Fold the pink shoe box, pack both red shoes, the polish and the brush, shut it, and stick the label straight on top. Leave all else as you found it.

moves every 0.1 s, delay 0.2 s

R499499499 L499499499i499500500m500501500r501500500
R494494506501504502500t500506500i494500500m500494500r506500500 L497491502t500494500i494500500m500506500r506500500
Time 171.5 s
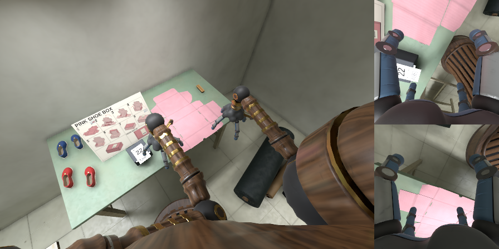C556 R570717395500600500403500474195t500390679i609500679m500609679r391500679e614651301 L466711350500600500597500526196t500610679i610500679m500390679r390500679e516640258

R485486517503511505500t500512500i489500500m500489500r511500500 L494479508t500488500i488500500m500512500r512500500
R480482525503515506500t500511500i489500500m500489500r511500500 L494480508t500489500i489500500m500511500r512500500
R479481527503516507500t500508500i489500500m500489500r511500500 L496491503t500492500i489500500m500511500r511500500
R479481526504516507500t500505500i489500500m500489500r511500500 Lt500494500i489500500m500511500r511500500
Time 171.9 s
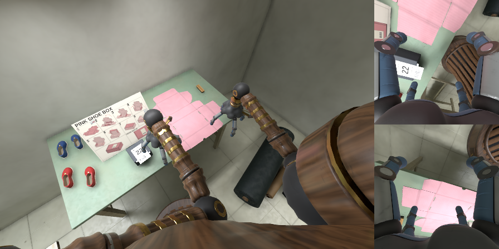C556 R566713401495600502401495485181t500400679i601500679m500601679r400500679e611652303 L465705352500600500597500526181t500600679i600500679m500400679r400500679e516638261

R479481525505516507500t500505500i489500500m500489500r511500500 Lt500495500i489500500m500511500r511500500
R479480525504516507500t500506500i489500500m500489500r511500500 Lt500494500i489500500m500511500r511500500
R479481525504516507500t500507500i489500500m500489500r511500500 Lt500493500i489500500m500511500r511500500
R479482526504516507500t500508500i489500500m500489500r511500500 Lt500492500i489500500m500511500r511500500
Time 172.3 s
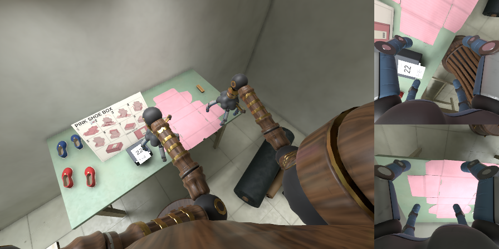C556 R557705414486599510402485510160t500408679i587500679m500587679r413500679e606652310 L464704352500600500597500526159t500592679i587500679m500413679r414500679e517638262

R479481525504516507500t500508500i489500500m500489500r511500500e491496514 Lt500491500i489500500m500511500r511500500
R479481525505516507500t500509500i489500500m500489500r511500500e491496514 Lt500491500i488500500m500512500r512500500
R479481525505515507500t500509500i495500500m500495500r505500500 Lt500491500i488500500m500512500r512500500
R479481525505515507500t500509500i495500500m500495500r505500500 Lt500491500i488500500m500512500r512500500
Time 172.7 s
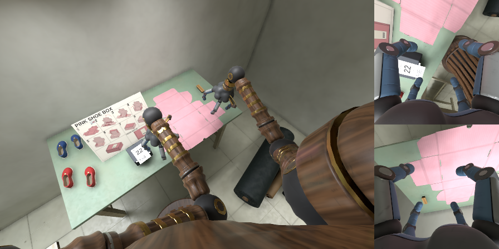C556 R546696428479596520411472536133t500419679i572500679m500572679r428500679e600650318 L465704352500600500597500526132t500580679i571500679m500429679r429500679e517638262

R479481526504516507500t500509500 Lt500491500i488500500m500512500r512500500
R478481525504516507500t500502499i493500499m500493499r507500499 Lt500489500i488500500m500512500r512500500
R478481525505516507500t500512498i478500496m500478496r522500496 Lt500488500i488500500m500512500r513500500
R479481525505516507500t500503500i501500500m500501500r499500500 Lt500488500i487500500m500513500r513500500
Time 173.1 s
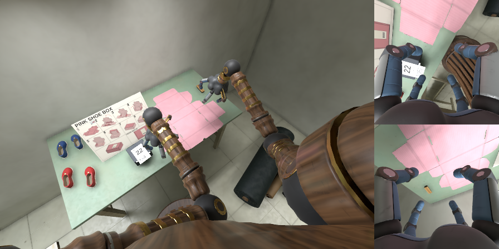C556 R538689439475592530424462553118t500429679i568500679m500568679r432500679e595649323 L465704352500600500597500526109t500570679i559500679m500441679r442500679e517638262

R479480525504516507500 Lt500487500i487500500m500513500r513500500
R478481525504516506500e488492517 Lt500487500i487500500m500513500r513500500
R478482525505516506500 Lt500487500i487500500m500513500r513500500
R478481525505516507500 Lt500487500i487500500m500513500r513500500
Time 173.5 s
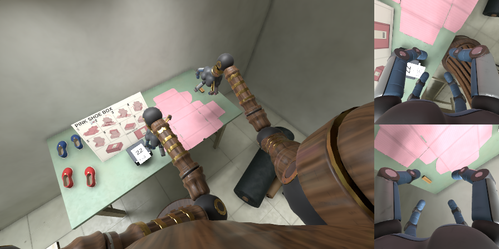C556 R528679453475587542446451569113t500433679i566500679m500566679r434500679e588646332 L465704352500600500597500526073t500551679i541500679m500459679r459500679e517638262

R478481525504515507500 Lt500487499i487500499m500513499r513500499
R484485518503511505500 Lt500487499i486500499m500514499r514500499
R493493506502505502500 Lt500487500i487500500m500513500r513500500
Lt500489500i488500500m500512500r511500500
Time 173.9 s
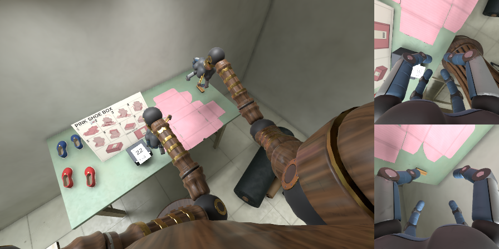C556 R520672464477583551467444576115t500433679i567500679m500567679r433500679e581643338 L465704352500600500597500526040t500534679i526500679m500474679r475500679e517638262

Lt500488500i494500499m500506499r506500499
Lt500488500i495500499m500505499r504500499
Lt500496498i491500496m500509496r509500496
Lt500489492i478500487m500522487r522500487
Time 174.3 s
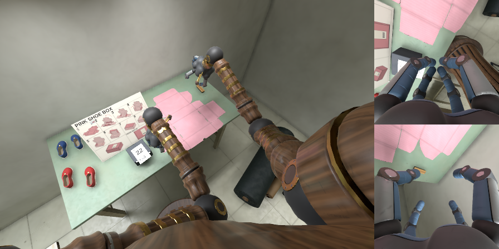C556 R519672464477582553468443576115t500433679i567500679m500567679r433500679e581643338 L465704352500600500597500526017t500521679i515500679m500485679r485500679e517638262

R499498498 L498499498t500498499i499500499m500501499r501500499
Lt500491497i489499493m500511493r510499493
R499498498 Lt500497500i498498499m500503498r502498499
Lt500499500i500499500m500501499r500499500
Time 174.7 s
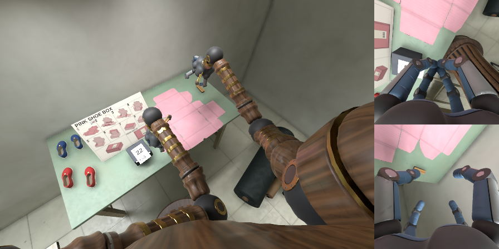C556 R519672464477582553468443575115t500433679i567500679m500567679r433500679e581644338 L464704352500600500597500526007t500515677i510501677m500489677r490501677e517638262

Lr499500500
Lt500502501i503500501m500498501r497500501
Lt500499500i499500499m500502499r501500499 B499495502
Lt500495497i493500496m500508496r507499496 B496487506
Lt500489494i484499491m500517490r516499491 B494478510
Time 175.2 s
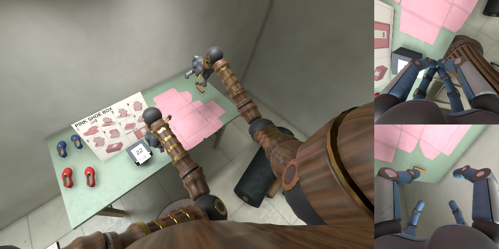C556 R519672464477582553468443576115t500433679i567500679m500567679r433500679e581644338 L465704352500600500597500526009t500515678i512500678m500487678r487501677e517638262

Lt500486492i479499487m500521486r521499487 B492470513
Lt500493496i489499493m500512493r511499494 B490463516
Lt500501500i498500499m500502498r501500499 B489458518
Lt500502501i501501501m500499500r499501501 B488453520
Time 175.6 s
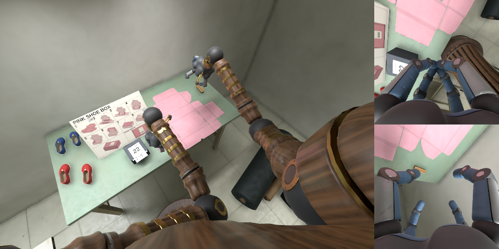C556 R520671464478582553468443575115t500433679i567500679m500567679r433500679e581644338 L465704352500600500597500526003t500512677i509500676m500489677r491500676e516638261

B487450522
B487448524
Lt500499499i499500499m500502499r501500499 B487447524
B487448523
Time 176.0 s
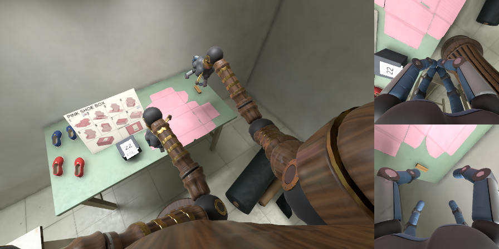C556 R519671464477582553468443575115t500433679i567500679m500567679r433500679e581644338 L465704352500600500597500526009t500515678i511501678m500487677r489501677e517638262

B487451521
B488454520
Lm500502499 B489458518
Lm501503499 B491464516
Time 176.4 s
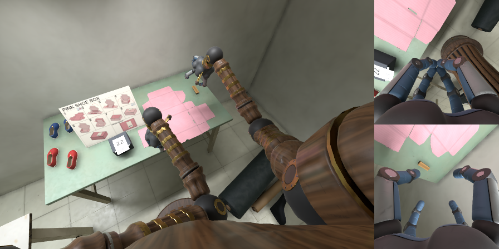C556 R519672464477582553468443576115t500433679i567500679m500567679r433500679e578643338 L464704352500600500597500526008t500515678i511501677m500487677r489501677e514638262

B493472513
B494480509
Lm500502499 B496488505
hold
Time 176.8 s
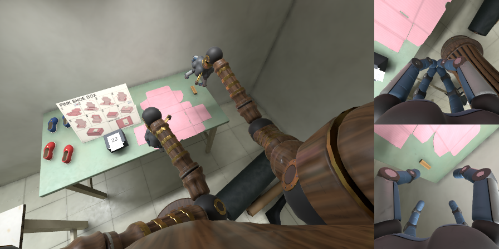C556 R518672464477582553468443576115t500433679i567500679m500567679r433500679e579643338 L463704352500600500597500526008t500515678i511501677m500488677r489501677e515638262

Li498499499
Lr502499499
hold
hold
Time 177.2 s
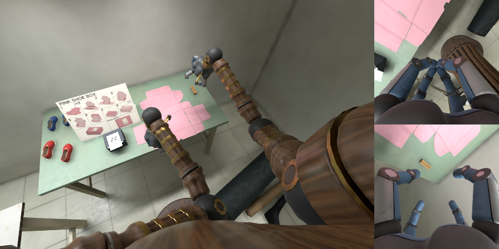C556 R519671464477582553468443575115t500433679i567500679m500567679r433500679e581643338 L464704352500600500597500526008t500515678i511501677m500488677r489501677e517638262

Lt500498500r502499500
hold
hold
Lm500503499
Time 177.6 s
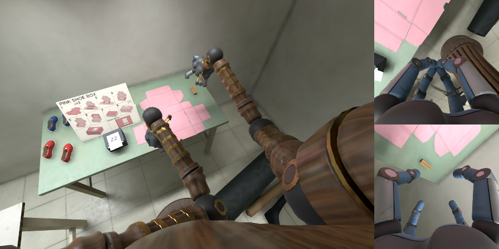C556 R519672464477582553468443576115t500433679i567500679m500567679r433500679e581644338 L465704352500600500597500526008t500515678i511501677m500488677r489501677e517638261

Lt500499500i501499501m499500500r500499500
Lt500498499i498499499m500502499r502500499
L500499499m500503499
L500498500t500500501i502500501m500499501r498500501
L499497502501501500500t500500501m500499501
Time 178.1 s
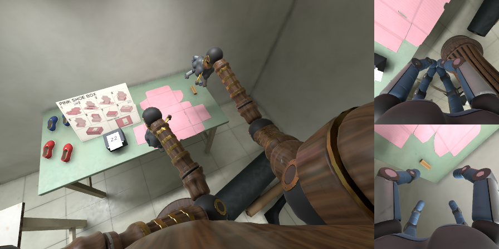C556 R519672464477582553468443575115t500433679i567500679m500567679r433500679e581644338 L464704352500600500597500526008t500514678i512500678m500487678r489500678e517638262

L498496504r498500501
L498495506502501500500
L499494507502502500500
L499492508502503500500e495502506
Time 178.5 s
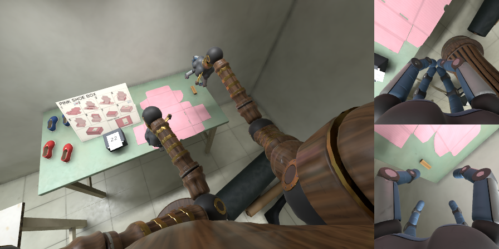C556 R519671464477582553468443575115t500433679i567500679m500567679r433500679e581644338 L464703353500600500597500525009t500514679i513500678m500486679r487500679e517638263

L498491510503503500500e494503507
L497490511503503500500e495502508
L498489513503503501500e495501509
L498488514504504501500e495501509
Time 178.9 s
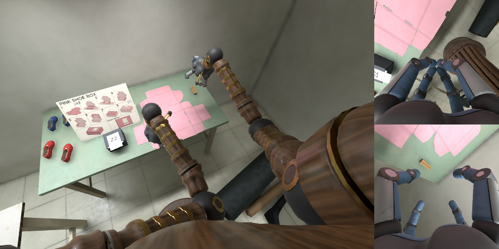C556 R519672464477582553468443575115t500433679i567500679m500567679r433500679e581644338 L464700358500600504598500521009t500514679i513500678m500486679r487500679e515638264

L498487515504504500500e494502510
L497485516504504500500e493502511
L496485517504505501500e493502511
L497484517504506502500e493502511
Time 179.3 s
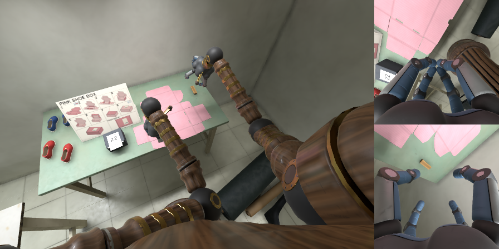C556 R519672464477582553468443575115t500433679i567500679m500567679r433500679e581644338 L463694366499600509599499515009t500514679i514500678m500486679r487500679e512639269

L498483518505506502500e492502511
L498481518505506501500e491502511
L497481518505507501500e490502512
L497481519505507502500e490502512
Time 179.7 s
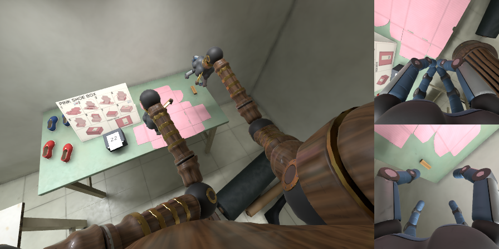C556 R519671464477582553468443575115t500433679i567500679m500567679r433500679e581644338 L462688374498599515600501507009t500514679i514500678m500486679r487500679e510640272

L498480519505508503500e490503512
L498479519505508503500e489503512
L498478518505508503500e488503512
L499478517505509503500e488503512
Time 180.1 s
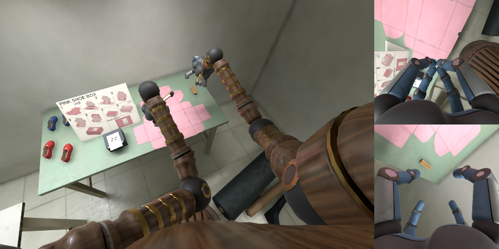C556 R519672464477582553468443575115t500433679i567500679m500567679r433500679e581644338 L462679383496598522600505496009t500514679i514500679m500486679r487500679e506641277

L499479517505510504500e487503512
L499479517505510504500e486503512
L501479516505510504500e486503512
L501480515504511505500e485504511
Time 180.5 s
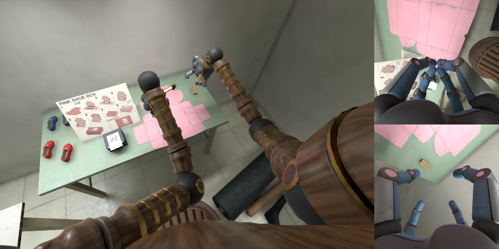C556 R519672464477582553468443575115t500433679i567500679m500567679r433500679e581644338 L462669392495596529598511482009t500514679i514500679m500486679r487500679e501643282

L501481513504511506500e484504511
L503482512504511506500e484504510
L503483511503512506500e484504510
L504485510503512506500e483504511
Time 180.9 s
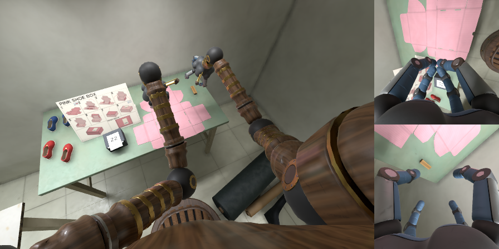C556 R519672464477582553468443575115t500433679i567500679m500567679r433500679e581644338 L463660400492593536591522465009t500514679i514500679m500486679r487500679e493645287

L505487509502512507500e483504510
L505489508501513507500e482504509
L506491506501513507500e482504508
L507493504501513508500e482505506
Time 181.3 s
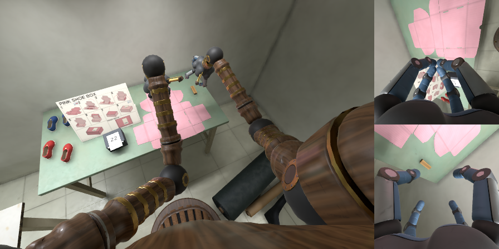C556 R519671464477582553468443575115t500433679i567500679m500567679r433500679e581644338 L465653405489591541580532450009t500514679i514500679m500486679r487500679e485647291

L507496503500514508500e481505506
L507499502499513508500e480505506
L506501502499513507500e480504506
L504504502499512506500e479504506
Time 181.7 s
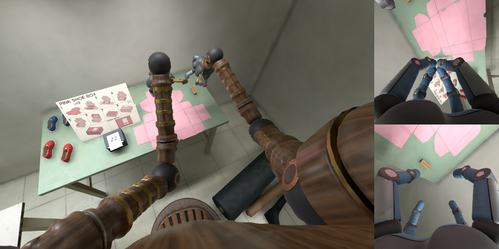C556 R519671464477582553468443575115t500433679i567500679m500567679r433500679e581644338 L468651408486589543566541436009t500514679i514500679m500486679r487500679e479649292

L503506501498510505500e478504506
L501508500498509504500e478503507
L499510500497508503500e478503506
L497512500497507502500e478502506
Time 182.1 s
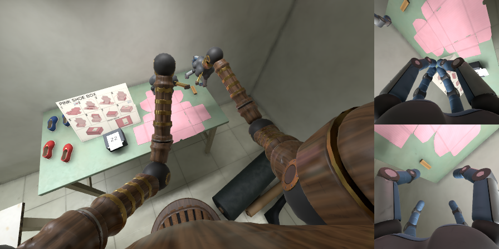C556 R519672464477582553468443575115t500433679i567500679m500567679r433500679e581644338 L471653409484589543549545425009t500514679i514500679m500486679r487500679e470652294

L495514499497506501500e478502505
L494515498496505501500e478502504
L493516497496505501500e478502504
L492518496496505500500e478502502
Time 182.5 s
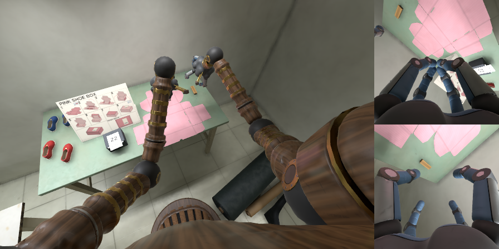C556 R519672464477582553468443575115t500433679i567500679m500567679r433500679e581644338 L470660409485590540537543418009t500514679i514500679m500486679r487500679e457654296

L492520494495505500500e478502501
L493521493495506501500e478502501
L493523492495507503500e479502500
L494524492495509504500e479502500
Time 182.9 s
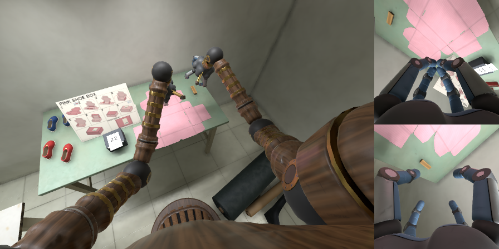C556 R519672464477582553468443575115t500433679i567500679m500567679r433500679e581644338 L467668408486593535531538413009t500514679i514500679m500486679r487500679e450655296

L496523492495512505500e480501500
L499519494496515506500e482500501
L504513496498518507500e483499502
L508506498499520508500e483497504
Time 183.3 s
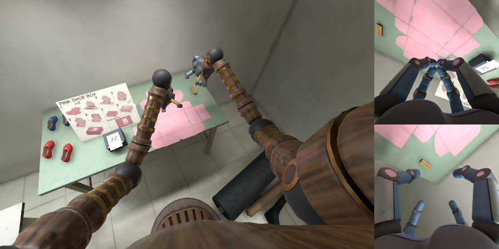C556 R520671464477582553468443575115t500433679i567500679m500567679r433500679e582644337 L465680404484594530512532406009t500514679i514500679m500486679r487500679e439657295

L512497500501521507500e484495506
L516490501502522506500e483494507
L519484500503523506500e482492509
L522480498504523505500e481491510
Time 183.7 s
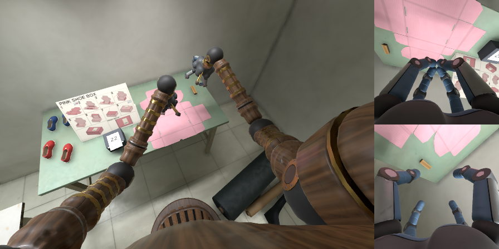C556 R520671464477582553468443575115t500433679i567500679m500567679r433500679e582644338 L470681405483592535479531408009t500514679i514500679m500486679r487500679e432655296

L523481494504523504500e480491509
L522482491503523505500e479490509
L521486487502523505500e479489509
L520490483501523505500e478490507
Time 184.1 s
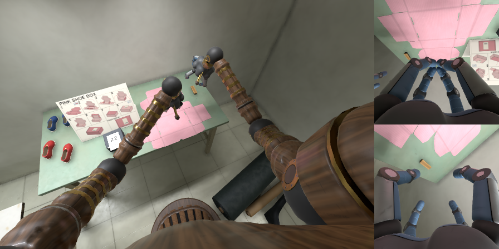C556 R520671464477582553468443575115t500433679i567500679m500567679r433500679e581644337 L479674404489589545449533421009t500514679i514500679m500486679r487500679e425653299

L519494479501523506500e477490506
L516499475500522506500e477490504
L513504472499522506500e477490503
L511507469498522506500e477490502
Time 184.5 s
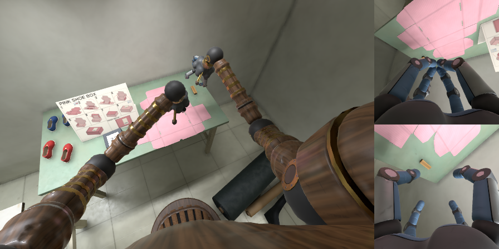C556 R520671464477582553468443575115t500433679i567500679m500567679r433500679e582644338 L489670396498586550419528449009t500514679i514500679m500486679r487500679e413648302

L508510466497521507500e477490501
L505514463496520507500e477490500
L503517461495520506500e477490500
L499519460494518506500e477489499
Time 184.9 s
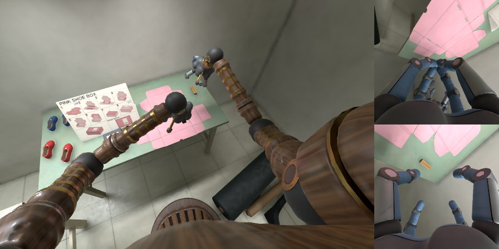C556 R520672464477582553468443575115t500433679i567500679m500567679r433500679e582644338 L494674382504588548404516478009t500514679i514500679m500486679r487500679e402644302

L494521459492515506500e477487500
L488523462491511506500e477484503
L480524469491504506500e478481507
L475521480492496506500e482478511
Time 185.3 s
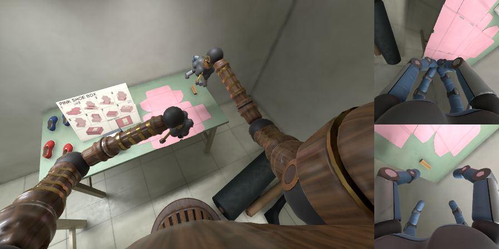C556 R520672464477582553468443575115t500433679i567500679m500567679r433500679e582644338 L493683366507592540400507501009t500514679i514500679m500486679r487500679e394641301

L472516492494490506500e487476514
L471512501496486505500e490475516
L472508507498483505500e493476517
L473504511499482505500e497477517
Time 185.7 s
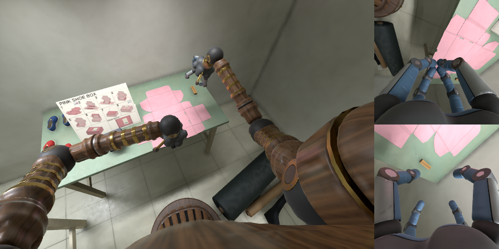C556 R520671464477582553468443575115t500433679i567500679m500567679r433500679e582644338 L483693357497595530400498498009t500514679i514500679m500486679r487500679e386632305

L476501513501483504500e498478516
L478499514502483503500e499480515
L478497514503483503500e500481514
L479496515504484503500e501481513
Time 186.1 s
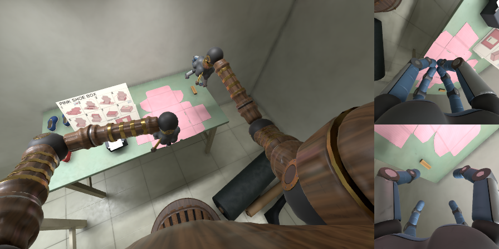C556 R520672464477582553468443576115t500433679i567500679m500567679r433500679e582644338 L469695362482595527405491469009t500514679i514500679m500486679r487500679e383620313

L481495515504485503500e502481513
L482493515504485503500e502482512
L483492514505486503500e502484511
L485492513505487502500e502484510
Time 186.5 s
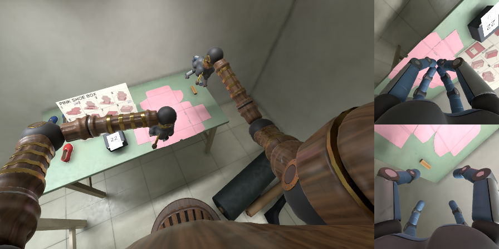C556 R520672464477582553468443575115t500433679i567500679m500567679r433500679e582644338 L460694369471592526417489446009t500514679i514500679m500486679r487500679e383611318

L485492513505487502500e503485510
L485492513505488502500e503485509
L487492512505489501500e503487508
L488491511505490501500e503487508
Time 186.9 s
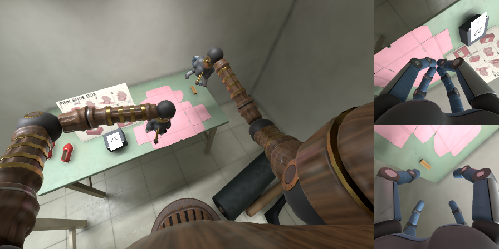C556 R520671464477582553468443575115t500433679i567500679m500567679r433500679e582644337 L454691375464589526429491431009t500514679i514500679m500486679r487500679e384606321

L489491509505490502500e503488507
L490491509505491502500e504489507
L491492509505492501500e503490506
L492492508505492501500e503491505
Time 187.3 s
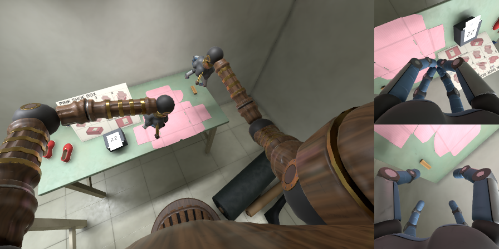C556 R520671464477582553468443575115t500433679i567500679m500567679r433500679e582644337 L448687381457586526441496419009t500514679i514500679m500486679r487500679e385600325

L492492507504493501500e503491505
L493494506503494500500e503493504
L494494505503495500500e502494503
L495494504503495501500e503494504
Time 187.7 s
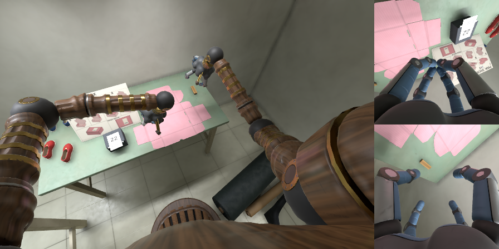C556 R520671464477582553468443575115t500433679i567500679m500567679r433500679e582644337 L445684385453584527452501412009t500514679i514500679m500486679r487500679e386596327

L496495503503496501500e503496503
L496495503502497500500e502497502
L497496502502498500500e502497502
L498498500501498500500e502498502
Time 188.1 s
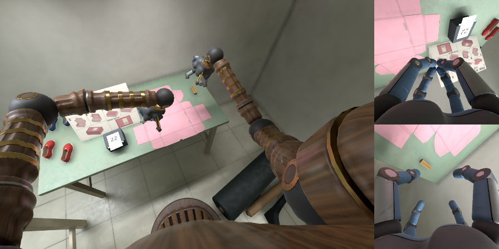C556 R520671464477582553468443576115t500433679i567500679m500567679r433500679e582644337 L443682388450582527458504409009t500514679i514500679m500486679r487500679e387593328

L498498500
hold
hold
hold
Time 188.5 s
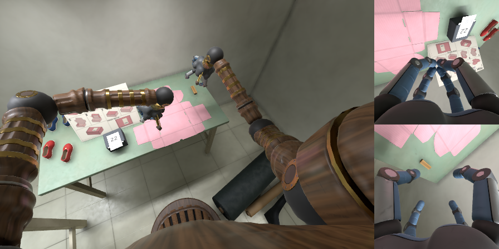C556 R520671464477582553468443576115t500433679i567500679m500567679r433500679e582644337 L442681389449582526461505408009t500514679i514500679m500486679r487500679e387592329

hold
L500499498
hold
L500499498
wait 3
R499502498 L499502499
R499507498e498506503 L499508499e501510500
R500514499e499514504 L500514498e501517500
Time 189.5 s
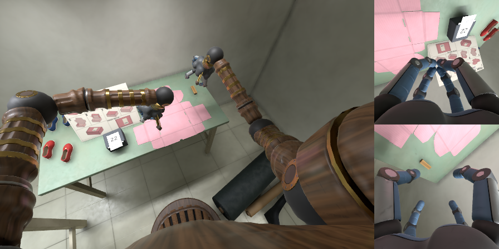C556 R520671464477582553468443575115t500433679i567500679m500567679r433500679e582644337 L442681389449582526461505408009t500514679i514500679m500486679r487500679e387592329

R500519499e499519503 L500519498e501521500
R499523499e498520502 L499523499501500500500e502523500
R499524498e498520501 L499525499e502524500
R500521498e498519502 L499522499e502522500
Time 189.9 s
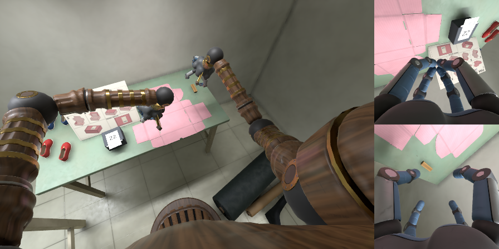C556 R520672464477582553468443575115t500433679i567500679m500567679r433500679e582645337 L442681389449582526461506408009t500514679i514500679m500486679r487500679e387593329

R500518498e498518503 L500519498e501521500
R499518498e498518503 L500519498e501521500
R499519499e498518503 L499519499e501521500
R499519499e499517503 L499519499e501520500
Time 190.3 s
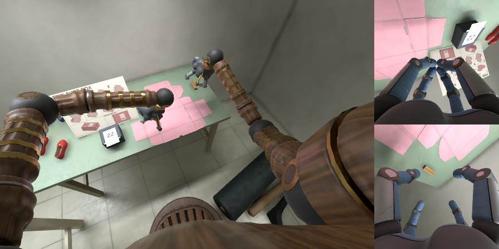C556 R520673464477582553468443575115t500433679i567500679m500567679r433500679e582645337 L442682389449582527461506408009t500514679i514500679m500486679r487500679e387594328

R499518499e499517503 L499519499e501520501
R500518498e499518503 L500519498e501521501
R500518498e499519503 L500519498e501521500
R500519499e498519503 L499519499e501521500
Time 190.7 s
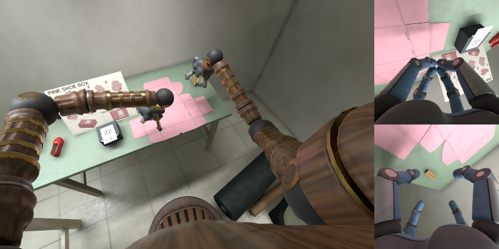C556 R520673464477582553468443575115t500433679i567500679m500567679r433500679e582644337 L442682389449582527461506408009t500514679i514500679m500486679r487500679e387593329

R499519499e498518503 L499519499e501521500
R499516498e499517503 L499516499e501519501
R499510498e500514505 L500511499e500515501
R500503499
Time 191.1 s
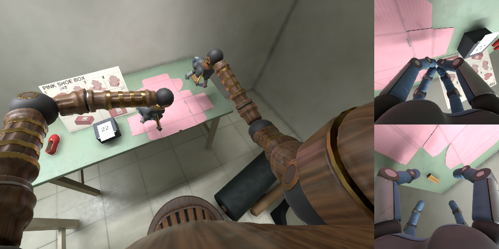C556 R520673464477582553468443576115t500433679i567500679m500567679r433500679e581644337 L442682389449582527461506408009t500514679i514500679m500486679r487500679e387593329

hold
hold
hold
hold
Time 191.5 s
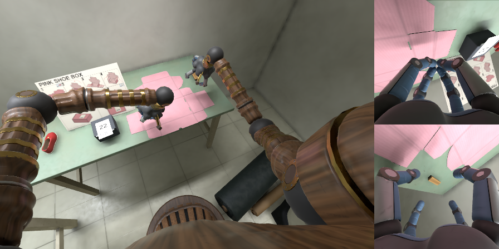C556 R520671464477582553468443575115t500433679i567500679m500567679r433500679e582643338 L442680389449582527461506408009t500514679i514500679m500486679r487500679e387591329

L499500499
R499499499e506493505
Re515487509
Re519483510
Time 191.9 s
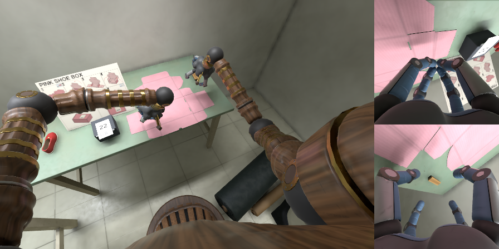C556 R520672464477582553468443575115t500433679i567500679m500567679r433500679e582644338 L442681389449582527461506408009t500514679i514500679m500486679r487500679e387592329

Re520481511
Re519480511
Re518479511
Re518476512
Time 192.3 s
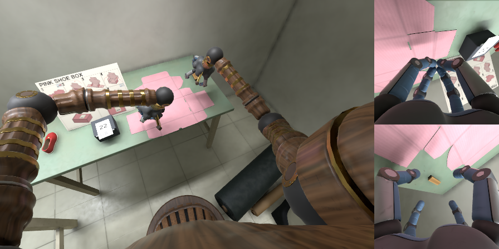C556 R520671464478582553468443575115t500433679i567500679m500567679r433500679e593635342 L442680389449582527461506408009t500514679i514500679m500486679r487500679e387592329

Re517475512
Re515475512
Re514474512
Re512472513
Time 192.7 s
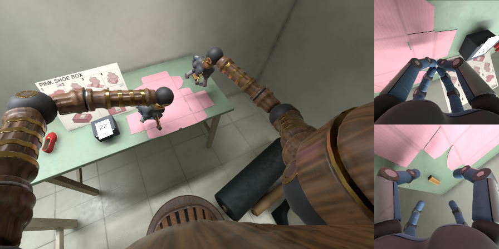C556 R520671464478582553468443575115t500433679i567500679m500567679r433500679e599628345 L442680389449582527461506408009t500514679i514500679m500486679r487500679e387592329

Re511471513
Re509470513
Re507469513
Re505469513
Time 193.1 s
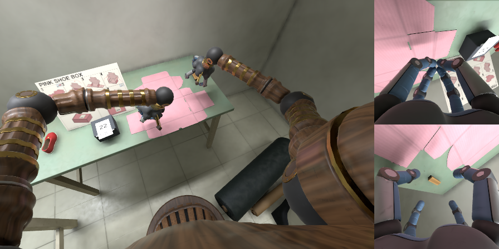C556 R520671464478582553468442575115t500433679i567500679m500567679r433500679e606616349 L442680389449582527461506408009t500514679i514500679m500486679r487500679e387592329

Re503469513
Re502469512
Re500466513
Re498468512
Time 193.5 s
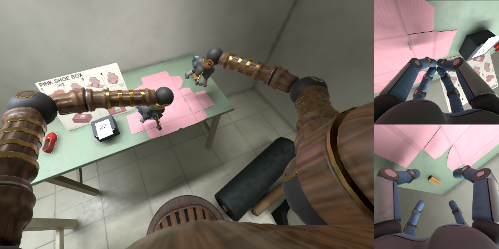C556 R520671464478582553468442575115t500433679i567500679m500567679r433500679e610602354 L442681389449582527461506408009t500514679i514500679m500486679r487500679e387592329

Re495469512
R499499498e493468512
Re491467512
Re490467511
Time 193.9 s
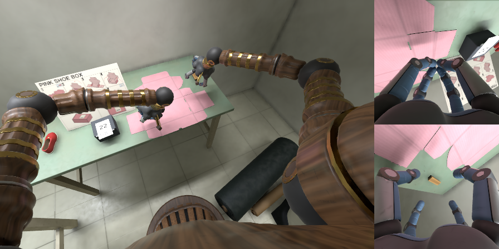C556 R520672464478582553468442575115t500433679i567500679m500567679r433500679e611587358 L442681389449582527461506408009t500514679i514500679m500486679r487500679e386592329

Re487470511
Re487471509
Re485471509
Re483473510
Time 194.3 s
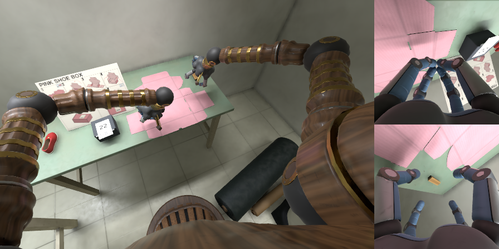C556 R520672464477582553468442575115t500433679i567500679m500567679r433500679e608573363 L442681389449582527461506408009t500514679i514500679m500486679r487500679e387592329

Re485481507
hold
hold
hold
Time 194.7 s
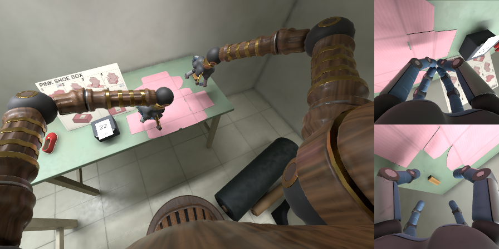C556 R520672464477582553468442575115t500433679i567500679m500567679r433500679e603561366 L442681389449582527461506408009t500514679i514500679m500486679r487500679e387592329

R495512509 L491503519
R490525520 L481508539
R488531522e469529511 L477510547e510499506
R490530518e471527509 L478510547e512498507
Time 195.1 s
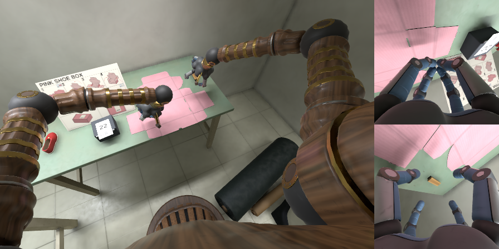C556 R518675467477582552468443576115t500433679i567500679m500567679r433500679e601563367 L439682395449582527461506408009t500514679i514500679m500486679r487500679e387592330

R494529510e478527505 L479508545e515501507
R498527502e484526502 L479507544501501500500e518504508
R499519498e489520501 L479507545e521505508
R499511497e492514501 L479509545e526507509
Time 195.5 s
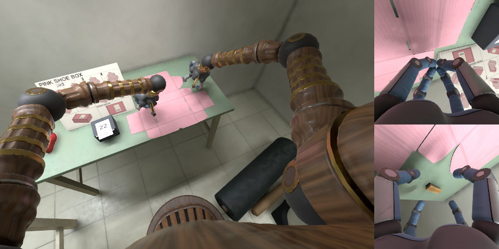C556 R516690474477582552468443576115t500433679i567500679m500567679r433500679e591574370 L430687416449582526462505408009t500514679i514500679m500486679r487500679e392592331

R499507499e492510501 L480510544e531508509
R499507498e492509501 L481512540e535511509
L487521526
L494528511
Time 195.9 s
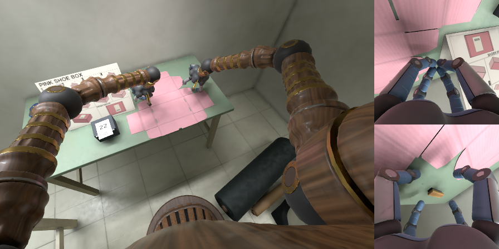C556 R515694474478582552468443576112t500435678i567500679m500567679r433500679e589579370 L421691437449582526462505408009t500514679i514500679m500486679r487500679e403593335

R499503499t500495501 L498523502
Rt500494501 L499513499
Rt500493501 L500509499
Rt500492501 L500507499
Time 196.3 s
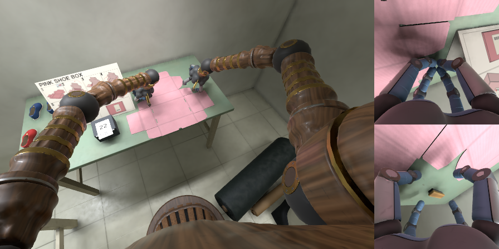C556 R515695474478583552468444576111t500437678i567500679m500567679r433500679e588579370 L419701442449582526461505408009t500514679i514500679m500486679r487500679e414600336

Rt500491501 L500504498
Rt500491501 Li503499502
Rt500490502 Li504499502
Rt500490502 Li505499503
R499503498t500489502 Li506499503
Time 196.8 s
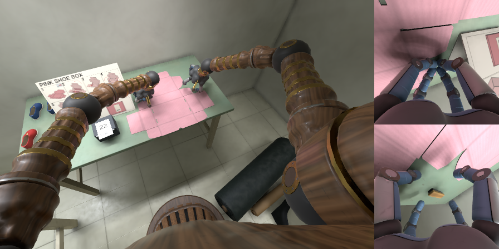C556 R515695474478582552468443576111t500436678i567500679m500567679r433500679e588579371 L419703442449582527461506408009t500514679i510500677m500486679r487500679e415602336

R501502492t500489501 L501501492
R503500485t500488501 L504499485i507499503
R507500478 L508499478i507501503e487498497
R510500474t500488501 L510499474i508501503e487498497
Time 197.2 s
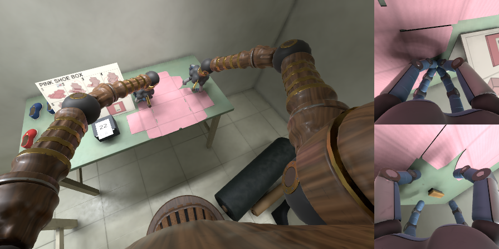C556 R516694473478582552468443576112t500436679i567500679m500567679r433500679e589579370 L419703441450582527461506408009t500514679i511499678m500485679r487500679e413602336

R511501473 L511499473i507502503e488500496
R510502473 L511501473i506502502e490502496
R510503473t500490500 L510502473
R510503473e519505490 L510501473
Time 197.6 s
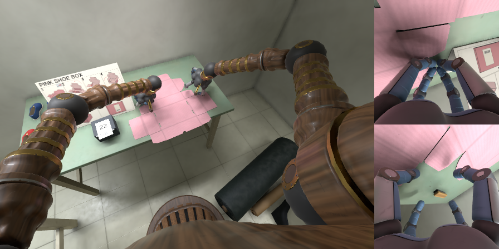C556 R519694464478582553468443576115t500432679i567500679m500567679r433500679e599578367 L423702431449582528461507408009t500514679i514499679m500485679r487500679e404600334

R511503473e518504490 L510501473i506502502
R511503473t500491500e520506488 L510502473
R511503472e519507488 L510502473i505502502
R510503474e515506490 L510502475
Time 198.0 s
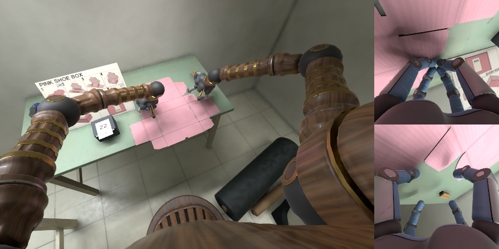C556 R524694453478582553468443575116t500432679i567500679m500567679r433500679e609578362 L428702420450582528461507408009t500514679i514499679m500486679r487500679e398600332

R506503484 L506501483i505503503
R502503493
Rt500492501
hold
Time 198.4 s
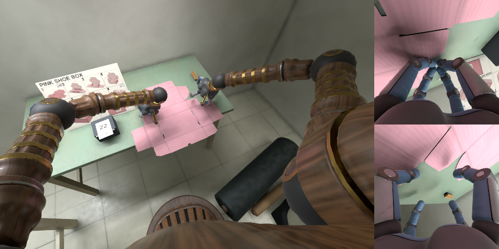C556 R528694444478582553468443575116t500432679i567500679m500567679r433500679e616579358 L432702411449582528461507408009t500514679i515500679m500486679r487500679e395601330

R499501498 L499500498
R499497498 L500492499
R499493499 L503484498
R499490499t500495500 L514483489500500498500i499499500
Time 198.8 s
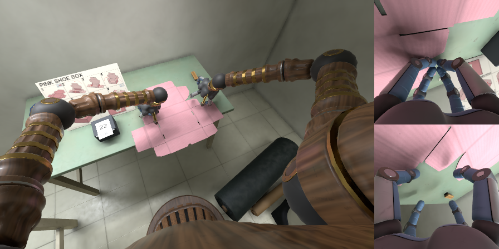C556 R528694444478582552468443576116t500432679i567500679m500567679r433500679e616579357 L432702411450582527461506408009t500514679i514500679m500486679r487500679e395601330

R499488500500500501500t500501500 L527489480501500495500i496498498
R497489502497500507500t500507500 L535494474501501494500e501502500
R494491504493499512500t500507500e496483505 L537497473501501494500e504503501
R494493505492499513500e491479508 L535498475501501494500
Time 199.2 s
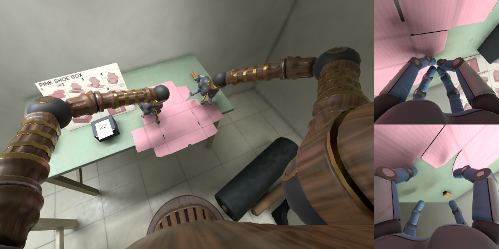C556 R527691444477582552468443576122t500425679i567500679m500567679r433500679e617577357 L439696407453584528461508408009t500514679i516501680m500486679r487500679e393599329

R494493505493500513500e491482507 L531499477500500495500
R494493504494500512500e493489505 L528499479500500495500
R495493504495499510500e494498504 L525498481501501496500
R495495503495500509500e499512500 L523498482501501496500
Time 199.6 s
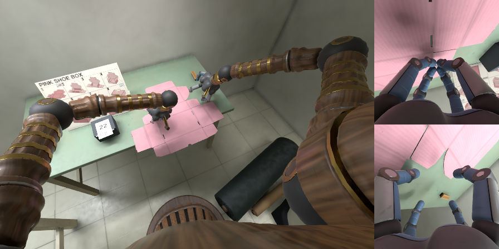C556 R524687447459581543480447582116t500432679i567500679m500567679r433500679e616569359 L456695395461587529461513409009t500514679i514500679m500486679r487500679e395602329

R496495503495500509500 L523498483500500496500
R494495503494500511500 L529499479500500495500
R493493504492500514500 L536498474501501494500
R493492505491499516500 L539498472501501494500
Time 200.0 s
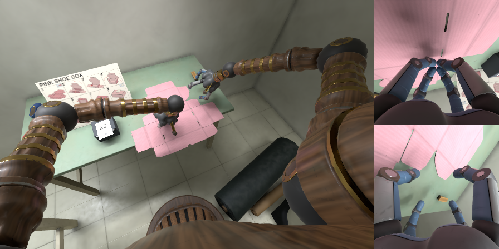C556 R522685449449578537486450586116t500432679i567500679m500567679r433500679e617573357 L466695388466589531461516409009t500514679i514500679m500486679r487500679e396604329

R493492505492499516500 L539498471501501493500e514511501
R492493505492500516500 L539498471501501493500e515509502
R491493506492500516500 L538498472501501493500e517511501
R492494506492500516500 L533502476501501494500
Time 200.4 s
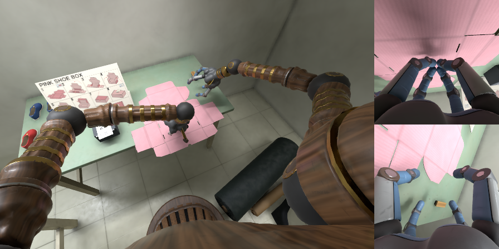C556 R519682451432568527496460592116t500432679i567500679m500567679r433500679e620597349 L483694376475591532461521410009t500514679i514500679m500486679r487500679e401609329

R493495505492500515500 L525507482501501496500
R493496505491500515500 L515515488
R493496505491500515500 L505520495500500499500
R492499506493500514500 L500518499
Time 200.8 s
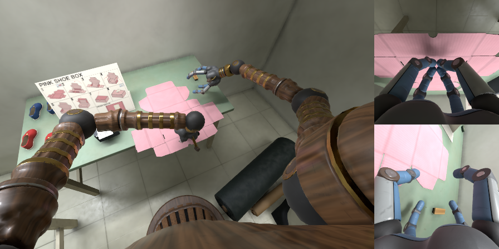C556 R515679454416551518505474597116t500432679i567500679m500567679r433500679e609614348 L499696365484593534462526411009t500514679i514500679m500486679r487500679e409616328

R491502507494500512500 L498511499e500503498
R491510508497500507500 L499508498e500501500
R493518510 L499507499e500502499
R495515506500500500500e464504511 L499507499e501503498
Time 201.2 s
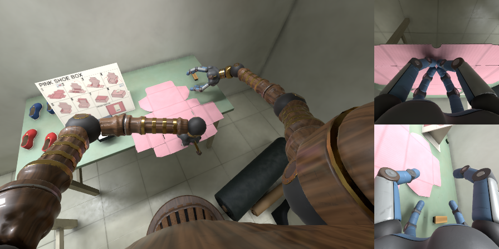C556 R512678457408536513508486599116t500432679i567500679m500567679r433500679e599619351 L499703365484593534462526411008t500513679i514500679m500486679r487500679e409618327

R497505501e481503505 L499507499e501502497
L500505499
Lt500501500
L500500498
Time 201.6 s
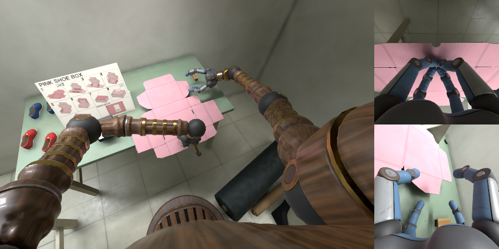C556 R510684460407534512508487599116t500432679i567500679m500567679r433500679e588621355 L499706365484593534462526411008t500513679i514500679m500486679r487500679e410619326

hold
L499500499
hold
hold
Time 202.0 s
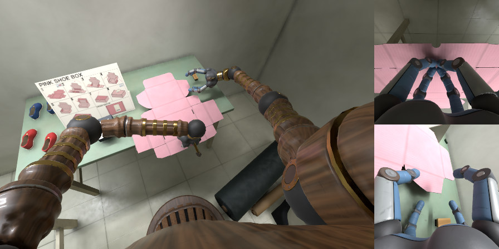C556 R510684460407534512508487599116t500432679i567500679m500567679r433500679e587621355 L499707365484593534462526411009t500514678i514500679m500486679r487500679e410619326

R500497497 L499500500t500501501
hold
hold
hold
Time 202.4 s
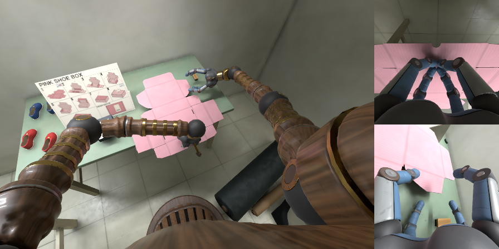C556 R510684460407534512508487599116t500432679i567500679m500567679r433500679e588621355 L499707365484593534462526411009t500514679i514500679m500486679r487500679e410619326

R486498497
R473497496
R468497495
R471498495
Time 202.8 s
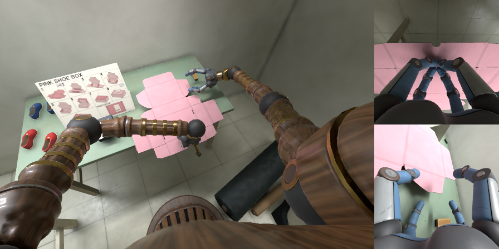C556 R506684460407534512508487599116t500432679i567500679m500567679r433500679e586622355 L499707365484593534462526411009t500514679i514500679m500486679r487500679e410619326

R471497495e488500503
R474495495e490498504 L500498499
R485489495 L500489499
R496484495 L499480501501500500500t500500499
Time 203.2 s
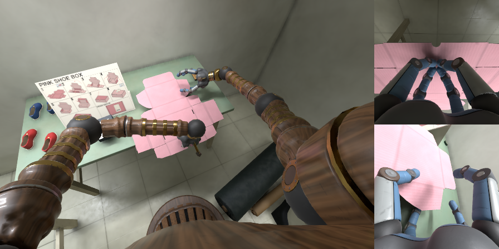C556 R493683459407534512508487599116t500432679i567500679m500567679r433500679e584622355 L499707365484593534462526411009t500514679i514500679m500486679r487500679e410619326

R501488496 L494480511506500502500
L488485523511500505500t500499500e500486508
R499498498 L484490532514500507500e503485509
L482493536516500507500e504487508
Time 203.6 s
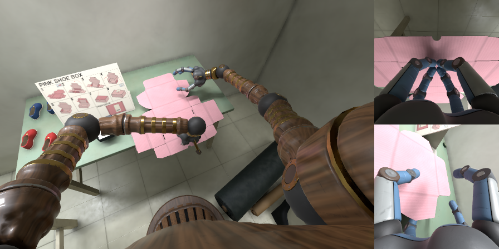C556 R491679458407534512508487599116t500432679i567500679m500567679r432500679e588622354 L498700367483591537462529412009t500514678i514500679m500486679r487500679e409617328

L482499535516500507500e506492506
L484506532515500507500e508499503
L490510520510500504500e508504500
R500498497501500500500r501500500 L496512505e505506498
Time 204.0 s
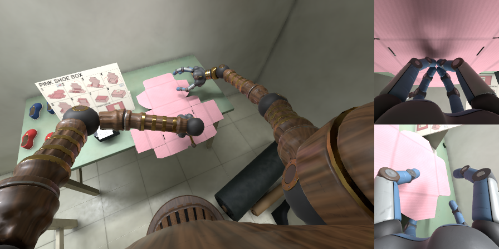C556 R491679457407534512508487599116t500432679i567500679m500567679r432500679e588622354 L490698385473576559458545422008t500514679i514500679m500486679r487500679e412611331

R501494492506495500500 L499514498t500501500e504507498
R503490487511489499500 L500515498
R505488485513487498500 L500512499t500504502
R505488484513487499500 Lt500506503i503504502
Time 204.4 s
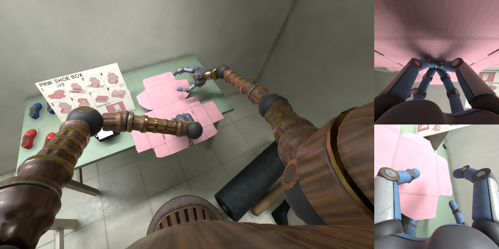C556 R491678456406534511505483598116t500432679i567500679m500567679r432500679e588622354 L488702389471572563457549425005t500510677i512498678m500486679r487499679e413613331

R505488484513487499500r503500499 L500508499499500500500t500508504i504505503
R505489484513487498500r504499499e504491504 Lt500509505i505505503
R506488483512487499500e504491503 Lt500510505i505506503
R507487483512487500500e504493502 Lt500511506i506506504
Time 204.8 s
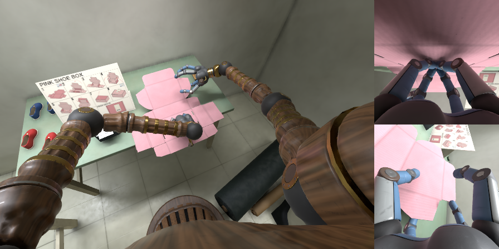C556 R493673450406534500486463592116t500432679i567500679m500567679r431501679e591621354 L489702390471572564456549425005t500509676i511497677m499485680r486499679e413613331

R508487482512487500500r505498500e505494502 Li507507504
R509488482513487501500e505495501 Lt500512506
R510489481513487501500 Lt500513507i508507504
R511489479513488501500 Lt500514507i509508504
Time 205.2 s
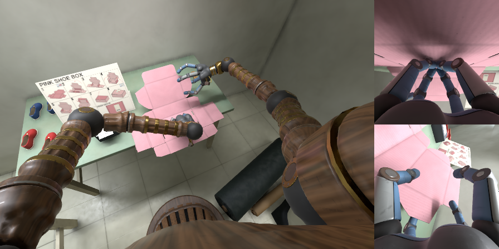C556 R497668441408537487467444576116t500432679i567500679m500567679r431501679e596618354 L489702390471571564456549425005t500510676i511498677m499485680r486499679e413613331

R512489478513488501500r505498500
R513491478513488501500 Lt500515508i510508505
R513492478513488501500r505498499e513497494 Lt500516508i511508505
R514493477514489501500r504498499e516498492 Lt500517508
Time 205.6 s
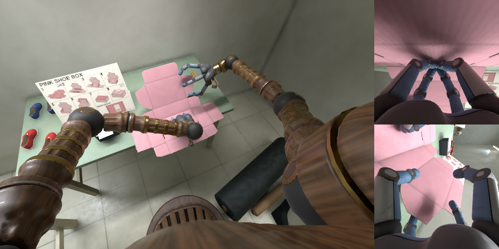C556 R502664433410539479457430557116t500432679i567500679m500567679r432500679e601618351 L489702390471571564456549425006t500510677i511498677m499485680r486499679e413613331

R515495476514489502500e515501490 Lt500517508i511509505
R515497476513488502500 Lt500518508i512509505
R515499477513488502500 Lt500519508
R516500477514489503500r502499500 Li513509505
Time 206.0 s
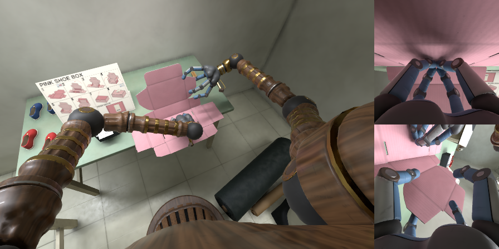C556 R509661421414543472450418529116t500432679i567500679m500567679r434499679e611619345 L489702390471571564456550425006t500511677i511499678m500485679r486500679e413613331

R516502477514489504500 Lt500519509
R516504477513489504500e511505488 Lt500520509i514509506
R516506477513489504500r502500500
R517508478513489504500 L498511498
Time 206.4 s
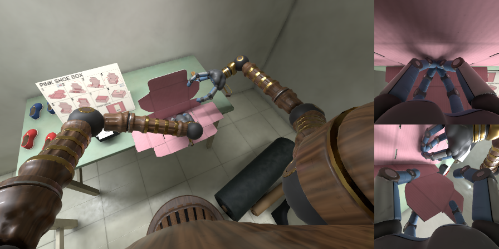C556 R515662412417545468451413505116t500432679i567500679m500567679r434499679e615622339 L489702390471571564456550425007t500511677i512500678m500485679r486500679e413613332

R516510477513489505500r502500500 Li514509506
R516512477513489505500e507510484
R516515478513489506500r502500500e506510484
R515517478513490506500e505512482 Lt500520509
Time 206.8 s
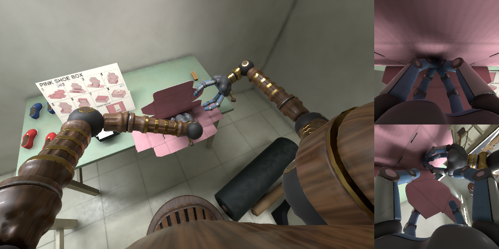C556 R523666402419546465459412478116t500432679i567500679m500567679r433499679e620626331 L489702390471571564456550425007t500512678i512500678m500485679r486500679e413613332

R514519479513490506500e503513482 Li515509507
R514519482513491506500e502512485
R508512489508494504500r502501500 Li516509507
Rr502501499 Lt500521508
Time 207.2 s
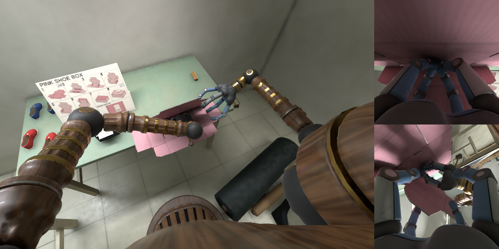C556 R530675392420547462474416451116t500432679i567500679m500567679r433499679e623633320 L489702390471571564457550425007t500512678i512500678m500485679r486500679e413613332

R499500499
hold
Lt500520508i517509506
Rr501501500 Li518508506
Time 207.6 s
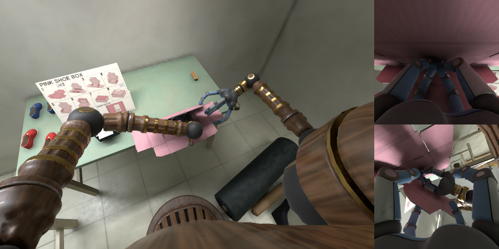C556 R532676390421547461478418447116t500432679i567500679m500567679r433500678e623634320 L489702391472571564456550425008t500513678i512501678m500486679r486500679e413613332

R499500500
Li518508507
R500500500
Lt500519509i519508508
hold
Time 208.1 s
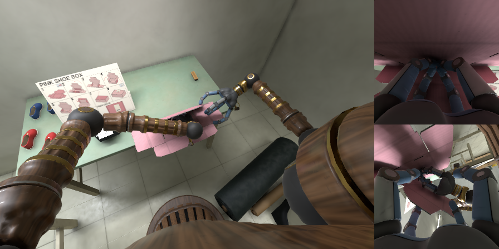C556 R532677390421547461478418447116t500432679i567500679m500567679r433501678e623634320 L489702391471571564457550425007t500512677i512500678m500486679r486500679e413613332

Rr501499501
R496495504497502498500 Li520508508
R490488511492506496500
R486483516488508494500r502499500
R486482518488508493500
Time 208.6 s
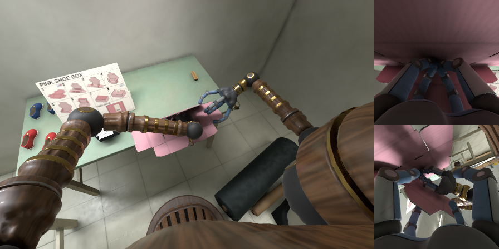C556 R530674393420547462473416453116t500432679i567500679m500567679r433501679e622632322 L488702391471571564457550425007t500512678i512500678m500486679r486500679e413613332

R489483519488509494500e496484521 Lt500520508i521508508
R493485522488510495500
R498486524488509495500
R502489525488509495500
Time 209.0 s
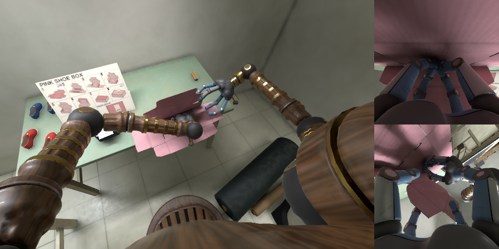C556 R526668400420547463462412472116t500432679i567500679m500567679r433500679e621627329 L489702390471571564457550425007t500512678i512500678m500486679r486500679e413613332

R511491527490509496500 L497508498498500499500i522508509
R523493530492507497500e495482519 L495501498497501498500
R525496515495507497500r501499499e506488504 L492498497495502495500
R518501487500510495500r500500499e524507472 L490500497492502492500t500515506i519506506
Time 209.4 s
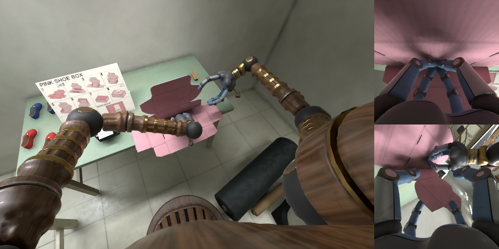C556 R530663413418546466453412493116t500432679i567500679m500567679r433500679e618621337 L488701390472572563457550425009t500514679i514501679m500486679r486500679e412613331

R512503466504512493500r499500500e532521449 L487502496491502490500t500511505i516505505
R511503460505512493500e531521444 L486503496490503488500t500508504i512505504
R510504460505512493500e527516445 L485503496490503487500t500506502i507506502
R510505460505512492500e525512444 L484503498489503487500t500504502i503506501
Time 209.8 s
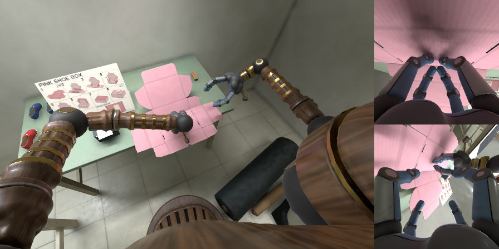C556 R538664406418553479446416500116t500432679i567500679m500567679r434500679e627623325 L485699389484581556460547421016t500521682i525501684m500486679r486500679e401610328

R510506459505512492500e526502444 L484503499489503487500t500502501i499505499
R508508458504513492500e523499445 L483502499489503487500t500501500i496505498
R504509459504513492500e516502446 L483500499489504487500t500501500i493502497
R496512461504510494500e507506454 L484499499489504486500t500500499i490497496
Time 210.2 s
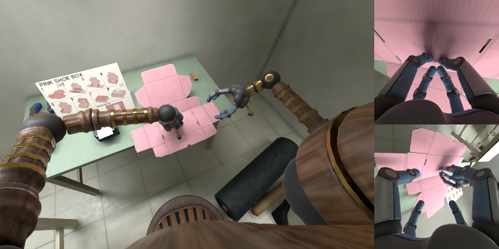C556 R542668389423564500436423506116t500432679i567500679m500567679r433500679e640627299 L479700389504590543466541416015t500520682i527504684m500486679r486500679e385609322

R488516464502505497500e503504468 L484498499489503485500t500498499i490495496
R480521467e509490487 L485498500489503485500t500494498
R474525470e516475506 L485498500489504485500t500495498i496497499
R470526472e516471519 L489502500492503489500t500496498i498499499
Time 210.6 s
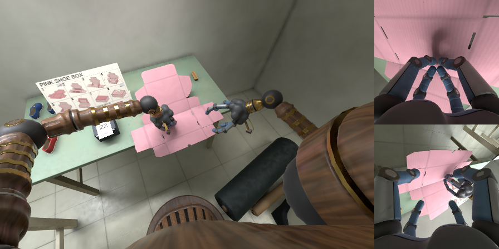C556 R539674374429569513432428511116t500432679i567500679m500567679r433500679e645629277 L473699389524593526469533411014t500519681i516502680m500486679r486500679e373607315

R469527473500500499500e512473527 L495508500
R471527476e506480529 L499512499
R476527480e497498520 L500513498
R480527486 L499512498
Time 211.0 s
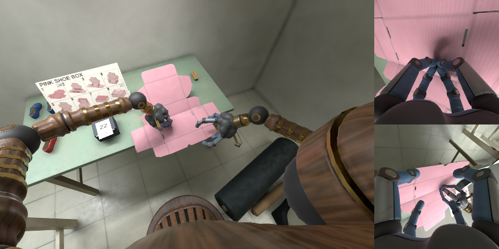C556 R525688361429569513432428512116t500432679i567500679m500567679r433500679e652616285 L470702389537591517470529409007t500512678i513500679m500486679r487500678e370609310

R484528492 L499511499r498502501
R490521496 Lt500505504r497503502
R496509498 Lt500507504i500501500r496504502
R499501500 Lt500508505r496505503
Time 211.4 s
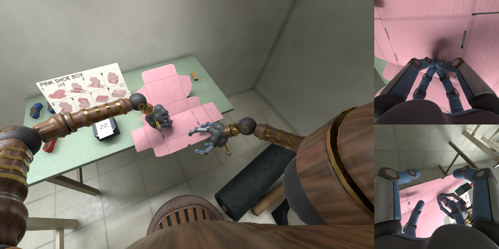C556 R518698357429569513432428511116t500432679i567500679m500567679r433500679e648621288 L470702389537591517470529409005t500509676i514499679m501485679r489497677e370609311

Lt500509505r495505503
Lt500510505r495506503
Lt500510506r494506503
Lt500511506r494507503
Lt500512507r493507504
R500499501 L500511500t500513507r493507504
Lr493507504
R499500500 Lt500514507r492507504
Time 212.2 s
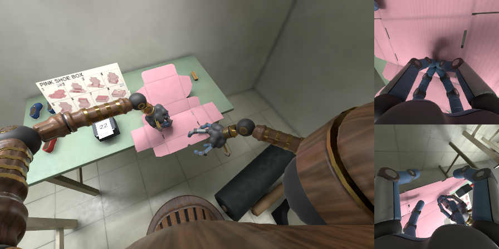C556 R518699357429570513431428512116t500432679i567500679m500567679r433500679e647623288 L470702389537591517470529409006t500510677i514499679m501485679r488498678e370609311

Lt500515507r492508504
Lr491508504
R497499498 Lt500516508
R494499497 Lr490507505
R488500501 Lt500516508r490507505
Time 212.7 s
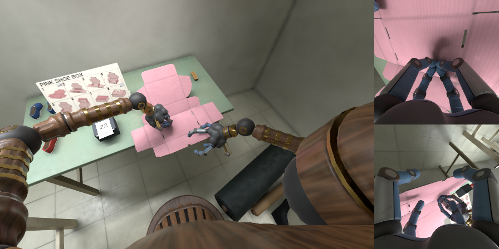C556 R517699357429570513431428512116t500432679i567500679m500567679r433500679e647623288 L470702389537591517470529409006t500511677i514500679m501485679r488500678e370609311

R482500505 Lt500517508
R480499507 Lr490507505
R480499507500501500500 Lt500518508r489507505
R480498507
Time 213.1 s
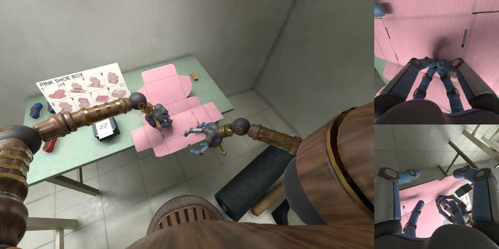C556 R511699359429570512431428512116t500432679i567500679m500567679r433500679e644626291 L470702390537591517470529409007t500512678i514500679m500485679r488500678e370609311

R481497506 Lt500518508
R485493504 Lt500519508r488507505
R490488503t500502499 Lr488506505
R495483502
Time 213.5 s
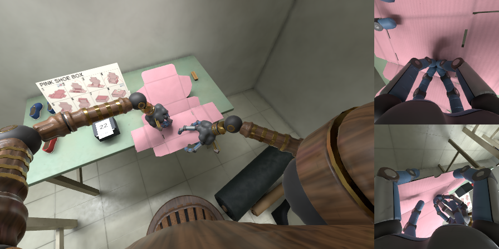C556 R503698362429570513432428512117t500431679i567500679m500567679r433500679e638632296 L470702390537591517470529409007t500512678i514500679m500486679r488501678e370609311

R497480502 Lr487506505
R497478504t500504500
R496478505t500505500 Lr487505505
R496480508
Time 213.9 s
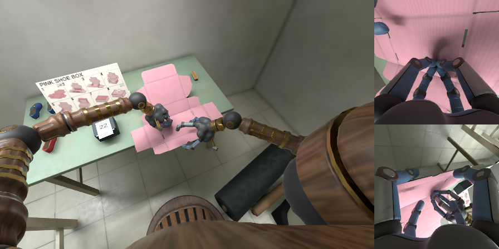C556 R501691363429569513432428512117t500430679i567500679m500567679r433500679e638631298 L470702390537591517470529409007t500512678i514500679m500486679r487501678e370609311

R495482510t500505500 Lr487505506
R493484512t500505500
R492486515
R492489516t500507499 Lr487504506
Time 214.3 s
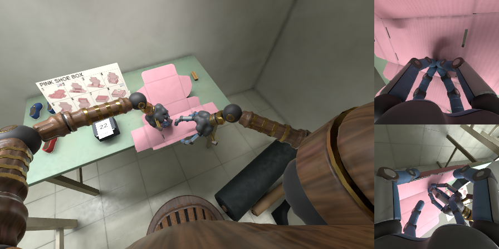C556 R499682368429569513432428513117t500430679i567500679m500567679r433500679e637629304 L470702390537591517470529409007t500512678i514500679m500486679r487501678e370609311

R492492517
R491495519t500508499
R490497520
R491501519 Lr486503507
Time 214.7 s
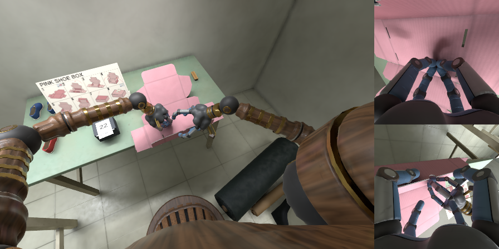C556 R496679374429570513432428513116t500432679i567500679m500567679r433500679e635628310 L470702390537591517470529409007t500512678i514500679m500486679r487501678e370609311

R494501515
R508495499
R522488483 Lt500518508
R533486477t500501500
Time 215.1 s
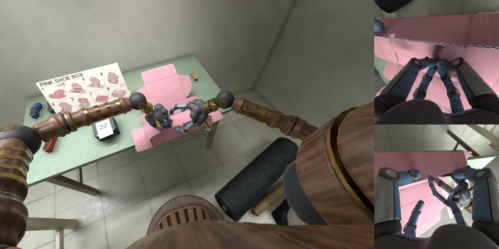C556 R494678380429570512431428513112t500436678i567500679m500567679r433500679e631628316 L470702389537591517470529409008t500513678i514500679m500486679r487501678e370609311

R538488477t500499500 Lr485502507
R539489477500499500500t500498500 L499513498499500500500
R538491483499497500500t500497501
R535498505500492498500t500496501 Lt500517508r484501507
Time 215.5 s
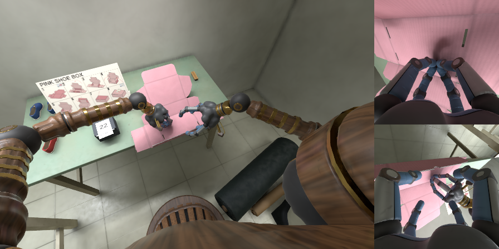C556 R508672371429569514432428512110t500437678i567500679m500567679r433500679e642623304 L470702390537591517470529409008t500513678i514500679m500486679r487501678e369609311

R531505527500487497500e504479520
R529508537499484497500
R528508538500484497500 Lr484501507
R528507537501485497500
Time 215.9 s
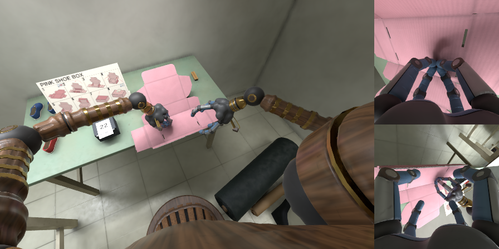C556 R524672376430571504429430502114t500433679i567500679m500567679r433500679e649613301 L470702390537591517470529409007t500512678i514500679m500486679r487501678e370609311

R528506535500485497500 Lt500517507
R528506535500485497500e485490536 Lr483500507
R528507536501485496500e483487538
R528507537501485496500e480487539
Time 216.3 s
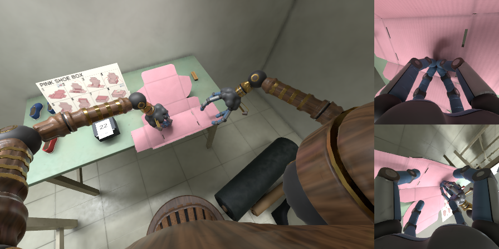C556 R537675391433573487428432485115t500433679i567500679m500567679r433500679e644610314 L470702390537591516470529409007t500512678i514500679m500486679r487501678e369609311

R524506533501487497500e479489536
R513504518501493498500
R504501504
Lr482499508
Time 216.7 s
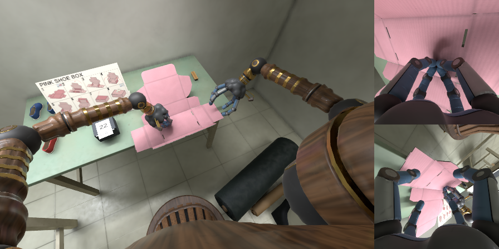C556 R549678405440576474431434469115t500433679i567500679m500567679r433500679e636604331 L470702389537591516470528409007t500512678i514500679m500486679r487501678e369609310

hold
R499500500500500499500
Rt500501500i499500500m500499500
R495503505497503499500t500506500i494500500m500494500r506500500
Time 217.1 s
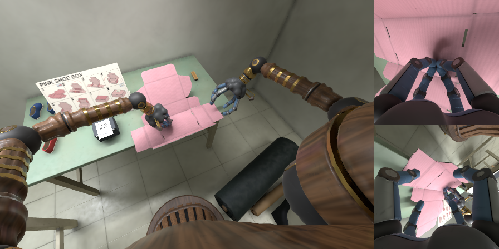C556 R549678405441576474430435469115t500433679i567500679m500567679r433500679e636604332 L470702389537591517470529409007t500512678i514500679m500486679r487501678e369609311

R489507514491508499500t500512500i488500500m500488500r512500500 Lr481498508
R485509520488511499500t500513500i488500500m500488500r512500500
R483510521487512498500t500511500i488500500m500488500r512500500 L499513498500500500500
R483510521488512498500t500506498i492500498m500492498r508500498e472502524
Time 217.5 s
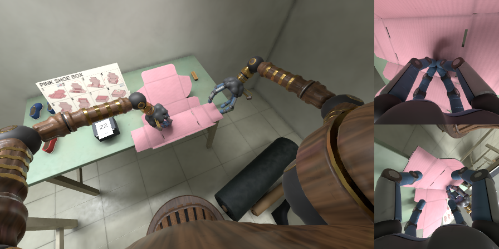C556 R546680410439574472428434481098t500442679i559500679m500559679r441500679e632605336 L470702389537591517470529409007t500512678i514500679m500486679r487501678e369609311

R484509520488512499500t500517495i477500493m500477493r523500493e472502523 Lr481498509
R485509520488512499500t500502500i497500500m500497500r502500500e471504521 Lr480498509
R484510520488512499500t500508498i489500497m500489497r511500497e468505521
R484509521488512498500t500493502i509500503m500509503r491500503 L500513498r480497509
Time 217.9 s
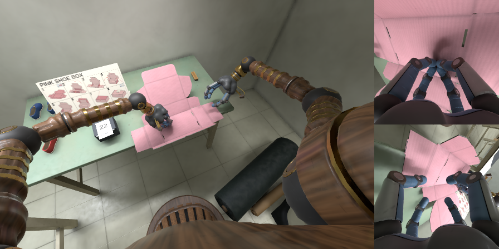C556 R539685420434569468426434511063t500458676i541500675m500540676r459500675e617607348 L470702389537591517470529409007t500512678i514500679m500486679r487501678e369609310

R484509521488512498500
R484510519488511499500t500493502i509500503m500509503 Lr479497509
R483510516488511499500
R479510508492509499500
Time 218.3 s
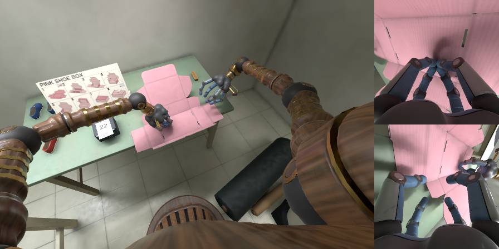C556 R533689429430564467428439534076t500452678i547500678m500547678r452500678e606608355 L470702389537591517470529409007t500513678i514500679m500486679r487501679e369609310

R474512497497504499500
R473507489e499505498 Lr478496509
R474499485
R484490481
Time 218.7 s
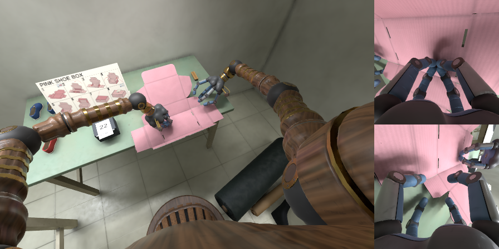C556 R521694430428561467432444547080t500450679i550500679m500549679r451500678e594612358 L470702389537591517470529409007t500512678i514500679m500486679r487501679e370609310

R496482476 Lr477496509
R501477473
R496477472e529494486
R487482474r502501500e519494491
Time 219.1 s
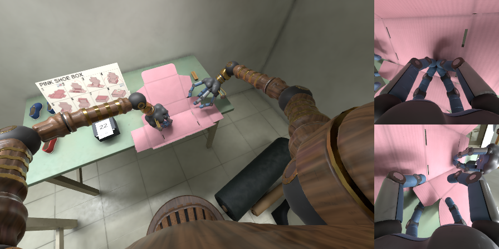C556 R517687420428562468431444547080t500450679i550500679m500549679r449499679e608611352 L470702389537591517470529409007t500512678i514500679m500486679r487501679e369609310

R479488476e509499495 Lr476495509
R472495481r503502500e498503500
R468502488e488505504
R469508494r504502500e482507507
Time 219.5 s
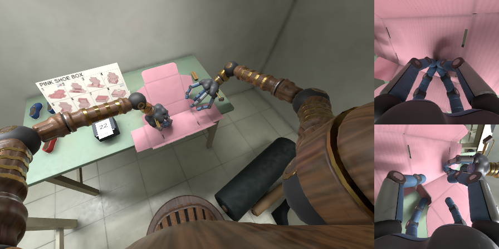C556 R508681410428562468432444547080t500450679i550500679m500549679r448499679e614610349 L470702389537591517470529409007t500512678i514500679m500486679r487500678e369609310

R473513499 Lr475496509
R477515502
R481516504r500501500
R498504502r499501500
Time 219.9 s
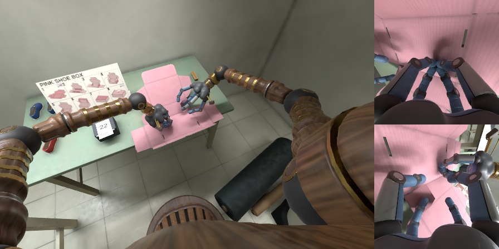C556 R496687410428561468431444547080t500450679i550500679m500549679r453501679e606614352 L470702389537591517470529409007t500512678i514500679m500486679r487500678e370609310

R523486496r498500500e520492493
R541479498e530487490
R545484505r498499500e522490492 Lr475497510
R532492507e510494496 Lr474497510
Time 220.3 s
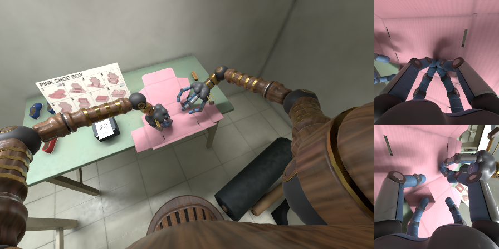C556 R504683410428562468432444547080t500450679i550500679m500549679r452501679e612611349 L470702389537591517470529409007t500512678i514500679m500486679r487499678e370609310

R513497504r499499500
hold
Lt500518508r474498510
hold
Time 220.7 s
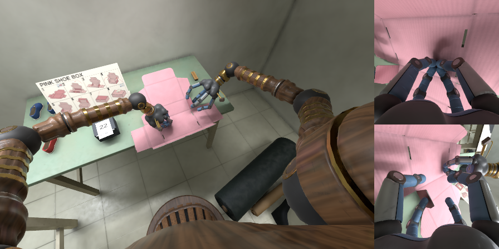C556 R512682412428561468432444547080t500450679i550500679m500550679r450500679e615610348 L470702389537591517470529409007t500512678i514500679m500486679r487499678e369609310

hold
R511501503 Lr473498510
R529503508
R540505501e513500490
R540507484e523501481
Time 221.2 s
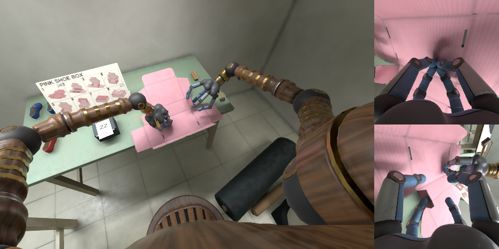C556 R516682413428561468432444547080t500450679i550500679m500550679r450500679e616610347 L470702389537591517470529409007t500512678i514500679m500486679r487499678e370609310

R538508472e529504473 Lr473499510
R536509467e529505469
R535509465e528504468 Lr472499510
R534509465e525504468
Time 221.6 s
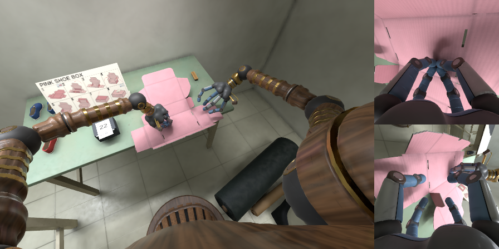C556 R534685405428561468432444547080t500450679i550500679m500550679r450500679e629611334 L470702389537591517470529409007t500512678i514500679m500486679r487499678e369609310

R519511470e516506475
R497513477
R479510483
R471503487 Lt500518509
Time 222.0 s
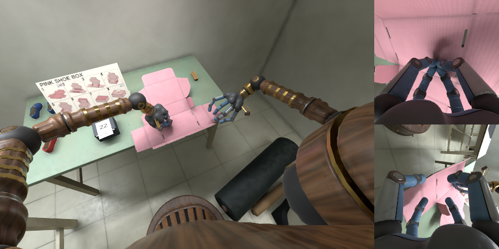C556 R545689392427561469432443547080t500450679i550500679m500550679r450500679e636613324 L470702389537591517470529409007t500512678i514500679m500486679r487499678e369609311

R472494498e493499510
R477485512e490492520 Lr472500511
R479482519 Lt500519508
R475482518 Lr473501510
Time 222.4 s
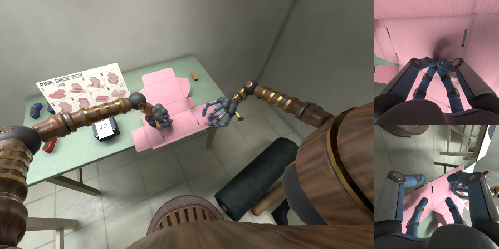C556 R535691387428561468432444547080t500450679i550500679m500550679r450500679e635616324 L470702389537591517470529409007t500512678i514500679m500486679r486498679e369609311

R470485511t500502500
R467489502e488497515 Lr473501510
R467494492e491500509 Lt500518507r473501509
R469500485t500502499e494505503
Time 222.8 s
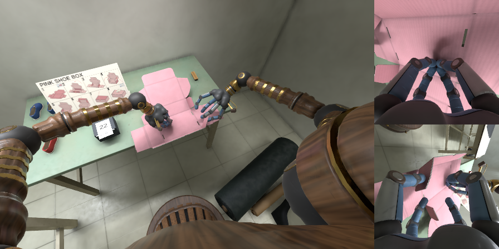C556 R522683395428561467431444547081t500449679i550500679m500550679r450500679e628612335 L470702389537591517470529409007t500513679i514500679m500486679r486499679e369609310

R475506479t500502499e497508498
R482511477t500502499 Lt500518507
R488513478t500501500 Lr473502510
R491514479
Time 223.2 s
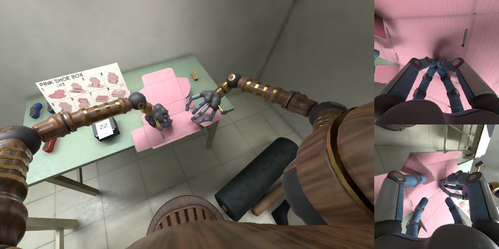C556 R510684388428562468431444547079t500451678i550500679m500550679r450500679e627615334 L470702389537591517470529409008t500513678i514500679m500486679r486499679e370609310

R500504496t500499501 Lt500517507
R511489521e498491509
R522483533e498485513 Lr474502510
R529487531t500499500e500488509 Lt500516507
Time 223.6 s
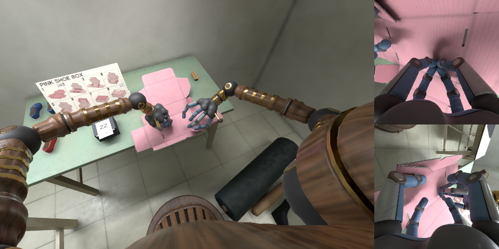C556 R508688382428561468432444547078t500452678i550500679m500550679r450500679e627617332 L470702390537591517470529409008t500513678i514500679m500486679r486500679e369609311

R536493526e503492503
R542498521e505495498 Lr474502509
R533501513e504497498
R514501504e501499500 Lt500515506
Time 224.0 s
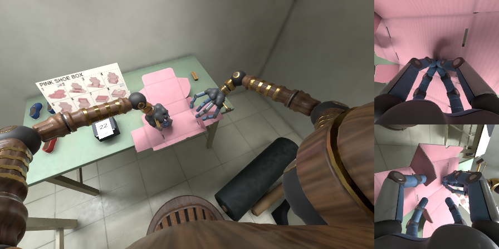C556 R523682397428561468432444547079t500451679i550500679m500550679r450500679e629611334 L470701389537591517470529409008t500514678i514500679m500486679r486500679e369609310

hold
hold
hold
Lt500514507r475502510
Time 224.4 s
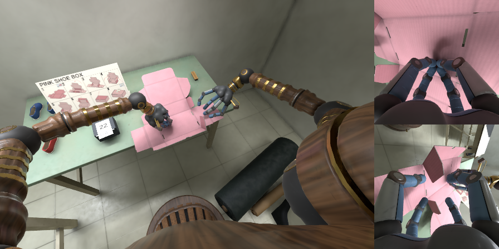C556 R529682399428561468432444547079t500451679i550500679m500550679r450500679e630611334 L470702389537591517470529409008t500513678i514500679m500486679r486500679e369609310

hold
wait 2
R510500503507500503500 Lt500514506
R521500506513499506500
R526499506514499508500
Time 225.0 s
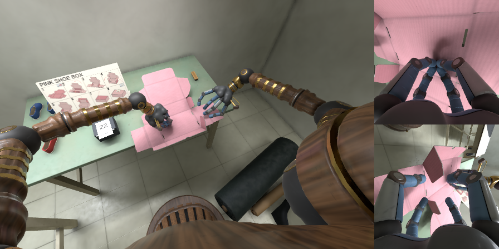C556 R531682400427561470433441544079t500451679i550500679m500550679r450500679e631612332 L470701389537591517470529409008t500513678i514500679m500486679r486500679e370609310

R525499507514499508500e509511478 Lt500513506
R524499507515499507500e508510480
R523500507515499507500e505513480 Lr475503509
R524500507514499508500e503515481
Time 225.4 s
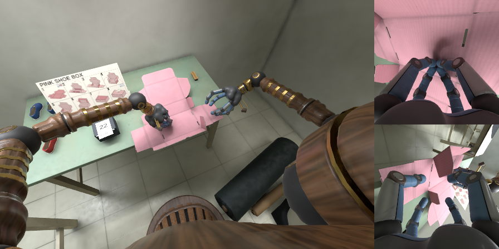C556 R541682403421558481439427530079t500451679i550500679m500550679r450500679e635616324 L470702390537591517470529409008t500513678i514500679m500486679r486500679e369609310

R524500507514499508500e501515483
R522502506514499507500 Lr476503510
R519505505513499507500 Lt500513506
R515512504509499505500
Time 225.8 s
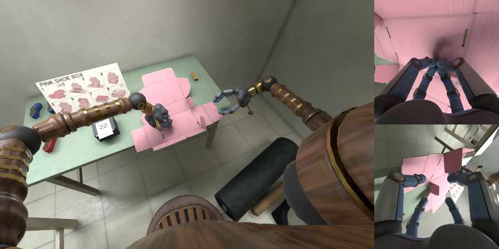C556 R552682406415551492448415511079t500451679i550500679m500550679r450500679e637622314 L470702390537591517470529409008t500513678i514500679m500486679r486500679e369609310

R511517503504500502500 Lt500512506r476503509
R507523501e492506504
R505527500e491506506
R504528500e490508506 Lr476504509
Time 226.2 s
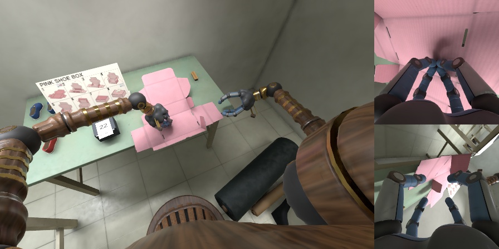C556 R558688408412547497453412500079t500451679i550500679m500550679r450500679e634629310 L470702390537591517470529409008t500513678i514500679m500486679r486500679e369609310

R503527500e490508506
R502516500e494504504
Re497501502
hold
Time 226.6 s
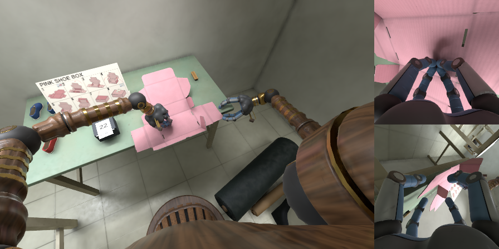C556 R561700408411546497454411501079t500451679i550500679m500550679r450500679e629632313 L470701389537591517470529409008t500513678i514500679m500486679r486499679e369609310

R499499499
R499500499501500500500
Lt500512505
R498499499 Lr476505508
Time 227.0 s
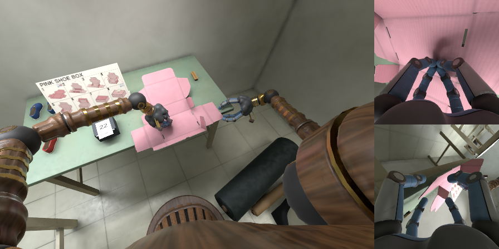C556 R561701408412547497453412500079t500451679i550500679m500550679r450500679e629632313 L470702390537591517470529409008t500513678i514500679m500486679r486499679e369609311

R492499496
R484499493
R481499491e500503496
R482497491
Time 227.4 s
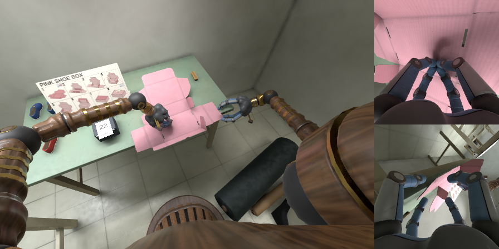C556 R557700407412547497453412500079t500451679i550500679m500550679r450500679e629634310 L470702389537591517470529409008t500513678i514500679m500486679r486499679e369609310

R486488493 Lt500512506r477506509
R491479495
R494471498e510490499
R494467499e511488501
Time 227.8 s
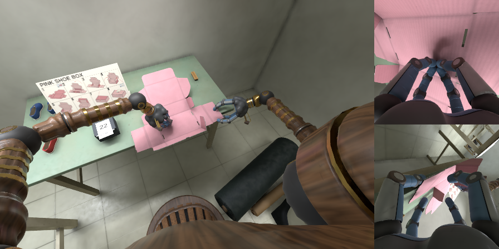C556 R551697404412547497453412500079t500450679i550500679m500550679r450500679e630634308 L470702389537591517470529409008t500513678i514500679m500486679r486499679e369609310

R491466498e510489500
R488467497 Lr477507509
R484468496
R481470495
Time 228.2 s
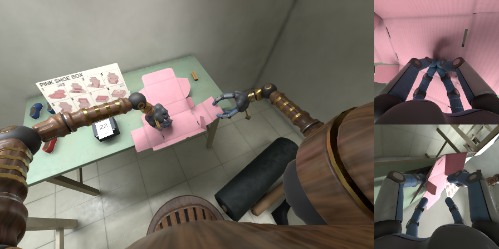C556 R548683403412547497453412500081t500449679i550500679m500550679r450500679e635629306 L470702389537591517470529409008t500513678i514500679m500486679r486499679e369609310

R478473494e504493503
R476475492e504492504
R474478490e502495503 Lr478508510
R473481489t500502499e500498503
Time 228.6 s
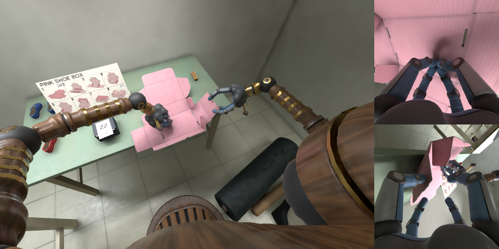C556 R539670401412547497453412500081t500449679i550500679m500550679r450500679e638626306 L470702390537591517470529409008t500513678i514500679m500486679r486499679e369609311

R471485487e499500503 Lt500512506
R470488486 Lt500511506r477507509
R469491486t500502500
R468494485e495503505 Lr477507508
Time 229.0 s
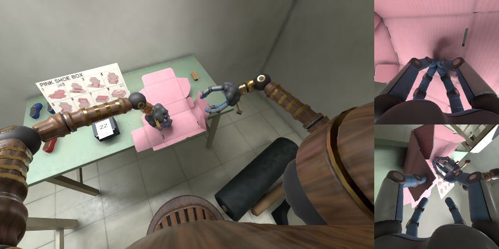C556 R525662396412547497453412500080t500450678i550500679m500550679r450500679e639624307 L470701390537591517470529409009t500514679i514500679m500486679r486500680e369609311

R468498485e495502506 Lt500511505
R471499486e495503506
R484490492
R498479499t500500501
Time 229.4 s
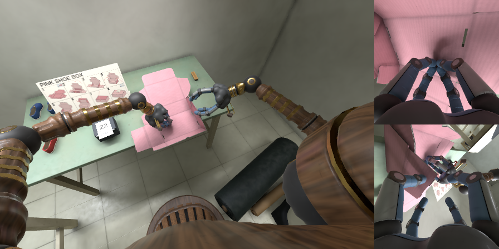C556 R513660390412547497453412500079t500451679i550500679m500550679r450500679e638625309 L470702390537591517470529409008t500513679i514500679m500486679r486500680e369609311

R504475502t500499500
R504477502 Lt500511505
R502486501 Lr477508508
hold
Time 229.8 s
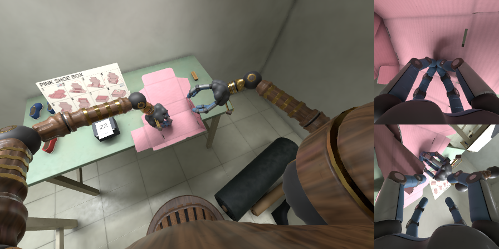C556 R512650390412547498453412500079t500451679i550500679m500550679r450500679e640621311 L470701390537591517470529409008t500513679i514500679m500486679r486500679e369609311

R499499499
Lt500511505r478508508
hold
R499500500 Lr478509507
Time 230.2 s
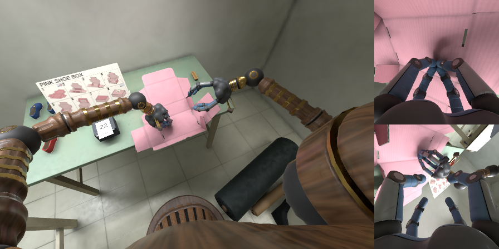C556 R513649390412547497453412500079t500451679i550500679m500550679r450500679e640621310 L470701390537591517470529409008t500513679i514500679m500486679r486499679e369609311

R499501500500500499500t500502500i497500500m500497500r503500500e501494505 L500512497t500514504i502500500m500498500r475509507
R496503501500503493500t500508500i491500500m500491500r508500500 L500505497t500521504i508500500m500493500r469509506
R492506501500507486500t500511500i488500500m500488500r512500500 L498495495t500528503i513500500m500487500r462509505
R490508500501508483500t500508500i493500500m500493500r508500500 L489481488t500532502i517500500m500484500r457507503e487488494
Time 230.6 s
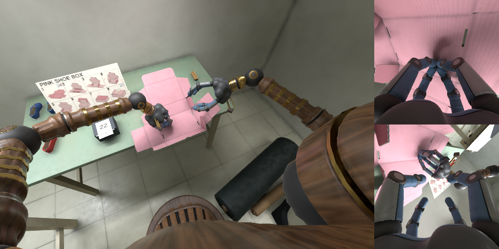C556 R512650390413549498451413500077t500452679i548500679m500548679r452500679e640620311 L470702389537591517470529409010t500514678i515500679m500485679r485500678e369609310

R490507499501508483500t500508498i488500496m500487496r513500496 L481469481t500530498i518500500m500482500r459504499e477481488
R490507499501509483500t500501500i498500500m500498500r502500500 L478464479t500510498i519500501m500481500r481497497e475481484
R491508499501509483500t500504499i493500498m500493498r507500498 L476468480500500499500t500503499i519500501m500481500r502493497e475484480
R491508500501508484500t500514495i481500492m500481492r519500492 L472476484502500494500t500497500r511494499e472495467
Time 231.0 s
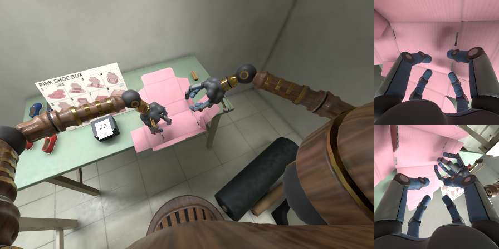C556 R509654390428569508432427507052t500464678i535500677m500535677r465500677e643604320 L465691383537591517470529409066t500552679i534500678m500467679r440507681e363604306

R491508501501508484500t500500501i499500500m500499500r501500500 L467485487504500489500i507500500r511496499e470507453
R490509501501508483500t500505498i492500497m500492497r508500497 L462493488506500486500e472516444
R490509500501508483500t500493503i511500505m500512505r488500505 L460498489507500485500e478521441
R491509500501509483500r491500504 L459499490507500485500
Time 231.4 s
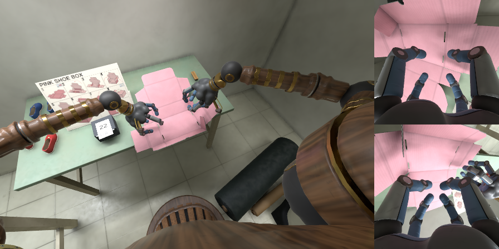C556 R506659391449584516417446516038t500469677i527500675m500526675r474500675e638590335 L452682377547586521474536411080t500550679i549500679m500451679r448500679e350601291

R493510500501509483500i509500504 L459499491507501485500
R493511500501508483500 L460500491507501485500
R493513501500508484500 L464500492506500486500
R493524502496506487500 L479500495504500492500
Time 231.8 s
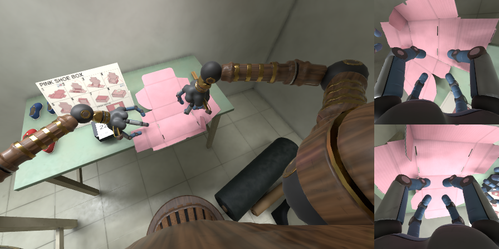C556 R503664393477595523408471528051t500465679i535500679m500535678r465500679e620582355 L433681374567568530485552416080t500550679i549500679m500450679r449500679e343616259

R494538503493502491500 L494499498e502504497
R497548503491500493500 Le499497504
R499551501489500495500
R500551500489500495500
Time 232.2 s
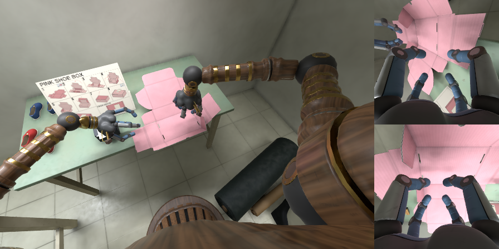C556 R501677394493598516407487534051t500464679i535500679m500536679r465500679e609584362 L428681373572561532489556418080t500550679i549500679m500450679r450500679e345621252

R500549500491500495500e474524504
R500535500495500498500e482517502
R500520500
R501514499
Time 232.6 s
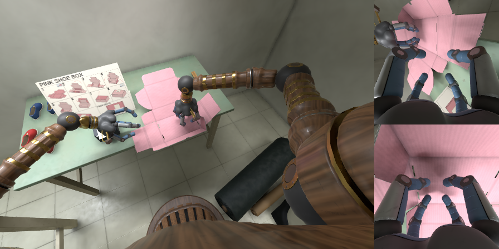C556 R501700393500600500406500535051t500464679i535500679m500536679r465500679e597595364 L428681372572562532489556418080t500550679i549500679m500450679r450500679e344620252

R501513498
R501514499500500500500
Ri501500501
Rt500501500i498500500m500498500r503500500
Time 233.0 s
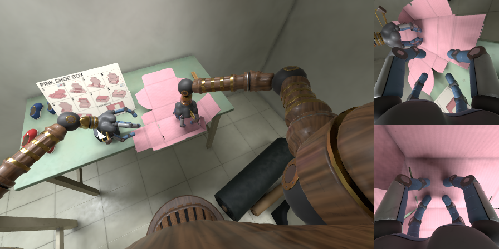C556 R501703395500600500407500536051t500465678i535500678m500536678r465500678e595599365 L427681373572562532489556418080t500550679i549500679m500450679r450500679e344620253

Rt500504499i493500498m500493498r507500498 L501500501
Rt500508497i488500495m500488495r513500495
Rt500509497i487500495m500487495r513500495
Ri492500497m500492497 L501499501
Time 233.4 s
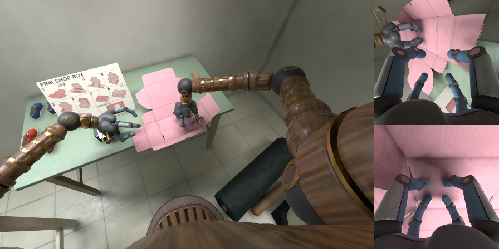C556 R501703395501600500407501536047t500466677i532500677m500532677r468500677e594599365 L428681373572562532489556418080t500550679i549500679m500450679r450500679e344620253

Ri497500499m500497499r503500499 L502500501
Rt500494505i513500506m500513506r487500506
Rt500492506i514500506r486500506
Rt500491506i513500505m500513506r487500505
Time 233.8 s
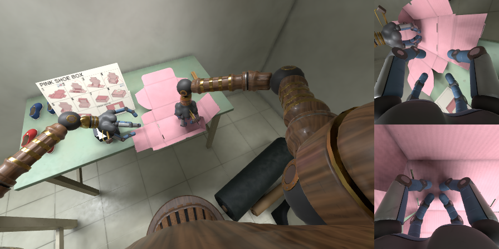C556 R502704395503600499407503536033t500470675i522500673m500523673r478500673e593599365 L428681374572562532489556418080t500550679i549500679m500450679r450500679e344620254

Rt500492505i511501504m500512505r489501504
Rt500492505i510501504m500512505r490501504 L500506510
Rt500492505i510501504m500513505r490501504 L499517527
Rt500491504i510501504m500513504r490501503 L500526539e517511539
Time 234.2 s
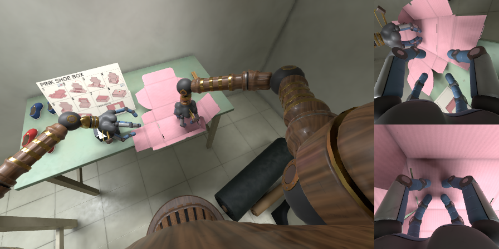C556 R501703395502600500407502536043t500467678i532500677m500530677r468500677e593598366 L428681374572562532489556418080t500550679i550500679m500450679r450500679e345620254

Ri510500503m500513504 L501528541e519510541
Rt500490503m500513504r491501503 L508523534500500500500e519509536
Ri510501503m500513504 L520517523
Rt500490503r492501503 L527508515
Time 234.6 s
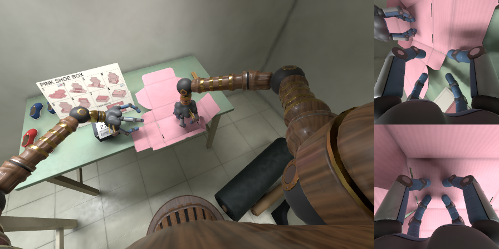C556 R501703395502600500407502536048t500466679i534499678m500533678r465500678e594598365 L428692390573561531489556418080t500550679i549500679m500450679r450500679e351625268

Rm500513504 L529499510
Rt500490504i509502504 L525489503
Rr491502504 L519479493e491488501
Rm500511505 L518475487
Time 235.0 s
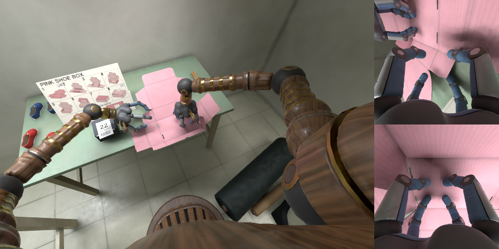C556 R501703395500600500407500536051t500465678i536499678m500536678r465499678e594598365 L440694396572561531489556418080t500550679i550500679m500450679r449500679e357627277

L522476488r501500500
Rt500489504 L528481493r502500500
Ri509503504 L531486501r503500500
L533494507r504499500e508495522
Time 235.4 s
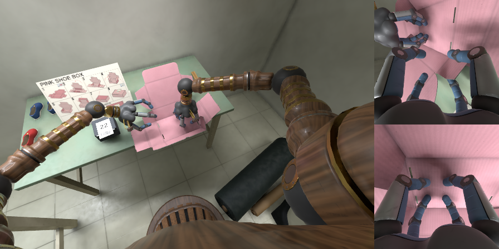C556 R501703395500600500407500536052t500465679i536499679m500536679r464499679e595598365 L448684392572562532489556418080t500550679i550500679m500450679r448500679e354622277

Rr492503503 L532502513r505499500
L529509516r509500499
L523515516m498499501r511502498
Ri508504504 L516518515r511503498
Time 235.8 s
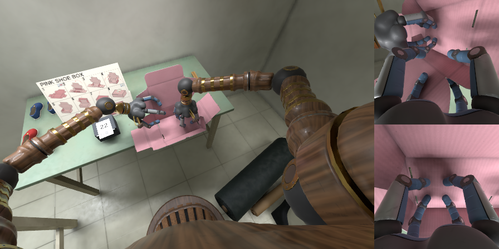C556 R501703395500600500407500536052t500465679i536499679m500536679r464499679e595598365 L461683395572562532489556418079t500550679i550500679m501451678r444498680e356620284

Rr492503503 L513519514m498499500r510503498
L504507503
Rm500510504 L489486485r506501498e485490489
Ri508504503 L473476475m500499500e473484477
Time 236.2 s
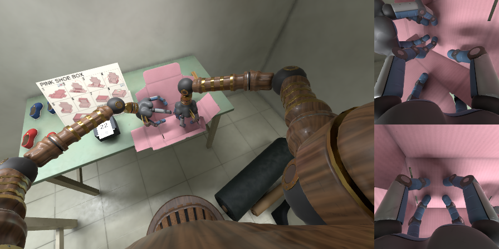C556 R501703395500600500407500536052t500465679i536499679m500536679r464499679e595598365 L467690401573561532489556418080t500550679i550500679m500450679r451500679e364625291

Rt500490503r492503503 L463481473e474489470
L460491473r510504497e479496467
Rm499509503 L461500472r511505497e483500465
L471506468m497499500r509505497
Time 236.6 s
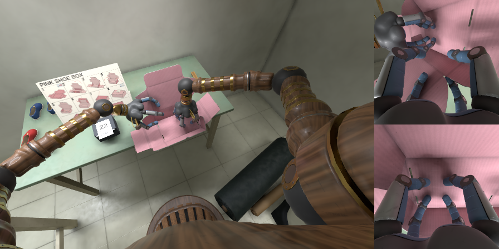C556 R500703395499600500406499535053t500464679i536499679m501537679r464500679e595599365 L455682392572561532489557418080t500550679i550500679m502451679r448497680e355621282

Ri507505503 L488508459m499499500r505503498
Rt500492503m498509503r493503503 L500510452m501500500r502502499e490503461
L504510449r500501500
L505510449r496499502
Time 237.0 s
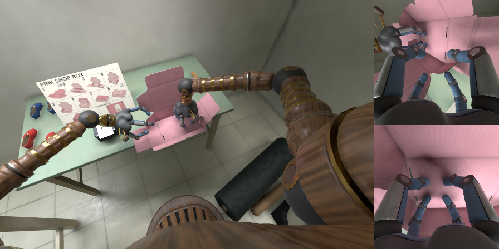C556 R501703395500600500406500535053t500463679i536499679m501536679r464500679e595598365 L445685375572561532489556418081t500550679i550500679m499450679r457502677e348622264

Rt500493503 L506510449r494498502e495500461
Rt500493503 L510512458r494498502
Rt500493502i507506502 L516514475
Rt500494502m498508503 L524512492
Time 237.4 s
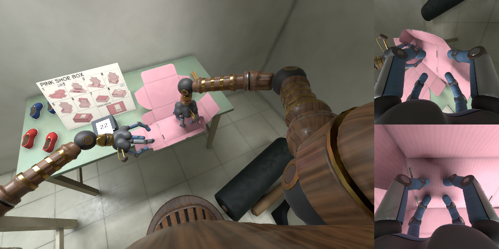C556 R501703395500600500406500535053t500464679i536499679m501537679r464500679e595599365 L448690351572561533489556418081t500550679i550500679m500450679r452501679e345623242

Rr494502503 L529506507
L524497517
Ri506505503m497507503 L511487523
Rt500495502i505504503 L503486519
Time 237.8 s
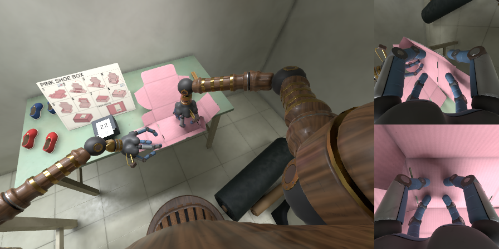C556 R501703395500600500406500535053t500464679i537501679m501537679r464500679e595599365 L457693351573561532489556418081t500550679i550500679m500450679r451500679e347627245

L500492509
Rr494502502 Lt500499500
Ri504501502
Rt500496501i504500502m497507502 Lt500498500
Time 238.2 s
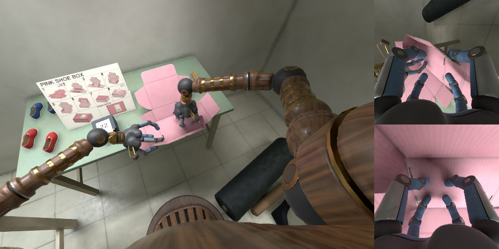C556 R501703395500600500406500535053t500463679i537503679m501536679r464500679e595599365 L459689357572561532489556418082t500551679i550500679m500450679r450500679e348626252

Rr495502502
Rt500497501i504499502 L502495507t500498499
Ri503498503 L504486519t500498499
R502514498 L510482527e502494531
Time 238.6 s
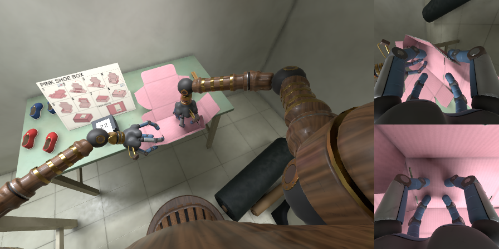C556 R501703395500600500406500535053t500463679i537503679m500536679r463500679e595599365 L459688358572561532489556418081t500551679i550500679m500450679r450500679e348626253

Ri503497503m497506503 L519485527t500497499
Rt500498502 L527492522
Ri503496503 L532499515
Rt500499501i503496502r496503502 L532506508t500498500
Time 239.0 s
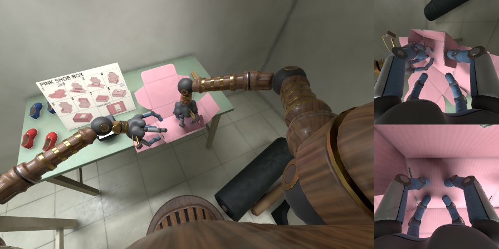C556 R501702395500600500407500536054t500463679i537503679m500537679r463500679e595598365 L465682368572562531488555418081t500550679i550500679m500450679r450500679e350624263

Rt500499501i503495502r497503502 L530512501
Rm498505502 L526515497e513512508
Ri503494502 L522516494t500501501
Rt500500501 L505507497
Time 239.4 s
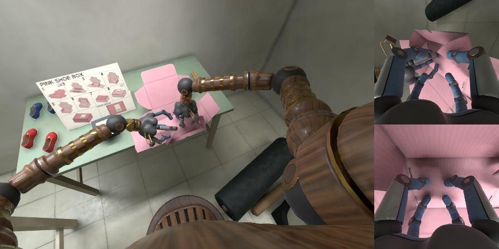C556 R500702395500600500407500536054t500463679i536503679m500537679r463500679e595598365 L478685370572561531488555418078t500547678i550500679m500450679r450500679e356629272

Ri502493502r497503502 L480489503t500502501
Rm498504502r498503502 L462481503t500502500
Ri502492502 L456484497
Ri503493501 L458492491
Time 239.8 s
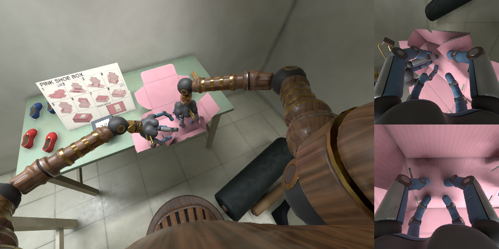C556 R500702395500600500407500536054t500464679i536502679m500537679r463500679e594598365 L475685370572561532489556418079t500548679i550500679m500450679r450500679e356630272

Ri503494501 L461500489499500500500e485489475
Rt500501500m498503501 L471503493496498498500e491493483
Ri503496501r498502501 L484503500491494496500
Ri503497501m498502501 L493503505487492494500
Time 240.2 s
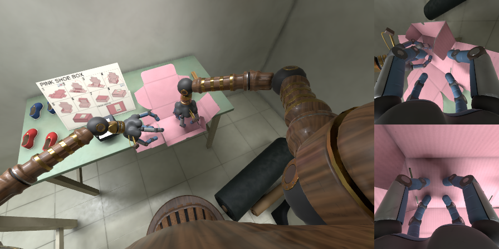C556 R501702395500600500407500536054t500464679i536498679m500537679r463500679e595598365 L457682367572561532490555417081t500550679i550500679m500450679r450500679e348624261

L496502508486491493500
Ri503498501r499502501 L497502509487491493500
Ri503499501m498501501r499501501 L498503510487491493500
Ri503500501 L498502511487491493500
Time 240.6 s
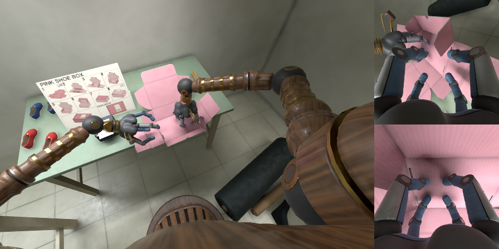C556 R501703395500600500407500536054t500464679i536497679m500538679r463501679e594598365 L453684369575560529507536407081t500550679i550500679m500450679r450500679e349625260

Rm498500502 L498503511487491493500e504501510
Ri503501502 L498503511487491493500
Rt500501500m498499502r500501501 L498502512487491493500
Ri502502501m498499501 L498503512487491493500
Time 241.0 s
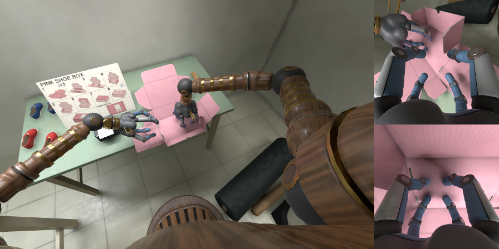C556 R501703395500600500407500536054t500464679i536497679m500537679r463500679e594599365 L452685374577558528522517404081t500550679i550500679m500450679r450500679e350626263

Rt500501499i503503501 L497503511487491494500
Rr500501500 L498503511487491494500
Ri502504501 L498502512488491493500e504501510
Ri502505502 L498503512488491493500
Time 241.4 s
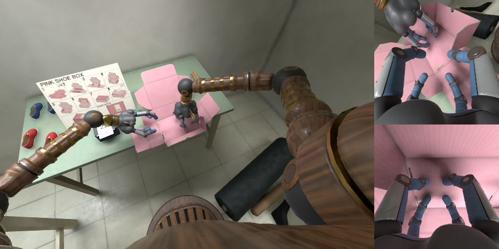C556 R501703395500600501407499536053t500464679i536497679m500537679r464500679e595599365 L451686379579555526536494407081t500550679i550500679m500450679r450500679e352627267

Rm498499501 L498503511487491493500
Ri502506502 L498503511487491493500
Rt500501501i502507502 L497502511487491493500
L498502511487491493500
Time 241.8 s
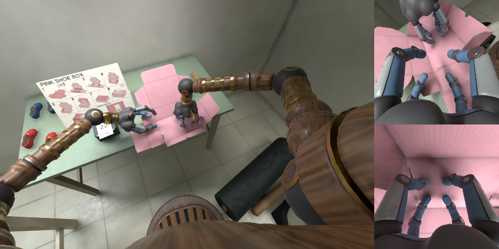C556 R501703395499600501406499535053t500464678i536497679m500537679r464500679e595599365 L450687384581552527546471416081t500550679i550500679m500450679r450500679e354627270

Ri502507502m498498500r501502501 L498503511487491493500
Ri502507502m498497500r501501501 L498503509490493495500
Ri502506501 Lm499500500
hold
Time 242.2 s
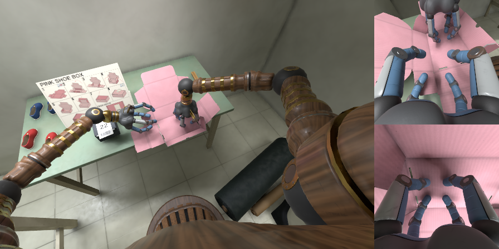C556 R501703395499600500406499535053t500465679i536500679m500537679r464500679e595599365 L448688389583548528552449432080t500550679i550500679m501450679r450500679e357629274

Rm498496500
Ri503504501
L499500500503502502500e499497503
Rt500500501r501501500 L495501500509506505500
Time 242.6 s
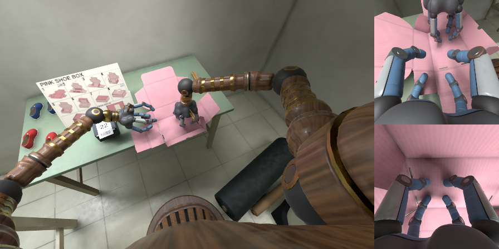C556 R501703395500600501406499535053t500465679i535501679m500537679r464500679e595598365 L448688389583548528553448433080t500550679i550500679m500450679r450500679e357629274

Ri503503501 L492501500512508507500
Rm498495499 L491502500513509507500
Ri503502501 L492502500513509507500
Rt500499500i503501501 L492502499513509507500e499499500
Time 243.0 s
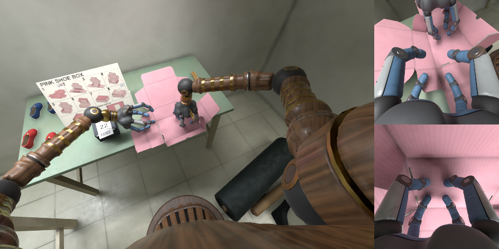C556 R501703395500600500407500536053t500465679i535502679m500537679r464500679e595598365 L446688389582551527549463421080t500550679i550500679m500450679r450500679e356628274

Ri503500502 L492501500513508507500e498497500
Ri503499502 L492501500513508507500
Rm499500501r501500501 L492502499513509508500
Rt500499501i503499503 L492502499513509508500
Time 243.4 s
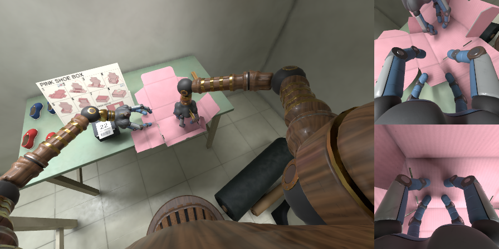C556 R501703395500600500407500536049t500465678i536502678m499533678r464500678e594599365 L442690389580554527541485410080t500550679i550500679m500450679r450500679e356628273

Ri503498503m499501501 L492501500513509507500
Rm500502501 L492502500513508507500
Rt500499501m500503501r502500501 L492502500513508507500e498499499
Ri503497502m500504501 L492502499512509507500
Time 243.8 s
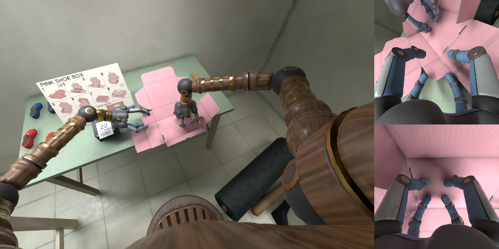C556 R501703395500600500407500536048t500464679i536502679m499532678r464500679e594599365 L437690389578557528528509404080t500550679i550500679m500450679r450500679e356629271

L492502499512509508500
Rm500504501 L492502500513508508500
Ri503496503m500504501 L493501500513508507500
Rm501505501 L493501500513509507500
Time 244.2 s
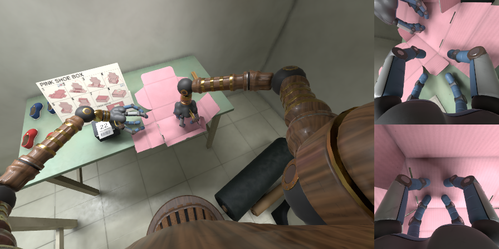C556 R501703395500600500407500536050t500464679i536502679m499534678r464500679e595598365 L433691389575560529512531406080t500550679i550500679m500450679r450500679e355628270

L494502500513509507500
Rt500499501i504495502 L496502500513508507500e499501498
L503505503510506506500
L514509508505503503500
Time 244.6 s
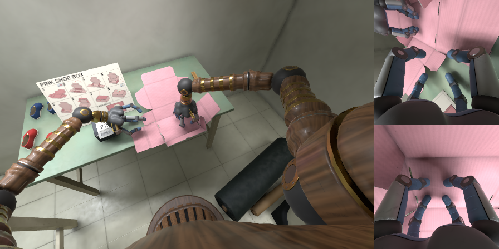C556 R501703395500600500407500536053t500464679i536502679m500536679r464500679e595598365 L430692389572561532494552415080t500550679i550500679m500450679r450500679e355630267

Ri504494502 L523509511
L528503511
L526492505e502495513
L521480493
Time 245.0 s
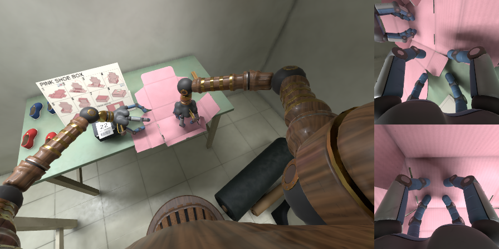C556 R501702395500600500407500536053t500464679i536501679m500536679r464500679e594598365 L437695392572561533490556418080t500550679i550500679m500450679r450500679e358631270

Ri504493502 L518474487
Rm501502501 L522476488
L527480495
L532485503r502499499e503494517
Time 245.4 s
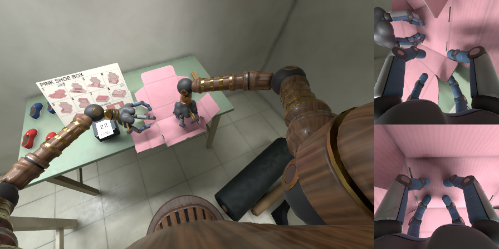C556 R501703395500600500407500536053t500464679i536501679m500536679r464500679e594598365 L448686389571562533490556418080t500550679i550500679m500450679r449501679e355628272

Ri504492502 L533493509r502498499e508496524
L531502515500501500500
Rm501501501r501500500 L523504513r503498499
Rt500499500 L511503506
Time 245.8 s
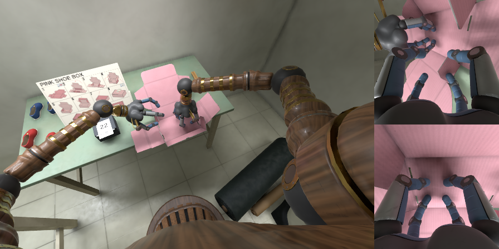C556 R501703395500600500407500536053t500464679i536500679m500536679r464500679e594598365 L459682391571562533490555417080t500550679i550500679m500450679r449501679e356626278

L502501501
Rm501501501
Ri504497503m501501502 Lr500499501
Rt500500501i504499503 L501500500
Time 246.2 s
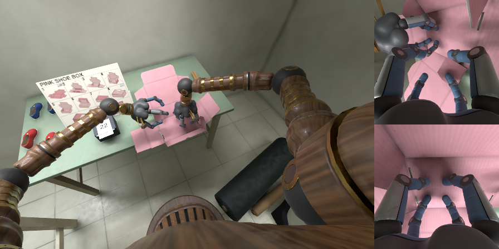C556 R500703395500600500407500536053t500464679i536496678m500536679r464500679e594598365 L463683394572562533489556418080t500550679i550500679m500450679r452500678e360627283

hold
Ri504501503 L505505505r499500501
Ri505501503 L511512512
Ri505502503r501501500 L513517516r499500500
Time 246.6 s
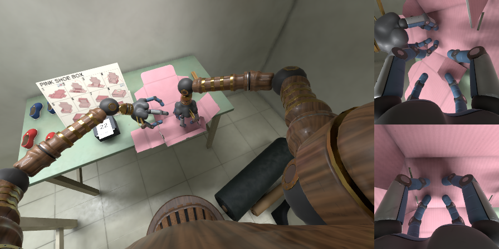C556 R500703395499600500407499536052t500464679i535496679m500536679r464500679e595599365 L464683394572562533490556418080t500550679i550500679m500450679r451499679e360627282

Ri505503502 L511518516
Ri505504502 L500504502e502500503
Ri505505502m501500501 L487484482r498501500e482492484
L474477472e474491471
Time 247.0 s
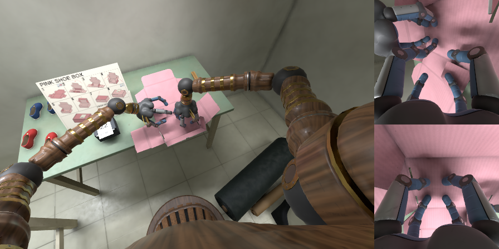C556 R500703395499600500407499536052t500465679i535496679m500537679r464500679e595598364 L467689399572562532489555417080t500550679i550500679m500450679r451499679e365629287

Ri505506502 L466483472r499501500e477493468
Ri506507502 L464492478e483497470
L465500484e488500474
Ri506507502 L474504490495498498500e494502484
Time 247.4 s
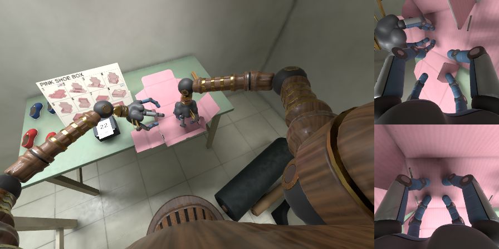C556 R501703395499600500407499536052t500465679i535497679m500537679r464500679e595599365 L456682390571562533490556418080t500550679i550500679m500450679r450500679e357626278

Rt500498501m501499500r501500500 L488504496490494495500e499501495
L497502499487492493500e501501501
L500502500486491493500
Rm502498501r500500501 L500502500487491493500
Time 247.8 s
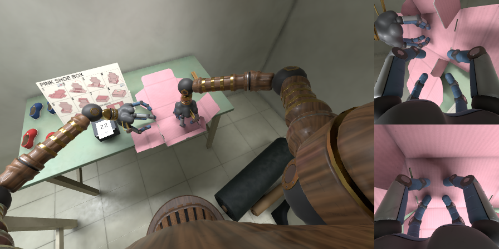C556 R501703395499600500407499536052t500465679i536500679m500537679r464500679e595599365 L447683386573561531500546411080t500550679i550500679m500450679r450500679e353627270

L500501500487491493500
Ri504503503r500500501 L501501501487491493500e502500503
L501502501487491493500
L501502501487491493500
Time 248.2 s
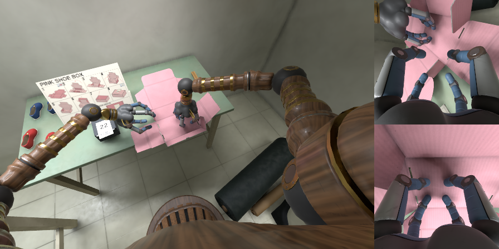C556 R501702395500600500407500536052t500464679i537501679m500536679r464500679e595598365 L446684386575559529515528405080t500550679i550500679m500450679r450500679e354627270

Rt500499501i504501502m502499500 L502502501488491493500
L503502501488491493500e502501503
L502503501487491493500
Ri503500502 L502502501487491493500
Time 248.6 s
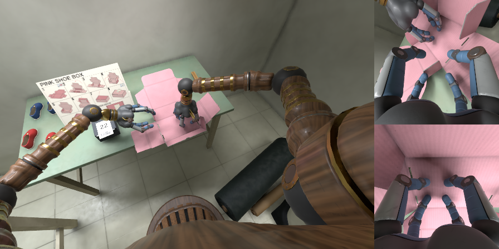C556 R501703395499600500407499536052t500464679i537502679m500536679r464500679e595599365 L447685386577557529531506405080t500550679i550500679m500450679r450500679e355628270

L503502501487491493500
Ri503499502 L503502501487491493500
L502503501487492493500e502502503
Ri503498502 L502503501488492492500
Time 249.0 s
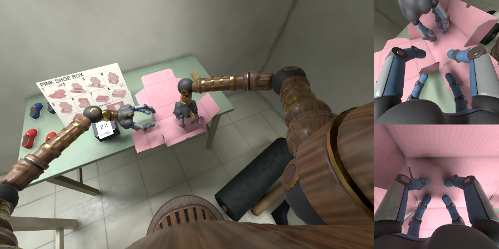C556 R501703395500600500407500536052t500464679i537502679m500536679r464500679e595599365 L448686387580554528545479413080t500550679i550500679m500450679r450500679e356629271

L503502501488491493500
Ri502497502 L503502501487491493500e501499502
L503502501487491493500
L502502501491493495500
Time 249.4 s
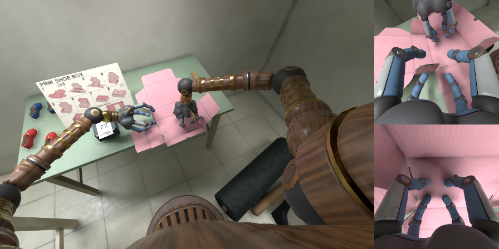C556 R501703395500600500407500536052t500464679i537502679m500536679r464500679e595598365 L449687387582550529552457426080t500550679i550500679m500450679r450500679e357630271

Rt500500501i502496502r499501500 L501501500496497498500
L501499500
hold
Ri502495502 Lt500504500i505500500m500496500r503500500
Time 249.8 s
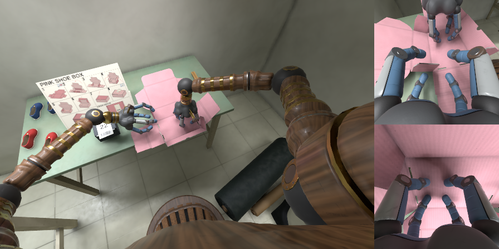C556 R501703395500600500407500536052t500464679i536502679m500536679r464500679e595599365 L449687387582549529554449434080t500550679i550500679m500450679r450500679e357630271

L501500500t500528501i514500500m500481502r508500502
Ri501494502 Lt500530501i514500500m500481502r508500502
Lt500530499i514500500m500481501r518500494
Rr499501501 Lt500529496i512500500m500481500r518500494
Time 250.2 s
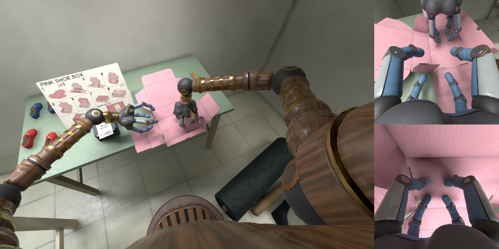C556 R501703395500600499407500536052t500464679i536502679m500536679r464500679e594599365 L449687387582549529554449433108t500567680i558500679m500439680r454500680e357630271

Ri501493502m503499500 Lt500524496m500481499r517500493
Lt500517497m500481498r516500492
Ri501492501 Lt500512497m500485498r516500491
Rm501500500 Lt500510498m500489499r515500490
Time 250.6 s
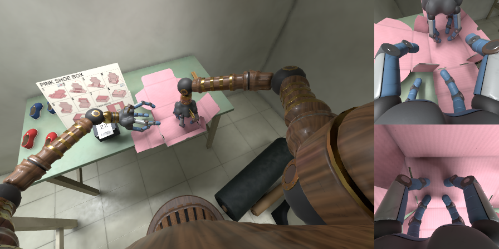C556 R500703395500600499407500536051t500464679i536502679m501535679r464500679e594599365 L449687387582549529554449433171t500604676i572500679m500413680r477500672e357630271

Lt500509499m500492500r515500490
Ri501493501r499501501 Lt500508499m500494500r514500489
Ri502494501 Lt500509498m500495500r513500489
Rm500500501 Lt500510496r512500488
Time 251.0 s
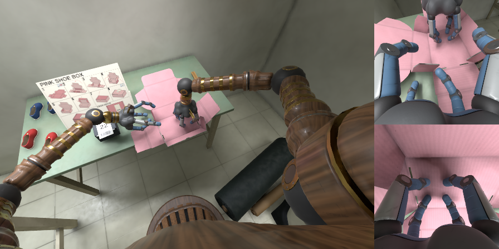C556 R501703395500600500407501536051t500464679i535499679m501535678r464500679e594598365 L449687387582549529554449433195t500615674i572500679m500401679r494500661e357630271

Rm499500501 Lt500511495r512500487
Ri503497502 L502504502t500510495r511500487
L504511506t500508496r510500486
Ri503499502 L510511509500501499500r509500486
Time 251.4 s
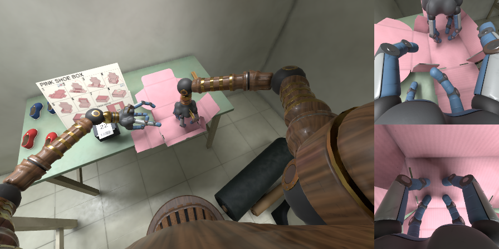C556 R501703395500600500407500536051t500465679i535497679m501535679r464500679e594598365 L449688388582549529554449433196t500630669i572500679m500397679r511500644e357630272

Rm498501501 L517505510r508500486
Ri504501502r499500501 L522501509r507500485
L523500509m500501500r506500485e506498516
Ri504502502 L518497503503501502500r505500487e502497510
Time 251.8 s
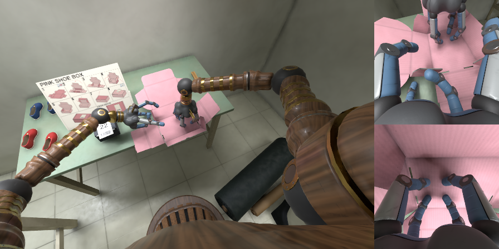C556 R501703395500600500407500536051t500465679i535496679m501535679r464501679e594598365 L456691392583548528553448433196t500635666i572500679m500397679r521500626e362633277

Ri504502502 L511493493507505503500r503500492e498498499
Ri505503502m497501501 L505492484510508504500
Rt500498500i505504502r499499501 L502493479511510504500
L499495480511512503500
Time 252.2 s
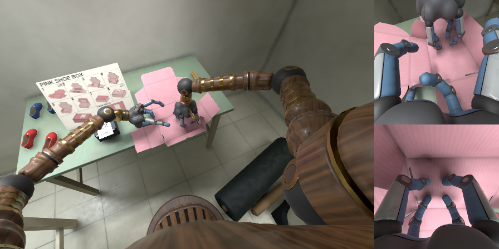C556 R501703395500600500407500536051t500465679i535497679m501536679r464501679e594598365 L461688389583549527550457425196t500635666i572500679m500398679r526500614e361632277

Ri505505502 L495499484509514502500
Rt500498501m496501501 L494502487508515501500m501501500
Ri506506503 L494504488507515501500m501502500
Ri506507503 L496506489509512504500e500498503
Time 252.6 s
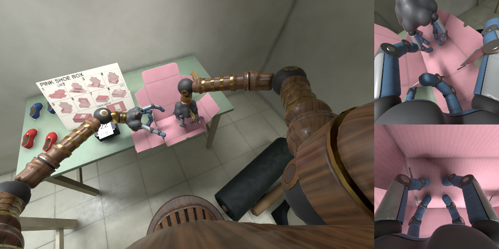C556 R501703395500600501406499535051t500465678i535497678m501536679r464501679e595598365 L460687382585548520537470412196t500635666i572500679m500397679r526500614e360633274

L500509489512507506500m501505502e496499494
Rt500498502i506508503r499499502 L502511489514503507500m500506502
L504512490514502507500m499508503
Ri507507503m496501501 L505513493514499507500m497509503
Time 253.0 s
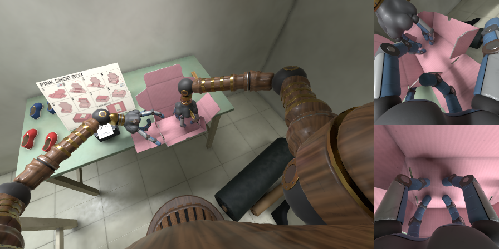C556 R501703395500600501406500535051t500465678i535499678m501536679r464501679e595598365 L458691377584552517525491403196t500635666i572500679m501396679r526500614e360634271

Ri507507503 L506514496514496506500m496508503
Rr499498502 L508512498512492504500m496507502
Rr499497501 L511509501509489502500m498505501e504511480
Rt500497501i507505503 L512503502504488499500m500503500e504507487
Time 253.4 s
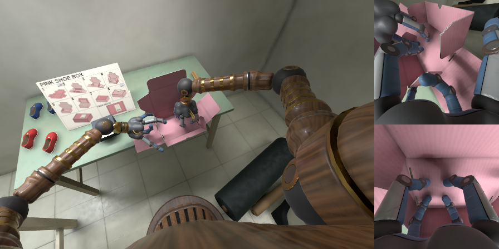C556 R501703395500600500406500535051t500465679i535501679m499535679r464501679e595598365 L460697375579554530528512405196t500635666i572500679m499399680r526500614e360638263

Ri507504503 L511497501498489496500m503500498e503505493
Ri506503503 L508492501492492494500m505499498e502502500
Ri506501503 L504488501488496492500m508498498
Rt500497502m498503502 L502489501490499493500t500502498m508498499
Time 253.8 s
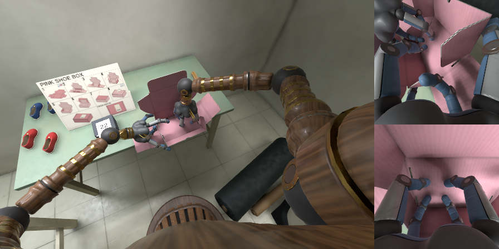C556 R501703395500600500406500535051t500464679i536503679m499535679r464500679e594598365 L464697376574551544544513411196t500635666i572500679m498398678r526500614e362641257

Ri506500504m499503502 L501495500t500506496m505499501
Ri506499504 Lt500508494m499502503
Ri506499503 Lt500501499m493506504
Rt500497501i506498503m499504502 L501500500t500494504m488510505
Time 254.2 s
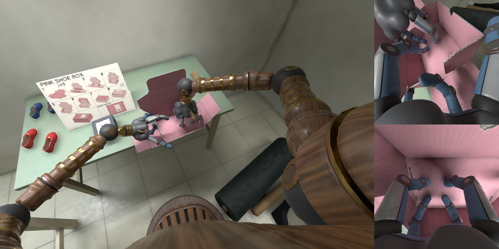C556 R501703395500600500406500535050t500464679i536503679m499534679r464500679e594598365 L465694376577550540546500411196t500641662i572500679m505394678r526500614e362641258

Lm487513504
Ri506497503m500505502 Lt500495504m490511502
Ri506497503r498498502 Lt500477514m497503499
Rt500498501i506496503m500506502 Lt500475513m505496497
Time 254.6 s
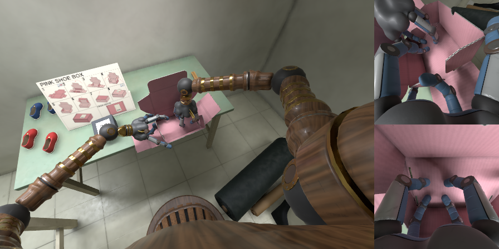C556 R500703395500600500406500535050t500464679i536503679m499534679r464500679e594598365 L465693377577550540546500411196t500638664i572500679m494400681r526500614e362641258

Lm512493496
Ri506495503 Lt500489504m513493495
Rm500506502 Lt500490503m513496496
Rr498499501 L501499500500499500500t500487504m508502500
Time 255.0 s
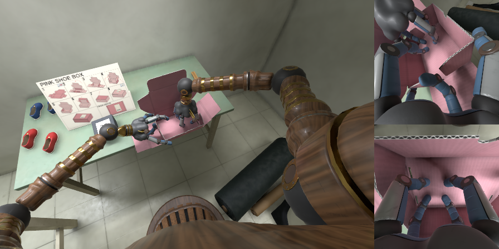C556 R500703395500600500407500536051t500464679i536502679m499535679r465499679e594598365 L465694376577550539545500411196t500614677i572500679m501394677r526500614e362641258

Rt500499501i506494502m501506501 Lt500485504m500508504
Rm501507501
Ri506493502
L501501500
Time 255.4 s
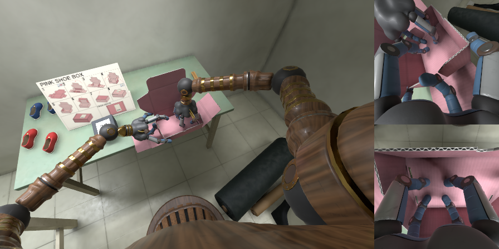C556 R500703395500600500407500536052t500464679i536502679m499536679r465500679e594598365 L465693376577550540546500411188t500601681i572500679m508394676r526500614e362641258

Ri505494503
Rm501504502r497498502
hold
Rm501503502
Rm501502502
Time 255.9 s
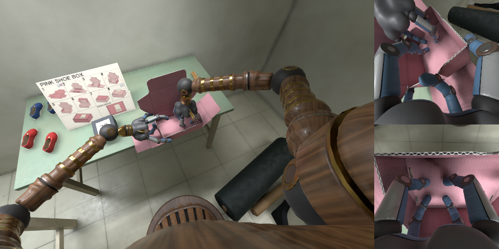C556 R500703395500600500407500536054t500464679i537498679m500538679r465500679e594598365 L465694377577550540546500411183t500598681i572500679m507396678r526500614e362641258

Ri505499503 L501501500
hold
Ri504500503m501502502
Ri504501502r497498501
Ri504502502m502501501
R502513498
R502506498i504503502
R502495498i504504502m502500501
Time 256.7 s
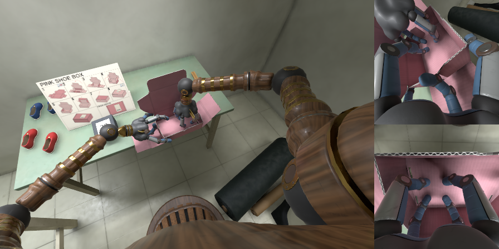C556 R500703395499600500407500536053t500464679i536497679m499537679r464500679e595599365 L465694377577550540546500411183t500598681i572500679m507396678r526500614e362641258

R502479497503500501500t500499500r497499501e508487501
R501462497507500503500i500501500m500498500r500501500e514479501
R501453496509500504500t500501499i497500498m499498499r502502499e518477499
R500451496509500504500e518478498
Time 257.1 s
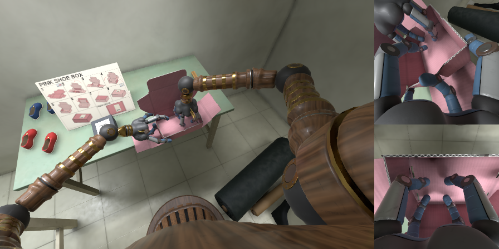C556 R501694394498600505407496536054t500463679i539501681m501537680r462498680e599593363 L465694375577550540546500411182t500598681i572500679m506397678r526500614e362641256

R501451498510499504500e518478497
R503454499509499505500i499499500e519479495
R510464503504499507500e526485489
R520475508498499509500i499500500
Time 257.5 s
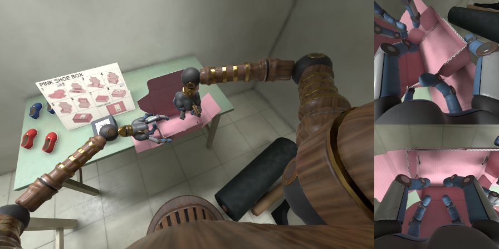C556 R501675393492598518407486533052t500464679i537500679m500536679r464500679e606585363 L465694376577550540546500411182t500598681i572500679m506397678r526500614e362641257

R530487513493499511500
R537494516490498512500
R540498518488498513500
R539498518488498513500e528514472
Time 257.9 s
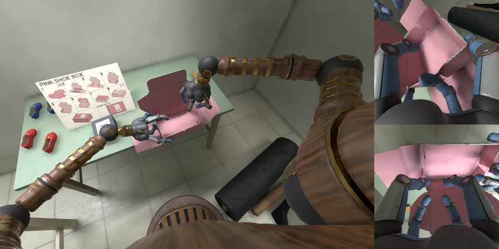C556 R511665398478597513409474533052t500464679i536500679m500536679r464500679e621581354 L465694376577550540546500411182t500598681i572500679m506397678r526500614e362641257

R539498517489498513500e521517475
R538498517489498513500e514518480
R539499517489498512500
R539499517489498512500
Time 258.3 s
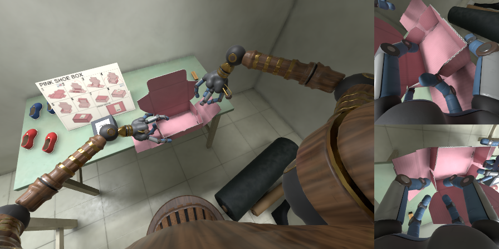C556 R528664405458591496415462536052t500464679i536500679m500536679r464500679e634588341 L464694376577550540546500411182t500598681i572500679m506397678r526500614e361641257

R538499517489497512500
R537500517489497512500e490514504
R534504515489498512500e485512510
R530509513490498511500e481513513
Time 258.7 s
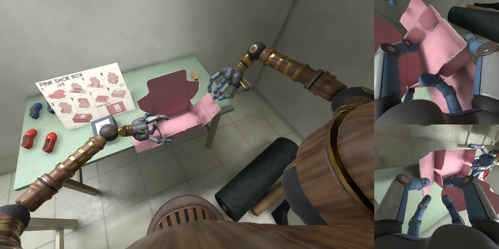C556 R545663412442578479422453540052t500464679i536500679m500536679r464500679e636596335 L464694376577550540546500411182t500598681i572500679m506397678r526500614e361641257

R521519509494499506500e482513512
R513528506e485512509
R509535503e485513507
R506536502e484513507
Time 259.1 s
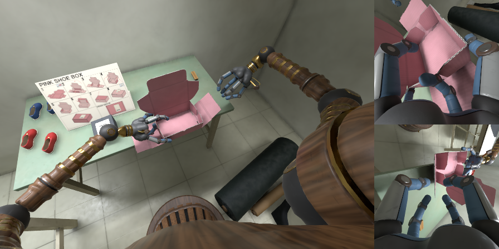C556 R556669418432566469428447545052t500464679i536500679m500536679r464500679e630602339 L464694376577550540546500411182t500598681i572500679m506397678r526500614e361641257

R503523500
hold
R499499498
hold
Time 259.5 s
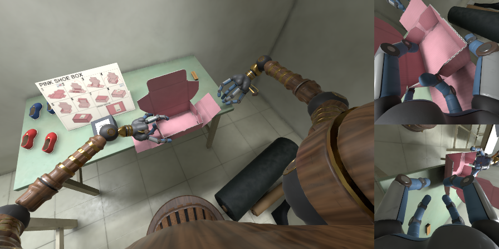C556 R559681419432566469428447545052t500464679i536500679m500536679r464500679e625607341 L464694376577550540546500411182t500598681i572500679m506397678r526500614e361641257

hold
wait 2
R499498499
hold
hold
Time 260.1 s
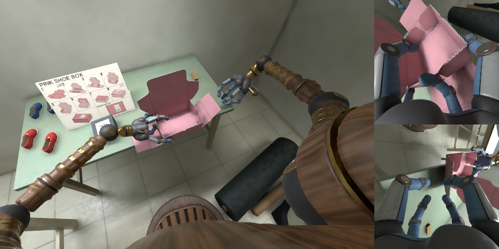C556 R559681419433567469427448545052t500464679i536500679m500536679r464500679e625607340 L464694376577550540546500411182t500598681i572500679m506397678r526500614e361641257

hold
Lt500490499m488502502
Lt500491499m487503502
Lt500491498m487504502
Lt500488498m492506502
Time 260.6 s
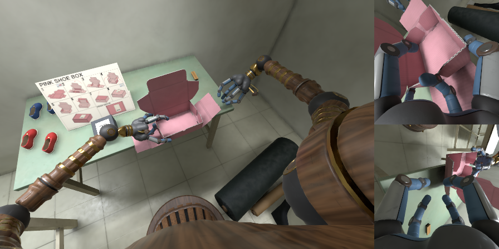C556 R559681419433567469427448545052t500464679i536500679m500536679r464500679e625607341 L464694376577550540546500411176t500592680i572500679m497396679r526500614e361641257

Lt500485498m499508502
Lt500480498m507507501
hold
hold
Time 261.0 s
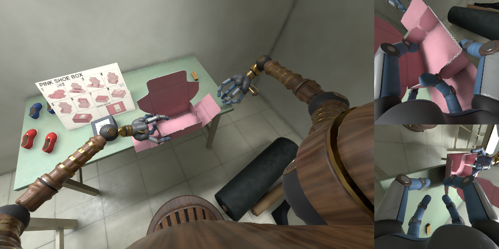C556 R559681419433567469427448545052t500464679i536500679m500536679r464500679e625607341 L464694376577550540546500411162t500579678i572500679m494397679r526500614e361641257

Lt500502502m504503501
Lt500505504m505505502
Lt500506504m506508502
Lt500501502m504509502
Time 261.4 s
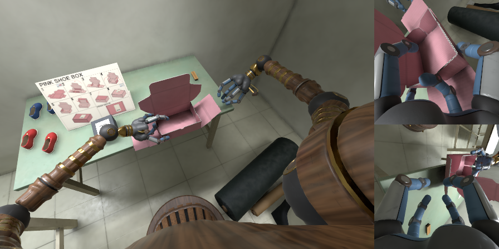C556 R559681419433567469427448545052t500464679i536500679m500536679r464500679e625607341 L464694376577550540546500411164t500580680i572500679m501396678r526500614e361641257

Lt500495500m501509502
Lt500488497m497508502
L499499498
L498498498
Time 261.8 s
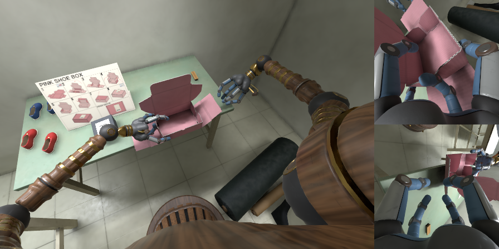C556 R559681419433567469427448545052t500464679i536500679m500536679r464500679e625607341 L464694376577550540546500411164t500582681i572500679m503399679r526500614e361641257

hold
Lt500499501m499499500
hold
Lt500498501
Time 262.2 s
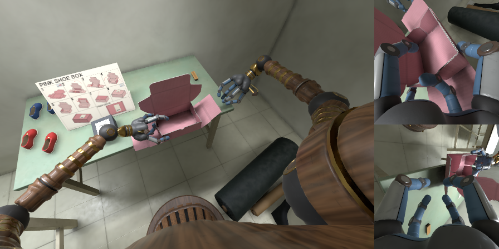C556 R559681419433567469427448545052t500464679i536500679m500536679r464500679e625607341 L464694375577550540546500411160t500578679i572500679m500398679r526500614e361641257

Lt500496500
Lt500495499m502504500
Lt500506500m502507501
Lt500512500m503510502
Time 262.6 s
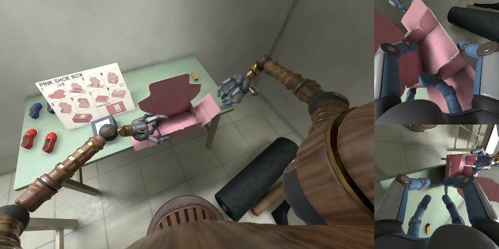C556 R559681419433567469427448545052t500464679i536500679m500536679r464500679e625607341 L464694375577550540546500411164t500578679i572500679m499395678r526500614e361641257

Lt500514500m503511503
Lt500512500m502510503
Lt500504500m500506502
Lt500493501m498501501
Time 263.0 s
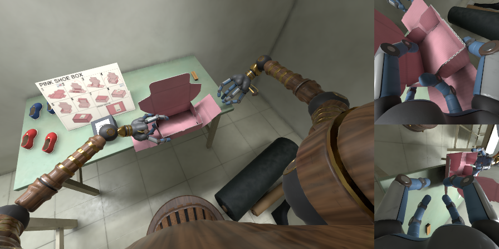C556 R559681419433567469427448545052t500464679i536500679m500536679r464500679e625607341 L464694376577550540546500411173t500595679i572500679m502402680r526500614e361641256

hold
hold
hold
hold
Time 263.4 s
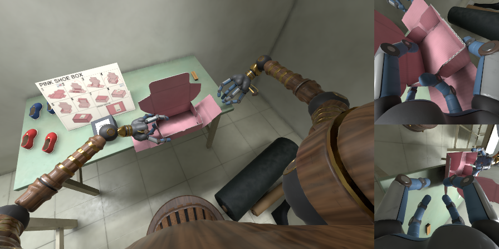C556 R559681419433567469427448545052t500464679i536500679m500536679r464500679e625607341 L464694375577550540546500411170t500590680i572500679m500401680r526500614e361641257

R498510492501501498500
R496521487502503496500
R490521486502502497500
R483515488
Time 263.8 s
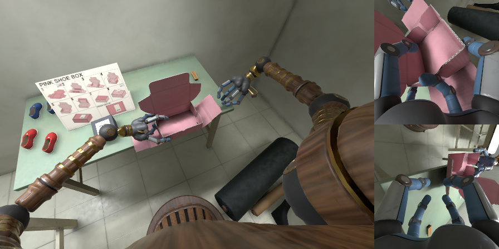C556 R559685417434569471427449545052t500464679i536500679m500536679r464500679e626608339 L464694375577550540546500411170t500590680i572500679m499401680r526500614e361641256

R480507490499500502500e494508500
R480498491498501505500e495507501
R480491491497500508500e494508500
R481487490496500509500
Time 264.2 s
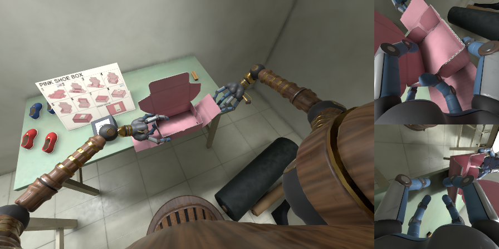C556 R551690412433568471428448546052t500464679i536500679m500536679r464500679e626613336 L464694376577550540546500411170t500590680i572500679m499400680r526500614e361641257

R481486490496500509500
R481487490497500509500
R480488491497500508500
R480489490497500506500e494506501
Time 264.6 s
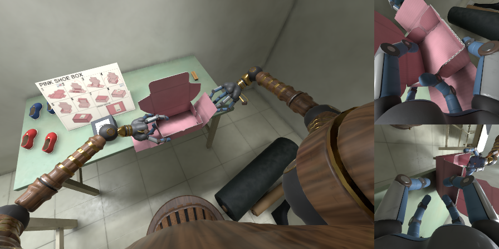C556 R543685409425557468435442549052t500464679i536500679m500536679r464500679e625617334 L464694376577550540546500411170t500590680i572500679m499400680r526500614e361641257

R479491489e497503500
R478493489500500500500e498502500
R477495489e499502500
R477495489501500499500
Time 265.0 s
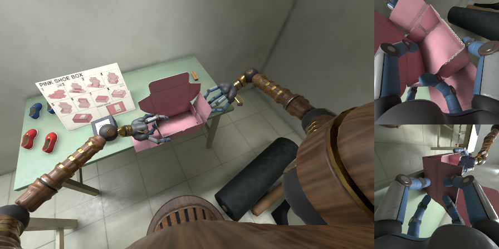C556 R533681405421551466439439551052t500464679i535500679m500536679r464500679e624620333 L464694376577550540546500411170t500590680i572500679m499400680r526500614e361641257

R477498489501500498500
R479503490501500497500
R484508492501500497500i501500500
R488512494502500497500
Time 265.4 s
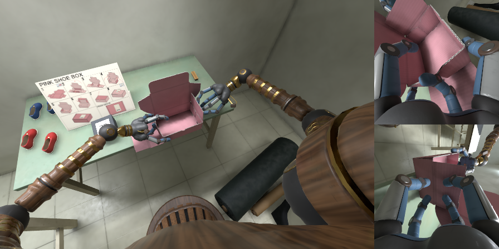C556 R523680401422554467437440550052t500464679i535500679m500536679r464500679e624621332 L464693376577550540546500411170t500590680i572500679m499400680r526500614e361641257

R491514495i501499500e495502503
R494515496501500498500m499501500
R495513496503500493500
R495510496505500489500
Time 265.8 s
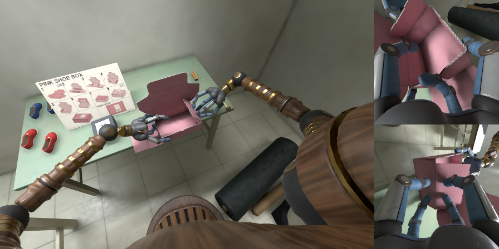C556 R519685399424557468436441549052t500464679i537501679m501536679r464500679e623622333 L464693376577550540546500411170t500590680i572500679m499400680r526500614e361641257

R498505498504500492500i499496500m497498500
Rm496498500
hold
Ri499496500
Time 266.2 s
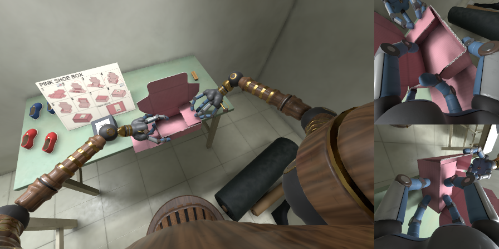C556 R518688398430565470430446547053t500464679i537501679m501537679r464500679e623619334 L464693376577550540546500411170t500590680i572500679m499400680r526500614e361641257

hold
R500501499501500498500m496498499
R499501498503500492500i499496501
R497501498506500486500i499496501
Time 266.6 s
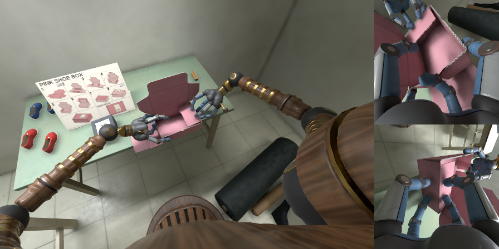C556 R518688398430565471430446547052t500464679i536501678m501536679r464500679e623619334 L464693376577550540546500411170t500590680i572500679m499400680r526500614e361641257

R496502498508500483500m496499500e501472518
R496504497508500483500i498497500e498470521
R496505497507500483500e494471522
R497505497507500483500i497497499e490473523
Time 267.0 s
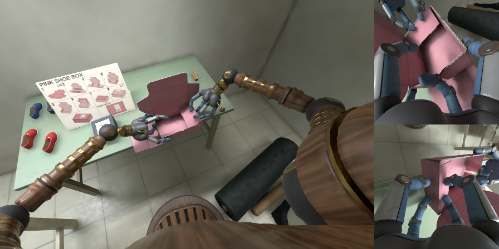C556 R516690398447582478419459542052t500464679i537500680m500536679r464500679e625608341 L464694376577550540546500411170t500590680i572500679m499400680r526500614e361641257

R497504498507500483500e487473524
R498505498508500483500m498498500
R498508498508500483500i497498499
R497512498507501483500i497499499m499497500
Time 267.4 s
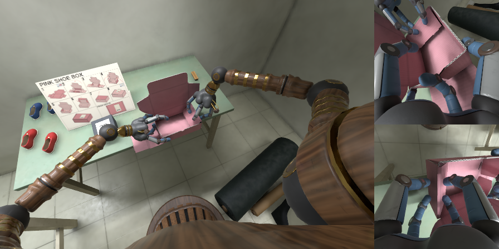C556 R515691397466593486412474539053t500464679i536499679m499536679r464500679e622599348 L464693376577550540546500411170t500590680i572500679m499400680r526500614e361641257

R497515498507501482500
R498514499507500484500m499498499
R502510501506499488500m500498499e477491515
R506505501504500493500i500500499m500499499e487492509
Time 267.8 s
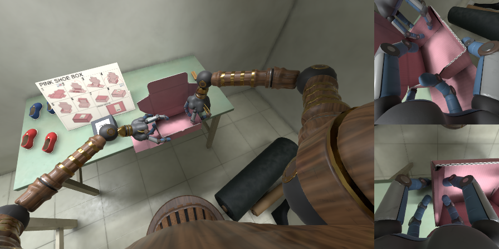C556 R515698397493600497408495538051t500464679i534499679m499535679r464500679e609591359 L464693376577550540546500411170t500590680i572500679m500400680r526500614e361641257

R505502501e494497504
Re497502501
Rm499500500
Ri501500501 L500499499
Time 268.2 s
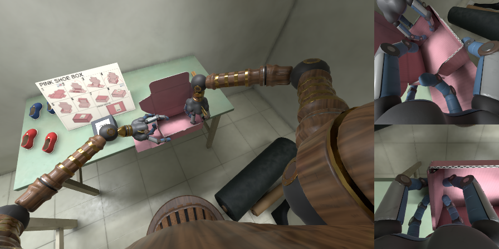C556 R516700397499600500407499538051t500464679i534499678m500535678r464500679e606590361 L464694376577550540546500411170t500590680i572500679m500400680r526500614e361641257

R501500499500500499500t500502500i502501501m500501500r503500500
Rt500505500r505500500
Rr505500500
Rt500505500r505500500
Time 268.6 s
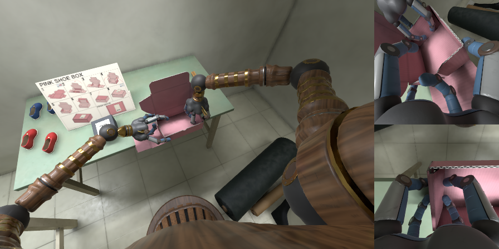C556 R516700397500600500407500537051t500465679i536500679m500536679r465500679e606590361 L464694376577550540546500411170t500590680i572500679m500401680r526500614e361641257

Rt500505500m500501500r505500500
R500499499t500505500r505500500
Rt500499500r506500500
Rr503500499
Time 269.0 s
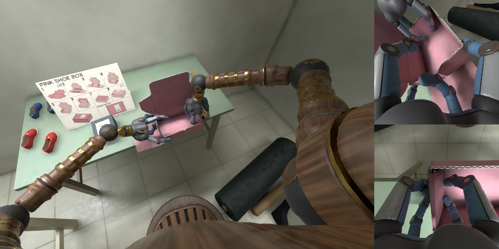C556 R517700397500600500407500537046t500471679i536500679m501537679r471500679e606590361 L464694376577550540546500411170t500589680i572500679m500400680r526500614e361641257

Rt500513494i483499493m499483493r516500491
Rt500526487i466499482m499467483r533500479
Rt500532480i457499472m499457473r542501468
Ri463496475m496463476r536504473
Rt500520486i476494485m494476485r525506482
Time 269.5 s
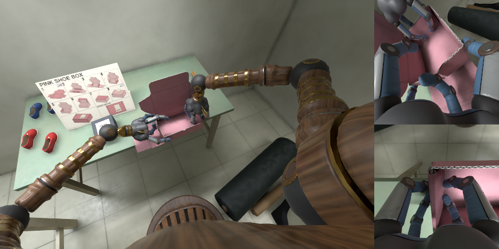C556 R517700397500600500407500537029t500478676i526504675m504526674r483496674e606590361 L464694375577550540546500411170t500589680i572500679m499400680r526500614e361641256

Rt500519487i480493488m493481489r524506483
hold
Rt500520486i480492488r524506483
Rt500516489i485496491m496485491r519504487
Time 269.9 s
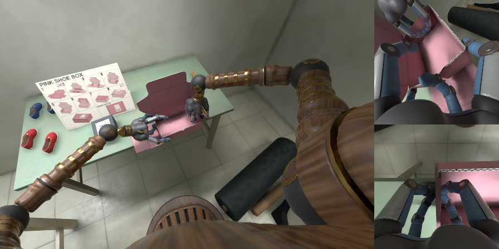C556 R517700397500600500407500537010t500487672i516504670m504516669r490496670e606590361 L464694375577550540546500411170t500589680i572500679m499400680r526500614e361641256

Rt500505496i495498497m498495497r507502496
Rt500499500i500500499m500500499r499500500
Rt500499500i501500500m500501500
Rt500499500i501500500m500502500r498500500
Rt500499499i502500500m500502500r498500500
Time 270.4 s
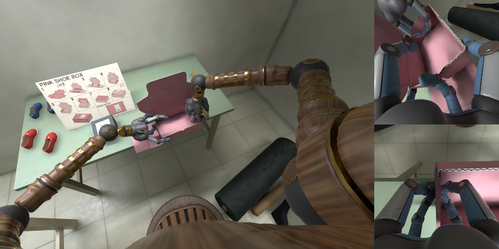C556 R517700397500600500407500537013t500484673i517504671m505517670r489496671e606590361 L464694375577550540546500411170t500589680i572500679m499400680r526500614e361641256

Rt500492501i508499502m499508502r490501502
Rt500484503i516497505m497516505r481503505
Rt500484504i515497506m496515506r480503506
Rt500490503m497510505r487502505
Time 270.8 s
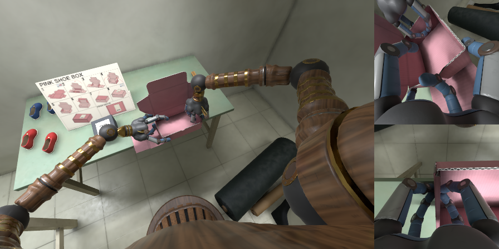C556 R516700397500600500407500537020t500481674i520504671m505520671r485496671e606590361 L464694375577550540546500411170t500589680i572500679m499400680r526500614e361641256

R500497500t500496502i504499503m498504503r494501503
R501487500i501499502m499501502r497501502
R501475499i501499501
R501470499m500500501
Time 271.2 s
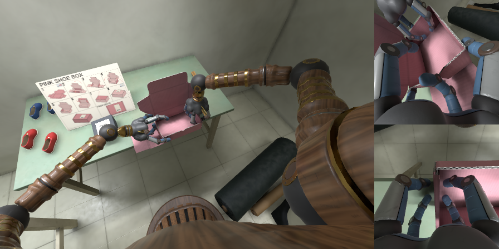C556 R516699397500600500407500538051t500465678i535501678m500535678r466499678e607588361 L464694375577550540546500411170t500589680i572500679m499400680r526500614e361641256

R501470499e504483502
R501470499e503483502
R500472499e501485502
R500483499
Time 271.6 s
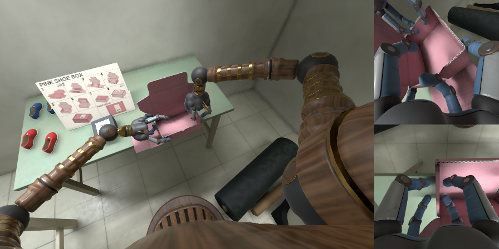C556 R517688398500600500407500538051t500465678i536500679m500536679r465500679e609582362 L464694375577550540546500411170t500589680i572500679m499400680r526500614e361641257

hold
hold
hold
hold
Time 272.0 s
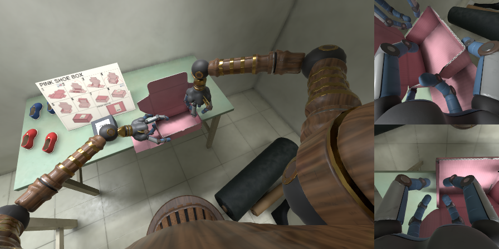C556 R517680398500600500407500538051t500465678i536500679m500536679r465500679e610578362 L464694376577550540546500411170t500589680i572500679m499400680r526500614e361641257

hold
R501499499
hold
hold
hold
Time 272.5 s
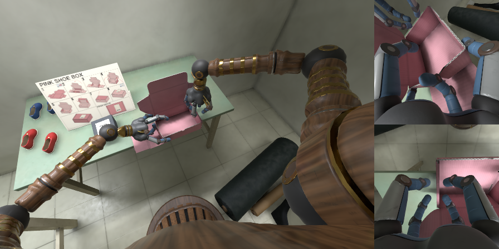C556 R517680398500600500407500538051t500465678i536500679m500536679r465500679e610578362 L464694375577550540546500411170t500589680i572500679m499400680r526500614e361641257

R498500499500492500500t500504500i496500500m500495500r505500500
R496501499500484500500
R497501499500482500500t500504500i496500500m500494500r505500500
R499500499500483500500t500504501i495500500m500494500r505500500e496495503
R500500498500483500500t500504501m500494500r505500500
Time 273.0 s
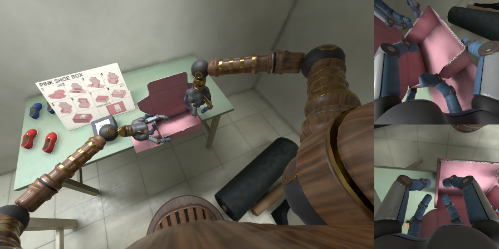C556 R516681398500600500403500526045t500468678i533500679m500532679r468500679e609578362 L464694375577550540546500411170t500589680i572500679m499400680r526500614e361641257

R500500498500483500500t500505500i495500500m500494500r505500500
R500500499500484500500t500506500i495500500m500494500r505500500
R500500499500484500500t500506500i495500500m500494500r505500500
R500500499500483500500t500505500i495500500m500494500r506500500
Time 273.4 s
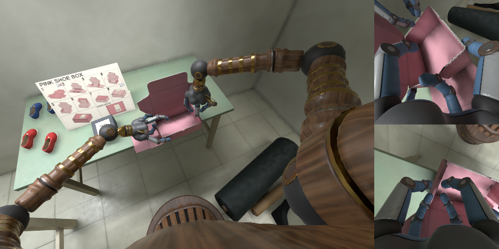C556 R516681397500600500400500499033t500473679i528500679m500526679r474500679e608576363 L464694375577550540546500411170t500589680i572500679m499400680r526500614e361641257

R501499499501483500500t500506500i495500500m500494500r506500500e497496502
R501499499501484500500t500506500i495500500m500493499r506500500
R500499499500485500500t500506500i495500500m500493499r506500500
R500500499500491500500t500506499i494500499m500494499r506500499
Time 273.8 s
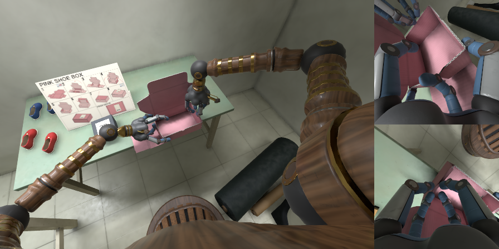C556 R516681397500600500404500473019t500480679i522500679m500519680r480500679e608575363 L464694375577550540546500411170t500589680i572500679m499400680r526500614e361641256

R500501499t500506500i494500500m500494500r507500500
R500503499t500505500i495500500m500495500r506500500
R500505499t500505500i495500500m500494500r506500499
R500506499t500506499i494500500r507500499
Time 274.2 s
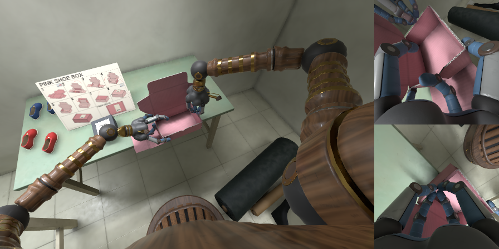C556 R516682398500600500409500460003t500488680i515500679m500511680r487500680e608575363 L464694375577550540546500411170t500589680i572500679m499400680r526500614e361641256

R500509498i493500499
R501512498i492500498
R501515499499500500500t500506496i493500496m499492495r507500496e494508502
R501519499i493500496e494508502 Lt500493500m501497499
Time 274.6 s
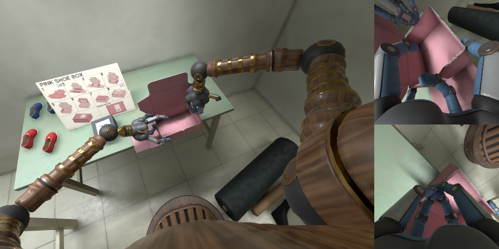C556 R516682398500600501408500460001t500490681i514500681m501511681r489500681e608575364 L464694376577550540546500411170t500589680i572500679m499400680r526500614e361641257

R502521498t500507496i493500496m500491495r507501496e495512501 Lt500489499m502495498
R502521498i493500496r507501496 Lt500487498m502493497
Rt500506497i493500497r507502497 Lt500489498m501497499
Lt500495499m499501501
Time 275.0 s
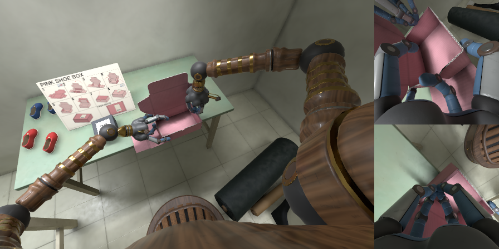C556 R516683400500600501408500460001t500490680i512500679m501510681r490500679e607575365 L465694376577550540546500411166t500582679i572500679m501397679r526500614e362641258

Rm500492495r506502497 Lt500503501m499505502
Rt500505496i495499497m501492495 Lt500508502m498508503
Rr505502497 Lt500507502m497510502
Ri495499498r505503498 Lt500506501m497510502
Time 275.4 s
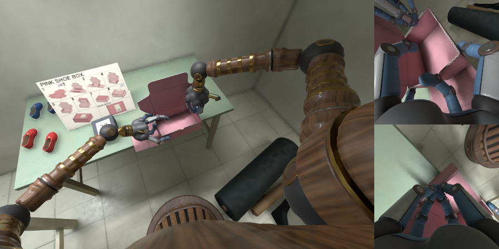C556 R515683400500600501408500460001t500490680i511500679m501511681r490500679e607575365 L464694377577550540546500411165t500580678i572500679m501395678r526500614e362641258

R502518496m500492496r504503499 L499500498t500499500m497507501
R502515496t500505498i495499499 L490500494m497505500
R502512496r504504499 L481499490m498501499
Rt500504497i496500498 L477498488t500498500m501497499
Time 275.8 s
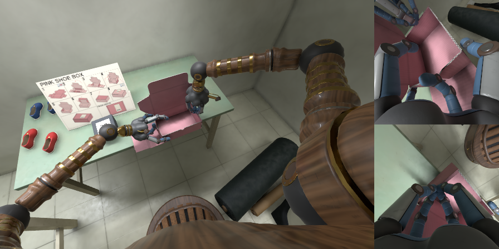C556 R515683399500600501408500460002t500489679i511500678m501511680r490500678e607575365 L464693376577550540546500411167t500587680i572500679m499401680r526500614e361641258

R502512497r504504498 L476496487t500496499m503494499e491493483
Rm500492495 L475490483m502495500e488489481
Rr503504499 L475484479t500499499m501498500
Rt500504498i497500499m500493496 L475479476
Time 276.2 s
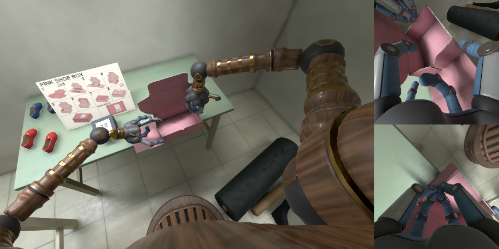C556 R516683399500600501408500460003t500489679i511500678m501511681r490500678e607575365 L454693371577550540546500411165t500584680i572500679m499399679r526500614e358639249

L476475475
Rt500503498m501493496r503505499 L478470477
L483470481e486482482
L491482490
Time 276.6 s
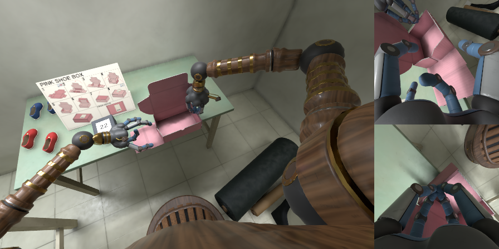C556 R516683399500600501408500460003t500489679i511500678m501511680r490501678e607575365 L441683360577550541547500412166t500582679i572500679m500397679r526500614e350632233

hold
Rm500493496
hold
Ri498500499 L501499500
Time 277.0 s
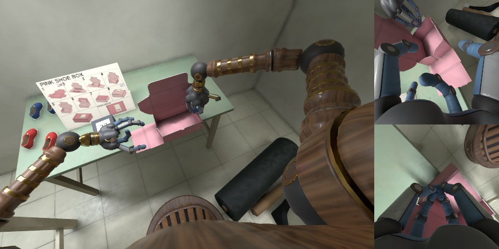C556 R516683399500600501408500460003t500489679i511500677m501512680r490501678e607575365 L437676356577550540546500411166t500583679i572500679m500397679r526500614e348628231

Rm500493496
Ri498499499 L502499500
hold
Rm500494496
hold
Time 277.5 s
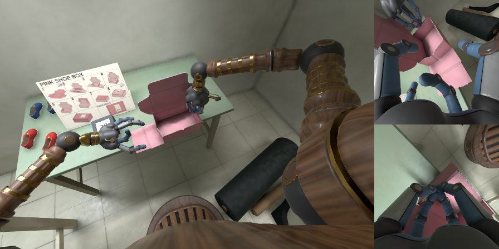C556 R516683399500600501408500460003t500489679i511500677m501512680r490501677e607575365 L438676356577550540546500411166t500583679i572500679m500397679r526500614e348628231

hold
R502508496i498499499m501494497r502505499 L498502495506499505500t500494500i497500499m500504500r482500534
R502504496t500497499i503499500m501500498r496505500 L495505490512497510500t500488500i491500499m500509500r438500565
R502501496t500488500i512499501m501510499r487505501 L494506486513496512500t500486500i488500500m500512500
R501496497t500483500i516499502m500516500r482504502 L494506486513496512500t500488500i488500500m500512500
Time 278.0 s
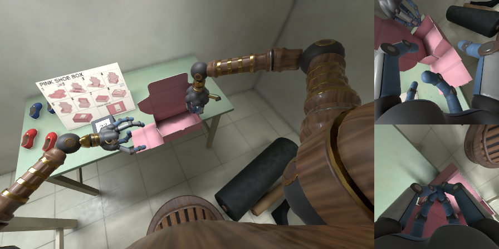C556 R516683399500600501408500460004t500489678i512500677m501512680r490501677e608575364 L437677355574551544547508412160t500579679i570500679m500400679r519500634e348628228

R500488498500505500500t500487501m499513501r484501503 L493506486513497512500t500488500i488500500m500512500
R498482498500511500500t500495500i507500501r492498501 L494506486513497511500t500488500i488500500m500512500
R493487497500514500500i501500500m499501500r499498500e494495503 L494507488513497511500t500488500i488500500m500512500e504496476
R489495496500516500500t500502500r501498500e490500505 L495507489513497512500t500488500i488500500m500512500e501492481
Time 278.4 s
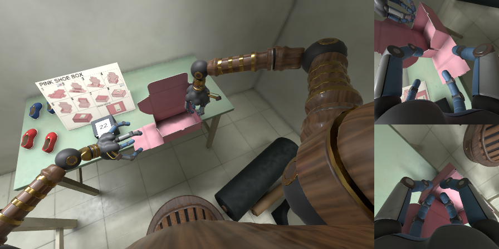C556 R516680398500600500406500465034t500473679i526499679m501526679r473505679e608574364 L433680349561553559548535419127t500562679i556500679m500415679r465500678e350628214

R486499495500517500500i498501500r502498500 L495508490513497511500t500488500i488500500m500512500e507499479
R485500495500517500500m500499500 L497510491512497510500t500488500i489500500m500512500e512507479
R485499495500517500500t500501500m500498500r502499500 L497513492507498506500t500488500i495500500m500512500e505502490
R486498495500516500500i499500500 L497517493502499502500t500495500i496500500m500512500e498497501
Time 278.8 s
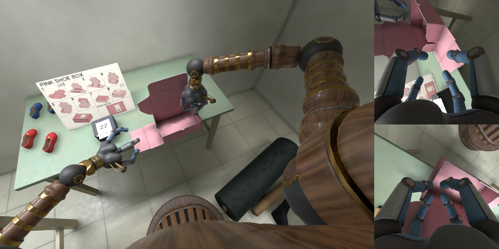C556 R510677396500600500400500493032t500474679i526500679m501526679r474502679e604574366 L430684345548548574543561433093t500544679i539500679m500432679r464500678e354628200

R486499495500516500500t500501500i499500500r501499500 L498521496t500495500m500512500e497498506
R486500495500517500500 L500520499m500512500e498502508
R487500495500517501500 L501512499t500498500m500512500e499503506
R488503494500515501500t500501500i499500500m499499500r501499500 Lm500512500e500502503
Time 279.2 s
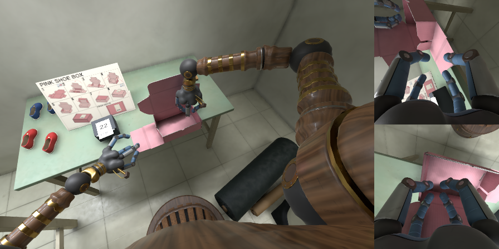C556 R504677395500600500401500516030t500475679i525500679m501525679r475501679e600576367 L429691344547547575542563434073t500537679i536500679m500445679r464500678e354627200

R491511495500510500500 L500499499m500512500
R494521497500506500500 Lt500499499i498500499m500501499r501500499
R498529499 Lt500495498i492500497m500504498r508500498
R500534500e492519499 Lt500501500i501500500m500505500r500500501
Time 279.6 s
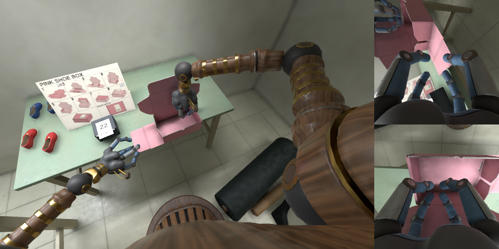C556 R498682393500600500407500536028t500476679i524500679m500524679r476500679e595581369 L429693344547547575542562434057t500535679i535500679m500459679r465500678e354628201

R501536499e491518499 Lt500502501i503500501m500503501r498500501
R501534499 Lm500503501
R501526499 Lm500503500
R501518499
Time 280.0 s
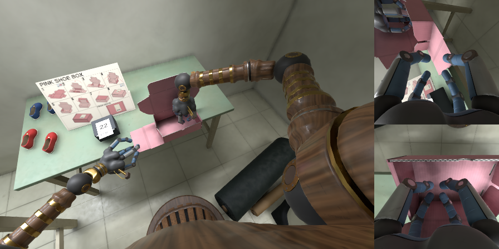C556 R498696393500600500407500536028t500476679i524500679m500524679r476500679e593588368 L429693344547547575542562434055t500536679i535500678m500462679r466500679e354628201

R501514499
R501513499
R501513499
Rt500500501
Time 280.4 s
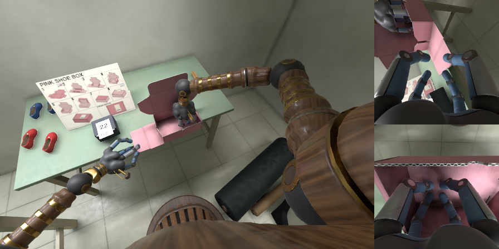C556 R498703394500600500407500536027t500476678i524500678m500523678r476499678e591594368 L429693344547547575542562434052t500536679i536500679m500464679r465500679e354628202

Rm500502501r500501501
Ri500501501
R502513498 L501502500
Rr499502501 L500512496
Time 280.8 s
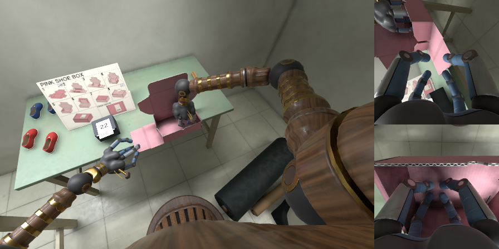C556 R498703394500600500407500536027t500476678i524500678m500523678r476499678e591594368 L429693344547547575542562434052t500536679i536500679m500464679r465500679e354628203

Rm500502501 L500523493
Rt500499501 L500527495
L502524499
L509514503
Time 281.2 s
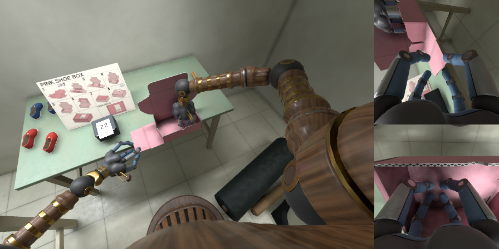C556 R498703394500600500407500536027t500477678i524500678m500523678r476500679e591594368 L429701343547547575542562434052t500536679i536500679m500464679r465500679e353628203

L516504507
L519499509
L519496508
Rt500498502i500500502m500502502 L514488506500501500500
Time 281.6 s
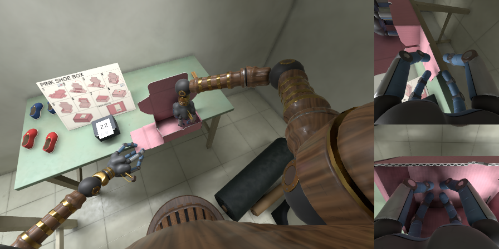C556 R498703394500600500407500536027t500477678i524500678m500523678r476500679e591594368 L433706344547547575542563434052t500536679i536500679m500464679r465500679e357633205

L509478503500502500500e499500501
L505470502500504500500e490491504
L504466502500505500500e481483510
Rm500503501 L507466503500507500500e472475521
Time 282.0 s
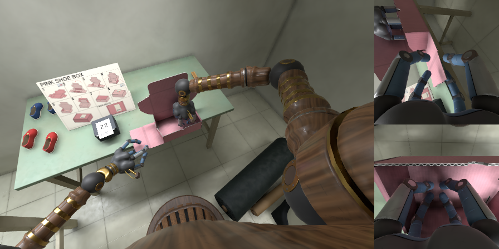C556 R498702394500600500407500536027t500477679i523500679m500523679r476500679e591594368 L438699346549547574541563433052t500536679i536500679m500465679r464500679e361637205

L511467504500510500500e468470531
Rt500497501i501500501 L515469506500511500500r501499500e468469537
L518471508500510500500r502498500e471469542
L520472509501510500500e475470545
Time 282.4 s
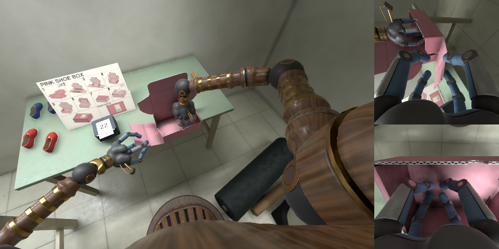C556 R498703394500600500407500536027t500477679i523500679m500523679r476500679e591594368 L442684348557547567532562428052t500536679i536500679m500465679r463501679e350628213

L523474510501511500500e479471547
Rm500504502 L526478511500511499500r503498499e484473551
Rr498502501 L528483513500510499500e489475553
Ri501501501 L530487514501509500500e496483550
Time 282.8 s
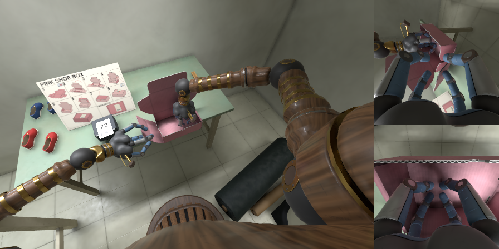C556 R498703394500600500407500536027t500477679i523500679m500523678r476500679e591594368 L452672351567547557520562424052t500536679i536500679m500465679r463500680e340615232

L531490514501507500500r503500499e503493544
Rm501504502 L531494513500506500500e508504537
Rt500497502i502501502 L528496512500505500500r502501499e509506532
L510499504500504500500e500492519
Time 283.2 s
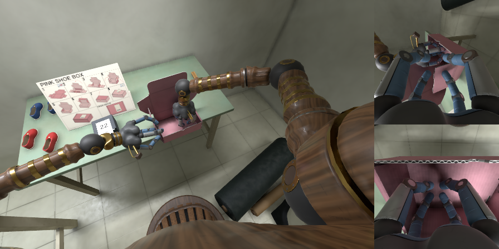C556 R498703394500600500407500536027t500477679i524500679m500523678r476500678e591594368 L465667357574547548510562422052t500536679i536500679m500465679r465499679e338608253

Rr498503502 L489503494500504500500e491475506
Rm501505503 L479504490500504500500e488474496
Rt500496502 L476505490500504500500r499501500e493493482
L471508487500505500500
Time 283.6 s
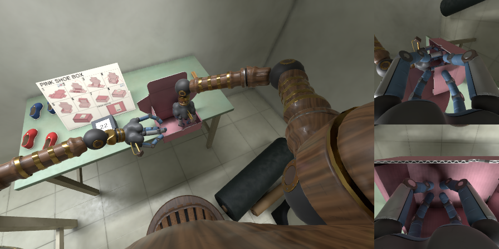C556 R498703393500600500407500536027t500477679i524500679m500523679r477500679e591594368 L466668357577548543505562422052t500536679i536500679m500465679r466500678e338605261

L466510484500506501500r498500500
L464514483498505504500r498500501
L464518483496502508500e493486483
L463514484494501511500e486464496
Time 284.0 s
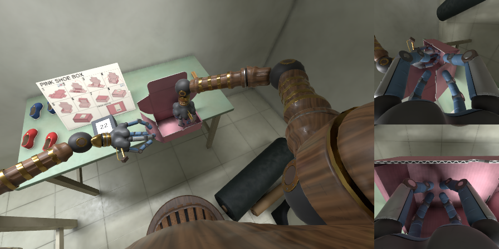C556 R498703394500600500407500536027t500477679i524500679m500523679r477500679e591594368 L452671351579549537498562422052t500536679i536500679m500465679r465500678e336607247

L462506485493501513500e484453502
L463508493494500512500e489462507
Rt500496502m501506502 L464515503496500510500e495479509
Rt500495502r497503501 L464520509496500509500e498489511
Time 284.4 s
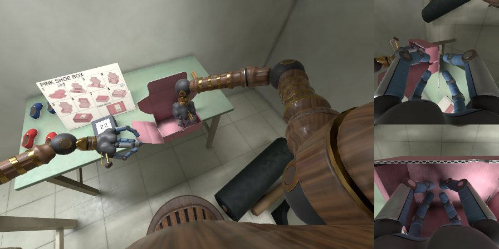C556 R498703394500600500407500536027t500477679i524500679m500523679r477500679e591594368 L434677344570564532488554417052t500536679i536500679m500465679r464500679e332594242

L466519510496500508500e499491513
L479512506497500505500
Ri503501502r497503502 L493504502
Rr497502502
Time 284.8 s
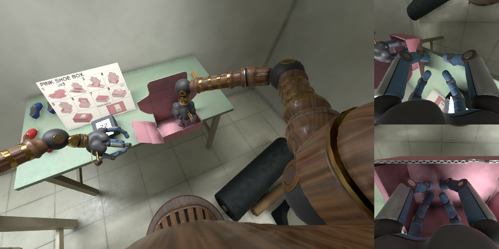C556 R498703394500600500407500536028t500476679i523500679m500524679r476500679e591594368 L419685347562573528482548414052t500536679i536500679m500465679r464500679e330587246

L501499500500500501500
L503500500
L512504504502500497500
Rm500506503 L522508509503500494500
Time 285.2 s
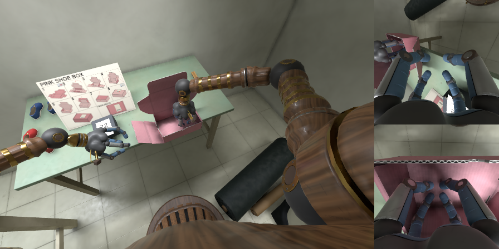C556 R498703394500600500407500536028t500476679i523500679m500524679r477501679e591594368 L418686347561574527481547414052t500536679i536500679m500465679r464500679e330587247

Rr496500502 L525511512503500495500
Rt500495503 L524511512502500497500e508519515
Ri503502502 L522503511502500495500e507517510
L520493511503499493500e508522500
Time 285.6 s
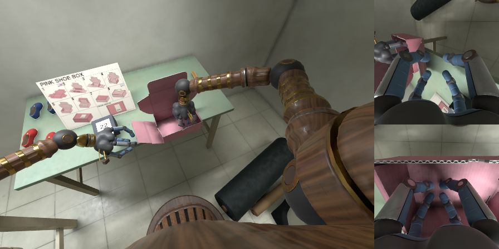C556 R498703394500600500407500536028t500476679i523500679m500524679r477501679e591594368 L427689351566569530484551416052t500536679i536500679m500465679r464500679e333596248

Rr496499502 L520488511504499492500e509526495
L520486512505500492500e510526495
Ri504502502m500505503 L520487512504500491500e512527496
L520488512504500491500e512526498
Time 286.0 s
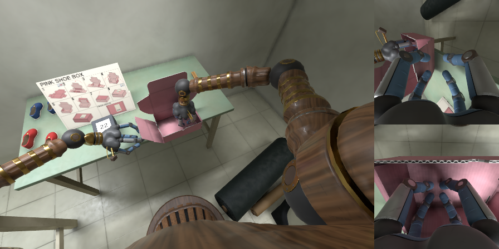C556 R498703394500600500407500536028t500476679i523500679m500524679r477501679e591594368 L436686356573560533490557418052t500536679i536500679m500465679r464500679e336605249

L520491514e509516509
Rr496498502 L520493517e504502522
L521494518
L520495518499500501500
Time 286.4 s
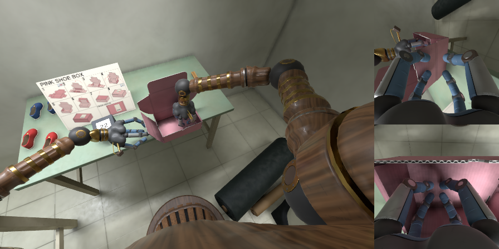C556 R498703394500600500407500536028t500476679i523500679m500524679r476501679e591594368 L445681362579551535496561421052t500536679i536500679m500465679r464500679e341614250

Rr496498503 L520497517499499502500
L520500516499499503500
L518506511499500504500e504487532
Rm500506503r495497502 L514512508499500504500e504489527
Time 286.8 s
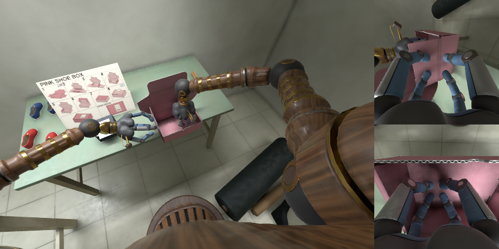C556 R498703394500600500407500536028t500476679i524500679m500524679r477501679e591594368 L455680371577554534494559420052t500536679i536500679m500465679r464500679e342610267

L510516505e506498519
L508517502499500502500m500499501e506501514
L507515502497500507500i500501501e503480528
L506512502494499511500e503457545
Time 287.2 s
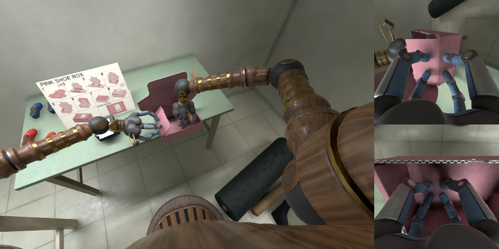C556 R498703394500600500407500536028t500476679i524500679m500523679r476501679e591594368 L459686373575557534492558419053t500536679i536498679m502463679r464500679e344608275

L504507501496500508500m497502499e504464536
L502503501499500504500i499503500e503484516
Le502498505
Lm497501500r500499500
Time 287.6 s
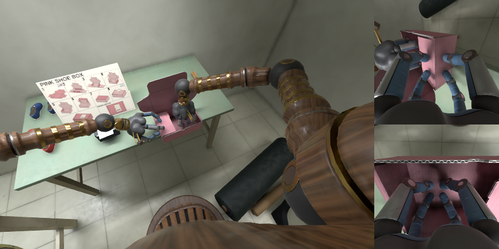C556 R498703393500600500407500536028t500476679i524500679m500524679r476500679e591594368 L460689373569565531487554417053t500536679i537498679m501463679r464501679e345596286

Ri504503502 L501501499499500501500
L503502500496501506500r500498500e505483519
L505502501494501513500i499503499r501498500e511474532
L506503501493500516500m498502499r501499500
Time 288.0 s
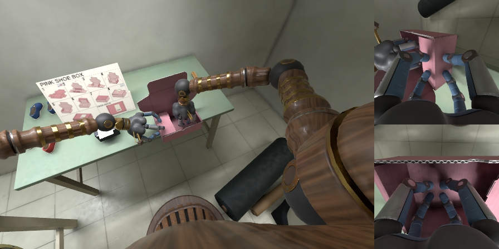C556 R498703394500600500407500536028t500476679i524500679m500524679r476500679e591594368 L460689374568567530486552416053t500536679i536499679m500463679r464500679e345595288

L506503502492500517500
Rm500507503 L505504502492500517500i499502500
L504505502492500517500
L504505502492500517500e532479539
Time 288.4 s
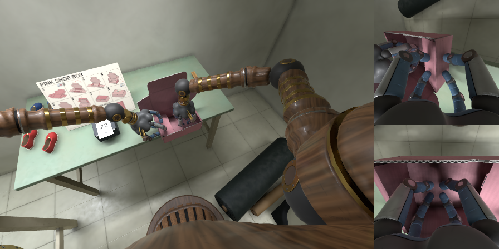C556 R498703394500600500407500536028t500476679i524500679m500524679r476500679e591594368 L462690374550584522475539411052t500536679i536500679m500464678r464500679e351583302

Ri505502502 L504505501492500517500m498502500e535481538
L503509501492500517500i498501500e536485535
L503513501492500517500e540491534
L503515501492500517500m499501500r500501500e544496533
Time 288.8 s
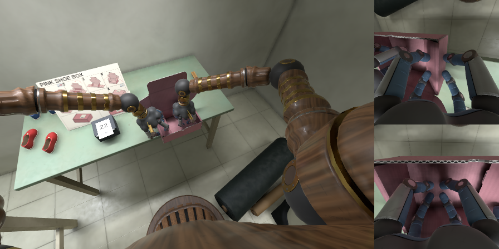C556 R498703393500600500407500536028t500476679i524500679m500524679r476500679e591594368 L463692374528595512467522408052t500536679i536501679m499464679r465500679e364574318

Rr496497502 L503516501493500516500
Ri505502503 L499512499495500512500
L495507497497500508500
L495503497498500504500
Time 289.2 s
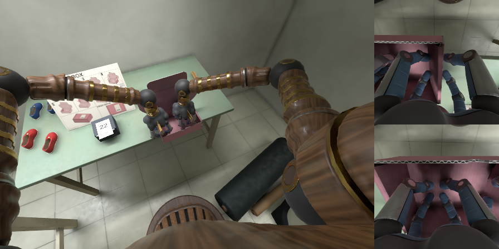C556 R497703393500600500407500536028t500477679i524500679m500524679r476500679e590593367 L463699374503600501464503407052t500536679i535501679m499465679r465500679e383571332

Li499501499m499501500
hold
Rt500494502 Li498502499
Lt500498500i499502500r502500500
Rt500494503 Lt500495500i499501500m499501500r505500500
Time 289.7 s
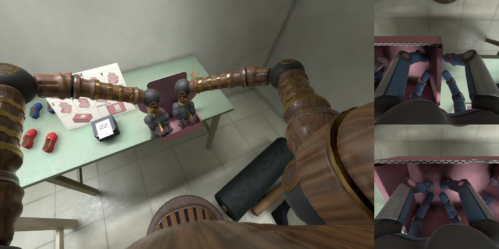C556 R497703393500600500407500536028t500476679i524500679m500524679r476500679e591594367 L462699374500600500464500407053t500536679i537499679m501463679r465500679e385571333

Lt500495500i500501500
Rm499506504 Lt500495500r505500500
Ri505501503 Lt500495500r505500500
Lt500495500r505500500
Lt500495500r505500500
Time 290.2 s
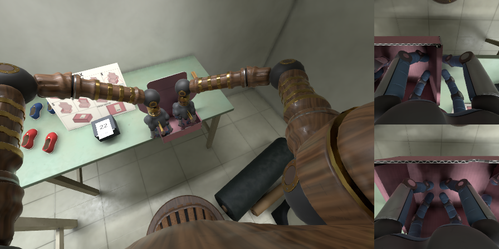C556 R497703393500600500407500536028t500476679i524500679m500523679r476500679e591594367 L462699374500600500464500407047t500529679i537499679m501463679r471500679e385571333

Rm499507503 Lt500495500r505500500
Lt500495500r505500500
Lt500501500r503500500
Ri505502502 Lt500489494i483502493m498518492r515499491
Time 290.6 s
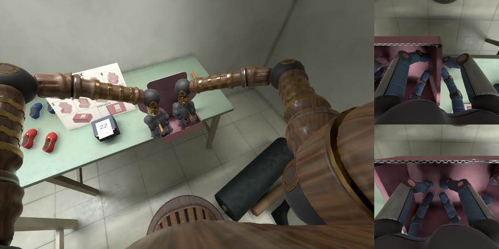C556 R497703393500600500407500536028t500476679i524500679m500523679r476499679e591594367 L462699374500600500464500407042t500524680i537498679m502463680r476501679e385571333

Rr497499502 Lt500478486i467502483m498535482r531499480
Lt500469479i454502471m498547470r541499468
Rm499507503 Li460504475m496540474r537496472
Rt500495502 Lt500476483i477507485m494525484r529494477
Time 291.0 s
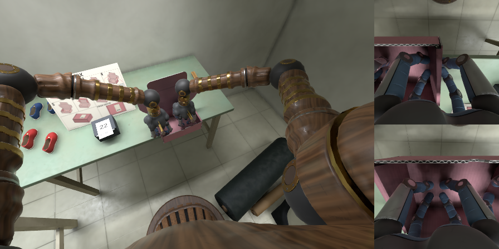C556 R498703393500600500407500536028t500476679i524500679m500523679r476499679e591594367 L461700374500600500464500407027t500520677i527496675m504473675r484504675e385571333

Rm499508503r497500502 Li484507490m494517489
Li484507491m494517490
Lt500478484i485508491m493517490r528495478
hold
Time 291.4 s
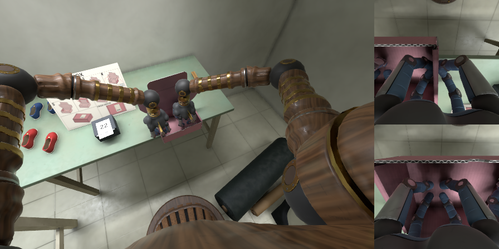C556 R498703393500600500407500536028t500476679i524500679m500523679r476499679e591593367 L461700373500600500464499407009t500514674i515496669m504485670r490504672e385571333

Lt500477483i485510490m492516489r528495477
R502505498
R502494498r498501502e499495502 L503498501i485511491m491516490
R501478498t500497502r498500501e502486503
R500462499t500502499i499499499m500500499r501500499e506479503 Li487513492m490514491r528494478
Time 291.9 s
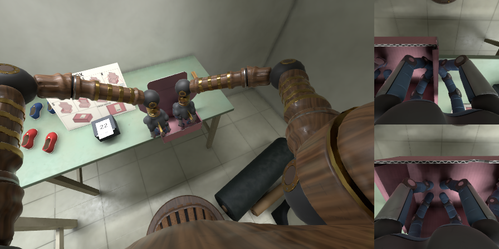C556 R498702393500600500407500536030t500475679i524501679m500525679r476500679e592593367 L461700373500600500464499407009t500514674i515496670m504485670r490504672e385571333

R499454498t500504498i497498498m501495497r502500498e505475504 Lt500482487i494514497m489507496r522494484
R500452498t500504498i496498498m501494497 Lt500484489i498515499m489503499r519494487
R508458501 Lr519494486
R518468505 Li497516498m489504498
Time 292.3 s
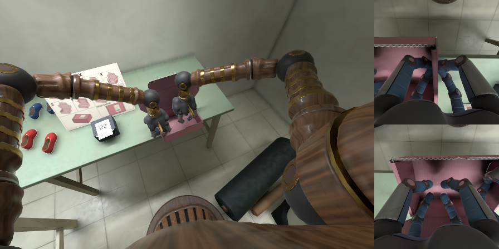C556 R498685392500600501407499536033t500475679i526500679m500527680r476500679e595581368 L461700373500600500464500407010t500514674i516496670m503484671r490503672e385571332

R530480509m500499500e524485492
R541490513e529489488 Lt500483488i497516497m488504498r520494485
R547495513e531493485
R548495514e530494484 Li497517498m487503499
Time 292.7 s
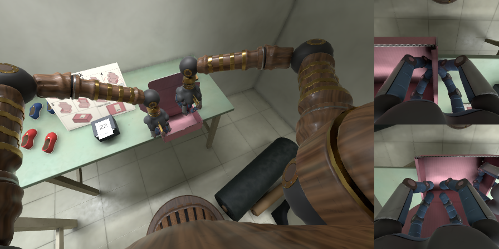C556 R509673395500600500407499536029t500476679i524500679m500524679r476500679e607574364 L462700373500600500464500407010t500513674i517497671m503484671r489503672e385571332

R547495514e529495483
R544496513e525496484
R529497508 Lt500480485i491516494m487507495r524495481
R510498502 Lt500477482i487515491m487512492r528495477
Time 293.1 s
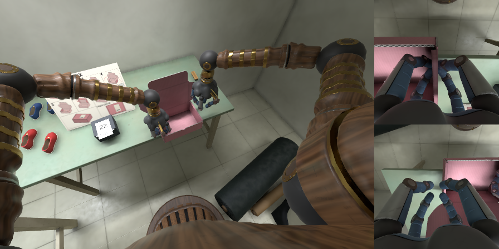C556 R527672401499600500407499536028t500476679i524500679m500524679r476500679e618572357 L461700373500600500464500407010t500513673i519499672m503483671r489503672e385571332

R500499500 Lt500475479i483515488m487515490r531495473
hold
Lt500476481i485516490m486513492r530495475
Lt500481485i492517495m486506497r524495481
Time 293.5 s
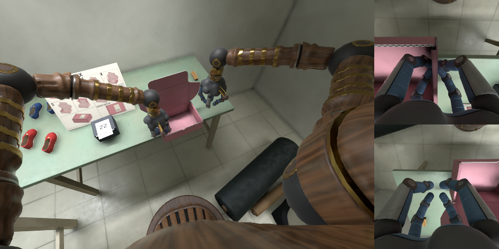C556 R535671403500600500407500536028t500476679i524500679m500524679r476500679e622570354 L461700373500600500464500407010t500512673i519499671m503483671r490502672e385571332

Lt500483487i495516497m485503498r521495484 B501500499
Lm485502499 B506502498
B513506495
B520509492
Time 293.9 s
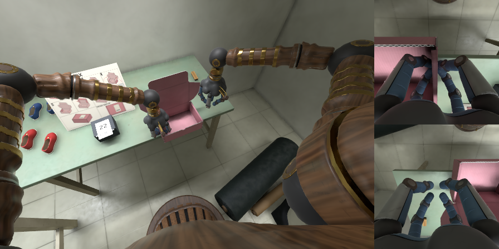C556 R535671404500600500407500536028t500476679i524500679m500524679r476500679e622570355 L461699373500600500464500407011t500513673i519499672m503482672r490502672e384571333

B527511489
Lt500480484i491515494m484508495r525496480 B533513487
Lt500477482i487515492m484513492r528496477 B537515486
Lt500475479i483515489m485516490r531496473 B539516485
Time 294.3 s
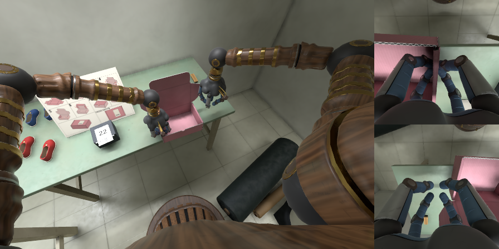C556 R535671404500600500407500536028t500476679i524500679m500524679r476500679e622571354 L461700374500600500464500407011t500513673i519499672m503482672r490502672e385571330

Lt500477482i488515492m484512493r528496477 B540517484
Lt500475479i484515489m484516490r532496473 B540517483
B538516484
B535515486
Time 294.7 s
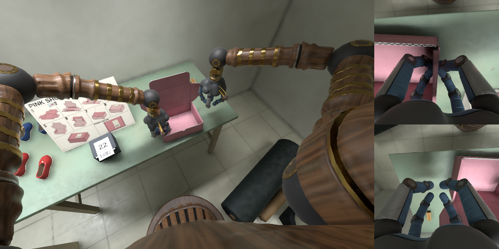C556 R535671403500600500407500536028t500476679i524500679m500524679r476500679e623570354 L461700373500600500464500407011t500512673i519499672m503482672r490502672e385571332

B531513488
B526510489
Li484516489m483515490r532497472 B520508492
B513506495
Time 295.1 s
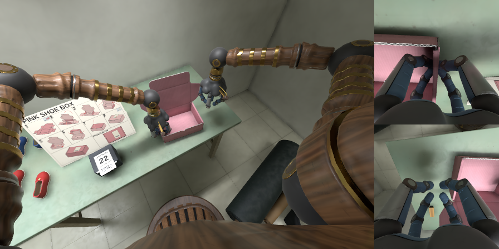C556 R535671403500600500407500536028t500476679i524500679m500524679r476500679e624570352 L462700372500600500464500407011t500512673i519499672m503482672r490502672e386571329

hold
hold
Li485517490m482515491
Lt500476480i487517491m481512492r529496475
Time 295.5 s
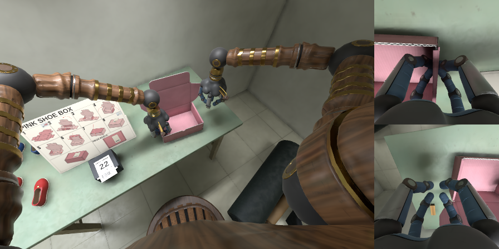C556 R535671403500600500407500536028t500476679i524500679m500524679r476500679e623570353 L462700372500600500464500407011t500512673i519499672m503482672r490502672e385571331

Lt500480485i494516496m484506497r522497484
Lt499482487i496515498m485504498r521497485
Lt499482486i496515497
Lt499479484i492515495m485508495r525497481
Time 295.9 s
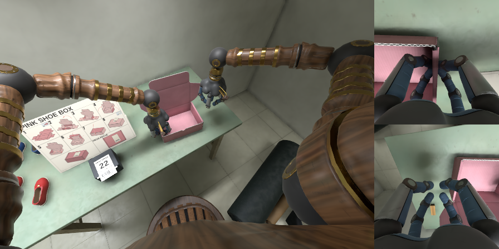C556 R535671403500600500407500536028t500476679i524500679m500524679r476500679e622570354 L461700373500600500464500407011t500512673i519499672m503482672r490502672e385571332

Lt499477481i487514492m485512492r528498477
Lt499474478i483514489m485516489r531498473
Lt500479483i486509491m490514492r526498479
Lt500492494i495504497m496505497r511499493
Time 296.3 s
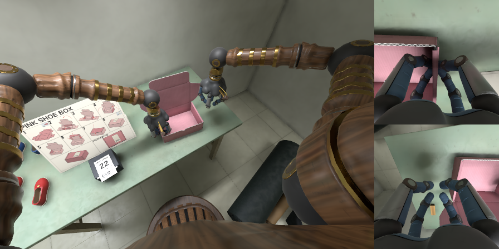C556 R535671403500600500407500536028t500476679i524500679m500524679r476500679e622570354 L461700373500600500464500407011t500512673i519499672m503482672r490502672e385571332

Lt500501500i501500500m500499500r499500500
Lt500501500m499498500
Lt500501500i502501501m499498501r498500500
Lt500501500i502501501m499497501r498500500
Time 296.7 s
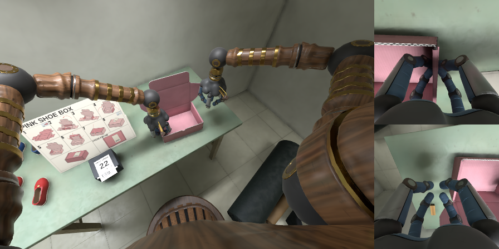C556 R535671403500600500407500536028t500476679i524500679m500524679r476500679e622570354 L461700373500600500464500407013t500514673i520498672m504481672r489502672e385571332

Lt500507500i507501501m498493501r493499501
Lt500517503i517502504m497484504r483498504
Lt500518504i518502505m497483505r481498505
Li511501504m498489504r485499504
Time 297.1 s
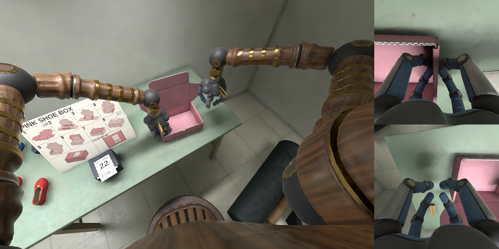C556 R535671403500600500407500536028t500476679i524500679m500524679r476500679e622570354 L461700373500600500464500407024t500520674i525498673m503476673r484502673e385571332

L499498499t500505502i503500502m499497502
L500488499i498500501m499502501r496500501
L500476499500501500500i497500501r498500501
L500469500500502500500m500501501e495481498
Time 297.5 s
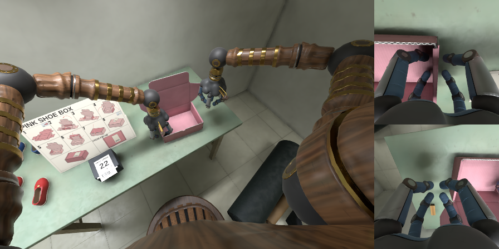C556 R535671403500600500407500536028t500476679i524500679m500524679r476500679e622570354 L461699373500600500464500407053t500535678i539500678m500463678r466500678e385571332

L500469500e497480499
Re497503502 L500470500500501500500e498482499
L501472499500502500500e497485498
L500482500e499492499
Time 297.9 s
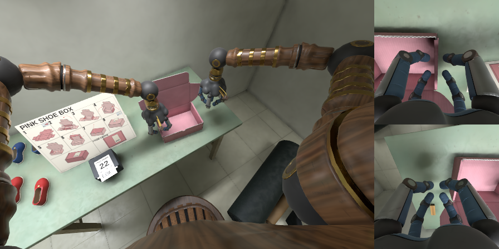C556 R535671403500600500407500536028t500476679i524500679m500524679r476500679e622571354 L462684373500600500462500407052t500536678i536500679m500464679r465501678e382560331

Lr499499501e502498501
hold
L500499499
hold
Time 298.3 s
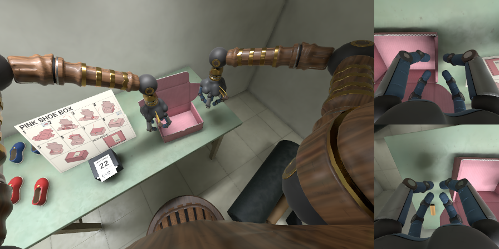C556 R535671403500600500407500536028t500476679i524500679m500524679r476500679e622571354 L462680374500600500461500408052t500535678i536500679m500464679r464500679e382557330

hold
L498500498
L498500497
hold
hold
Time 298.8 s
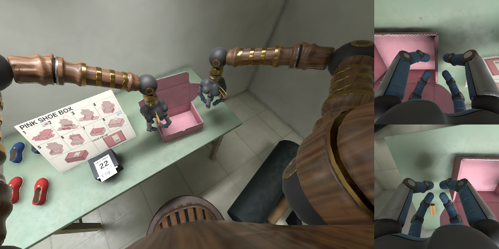C556 R535671403500600500407500536028t500476679i524500679m500524679r476500679e622570354 L462680373500600500461500408052t500535678i536500679m500464679r464500679e382557330

L499499499
hold
L499500499500503500500t500496501i495500500m500505500r506500500
L499501498500509500500
L499501497500515500500t500495500i495500500m500506500r506500500
L499501498500517500500t500494500i495500500m500506500r506500500
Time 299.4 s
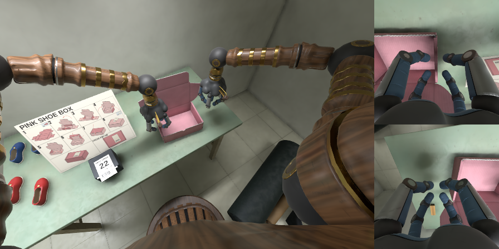C556 R535671403500600500407500536028t500476679i524500679m500524679r476500679e622571354 L461680373500600500457500410048t500533679i534500679m500466679r466500679e382558330

L499500499500516500500t500494500i495500500m500506500r506500500e503501502
L500500499500516500500t500495500i495500500m500506500r507500500
L500500499501517500500t500494500i495500500m500506500r507500500
L499500498501517499500t500494500i495500500m500506500r507500499
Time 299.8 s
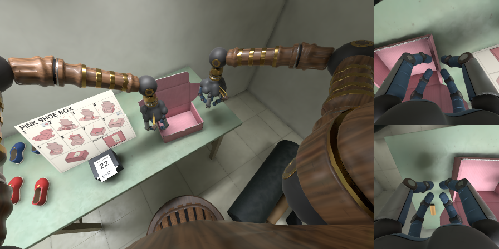C556 R535671403500600500407500536028t500476679i524500679m500524679r476500679e622571354 L461681373500600500439499421035t500527679i529500679m500472679r473500680e382558330

L499499499500516499500t500494500i495500500m500506500r507500499e502501501
L499500499500516500500t500494499i494500499m500506499r507500499
L500499499500517500500t500494500i494500500m500507500
L500499499500517500500t500495500i495500500m500506500r505500500
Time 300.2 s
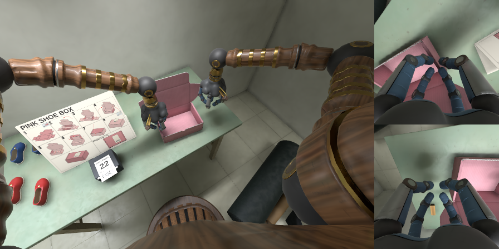C556 R535671403500600500407500536028t500476679i524500679m500524679r476500679e622571354 L461681373500600500420500440021t500520679i523500679m500479680r481500679e382558330

L500500498500513500500t500495500i495500500m500506500r505500500
L500500498500506500500t500494500i494500500m500507499r505500500
L499501499t500495500i494500500m500507499r506500500e503501502
L499504499t500494499i494500499m500507499r507500499e505502503
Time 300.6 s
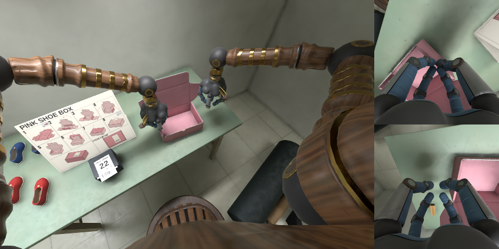C556 R535671403500600500407500536028t500476679i524500679m500524679r476500679e622571354 L461681373500600500408500462006t500512679i516500679m500487680r487500679e382558330

L500506499i493500499
L499507498t500496498i496500498m499505497r505500497
L499510498t500493497i492500496m499510495r509500496
L498513498t500493496r510500495
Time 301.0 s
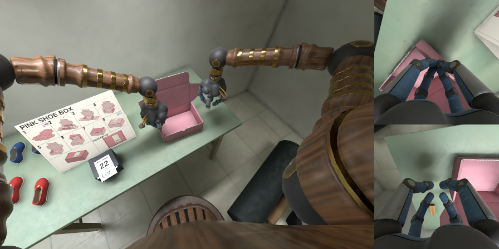C556 R535671403500600500407500536028t500476679i524500679m500524679r476500679e622571354 L462682373500600500408500462002t500510681i513500681m501489681r489500681e382558331

L498516497i492500496m500509495r509500496
L499519497t500494496r508499496
L498521497
Lt500494497m500508496
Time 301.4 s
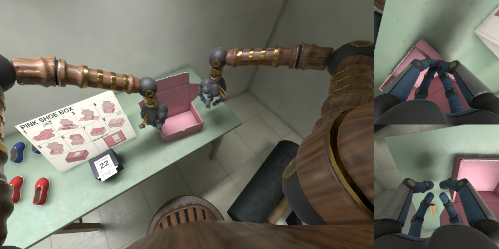C556 R535671404500600500407500536028t500476679i524500679m500524679r476500679e622571355 L461683375500600501408501462001t500510680i513500680m501490681r490500680e382559332

Li493500497r507498497
Lt500495497m500507496
Lr506498497
R508499505t500495500i505500500m500505500r495500500 L498514496t500500498i497500498m501502497r501497498
R527498515t500489500i511500500m500511500r489500500 L498500497t500522503i520500503m501479503r478497504
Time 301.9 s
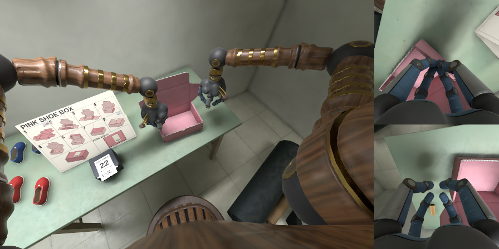C556 R535671404500600500407500536028t500476679i524500679m500524679r476500679e622571356 L461683375500600501408500462001t500511680i513501680m501490680r490500680e382559332

R536498524t500484500i516500500m500515500r484500500e513497491 L496487495499498500500t500549503i546501502m501457502r456497503e496490498
R530498528t500483500i518500500m500518500r482500500e505497496 L493475491500496500500t500553499i548501500m500446499r444499500e491479493
R516498532t500483500i518500500m500518500r482500500e491501507 L486475485501492500500t500533496i539500497m499459497r458501497
R501500537501499499500t500486500i516500500m500516500r484500500e477506517 L479486480500486500500t500515496m499477497r477501497
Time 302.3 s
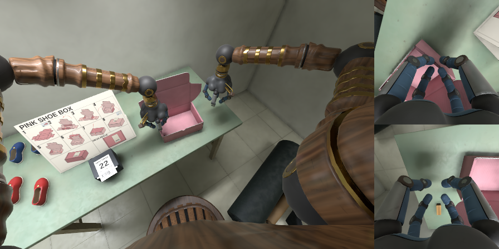C556 R545671410500600500407500536048t500465679i533500679m500533678r467500679e626570351 L461680373500600500408500461043t500534683i530501682m502472682r471497682e382557330

R489502543501498499500t500491500e468509522 L475495478499483500500r492501499
R483504547e461509525 L473498477500482500500r498501499
R480504546501499500500e457509525 L473498476500482500500
R476504542501499500500 L474497476499482500500
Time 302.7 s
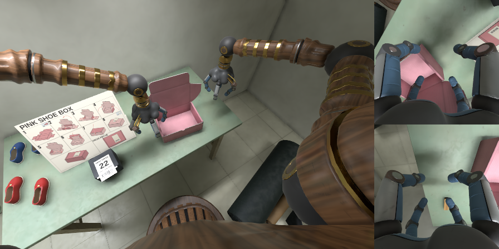C556 R547672430500600499406500534088t500446679i554500679m500553679r446500679e615572359 L451673364500600500419500441119t500569679i569501679m501431679r430498680e370548322

R471506537501499499500 L474497476499482500500r500501500
R465509532502498499500 L473498475500482500500t500499500i500499500m499501500r501501500
R460510527e442512518 L472497476500482500500e480495477
R458512523e439512515 L472498477500482500500e480494476
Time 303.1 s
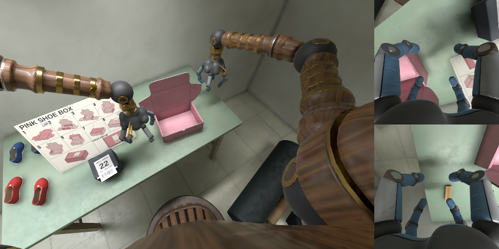C556 R538674447500600499406500533089t500445679i555500679m500554679r445500679e600576366 L441672355500600500436500423120t500570679i569501679m501431679r430499679e362546314

R461517519501499500500e440516511 L470498476500484500500e479495474
R471528513 L466499474499489500500e477494469
R482527508502499499500 L462499473499494500500e477492465
R492515502 L458499473500497500500e477490461
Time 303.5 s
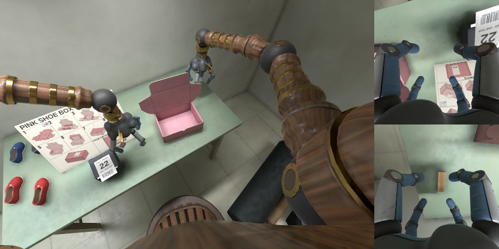C556 R522680458499600499405500531090t500445679i555500679m500555679r445500679e576582373 L428672345500600501460501408118t500569679i569500679m500431679r431500679e353543302

L457499472e479490459
L456499472500499500500e481490457
L455499473e485490458
L454500474499499500500e487489459
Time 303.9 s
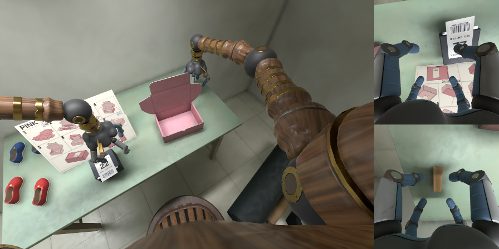C556 R517687461500600500405500530090t500445679i555500679m500555679r445500679e567586374 L408671332500600501466501406118t500569679i569500679m500431679r431500679e340537279

L455500474e486498454
L455500473500499501500e481516440
L455500472500498501500e483521437
L455499472e492507448
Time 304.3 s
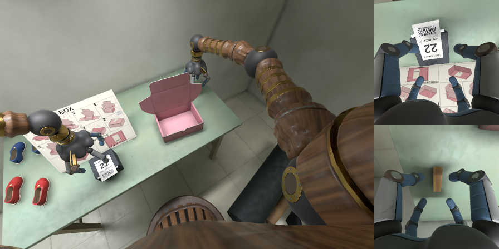C556 R517688461500600500405500530090t500445679i555500679m500555679r445500679e567586374 L386671321501600500467500406118t500569679i569500679m500431679r431500679e332536254

L456499474e498497458
L456500475500499501500e498507453
L456501475e499511454
L457502475500498500500e502503464
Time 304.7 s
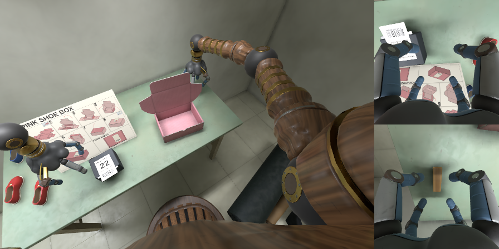C556 R517687461501600500405500530090t500445679i555500679m500555679r445500679e568586374 L369671311501600500468500405118t500569679i569500679m500431679r431500679e330537237

L462502479
L469503484
L475504488
L477504489
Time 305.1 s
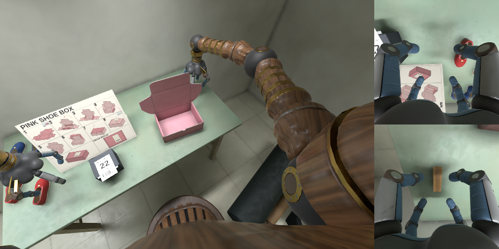C556 R517688462501600500405500530090t500445679i555500679m500555679r445500679e567586374 L347673300501600500470501405118t500569679i569500679m500431679r431500679e331540216

L473506487e501503494
R501499498 L464510485500499501500e500507494
L463517486e498516495
L471528488e496525500
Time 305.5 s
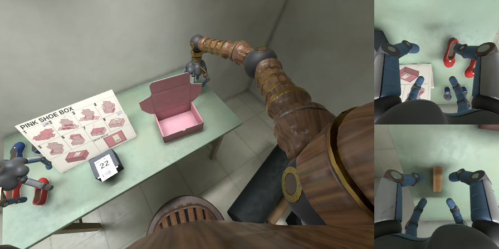C556 R517688461500600500405500530090t500445679i555500679m500555679r445500679e567586374 L337675295501600500470500405118t500569679i569500679m500431679r431500679e332540212

L482528492
L493514497
hold
hold
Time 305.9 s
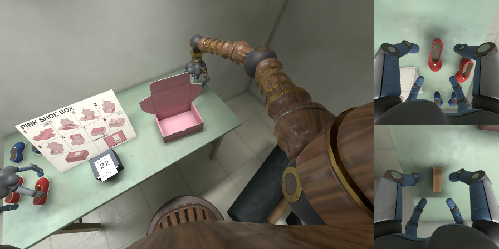C556 R517688461501600500405501530090t500445679i555500679m500555679r445500679e568586374 L323687291501600500471500404118t500569679i569500679m500431679r431500679e331550210

hold
hold
hold
L502499500
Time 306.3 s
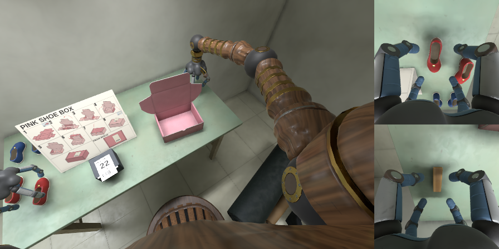C556 R517688461500600500405500530090t500445679i555500679m500555679r445500679e567586374 L323687291500600500471500404118t500569679i569500679m500431679r431500679e331549210

hold
hold
L501498500
hold
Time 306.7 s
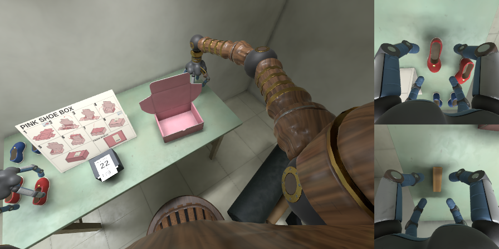C556 R517688461501600500405500530090t500445679i555500679m500555679r445500679e567586374 L323687291500600500471500404118t500569679i569500679m500431679r431500679e331549210

L501501500t500498500i498500500m500502500r502500500
L501513501500504500500t500492500i492500500m500508500r508500500
L501526503500508500500t500488500i488500500m500512500r512500500
L501532503500507500500t500488500i488500500m500512500r512500500e495525515
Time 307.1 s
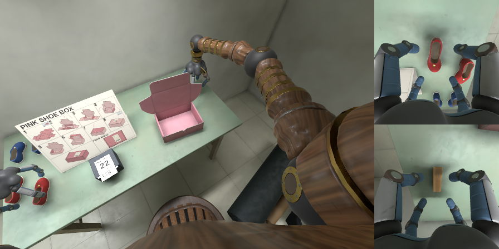C556 R517688461500600500405500530090t500445679i555500679m500555679r445500679e567586374 L323688291500600500470500405116t500568679i568500679m500432679r432500679e330552211

L501530501t500488500i488500500m500513500r512500500
L501518500t500493500i493500500m500507500r507500500
L502505498t500492498i489500497m500512497r512500497
Lt500483494i475500491m500526490r526500491
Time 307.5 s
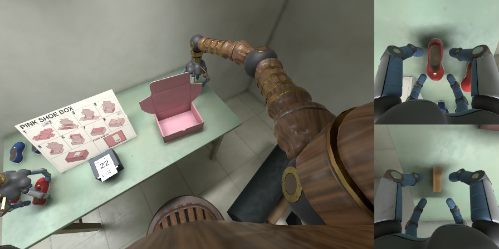C556 R517688461501600500405500530090t500445679i555500679m500555679r445500679e567586374 L323700292501600500463500407089t500554679i555500679m500445679r445500679e329559214

Lt500472488i460500482m500541481r540500482
Lt500479491i470500487m498534485r533498485
Lt500513506i515501507m496490505r492495504
Lt500519508i518501508m495485506r488495505
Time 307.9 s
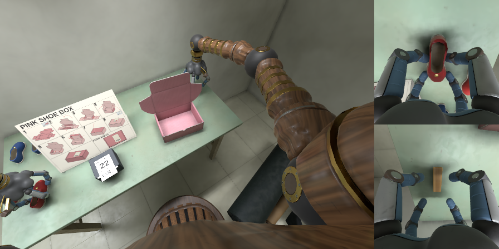C556 R517687461500600500405500530090t500445679i555500679m500555679r445500679e567586374 L323701292500600500463500407052t500534673i535499672m505463674r460507675e329561214

Lt500517507i517500507m493487505r489492505
Lt500498500i496500500m497505499r505497499
Lt500486496i482500495m500518495r517499495
Lt500495499i495500499m501502499r502500499
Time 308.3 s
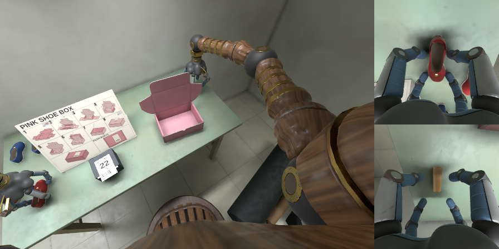C556 R517687461501600500405500530090t500445679i555500679m500555679r445500679e567586374 L323701292500600500463500407080t500550680i550500680m499451680r451500680e329560214

Lt500497501i497500501
Lt500498502i504500502m497496501
Lt500496500
Lt500494500
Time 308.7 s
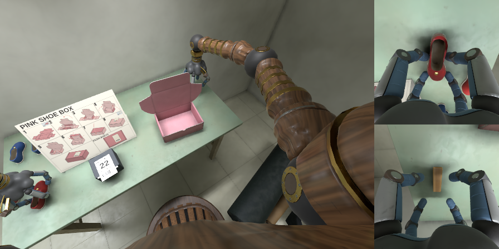C556 R517687461501600500405500530090t500445679i555500679m500555679r445500679e567586374 L323701292500600500463500407067t500542679i540500678m502456678r455501679e329561214

Lt500494500
Lt500495500
Lt500498499i494500498m499507498r505499499
Lt500495496i487500495m499514495r512499496
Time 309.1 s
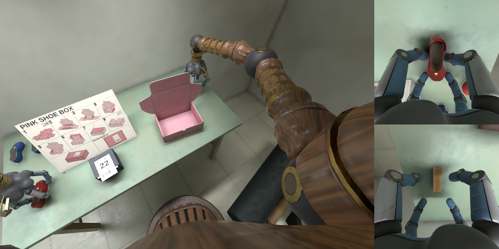C556 R517687461501600500405500530090t500445679i555500679m500555679r445500679e567586374 L323701292500600500463500407062t500535679i542500679m501454679r454501679e329560214

Lt500490495i481500493m499521493r519499494
Li484500494r518498494
Lt500491496m498516494
Lr515496495
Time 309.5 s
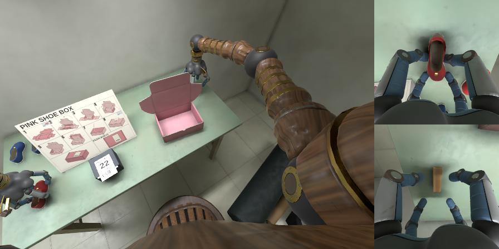C556 R517687461501600500405500530090t500445679i555500679m500555679r445500679e567586374 L323701292500600500463500407056t500533678i538500678m501458678r457502678e329561214

hold
Li487501495
L501487500
L501468500m497514495
L505458500e503471496
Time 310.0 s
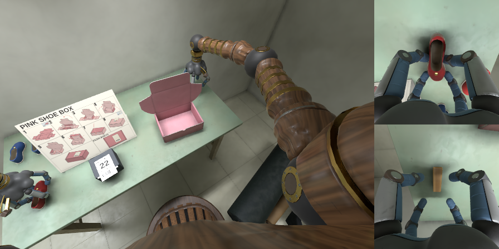C556 R517687461501600500405500530090t500445679i555500679m500555679r445500679e568586374 L323699292500600500463500407052t500531677i536500677m501459678r459501678e329559214

L511459502e503470500
L521466506e502476504
L532474510t500493497r514496494e501481509
L536482511
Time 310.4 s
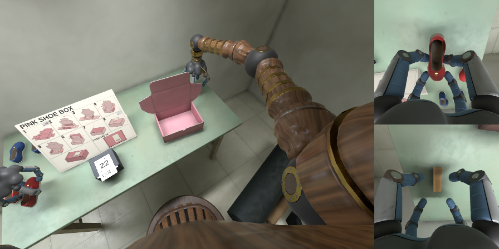C556 R517687461500600500405500530090t500445679i555500679m500555679r445500679e568586374 L326684293500600500463500407052t500531677i536500677m501459678r459502678e330548212

L532488511
L527492509m496514495r514495495
L526494508
L532493512e497499521
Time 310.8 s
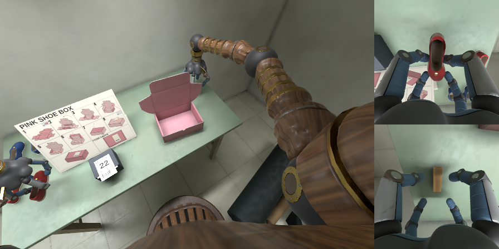C556 R517687461500600500405500530090t500445679i555500679m500555679r445500679e567586374 L341677298500600500463500407052t500531677i536500677m501459678r459501677e331541215

L540493518i487502495e496501529
L544495522e495506533
L547497524e495511537
L547498525e496513540
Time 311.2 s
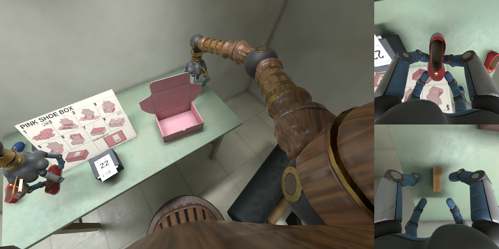C556 R517687461501600500405500530090t500445679i555500679m500555679r445500679e567586374 L356675304500600500463500407052t500531677i536500677m501459678r459501677e330541223

L547499525e498514544
L547499525m495515494r515495494e500516546
L547499525e502516547
L547499525e505517549
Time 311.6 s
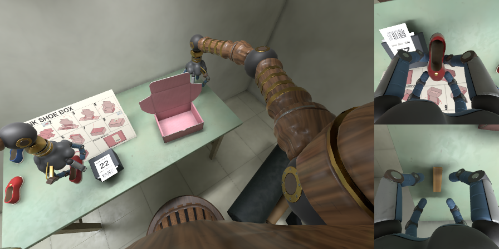C556 R517688461501600500405500530090t500445679i555500679m500555679r445500679e567586374 L377674316500600500463500407052t500531677i536500677m501459678r459501677e329546240

L547498526e509516552
L548499526e511515552
L547499525e515516552
L547499525501501499500e518516550
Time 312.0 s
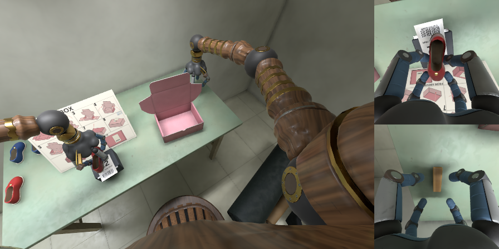C556 R517688461501600500405500530090t500445679i555500679m500555679r445500679e567586374 L397674327500600500463500407052t500531677i536500677m501459678r459501677e331553261

L547499525e520514549
L547499526t500494497i488502495m495515494
L546499526
L545500526500500500500r516494493e531515548
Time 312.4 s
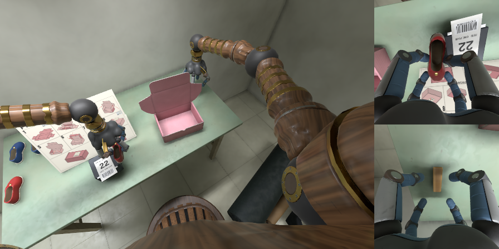C556 R517688461500600500405500530090t500445679i555500679m500555679r445500679e567586374 L421674340500600500462500407052t500531677i536500677m501459678r459501677e341560288

L545500528e532510546
L545500529e533512542
L544500528e535513539
L543500528e537510537
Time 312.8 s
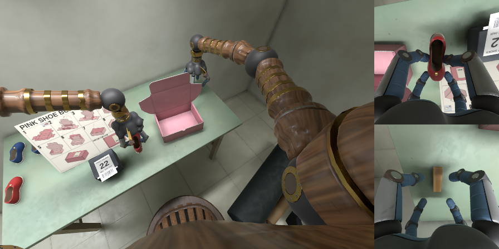C556 R517687461500600500405500530090t500445679i555500679m500555679r445500679e568586374 L441674353500600499462500407052t500531677i536500677m501459677r459501677e355565308

L544500529
L544501528i489502496m494515494
L543501528501499500500e541510530
L544500529e542507528
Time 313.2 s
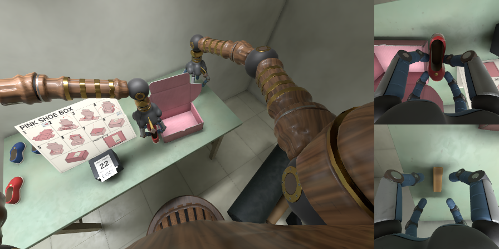C556 R517688461500600500405500530090t500445679i555500679m500555679r445500679e567586373 L459676364500600499462499407052t500531677i536500677m501459677r459501677e368569320

L544500529e543509525
L543500529e545509523
L543500528e545509520
L543501528e547510518
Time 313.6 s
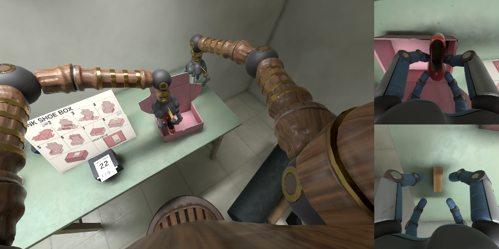C556 R517688461500600500405500530090t500445679i555500679m500555679r445500679e567586373 L478676377500600499463499407052t500531677i536500677m501459677r459501677e387572332

L542500528e549510516
L531500520e536508510
L512500508e515503504
Le501503500
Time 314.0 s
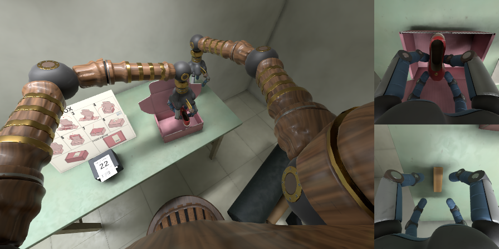C556 R517688461500600500405500530090t500445679i555500679m500555679r445500679e567586373 L498677389500600499463499407052t500531677i536500677m501459677r459501677e408576340

hold
L499499498501499499500
L499506502t499494498i490502496m493516494r517494493
L497516506500501500500
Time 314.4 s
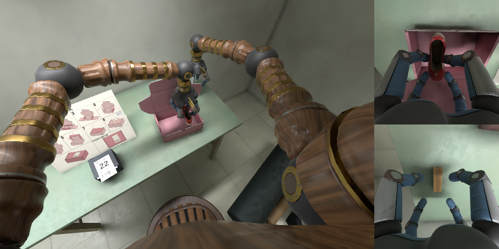C556 R517688461500600500405500530090t500445679i555500679m500555679r445500679e567586373 L499677391500600500464500407052t500531677i536500677m501459677r459501677e412576341

L496525506e509515500
L497530503e510516500
L498532500
L498530499
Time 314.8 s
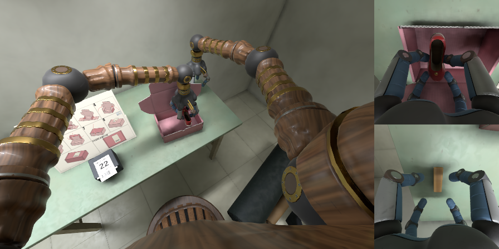C556 R517688461500600500405500530090t500445679i555500679m500555679r445500679e567586373 L498686393500600499463500407052t500531677i536500677m501460677r459501677e413580341

L499525498
L500519498
L500511498
L499503499m492516494
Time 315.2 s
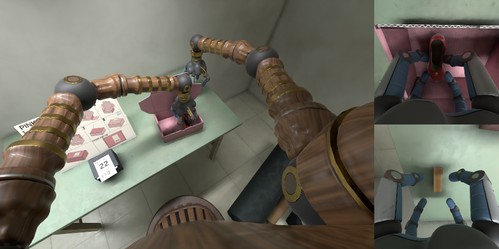C556 R517688461500600500405500530090t500445679i555500679m500555679r445500679e567586373 L498699393500600500463500407052t500531677i536500677m501460677r459501677e417590340

hold
Lr516493494
hold
Li491502497
hold
L499498498r517493493
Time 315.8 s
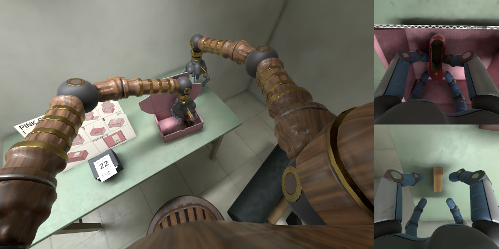C556 R517688461500600500405500530090t500445679i555500679m500555679r445500679e567586373 L498700393500600500463500407052t500531677i536500678m501460677r459501677e417590340

Lt499495498m493515494
Lt499495498
Lt499495498m493516494
hold
Lt500496499i493501498m496511496r512496496
L499500498t500499499i498500499m498503499r503498499
L499501498t500501500i501500500m500499500r499500500
Lt500501500i501500500m500499500r499500500
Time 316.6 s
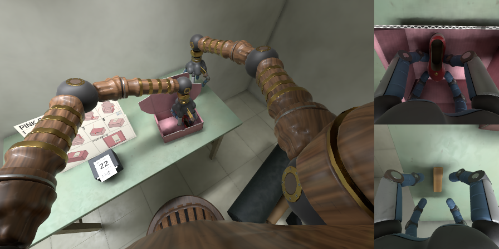C556 R517688461500600500405500530090t500445679i555500679m500555679r445500679e567586373 L498700393500600500463500407053t500532678i537500678m501459678r459501677e416590340

L499496499t500502500i501501500m499499500r499499500
L499483499t500502500i502501500m499498500r498499500e499490502
L498470497t500509500i506501500m498494500r493498500e495482503
L499461494t500519500i514501500m498486500r485498500e492478503
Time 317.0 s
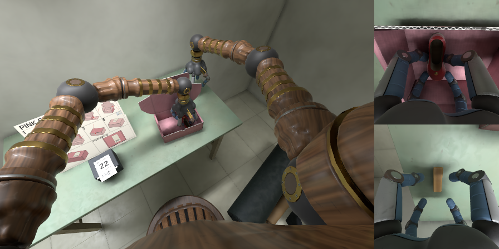C556 R517688461500600500405500530090t500445679i555500679m500555679r445500679e567586373 L497700393500600500463500407058t500534678i539499678m502457678r456502678e415588340

L499459490t500522500i518500500m499483500r482499500
L497459486t500520501i519500501m500481501r482499501
L491463482t500517501i518500501m500482501r483500501e483480498
L477476477i511500500m500489500r489500500e472484493
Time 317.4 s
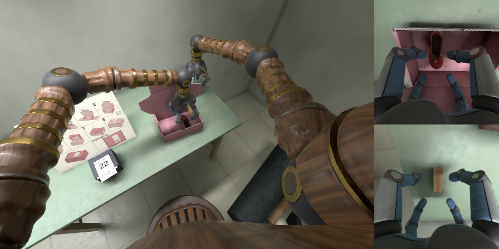C556 R517688461500600500405500530090t500445679i555500679m500555679r445500679e567586373 L497683390500600501463501407094t500555678i555500678m500442678r440500678e409578340

L464488473m500496500r496500500e462492487
L457495471m500501500r501500500e457494483
L455498470m500503500r503500500e458494481
L455498470m500502500r503500500
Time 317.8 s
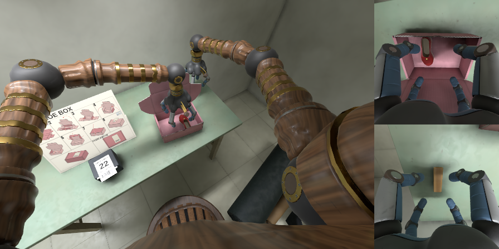C556 R517688461500600500405500530090t500445679i555500679m500555679r445500679e567586373 L486674380500600501463501407120t500569679i568500679m500429679r428500679e392572335

L456498470
L456499470e461496474
L455498470e462492472
L455497471e463491470
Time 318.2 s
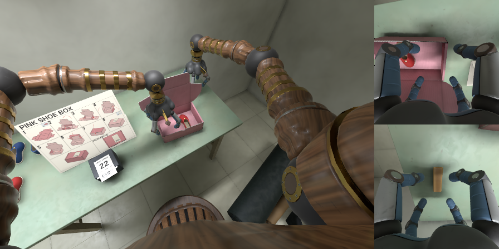C556 R517688461500600500405500530090t500445679i555500679m500555679r445500679e567586373 L466673367501600501463501407119t500569679i568500679m500431679r431500679e373569324

L455498471e465493468
L456498471e465493465
L456498470e468491464
L456498471e470491462
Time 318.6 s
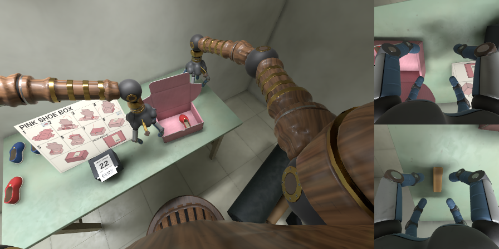C556 R517688461500600500405500530090t500445679i555500679m500555679r445500679e568586373 L446672355501600501463501407119t500569679i568500679m500431679r431500679e356564309

L456498472e472492460
L456499471499499501500e473491458
L460499475e479490463
L477499486
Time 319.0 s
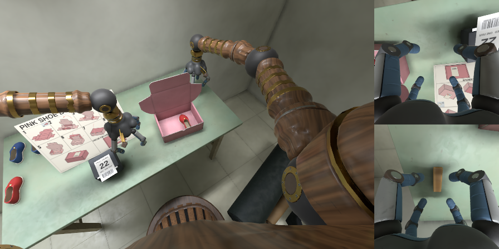C556 R517688461500600500405500530090t500445679i555500679m500555679r445500679e567586374 L429671344501600501463501407119t500569679i568500679m500431679r431500679e345561295

hold
hold
L502499500
L497499496
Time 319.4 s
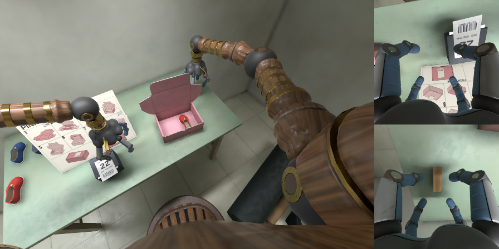C556 R517688461501600500405500530090t500445679i555500679m500555679r445500679e567587374 L417672338500600500463500407119t500569679i568500679m500431679r431500679e339559284

L479499486
L461499477
L455499472501499499500e483489450
L455500472e487486452
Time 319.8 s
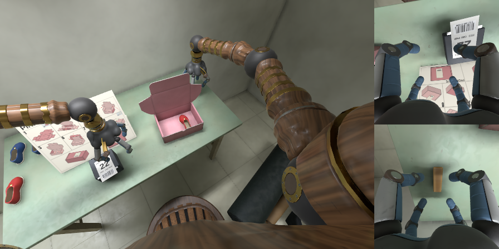C556 R517689461500600500405500530090t500445679i555500679m500555679r445500679e567587373 L413672335500600500464500407119t500569679i568500679m500431679r431500679e337558279

L455499473
L456499474499499501500
L456500473e495488457
L456499473e498487459
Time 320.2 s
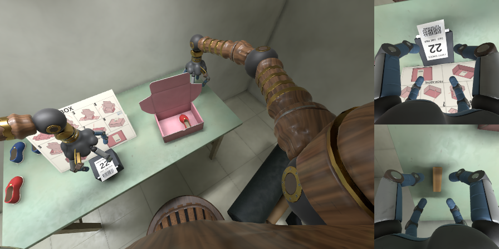C556 R517688461500600500405500530090t500445679i555500679m500555679r445500679e567586374 L390671323501600501464501407119t500569679i568500679m500431679r431500679e329550251

L456499473e499487458
L456499473500499500500e502489462
L455499474e503490463
L456499474e504491466
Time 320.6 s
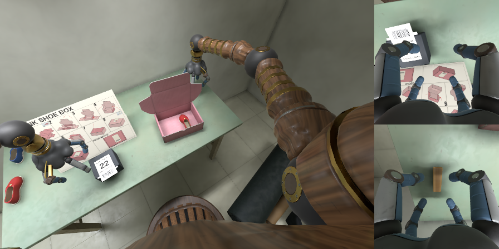C556 R517688461500600500405500530090t500445679i555500679m500555679r445500679e567586374 L370672311501600500465500406119t500569679i568500679m500431679r431500679e329544230

L456499473e505492469
L456499474500499501500e506494472
L456500475e506497475
L456500477e505499479
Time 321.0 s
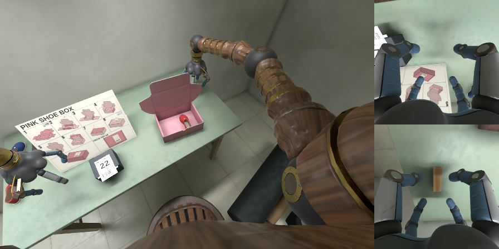C556 R517688461500600500405500530090t500445679i555500679m500555679r445500679e567587374 L349672300501600500466501406119t500569679i568500679m500431679r431500679e331540214

L454501481e503502485
L453502486500499501500e501506491
L453504492e498512499
L452506496e496515504
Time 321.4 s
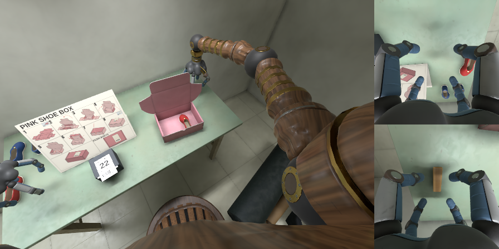C556 R517687461500600500405500530090t500445679i555500679m500555679r445500679e567586374 L328672291501600500467501406119t500569679i568500679m500431679r431500679e333540206

L451507501e494518510
L451507504500499501500e493520515
L452508505e493520517
L456511505e493524518
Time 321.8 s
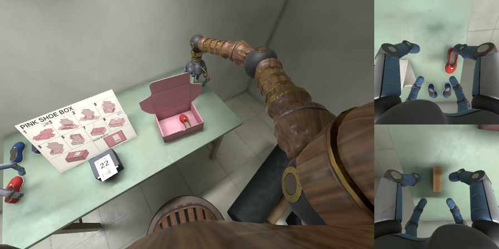C556 R517688461501600500405500530090t500445679i555500679m500555679r445500679e567586374 L306675290501600500467501406119t500569679i568500679m500431679r431500679e332548208

L466521504e493528520
L479528502e495527517
L491518501
L499504500
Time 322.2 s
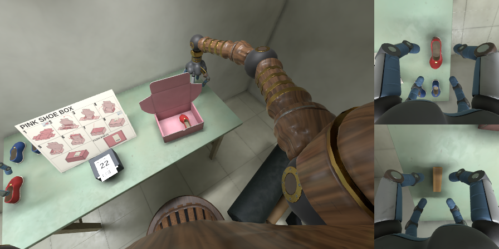C556 R517688461501600500405500530090t500445679i555500679m500555679r445500679e568586374 L289682292501600500468501405119t500569679i568500679m500431679r431500679e330556213

hold
hold
hold
hold
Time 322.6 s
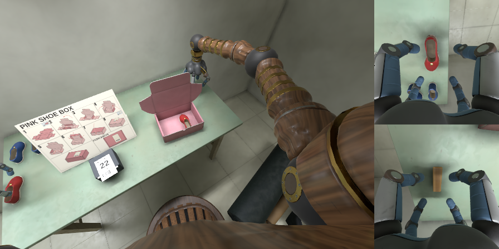C556 R517687461501600500405500530090t500445679i555500679m500555679r445500679e568586374 L287686293500600500468500405119t500569679i568500679m500431679r431500679e329559214

L502499501
hold
L502499500
hold
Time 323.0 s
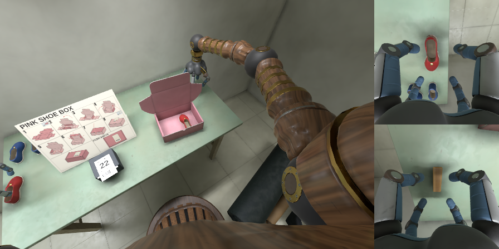C556 R517687461501600500405500530090t500445679i555500679m500555679r445500679e568586374 L287686293500600500468500405119t500569679i568500679m500431679r431500679e329559215

hold
L502500499t500499500i499500500
L506507500500501500500t500494500i494500500m500506500r506500500
L510515501500502500500t500488500i488500500m500512500r512500500
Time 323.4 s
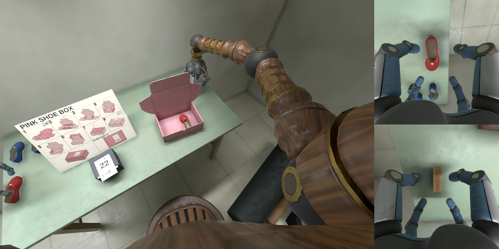C556 R517687461501600500405500530090t500445679i555500679m500555679r445500679e568586374 L287686293500600500468500405119t500569679i568500679m500431679r431500679e329559215

L510520501t500488500i488500500m500512500r512500500
L507521501500501500500t500488500i488500500m500512500r512500500
L504521500i489500500m500512500r512500500e499517509
L502521499t500494500i495500500m500505500r505500500e499516510
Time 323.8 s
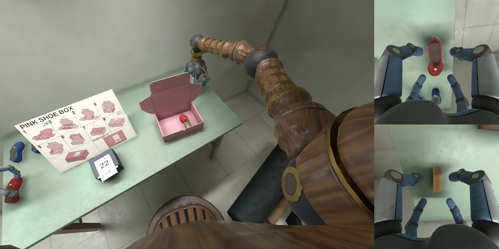C556 R517687461501600500405500530090t500445679i555500679m500555679r445500679e568586374 L290694293500600500466500406095t500557679i557500679m500442679r442500679e329564215

L501512499t500496500i496500500m500505500r505500500e499511508
L502503499t500496499i496500499m500504499r504500499e499504506
Lt500493498i490500497m500511497r510500497e499501505
Lt500493498i490500497m500511497r510500497
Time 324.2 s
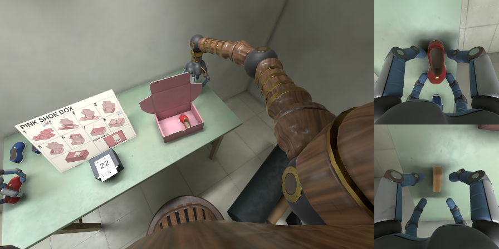C556 R517688461501600500405500530090t500445679i555500679m500555679r445500679e568586374 L291702294500600500465500406079t500549679i549500679m500450679r450500679e329569217

Lt500502501i502500502m499500501r500499501
Li506500502m497498501r498497501
Lm496497501r498496501
hold
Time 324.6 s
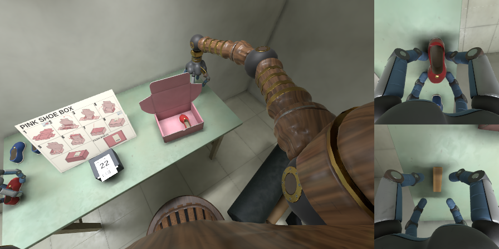C556 R517687461501600500405500530090t500445679i555500679m500555679r445500679e568586374 L291701294500600500465500406074t500546679i545500679m501453679r452502679e329569218

L501498499
Lm498501500r501498500
hold
hold
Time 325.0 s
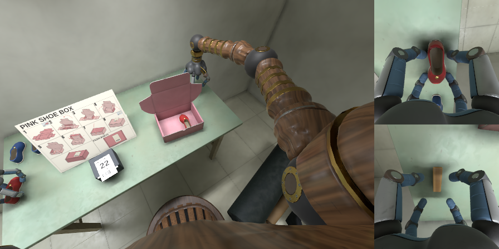C556 R517688461501600500405500530090t500445679i555500679m500555679r445500679e568586374 L291701293500600500466500406077t500548679i547500679m500451679r451500679e329569218

Lt500494500i496500501m500501500r501500500
hold
Lt500494499i495500500
Lt500494499i494500499
Lt500495500i494500499m500501499
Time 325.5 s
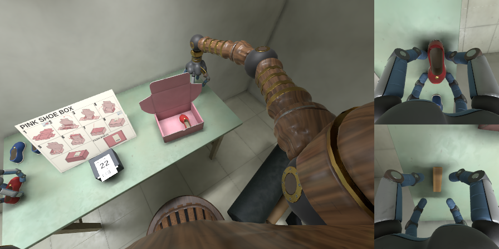C556 R517688461501600500405500530090t500445679i555500679m500555679r445500679e568586374 L291701293500600500466500406072t500542679i544500679m500450680r451500679e329569217

Li495500500
Li495500500
Lt500498499i496500499m500506499r507500498
Lt500493497i490500496m500513497r514500496
Lt500489495i484500493m500519494r520500493
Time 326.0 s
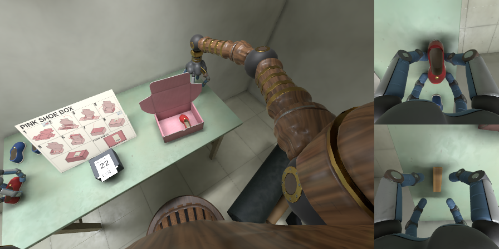C556 R517688461501600500405500530090t500445679i555500679m500555679r445500679e568586374 L291701293500600500466500406068t500538679i538500679m500450679r451500679e329569218

Lt500489495i485501493m498518494
Li488503495m496515495r515497495
Li491504496
Lm495513495
hold
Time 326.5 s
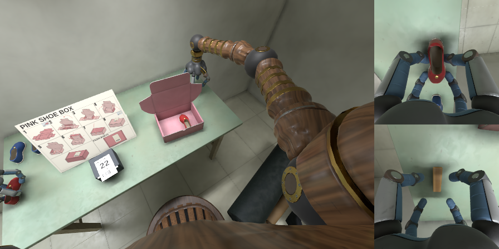C556 R517687461501600500405500530090t500445679i555500679m500555679r445500679e568586374 L291701293500600500466500406059t500535677i532498676m502456678r457502678e329569218

L501488500
L501471500i492504497r513497496
L504460499
L509461498e501474495
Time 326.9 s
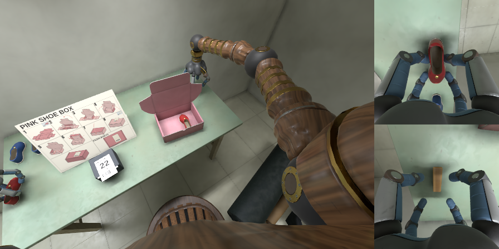C556 R517688461501600500405500530090t500445679i555500679m500555679r445500679e568586374 L291698294500600500466500406058t500535677i532499676m502457677r457502678e329565216

L518467496i492505497m494512496r513496495e502474494
L530475495e503477492
L541482494e504480490
L547486493t500490496i492506497m494512496e505481489
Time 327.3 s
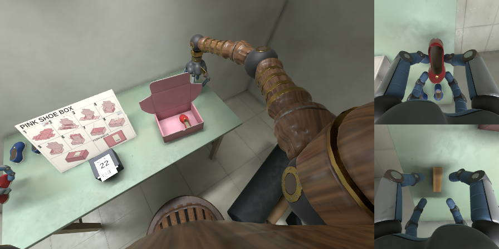C556 R517688461500600500405500530090t500445679i555500679m500555679r445500679e568586374 L296682293500600500466500406058t500535677i532499676m502457677r457501678e330552211

L549488494e504483494
L549490496e503485497
L549492501500501499500i493507497m493512496r514496495e501490503
L548493507e499494509
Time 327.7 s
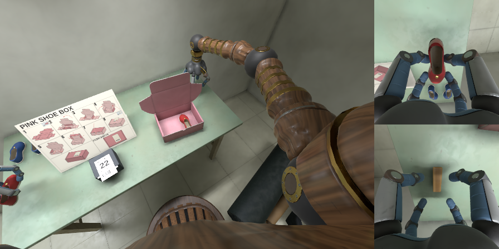C556 R517687461500600500405500530090t500445679i555500679m500555679r445500679e567586374 L317677290499600500466500406058t500534677i532500676m501457677r457501678e333543206

L547494513e497496516
L546496517e495501522
L546498520e493506527
L546499523e492508531
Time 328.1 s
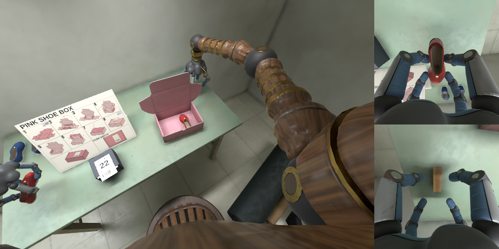C556 R517687461501600500405500530090t500445679i555500679m500555679r445500679e567586374 L335674293500600500465500406058t500535677i532500676m501457677r457501678e332540209

L545499525500501499500i493508497m492512496r514495495e493510536
L545499525e494511538
L545499525e495512540
L545499525
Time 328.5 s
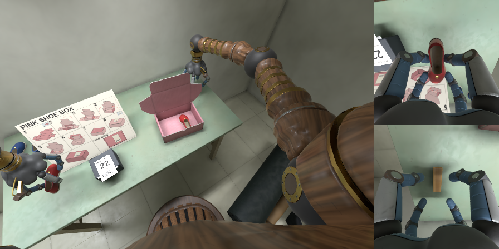C556 R517688461501600500405500530090t500445679i555500679m500555679r445500679e567586374 L355674303500600500464500407058t500535677i532500676m501457677r457501678e330543222

L545499524
L545498524500501500500
L545498525t500489495i494509497m491511496e503512550
L545499525
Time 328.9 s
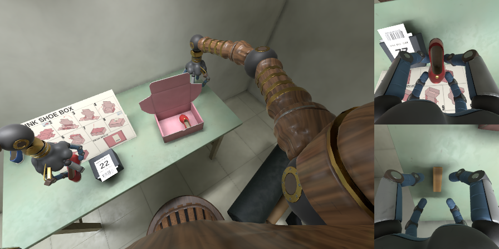C556 R517688461501600500405500530090t500445679i555500679m500555679r445500679e567586374 L378674315500600500464500407058t500535677i532500676m501457677r457501678e328550243

L545499525
L545499524
L545499524501501500500e514513551
L545499524
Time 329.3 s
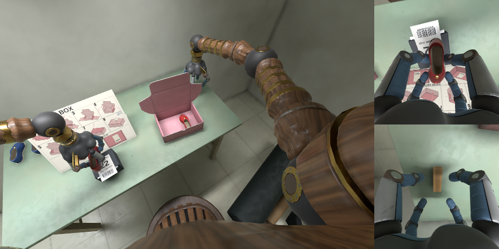C556 R517688461501600500405500530090t500445679i555500679m500555679r445500679e567586374 L397674327500600499464500407058t500534677i532500676m501457677r457501678e332557265

L545499525m490511496r515495494
L544499525e522515548
L544499525e525513547
L544499526e527513545
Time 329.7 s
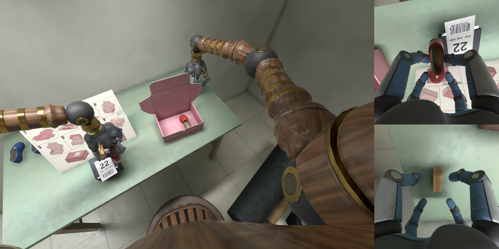C556 R517688461501600500405500530090t500445679i555500679m500555679r445500679e567586374 L415674336500600500463500407058t500534677i532500676m501457677r457501678e338561281

L543500527e530512544
L542501527501501499500e532512541
L542501528e534512539
L541501528e535510537
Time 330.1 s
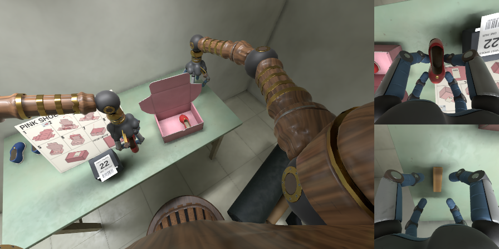C556 R517688461501600500405500530090t500445679i555500679m500555679r445500679e567586374 L434674348500600500463500407058t500534677i532500676m501457677r457501678e350566301

L541500528
L541500528
L542501527e540510531
L541501528e543509530
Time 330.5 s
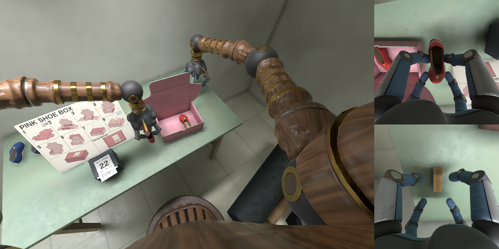C556 R517687461500600500405500530090t500445679i555500679m500555679r445500679e567586373 L453675361500600500462500408058t500534677i532500676m501457677r457501678e365569317

L541501528501501500500e543509527
L541501528e543510524
L531500521e533507517
L513499508
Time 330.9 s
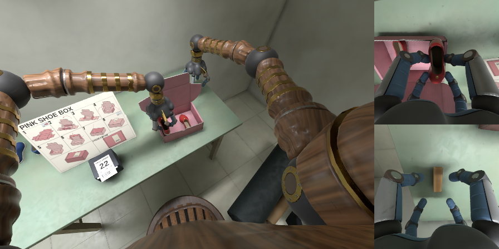C556 R517688461500600500405500530090t500445679i555500679m500555679r445500679e567586373 L472676374500600499461499408058t500534677i532500676m501457677r457501678e383573330

L501498500
hold
hold
hold
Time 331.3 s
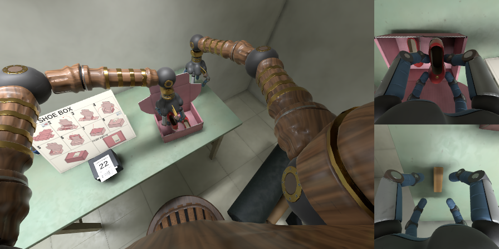C556 R517688461500600500405500530090t500445679i555500679m500555679r445500679e567586373 L480676379500600500461500408058t500534677i532500676m501457677r457501678e391575334

hold
L498500499
hold
hold
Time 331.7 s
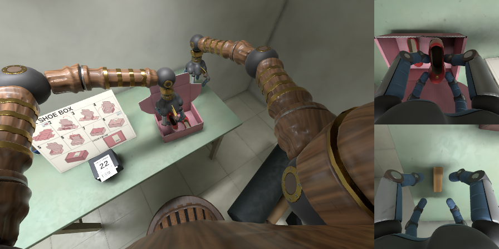C556 R517688461500600500405500530090t500445679i555500679m500555679r445500679e567586373 L480676379500600500461500408058t500534677i532500676m501457677r457501678e391575334

L499499499
hold
L499501500
L497510504
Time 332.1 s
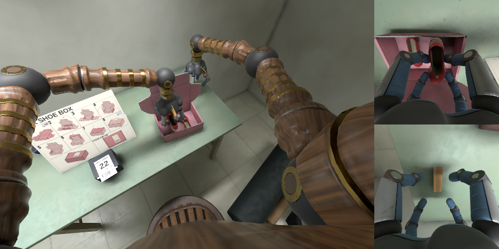C556 R517688461500600500405500530090t500445679i555500679m500555679r445500679e567586373 L480677380500600500461500408058t500534677i532500676m501457677r457501678e391575334

L496521507
L497528505
L498531501e507518500
L499532499e509517501
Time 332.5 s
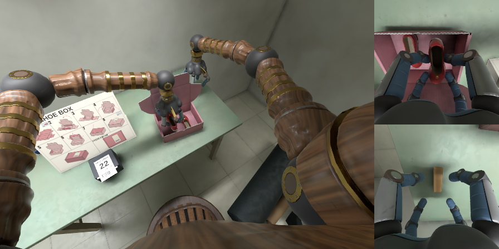C556 R517688461500600500405500530090t500445679i555500679m500555679r445500679e567586373 L479683382500600500461500408058t500534677i532500676m501457677r457501678e392578334

L500529499i495508498m491511496r516494494
L500523498
L499516498
L499508498
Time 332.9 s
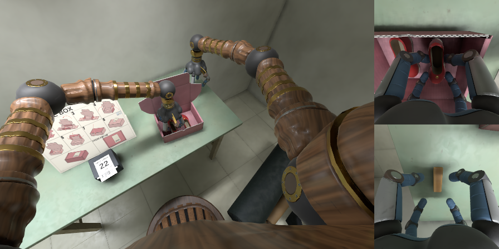C556 R517688461500600500405500530090t500445679i555500679m500555679r445500679e567586373 L479697382500600500461500408058t500534677i532500676m501457677r457501678e395586334

hold
hold
hold
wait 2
L499498499
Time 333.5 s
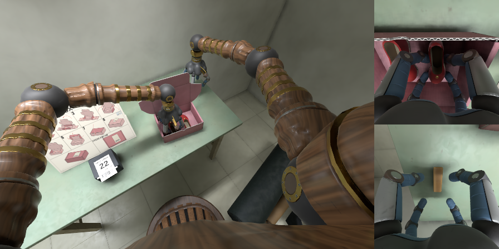C556 R517688461500600500405500530090t500445679i555500679m500555679r445500679e567586373 L479701382500600500461500408058t500534677i532500677m501457677r457501678e395589333

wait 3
L500500499t500494497i497504499m496506498r508497497
L500501499t500501500i499500500m500501500r501500500
Li501500500m500499500r499500500
L499497498t500501500i502501500m499499500r499500500
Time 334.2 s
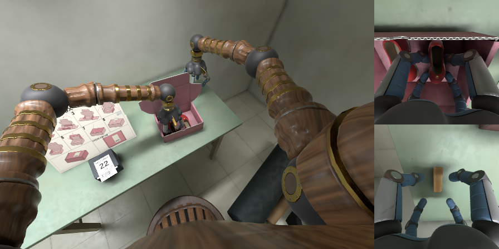C556 R517688461500600500405500530090t500445679i555500679m500555679r445500679e567586373 L479701382500600500461500408059t500535677i532500677m501457678r457501678e396589333

L500485499t500501500i502501500m499498500r498499500
L502471500t500502500i503502500m499498500r498499500e498483503
L502461498t500512500i515502501m498490500r491498500e497476504
L501456496t500521500i524502501m498484500r485498500e495478502
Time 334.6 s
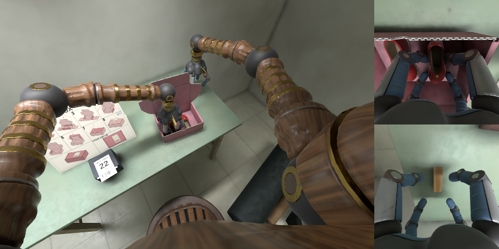C556 R517688461500600500405500530090t500445679i555500679m500555679r445500679e567586373 L479698382500600500461500408063t500537678i534499677m502455678r455503678e395588333

L498455493t500522500i524500501m499481500r482499500e492478500
L492458489499501500500t500514501i517499501m500486501r486499501e487477497
L479467481499505500500i508499501m500494501r493500501e476479490
L467477475500510501500m500500501r499500500
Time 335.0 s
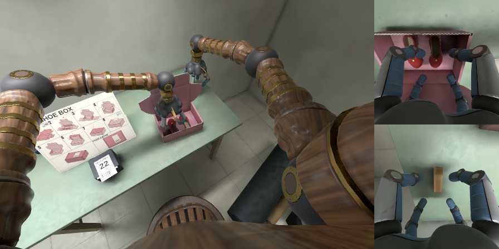C556 R517688461500600500405500530090t500445679i555500679m500555679r445500679e567586373 L479677380500600501461501408104t500560678i559500678m500437678r438500678e389574333

L460483471500512501500i501500500m500503500r502500500
L458485469499511501500e461487474
L457486469499511501500e462484472
L458486470499511501500e464482470
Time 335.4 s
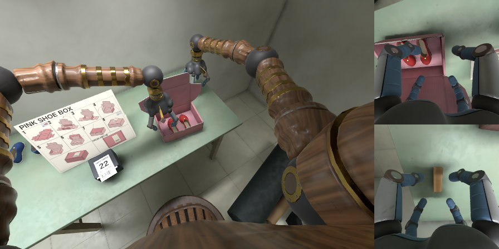C556 R517688461500600500405500530090t500445679i555500679m500555679r445500679e567586373 L464667370499600501448501415109t500564679i564500679m500435679r435500679e372566324

L458486470499511501500e466485468
L458485470499511501500e465485464
L457485471499512501500e467482462
L457484474499512501500e470482461
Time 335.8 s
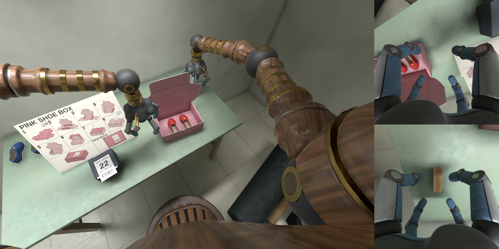C556 R517687461500600500405500530090t500445679i555500679m500555679r445500679e567586373 L445660357499600502434500425108t500564679i564500679m500436679r436500679e356557308

L457483479499511501500e473482460
L457480486500511501500e478481461
L457477494500511501500e482480463
L456475499499511501500e486480466
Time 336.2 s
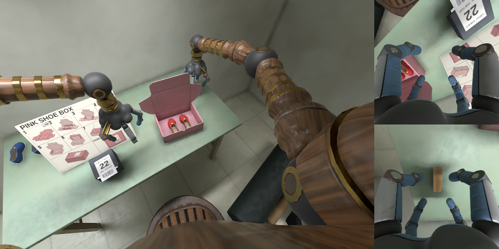C556 R517688461500600500405500530090t500445679i555500679m500555679r445500679e567586374 L429655348498600502423500436108t500564679i564500679m500436679r436500679e346551295

L456474503500511501500e488482467
L456474505500512501500
L455473506500512501500
L456473505500512501500
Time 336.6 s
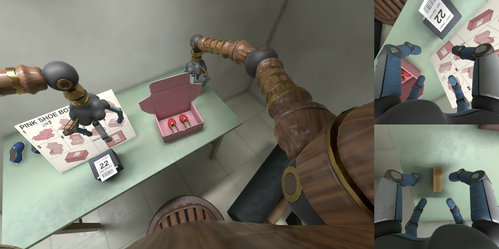C556 R517687461500600500405500530090t500445679i555500679m500555679r445500679e567586374 L406642348498600503412499453108t500564679i564500679m500436679r436500679e337540273

L456473505500511502500e496488478
L456474507500511502500e498489483
L456477509500512501500e498494486
L456481512500512501500e498500492
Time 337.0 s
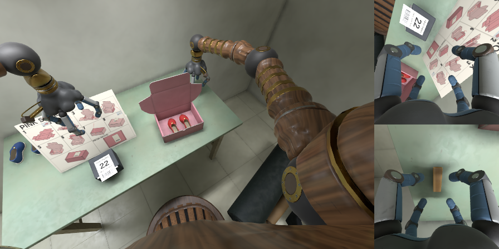C556 R517687461500600500405500530090t500445679i555500679m500555679r445500679e568586374 L388632350497600503405498468108t500564679i564500679m500436679r436500679e335536263

L456486517501511501500e499504500
L457491521501510501500e500507507
L457495525501510502500e501509514
L457498527501510502500e501513518
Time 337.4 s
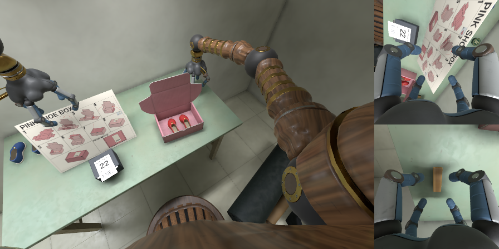C556 R517688461500600500405500530090t500445679i555500679m500555679r445500679e567586374 L365623358498600504401498488108t500564679i564500679m500436679r436500679e333536258

L457500528500510502500e502515522
L458500528501510502500e504513525
L458500528501510502500e505513525
L458500528501510502500e507512530
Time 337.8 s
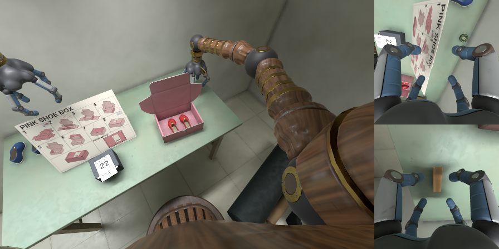C556 R517688461501600500405500530090t500445679i555500679m500555679r445500679e568586374 L348622369498600504400497502108t500564679i564500679m500436679r436500679e333540263

L462503526501510502500
L467510523501509502500
L474520519501507502500
L481529515
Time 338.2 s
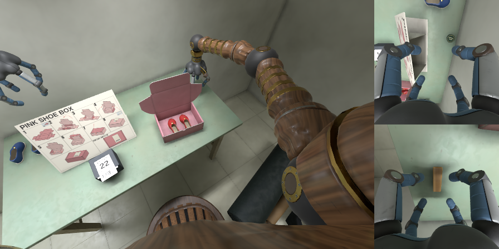C556 R517688461501600500405500530090t500445679i555500679m500555679r445500679e568586374 L329623382498600505402497518108t500564679i564500679m500436679r436500679e336545273

L489539510501501502500e506525520
L496547506e505527516
L499551505e506529514
L501549504e507529515
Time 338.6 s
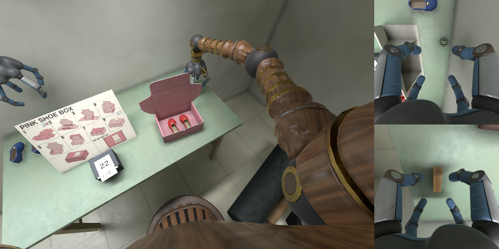C556 R517688461501600500405500530090t500445679i555500679m500555679r445500679e568586373 L319639389498600505403496525108t500564679i564500679m500436679r436500679e338558282

Re492506500 L502530502
L502508500
hold
hold
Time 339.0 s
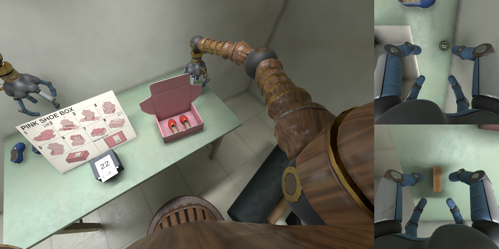C556 R517688461501600500405500530090t500445679i555500679m500555679r445500679e568587373 L318656390497600506403496525108t500564679i564500679m500436679r436500679e340566284

hold
hold
L502500500
L503500500
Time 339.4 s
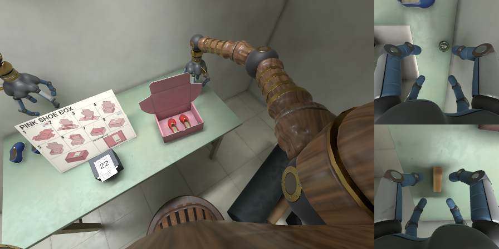C556 R517687461501600500405500530090t500445679i555500679m500555679r445500679e568586374 L318655390497600506403495525108t500564679i564500679m500436679r436500679e339565284

hold
hold
hold
L500515502t500499500i499500500m500501500r501500500e507509512
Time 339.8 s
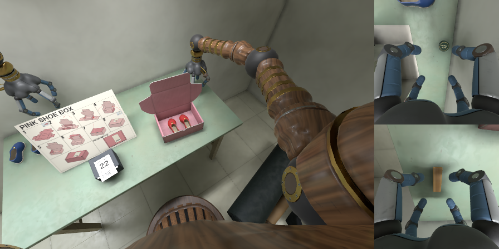C556 R517688461501600500405500530090t500445679i555500679m500555679r445500679e568586373 L319656391497600506403495525108t500564679i564500679m500436679r436500679e339566284

L499532504t500495499i494500499m500506499r507500499
L498538505t500498500i498500500m500502500r502500500
L498538506500500500500t500497500i496500500m500504500r504500500
L498537505t500492499i489500498m500511498r510500498
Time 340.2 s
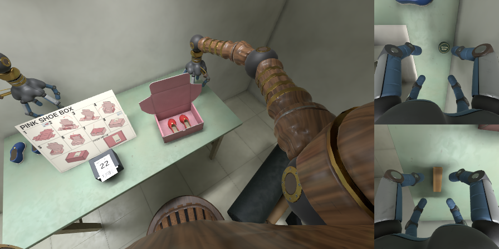C556 R517688461500600500405500530090t500445679i555500679m500555679r445500679e568587374 L318665392497600506403496525102t500561678i561500679m500439679r439500679e341570287

L499536504t500498500i497500500m500503500r503500500e516525522
L499534504500500501500t500502500i502500500m500498500r498500500e518523522
L499532504e520524522
L500529503e520522520
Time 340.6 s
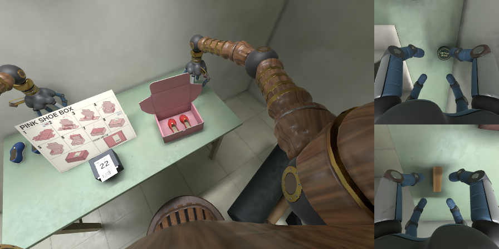C556 R517688461501600500405500530090t500445679i555500679m500555679r445500679e568586373 L316683395498600505403496525092t500557678i555500678m500445678r445500678e346581293

L500525502i502500501m500498501
L500521500
L501517499
L501515499
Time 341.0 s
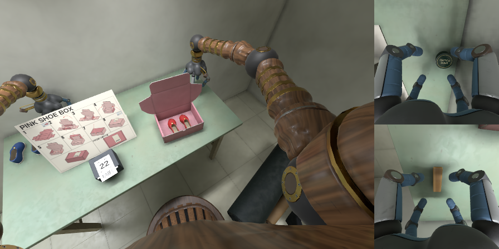C556 R517688461501600500405500530090t500445679i555500679m500555679r445500679e568586373 L315696396497600505403496525100t500560678i560500679m500440679r441500678e353589299

L502513499
L502507499
hold
Lm500501500
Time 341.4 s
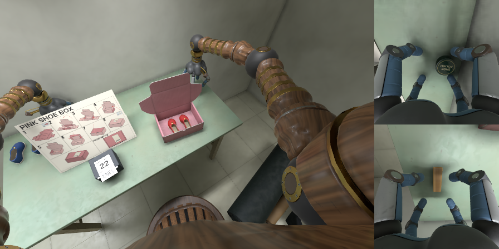C556 R517688461501600500405500530090t500445679i555500679m500555679r445500679e568586373 L315702397497600505403496525101t500560678i560500679m500440679r441500678e357595302

hold
Lt500498501i497500500m500503500r502500501
Lt500496501i495500500m500505500r504500501
Lt500495500r505500500
Lt500494500i495500500m500505500r506500500
Lt500494500i495500500m500505500r506500500
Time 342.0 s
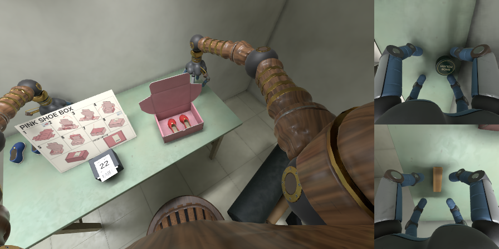C556 R517688461500600500405500530090t500445679i555500679m500555679r445500679e568586373 L315703397497600505403496525097t500558679i559500679m500441679r442500679e357595303

Lt500495500i495500500m500505500r505500500
Lt500494500i495500500m500505500r505500500
Lt500494500i495500500m500505500r506500500
Lt500498500i495500500m500505500
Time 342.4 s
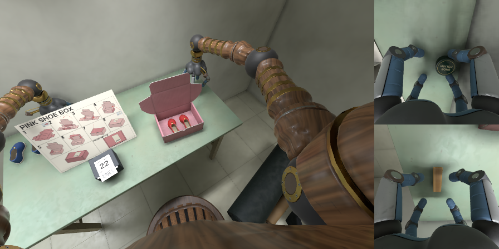C556 R517688461500600500405500530090t500445679i555500679m500555679r445500679e568586373 L315703397497600505403496525085t500550679i553500679m500446679r449500679e357595303

Lt500501500i495500500m500505500r500500499
Li495500500m500505500r499501499
Li495500500m500505500
Li495500500m500505500
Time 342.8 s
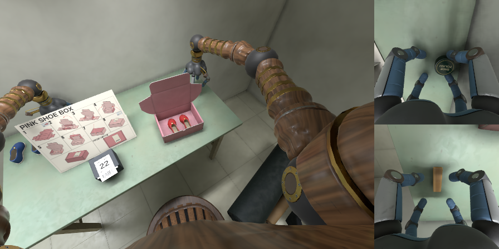C556 R517688461500600500405500530090t500445679i555500679m500555679r445500679e568586373 L315703397497600505403496525077t500548679i547500679m500451679r452499679e357595303

Li495500500m500505500
Li495500500m500505500
Li495500500m500505500
Li495500500m500505500
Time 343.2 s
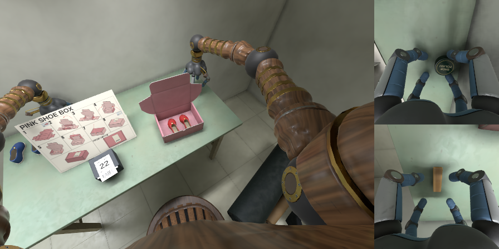C556 R517688461500600500405500530090t500445679i555500679m500555679r445500679e568586373 L315703397497600505403496525073t500548679i542500679m500456679r451500679e357595303

Li495500500m500505500
Li495500500m500505500
Li495500500m500504500
Li495500500m500504500
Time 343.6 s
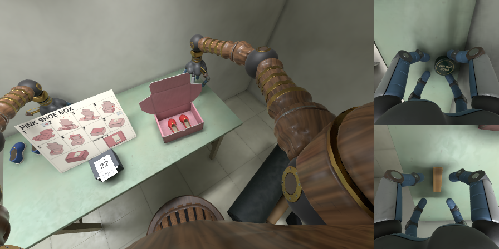C556 R517688461500600500405500530090t500445679i555500679m500555679r445500679e568586373 L315703397497600505403496525066t500548679i536500679m500463679r451500679e357595303

Li495500500m500504500
Li495500500m500504500
Li495500500m500504500
Li495500500m500504500
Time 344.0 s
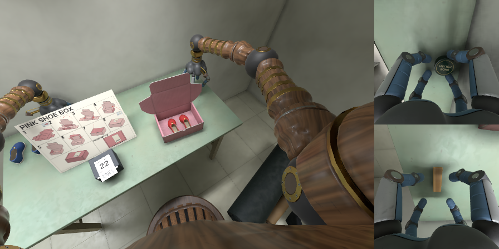C556 R517688461500600500405500530090t500445679i555500679m500555679r445500679e568586373 L315703397497600505403496525062t500548679i530500679m500467679r451500679e357595303

Li495500500m500504500
Li495500500m500504500
Li495500500m500504500
Li495500500m500505500
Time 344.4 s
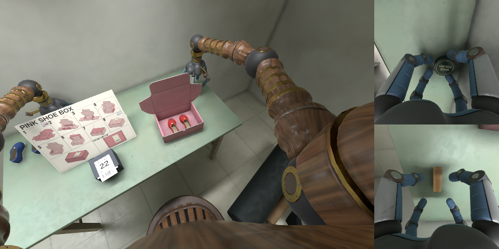C556 R517688461501600500405500530090t500445679i555500679m500555679r445500679e568586373 L315703397497600505403496525056t500548679i524500679m500472679r451500679e357595303

Li495500500m500505500
Li495500500m500505500
Li495500500m500505500
Li500501500m500505500
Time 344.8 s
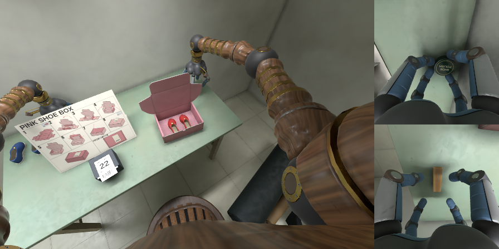C556 R517688461500600500405500530090t500445679i555500679m500555679r445500679e568586373 L315703397497600505403496525051t500548679i518500679m500478679r451500679e357595303

Lm500505500
Lm500505500r500500501
Lm500505500
Lt500495499i495500498m500504498r504500499
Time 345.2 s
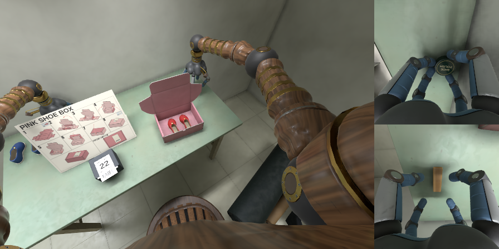C556 R517688461500600500405500530090t500445679i555500679m500555679r445500679e568586373 L315703397497600505403496525046t500548679i517500679m500483679r450500679e357595303

Lt500490497i488500494m500509494r511500496
Lt500486495i483500490m500514490r517500494
Lt500486495i485500491m499515490r517501494
Lr517501495
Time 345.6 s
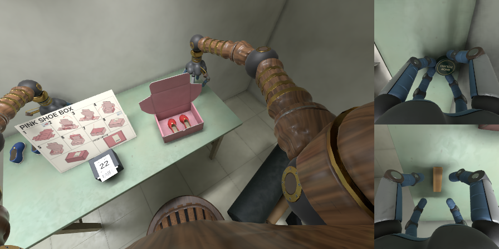C556 R517688461501600500405500530090t500445679i555500679m500555679r445500679e568586373 L315703397497600505403496525041t500547679i514500678m501486678r452500678e357595302

Lm499514492
hold
Li487501493m498513492r517502495
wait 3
L502497498
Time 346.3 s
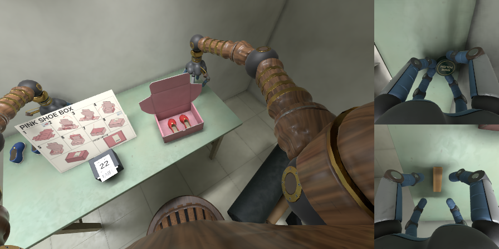C556 R517688461501600500405500530090t500445679i555500679m500555679r445500679e568586373 L315703397497600505403496525040t500546679i512500677m500487677r452500678e357595302

L502496497
hold
hold
hold
L503489497
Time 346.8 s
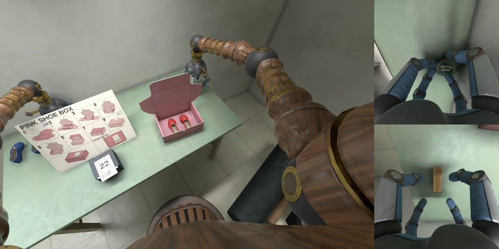C556 R517688461501600500405500530090t500445679i555500679m500555679r445500679e568586373 L315703396497600505403496525040t500546679i512500677m500487677r452500678e356595302

L504480496
L503473495e491484495
L504469494i488502493m498513493r518503495
L504463495
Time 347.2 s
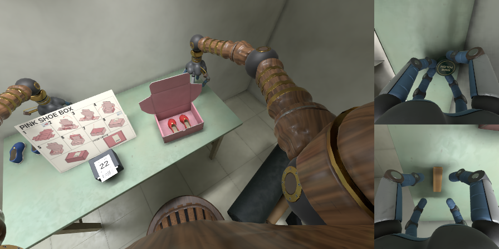C556 R517688461500600500405500530090t500445679i555500679m500555679r445500679e568586373 L316699396497600505403495525040t500546679i512500677m500487677r452500678e353592299

L504460495
L504458494e492478495
L504458494e493476495
L504458494e494477496
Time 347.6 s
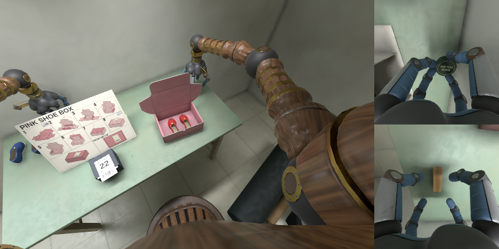C556 R517688461501600500405500530090t500445679i555500679m500555679r445500679e568586373 L317684394496600506403495525040t500546679i512500677m500487677r452500679e346582292

L504458494
L505457495i488503493m497512493r518503494
L504461495
L503476497
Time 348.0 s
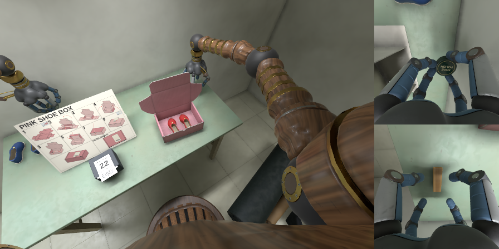C556 R517687461501600500405500530090t500445679i555500679m500555679r445500679e568586373 L318665392496600506403495525040t500546679i512500677m500487677r452500679e341570287

L501491498
L501499499
hold
hold
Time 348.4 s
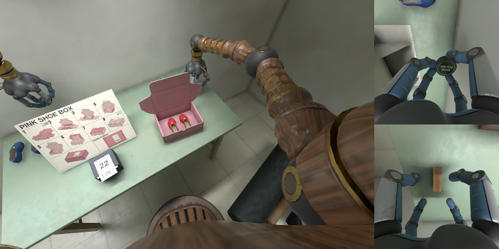C556 R517687461501600500405500530090t500445679i555500679m500555679r445500679e568586374 L319654390497600505403495525040t500546679i512500677m500487677r451500679e339565284

hold
L503475497e501487503
L504453495e500473501
L505446494t500486495i489503494m497511494r519502494e500474498
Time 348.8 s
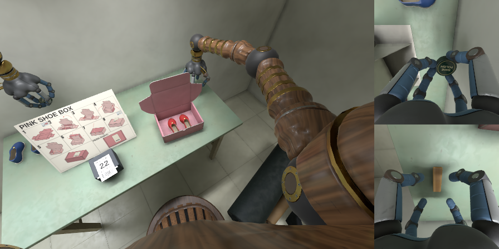C556 R517687461501600500405500530090t500445679i555500679m500555679r445500679e568586373 L319654390497600505403496525040t500546679i512500677m500487677r451500679e339565284

L507450493e501477499
L511456491500499499500e500479495
L518466487500498499500e499481493
L527476482500495500500
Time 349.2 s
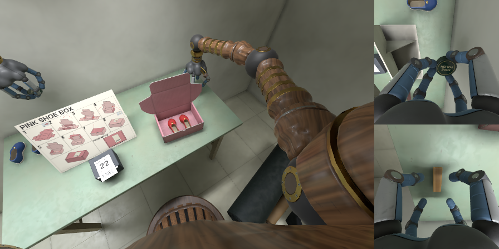C556 R517687461501600500405500530090t500445679i555500679m500555679r445500679e568586374 L321634388496600506403495525040t500546679i512500677m500487678r452500679e338552280

L534484477499491500500
L540492474499490499500
L543497472500490499500e496491484
L545499471500490499500e497490485
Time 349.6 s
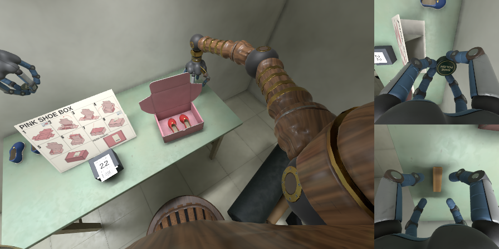C556 R517687461501600500405500530090t500445679i555500679m500555679r445500679e568586374 L333622379496600505401495515040t500546679i512500677m500487678r452500679e335542269

L545499471499490499500e498492487
L545500471499490499500e499493490
L546500472500490499500i490504494m497510494r520503493e500492492
L546502474500490499500e501492496
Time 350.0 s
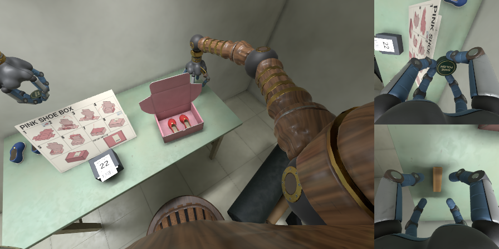C556 R517688461500600500405500530090t500445679i555500679m500555679r445500679e568586374 L350622368495600505400495501040t500546679i512500677m500487678r452500679e334538262

L546505476499490499500e502495503
L545509480499489499500r518503493e502499508
L546514484499489499500e503502515
L546520488499489499500e503506521
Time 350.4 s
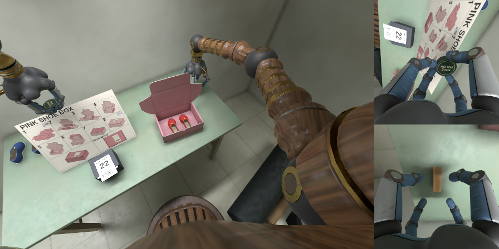C556 R517688461500600500405500530090t500445679i555500679m500555679r445500679e567587374 L372624355494600504402495483040t500546679i512500677m500487678r452500679e334533259

L546523491500488499500e505508527
L546525493500488499500
L545525493500489500500
L545525493500489500500
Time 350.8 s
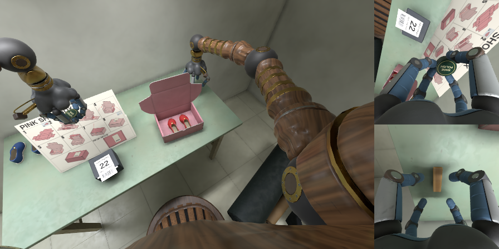C556 R517688461501600500405500530090t500445679i555500679m500555679r445500679e567587374 L392634350494600503406496465040t500546679i512500677m500487677r452500678e336536269

L546525492500489499500e512516537
L545524493500488499500
L545524496500488500500
L545523500500489500500
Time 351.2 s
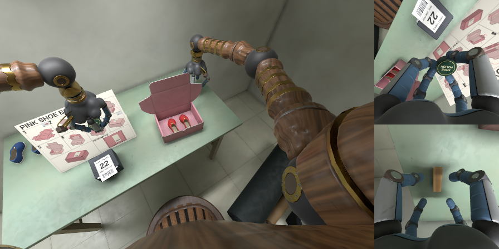C556 R517688461501600500405500530090t500445679i555500679m500555679r445500679e567586374 L412646347494600502414496449040t500546679i512500677m500487677r452500678e341542284

L545521505500489499500i491504494m497509495r519503494e522521541
L543519511500489499500e526520541
L543516517501490500500e529521541
L543515521501491500500e532521540
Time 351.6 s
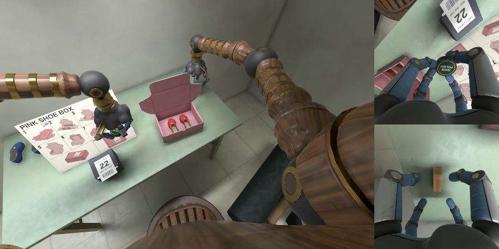C556 R517688461501600500405500530090t500445679i555500679m500555679r445500679e568586374 L432656348494600500425496435040t500546679i513500677m500487678r452500678e352551303

L543515524500490500500e536522539
L542515525500490500500e537520536
L542514525501490500500e538519533
Re491504500 L542514524501490499500e539520529
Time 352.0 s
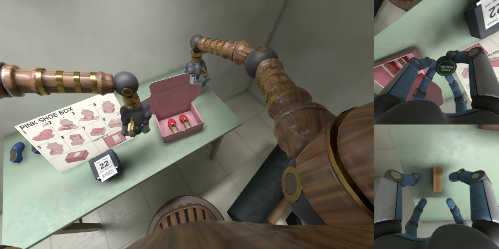C556 R517687461500600500405500530090t500445679i555500679m500555679r445500679e568586373 L448662357494600499434495425040t500546679i513500677m500487678r452500678e363558316

L542514523501490499500e539521526
L542513525501490500500e540518524
L542515524501490500500e542518522
L542514525501491500500e543519519
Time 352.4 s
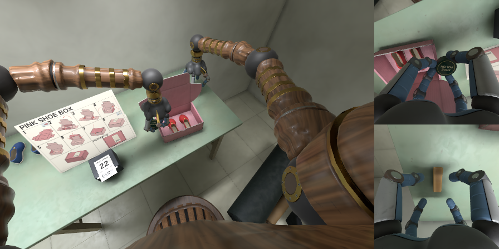C556 R517688461500600500405500530090t500445679i555500679m500555679r445500679e567587373 L468669368494600498447495415040t500546679i513500677m500487678r452500678e381566329

L538513523501491499500e541516516
L523508513502494499500i491505496m496508496e523510508
hold
hold
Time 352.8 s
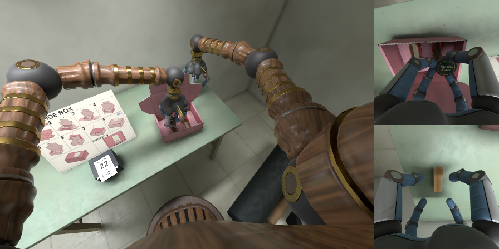C556 R517688461500600500405500530090t500445679i555500679m500555679r445500679e567587373 L486676378494600496461494408040t500546679i513500677m500487678r452500678e401574338

hold
hold
hold
L499500500
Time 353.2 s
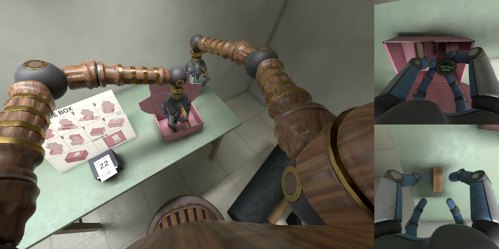C556 R517687461500600500405500530090t500445679i555500679m500555679r445500679e567587373 L488677380495600498462496408040t500546679i513501678m500486678r452500678e402574339

L498500500
hold
hold
L499499499
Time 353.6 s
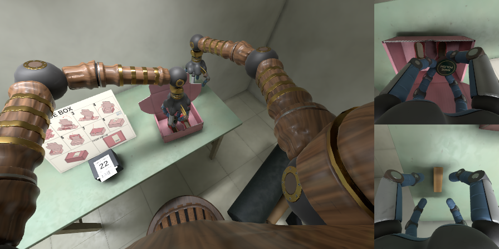C556 R517688461500600500405500530090t500445679i555500679m500555679r445500679e567587373 L488677380495600498462496408040t500546679i513501678m500486678r452500678e402574339

hold
L499503500
L497513504
L496522507
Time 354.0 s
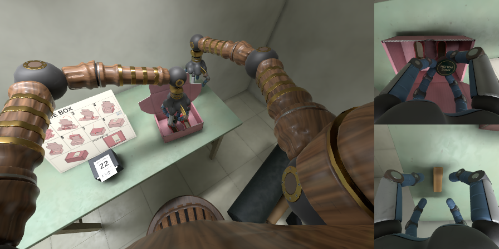C556 R517688461500600500405500530090t500445679i555500679m500555679r445500679e567587373 L487678380495600498462496408040t500546679i513501678m500486678r452500678e402575339

L498526505
L499525501e508516500
L499520498e506511500
L499513499
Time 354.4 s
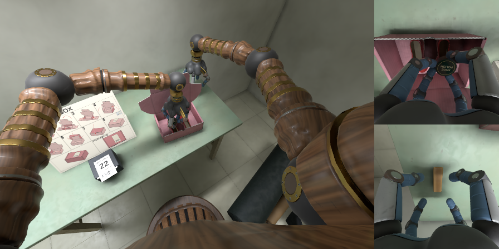C556 R517688461500600500405500530090t500445679i555500679m500555679r445500679e567587373 L487688383495600497462495408040t500546679i513501678m500486678r452500678e403580338

L499506498
hold
hold
hold
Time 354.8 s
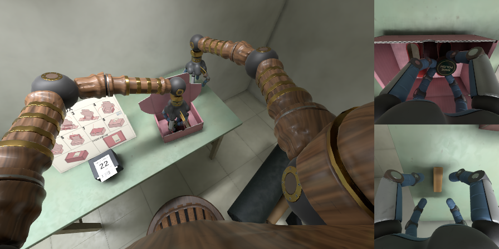C556 R517688461500600500405500530090t500445679i555500679m500555679r445500679e567587373 L487693383495600498462496408040t500546679i513501678m500486678r452500678e405584338

hold
Li491505494m496508496r518504495
L499499498
Lr519504494
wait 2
Lt500491497i494503497m498505497r513502496
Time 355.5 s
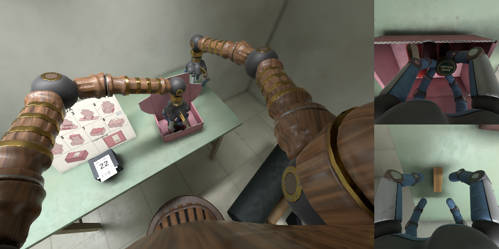C556 R517688461500600500405500530090t500445679i555500679m500555679r445500679e567587373 L486693382495600498462496408040t500546679i512501677m499487678r451500678e404584338

L500501499t500498499i499501499m499501499r503501499
Lt500501500i501500500m500499500r499500500
Lt500501500i502500500m500498500r499500500
Lt500502500i502500500m500498500r499500500
Lt500502500i503500500m500497500r498500500
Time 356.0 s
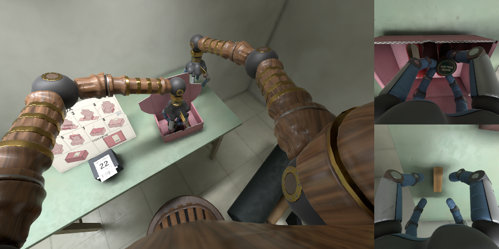C556 R517688461500600500405500530090t500445679i555500679m500555679r445500679e567587373 L487693383494600498462496408043t500548679i514500677m500486678r450500679e405584338

L499499499500500500500t500507500i510500500m500490500r493500500
Lt500513500i522500501m500479501r488500500
Lt500517500i529500502m500473501r488500500
Lt500509500i528500502m500473501r493500500
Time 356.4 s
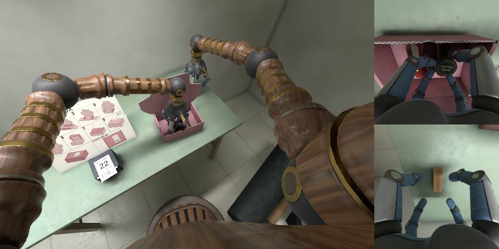C556 R517688461500600500405500530090t500445679i555500679m500555679r445500679e567587373 L486693383494600498462496408054t500553679i520500677m500479678r445500679e405584338

R499500498t500502500i498500500m500498500r502500500 L499498498t500497500i504500501m500496501r503500500
R499512496t500508500i493500500m500493500r507500500 L500487498t500489500i488500500m500512500r511500500
R499525494t500512500i489500500m500489500r511500500 L500473499t500488500i487500500m500513500r512500500
R499531495t500512500i489500500m500489500r511500500 L499464499t500488500i488500499m500512499r512500500e496481502
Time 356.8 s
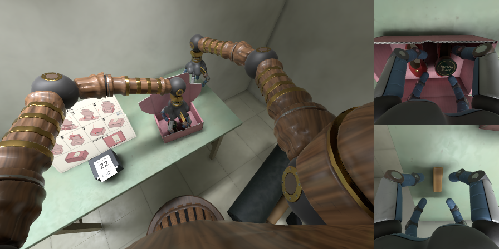C556 R517690460500600500405500530084t500448679i552500679m500552679r447500679e566588373 L487691382494600498462496408079t500559679i540500679m500460680r441500679e404583338

R499530497t500505500i489500500m500489500r511500500 L498460499500501500500t500488500r512500500e494478501
R499518497t500505500i495500500m500495500r505500500 L493465496500506500500t500488500r512500500e489481498
Ri496500500m500496500r505500500 L487474492501511499500t500488500i498500500r512500500e483485495
R499498498t500506498i493500497m500493497r507500497 L483480491502514498500t500488500r512500500e478488492
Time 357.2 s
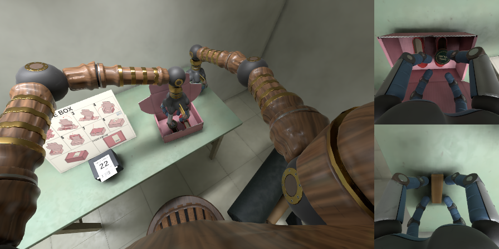C556 R516702459500600499405500530062t500459679i541500679m500541679r459500679e562595371 L486677382495600499460496408055t500545679i529500679m500471679r454500679e402576338

Rt500501500i499500500m500499500r501500500 L481484491502516498500t500488500r512500500e476490490
Rt500504499i495500499m500495499r505500499 L480485491502517498500t500499499i496500499m500503499r503500499e476490489
Rt500509497i488500496m500488496r512500496 L480485490502517498500t500496497i491500496m500509496r508500496e474491487
Rt500499501i501500501m500502501r499500501 L480485490503517498500t500497500i501500500m500500501r504500500e474489486
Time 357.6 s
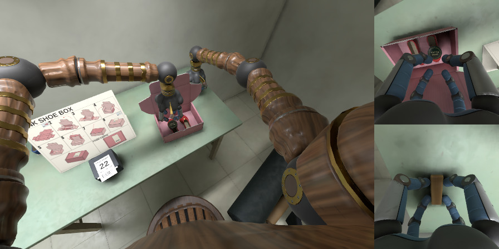C556 R516703460500600500405500530053t500463678i537500678m500536678r463500678e561596371 L479669379497600503440501420039t500530679i528500679m500472679r468500679e392569335

Rt500495502i505500502r495500502 L480485490503516498500t500495500i497500499m500503499r506500499
Rt500494502i507499503m499507503r493501503 L479484490502516498500t500493497i492500496m500507496r509500496
Ri503500501r497501501 L479484490502517498500t500500501i503500502m500497501r499500501
Rt500499500m500501500 L480485490502517498500m500494503r497500503
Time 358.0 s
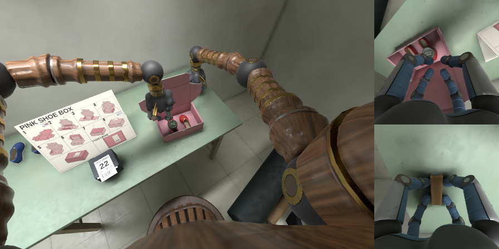C556 R516703460500600500405500530054t500463679i536500678m500536678r464499678e561596371 L470662375502600507422506438031t500527678i523500677m500477677r474500677e379563329

Rt500501500 L480485490502517499500
L480485491502517499500e479490482
L480486492502516498500e480491481
L480486494502516498500i501500500e478494479
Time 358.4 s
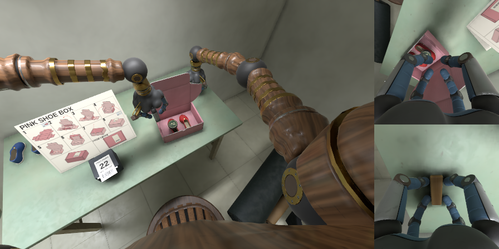C556 R517703460500600500405500530056t500462679i538500679m500538679r462500679e561596371 L460654371507599510407510465035t500528679i527500679m500473679r472500679e365558318

L480486497503517498500e481497480
L479487500503517498500e483497481
L477489502502516498500e482501480
L474488508502517498500e486502483
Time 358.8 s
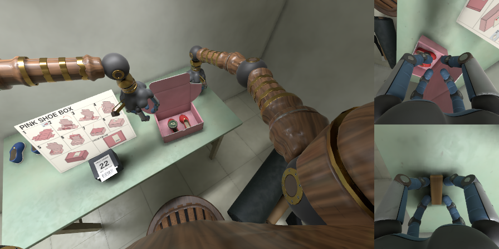C556 R517702460500600500405500530056t500462679i538500679m500538679r462500679e562595372 L451648370513598512401514491036t500528679i528500679m500473679r472500679e356554308

L473489513502517498500e487503484
L473490517503517498500e490505487
L473491520503517498500
L473491520502517498500
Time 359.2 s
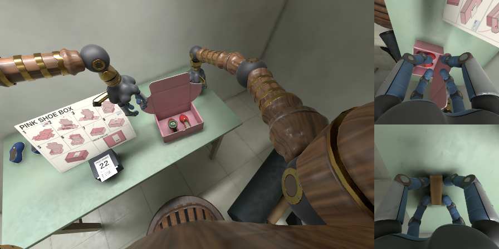C556 R517702460500600500405500530056t500462679i538500679m500538679r462500679e562595372 L441644375519598511403517514036t500528679i528500679m500473679r472500679e351554302

L474492519502516498500
L483494512502510499500
hold
hold
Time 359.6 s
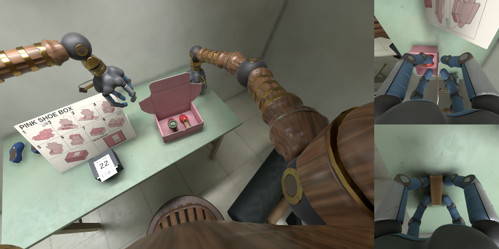C556 R517702460500600500405500530056t500462679i538500679m500538679r462500679e562595372 L430640384525597508410520538036t500528679i528500679m500473679r472500679e347557297

hold
R501499498
hold
L501500500
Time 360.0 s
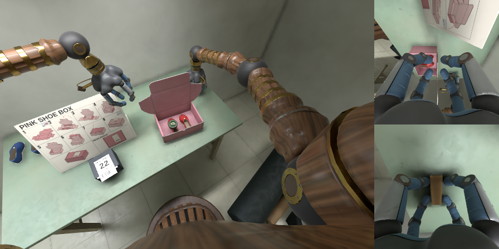C556 R517702460500600500405500530056t500462679i538500679m500538679r462500679e562595372 L429640385525597509410519539036t500528679i528500679m500473679r472500679e347558297

hold
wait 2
Rt500506500i494500500m500495500r505500500 L501499499
hold
Rt500506500i494500500m500495500r506500500
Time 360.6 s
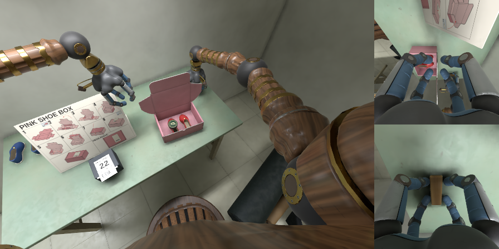C556 R517702460500600500405500530056t500463679i538500679m500538679r462500679e562595372 L429640385525597509410519539036t500528679i528500679m500473679r472500679e347558297

Rt500501500i499500500m500495500r506500500
Rt500502499i498500499m500499499r502500499
Rt500506497i491499496m499493497r507500497
Rt500511495i484499493m499487494r513501494
Rt500513494i481499491m499483492r517501492
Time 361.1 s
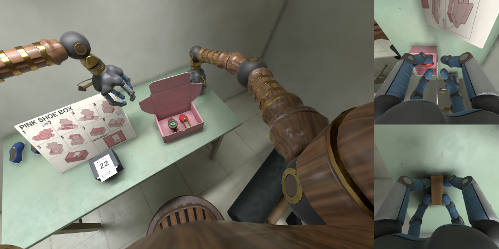C556 R517702460500600500405500530046t500468679i534501679m501533679r468500679e562595372 L429640385525597509410519539036t500528679i528500679m500473679r472500679e347558297

Ri482497492r515503492
Ri485493494m496487495r512505494
Ri487489494m493489495r510508495
Ri487488494
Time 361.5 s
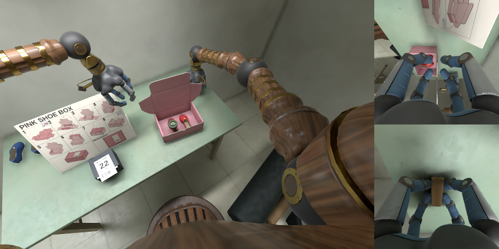C556 R517702460500600500405500530036t500472678i528506677m504528676r473496676e562595372 L429640385525597509410519539036t500528679i528500679m500473679r472500679e347558297

hold
Ri487487493m492489495r510510495
Ri487486493
R500498498
Ri487486494m490489495r510511495
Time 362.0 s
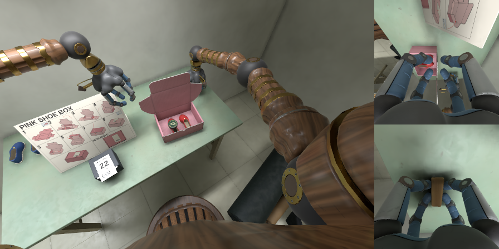C556 R517702460500600500405500530036t500472678i528505677m504528676r473496676e562595372 L429640385525597509410519539036t500528679i528500679m500473679r472500679e347558297

R501498498
Rr510512495
hold
R501496498t501510495m489489494r510512495
R504482499e501490502
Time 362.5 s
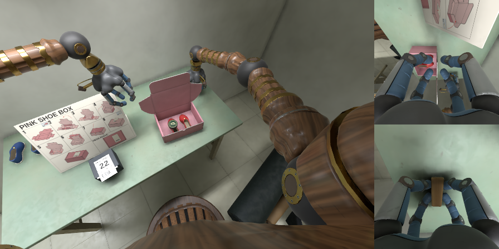C556 R517702459500600500405500530037t500472678i528505677m504528677r473497676e562595372 L429640385525597509410519539036t500528679i528500679m500473679r472500679e347558297

R509465501e511480504
R516459498t501510495m488488494e522479503
R523464490e533481500
R531471483499501501500t501510495m487489494e542483496
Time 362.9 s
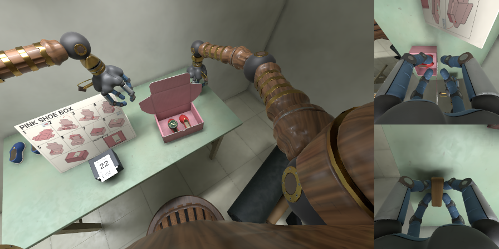C556 R519693460501600501405500530037t500472678i528505677m504528676r473497676e567590372 L429640385525597509410519539036t500528679i528500679m500473679r472500679e347558297

R538477476499502501500e549485491
R539481470e550488487
R536484466499501500500e547490484
R530489460499502500500e543492483
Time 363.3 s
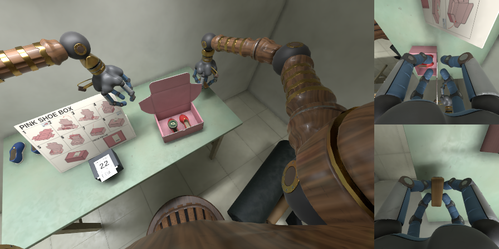C556 R535680450500600501405500532037t500472678i528505677m503528676r473497677e596579368 L429640385525597509410519539036t500528679i528500679m500473679r472500679e347558297

R525492456e541493481
R521493453499501500500e537494480
R517495450e534495479
R511497451499501500500e527495482
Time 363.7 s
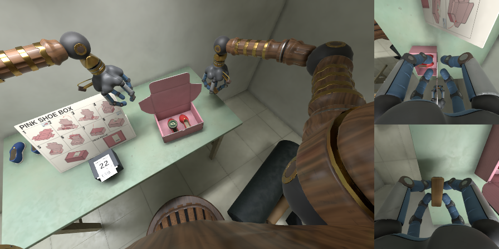C556 R546676434500600501406500534037t500472678i528505677m503528676r473497677e612575361 L429640385525597509410519539036t500528679i528500679m500473679r472500679e347558298

R503498454498502500500e518498487
R489499460e508500494
R475500465e496502503
R463502470499501500500e485505511
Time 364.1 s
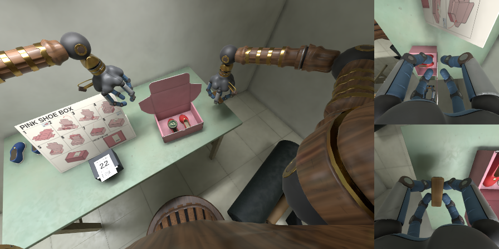C556 R548675414500600501407500536037t500472678i528505677m503528676r473497677e626572351 L429640385524597509410519539036t500528679i528500679m500473679r472500679e347559298

R456502473t501510495i486486493m488488495e479507515
R454502473t501510495e473509518
R454502473t501510495e471510518
R454502473t501510495e469509518
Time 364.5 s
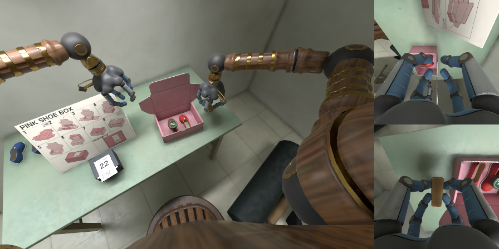C556 R532676401500600501407500537037t500472677i528505677m503529677r473497677e622574354 L429641385524597509410519539036t500528679i528500679m500473679r472500679e347558298

R454501474500501500500t501510495m488487494e467508518
R454501473t501510495e466509517
R457502474t501510495e466510515
R472501484500500501500t501510495
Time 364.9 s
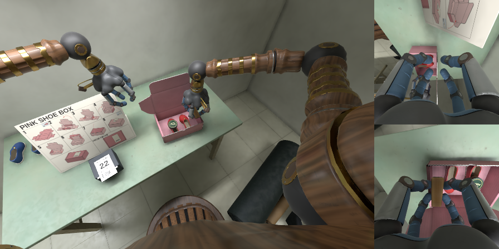C556 R511677390501600500407501538038t500472677i528505677m502529677r473497677e609576362 L429640385524597509410519539036t500528679i528500679m500473679r472500679e347558298

R491500494t501510495
Rt502510495
Rt502510495
R501500500t502510495
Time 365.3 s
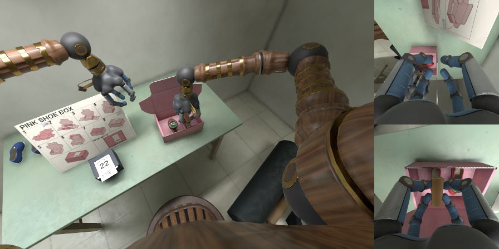C556 R501678384500600500407500538038t500472677i528505677m502529677r473497677e600579366 L429640385525597509410519539036t500528679i528500679m500473679r472500679e347558298

R498508504t502510495m488487493
R496518508t502510495
R497524506t502511495
R499524503t502511495e492515500
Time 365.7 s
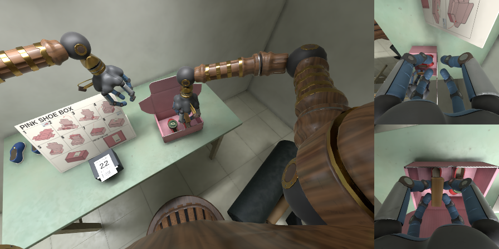C556 R501681386500600500407500538038t500472677i528505677m502529677r473497677e600580366 L429640385524597509410519539036t500528679i528500679m500473679r472500679e347558298

R500520500t502510495e493512500
R501515499t502511495e495509500
R501508499t502511495
Rt502511495
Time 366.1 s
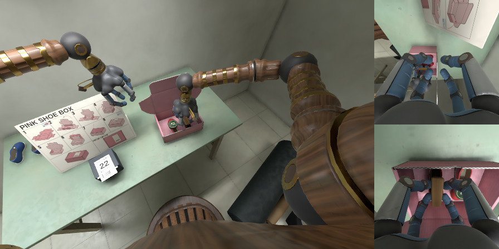C556 R500692387500600500407500538038t500472678i528505677m502529677r473497677e597587366 L429640385524597509410519539036t500528679i528500679m500473679r472500679e347558298

Rt502511495
Rt502511495
R500500499t501508496i488492495m494489495r509506496
R500501499t500503499i496496499m496496499r503504499
R501501499t500499500i501500500m500501500r499500500
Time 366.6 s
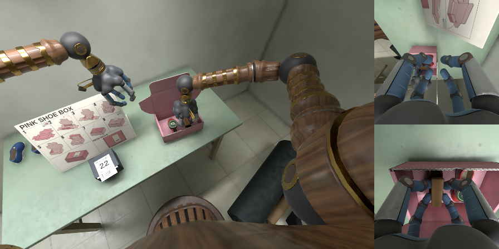C556 R500692387500600500407500538037t500472678i528505677m502529677r473497677e597587366 L429640385525597509410519539036t500528679i528500679m500473679r472500679e347558298

Rt500499500m500501500r499501500
R500499499t500498500i502498500m500502500r498501500
R499487499t500498500i502498500m499502500r498501500
R498472498t500494500i506498500m499505500r494502500
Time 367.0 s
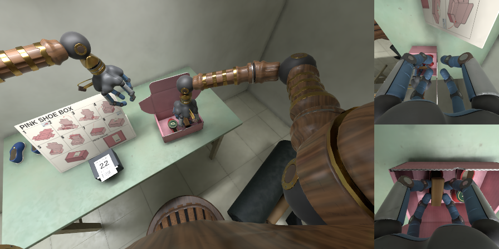C556 R500693387500600500407500538041t500470678i530507677m503531677r471496677e597588366 L429640385525597509410519539036t500528679i528500679m500473679r472500679e347558298

R500462499t500487500i513496501m498512501r487503501e503479503
R502458500i512496501m498511501e503476503
R506464502500494501500m498507501e508479500
R511475503500487502500t500499501i503498501r497501501
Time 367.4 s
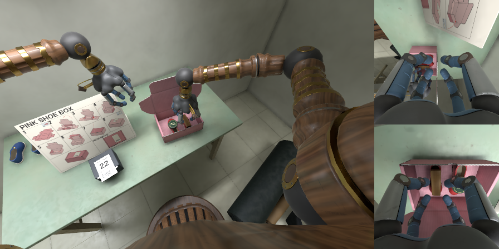C556 R500680387500600501407500538059t500460678i539503678m502539678r462498678e598582367 L429640385525597509410519539036t500528679i528500679m500473679r472500679e347558298

R515481506501484503500i501499500
R518483507501483503500i500499500m500501500
R519483508501482503500r499501500
R518484507501482503500e519488491
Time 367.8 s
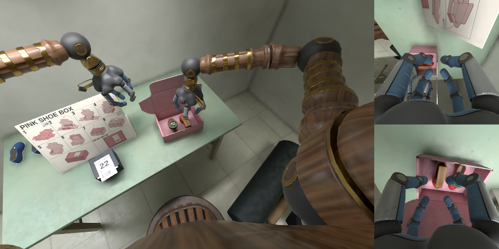C556 R506668390496600502401496516067t500457679i544500679m500543679r457499679e607573364 L429640385525597509410519539036t500528679i528500679m500473679r472500679e347558298

R518484507501482503500
R518483507501482503500
R518483507501483503500t500499500
R518484508501483503500
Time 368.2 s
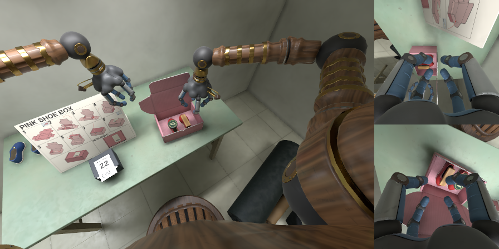C556 R513661393491600501401491490067t500457679i544500679m500544679r456500679e615568360 L429640385525597509410519539036t500528679i528500679m500473679r472500679e347558298

R518484508501482503500
R517484508501482503500e513492491
R515485508501483503500 Le502499503
R512485510501483503500
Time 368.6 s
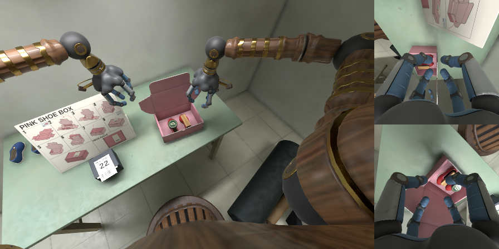C556 R521654396486599500408487463068t500456679i544500679m500544679r456500679e623565354 L429640385525597509410519539036t500528679i528500679m500473679r472500679e347558298

R510486512502482503500
R507488514502482503500
R503489519501482503500
R499490523501482503500
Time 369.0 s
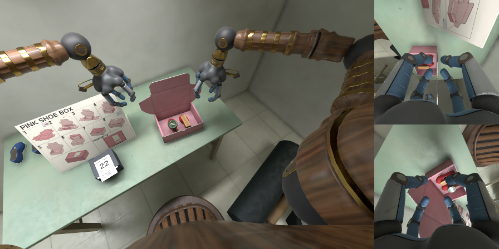C556 R526649402481598497422484439068t500456679i544500679m500544679r456500679e628563351 L429641385524597509410519539036t500528679i528500679m500473679r472500679e347558298

R494491525501483503500
R490492528502483503500e477504517
R488493529502482503500e474505518
R489493527502483503500e473505518
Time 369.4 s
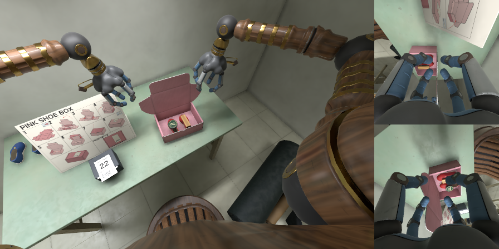C556 R525645413478597493443481420068t500456679i544500679m500544679r456500679e624566353 L429641385524597509410519539036t500528679i528500679m500473679r472500679e347558298

R493496516502490502500
hold
R500499498501500500500
hold
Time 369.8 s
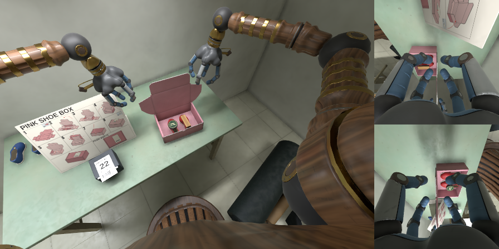C556 R521643422476597490461481410068t500456679i544500679m500544679r456500679e616567359 L429641385524597509410519539036t500528679i528500679m500473679r472500679e347558298

R500500499t500503500i498500500m500498500r502500500 L502500499
R497508499t500509500i492500500m500493500r508500500 L514503505
R495517498t500513500i488500500m500489500r512500500 L529507512
R495521498t500513500i488500500m500488500r512500500 L530512512501499501500e519507525
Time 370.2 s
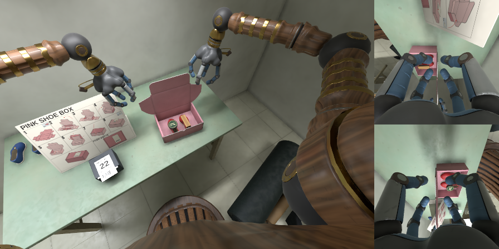C556 R521645422476597490461481410062t500460679i541500679m500541679r458500679e616568360 L432642386525597509410519539036t500528679i528500679m500473679r472500679e349559300

R496519498t500506500i495500500m500490500r505500500e494509503 L522516508e515508519
R496517496t500503500i495500500m500495500r505500500 L513518504e510513513
R495514496t500503499i497500499m500498499r503500499e495505502 L507521501e507514509
R496509497t500507497i491500496m500494496r509500496e494509502 L504521500e505514508
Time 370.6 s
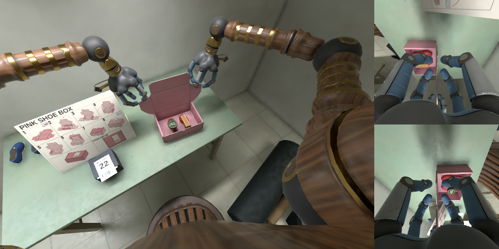C556 R518653421476597490460481410039t500471679i531500679m500529679r469500679e614572359 L442648390523597509409518538036t500528679i528500679m500473679r472500679e355562308

Rt500501500i499500500m500499500r501500500 L504518501e506514506
Rt500498501i500500501r500500501 L503512500e504510504
Le502505502
R500499498
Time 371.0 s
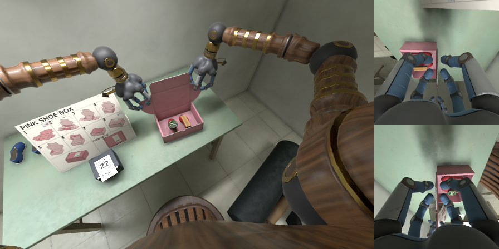C556 R518656421476597490460481410032t500475678i526500678m500527678r473500678e613574360 L444657391524597509409519538036t500528679i528500679m500473679r472500679e357567310

hold
hold
hold
R499500499
L499499499
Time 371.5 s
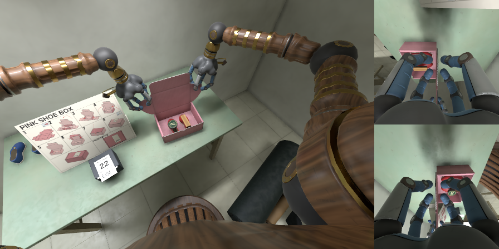C556 R518656421476597490460481410036t500473679i528500679m500528679r472500679e613574360 L444656391524597510409518538036t500528679i528500679m500473679r472500679e357567310

R499499499
L499499498
hold
hold
Rt500505500i496500500m500495500r504500500 Lt500494500i495500500m500505500r506500500
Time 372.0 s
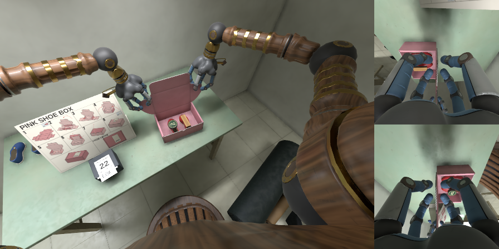C556 R517656421476597490460481410036t500473679i528500679m500528679r472500679e613574360 L444656391524597510409518538036t500528679i528500679m500473679r472500679e356567310

hold
Rt500505500i495500500m500495500r505500500 Lt500494500i494500500m500506500r506500500
Rt500505500i495500500m500495500r505500500 Lt500494500i494500500m500506500r506500500
Rt500505500i495500500m500495500r505500500 Lt500494500i494500500m500506500r506500500
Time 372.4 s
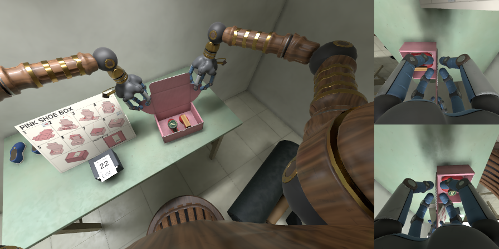C556 R517656421476597490460481410028t500477679i525500679m500524679r475500679e613574360 L444656391524597510409518538026t500522679i524500679m500477679r477500679e356567310

Rt500505500i495500500m500495500r505500500 Lt500494499i494500499m500506499r507500499
Rt500506500i495500500m500495500r505500500 Lt500494499i494500499m500506499r507500499
Rt500506500i495500500m500495500r505500500 Lt500495500i494500500m500506500r506500500
Rt500506500i495500500m500494500r506500500 Lt500499500i495500500m500505500r506500500
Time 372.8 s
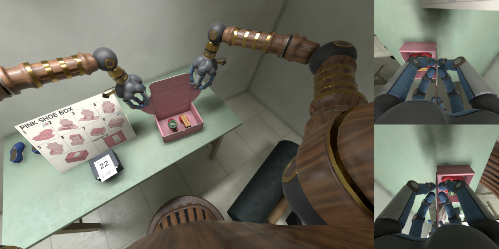C556 R517656421476597490460481410015t500484679i518500679m500518679r481500679e613574360 L444656391524597510409518538011t500515679i516500679m500484679r485500679e356567310

Rt500501500i494500500m500494500r506500500 Lt500499499i497500498m500503498r503500498
Ri499500499m500499499r506500499 Lt500495497i494500495m499507495r507500495
Rt500503498i497500498m499497498r502500498 Lt500492495i490501493m499510493r511499492
Rt500507497i494499496m499493496r506500496 Lt500492495i490501494m499511493r512499493
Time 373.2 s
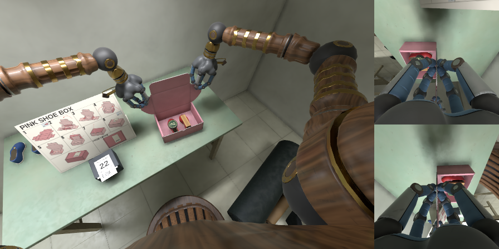C556 R517656421476597490460481410008t500487680i514500680m501514680r486500680e613574360 L444656391524597510409518538008t500514679i514500679m500486679r487501680e356567310

Rt500510495i489499494m499488494r509500494
Rt500510495i487499493m499486492r512500493 Li491502495
Lr510499494
Rm499487493r511500494 Lm498510495
L499499499
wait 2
R501499495501508500500 L502499496500492500500
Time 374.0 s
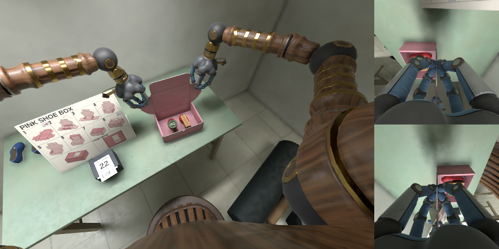C556 R517656421476597490460481410004t500489679i513501678m501513679r488500678e613574360 L444656391524597510409518538006t500512678i513499678m501487678r488501678e356567310

R501499491501516500500 L504499492501484500500e499497499
R501498489501518501500 L505498490501482500500e499494499
R501499489501518501500 L506498491501482500500e501497501
R500500490500518501500 L506500492501482500500e502497503
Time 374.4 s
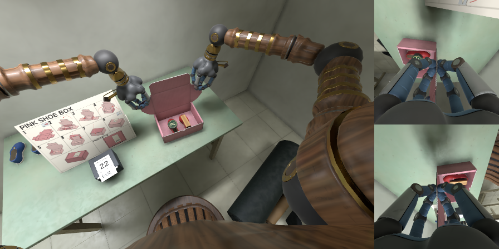C556 R518656419474597496444482419005t500489679i513501678m502513679r489500678e618574357 L445656389521597515404518520006t500513678i513500678m501487678r489501678e355565309

R499500491500518501500e505500497 L506501493501481500500i491502495m496509494
R499500490500518500500i488498494m497488494 L508499493500481499500
R498499490501518500500 L508499494500482499500
R497500490501518501500 L508500494501482500500
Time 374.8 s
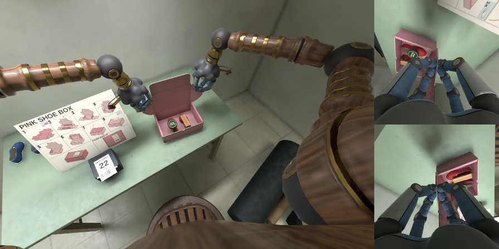C556 R518656416474596504426482435005t500488679i513500678m502513679r489500678e621573355 L447656387516596521402518496006t500513678i513501678m502488678r489501678e355562309

R497499490500518501500 L509499494501482500500m495509495
R496499490500518501500e500500500 L509499494501481500500
R495500490501518501500t500510494m496489493e500500500 L509500495501481500500
R495500491501518501500e500502500 L509500496501482499500
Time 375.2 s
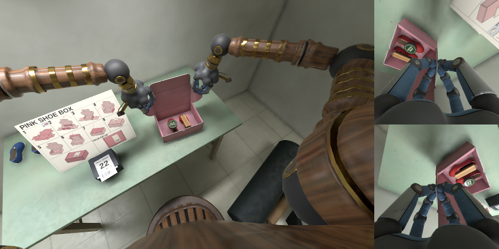C556 R518656413475596511411482458004t500488680i513500679m502512679r489500678e624572352 L449656385510596525407518468006t500513678i513501678m501488677r489501678e357563311

R495500491500518501500e497503502 L509499497501482499500
R494500491500518501500i489498494r510501495 L509499497501482500500
R494500492500518501500 L509500497502482500500
R494500492501518501500 L509500497502482500500i492502496m494509495
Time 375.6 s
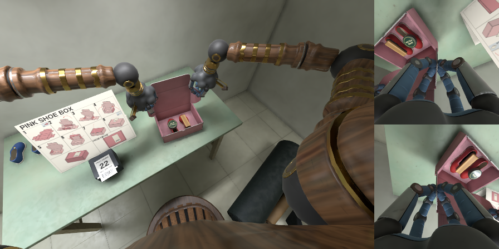C556 R516656410478596519403481484004t500488679i512500679m501512679r488499678e625572352 L453657384503596528420519443006t500513678i513501678m501487678r489501678e361565315

R494501492501518501500 L509500497501481499500
R494501491502518502500 L509500498502481499500e514506512
R494502490503518503500e495511502 L509501497504482500500
R494502491503517503500e495511502 L509501497505483501500
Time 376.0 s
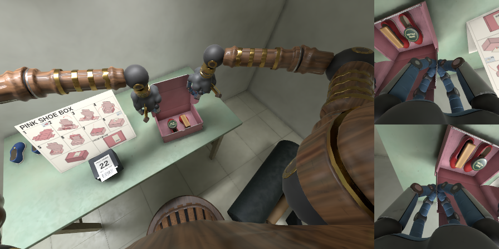C556 R514657407483595526403479512005t500488679i512500679m501513679r488500679e624575353 L456657383495595530439521423006t500513678i513500678m501487678r489501678e366568319

R494502491503517503500e494514502 L510502496505483501500
R495504489504517504500e495518500 L509503495506483500500
R496505488506515505500 L509504494508484501500
R499508486510512506500 L510506490511487502500
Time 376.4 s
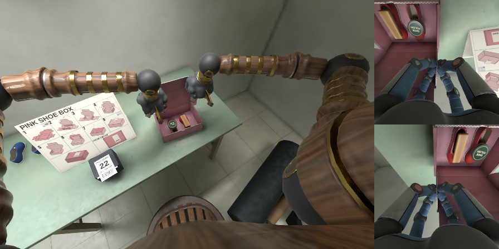C556 R512658403486592536412472539005t500488679i512500679m501513679r488500679e622581353 L460658382485593535464528411006t500513678i512500678m501487678r489501678e374572325

R502511484513509507500 L510509486514491504500
R505514483515504507500 L508513484516496506500
R506516483517499506500 L506515483517500508500
R506518485518497505500e520530468 L505516483516503509500t501492496i493504496m494509495
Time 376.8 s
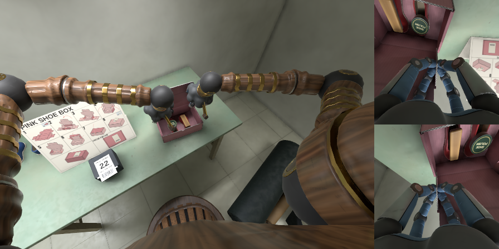C556 R513661398484584551421458545005t500489679i512501679m501513679r489500678e625590348 L464661378475585547476541412006t500513678i512500678m500487678r489501678e380576329

R507518487517495505500t501510495i489496494m495488494r510501494 L504517484515505509500
R507519487517494504500 L502517485515505510500e528511512
R506518488516495503500 L502516486514505510500
R504511492510497501500 L501509491508503506500
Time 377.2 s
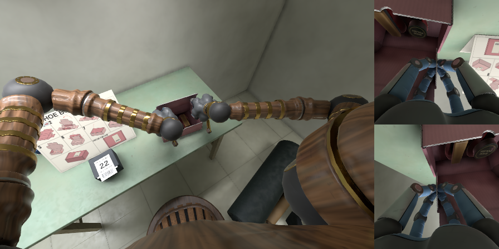C556 R515667393475567570423442527005t500489679i512501679m501513679r489500678e634603334 L466668372469567567465558426006t500513678i512500678m500487678r488501678e390582333

L499502496502501502500
hold
hold
L500499499
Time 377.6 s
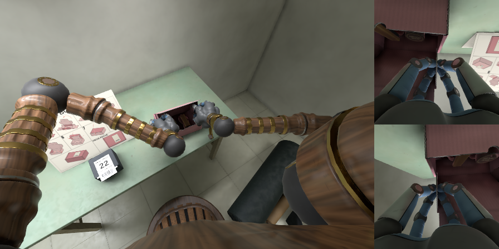C556 R517670390471557577423438517004t500489679i512501679m501513679r488500678e638610323 L466671369467558575458562434006t500513678i513500678m500487678r488501678e398585336

Rt501508496i492496496m497491495r508501496
Rt500503499i497499499m499497499r503500499
Rt500499500i501500500m500501500r499500500
Rt500499500r499500500
Rt500498499i502499499m499502499r498500499
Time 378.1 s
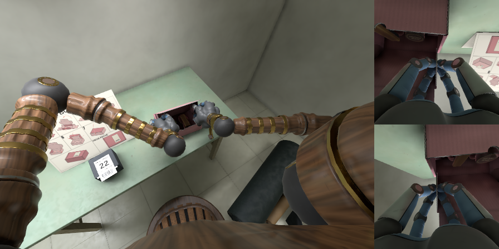C556 R517670390471557577423438517006t500488680i513501679m501514680r488500679e638610323 L466671369467558575458561433006t500513678i513500678m500487678r488501678e398585336

Rt500498499i502499499m499502499r498500499
Rt500494500i506499500m499505500r494500500
Rt500488500i510499501m499510500r490500501
Rt500488499i508500501m500508500 Lt501491495i493505496m494509495r510498494
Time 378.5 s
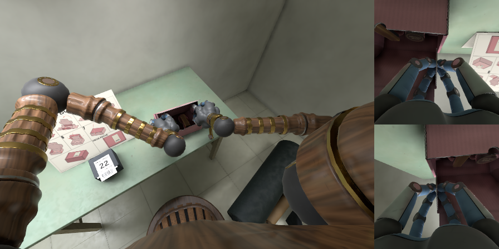C556 R517671390471558576423438517013t500484679i516501678m501517679r484500678e638610323 L466671369467558575458561433006t500513678i513500678m500487678r488501678e398585336

Rt500491498m500504500r495500500
Rt500498499i501500500
Rt500503501
Rt500504501
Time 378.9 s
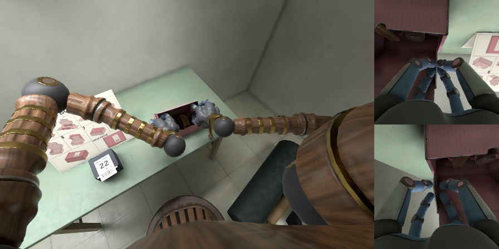C556 R517671390471558576423439517032t500472678i524500679m500524679r477500679e638610323 L466671369467558575458562433006t500512678i513500678m500487678r488501678e398585336

hold
hold
Re501511490
Re501522479
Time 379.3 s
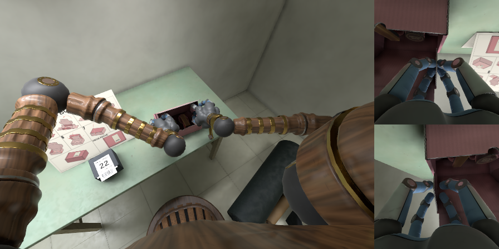C556 R517671390471558576423439517028t500476679i524500679m500524679r476500679e638610323 L466671369467558575458562433006t500512678i513500678m500487678r488501678e398585336

Re500525476
R499499499501500500500e498526476
Re497527475
Re495526475
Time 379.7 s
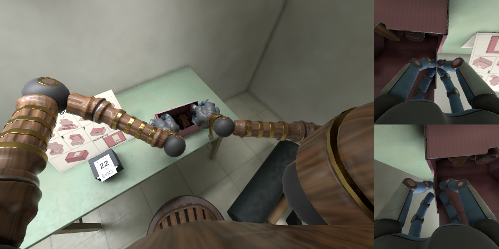C556 R517671390471558576423438517028t500476679i524500679m500524679r476500679e638621313 L466671369467558575458562433006t500512678i513500678m500487678r488501678e398585336

Re494525475
R500499499e492524475
Re491524475
Re489524476
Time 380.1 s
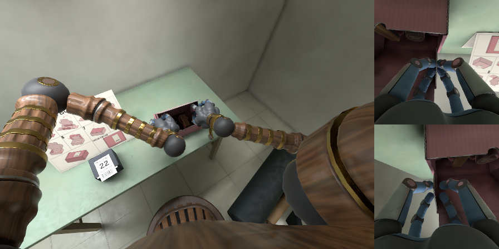C556 R517671391471557577423438517028t500476679i524500679m500524679r476500679e636630304 L466671369467558575458561433006t500512678i513500678m500487678r488501678e398585336

Re488523477
R500497496e492516482
R503491489500499499500e505499493
R506487482501497498500e514487498
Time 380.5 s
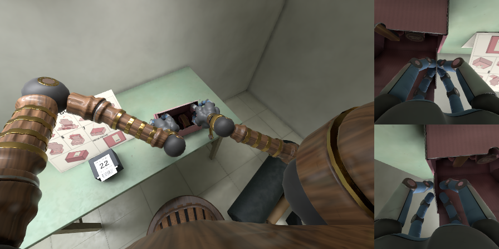C556 R517671391471557577423438517028t500476679i524500679m500524679r476500679e631640293 L466671369467558575458561433006t500512678i513500678m500487678r488501678e398585336

R508485480501497498500e517483499
R512486485501498498500e520477501
R527490500e527468497
R538494514500499500500
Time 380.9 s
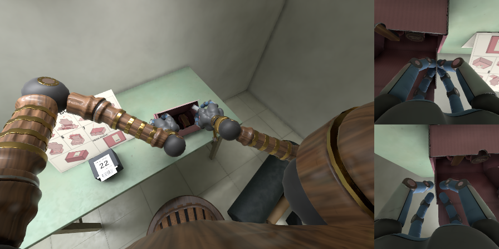C556 R520665383470557576421440513028t500476679i524500679m500524679r476500679e636636290 L466671369467558575458561433006t500512678i513500678m500487678r488501678e398585337

R538494520498498500500
R529493519496496498500
R515492516494492496500
R503490514491488495500
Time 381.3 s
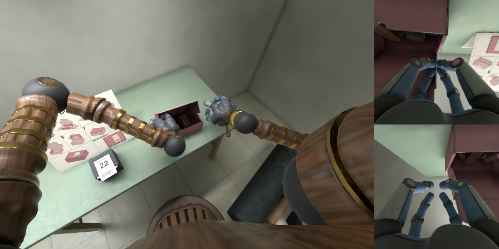C556 R536662391468560573420442512028t500476679i524500679m500524679r476500679e650616290 L466671370467558575458561433006t500512678i513500678m500487678r488501678e397585337

R498489515490486495500
R496488516490486495500e501431548
R496487516490487494500e494443542
R496487515490487494500e490447538
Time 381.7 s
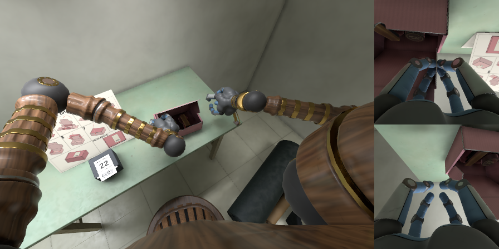C556 R537659396461570559414448505028t500476679i524500679m500524679r476500679e655593305 L466671369467558575458561433006t500512678i513500678m500487678r488501678e398585336

R496487515489486495500e485448537
R496488515489486495500e480444537 Le501501500
R495489514490487494500e475448537
R492490514490487494500e474463534
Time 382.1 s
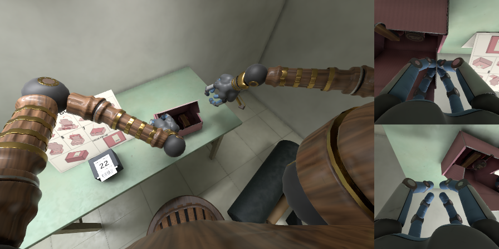C556 R535654404457583535410456493028t500476679i524500679m500524679r476500679e649562325 L466671369467558575458561433006t500512678i513500678m500487678r488500678e398585336

R488491514490487495500e472482533
R482492515490487495500e470496534
R470496515490486495500e461507541
R460499514490486494500e453511545
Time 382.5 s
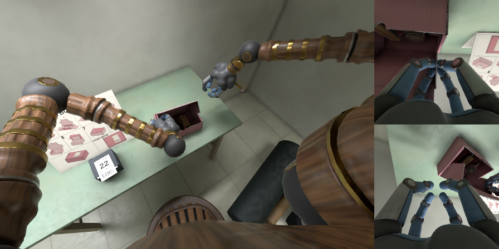C556 R532651409459589517409461482028t500476679i524500679m500524679r476500679e641552336 L466671369467558575458562433006t500512678i512500678m500487678r488500678e398585336

R455501512490487494500e446512545 Lr510497495
R456502509492488494500e446511539
R458503501494491496500e453510530
R461504493497494498500e462508522
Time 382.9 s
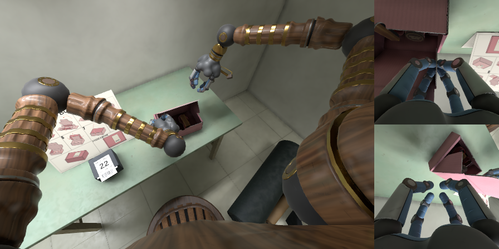C556 R512651415466594492412465467028t500476679i524500679m500524679r476500679e615556359 L466671369467558575458561433006t500512678i512500678m500487678r488500678e398585336

R463506485e473504514
R466507479e478504511
R473508477e485503507
R482510478500500500500
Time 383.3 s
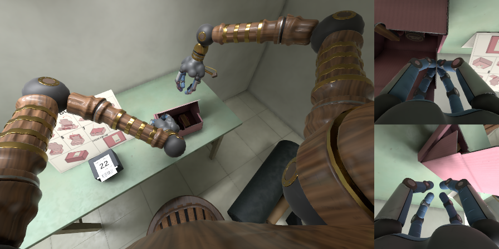C556 R498653411468594487413466463028t500476679i524500679m500524679r476500679e605557365 L466671369467558575458562433006t500512678i513500678m500487678r488500678e398585336

R492513478
R498510481
R500506489
R500501496
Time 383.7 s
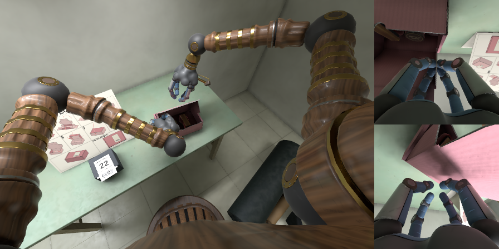C556 R491658402469594487413466464028t500476679i524500679m500524679r476500679e602558367 L467670369467558575458562433006t500512678i513500678m500487678r488500678e398585336

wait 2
Lt500494497i496503498m496506497r506499497
Lt500499499i499501499m499502499r501500499
Lt500501500i501500500m500499500r499500500
Lt500501500i501500500m500499500r499500500
Lt500502500i502501500m499498500r498500500
Lt500502500i503501500m499497500r497500500
Lt500507500i508501500m499492500r491499500
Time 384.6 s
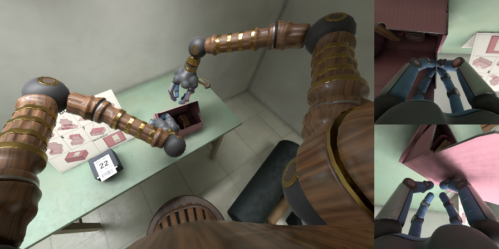C556 R491659401468594487413466464028t500476679i524500679m500524679r476500679e602559366 L466670369467558575458562433009t500514678i514499678m501485678r487501679e398585336

Lt500510500i508500501m499491500r490499500
Lt500510500m500494500
Lt500507500m500497501r496500501
L500498496t500502500
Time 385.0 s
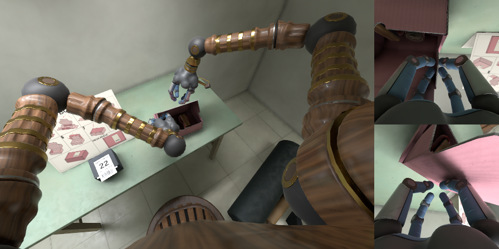C556 R491659401468594487413466464028t500476679i523500679m500524679r476500679e602559366 L466670369467558575458562433026t500523678i521500678m500478678r478500678e398585336

R500501497i501499500 L502492489500501501500t500498500i501500500
R501502496 L504486482500502502500t500497500
R501502495 L506485478499503502500e505494503
Ri503499501 L499487479499502502500e502492502
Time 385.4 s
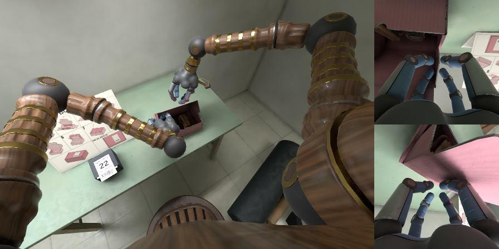C556 R491659400468594487413466464028t500476679i522500678m500524679r476500679e603559366 L467668366467558575456561434030t500526678i523500679m500476679r476500679e399585336

R500501497 L481491481e485491496
R500503496 L464495482e471489489
R502508489 L457497481e464488485
R505514483i503498501 L463497483e469488486
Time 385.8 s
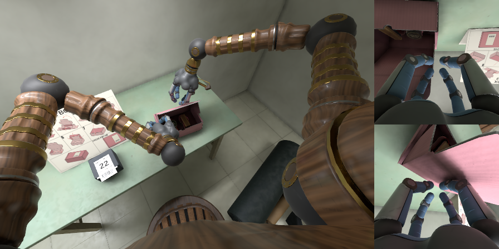C556 R491660399468594487413466464028t500476679i522501678m500524679r476500679e602559366 L464664358468558575453559434029t500524678i523500679m500476679r476500679e397582336

R507516482 L481498490
R507517485i504500502 L496499497
R506517487e502508499
R504515490e500505500 L500500500
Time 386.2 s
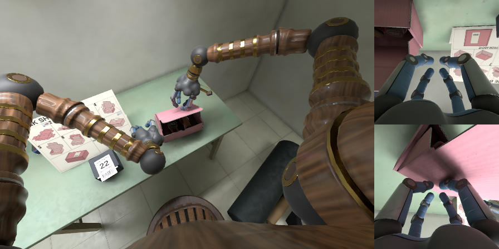C556 R494666394469594487413466464028t500476679i523499678m500524679r476500679e606562365 L451663352468558575453560435029t500524678i523500679m500476679r476500679e386578332

R501507494e498504501
Ri504499502e498502501
Ri504499502
R500500498
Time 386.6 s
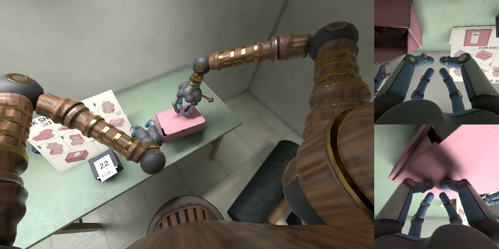C556 R495672390468594487413466464028t500476679i523500679m500524679r476500679e607563364 L450663352468558575453559434029t500524678i523500679m500476679r476500679e385578331

R500496500500501500500 L502496499498501499500t500497501i497500501m500504500r505500500
R498485506500502500500 L509484500492501497500t500496501i496500501m500505500r506500500
R495475513500502500500 L516472501486501495500t500495500i495500500m500506500r506500500e484474494
R493474518 L518468501483502493500t500494499i493500499m500506499r506500499e483470491
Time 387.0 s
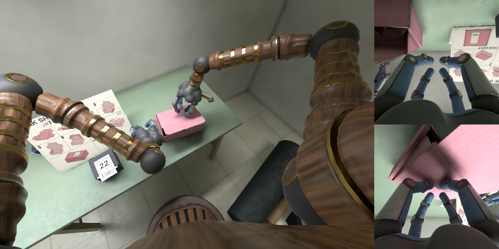C556 R496670390468594487413466465028t500476679i525500680m500524679r476500679e607562364 L451662352469560573454558433026t500523679i523500679m500478679r478500680e383575331

R490480522i500500499 L518468501483502493500t500494499i493500499m500506499r506500499e483472491
R485488530501499500500i498500499 L518468502483502493500t500495500i494500500m500506500r506500500
R484497533502496499500e473509512 L518469503484502493500t500496500i495500500m500505500r505500500e491489493
R486506525504490499500i498500499e473511512 L518471504484502493500t500496500i494500500m500505500r506500500e492486494
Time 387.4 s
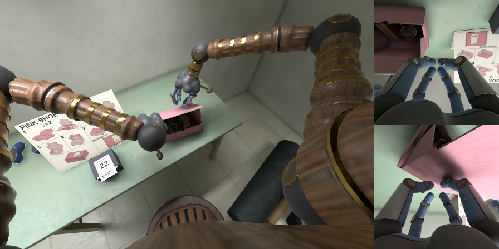C556 R492661400468594487413466465028t500476679i526500680m500524679r476500679e602560367 L460648353477579556456543421011t500516678i515500679m500485679r485500679e377564328

R488513516506485499500e476512510 L521473505484502493500t500495500i494500499m500506499r506500499e500485499
R490517511506484499500e477515508 L527476509488501495500t500495500i493500499m500506499r506500499
R491518511506484499500e477516507 L533482514493500497500t500494500m500507499
R491518512507483499500e478516506 L540488520t500496498i493500497m500506497r507500497
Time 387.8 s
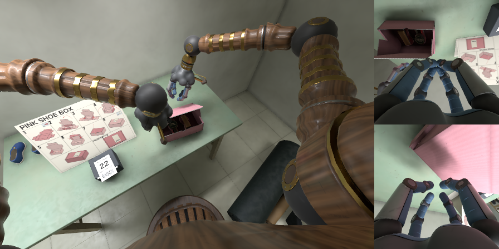C556 R487664410471595487418469452028t500476679i524500679m500524679r476500679e594563370 L468638354485591538458529414005t500513679i512500680m500488680r488500680e377559327

R491519511507483499500e476515506 L543493524t500493496i490500495m500510495r511500495
R491519511506484499500e477515505 L544495525t500493496m500510495
R490517511506484499500e477514504 L538495522501501499500i490500495m500510495
R489519509506484499500e477516503 L520498511
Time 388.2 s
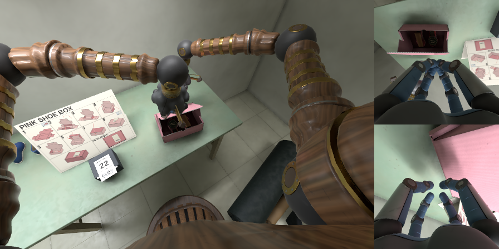C556 R483674417476596489436476427028t500476679i524500679m500524679r476500679e582571373 L488632363487594531458523412003t500511680i511500681m500489681r489500681e396557337

R490518509507484499500e479514502 L504498502
R492522506506487499500e482516501
R494524504504491500500e485518500 Lm501509495r509501495
R498527501502496500500e488520499 Li491501495
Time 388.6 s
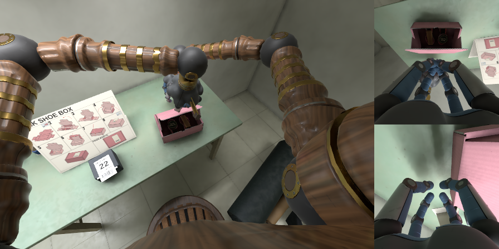C556 R479682421480597491454482413028t500476679i524500679m500524679r476500679e575576374 L496632368487594532458524412003t500511680i511500681m500489681r489500681e401557339

R500529499e489521498 Lt500494497
R500531498e489522497 Lm500509495
R500527497e490519497 Lt500494496r509500495
R500514497 Lr508500495
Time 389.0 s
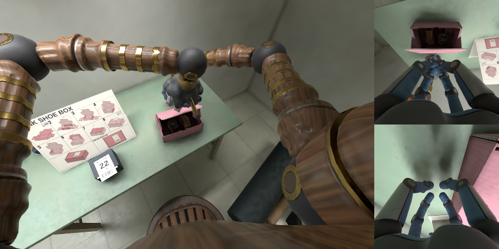C556 R478694422481598492461485409028t500476679i524500679m500524679r476500679e571583374 L496631368488594532458524413003t500511681i511500681m500489681r489500681e401557339

Lm500508495
Lt500494497i492500495
hold
R500499498 L501503495502500501500t500495497m501508496
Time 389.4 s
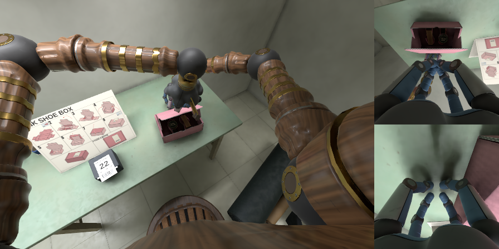C556 R478702422481598493461485409028t500476679i524500679m500524679r476500679e570587373 L496632368488594532458524413003t500511680i511500681m500489681r489500681e401557339

R501499495 L505515485508499503500
R501499493 L507525478512499505500
R501499495 L505524485510500504500
L501520496505500502500r507500496
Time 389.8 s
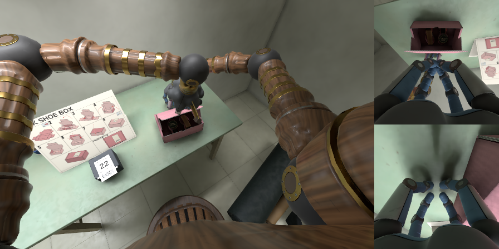C556 R479702421481598493461485409028t500476679i524500679m500524679r476500679e570587373 L497635366486592537458528414003t500511680i511500680m500489680r489500681e404558340

L498517500i492501496m500507496
L498514499502500500500e502504502
R499499498e497503500 L500512496506500502500t500495497i493501496m500507496r507499496e509502503
Ri500501500e497501500 L502512494509500504500t500495497
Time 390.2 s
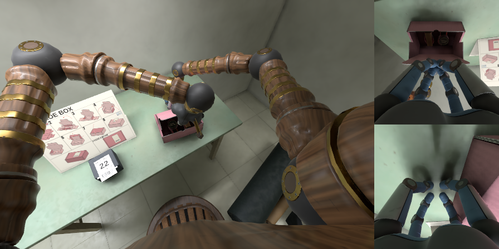C556 R478702421481598493461486409028t500476679i524500679m500524679r476500679e570587373 L497644363482587545457534417003t500512680i511500681m500489680r489500680e409563342

L503514493510500504500
R500499498m501502500 L503515493511500504500t500495497r505498497e522506505
Ri501502500 L502516493511500504500m500506496r505497497e527497505
Ri501503501m501503501 L501515495510500504500t500496497e530493504
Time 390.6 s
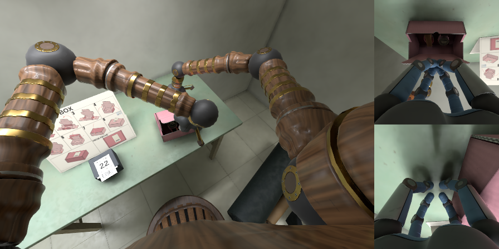C556 R479701421481598493461485409027t500476679i523498678m499522679r476500679e570587373 L499649361478581555455542421004t500512680i511501680m500489680r490501679e417565344

L500515498509500504500e524500503
L499515499509500504500r504497498e520509502
Rm502503501 L499515500509500503500m500506497r503496498e518512501
Ri502504500m503503501 L498516501509500503500t500496497e517514500
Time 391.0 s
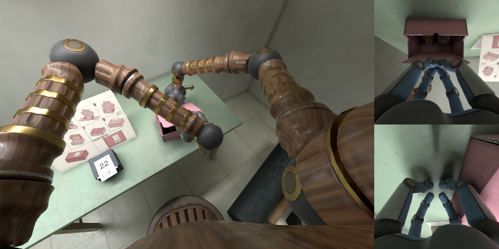C556 R479702421481598492461485409027t500476679i523499679m498523678r476500679e570587373 L500655358474570567452551428004t500513679i511501680m501489679r491502678e430564346

Rm504504501 L497516504509500503500i494501496e515512500
L496517505509501504500m500506497r502495500
Ri504505501m505504501 L496517507510501504500t500497498i494500496r501495500
Rm505504501 L496516507510500503500m500506497
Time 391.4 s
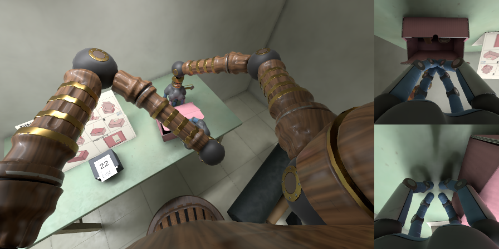C556 R479702422481598492461485409027t500476679i522499678m498522678r476500679e569587373 L500661357470558576449558436005t500513679i511502680m501489680r491501677e442572346

Ri503504501 L496515507509500503500i493500498r503495500
L496514507508500503500i494500497m501506496r502496499
L495514508507500503500t500492496i488499493m501512493r510497494e510510498
Rm501502500 L495512508506500502500t500490496i486499492m501514492r512498493e510507498
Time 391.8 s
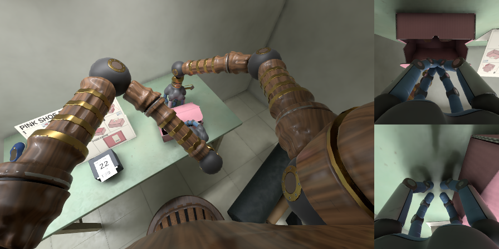C556 R479702421481598492461485409029t500476679i525501679m501525679r476500679e570587373 L499668360468545583446563445006t500514678i511502680m500488680r489500679e448579344

Ri501502500 L497506505t500489496i484499492m500516492r514498493e503504499
Ri501501500m500501500 Lt500487494i481498491m500517491r517499494
Rm500501501 L498500500t500486493i480498490m500519490r519499493
Rm500500501 Lt500485493i478498489m500520489r520499491
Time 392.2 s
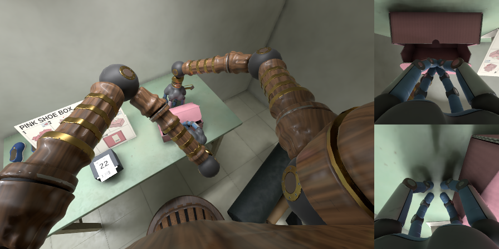C556 R478701421481598492461485409029t500476679i525502679m502525679r476500679e570587373 L498671363467538586444566450004t500513679i511502680m500489679r491500678e451581344

Ri500500501 Lt500485492i477499487m498522487r520500489
Rm499499500 L499499501500500500500t500484491i475499485m498523486r522500487
L500497498t500485491i477498486m498522487r520500488
L503488491t500502497i496498494m497503494r501500496e512484501
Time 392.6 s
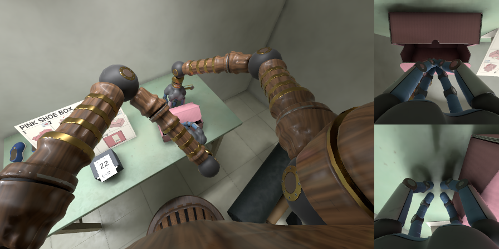C556 R478701421481598492461485409029t500476679i525501679m501525680r476500679e570587373 L497672363467538586444565449003t500512680i510502682m503489681r493499681e451581344

Ri500500499 L505481485498500499500t500525500i526499500m497471502r468501503e517470502
L506479485491500497500t500539501i541498498m498465500r458501499e499469503
Ri500500499m500499499 L504480487486499495500t500532500m499464500r461501499e478472505
L502480490484499493500t500517498i523500498r474501496e469474504
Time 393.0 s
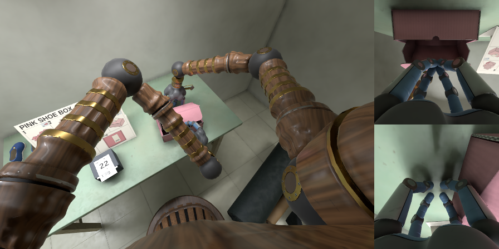C556 R478702420481598492461485409029t500476679i524501679m500524679r476500679e570587373 L499666358467541585444564448031t500526680i521501680m500476680r479499681e454571344

L501481492484500493500i510500499r489500499
Ri500499500 L501482494484500494500r496500500
L501484497484500494500t500501500
L500485500484500493500r501500500
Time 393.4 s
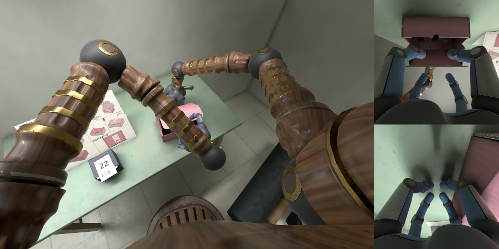C556 R478702420481598493461485409028t500476679i524501679m500523679r476500679e570587373 L501660354471560574450556435082t500551679i551500679m500449679r447500678e444563346

L499486501485500493500e461486496
L497486502485500494500e462486495
L497487503484500494500e460490494
L497488506484500493500e461495492
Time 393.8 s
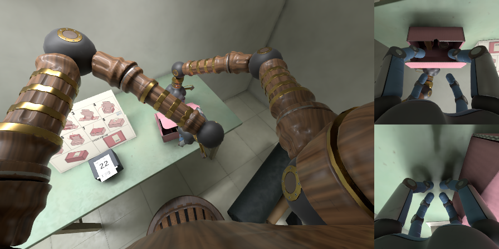C556 R478701420481598493461486409028t500476679i524500679m500523679r476500679e571587373 L501654354478579557454543422084t500552678i552500679m500448679r447500679e428556345

L495491510484500493500e462499491
L492494518485500493500
L488497526485500493500
L486501529484500493500
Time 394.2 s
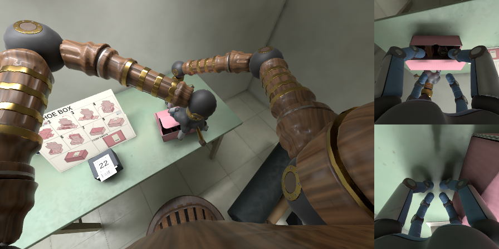C556 R479700420481598493461486409028t500476679i524500679m500523679r476500679e571586373 L500648356486592536457527414084t500552678i552500679m500448679r448500679e413552342

L486502531485500493500e478514493
L487502531485500494500
L489502526487500494500
L493502513493500497500
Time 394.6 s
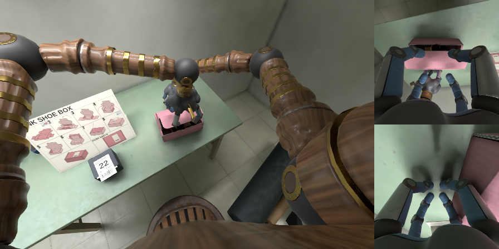C556 R479701420481598493461485409028t500476679i524500679m500523679r476500679e571586373 L495650370496599510459507409084t500552678i552500679m500448679r448500679e399559338

hold
hold
hold
R500499501 L500510498
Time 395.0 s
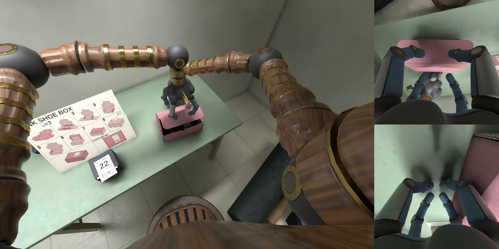C556 R479701420481598493461485409028t500476679i524500679m500523679r476500679e571586373 L493651375500600499459499409084t500552678i552500679m500448679r448500679e397562338

R500499503 L501520498
L501522497502500500500e503510501
R499499500 L500518497505500502500
L500512496510500504500
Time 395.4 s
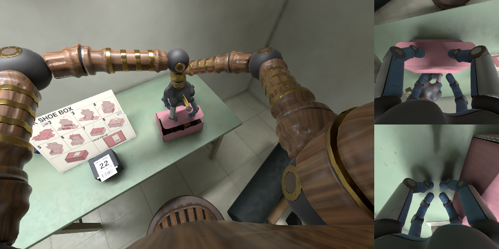C556 R479701421481598493461486409028t500476679i524500679m500523679r476500679e571587373 L493655375500600500459500409084t500552678i552500679m500448679r448500679e398565338

L500509496515500506500
L500507499517500506500i498499500
L499508500516500506500
L497511504512500505500e512500504
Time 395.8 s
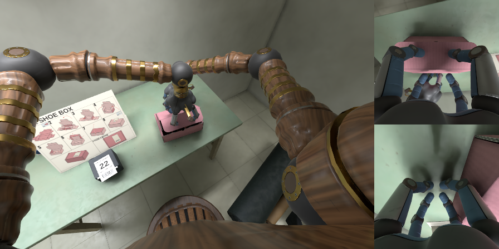C556 R479702422481598493461486409028t500476679i524500679m500523679r476500679e570587373 L494662374493598517459513410084t500552678i554501679m500448679r448500679e401564339

Re496503500 L496514508509500504500i497499500e510502503
L495515509504500502500i497498500
Ri500501501 L495516508499500500500
L497516502502499501500
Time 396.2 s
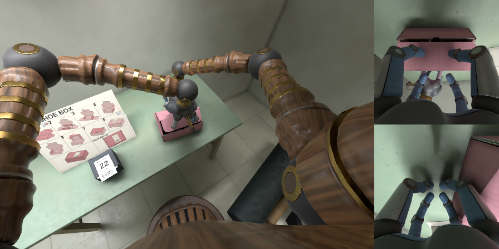C556 R479701422481598493461485409028t500476679i523499678m500523679r476500679e570587373 L493666377488594533457525413085t500552679i554501679m500448679r448500679e405564341

L500517495507499503500i497497500
R500499498i500501500 L503518491509500504500t500500501i497498500e514510504
Rm500501501 L503515490508500503500e516508504
Ri501501500 L502509493505500502500e509508502
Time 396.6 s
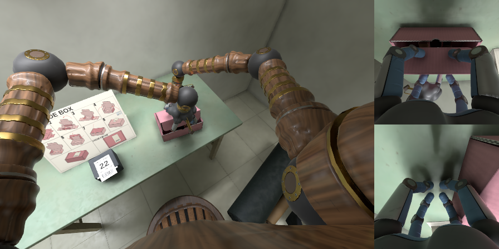C556 R479701422481598492461485409027t500476679i523500679m500523678r476500679e570587373 L492674378486592536457528414085t500552679i553501679m499448679r447500679e407568341

Lt500499500i497497500m502501500e501506500
L499501498i496497500m503502500
Ri501501500 Lr503502500
L500500498498500499500i496497499m504502499
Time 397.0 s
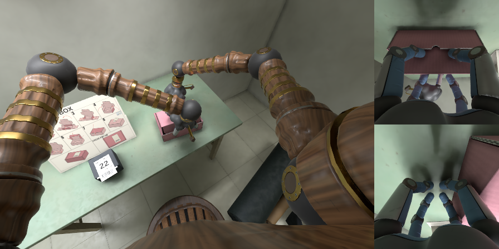C556 R479701422481598492461485409028t500476679i523500679m500524679r476500679e570587373 L493677376483588544456533417087t500553679i553501679m498446679r446499679e411571342

L500501497493499497500t500499499m504503499
L500502496487499495500r504503499e487503496
Ri502501500 L501502495484499494500m504503499e488503496
Rm500499499 L502503494484500493500i498498499m504504499r504503499e486506495
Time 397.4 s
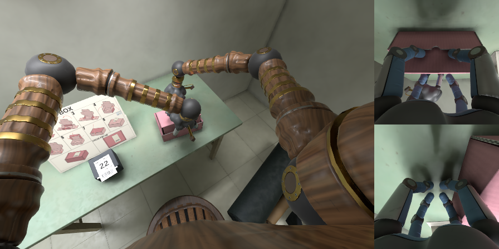C556 R479701422481598493461485409029t500476679i523500679m500524679r476500679e570587373 L493678375485590540457530415087t500552679i552500680m499446679r446499679e409571342

Ri500499500 L502506493484500493500i500500499m503504500
Ri499499500 L501508494484500493500t500501500
L502509494485500494500i502502500
L501509495487500495500i502502501r500499500
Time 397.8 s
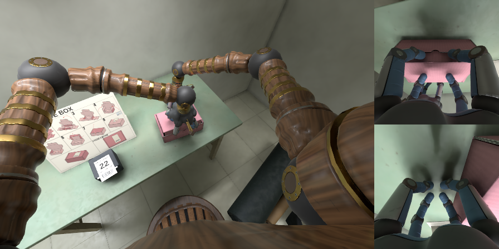C556 R479702421481598493461485409027t500476679i525500679m500523679r476500679e570587373 L494680373494599515459511409084t500552679i549498678m501448679r449501678e403575339

L501507495492500496500m501502500r498499500
hold
Li501500500r498499501
Lr498499501
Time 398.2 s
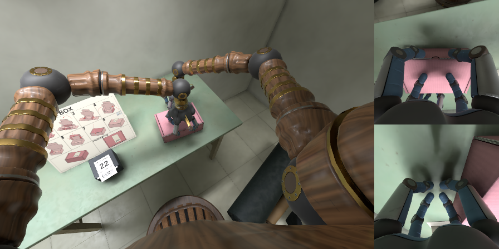C556 R479702421481598493461486409027t500476679i524500679m500523678r476500679e570587373 L495683371500600501460501408085t500552679i551500679m501448678r450501678e401579338

R500498500t500503500i497500500m500498500r502500500 L500502497t500498500i497500500m500503500r500499501
R500489506t500503498i495500498m500496498r504500498 L499494497t500492500i491500500m499508500r506499501e501496501
R502479513500501499500t500512494i482500491m500483491r517500491 L497485497499501500500t500489500i488500500m499511500r510500501
R513471518501504496500t500501500i499500500m500499500r501500500 L489480494503500502500t500489500i488500500m499511500r512500500
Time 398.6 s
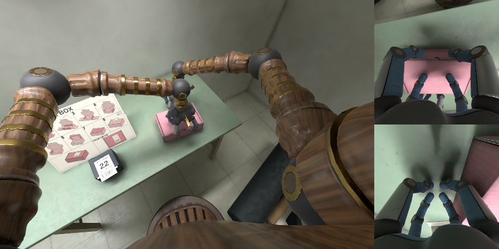C556 R479701422481598493461485409025t500478679i522500679m500522678r477500679e570586373 L495683371500600501460501408082t500551679i551500679m501450678r449500678e401578338

R525468521502506494500t500506497i490500495m500491495r509500495 L479481488508499503500t500489500i488500500m500511500r512500500
R530466522502506494500t500513493i482500488m500482489r518500489e506477503 L470482485511500504500t500498500i498500499m500501500r502500499e477478491
R531466522502506494500t500497501i503500501m500504502r497500502e503477503 L466483483513500506500t500492497i487500495m500512496r513500495e476477492
R531467523502506493500t500496503i503500503m500504503r496501503e503479501 L464485483513499506500t500498500i497500500m500502500r502500500e478480489
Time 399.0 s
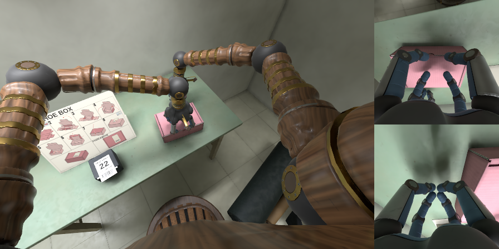C556 R485690429485599495455489411012t500483676i514500675m500515675r485500675e572580374 L490676368497600507460505408057t500538679i538500679m500461679r461500679e396573337

R531467523502506493500t500494505i509501506m500508506r491501506e501481501 L464486483513499506500t500497501m500503501r502500501e479481489
R531467523502506494500t500501500i499500500m500498500r501500500e499482502 L464485483513499507500t500499502i501500502m500500502r500500502e482482490
R528470520501505494500t500498501i505500502m500504502r496500502e498484500 L467486484512499506500t500494498i491500497m500509497r509500497e483486490
R517481511501503496500r497500502e494491501 L480491490508500504500t500483491i474500487m500525487r525500488e491493494
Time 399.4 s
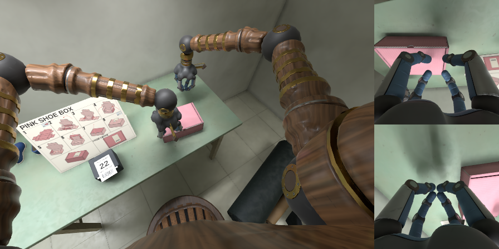C556 R500676440494600499447496416014t500482678i515500676m500516676r484500676e576568374 L474669363489596527460521411048t500534678i532500678m500466678r466500678e386562332

R505493503 Lt500499500i499500500m500501500r501500500e498499499
Ri502500501 Lt500506504i510500505m500491505r492500505
Lt500509505i515500507r487500507
hold
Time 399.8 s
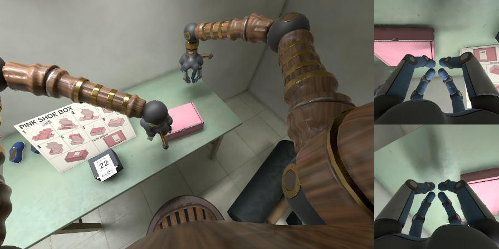C556 R508667446500600500442500418019t500481678i519500678m500519678r481500679e578562375 L465664359484591539459530414021t500523674i517500672m500482672r481500672e381558330

hold
hold
R499498498
hold
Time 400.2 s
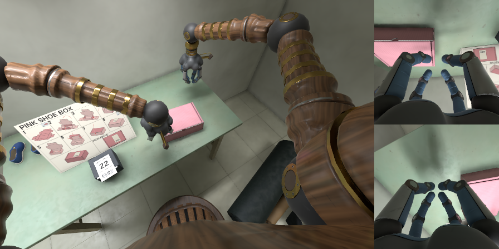C556 R508667446500600500442500418020t500480678i520500678m500520678r480500679e577562374 L465665359484591539459529414044t500532679i531500679m500468679r469500679e381558330

hold
hold
B497499503
B487495510
L500499497 B473489519
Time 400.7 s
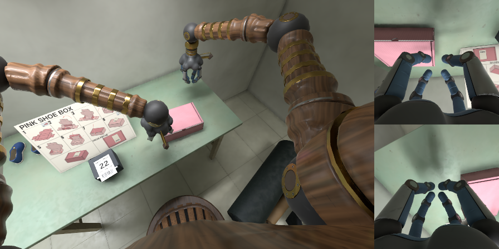C556 R508667446500600500442500418020t500480678i520500678m500520678r480500679e577562374 L465665359484591539459529414044t500532679i531500679m500468679r469500679e382558330

B460484528
B452480534
B448478538
B448478538
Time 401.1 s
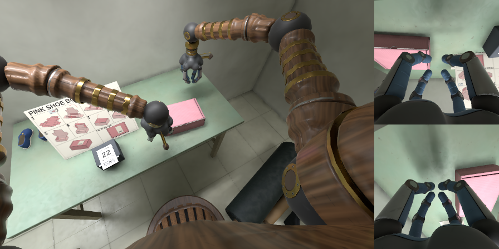C557 R509667445500600500442500418020t500480679i520500678m500520678r480500679e579561374 L465665358484591538459529414044t500532679i531500679m500468679r469500679e382558333

B453480535
B462484529
B474489521
B487494510
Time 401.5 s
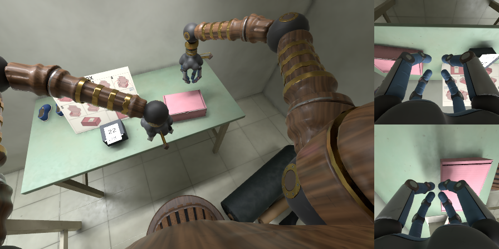C556 R508666447500600501442500418020t500480678i520500678m500520678r480500679e577562377 L465664360484591539458530414044t500532679i531500679m500468679r469500679e381558335

hold
hold
hold
hold
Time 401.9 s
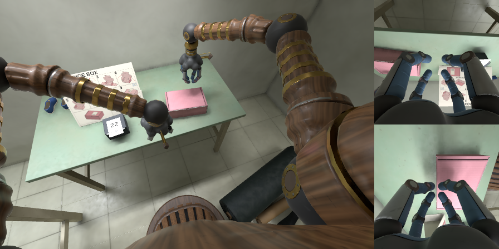C556 R508667447500600500442500418020t500480679i520500678m500520678r480500679e576562375 L464665360484591539459529414044t500532679i531500679m500468679r469500679e381558330

hold
hold
hold
hold
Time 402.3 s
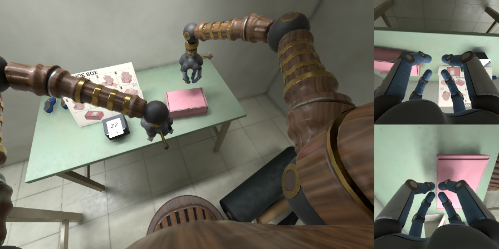C556 R508667446500600501442500418020t500480679i520500678m500520678r480500679e577561375 L465664359484591539459529414044t500532679i531500679m500468679r469500679e382558330

hold
L496500498501500500500
L478505492507500503500
R500498498 L459511486513500506500e483506489
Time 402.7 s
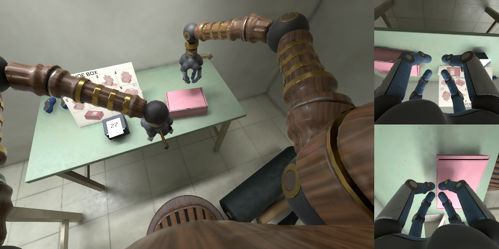C556 R508667446500600500442500418020t500480679i520500678m500520678r480500679e577562374 L465665359484591539459529414044t500532679i531500679m500468679r469500679e382558330

L451514483515499506500e480510486
L451514483516499506500e479514486
L451515484516499507500
Re495503502 L451514485516499507500e484517487
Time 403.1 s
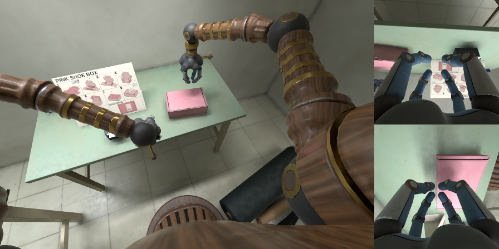C556 R508667446500600501442500418020t500480679i520500678m500520678r480500679e577561375 L447669355477580555456542420044t500532679i531500679m500468679r469500679e375560326

L452514485515499507500e477524480
L454514486514499507500e465538465
L456515490510499504500e460531456
L458514496e460517450
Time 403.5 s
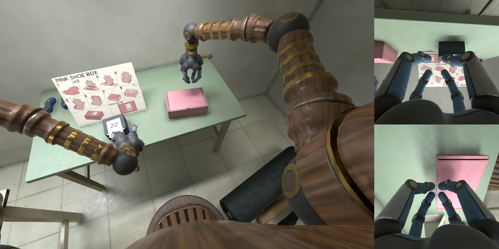C556 R508667446500600500442500418020t500480679i520500678m500520678r480500679e577562374 L425675349470563572452555431044t500532679i531500679m500468679r468500679e365569318

L468510499501500501500e467512454
L485505499e484506476
Le497501495
hold
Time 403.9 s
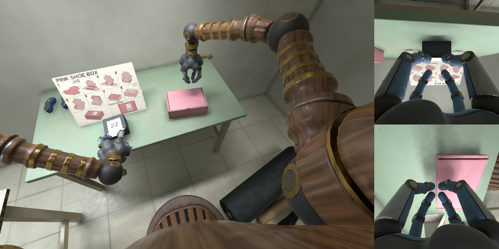C556 R509667447500600501442501418020t500480679i520500678m500520678r480500679e578562375 L410681348468557575451558435044t500532679i531500679m500468679r468500679e348580297

hold
hold
hold
hold
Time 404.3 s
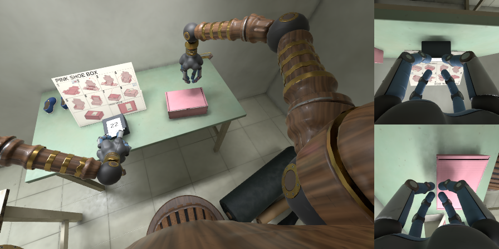C556 R508667446500600500442500418020t500480679i520500678m500520678r480500679e577562375 L410680348468557575451558435044t500532679i531500679m500468679r468500679e348580296

L501500499
hold
L501499499
hold
L500500499
L498508504
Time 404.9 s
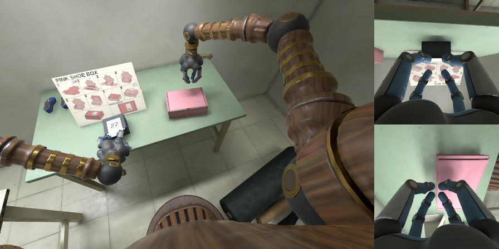C556 R508667446500600500442500418020t500480679i520500678m500520678r480500679e578562375 L410680348468558575451558435044t500532679i531500679m500468679r468500679e348580297

L496516511e501510498
L494516514e498514491
L494512514e493516483
L493506514e492515480
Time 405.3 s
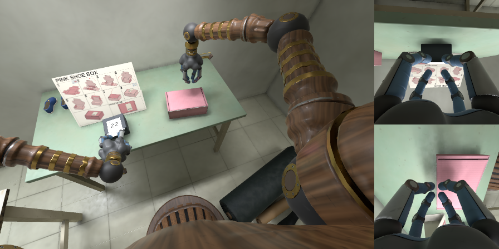C556 R508667446500600501442500418020t500480679i520500678m500520678r480500679e577562375 L409685352468557575451558435044t500532679i531500679m500468679r468500679e348583296

L493501514e492512480
L493500515e492511480
L494499514e494512482
L496499509e497508489
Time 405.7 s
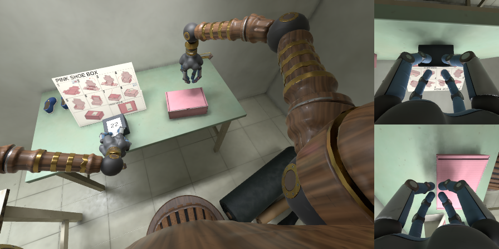C556 R508667446500600501442500418020t500480679i520500678m500520678r480500679e578562375 L405688359467558575451558434044t500532679i531500679m500468679r468500679e345589288

hold
hold
hold
Lt500495500i495500500m500506500r505500500
hold
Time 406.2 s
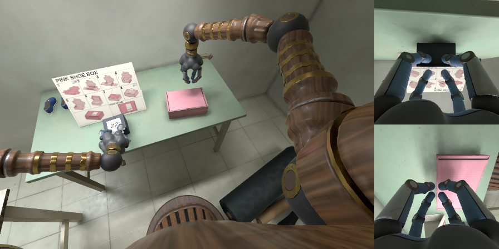C556 R508667446500600500442500418020t500480679i520500678m500520678r480500679e578562375 L404688362468558575451558435044t500532679i531500679m500468679r468500679e343593283

Lt500495500i495500500m500506500r506500500
Lt500495500i495500500m500506500r506500500
Lt500495500i495500500m500506500r506500500
Lt500495500i494500500m500506500r506500500
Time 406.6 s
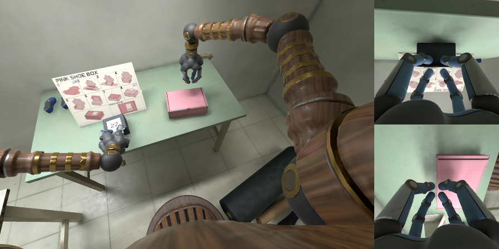C556 R508667446500600500442500418020t500480679i520500678m500520678r480500679e578562375 L404688362468558575451558435031t500525679i526500679m500475679r475500679e343593283

Lt500495500i494500500m500502500r506500500
Lt500495500i494500500m500501499r501500499
Lt500495500i494500500
Lt500495500i494500500
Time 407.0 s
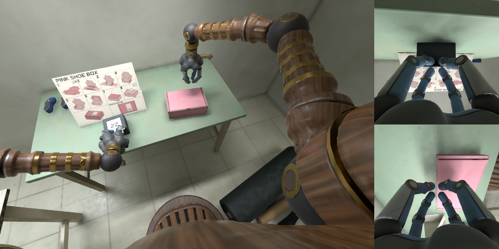C556 R508667447500600501442500418020t500480679i520500678m500520678r480500679e578562375 L404688362468557575451558435022t500519679i520500679m500478680r479499680e343593283

Lt500494500i494500500
Lt500494499i493500499
Lt500493499i493500499
Lt500492499i494500499
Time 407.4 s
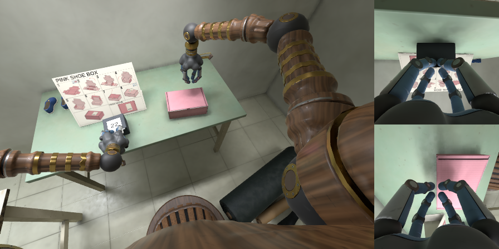C556 R508667447500600501442500418020t500480679i520500678m500520678r480500679e578562375 L404688362468557575451558435017t500514680i512500680m499478679r478499679e343593283

Lt500495497i495500497m501506498r504501498
Lt500489492i485501490m501516492r514501493
Lt500483488i476501483m501524486r523501487
Lt500485490i478501485m501521487r520502488
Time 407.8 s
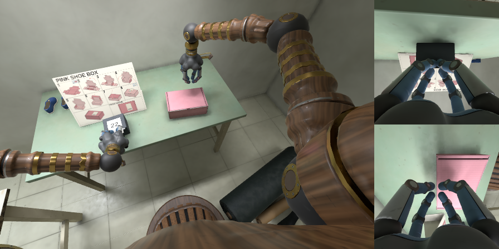C556 R508667447500600501442500418020t500480679i520500678m500520678r480500679e578562375 L404688362468557575451558435012t500511679i510499679m499480679r480498678e343593283

Lr517503490
Lt500487492i479502486m504517490r517504490
Lt500486491i478502485m504518489r518504489
Lt500485491i477502484m504519489
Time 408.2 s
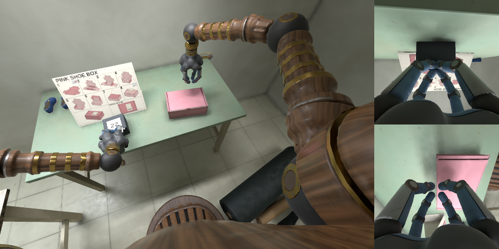C556 R508667447500600500442500418020t500480679i520500678m500520678r480500679e577562375 L404687363467557576451558435004t500509677i508498678m496485676r485496676e342592283

Lt500485490i475502483m504520488r519503488
L502498498
L502489497t500485490
L502480497r519503488
L502472496m503517489
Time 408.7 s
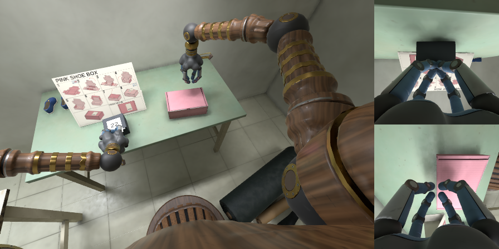C556 R508667446500600500442500418020t500480679i520500678m500520678r480500679e578562375 L404687363467557576451558435003t500509677i508498678m496486676r485497676e343592283

L504468494e496481501
L506461493i473499481e496479501
L510463496r515500490e499484504
L515476503501501500500e505492512
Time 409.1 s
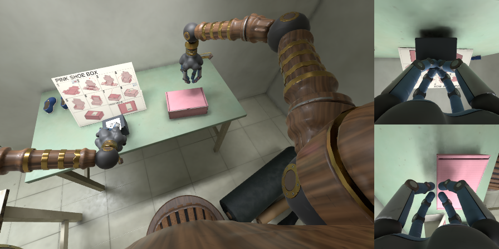C556 R509667446500600500442500418020t500480679i520500678m500520678r480500679e578561374 L404679361468558575451557434002t500511679i510501679m499490674r489500674e341586281

L523488513t500500499i498500499m501493504r493500504e512502523
L533495520500502500500t500494497i490500494m501501500r501500500e520512531
L540497523500503501500t500490494i483500490m501508496r508500496e525515536
L543497524501503501500t500488493i481501488m501513492r512500493e528516537
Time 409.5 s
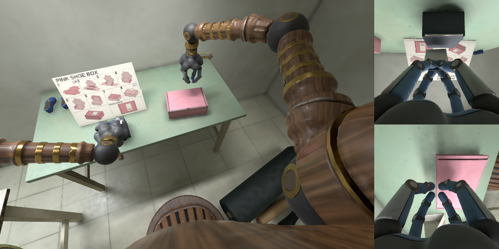C556 R508667447500600501442500418020t500480679i520500678m500520678r480500679e577562375 L411667364469557576451558435002t500511678i509500679m499489675r488500674e342582287

L545498524501503500500e529514536
L544498524500503500500m502513492r510500494e531511535
L543498524500503500500e532511532
L543499524500503500500e532510530
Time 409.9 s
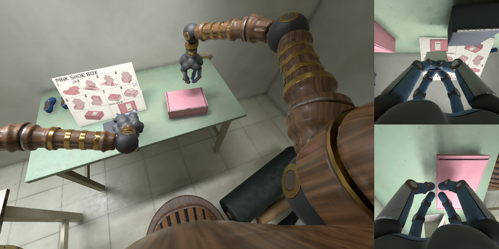C556 R508667446500600500442500418020t500480679i520500678m500520678r480500679e578562375 L432666376472557577447558438003t500510678i509499679m498487675r488500675e358589306

L543498524500503500500e533508528
L544498524501504499500t500487492i479501486m502515491r512500493e533506526
L544498524501504499500t500485491i476501484m502518489r514500492e535505525
L543498524500503500500t500484490i474501482m502520487r516500490e534505523
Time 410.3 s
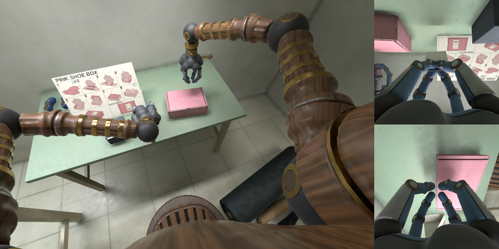C556 R508667446500600500442500418020t500480679i520500678m500520678r480500679e577562374 L449666385475558578445557440003t500510678i509499679m498487675r488500675e369593316

L542497524500503500500e535504521
L542498524501504499500e535503519
L543498524501504499500e535502518
L542498524500504500500e537501517
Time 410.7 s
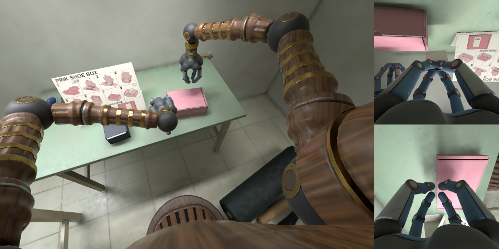C556 R508667446500600500442500418020t500480679i520500678m500520678r480500679e577562374 L469665397478558579442557442002t500510678i508499678m498488675r488500675e386595327

L542497524500503500500r515500490e537501515
L542497524500503499500m503520486e537501513
L540499523501504499500e536501511
L536501522501504500500e533500509
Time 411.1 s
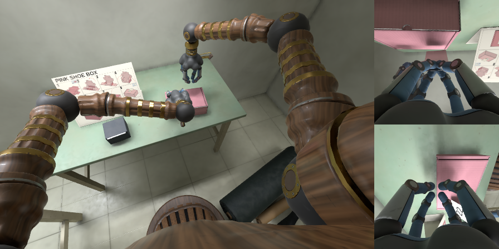C556 R508667446500600500442500418020t500480679i520500678m500520678r480500679e577562374 L491665409482558580439557445002t500509678i508499678m498488675r488500675e407596336

L527506516r515500491e527502506
L515513508
L505518500
L500519494
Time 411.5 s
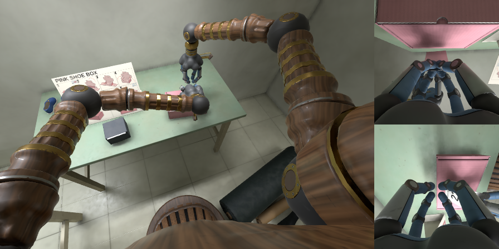C556 R508667446500600500442500418020t500480679i520500678m500520678r480500679e577562374 L506667418485557580437557447002t500509678i508499678m498488675r489500675e420597339

L500517491t500486491i477501484m503518488r512500493
L500516491t500489493i482501488m503514491r507500496
L500512493e502506498
L500505496
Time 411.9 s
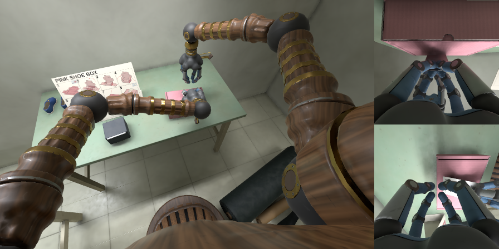C556 R508667446500600500442500418020t500480679i520500678m500520678r480500679e577562374 L507675416485557581437558448002t500509678i508499678m498488675r488500675e421601337

Lm504514491
hold
hold
hold
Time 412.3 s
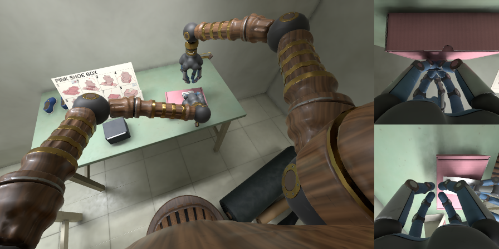C556 R508667446500600500442500418020t500480679i520500678m500520678r480500679e577562374 L507678415486557581437558448002t500510678i509499678m498488675r488500675e421603337

L499499499
Lr507500496
L498499499
hold
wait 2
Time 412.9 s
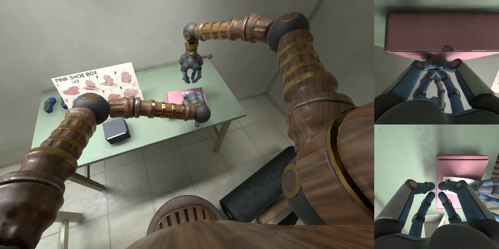C556 R508667446500600500442500418020t500480679i520500678m500520678r480500679e577562374 L507678415486557581437558448002t500510678i509499678m499488675r488500675e421603337

R497506490496500499500
R494513483492500498500
R492515480491500498500 Lm504515490
R493515480491500498500
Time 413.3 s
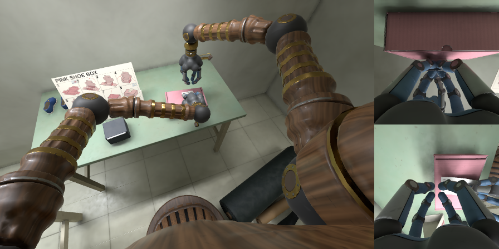C556 R507669444501600496442497418020t500480679i520500678m500520678r480500679e576563375 L507678415486557581437558448002t500510678i509499678m499488675r488500675e421603337

R494515480491500499500
R495515482491500499500e479518502 L500498498
R496514488494500499500
R497513493 Lr506500497
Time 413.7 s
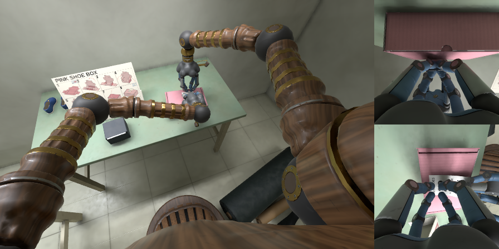C556 R505676435503598482442487420020t500480679i520500678m500520678r480500679e571570375 L507678415486557581437558448002t500510678i509499678m499488675r488500675e421603337

R500512497499500499500
R500511499
R499508498 Lt500488493i480501487m504516489r507500496
Rt500496502 Lt500486491i477501485m504518487r510500494
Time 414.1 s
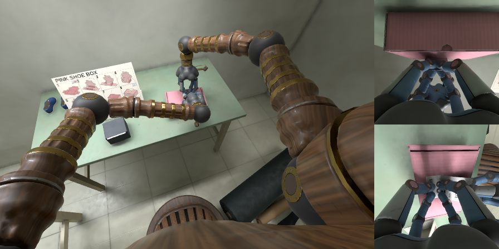C556 R504682433504597478442484420017t500483677i520500678m500520678r482501678e567574375 L507678415486557581437558448002t500510678i509499679m499488675r488500675e421603337

Rt500495503r496498502 Lt500485490i475501483m503521486r512500493
Rr496497502 Lt500484490i474501482m503522485r513501492
Rt500494504
Rt500493505r495496503
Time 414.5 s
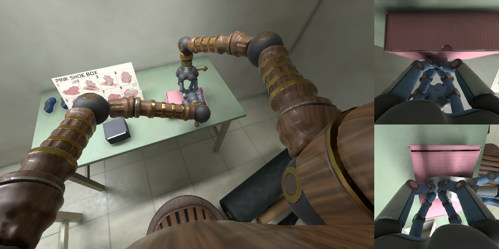C556 R504682434504598478442484420016t500484677i520500678m500520678r483502677e566575376 L507678415486557581437558448002t500510678i509499678m499488675r488499675e421603337

Rt500492505r494496504 Lt500500501i501501500m500497499r495500500
Rt500491505 Li502502501m500495500
Rt500490505r493496504 Li502503501
Rt500490505 Li500502500m500495500r495500500
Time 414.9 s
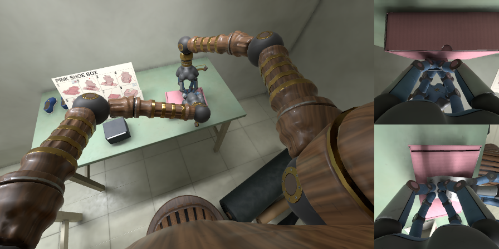C556 R504682434504598478442485420016t500484677i520500678m500520678r483501678e566575376 L507678415486557581437558448004t500510679i510499679m499486674r485500675e421603337

Rt500489505r492497504 Li499501500m501495500r495500500
Rr491497503 Lm501495500r495500500
Rt500488505 Lm501495500r495500500
Li499501499m500494501r494500501
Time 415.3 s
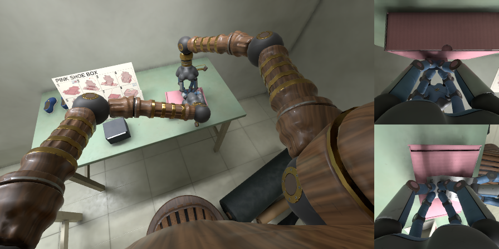C556 R504682434504598478442485420017t500483678i520500678m500520678r483500678e566575376 L507678415486557581437558448011t500511679i511499680m500481674r480500675e421603338

Rt500487506r491498504 Lm500492502r492500502
Lm500492503r492500503
Rt500487506r491498504 Lm500491503r491500503
Rt500486506r490498504 Lm500491502r492500502
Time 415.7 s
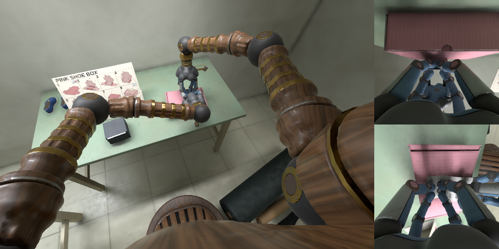C556 R504682434504598478442485420017t500483678i520500678m500520678r482499678e566575376 L507678415486557581437558448017t500511679i511499680m500474676r473500676e421603338

Lm500493502r493500502
Rt500485507r490499505
hold
Rt500485506r490500505 L500500500
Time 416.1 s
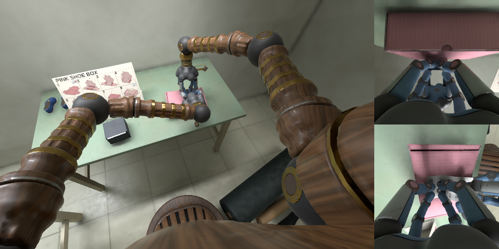C556 R504682434504598478442485420018t500482678i520500678m500520678r481499678e566575376 L507678415486557581437558448027t500511679i511499679m500464679r464500679e421603338

Rt500484506
L500500500
Rr489501505
Rr489502505
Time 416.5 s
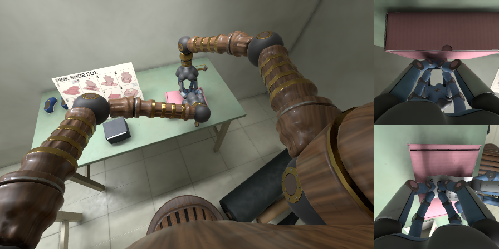C556 R504681434504598478442485420019t500481678i520500678m500520678r481498678e566575376 L507678416486557581437558448028t500511679i511499679m500463679r463500679e421603338

Rt500484507
Rr489503506
hold
Rr488504506
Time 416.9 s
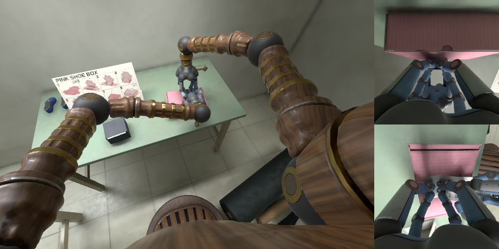C556 R504681434504598478442484420019t500481678i520500678m500520678r481498678e566575376 L507678416486557581437558448028t500511679i511499679m500463679r463500679e422603338

Rr488504505 L500500498
L500500495
Rt500485506r487505505 L500499495
hold
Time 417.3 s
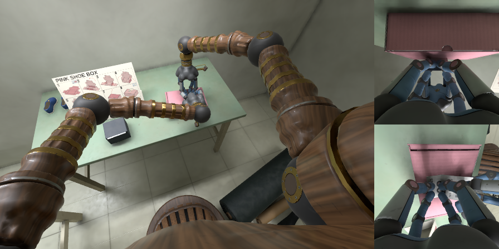C556 R504681434504598478442485420019t500481678i520500678m500520678r481498679e566575376 L507678415486557581437558448028t500511680i512499680m500463679r463500679e421603337

hold
L500499497t500509500i509501499m500515500r516500500
Rr487505505 Lt500515500i515501499m500510500r510500500
Rt500485506r487505505 Lt500516499i516501500m500505499r506500499
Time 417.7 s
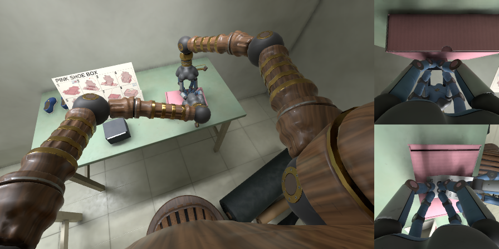C556 R504681434504598478442485420019t500481678i520500678m500520678r481499679e566575376 L507678414486557581437558448028t500511680i512499680m500464679r463500679e421603337

Rr487504505 Lm500499499
hold
Rr487503505 Lt500501500
hold
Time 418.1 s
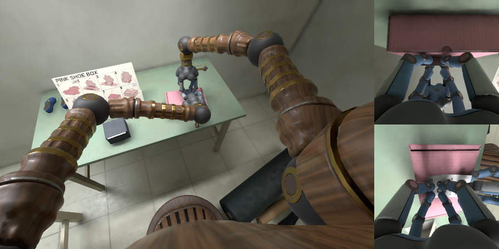C556 R504681434504598478442485420019t500481678i520500678m500520678r480501679e566575376 L507678414486557581437558448037t500528679i527500679m500472679r472500679e421603337

Rt500486506
hold
hold
Rr487502505 L500500495
L501500491
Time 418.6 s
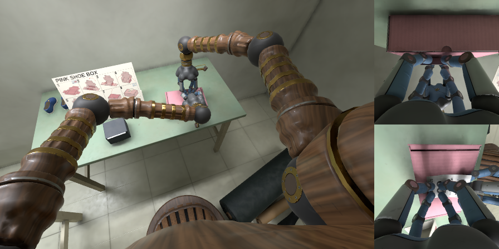C556 R504681434504598478442485420019t500481678i520500678m500520678r480501679e566575376 L507678414486557581437558448038t500529679i528500679m500471679r471500679e421603337

L502499489
L502498488e499499500
Rr488501505 L502494482e498498500
Rr488501506 L500490477499500500500e494497500
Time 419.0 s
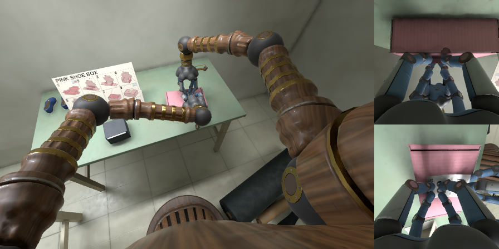C556 R504681434504598478442485420019t500481678i520500678m500520678r480501679e566575376 L508678411486557581437558448038t500529679i528500679m500471679r471500679e421604337

Rr488500506 L487487477496500499500e480494498
R500507498501500500500 L471485482493500498500e464490495
R500503498506500501500t500487506 L458483487490500498500e453486492
R500497498512500502500 L453483490489500498500e450484489
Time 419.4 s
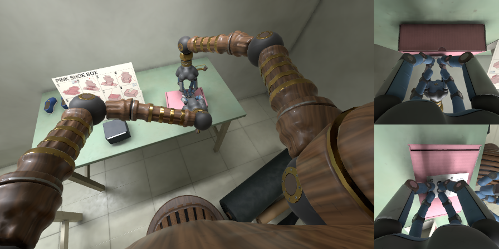C556 R503682434504598478442484420019t500481678i520500678m500520678r480501679e566575376 L506674402487559579437557447038t500529679i529500679m500471679r471500679e416603337

R501494496514500503500 L452483490488499498500e450482486
R502492492512500503500t500496502r494499502 L452483489488499498500e451481483
R503492483507500502500t500508497r502499499 L452483488488500498500e452481480
R504496475t500511495r509499495e513490497 L451483489488500498500e454481478
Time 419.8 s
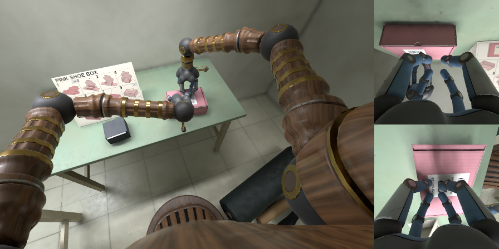C556 R504680433501600494442496419031t500469684i520500678m500520678r470501684e576568374 L487668396489572569439550438038t500529679i529500679m500471679r471500679e395595332

R503504480r510499495 L450483489488499498500e456481476
R501509489t500504498r508499497 L451483490488499498500e460481475
R500510496 L451484490488500498500e463480474
R500509498 L455486490489500498500e468483475
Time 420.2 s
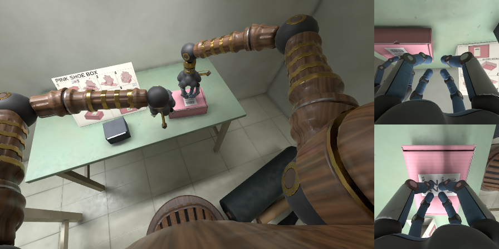C556 R505679426500600500442500418021t500478680i520500678m500520678r476500680e584563373 L466661391491583555440540430038t500529679i529500679m500471679r471500679e374587322

R500505498 L472490494493500499500e482490485
R500503497 L490496498e495496496
R501495497
R502488494r499501500
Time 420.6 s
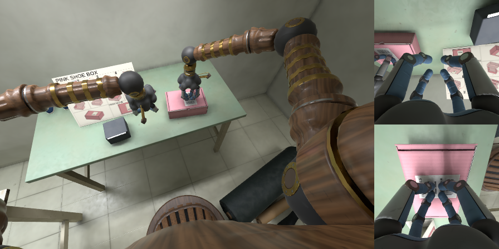C556 R506682425500600500442500418020t500480679i520500678m500520678r481500679e584564373 L449656387493590542441531425038t500529679i529500679m500471679r471500679e361580313

R503488485
R504495476
R504503480
R502509489e499504500
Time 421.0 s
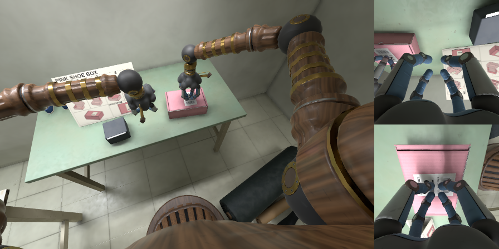C556 R506679421500600500442500418020t500480679i520500678m500520678r480500679e586562372 L449656387493591542441530425038t500529679i529500679m500471679r471500679e361579312

R501511495
R500508498
R499505499
Rr500499500
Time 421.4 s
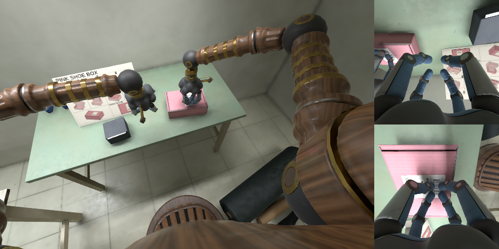C556 R507682416500600500442500418019t500480679i520500678m500520678r480500679e588562372 L448656387493591542441530425038t500529679i529500679m500471679r471500679e361580312

hold
Rm500500501
Ri501500501
hold
R500503499t500495501i504500501m500504501r497499501 Lt500503500i503500500m500497500r497500500
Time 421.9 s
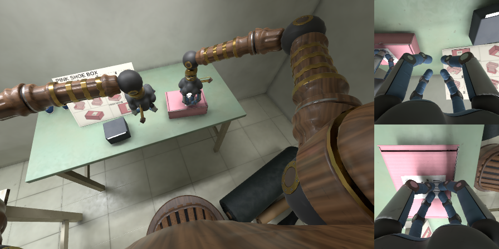C556 R507682417500600500442500418019t500481679i519500678m500519678r480500679e588562372 L448656388493591542441530425038t500529679i529500679m500471679r471500679e361580313

R500496499t500489501i511500501m500511501r491500501 Lt500509500i509500500m500492500r491500500
R501487498t500481500i519500500m501519500r484500500 Lt500511500i511500500m500490500r489500500
R505481497501502500500t500481499i519500500m500520500r482500500
R512480495502505501500t500490500i512500500m500512500e511484496 Lt500503500
R524483493503510502500t500497500i505500500r493500500e524485491
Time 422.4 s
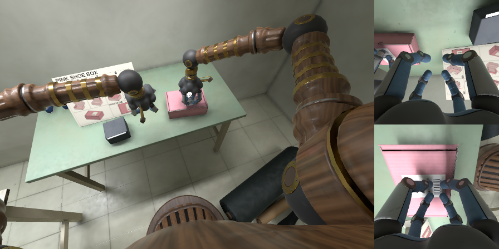C556 R507680416500600500442500418039t500470679i529500679m500528679r473500679e589561371 L449656387493591542441530425052t500537679i536500679m500465679r464500679e361580312

R534485492504514503500r498500500e534486486 Lm500499500
R538487491504515503500t500501500
R537488490504515503500
R537487491504516503500e534487480
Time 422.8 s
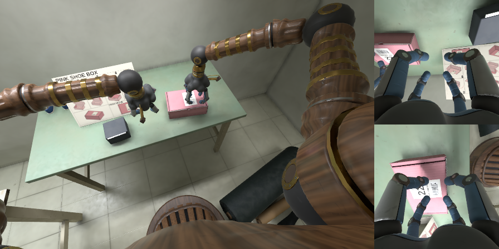C556 R519672413497600506429502430061t500460679i540500679m500540679r460500679e605551365 L449655387493591542441530425060t500540679i540500679m500461679r460500679e361579312

R537487491504516503500e532486479
R536487490504515503500e532487477
R536487490504515503500e530488476
R536487491504516503500
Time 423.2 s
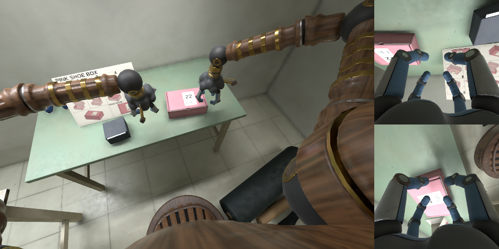C556 R534667410495599513415503447060t500460679i540500679m500540679r460500679e617545357 L448655387493591542441530425060t500540679i540500679m500460679r460500679e360579312

R536487490504516502500
R536487490505515502500
R533488491504514503500
R520492494502509502500e513496485
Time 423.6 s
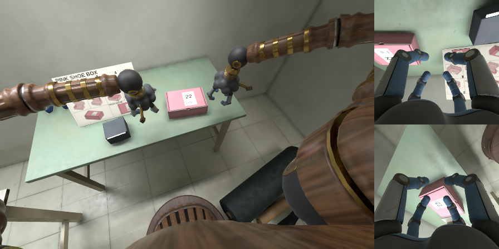C556 R550661406495598521405501469060t500460679i540500679m500540679r460500679e631540344 L448655387493591542441530425060t500540679i540500679m500460679r460500679e360579312

Re500497499
hold
hold
hold
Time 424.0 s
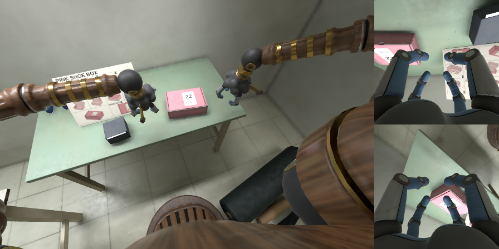C556 R559658405495597526401499483060t500460679i540500679m500540679r460500679e638537336 L448655388493591542441530425060t500540679i540500679m500460679r460500679e360580313

hold
R501499498
L500499497
hold
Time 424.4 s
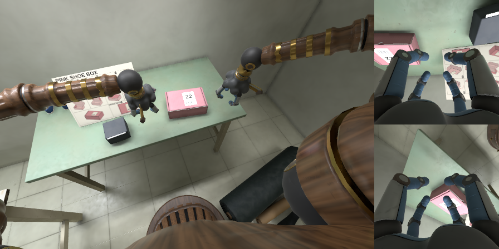C556 R559658404495597525401500483060t500460679i540500679m500540679r460500679e638537336 L448656388493591542441530425060t500540679i540500679m500460679r460500679e360579312

L499499499
L499499499
hold
hold
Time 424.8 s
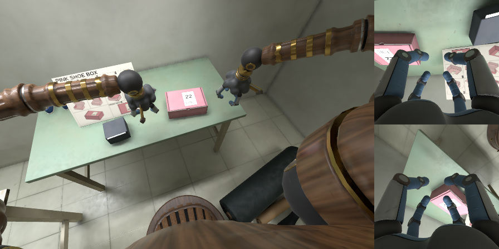C556 R560658404495597525401500483060t500460679i540500679m500540679r460500679e638537336 L448655387493591542441530425060t500540679i540500679m500460679r460500679e360580312

hold
hold
hold
hold
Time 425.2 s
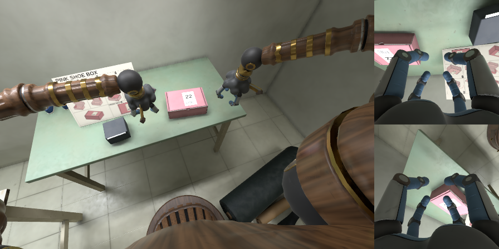C556 R560658404495597525401500483060t500460679i540500679m500540679r460500679e638537336 L448655387493591542441530425060t500540679i540500679m500460679r460500679e360579312

hold
hold
hold
hold
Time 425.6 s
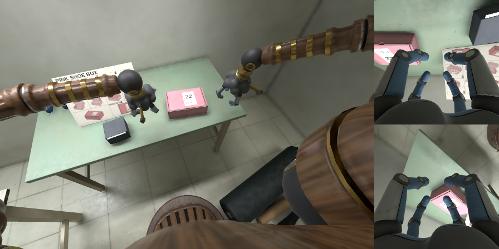C556 R560658404495597525401500483060t500460679i540500679m500540679r460500679e638537336 L448655387493591542441530425060t500540679i540500679m500460679r460500679e360579312

done
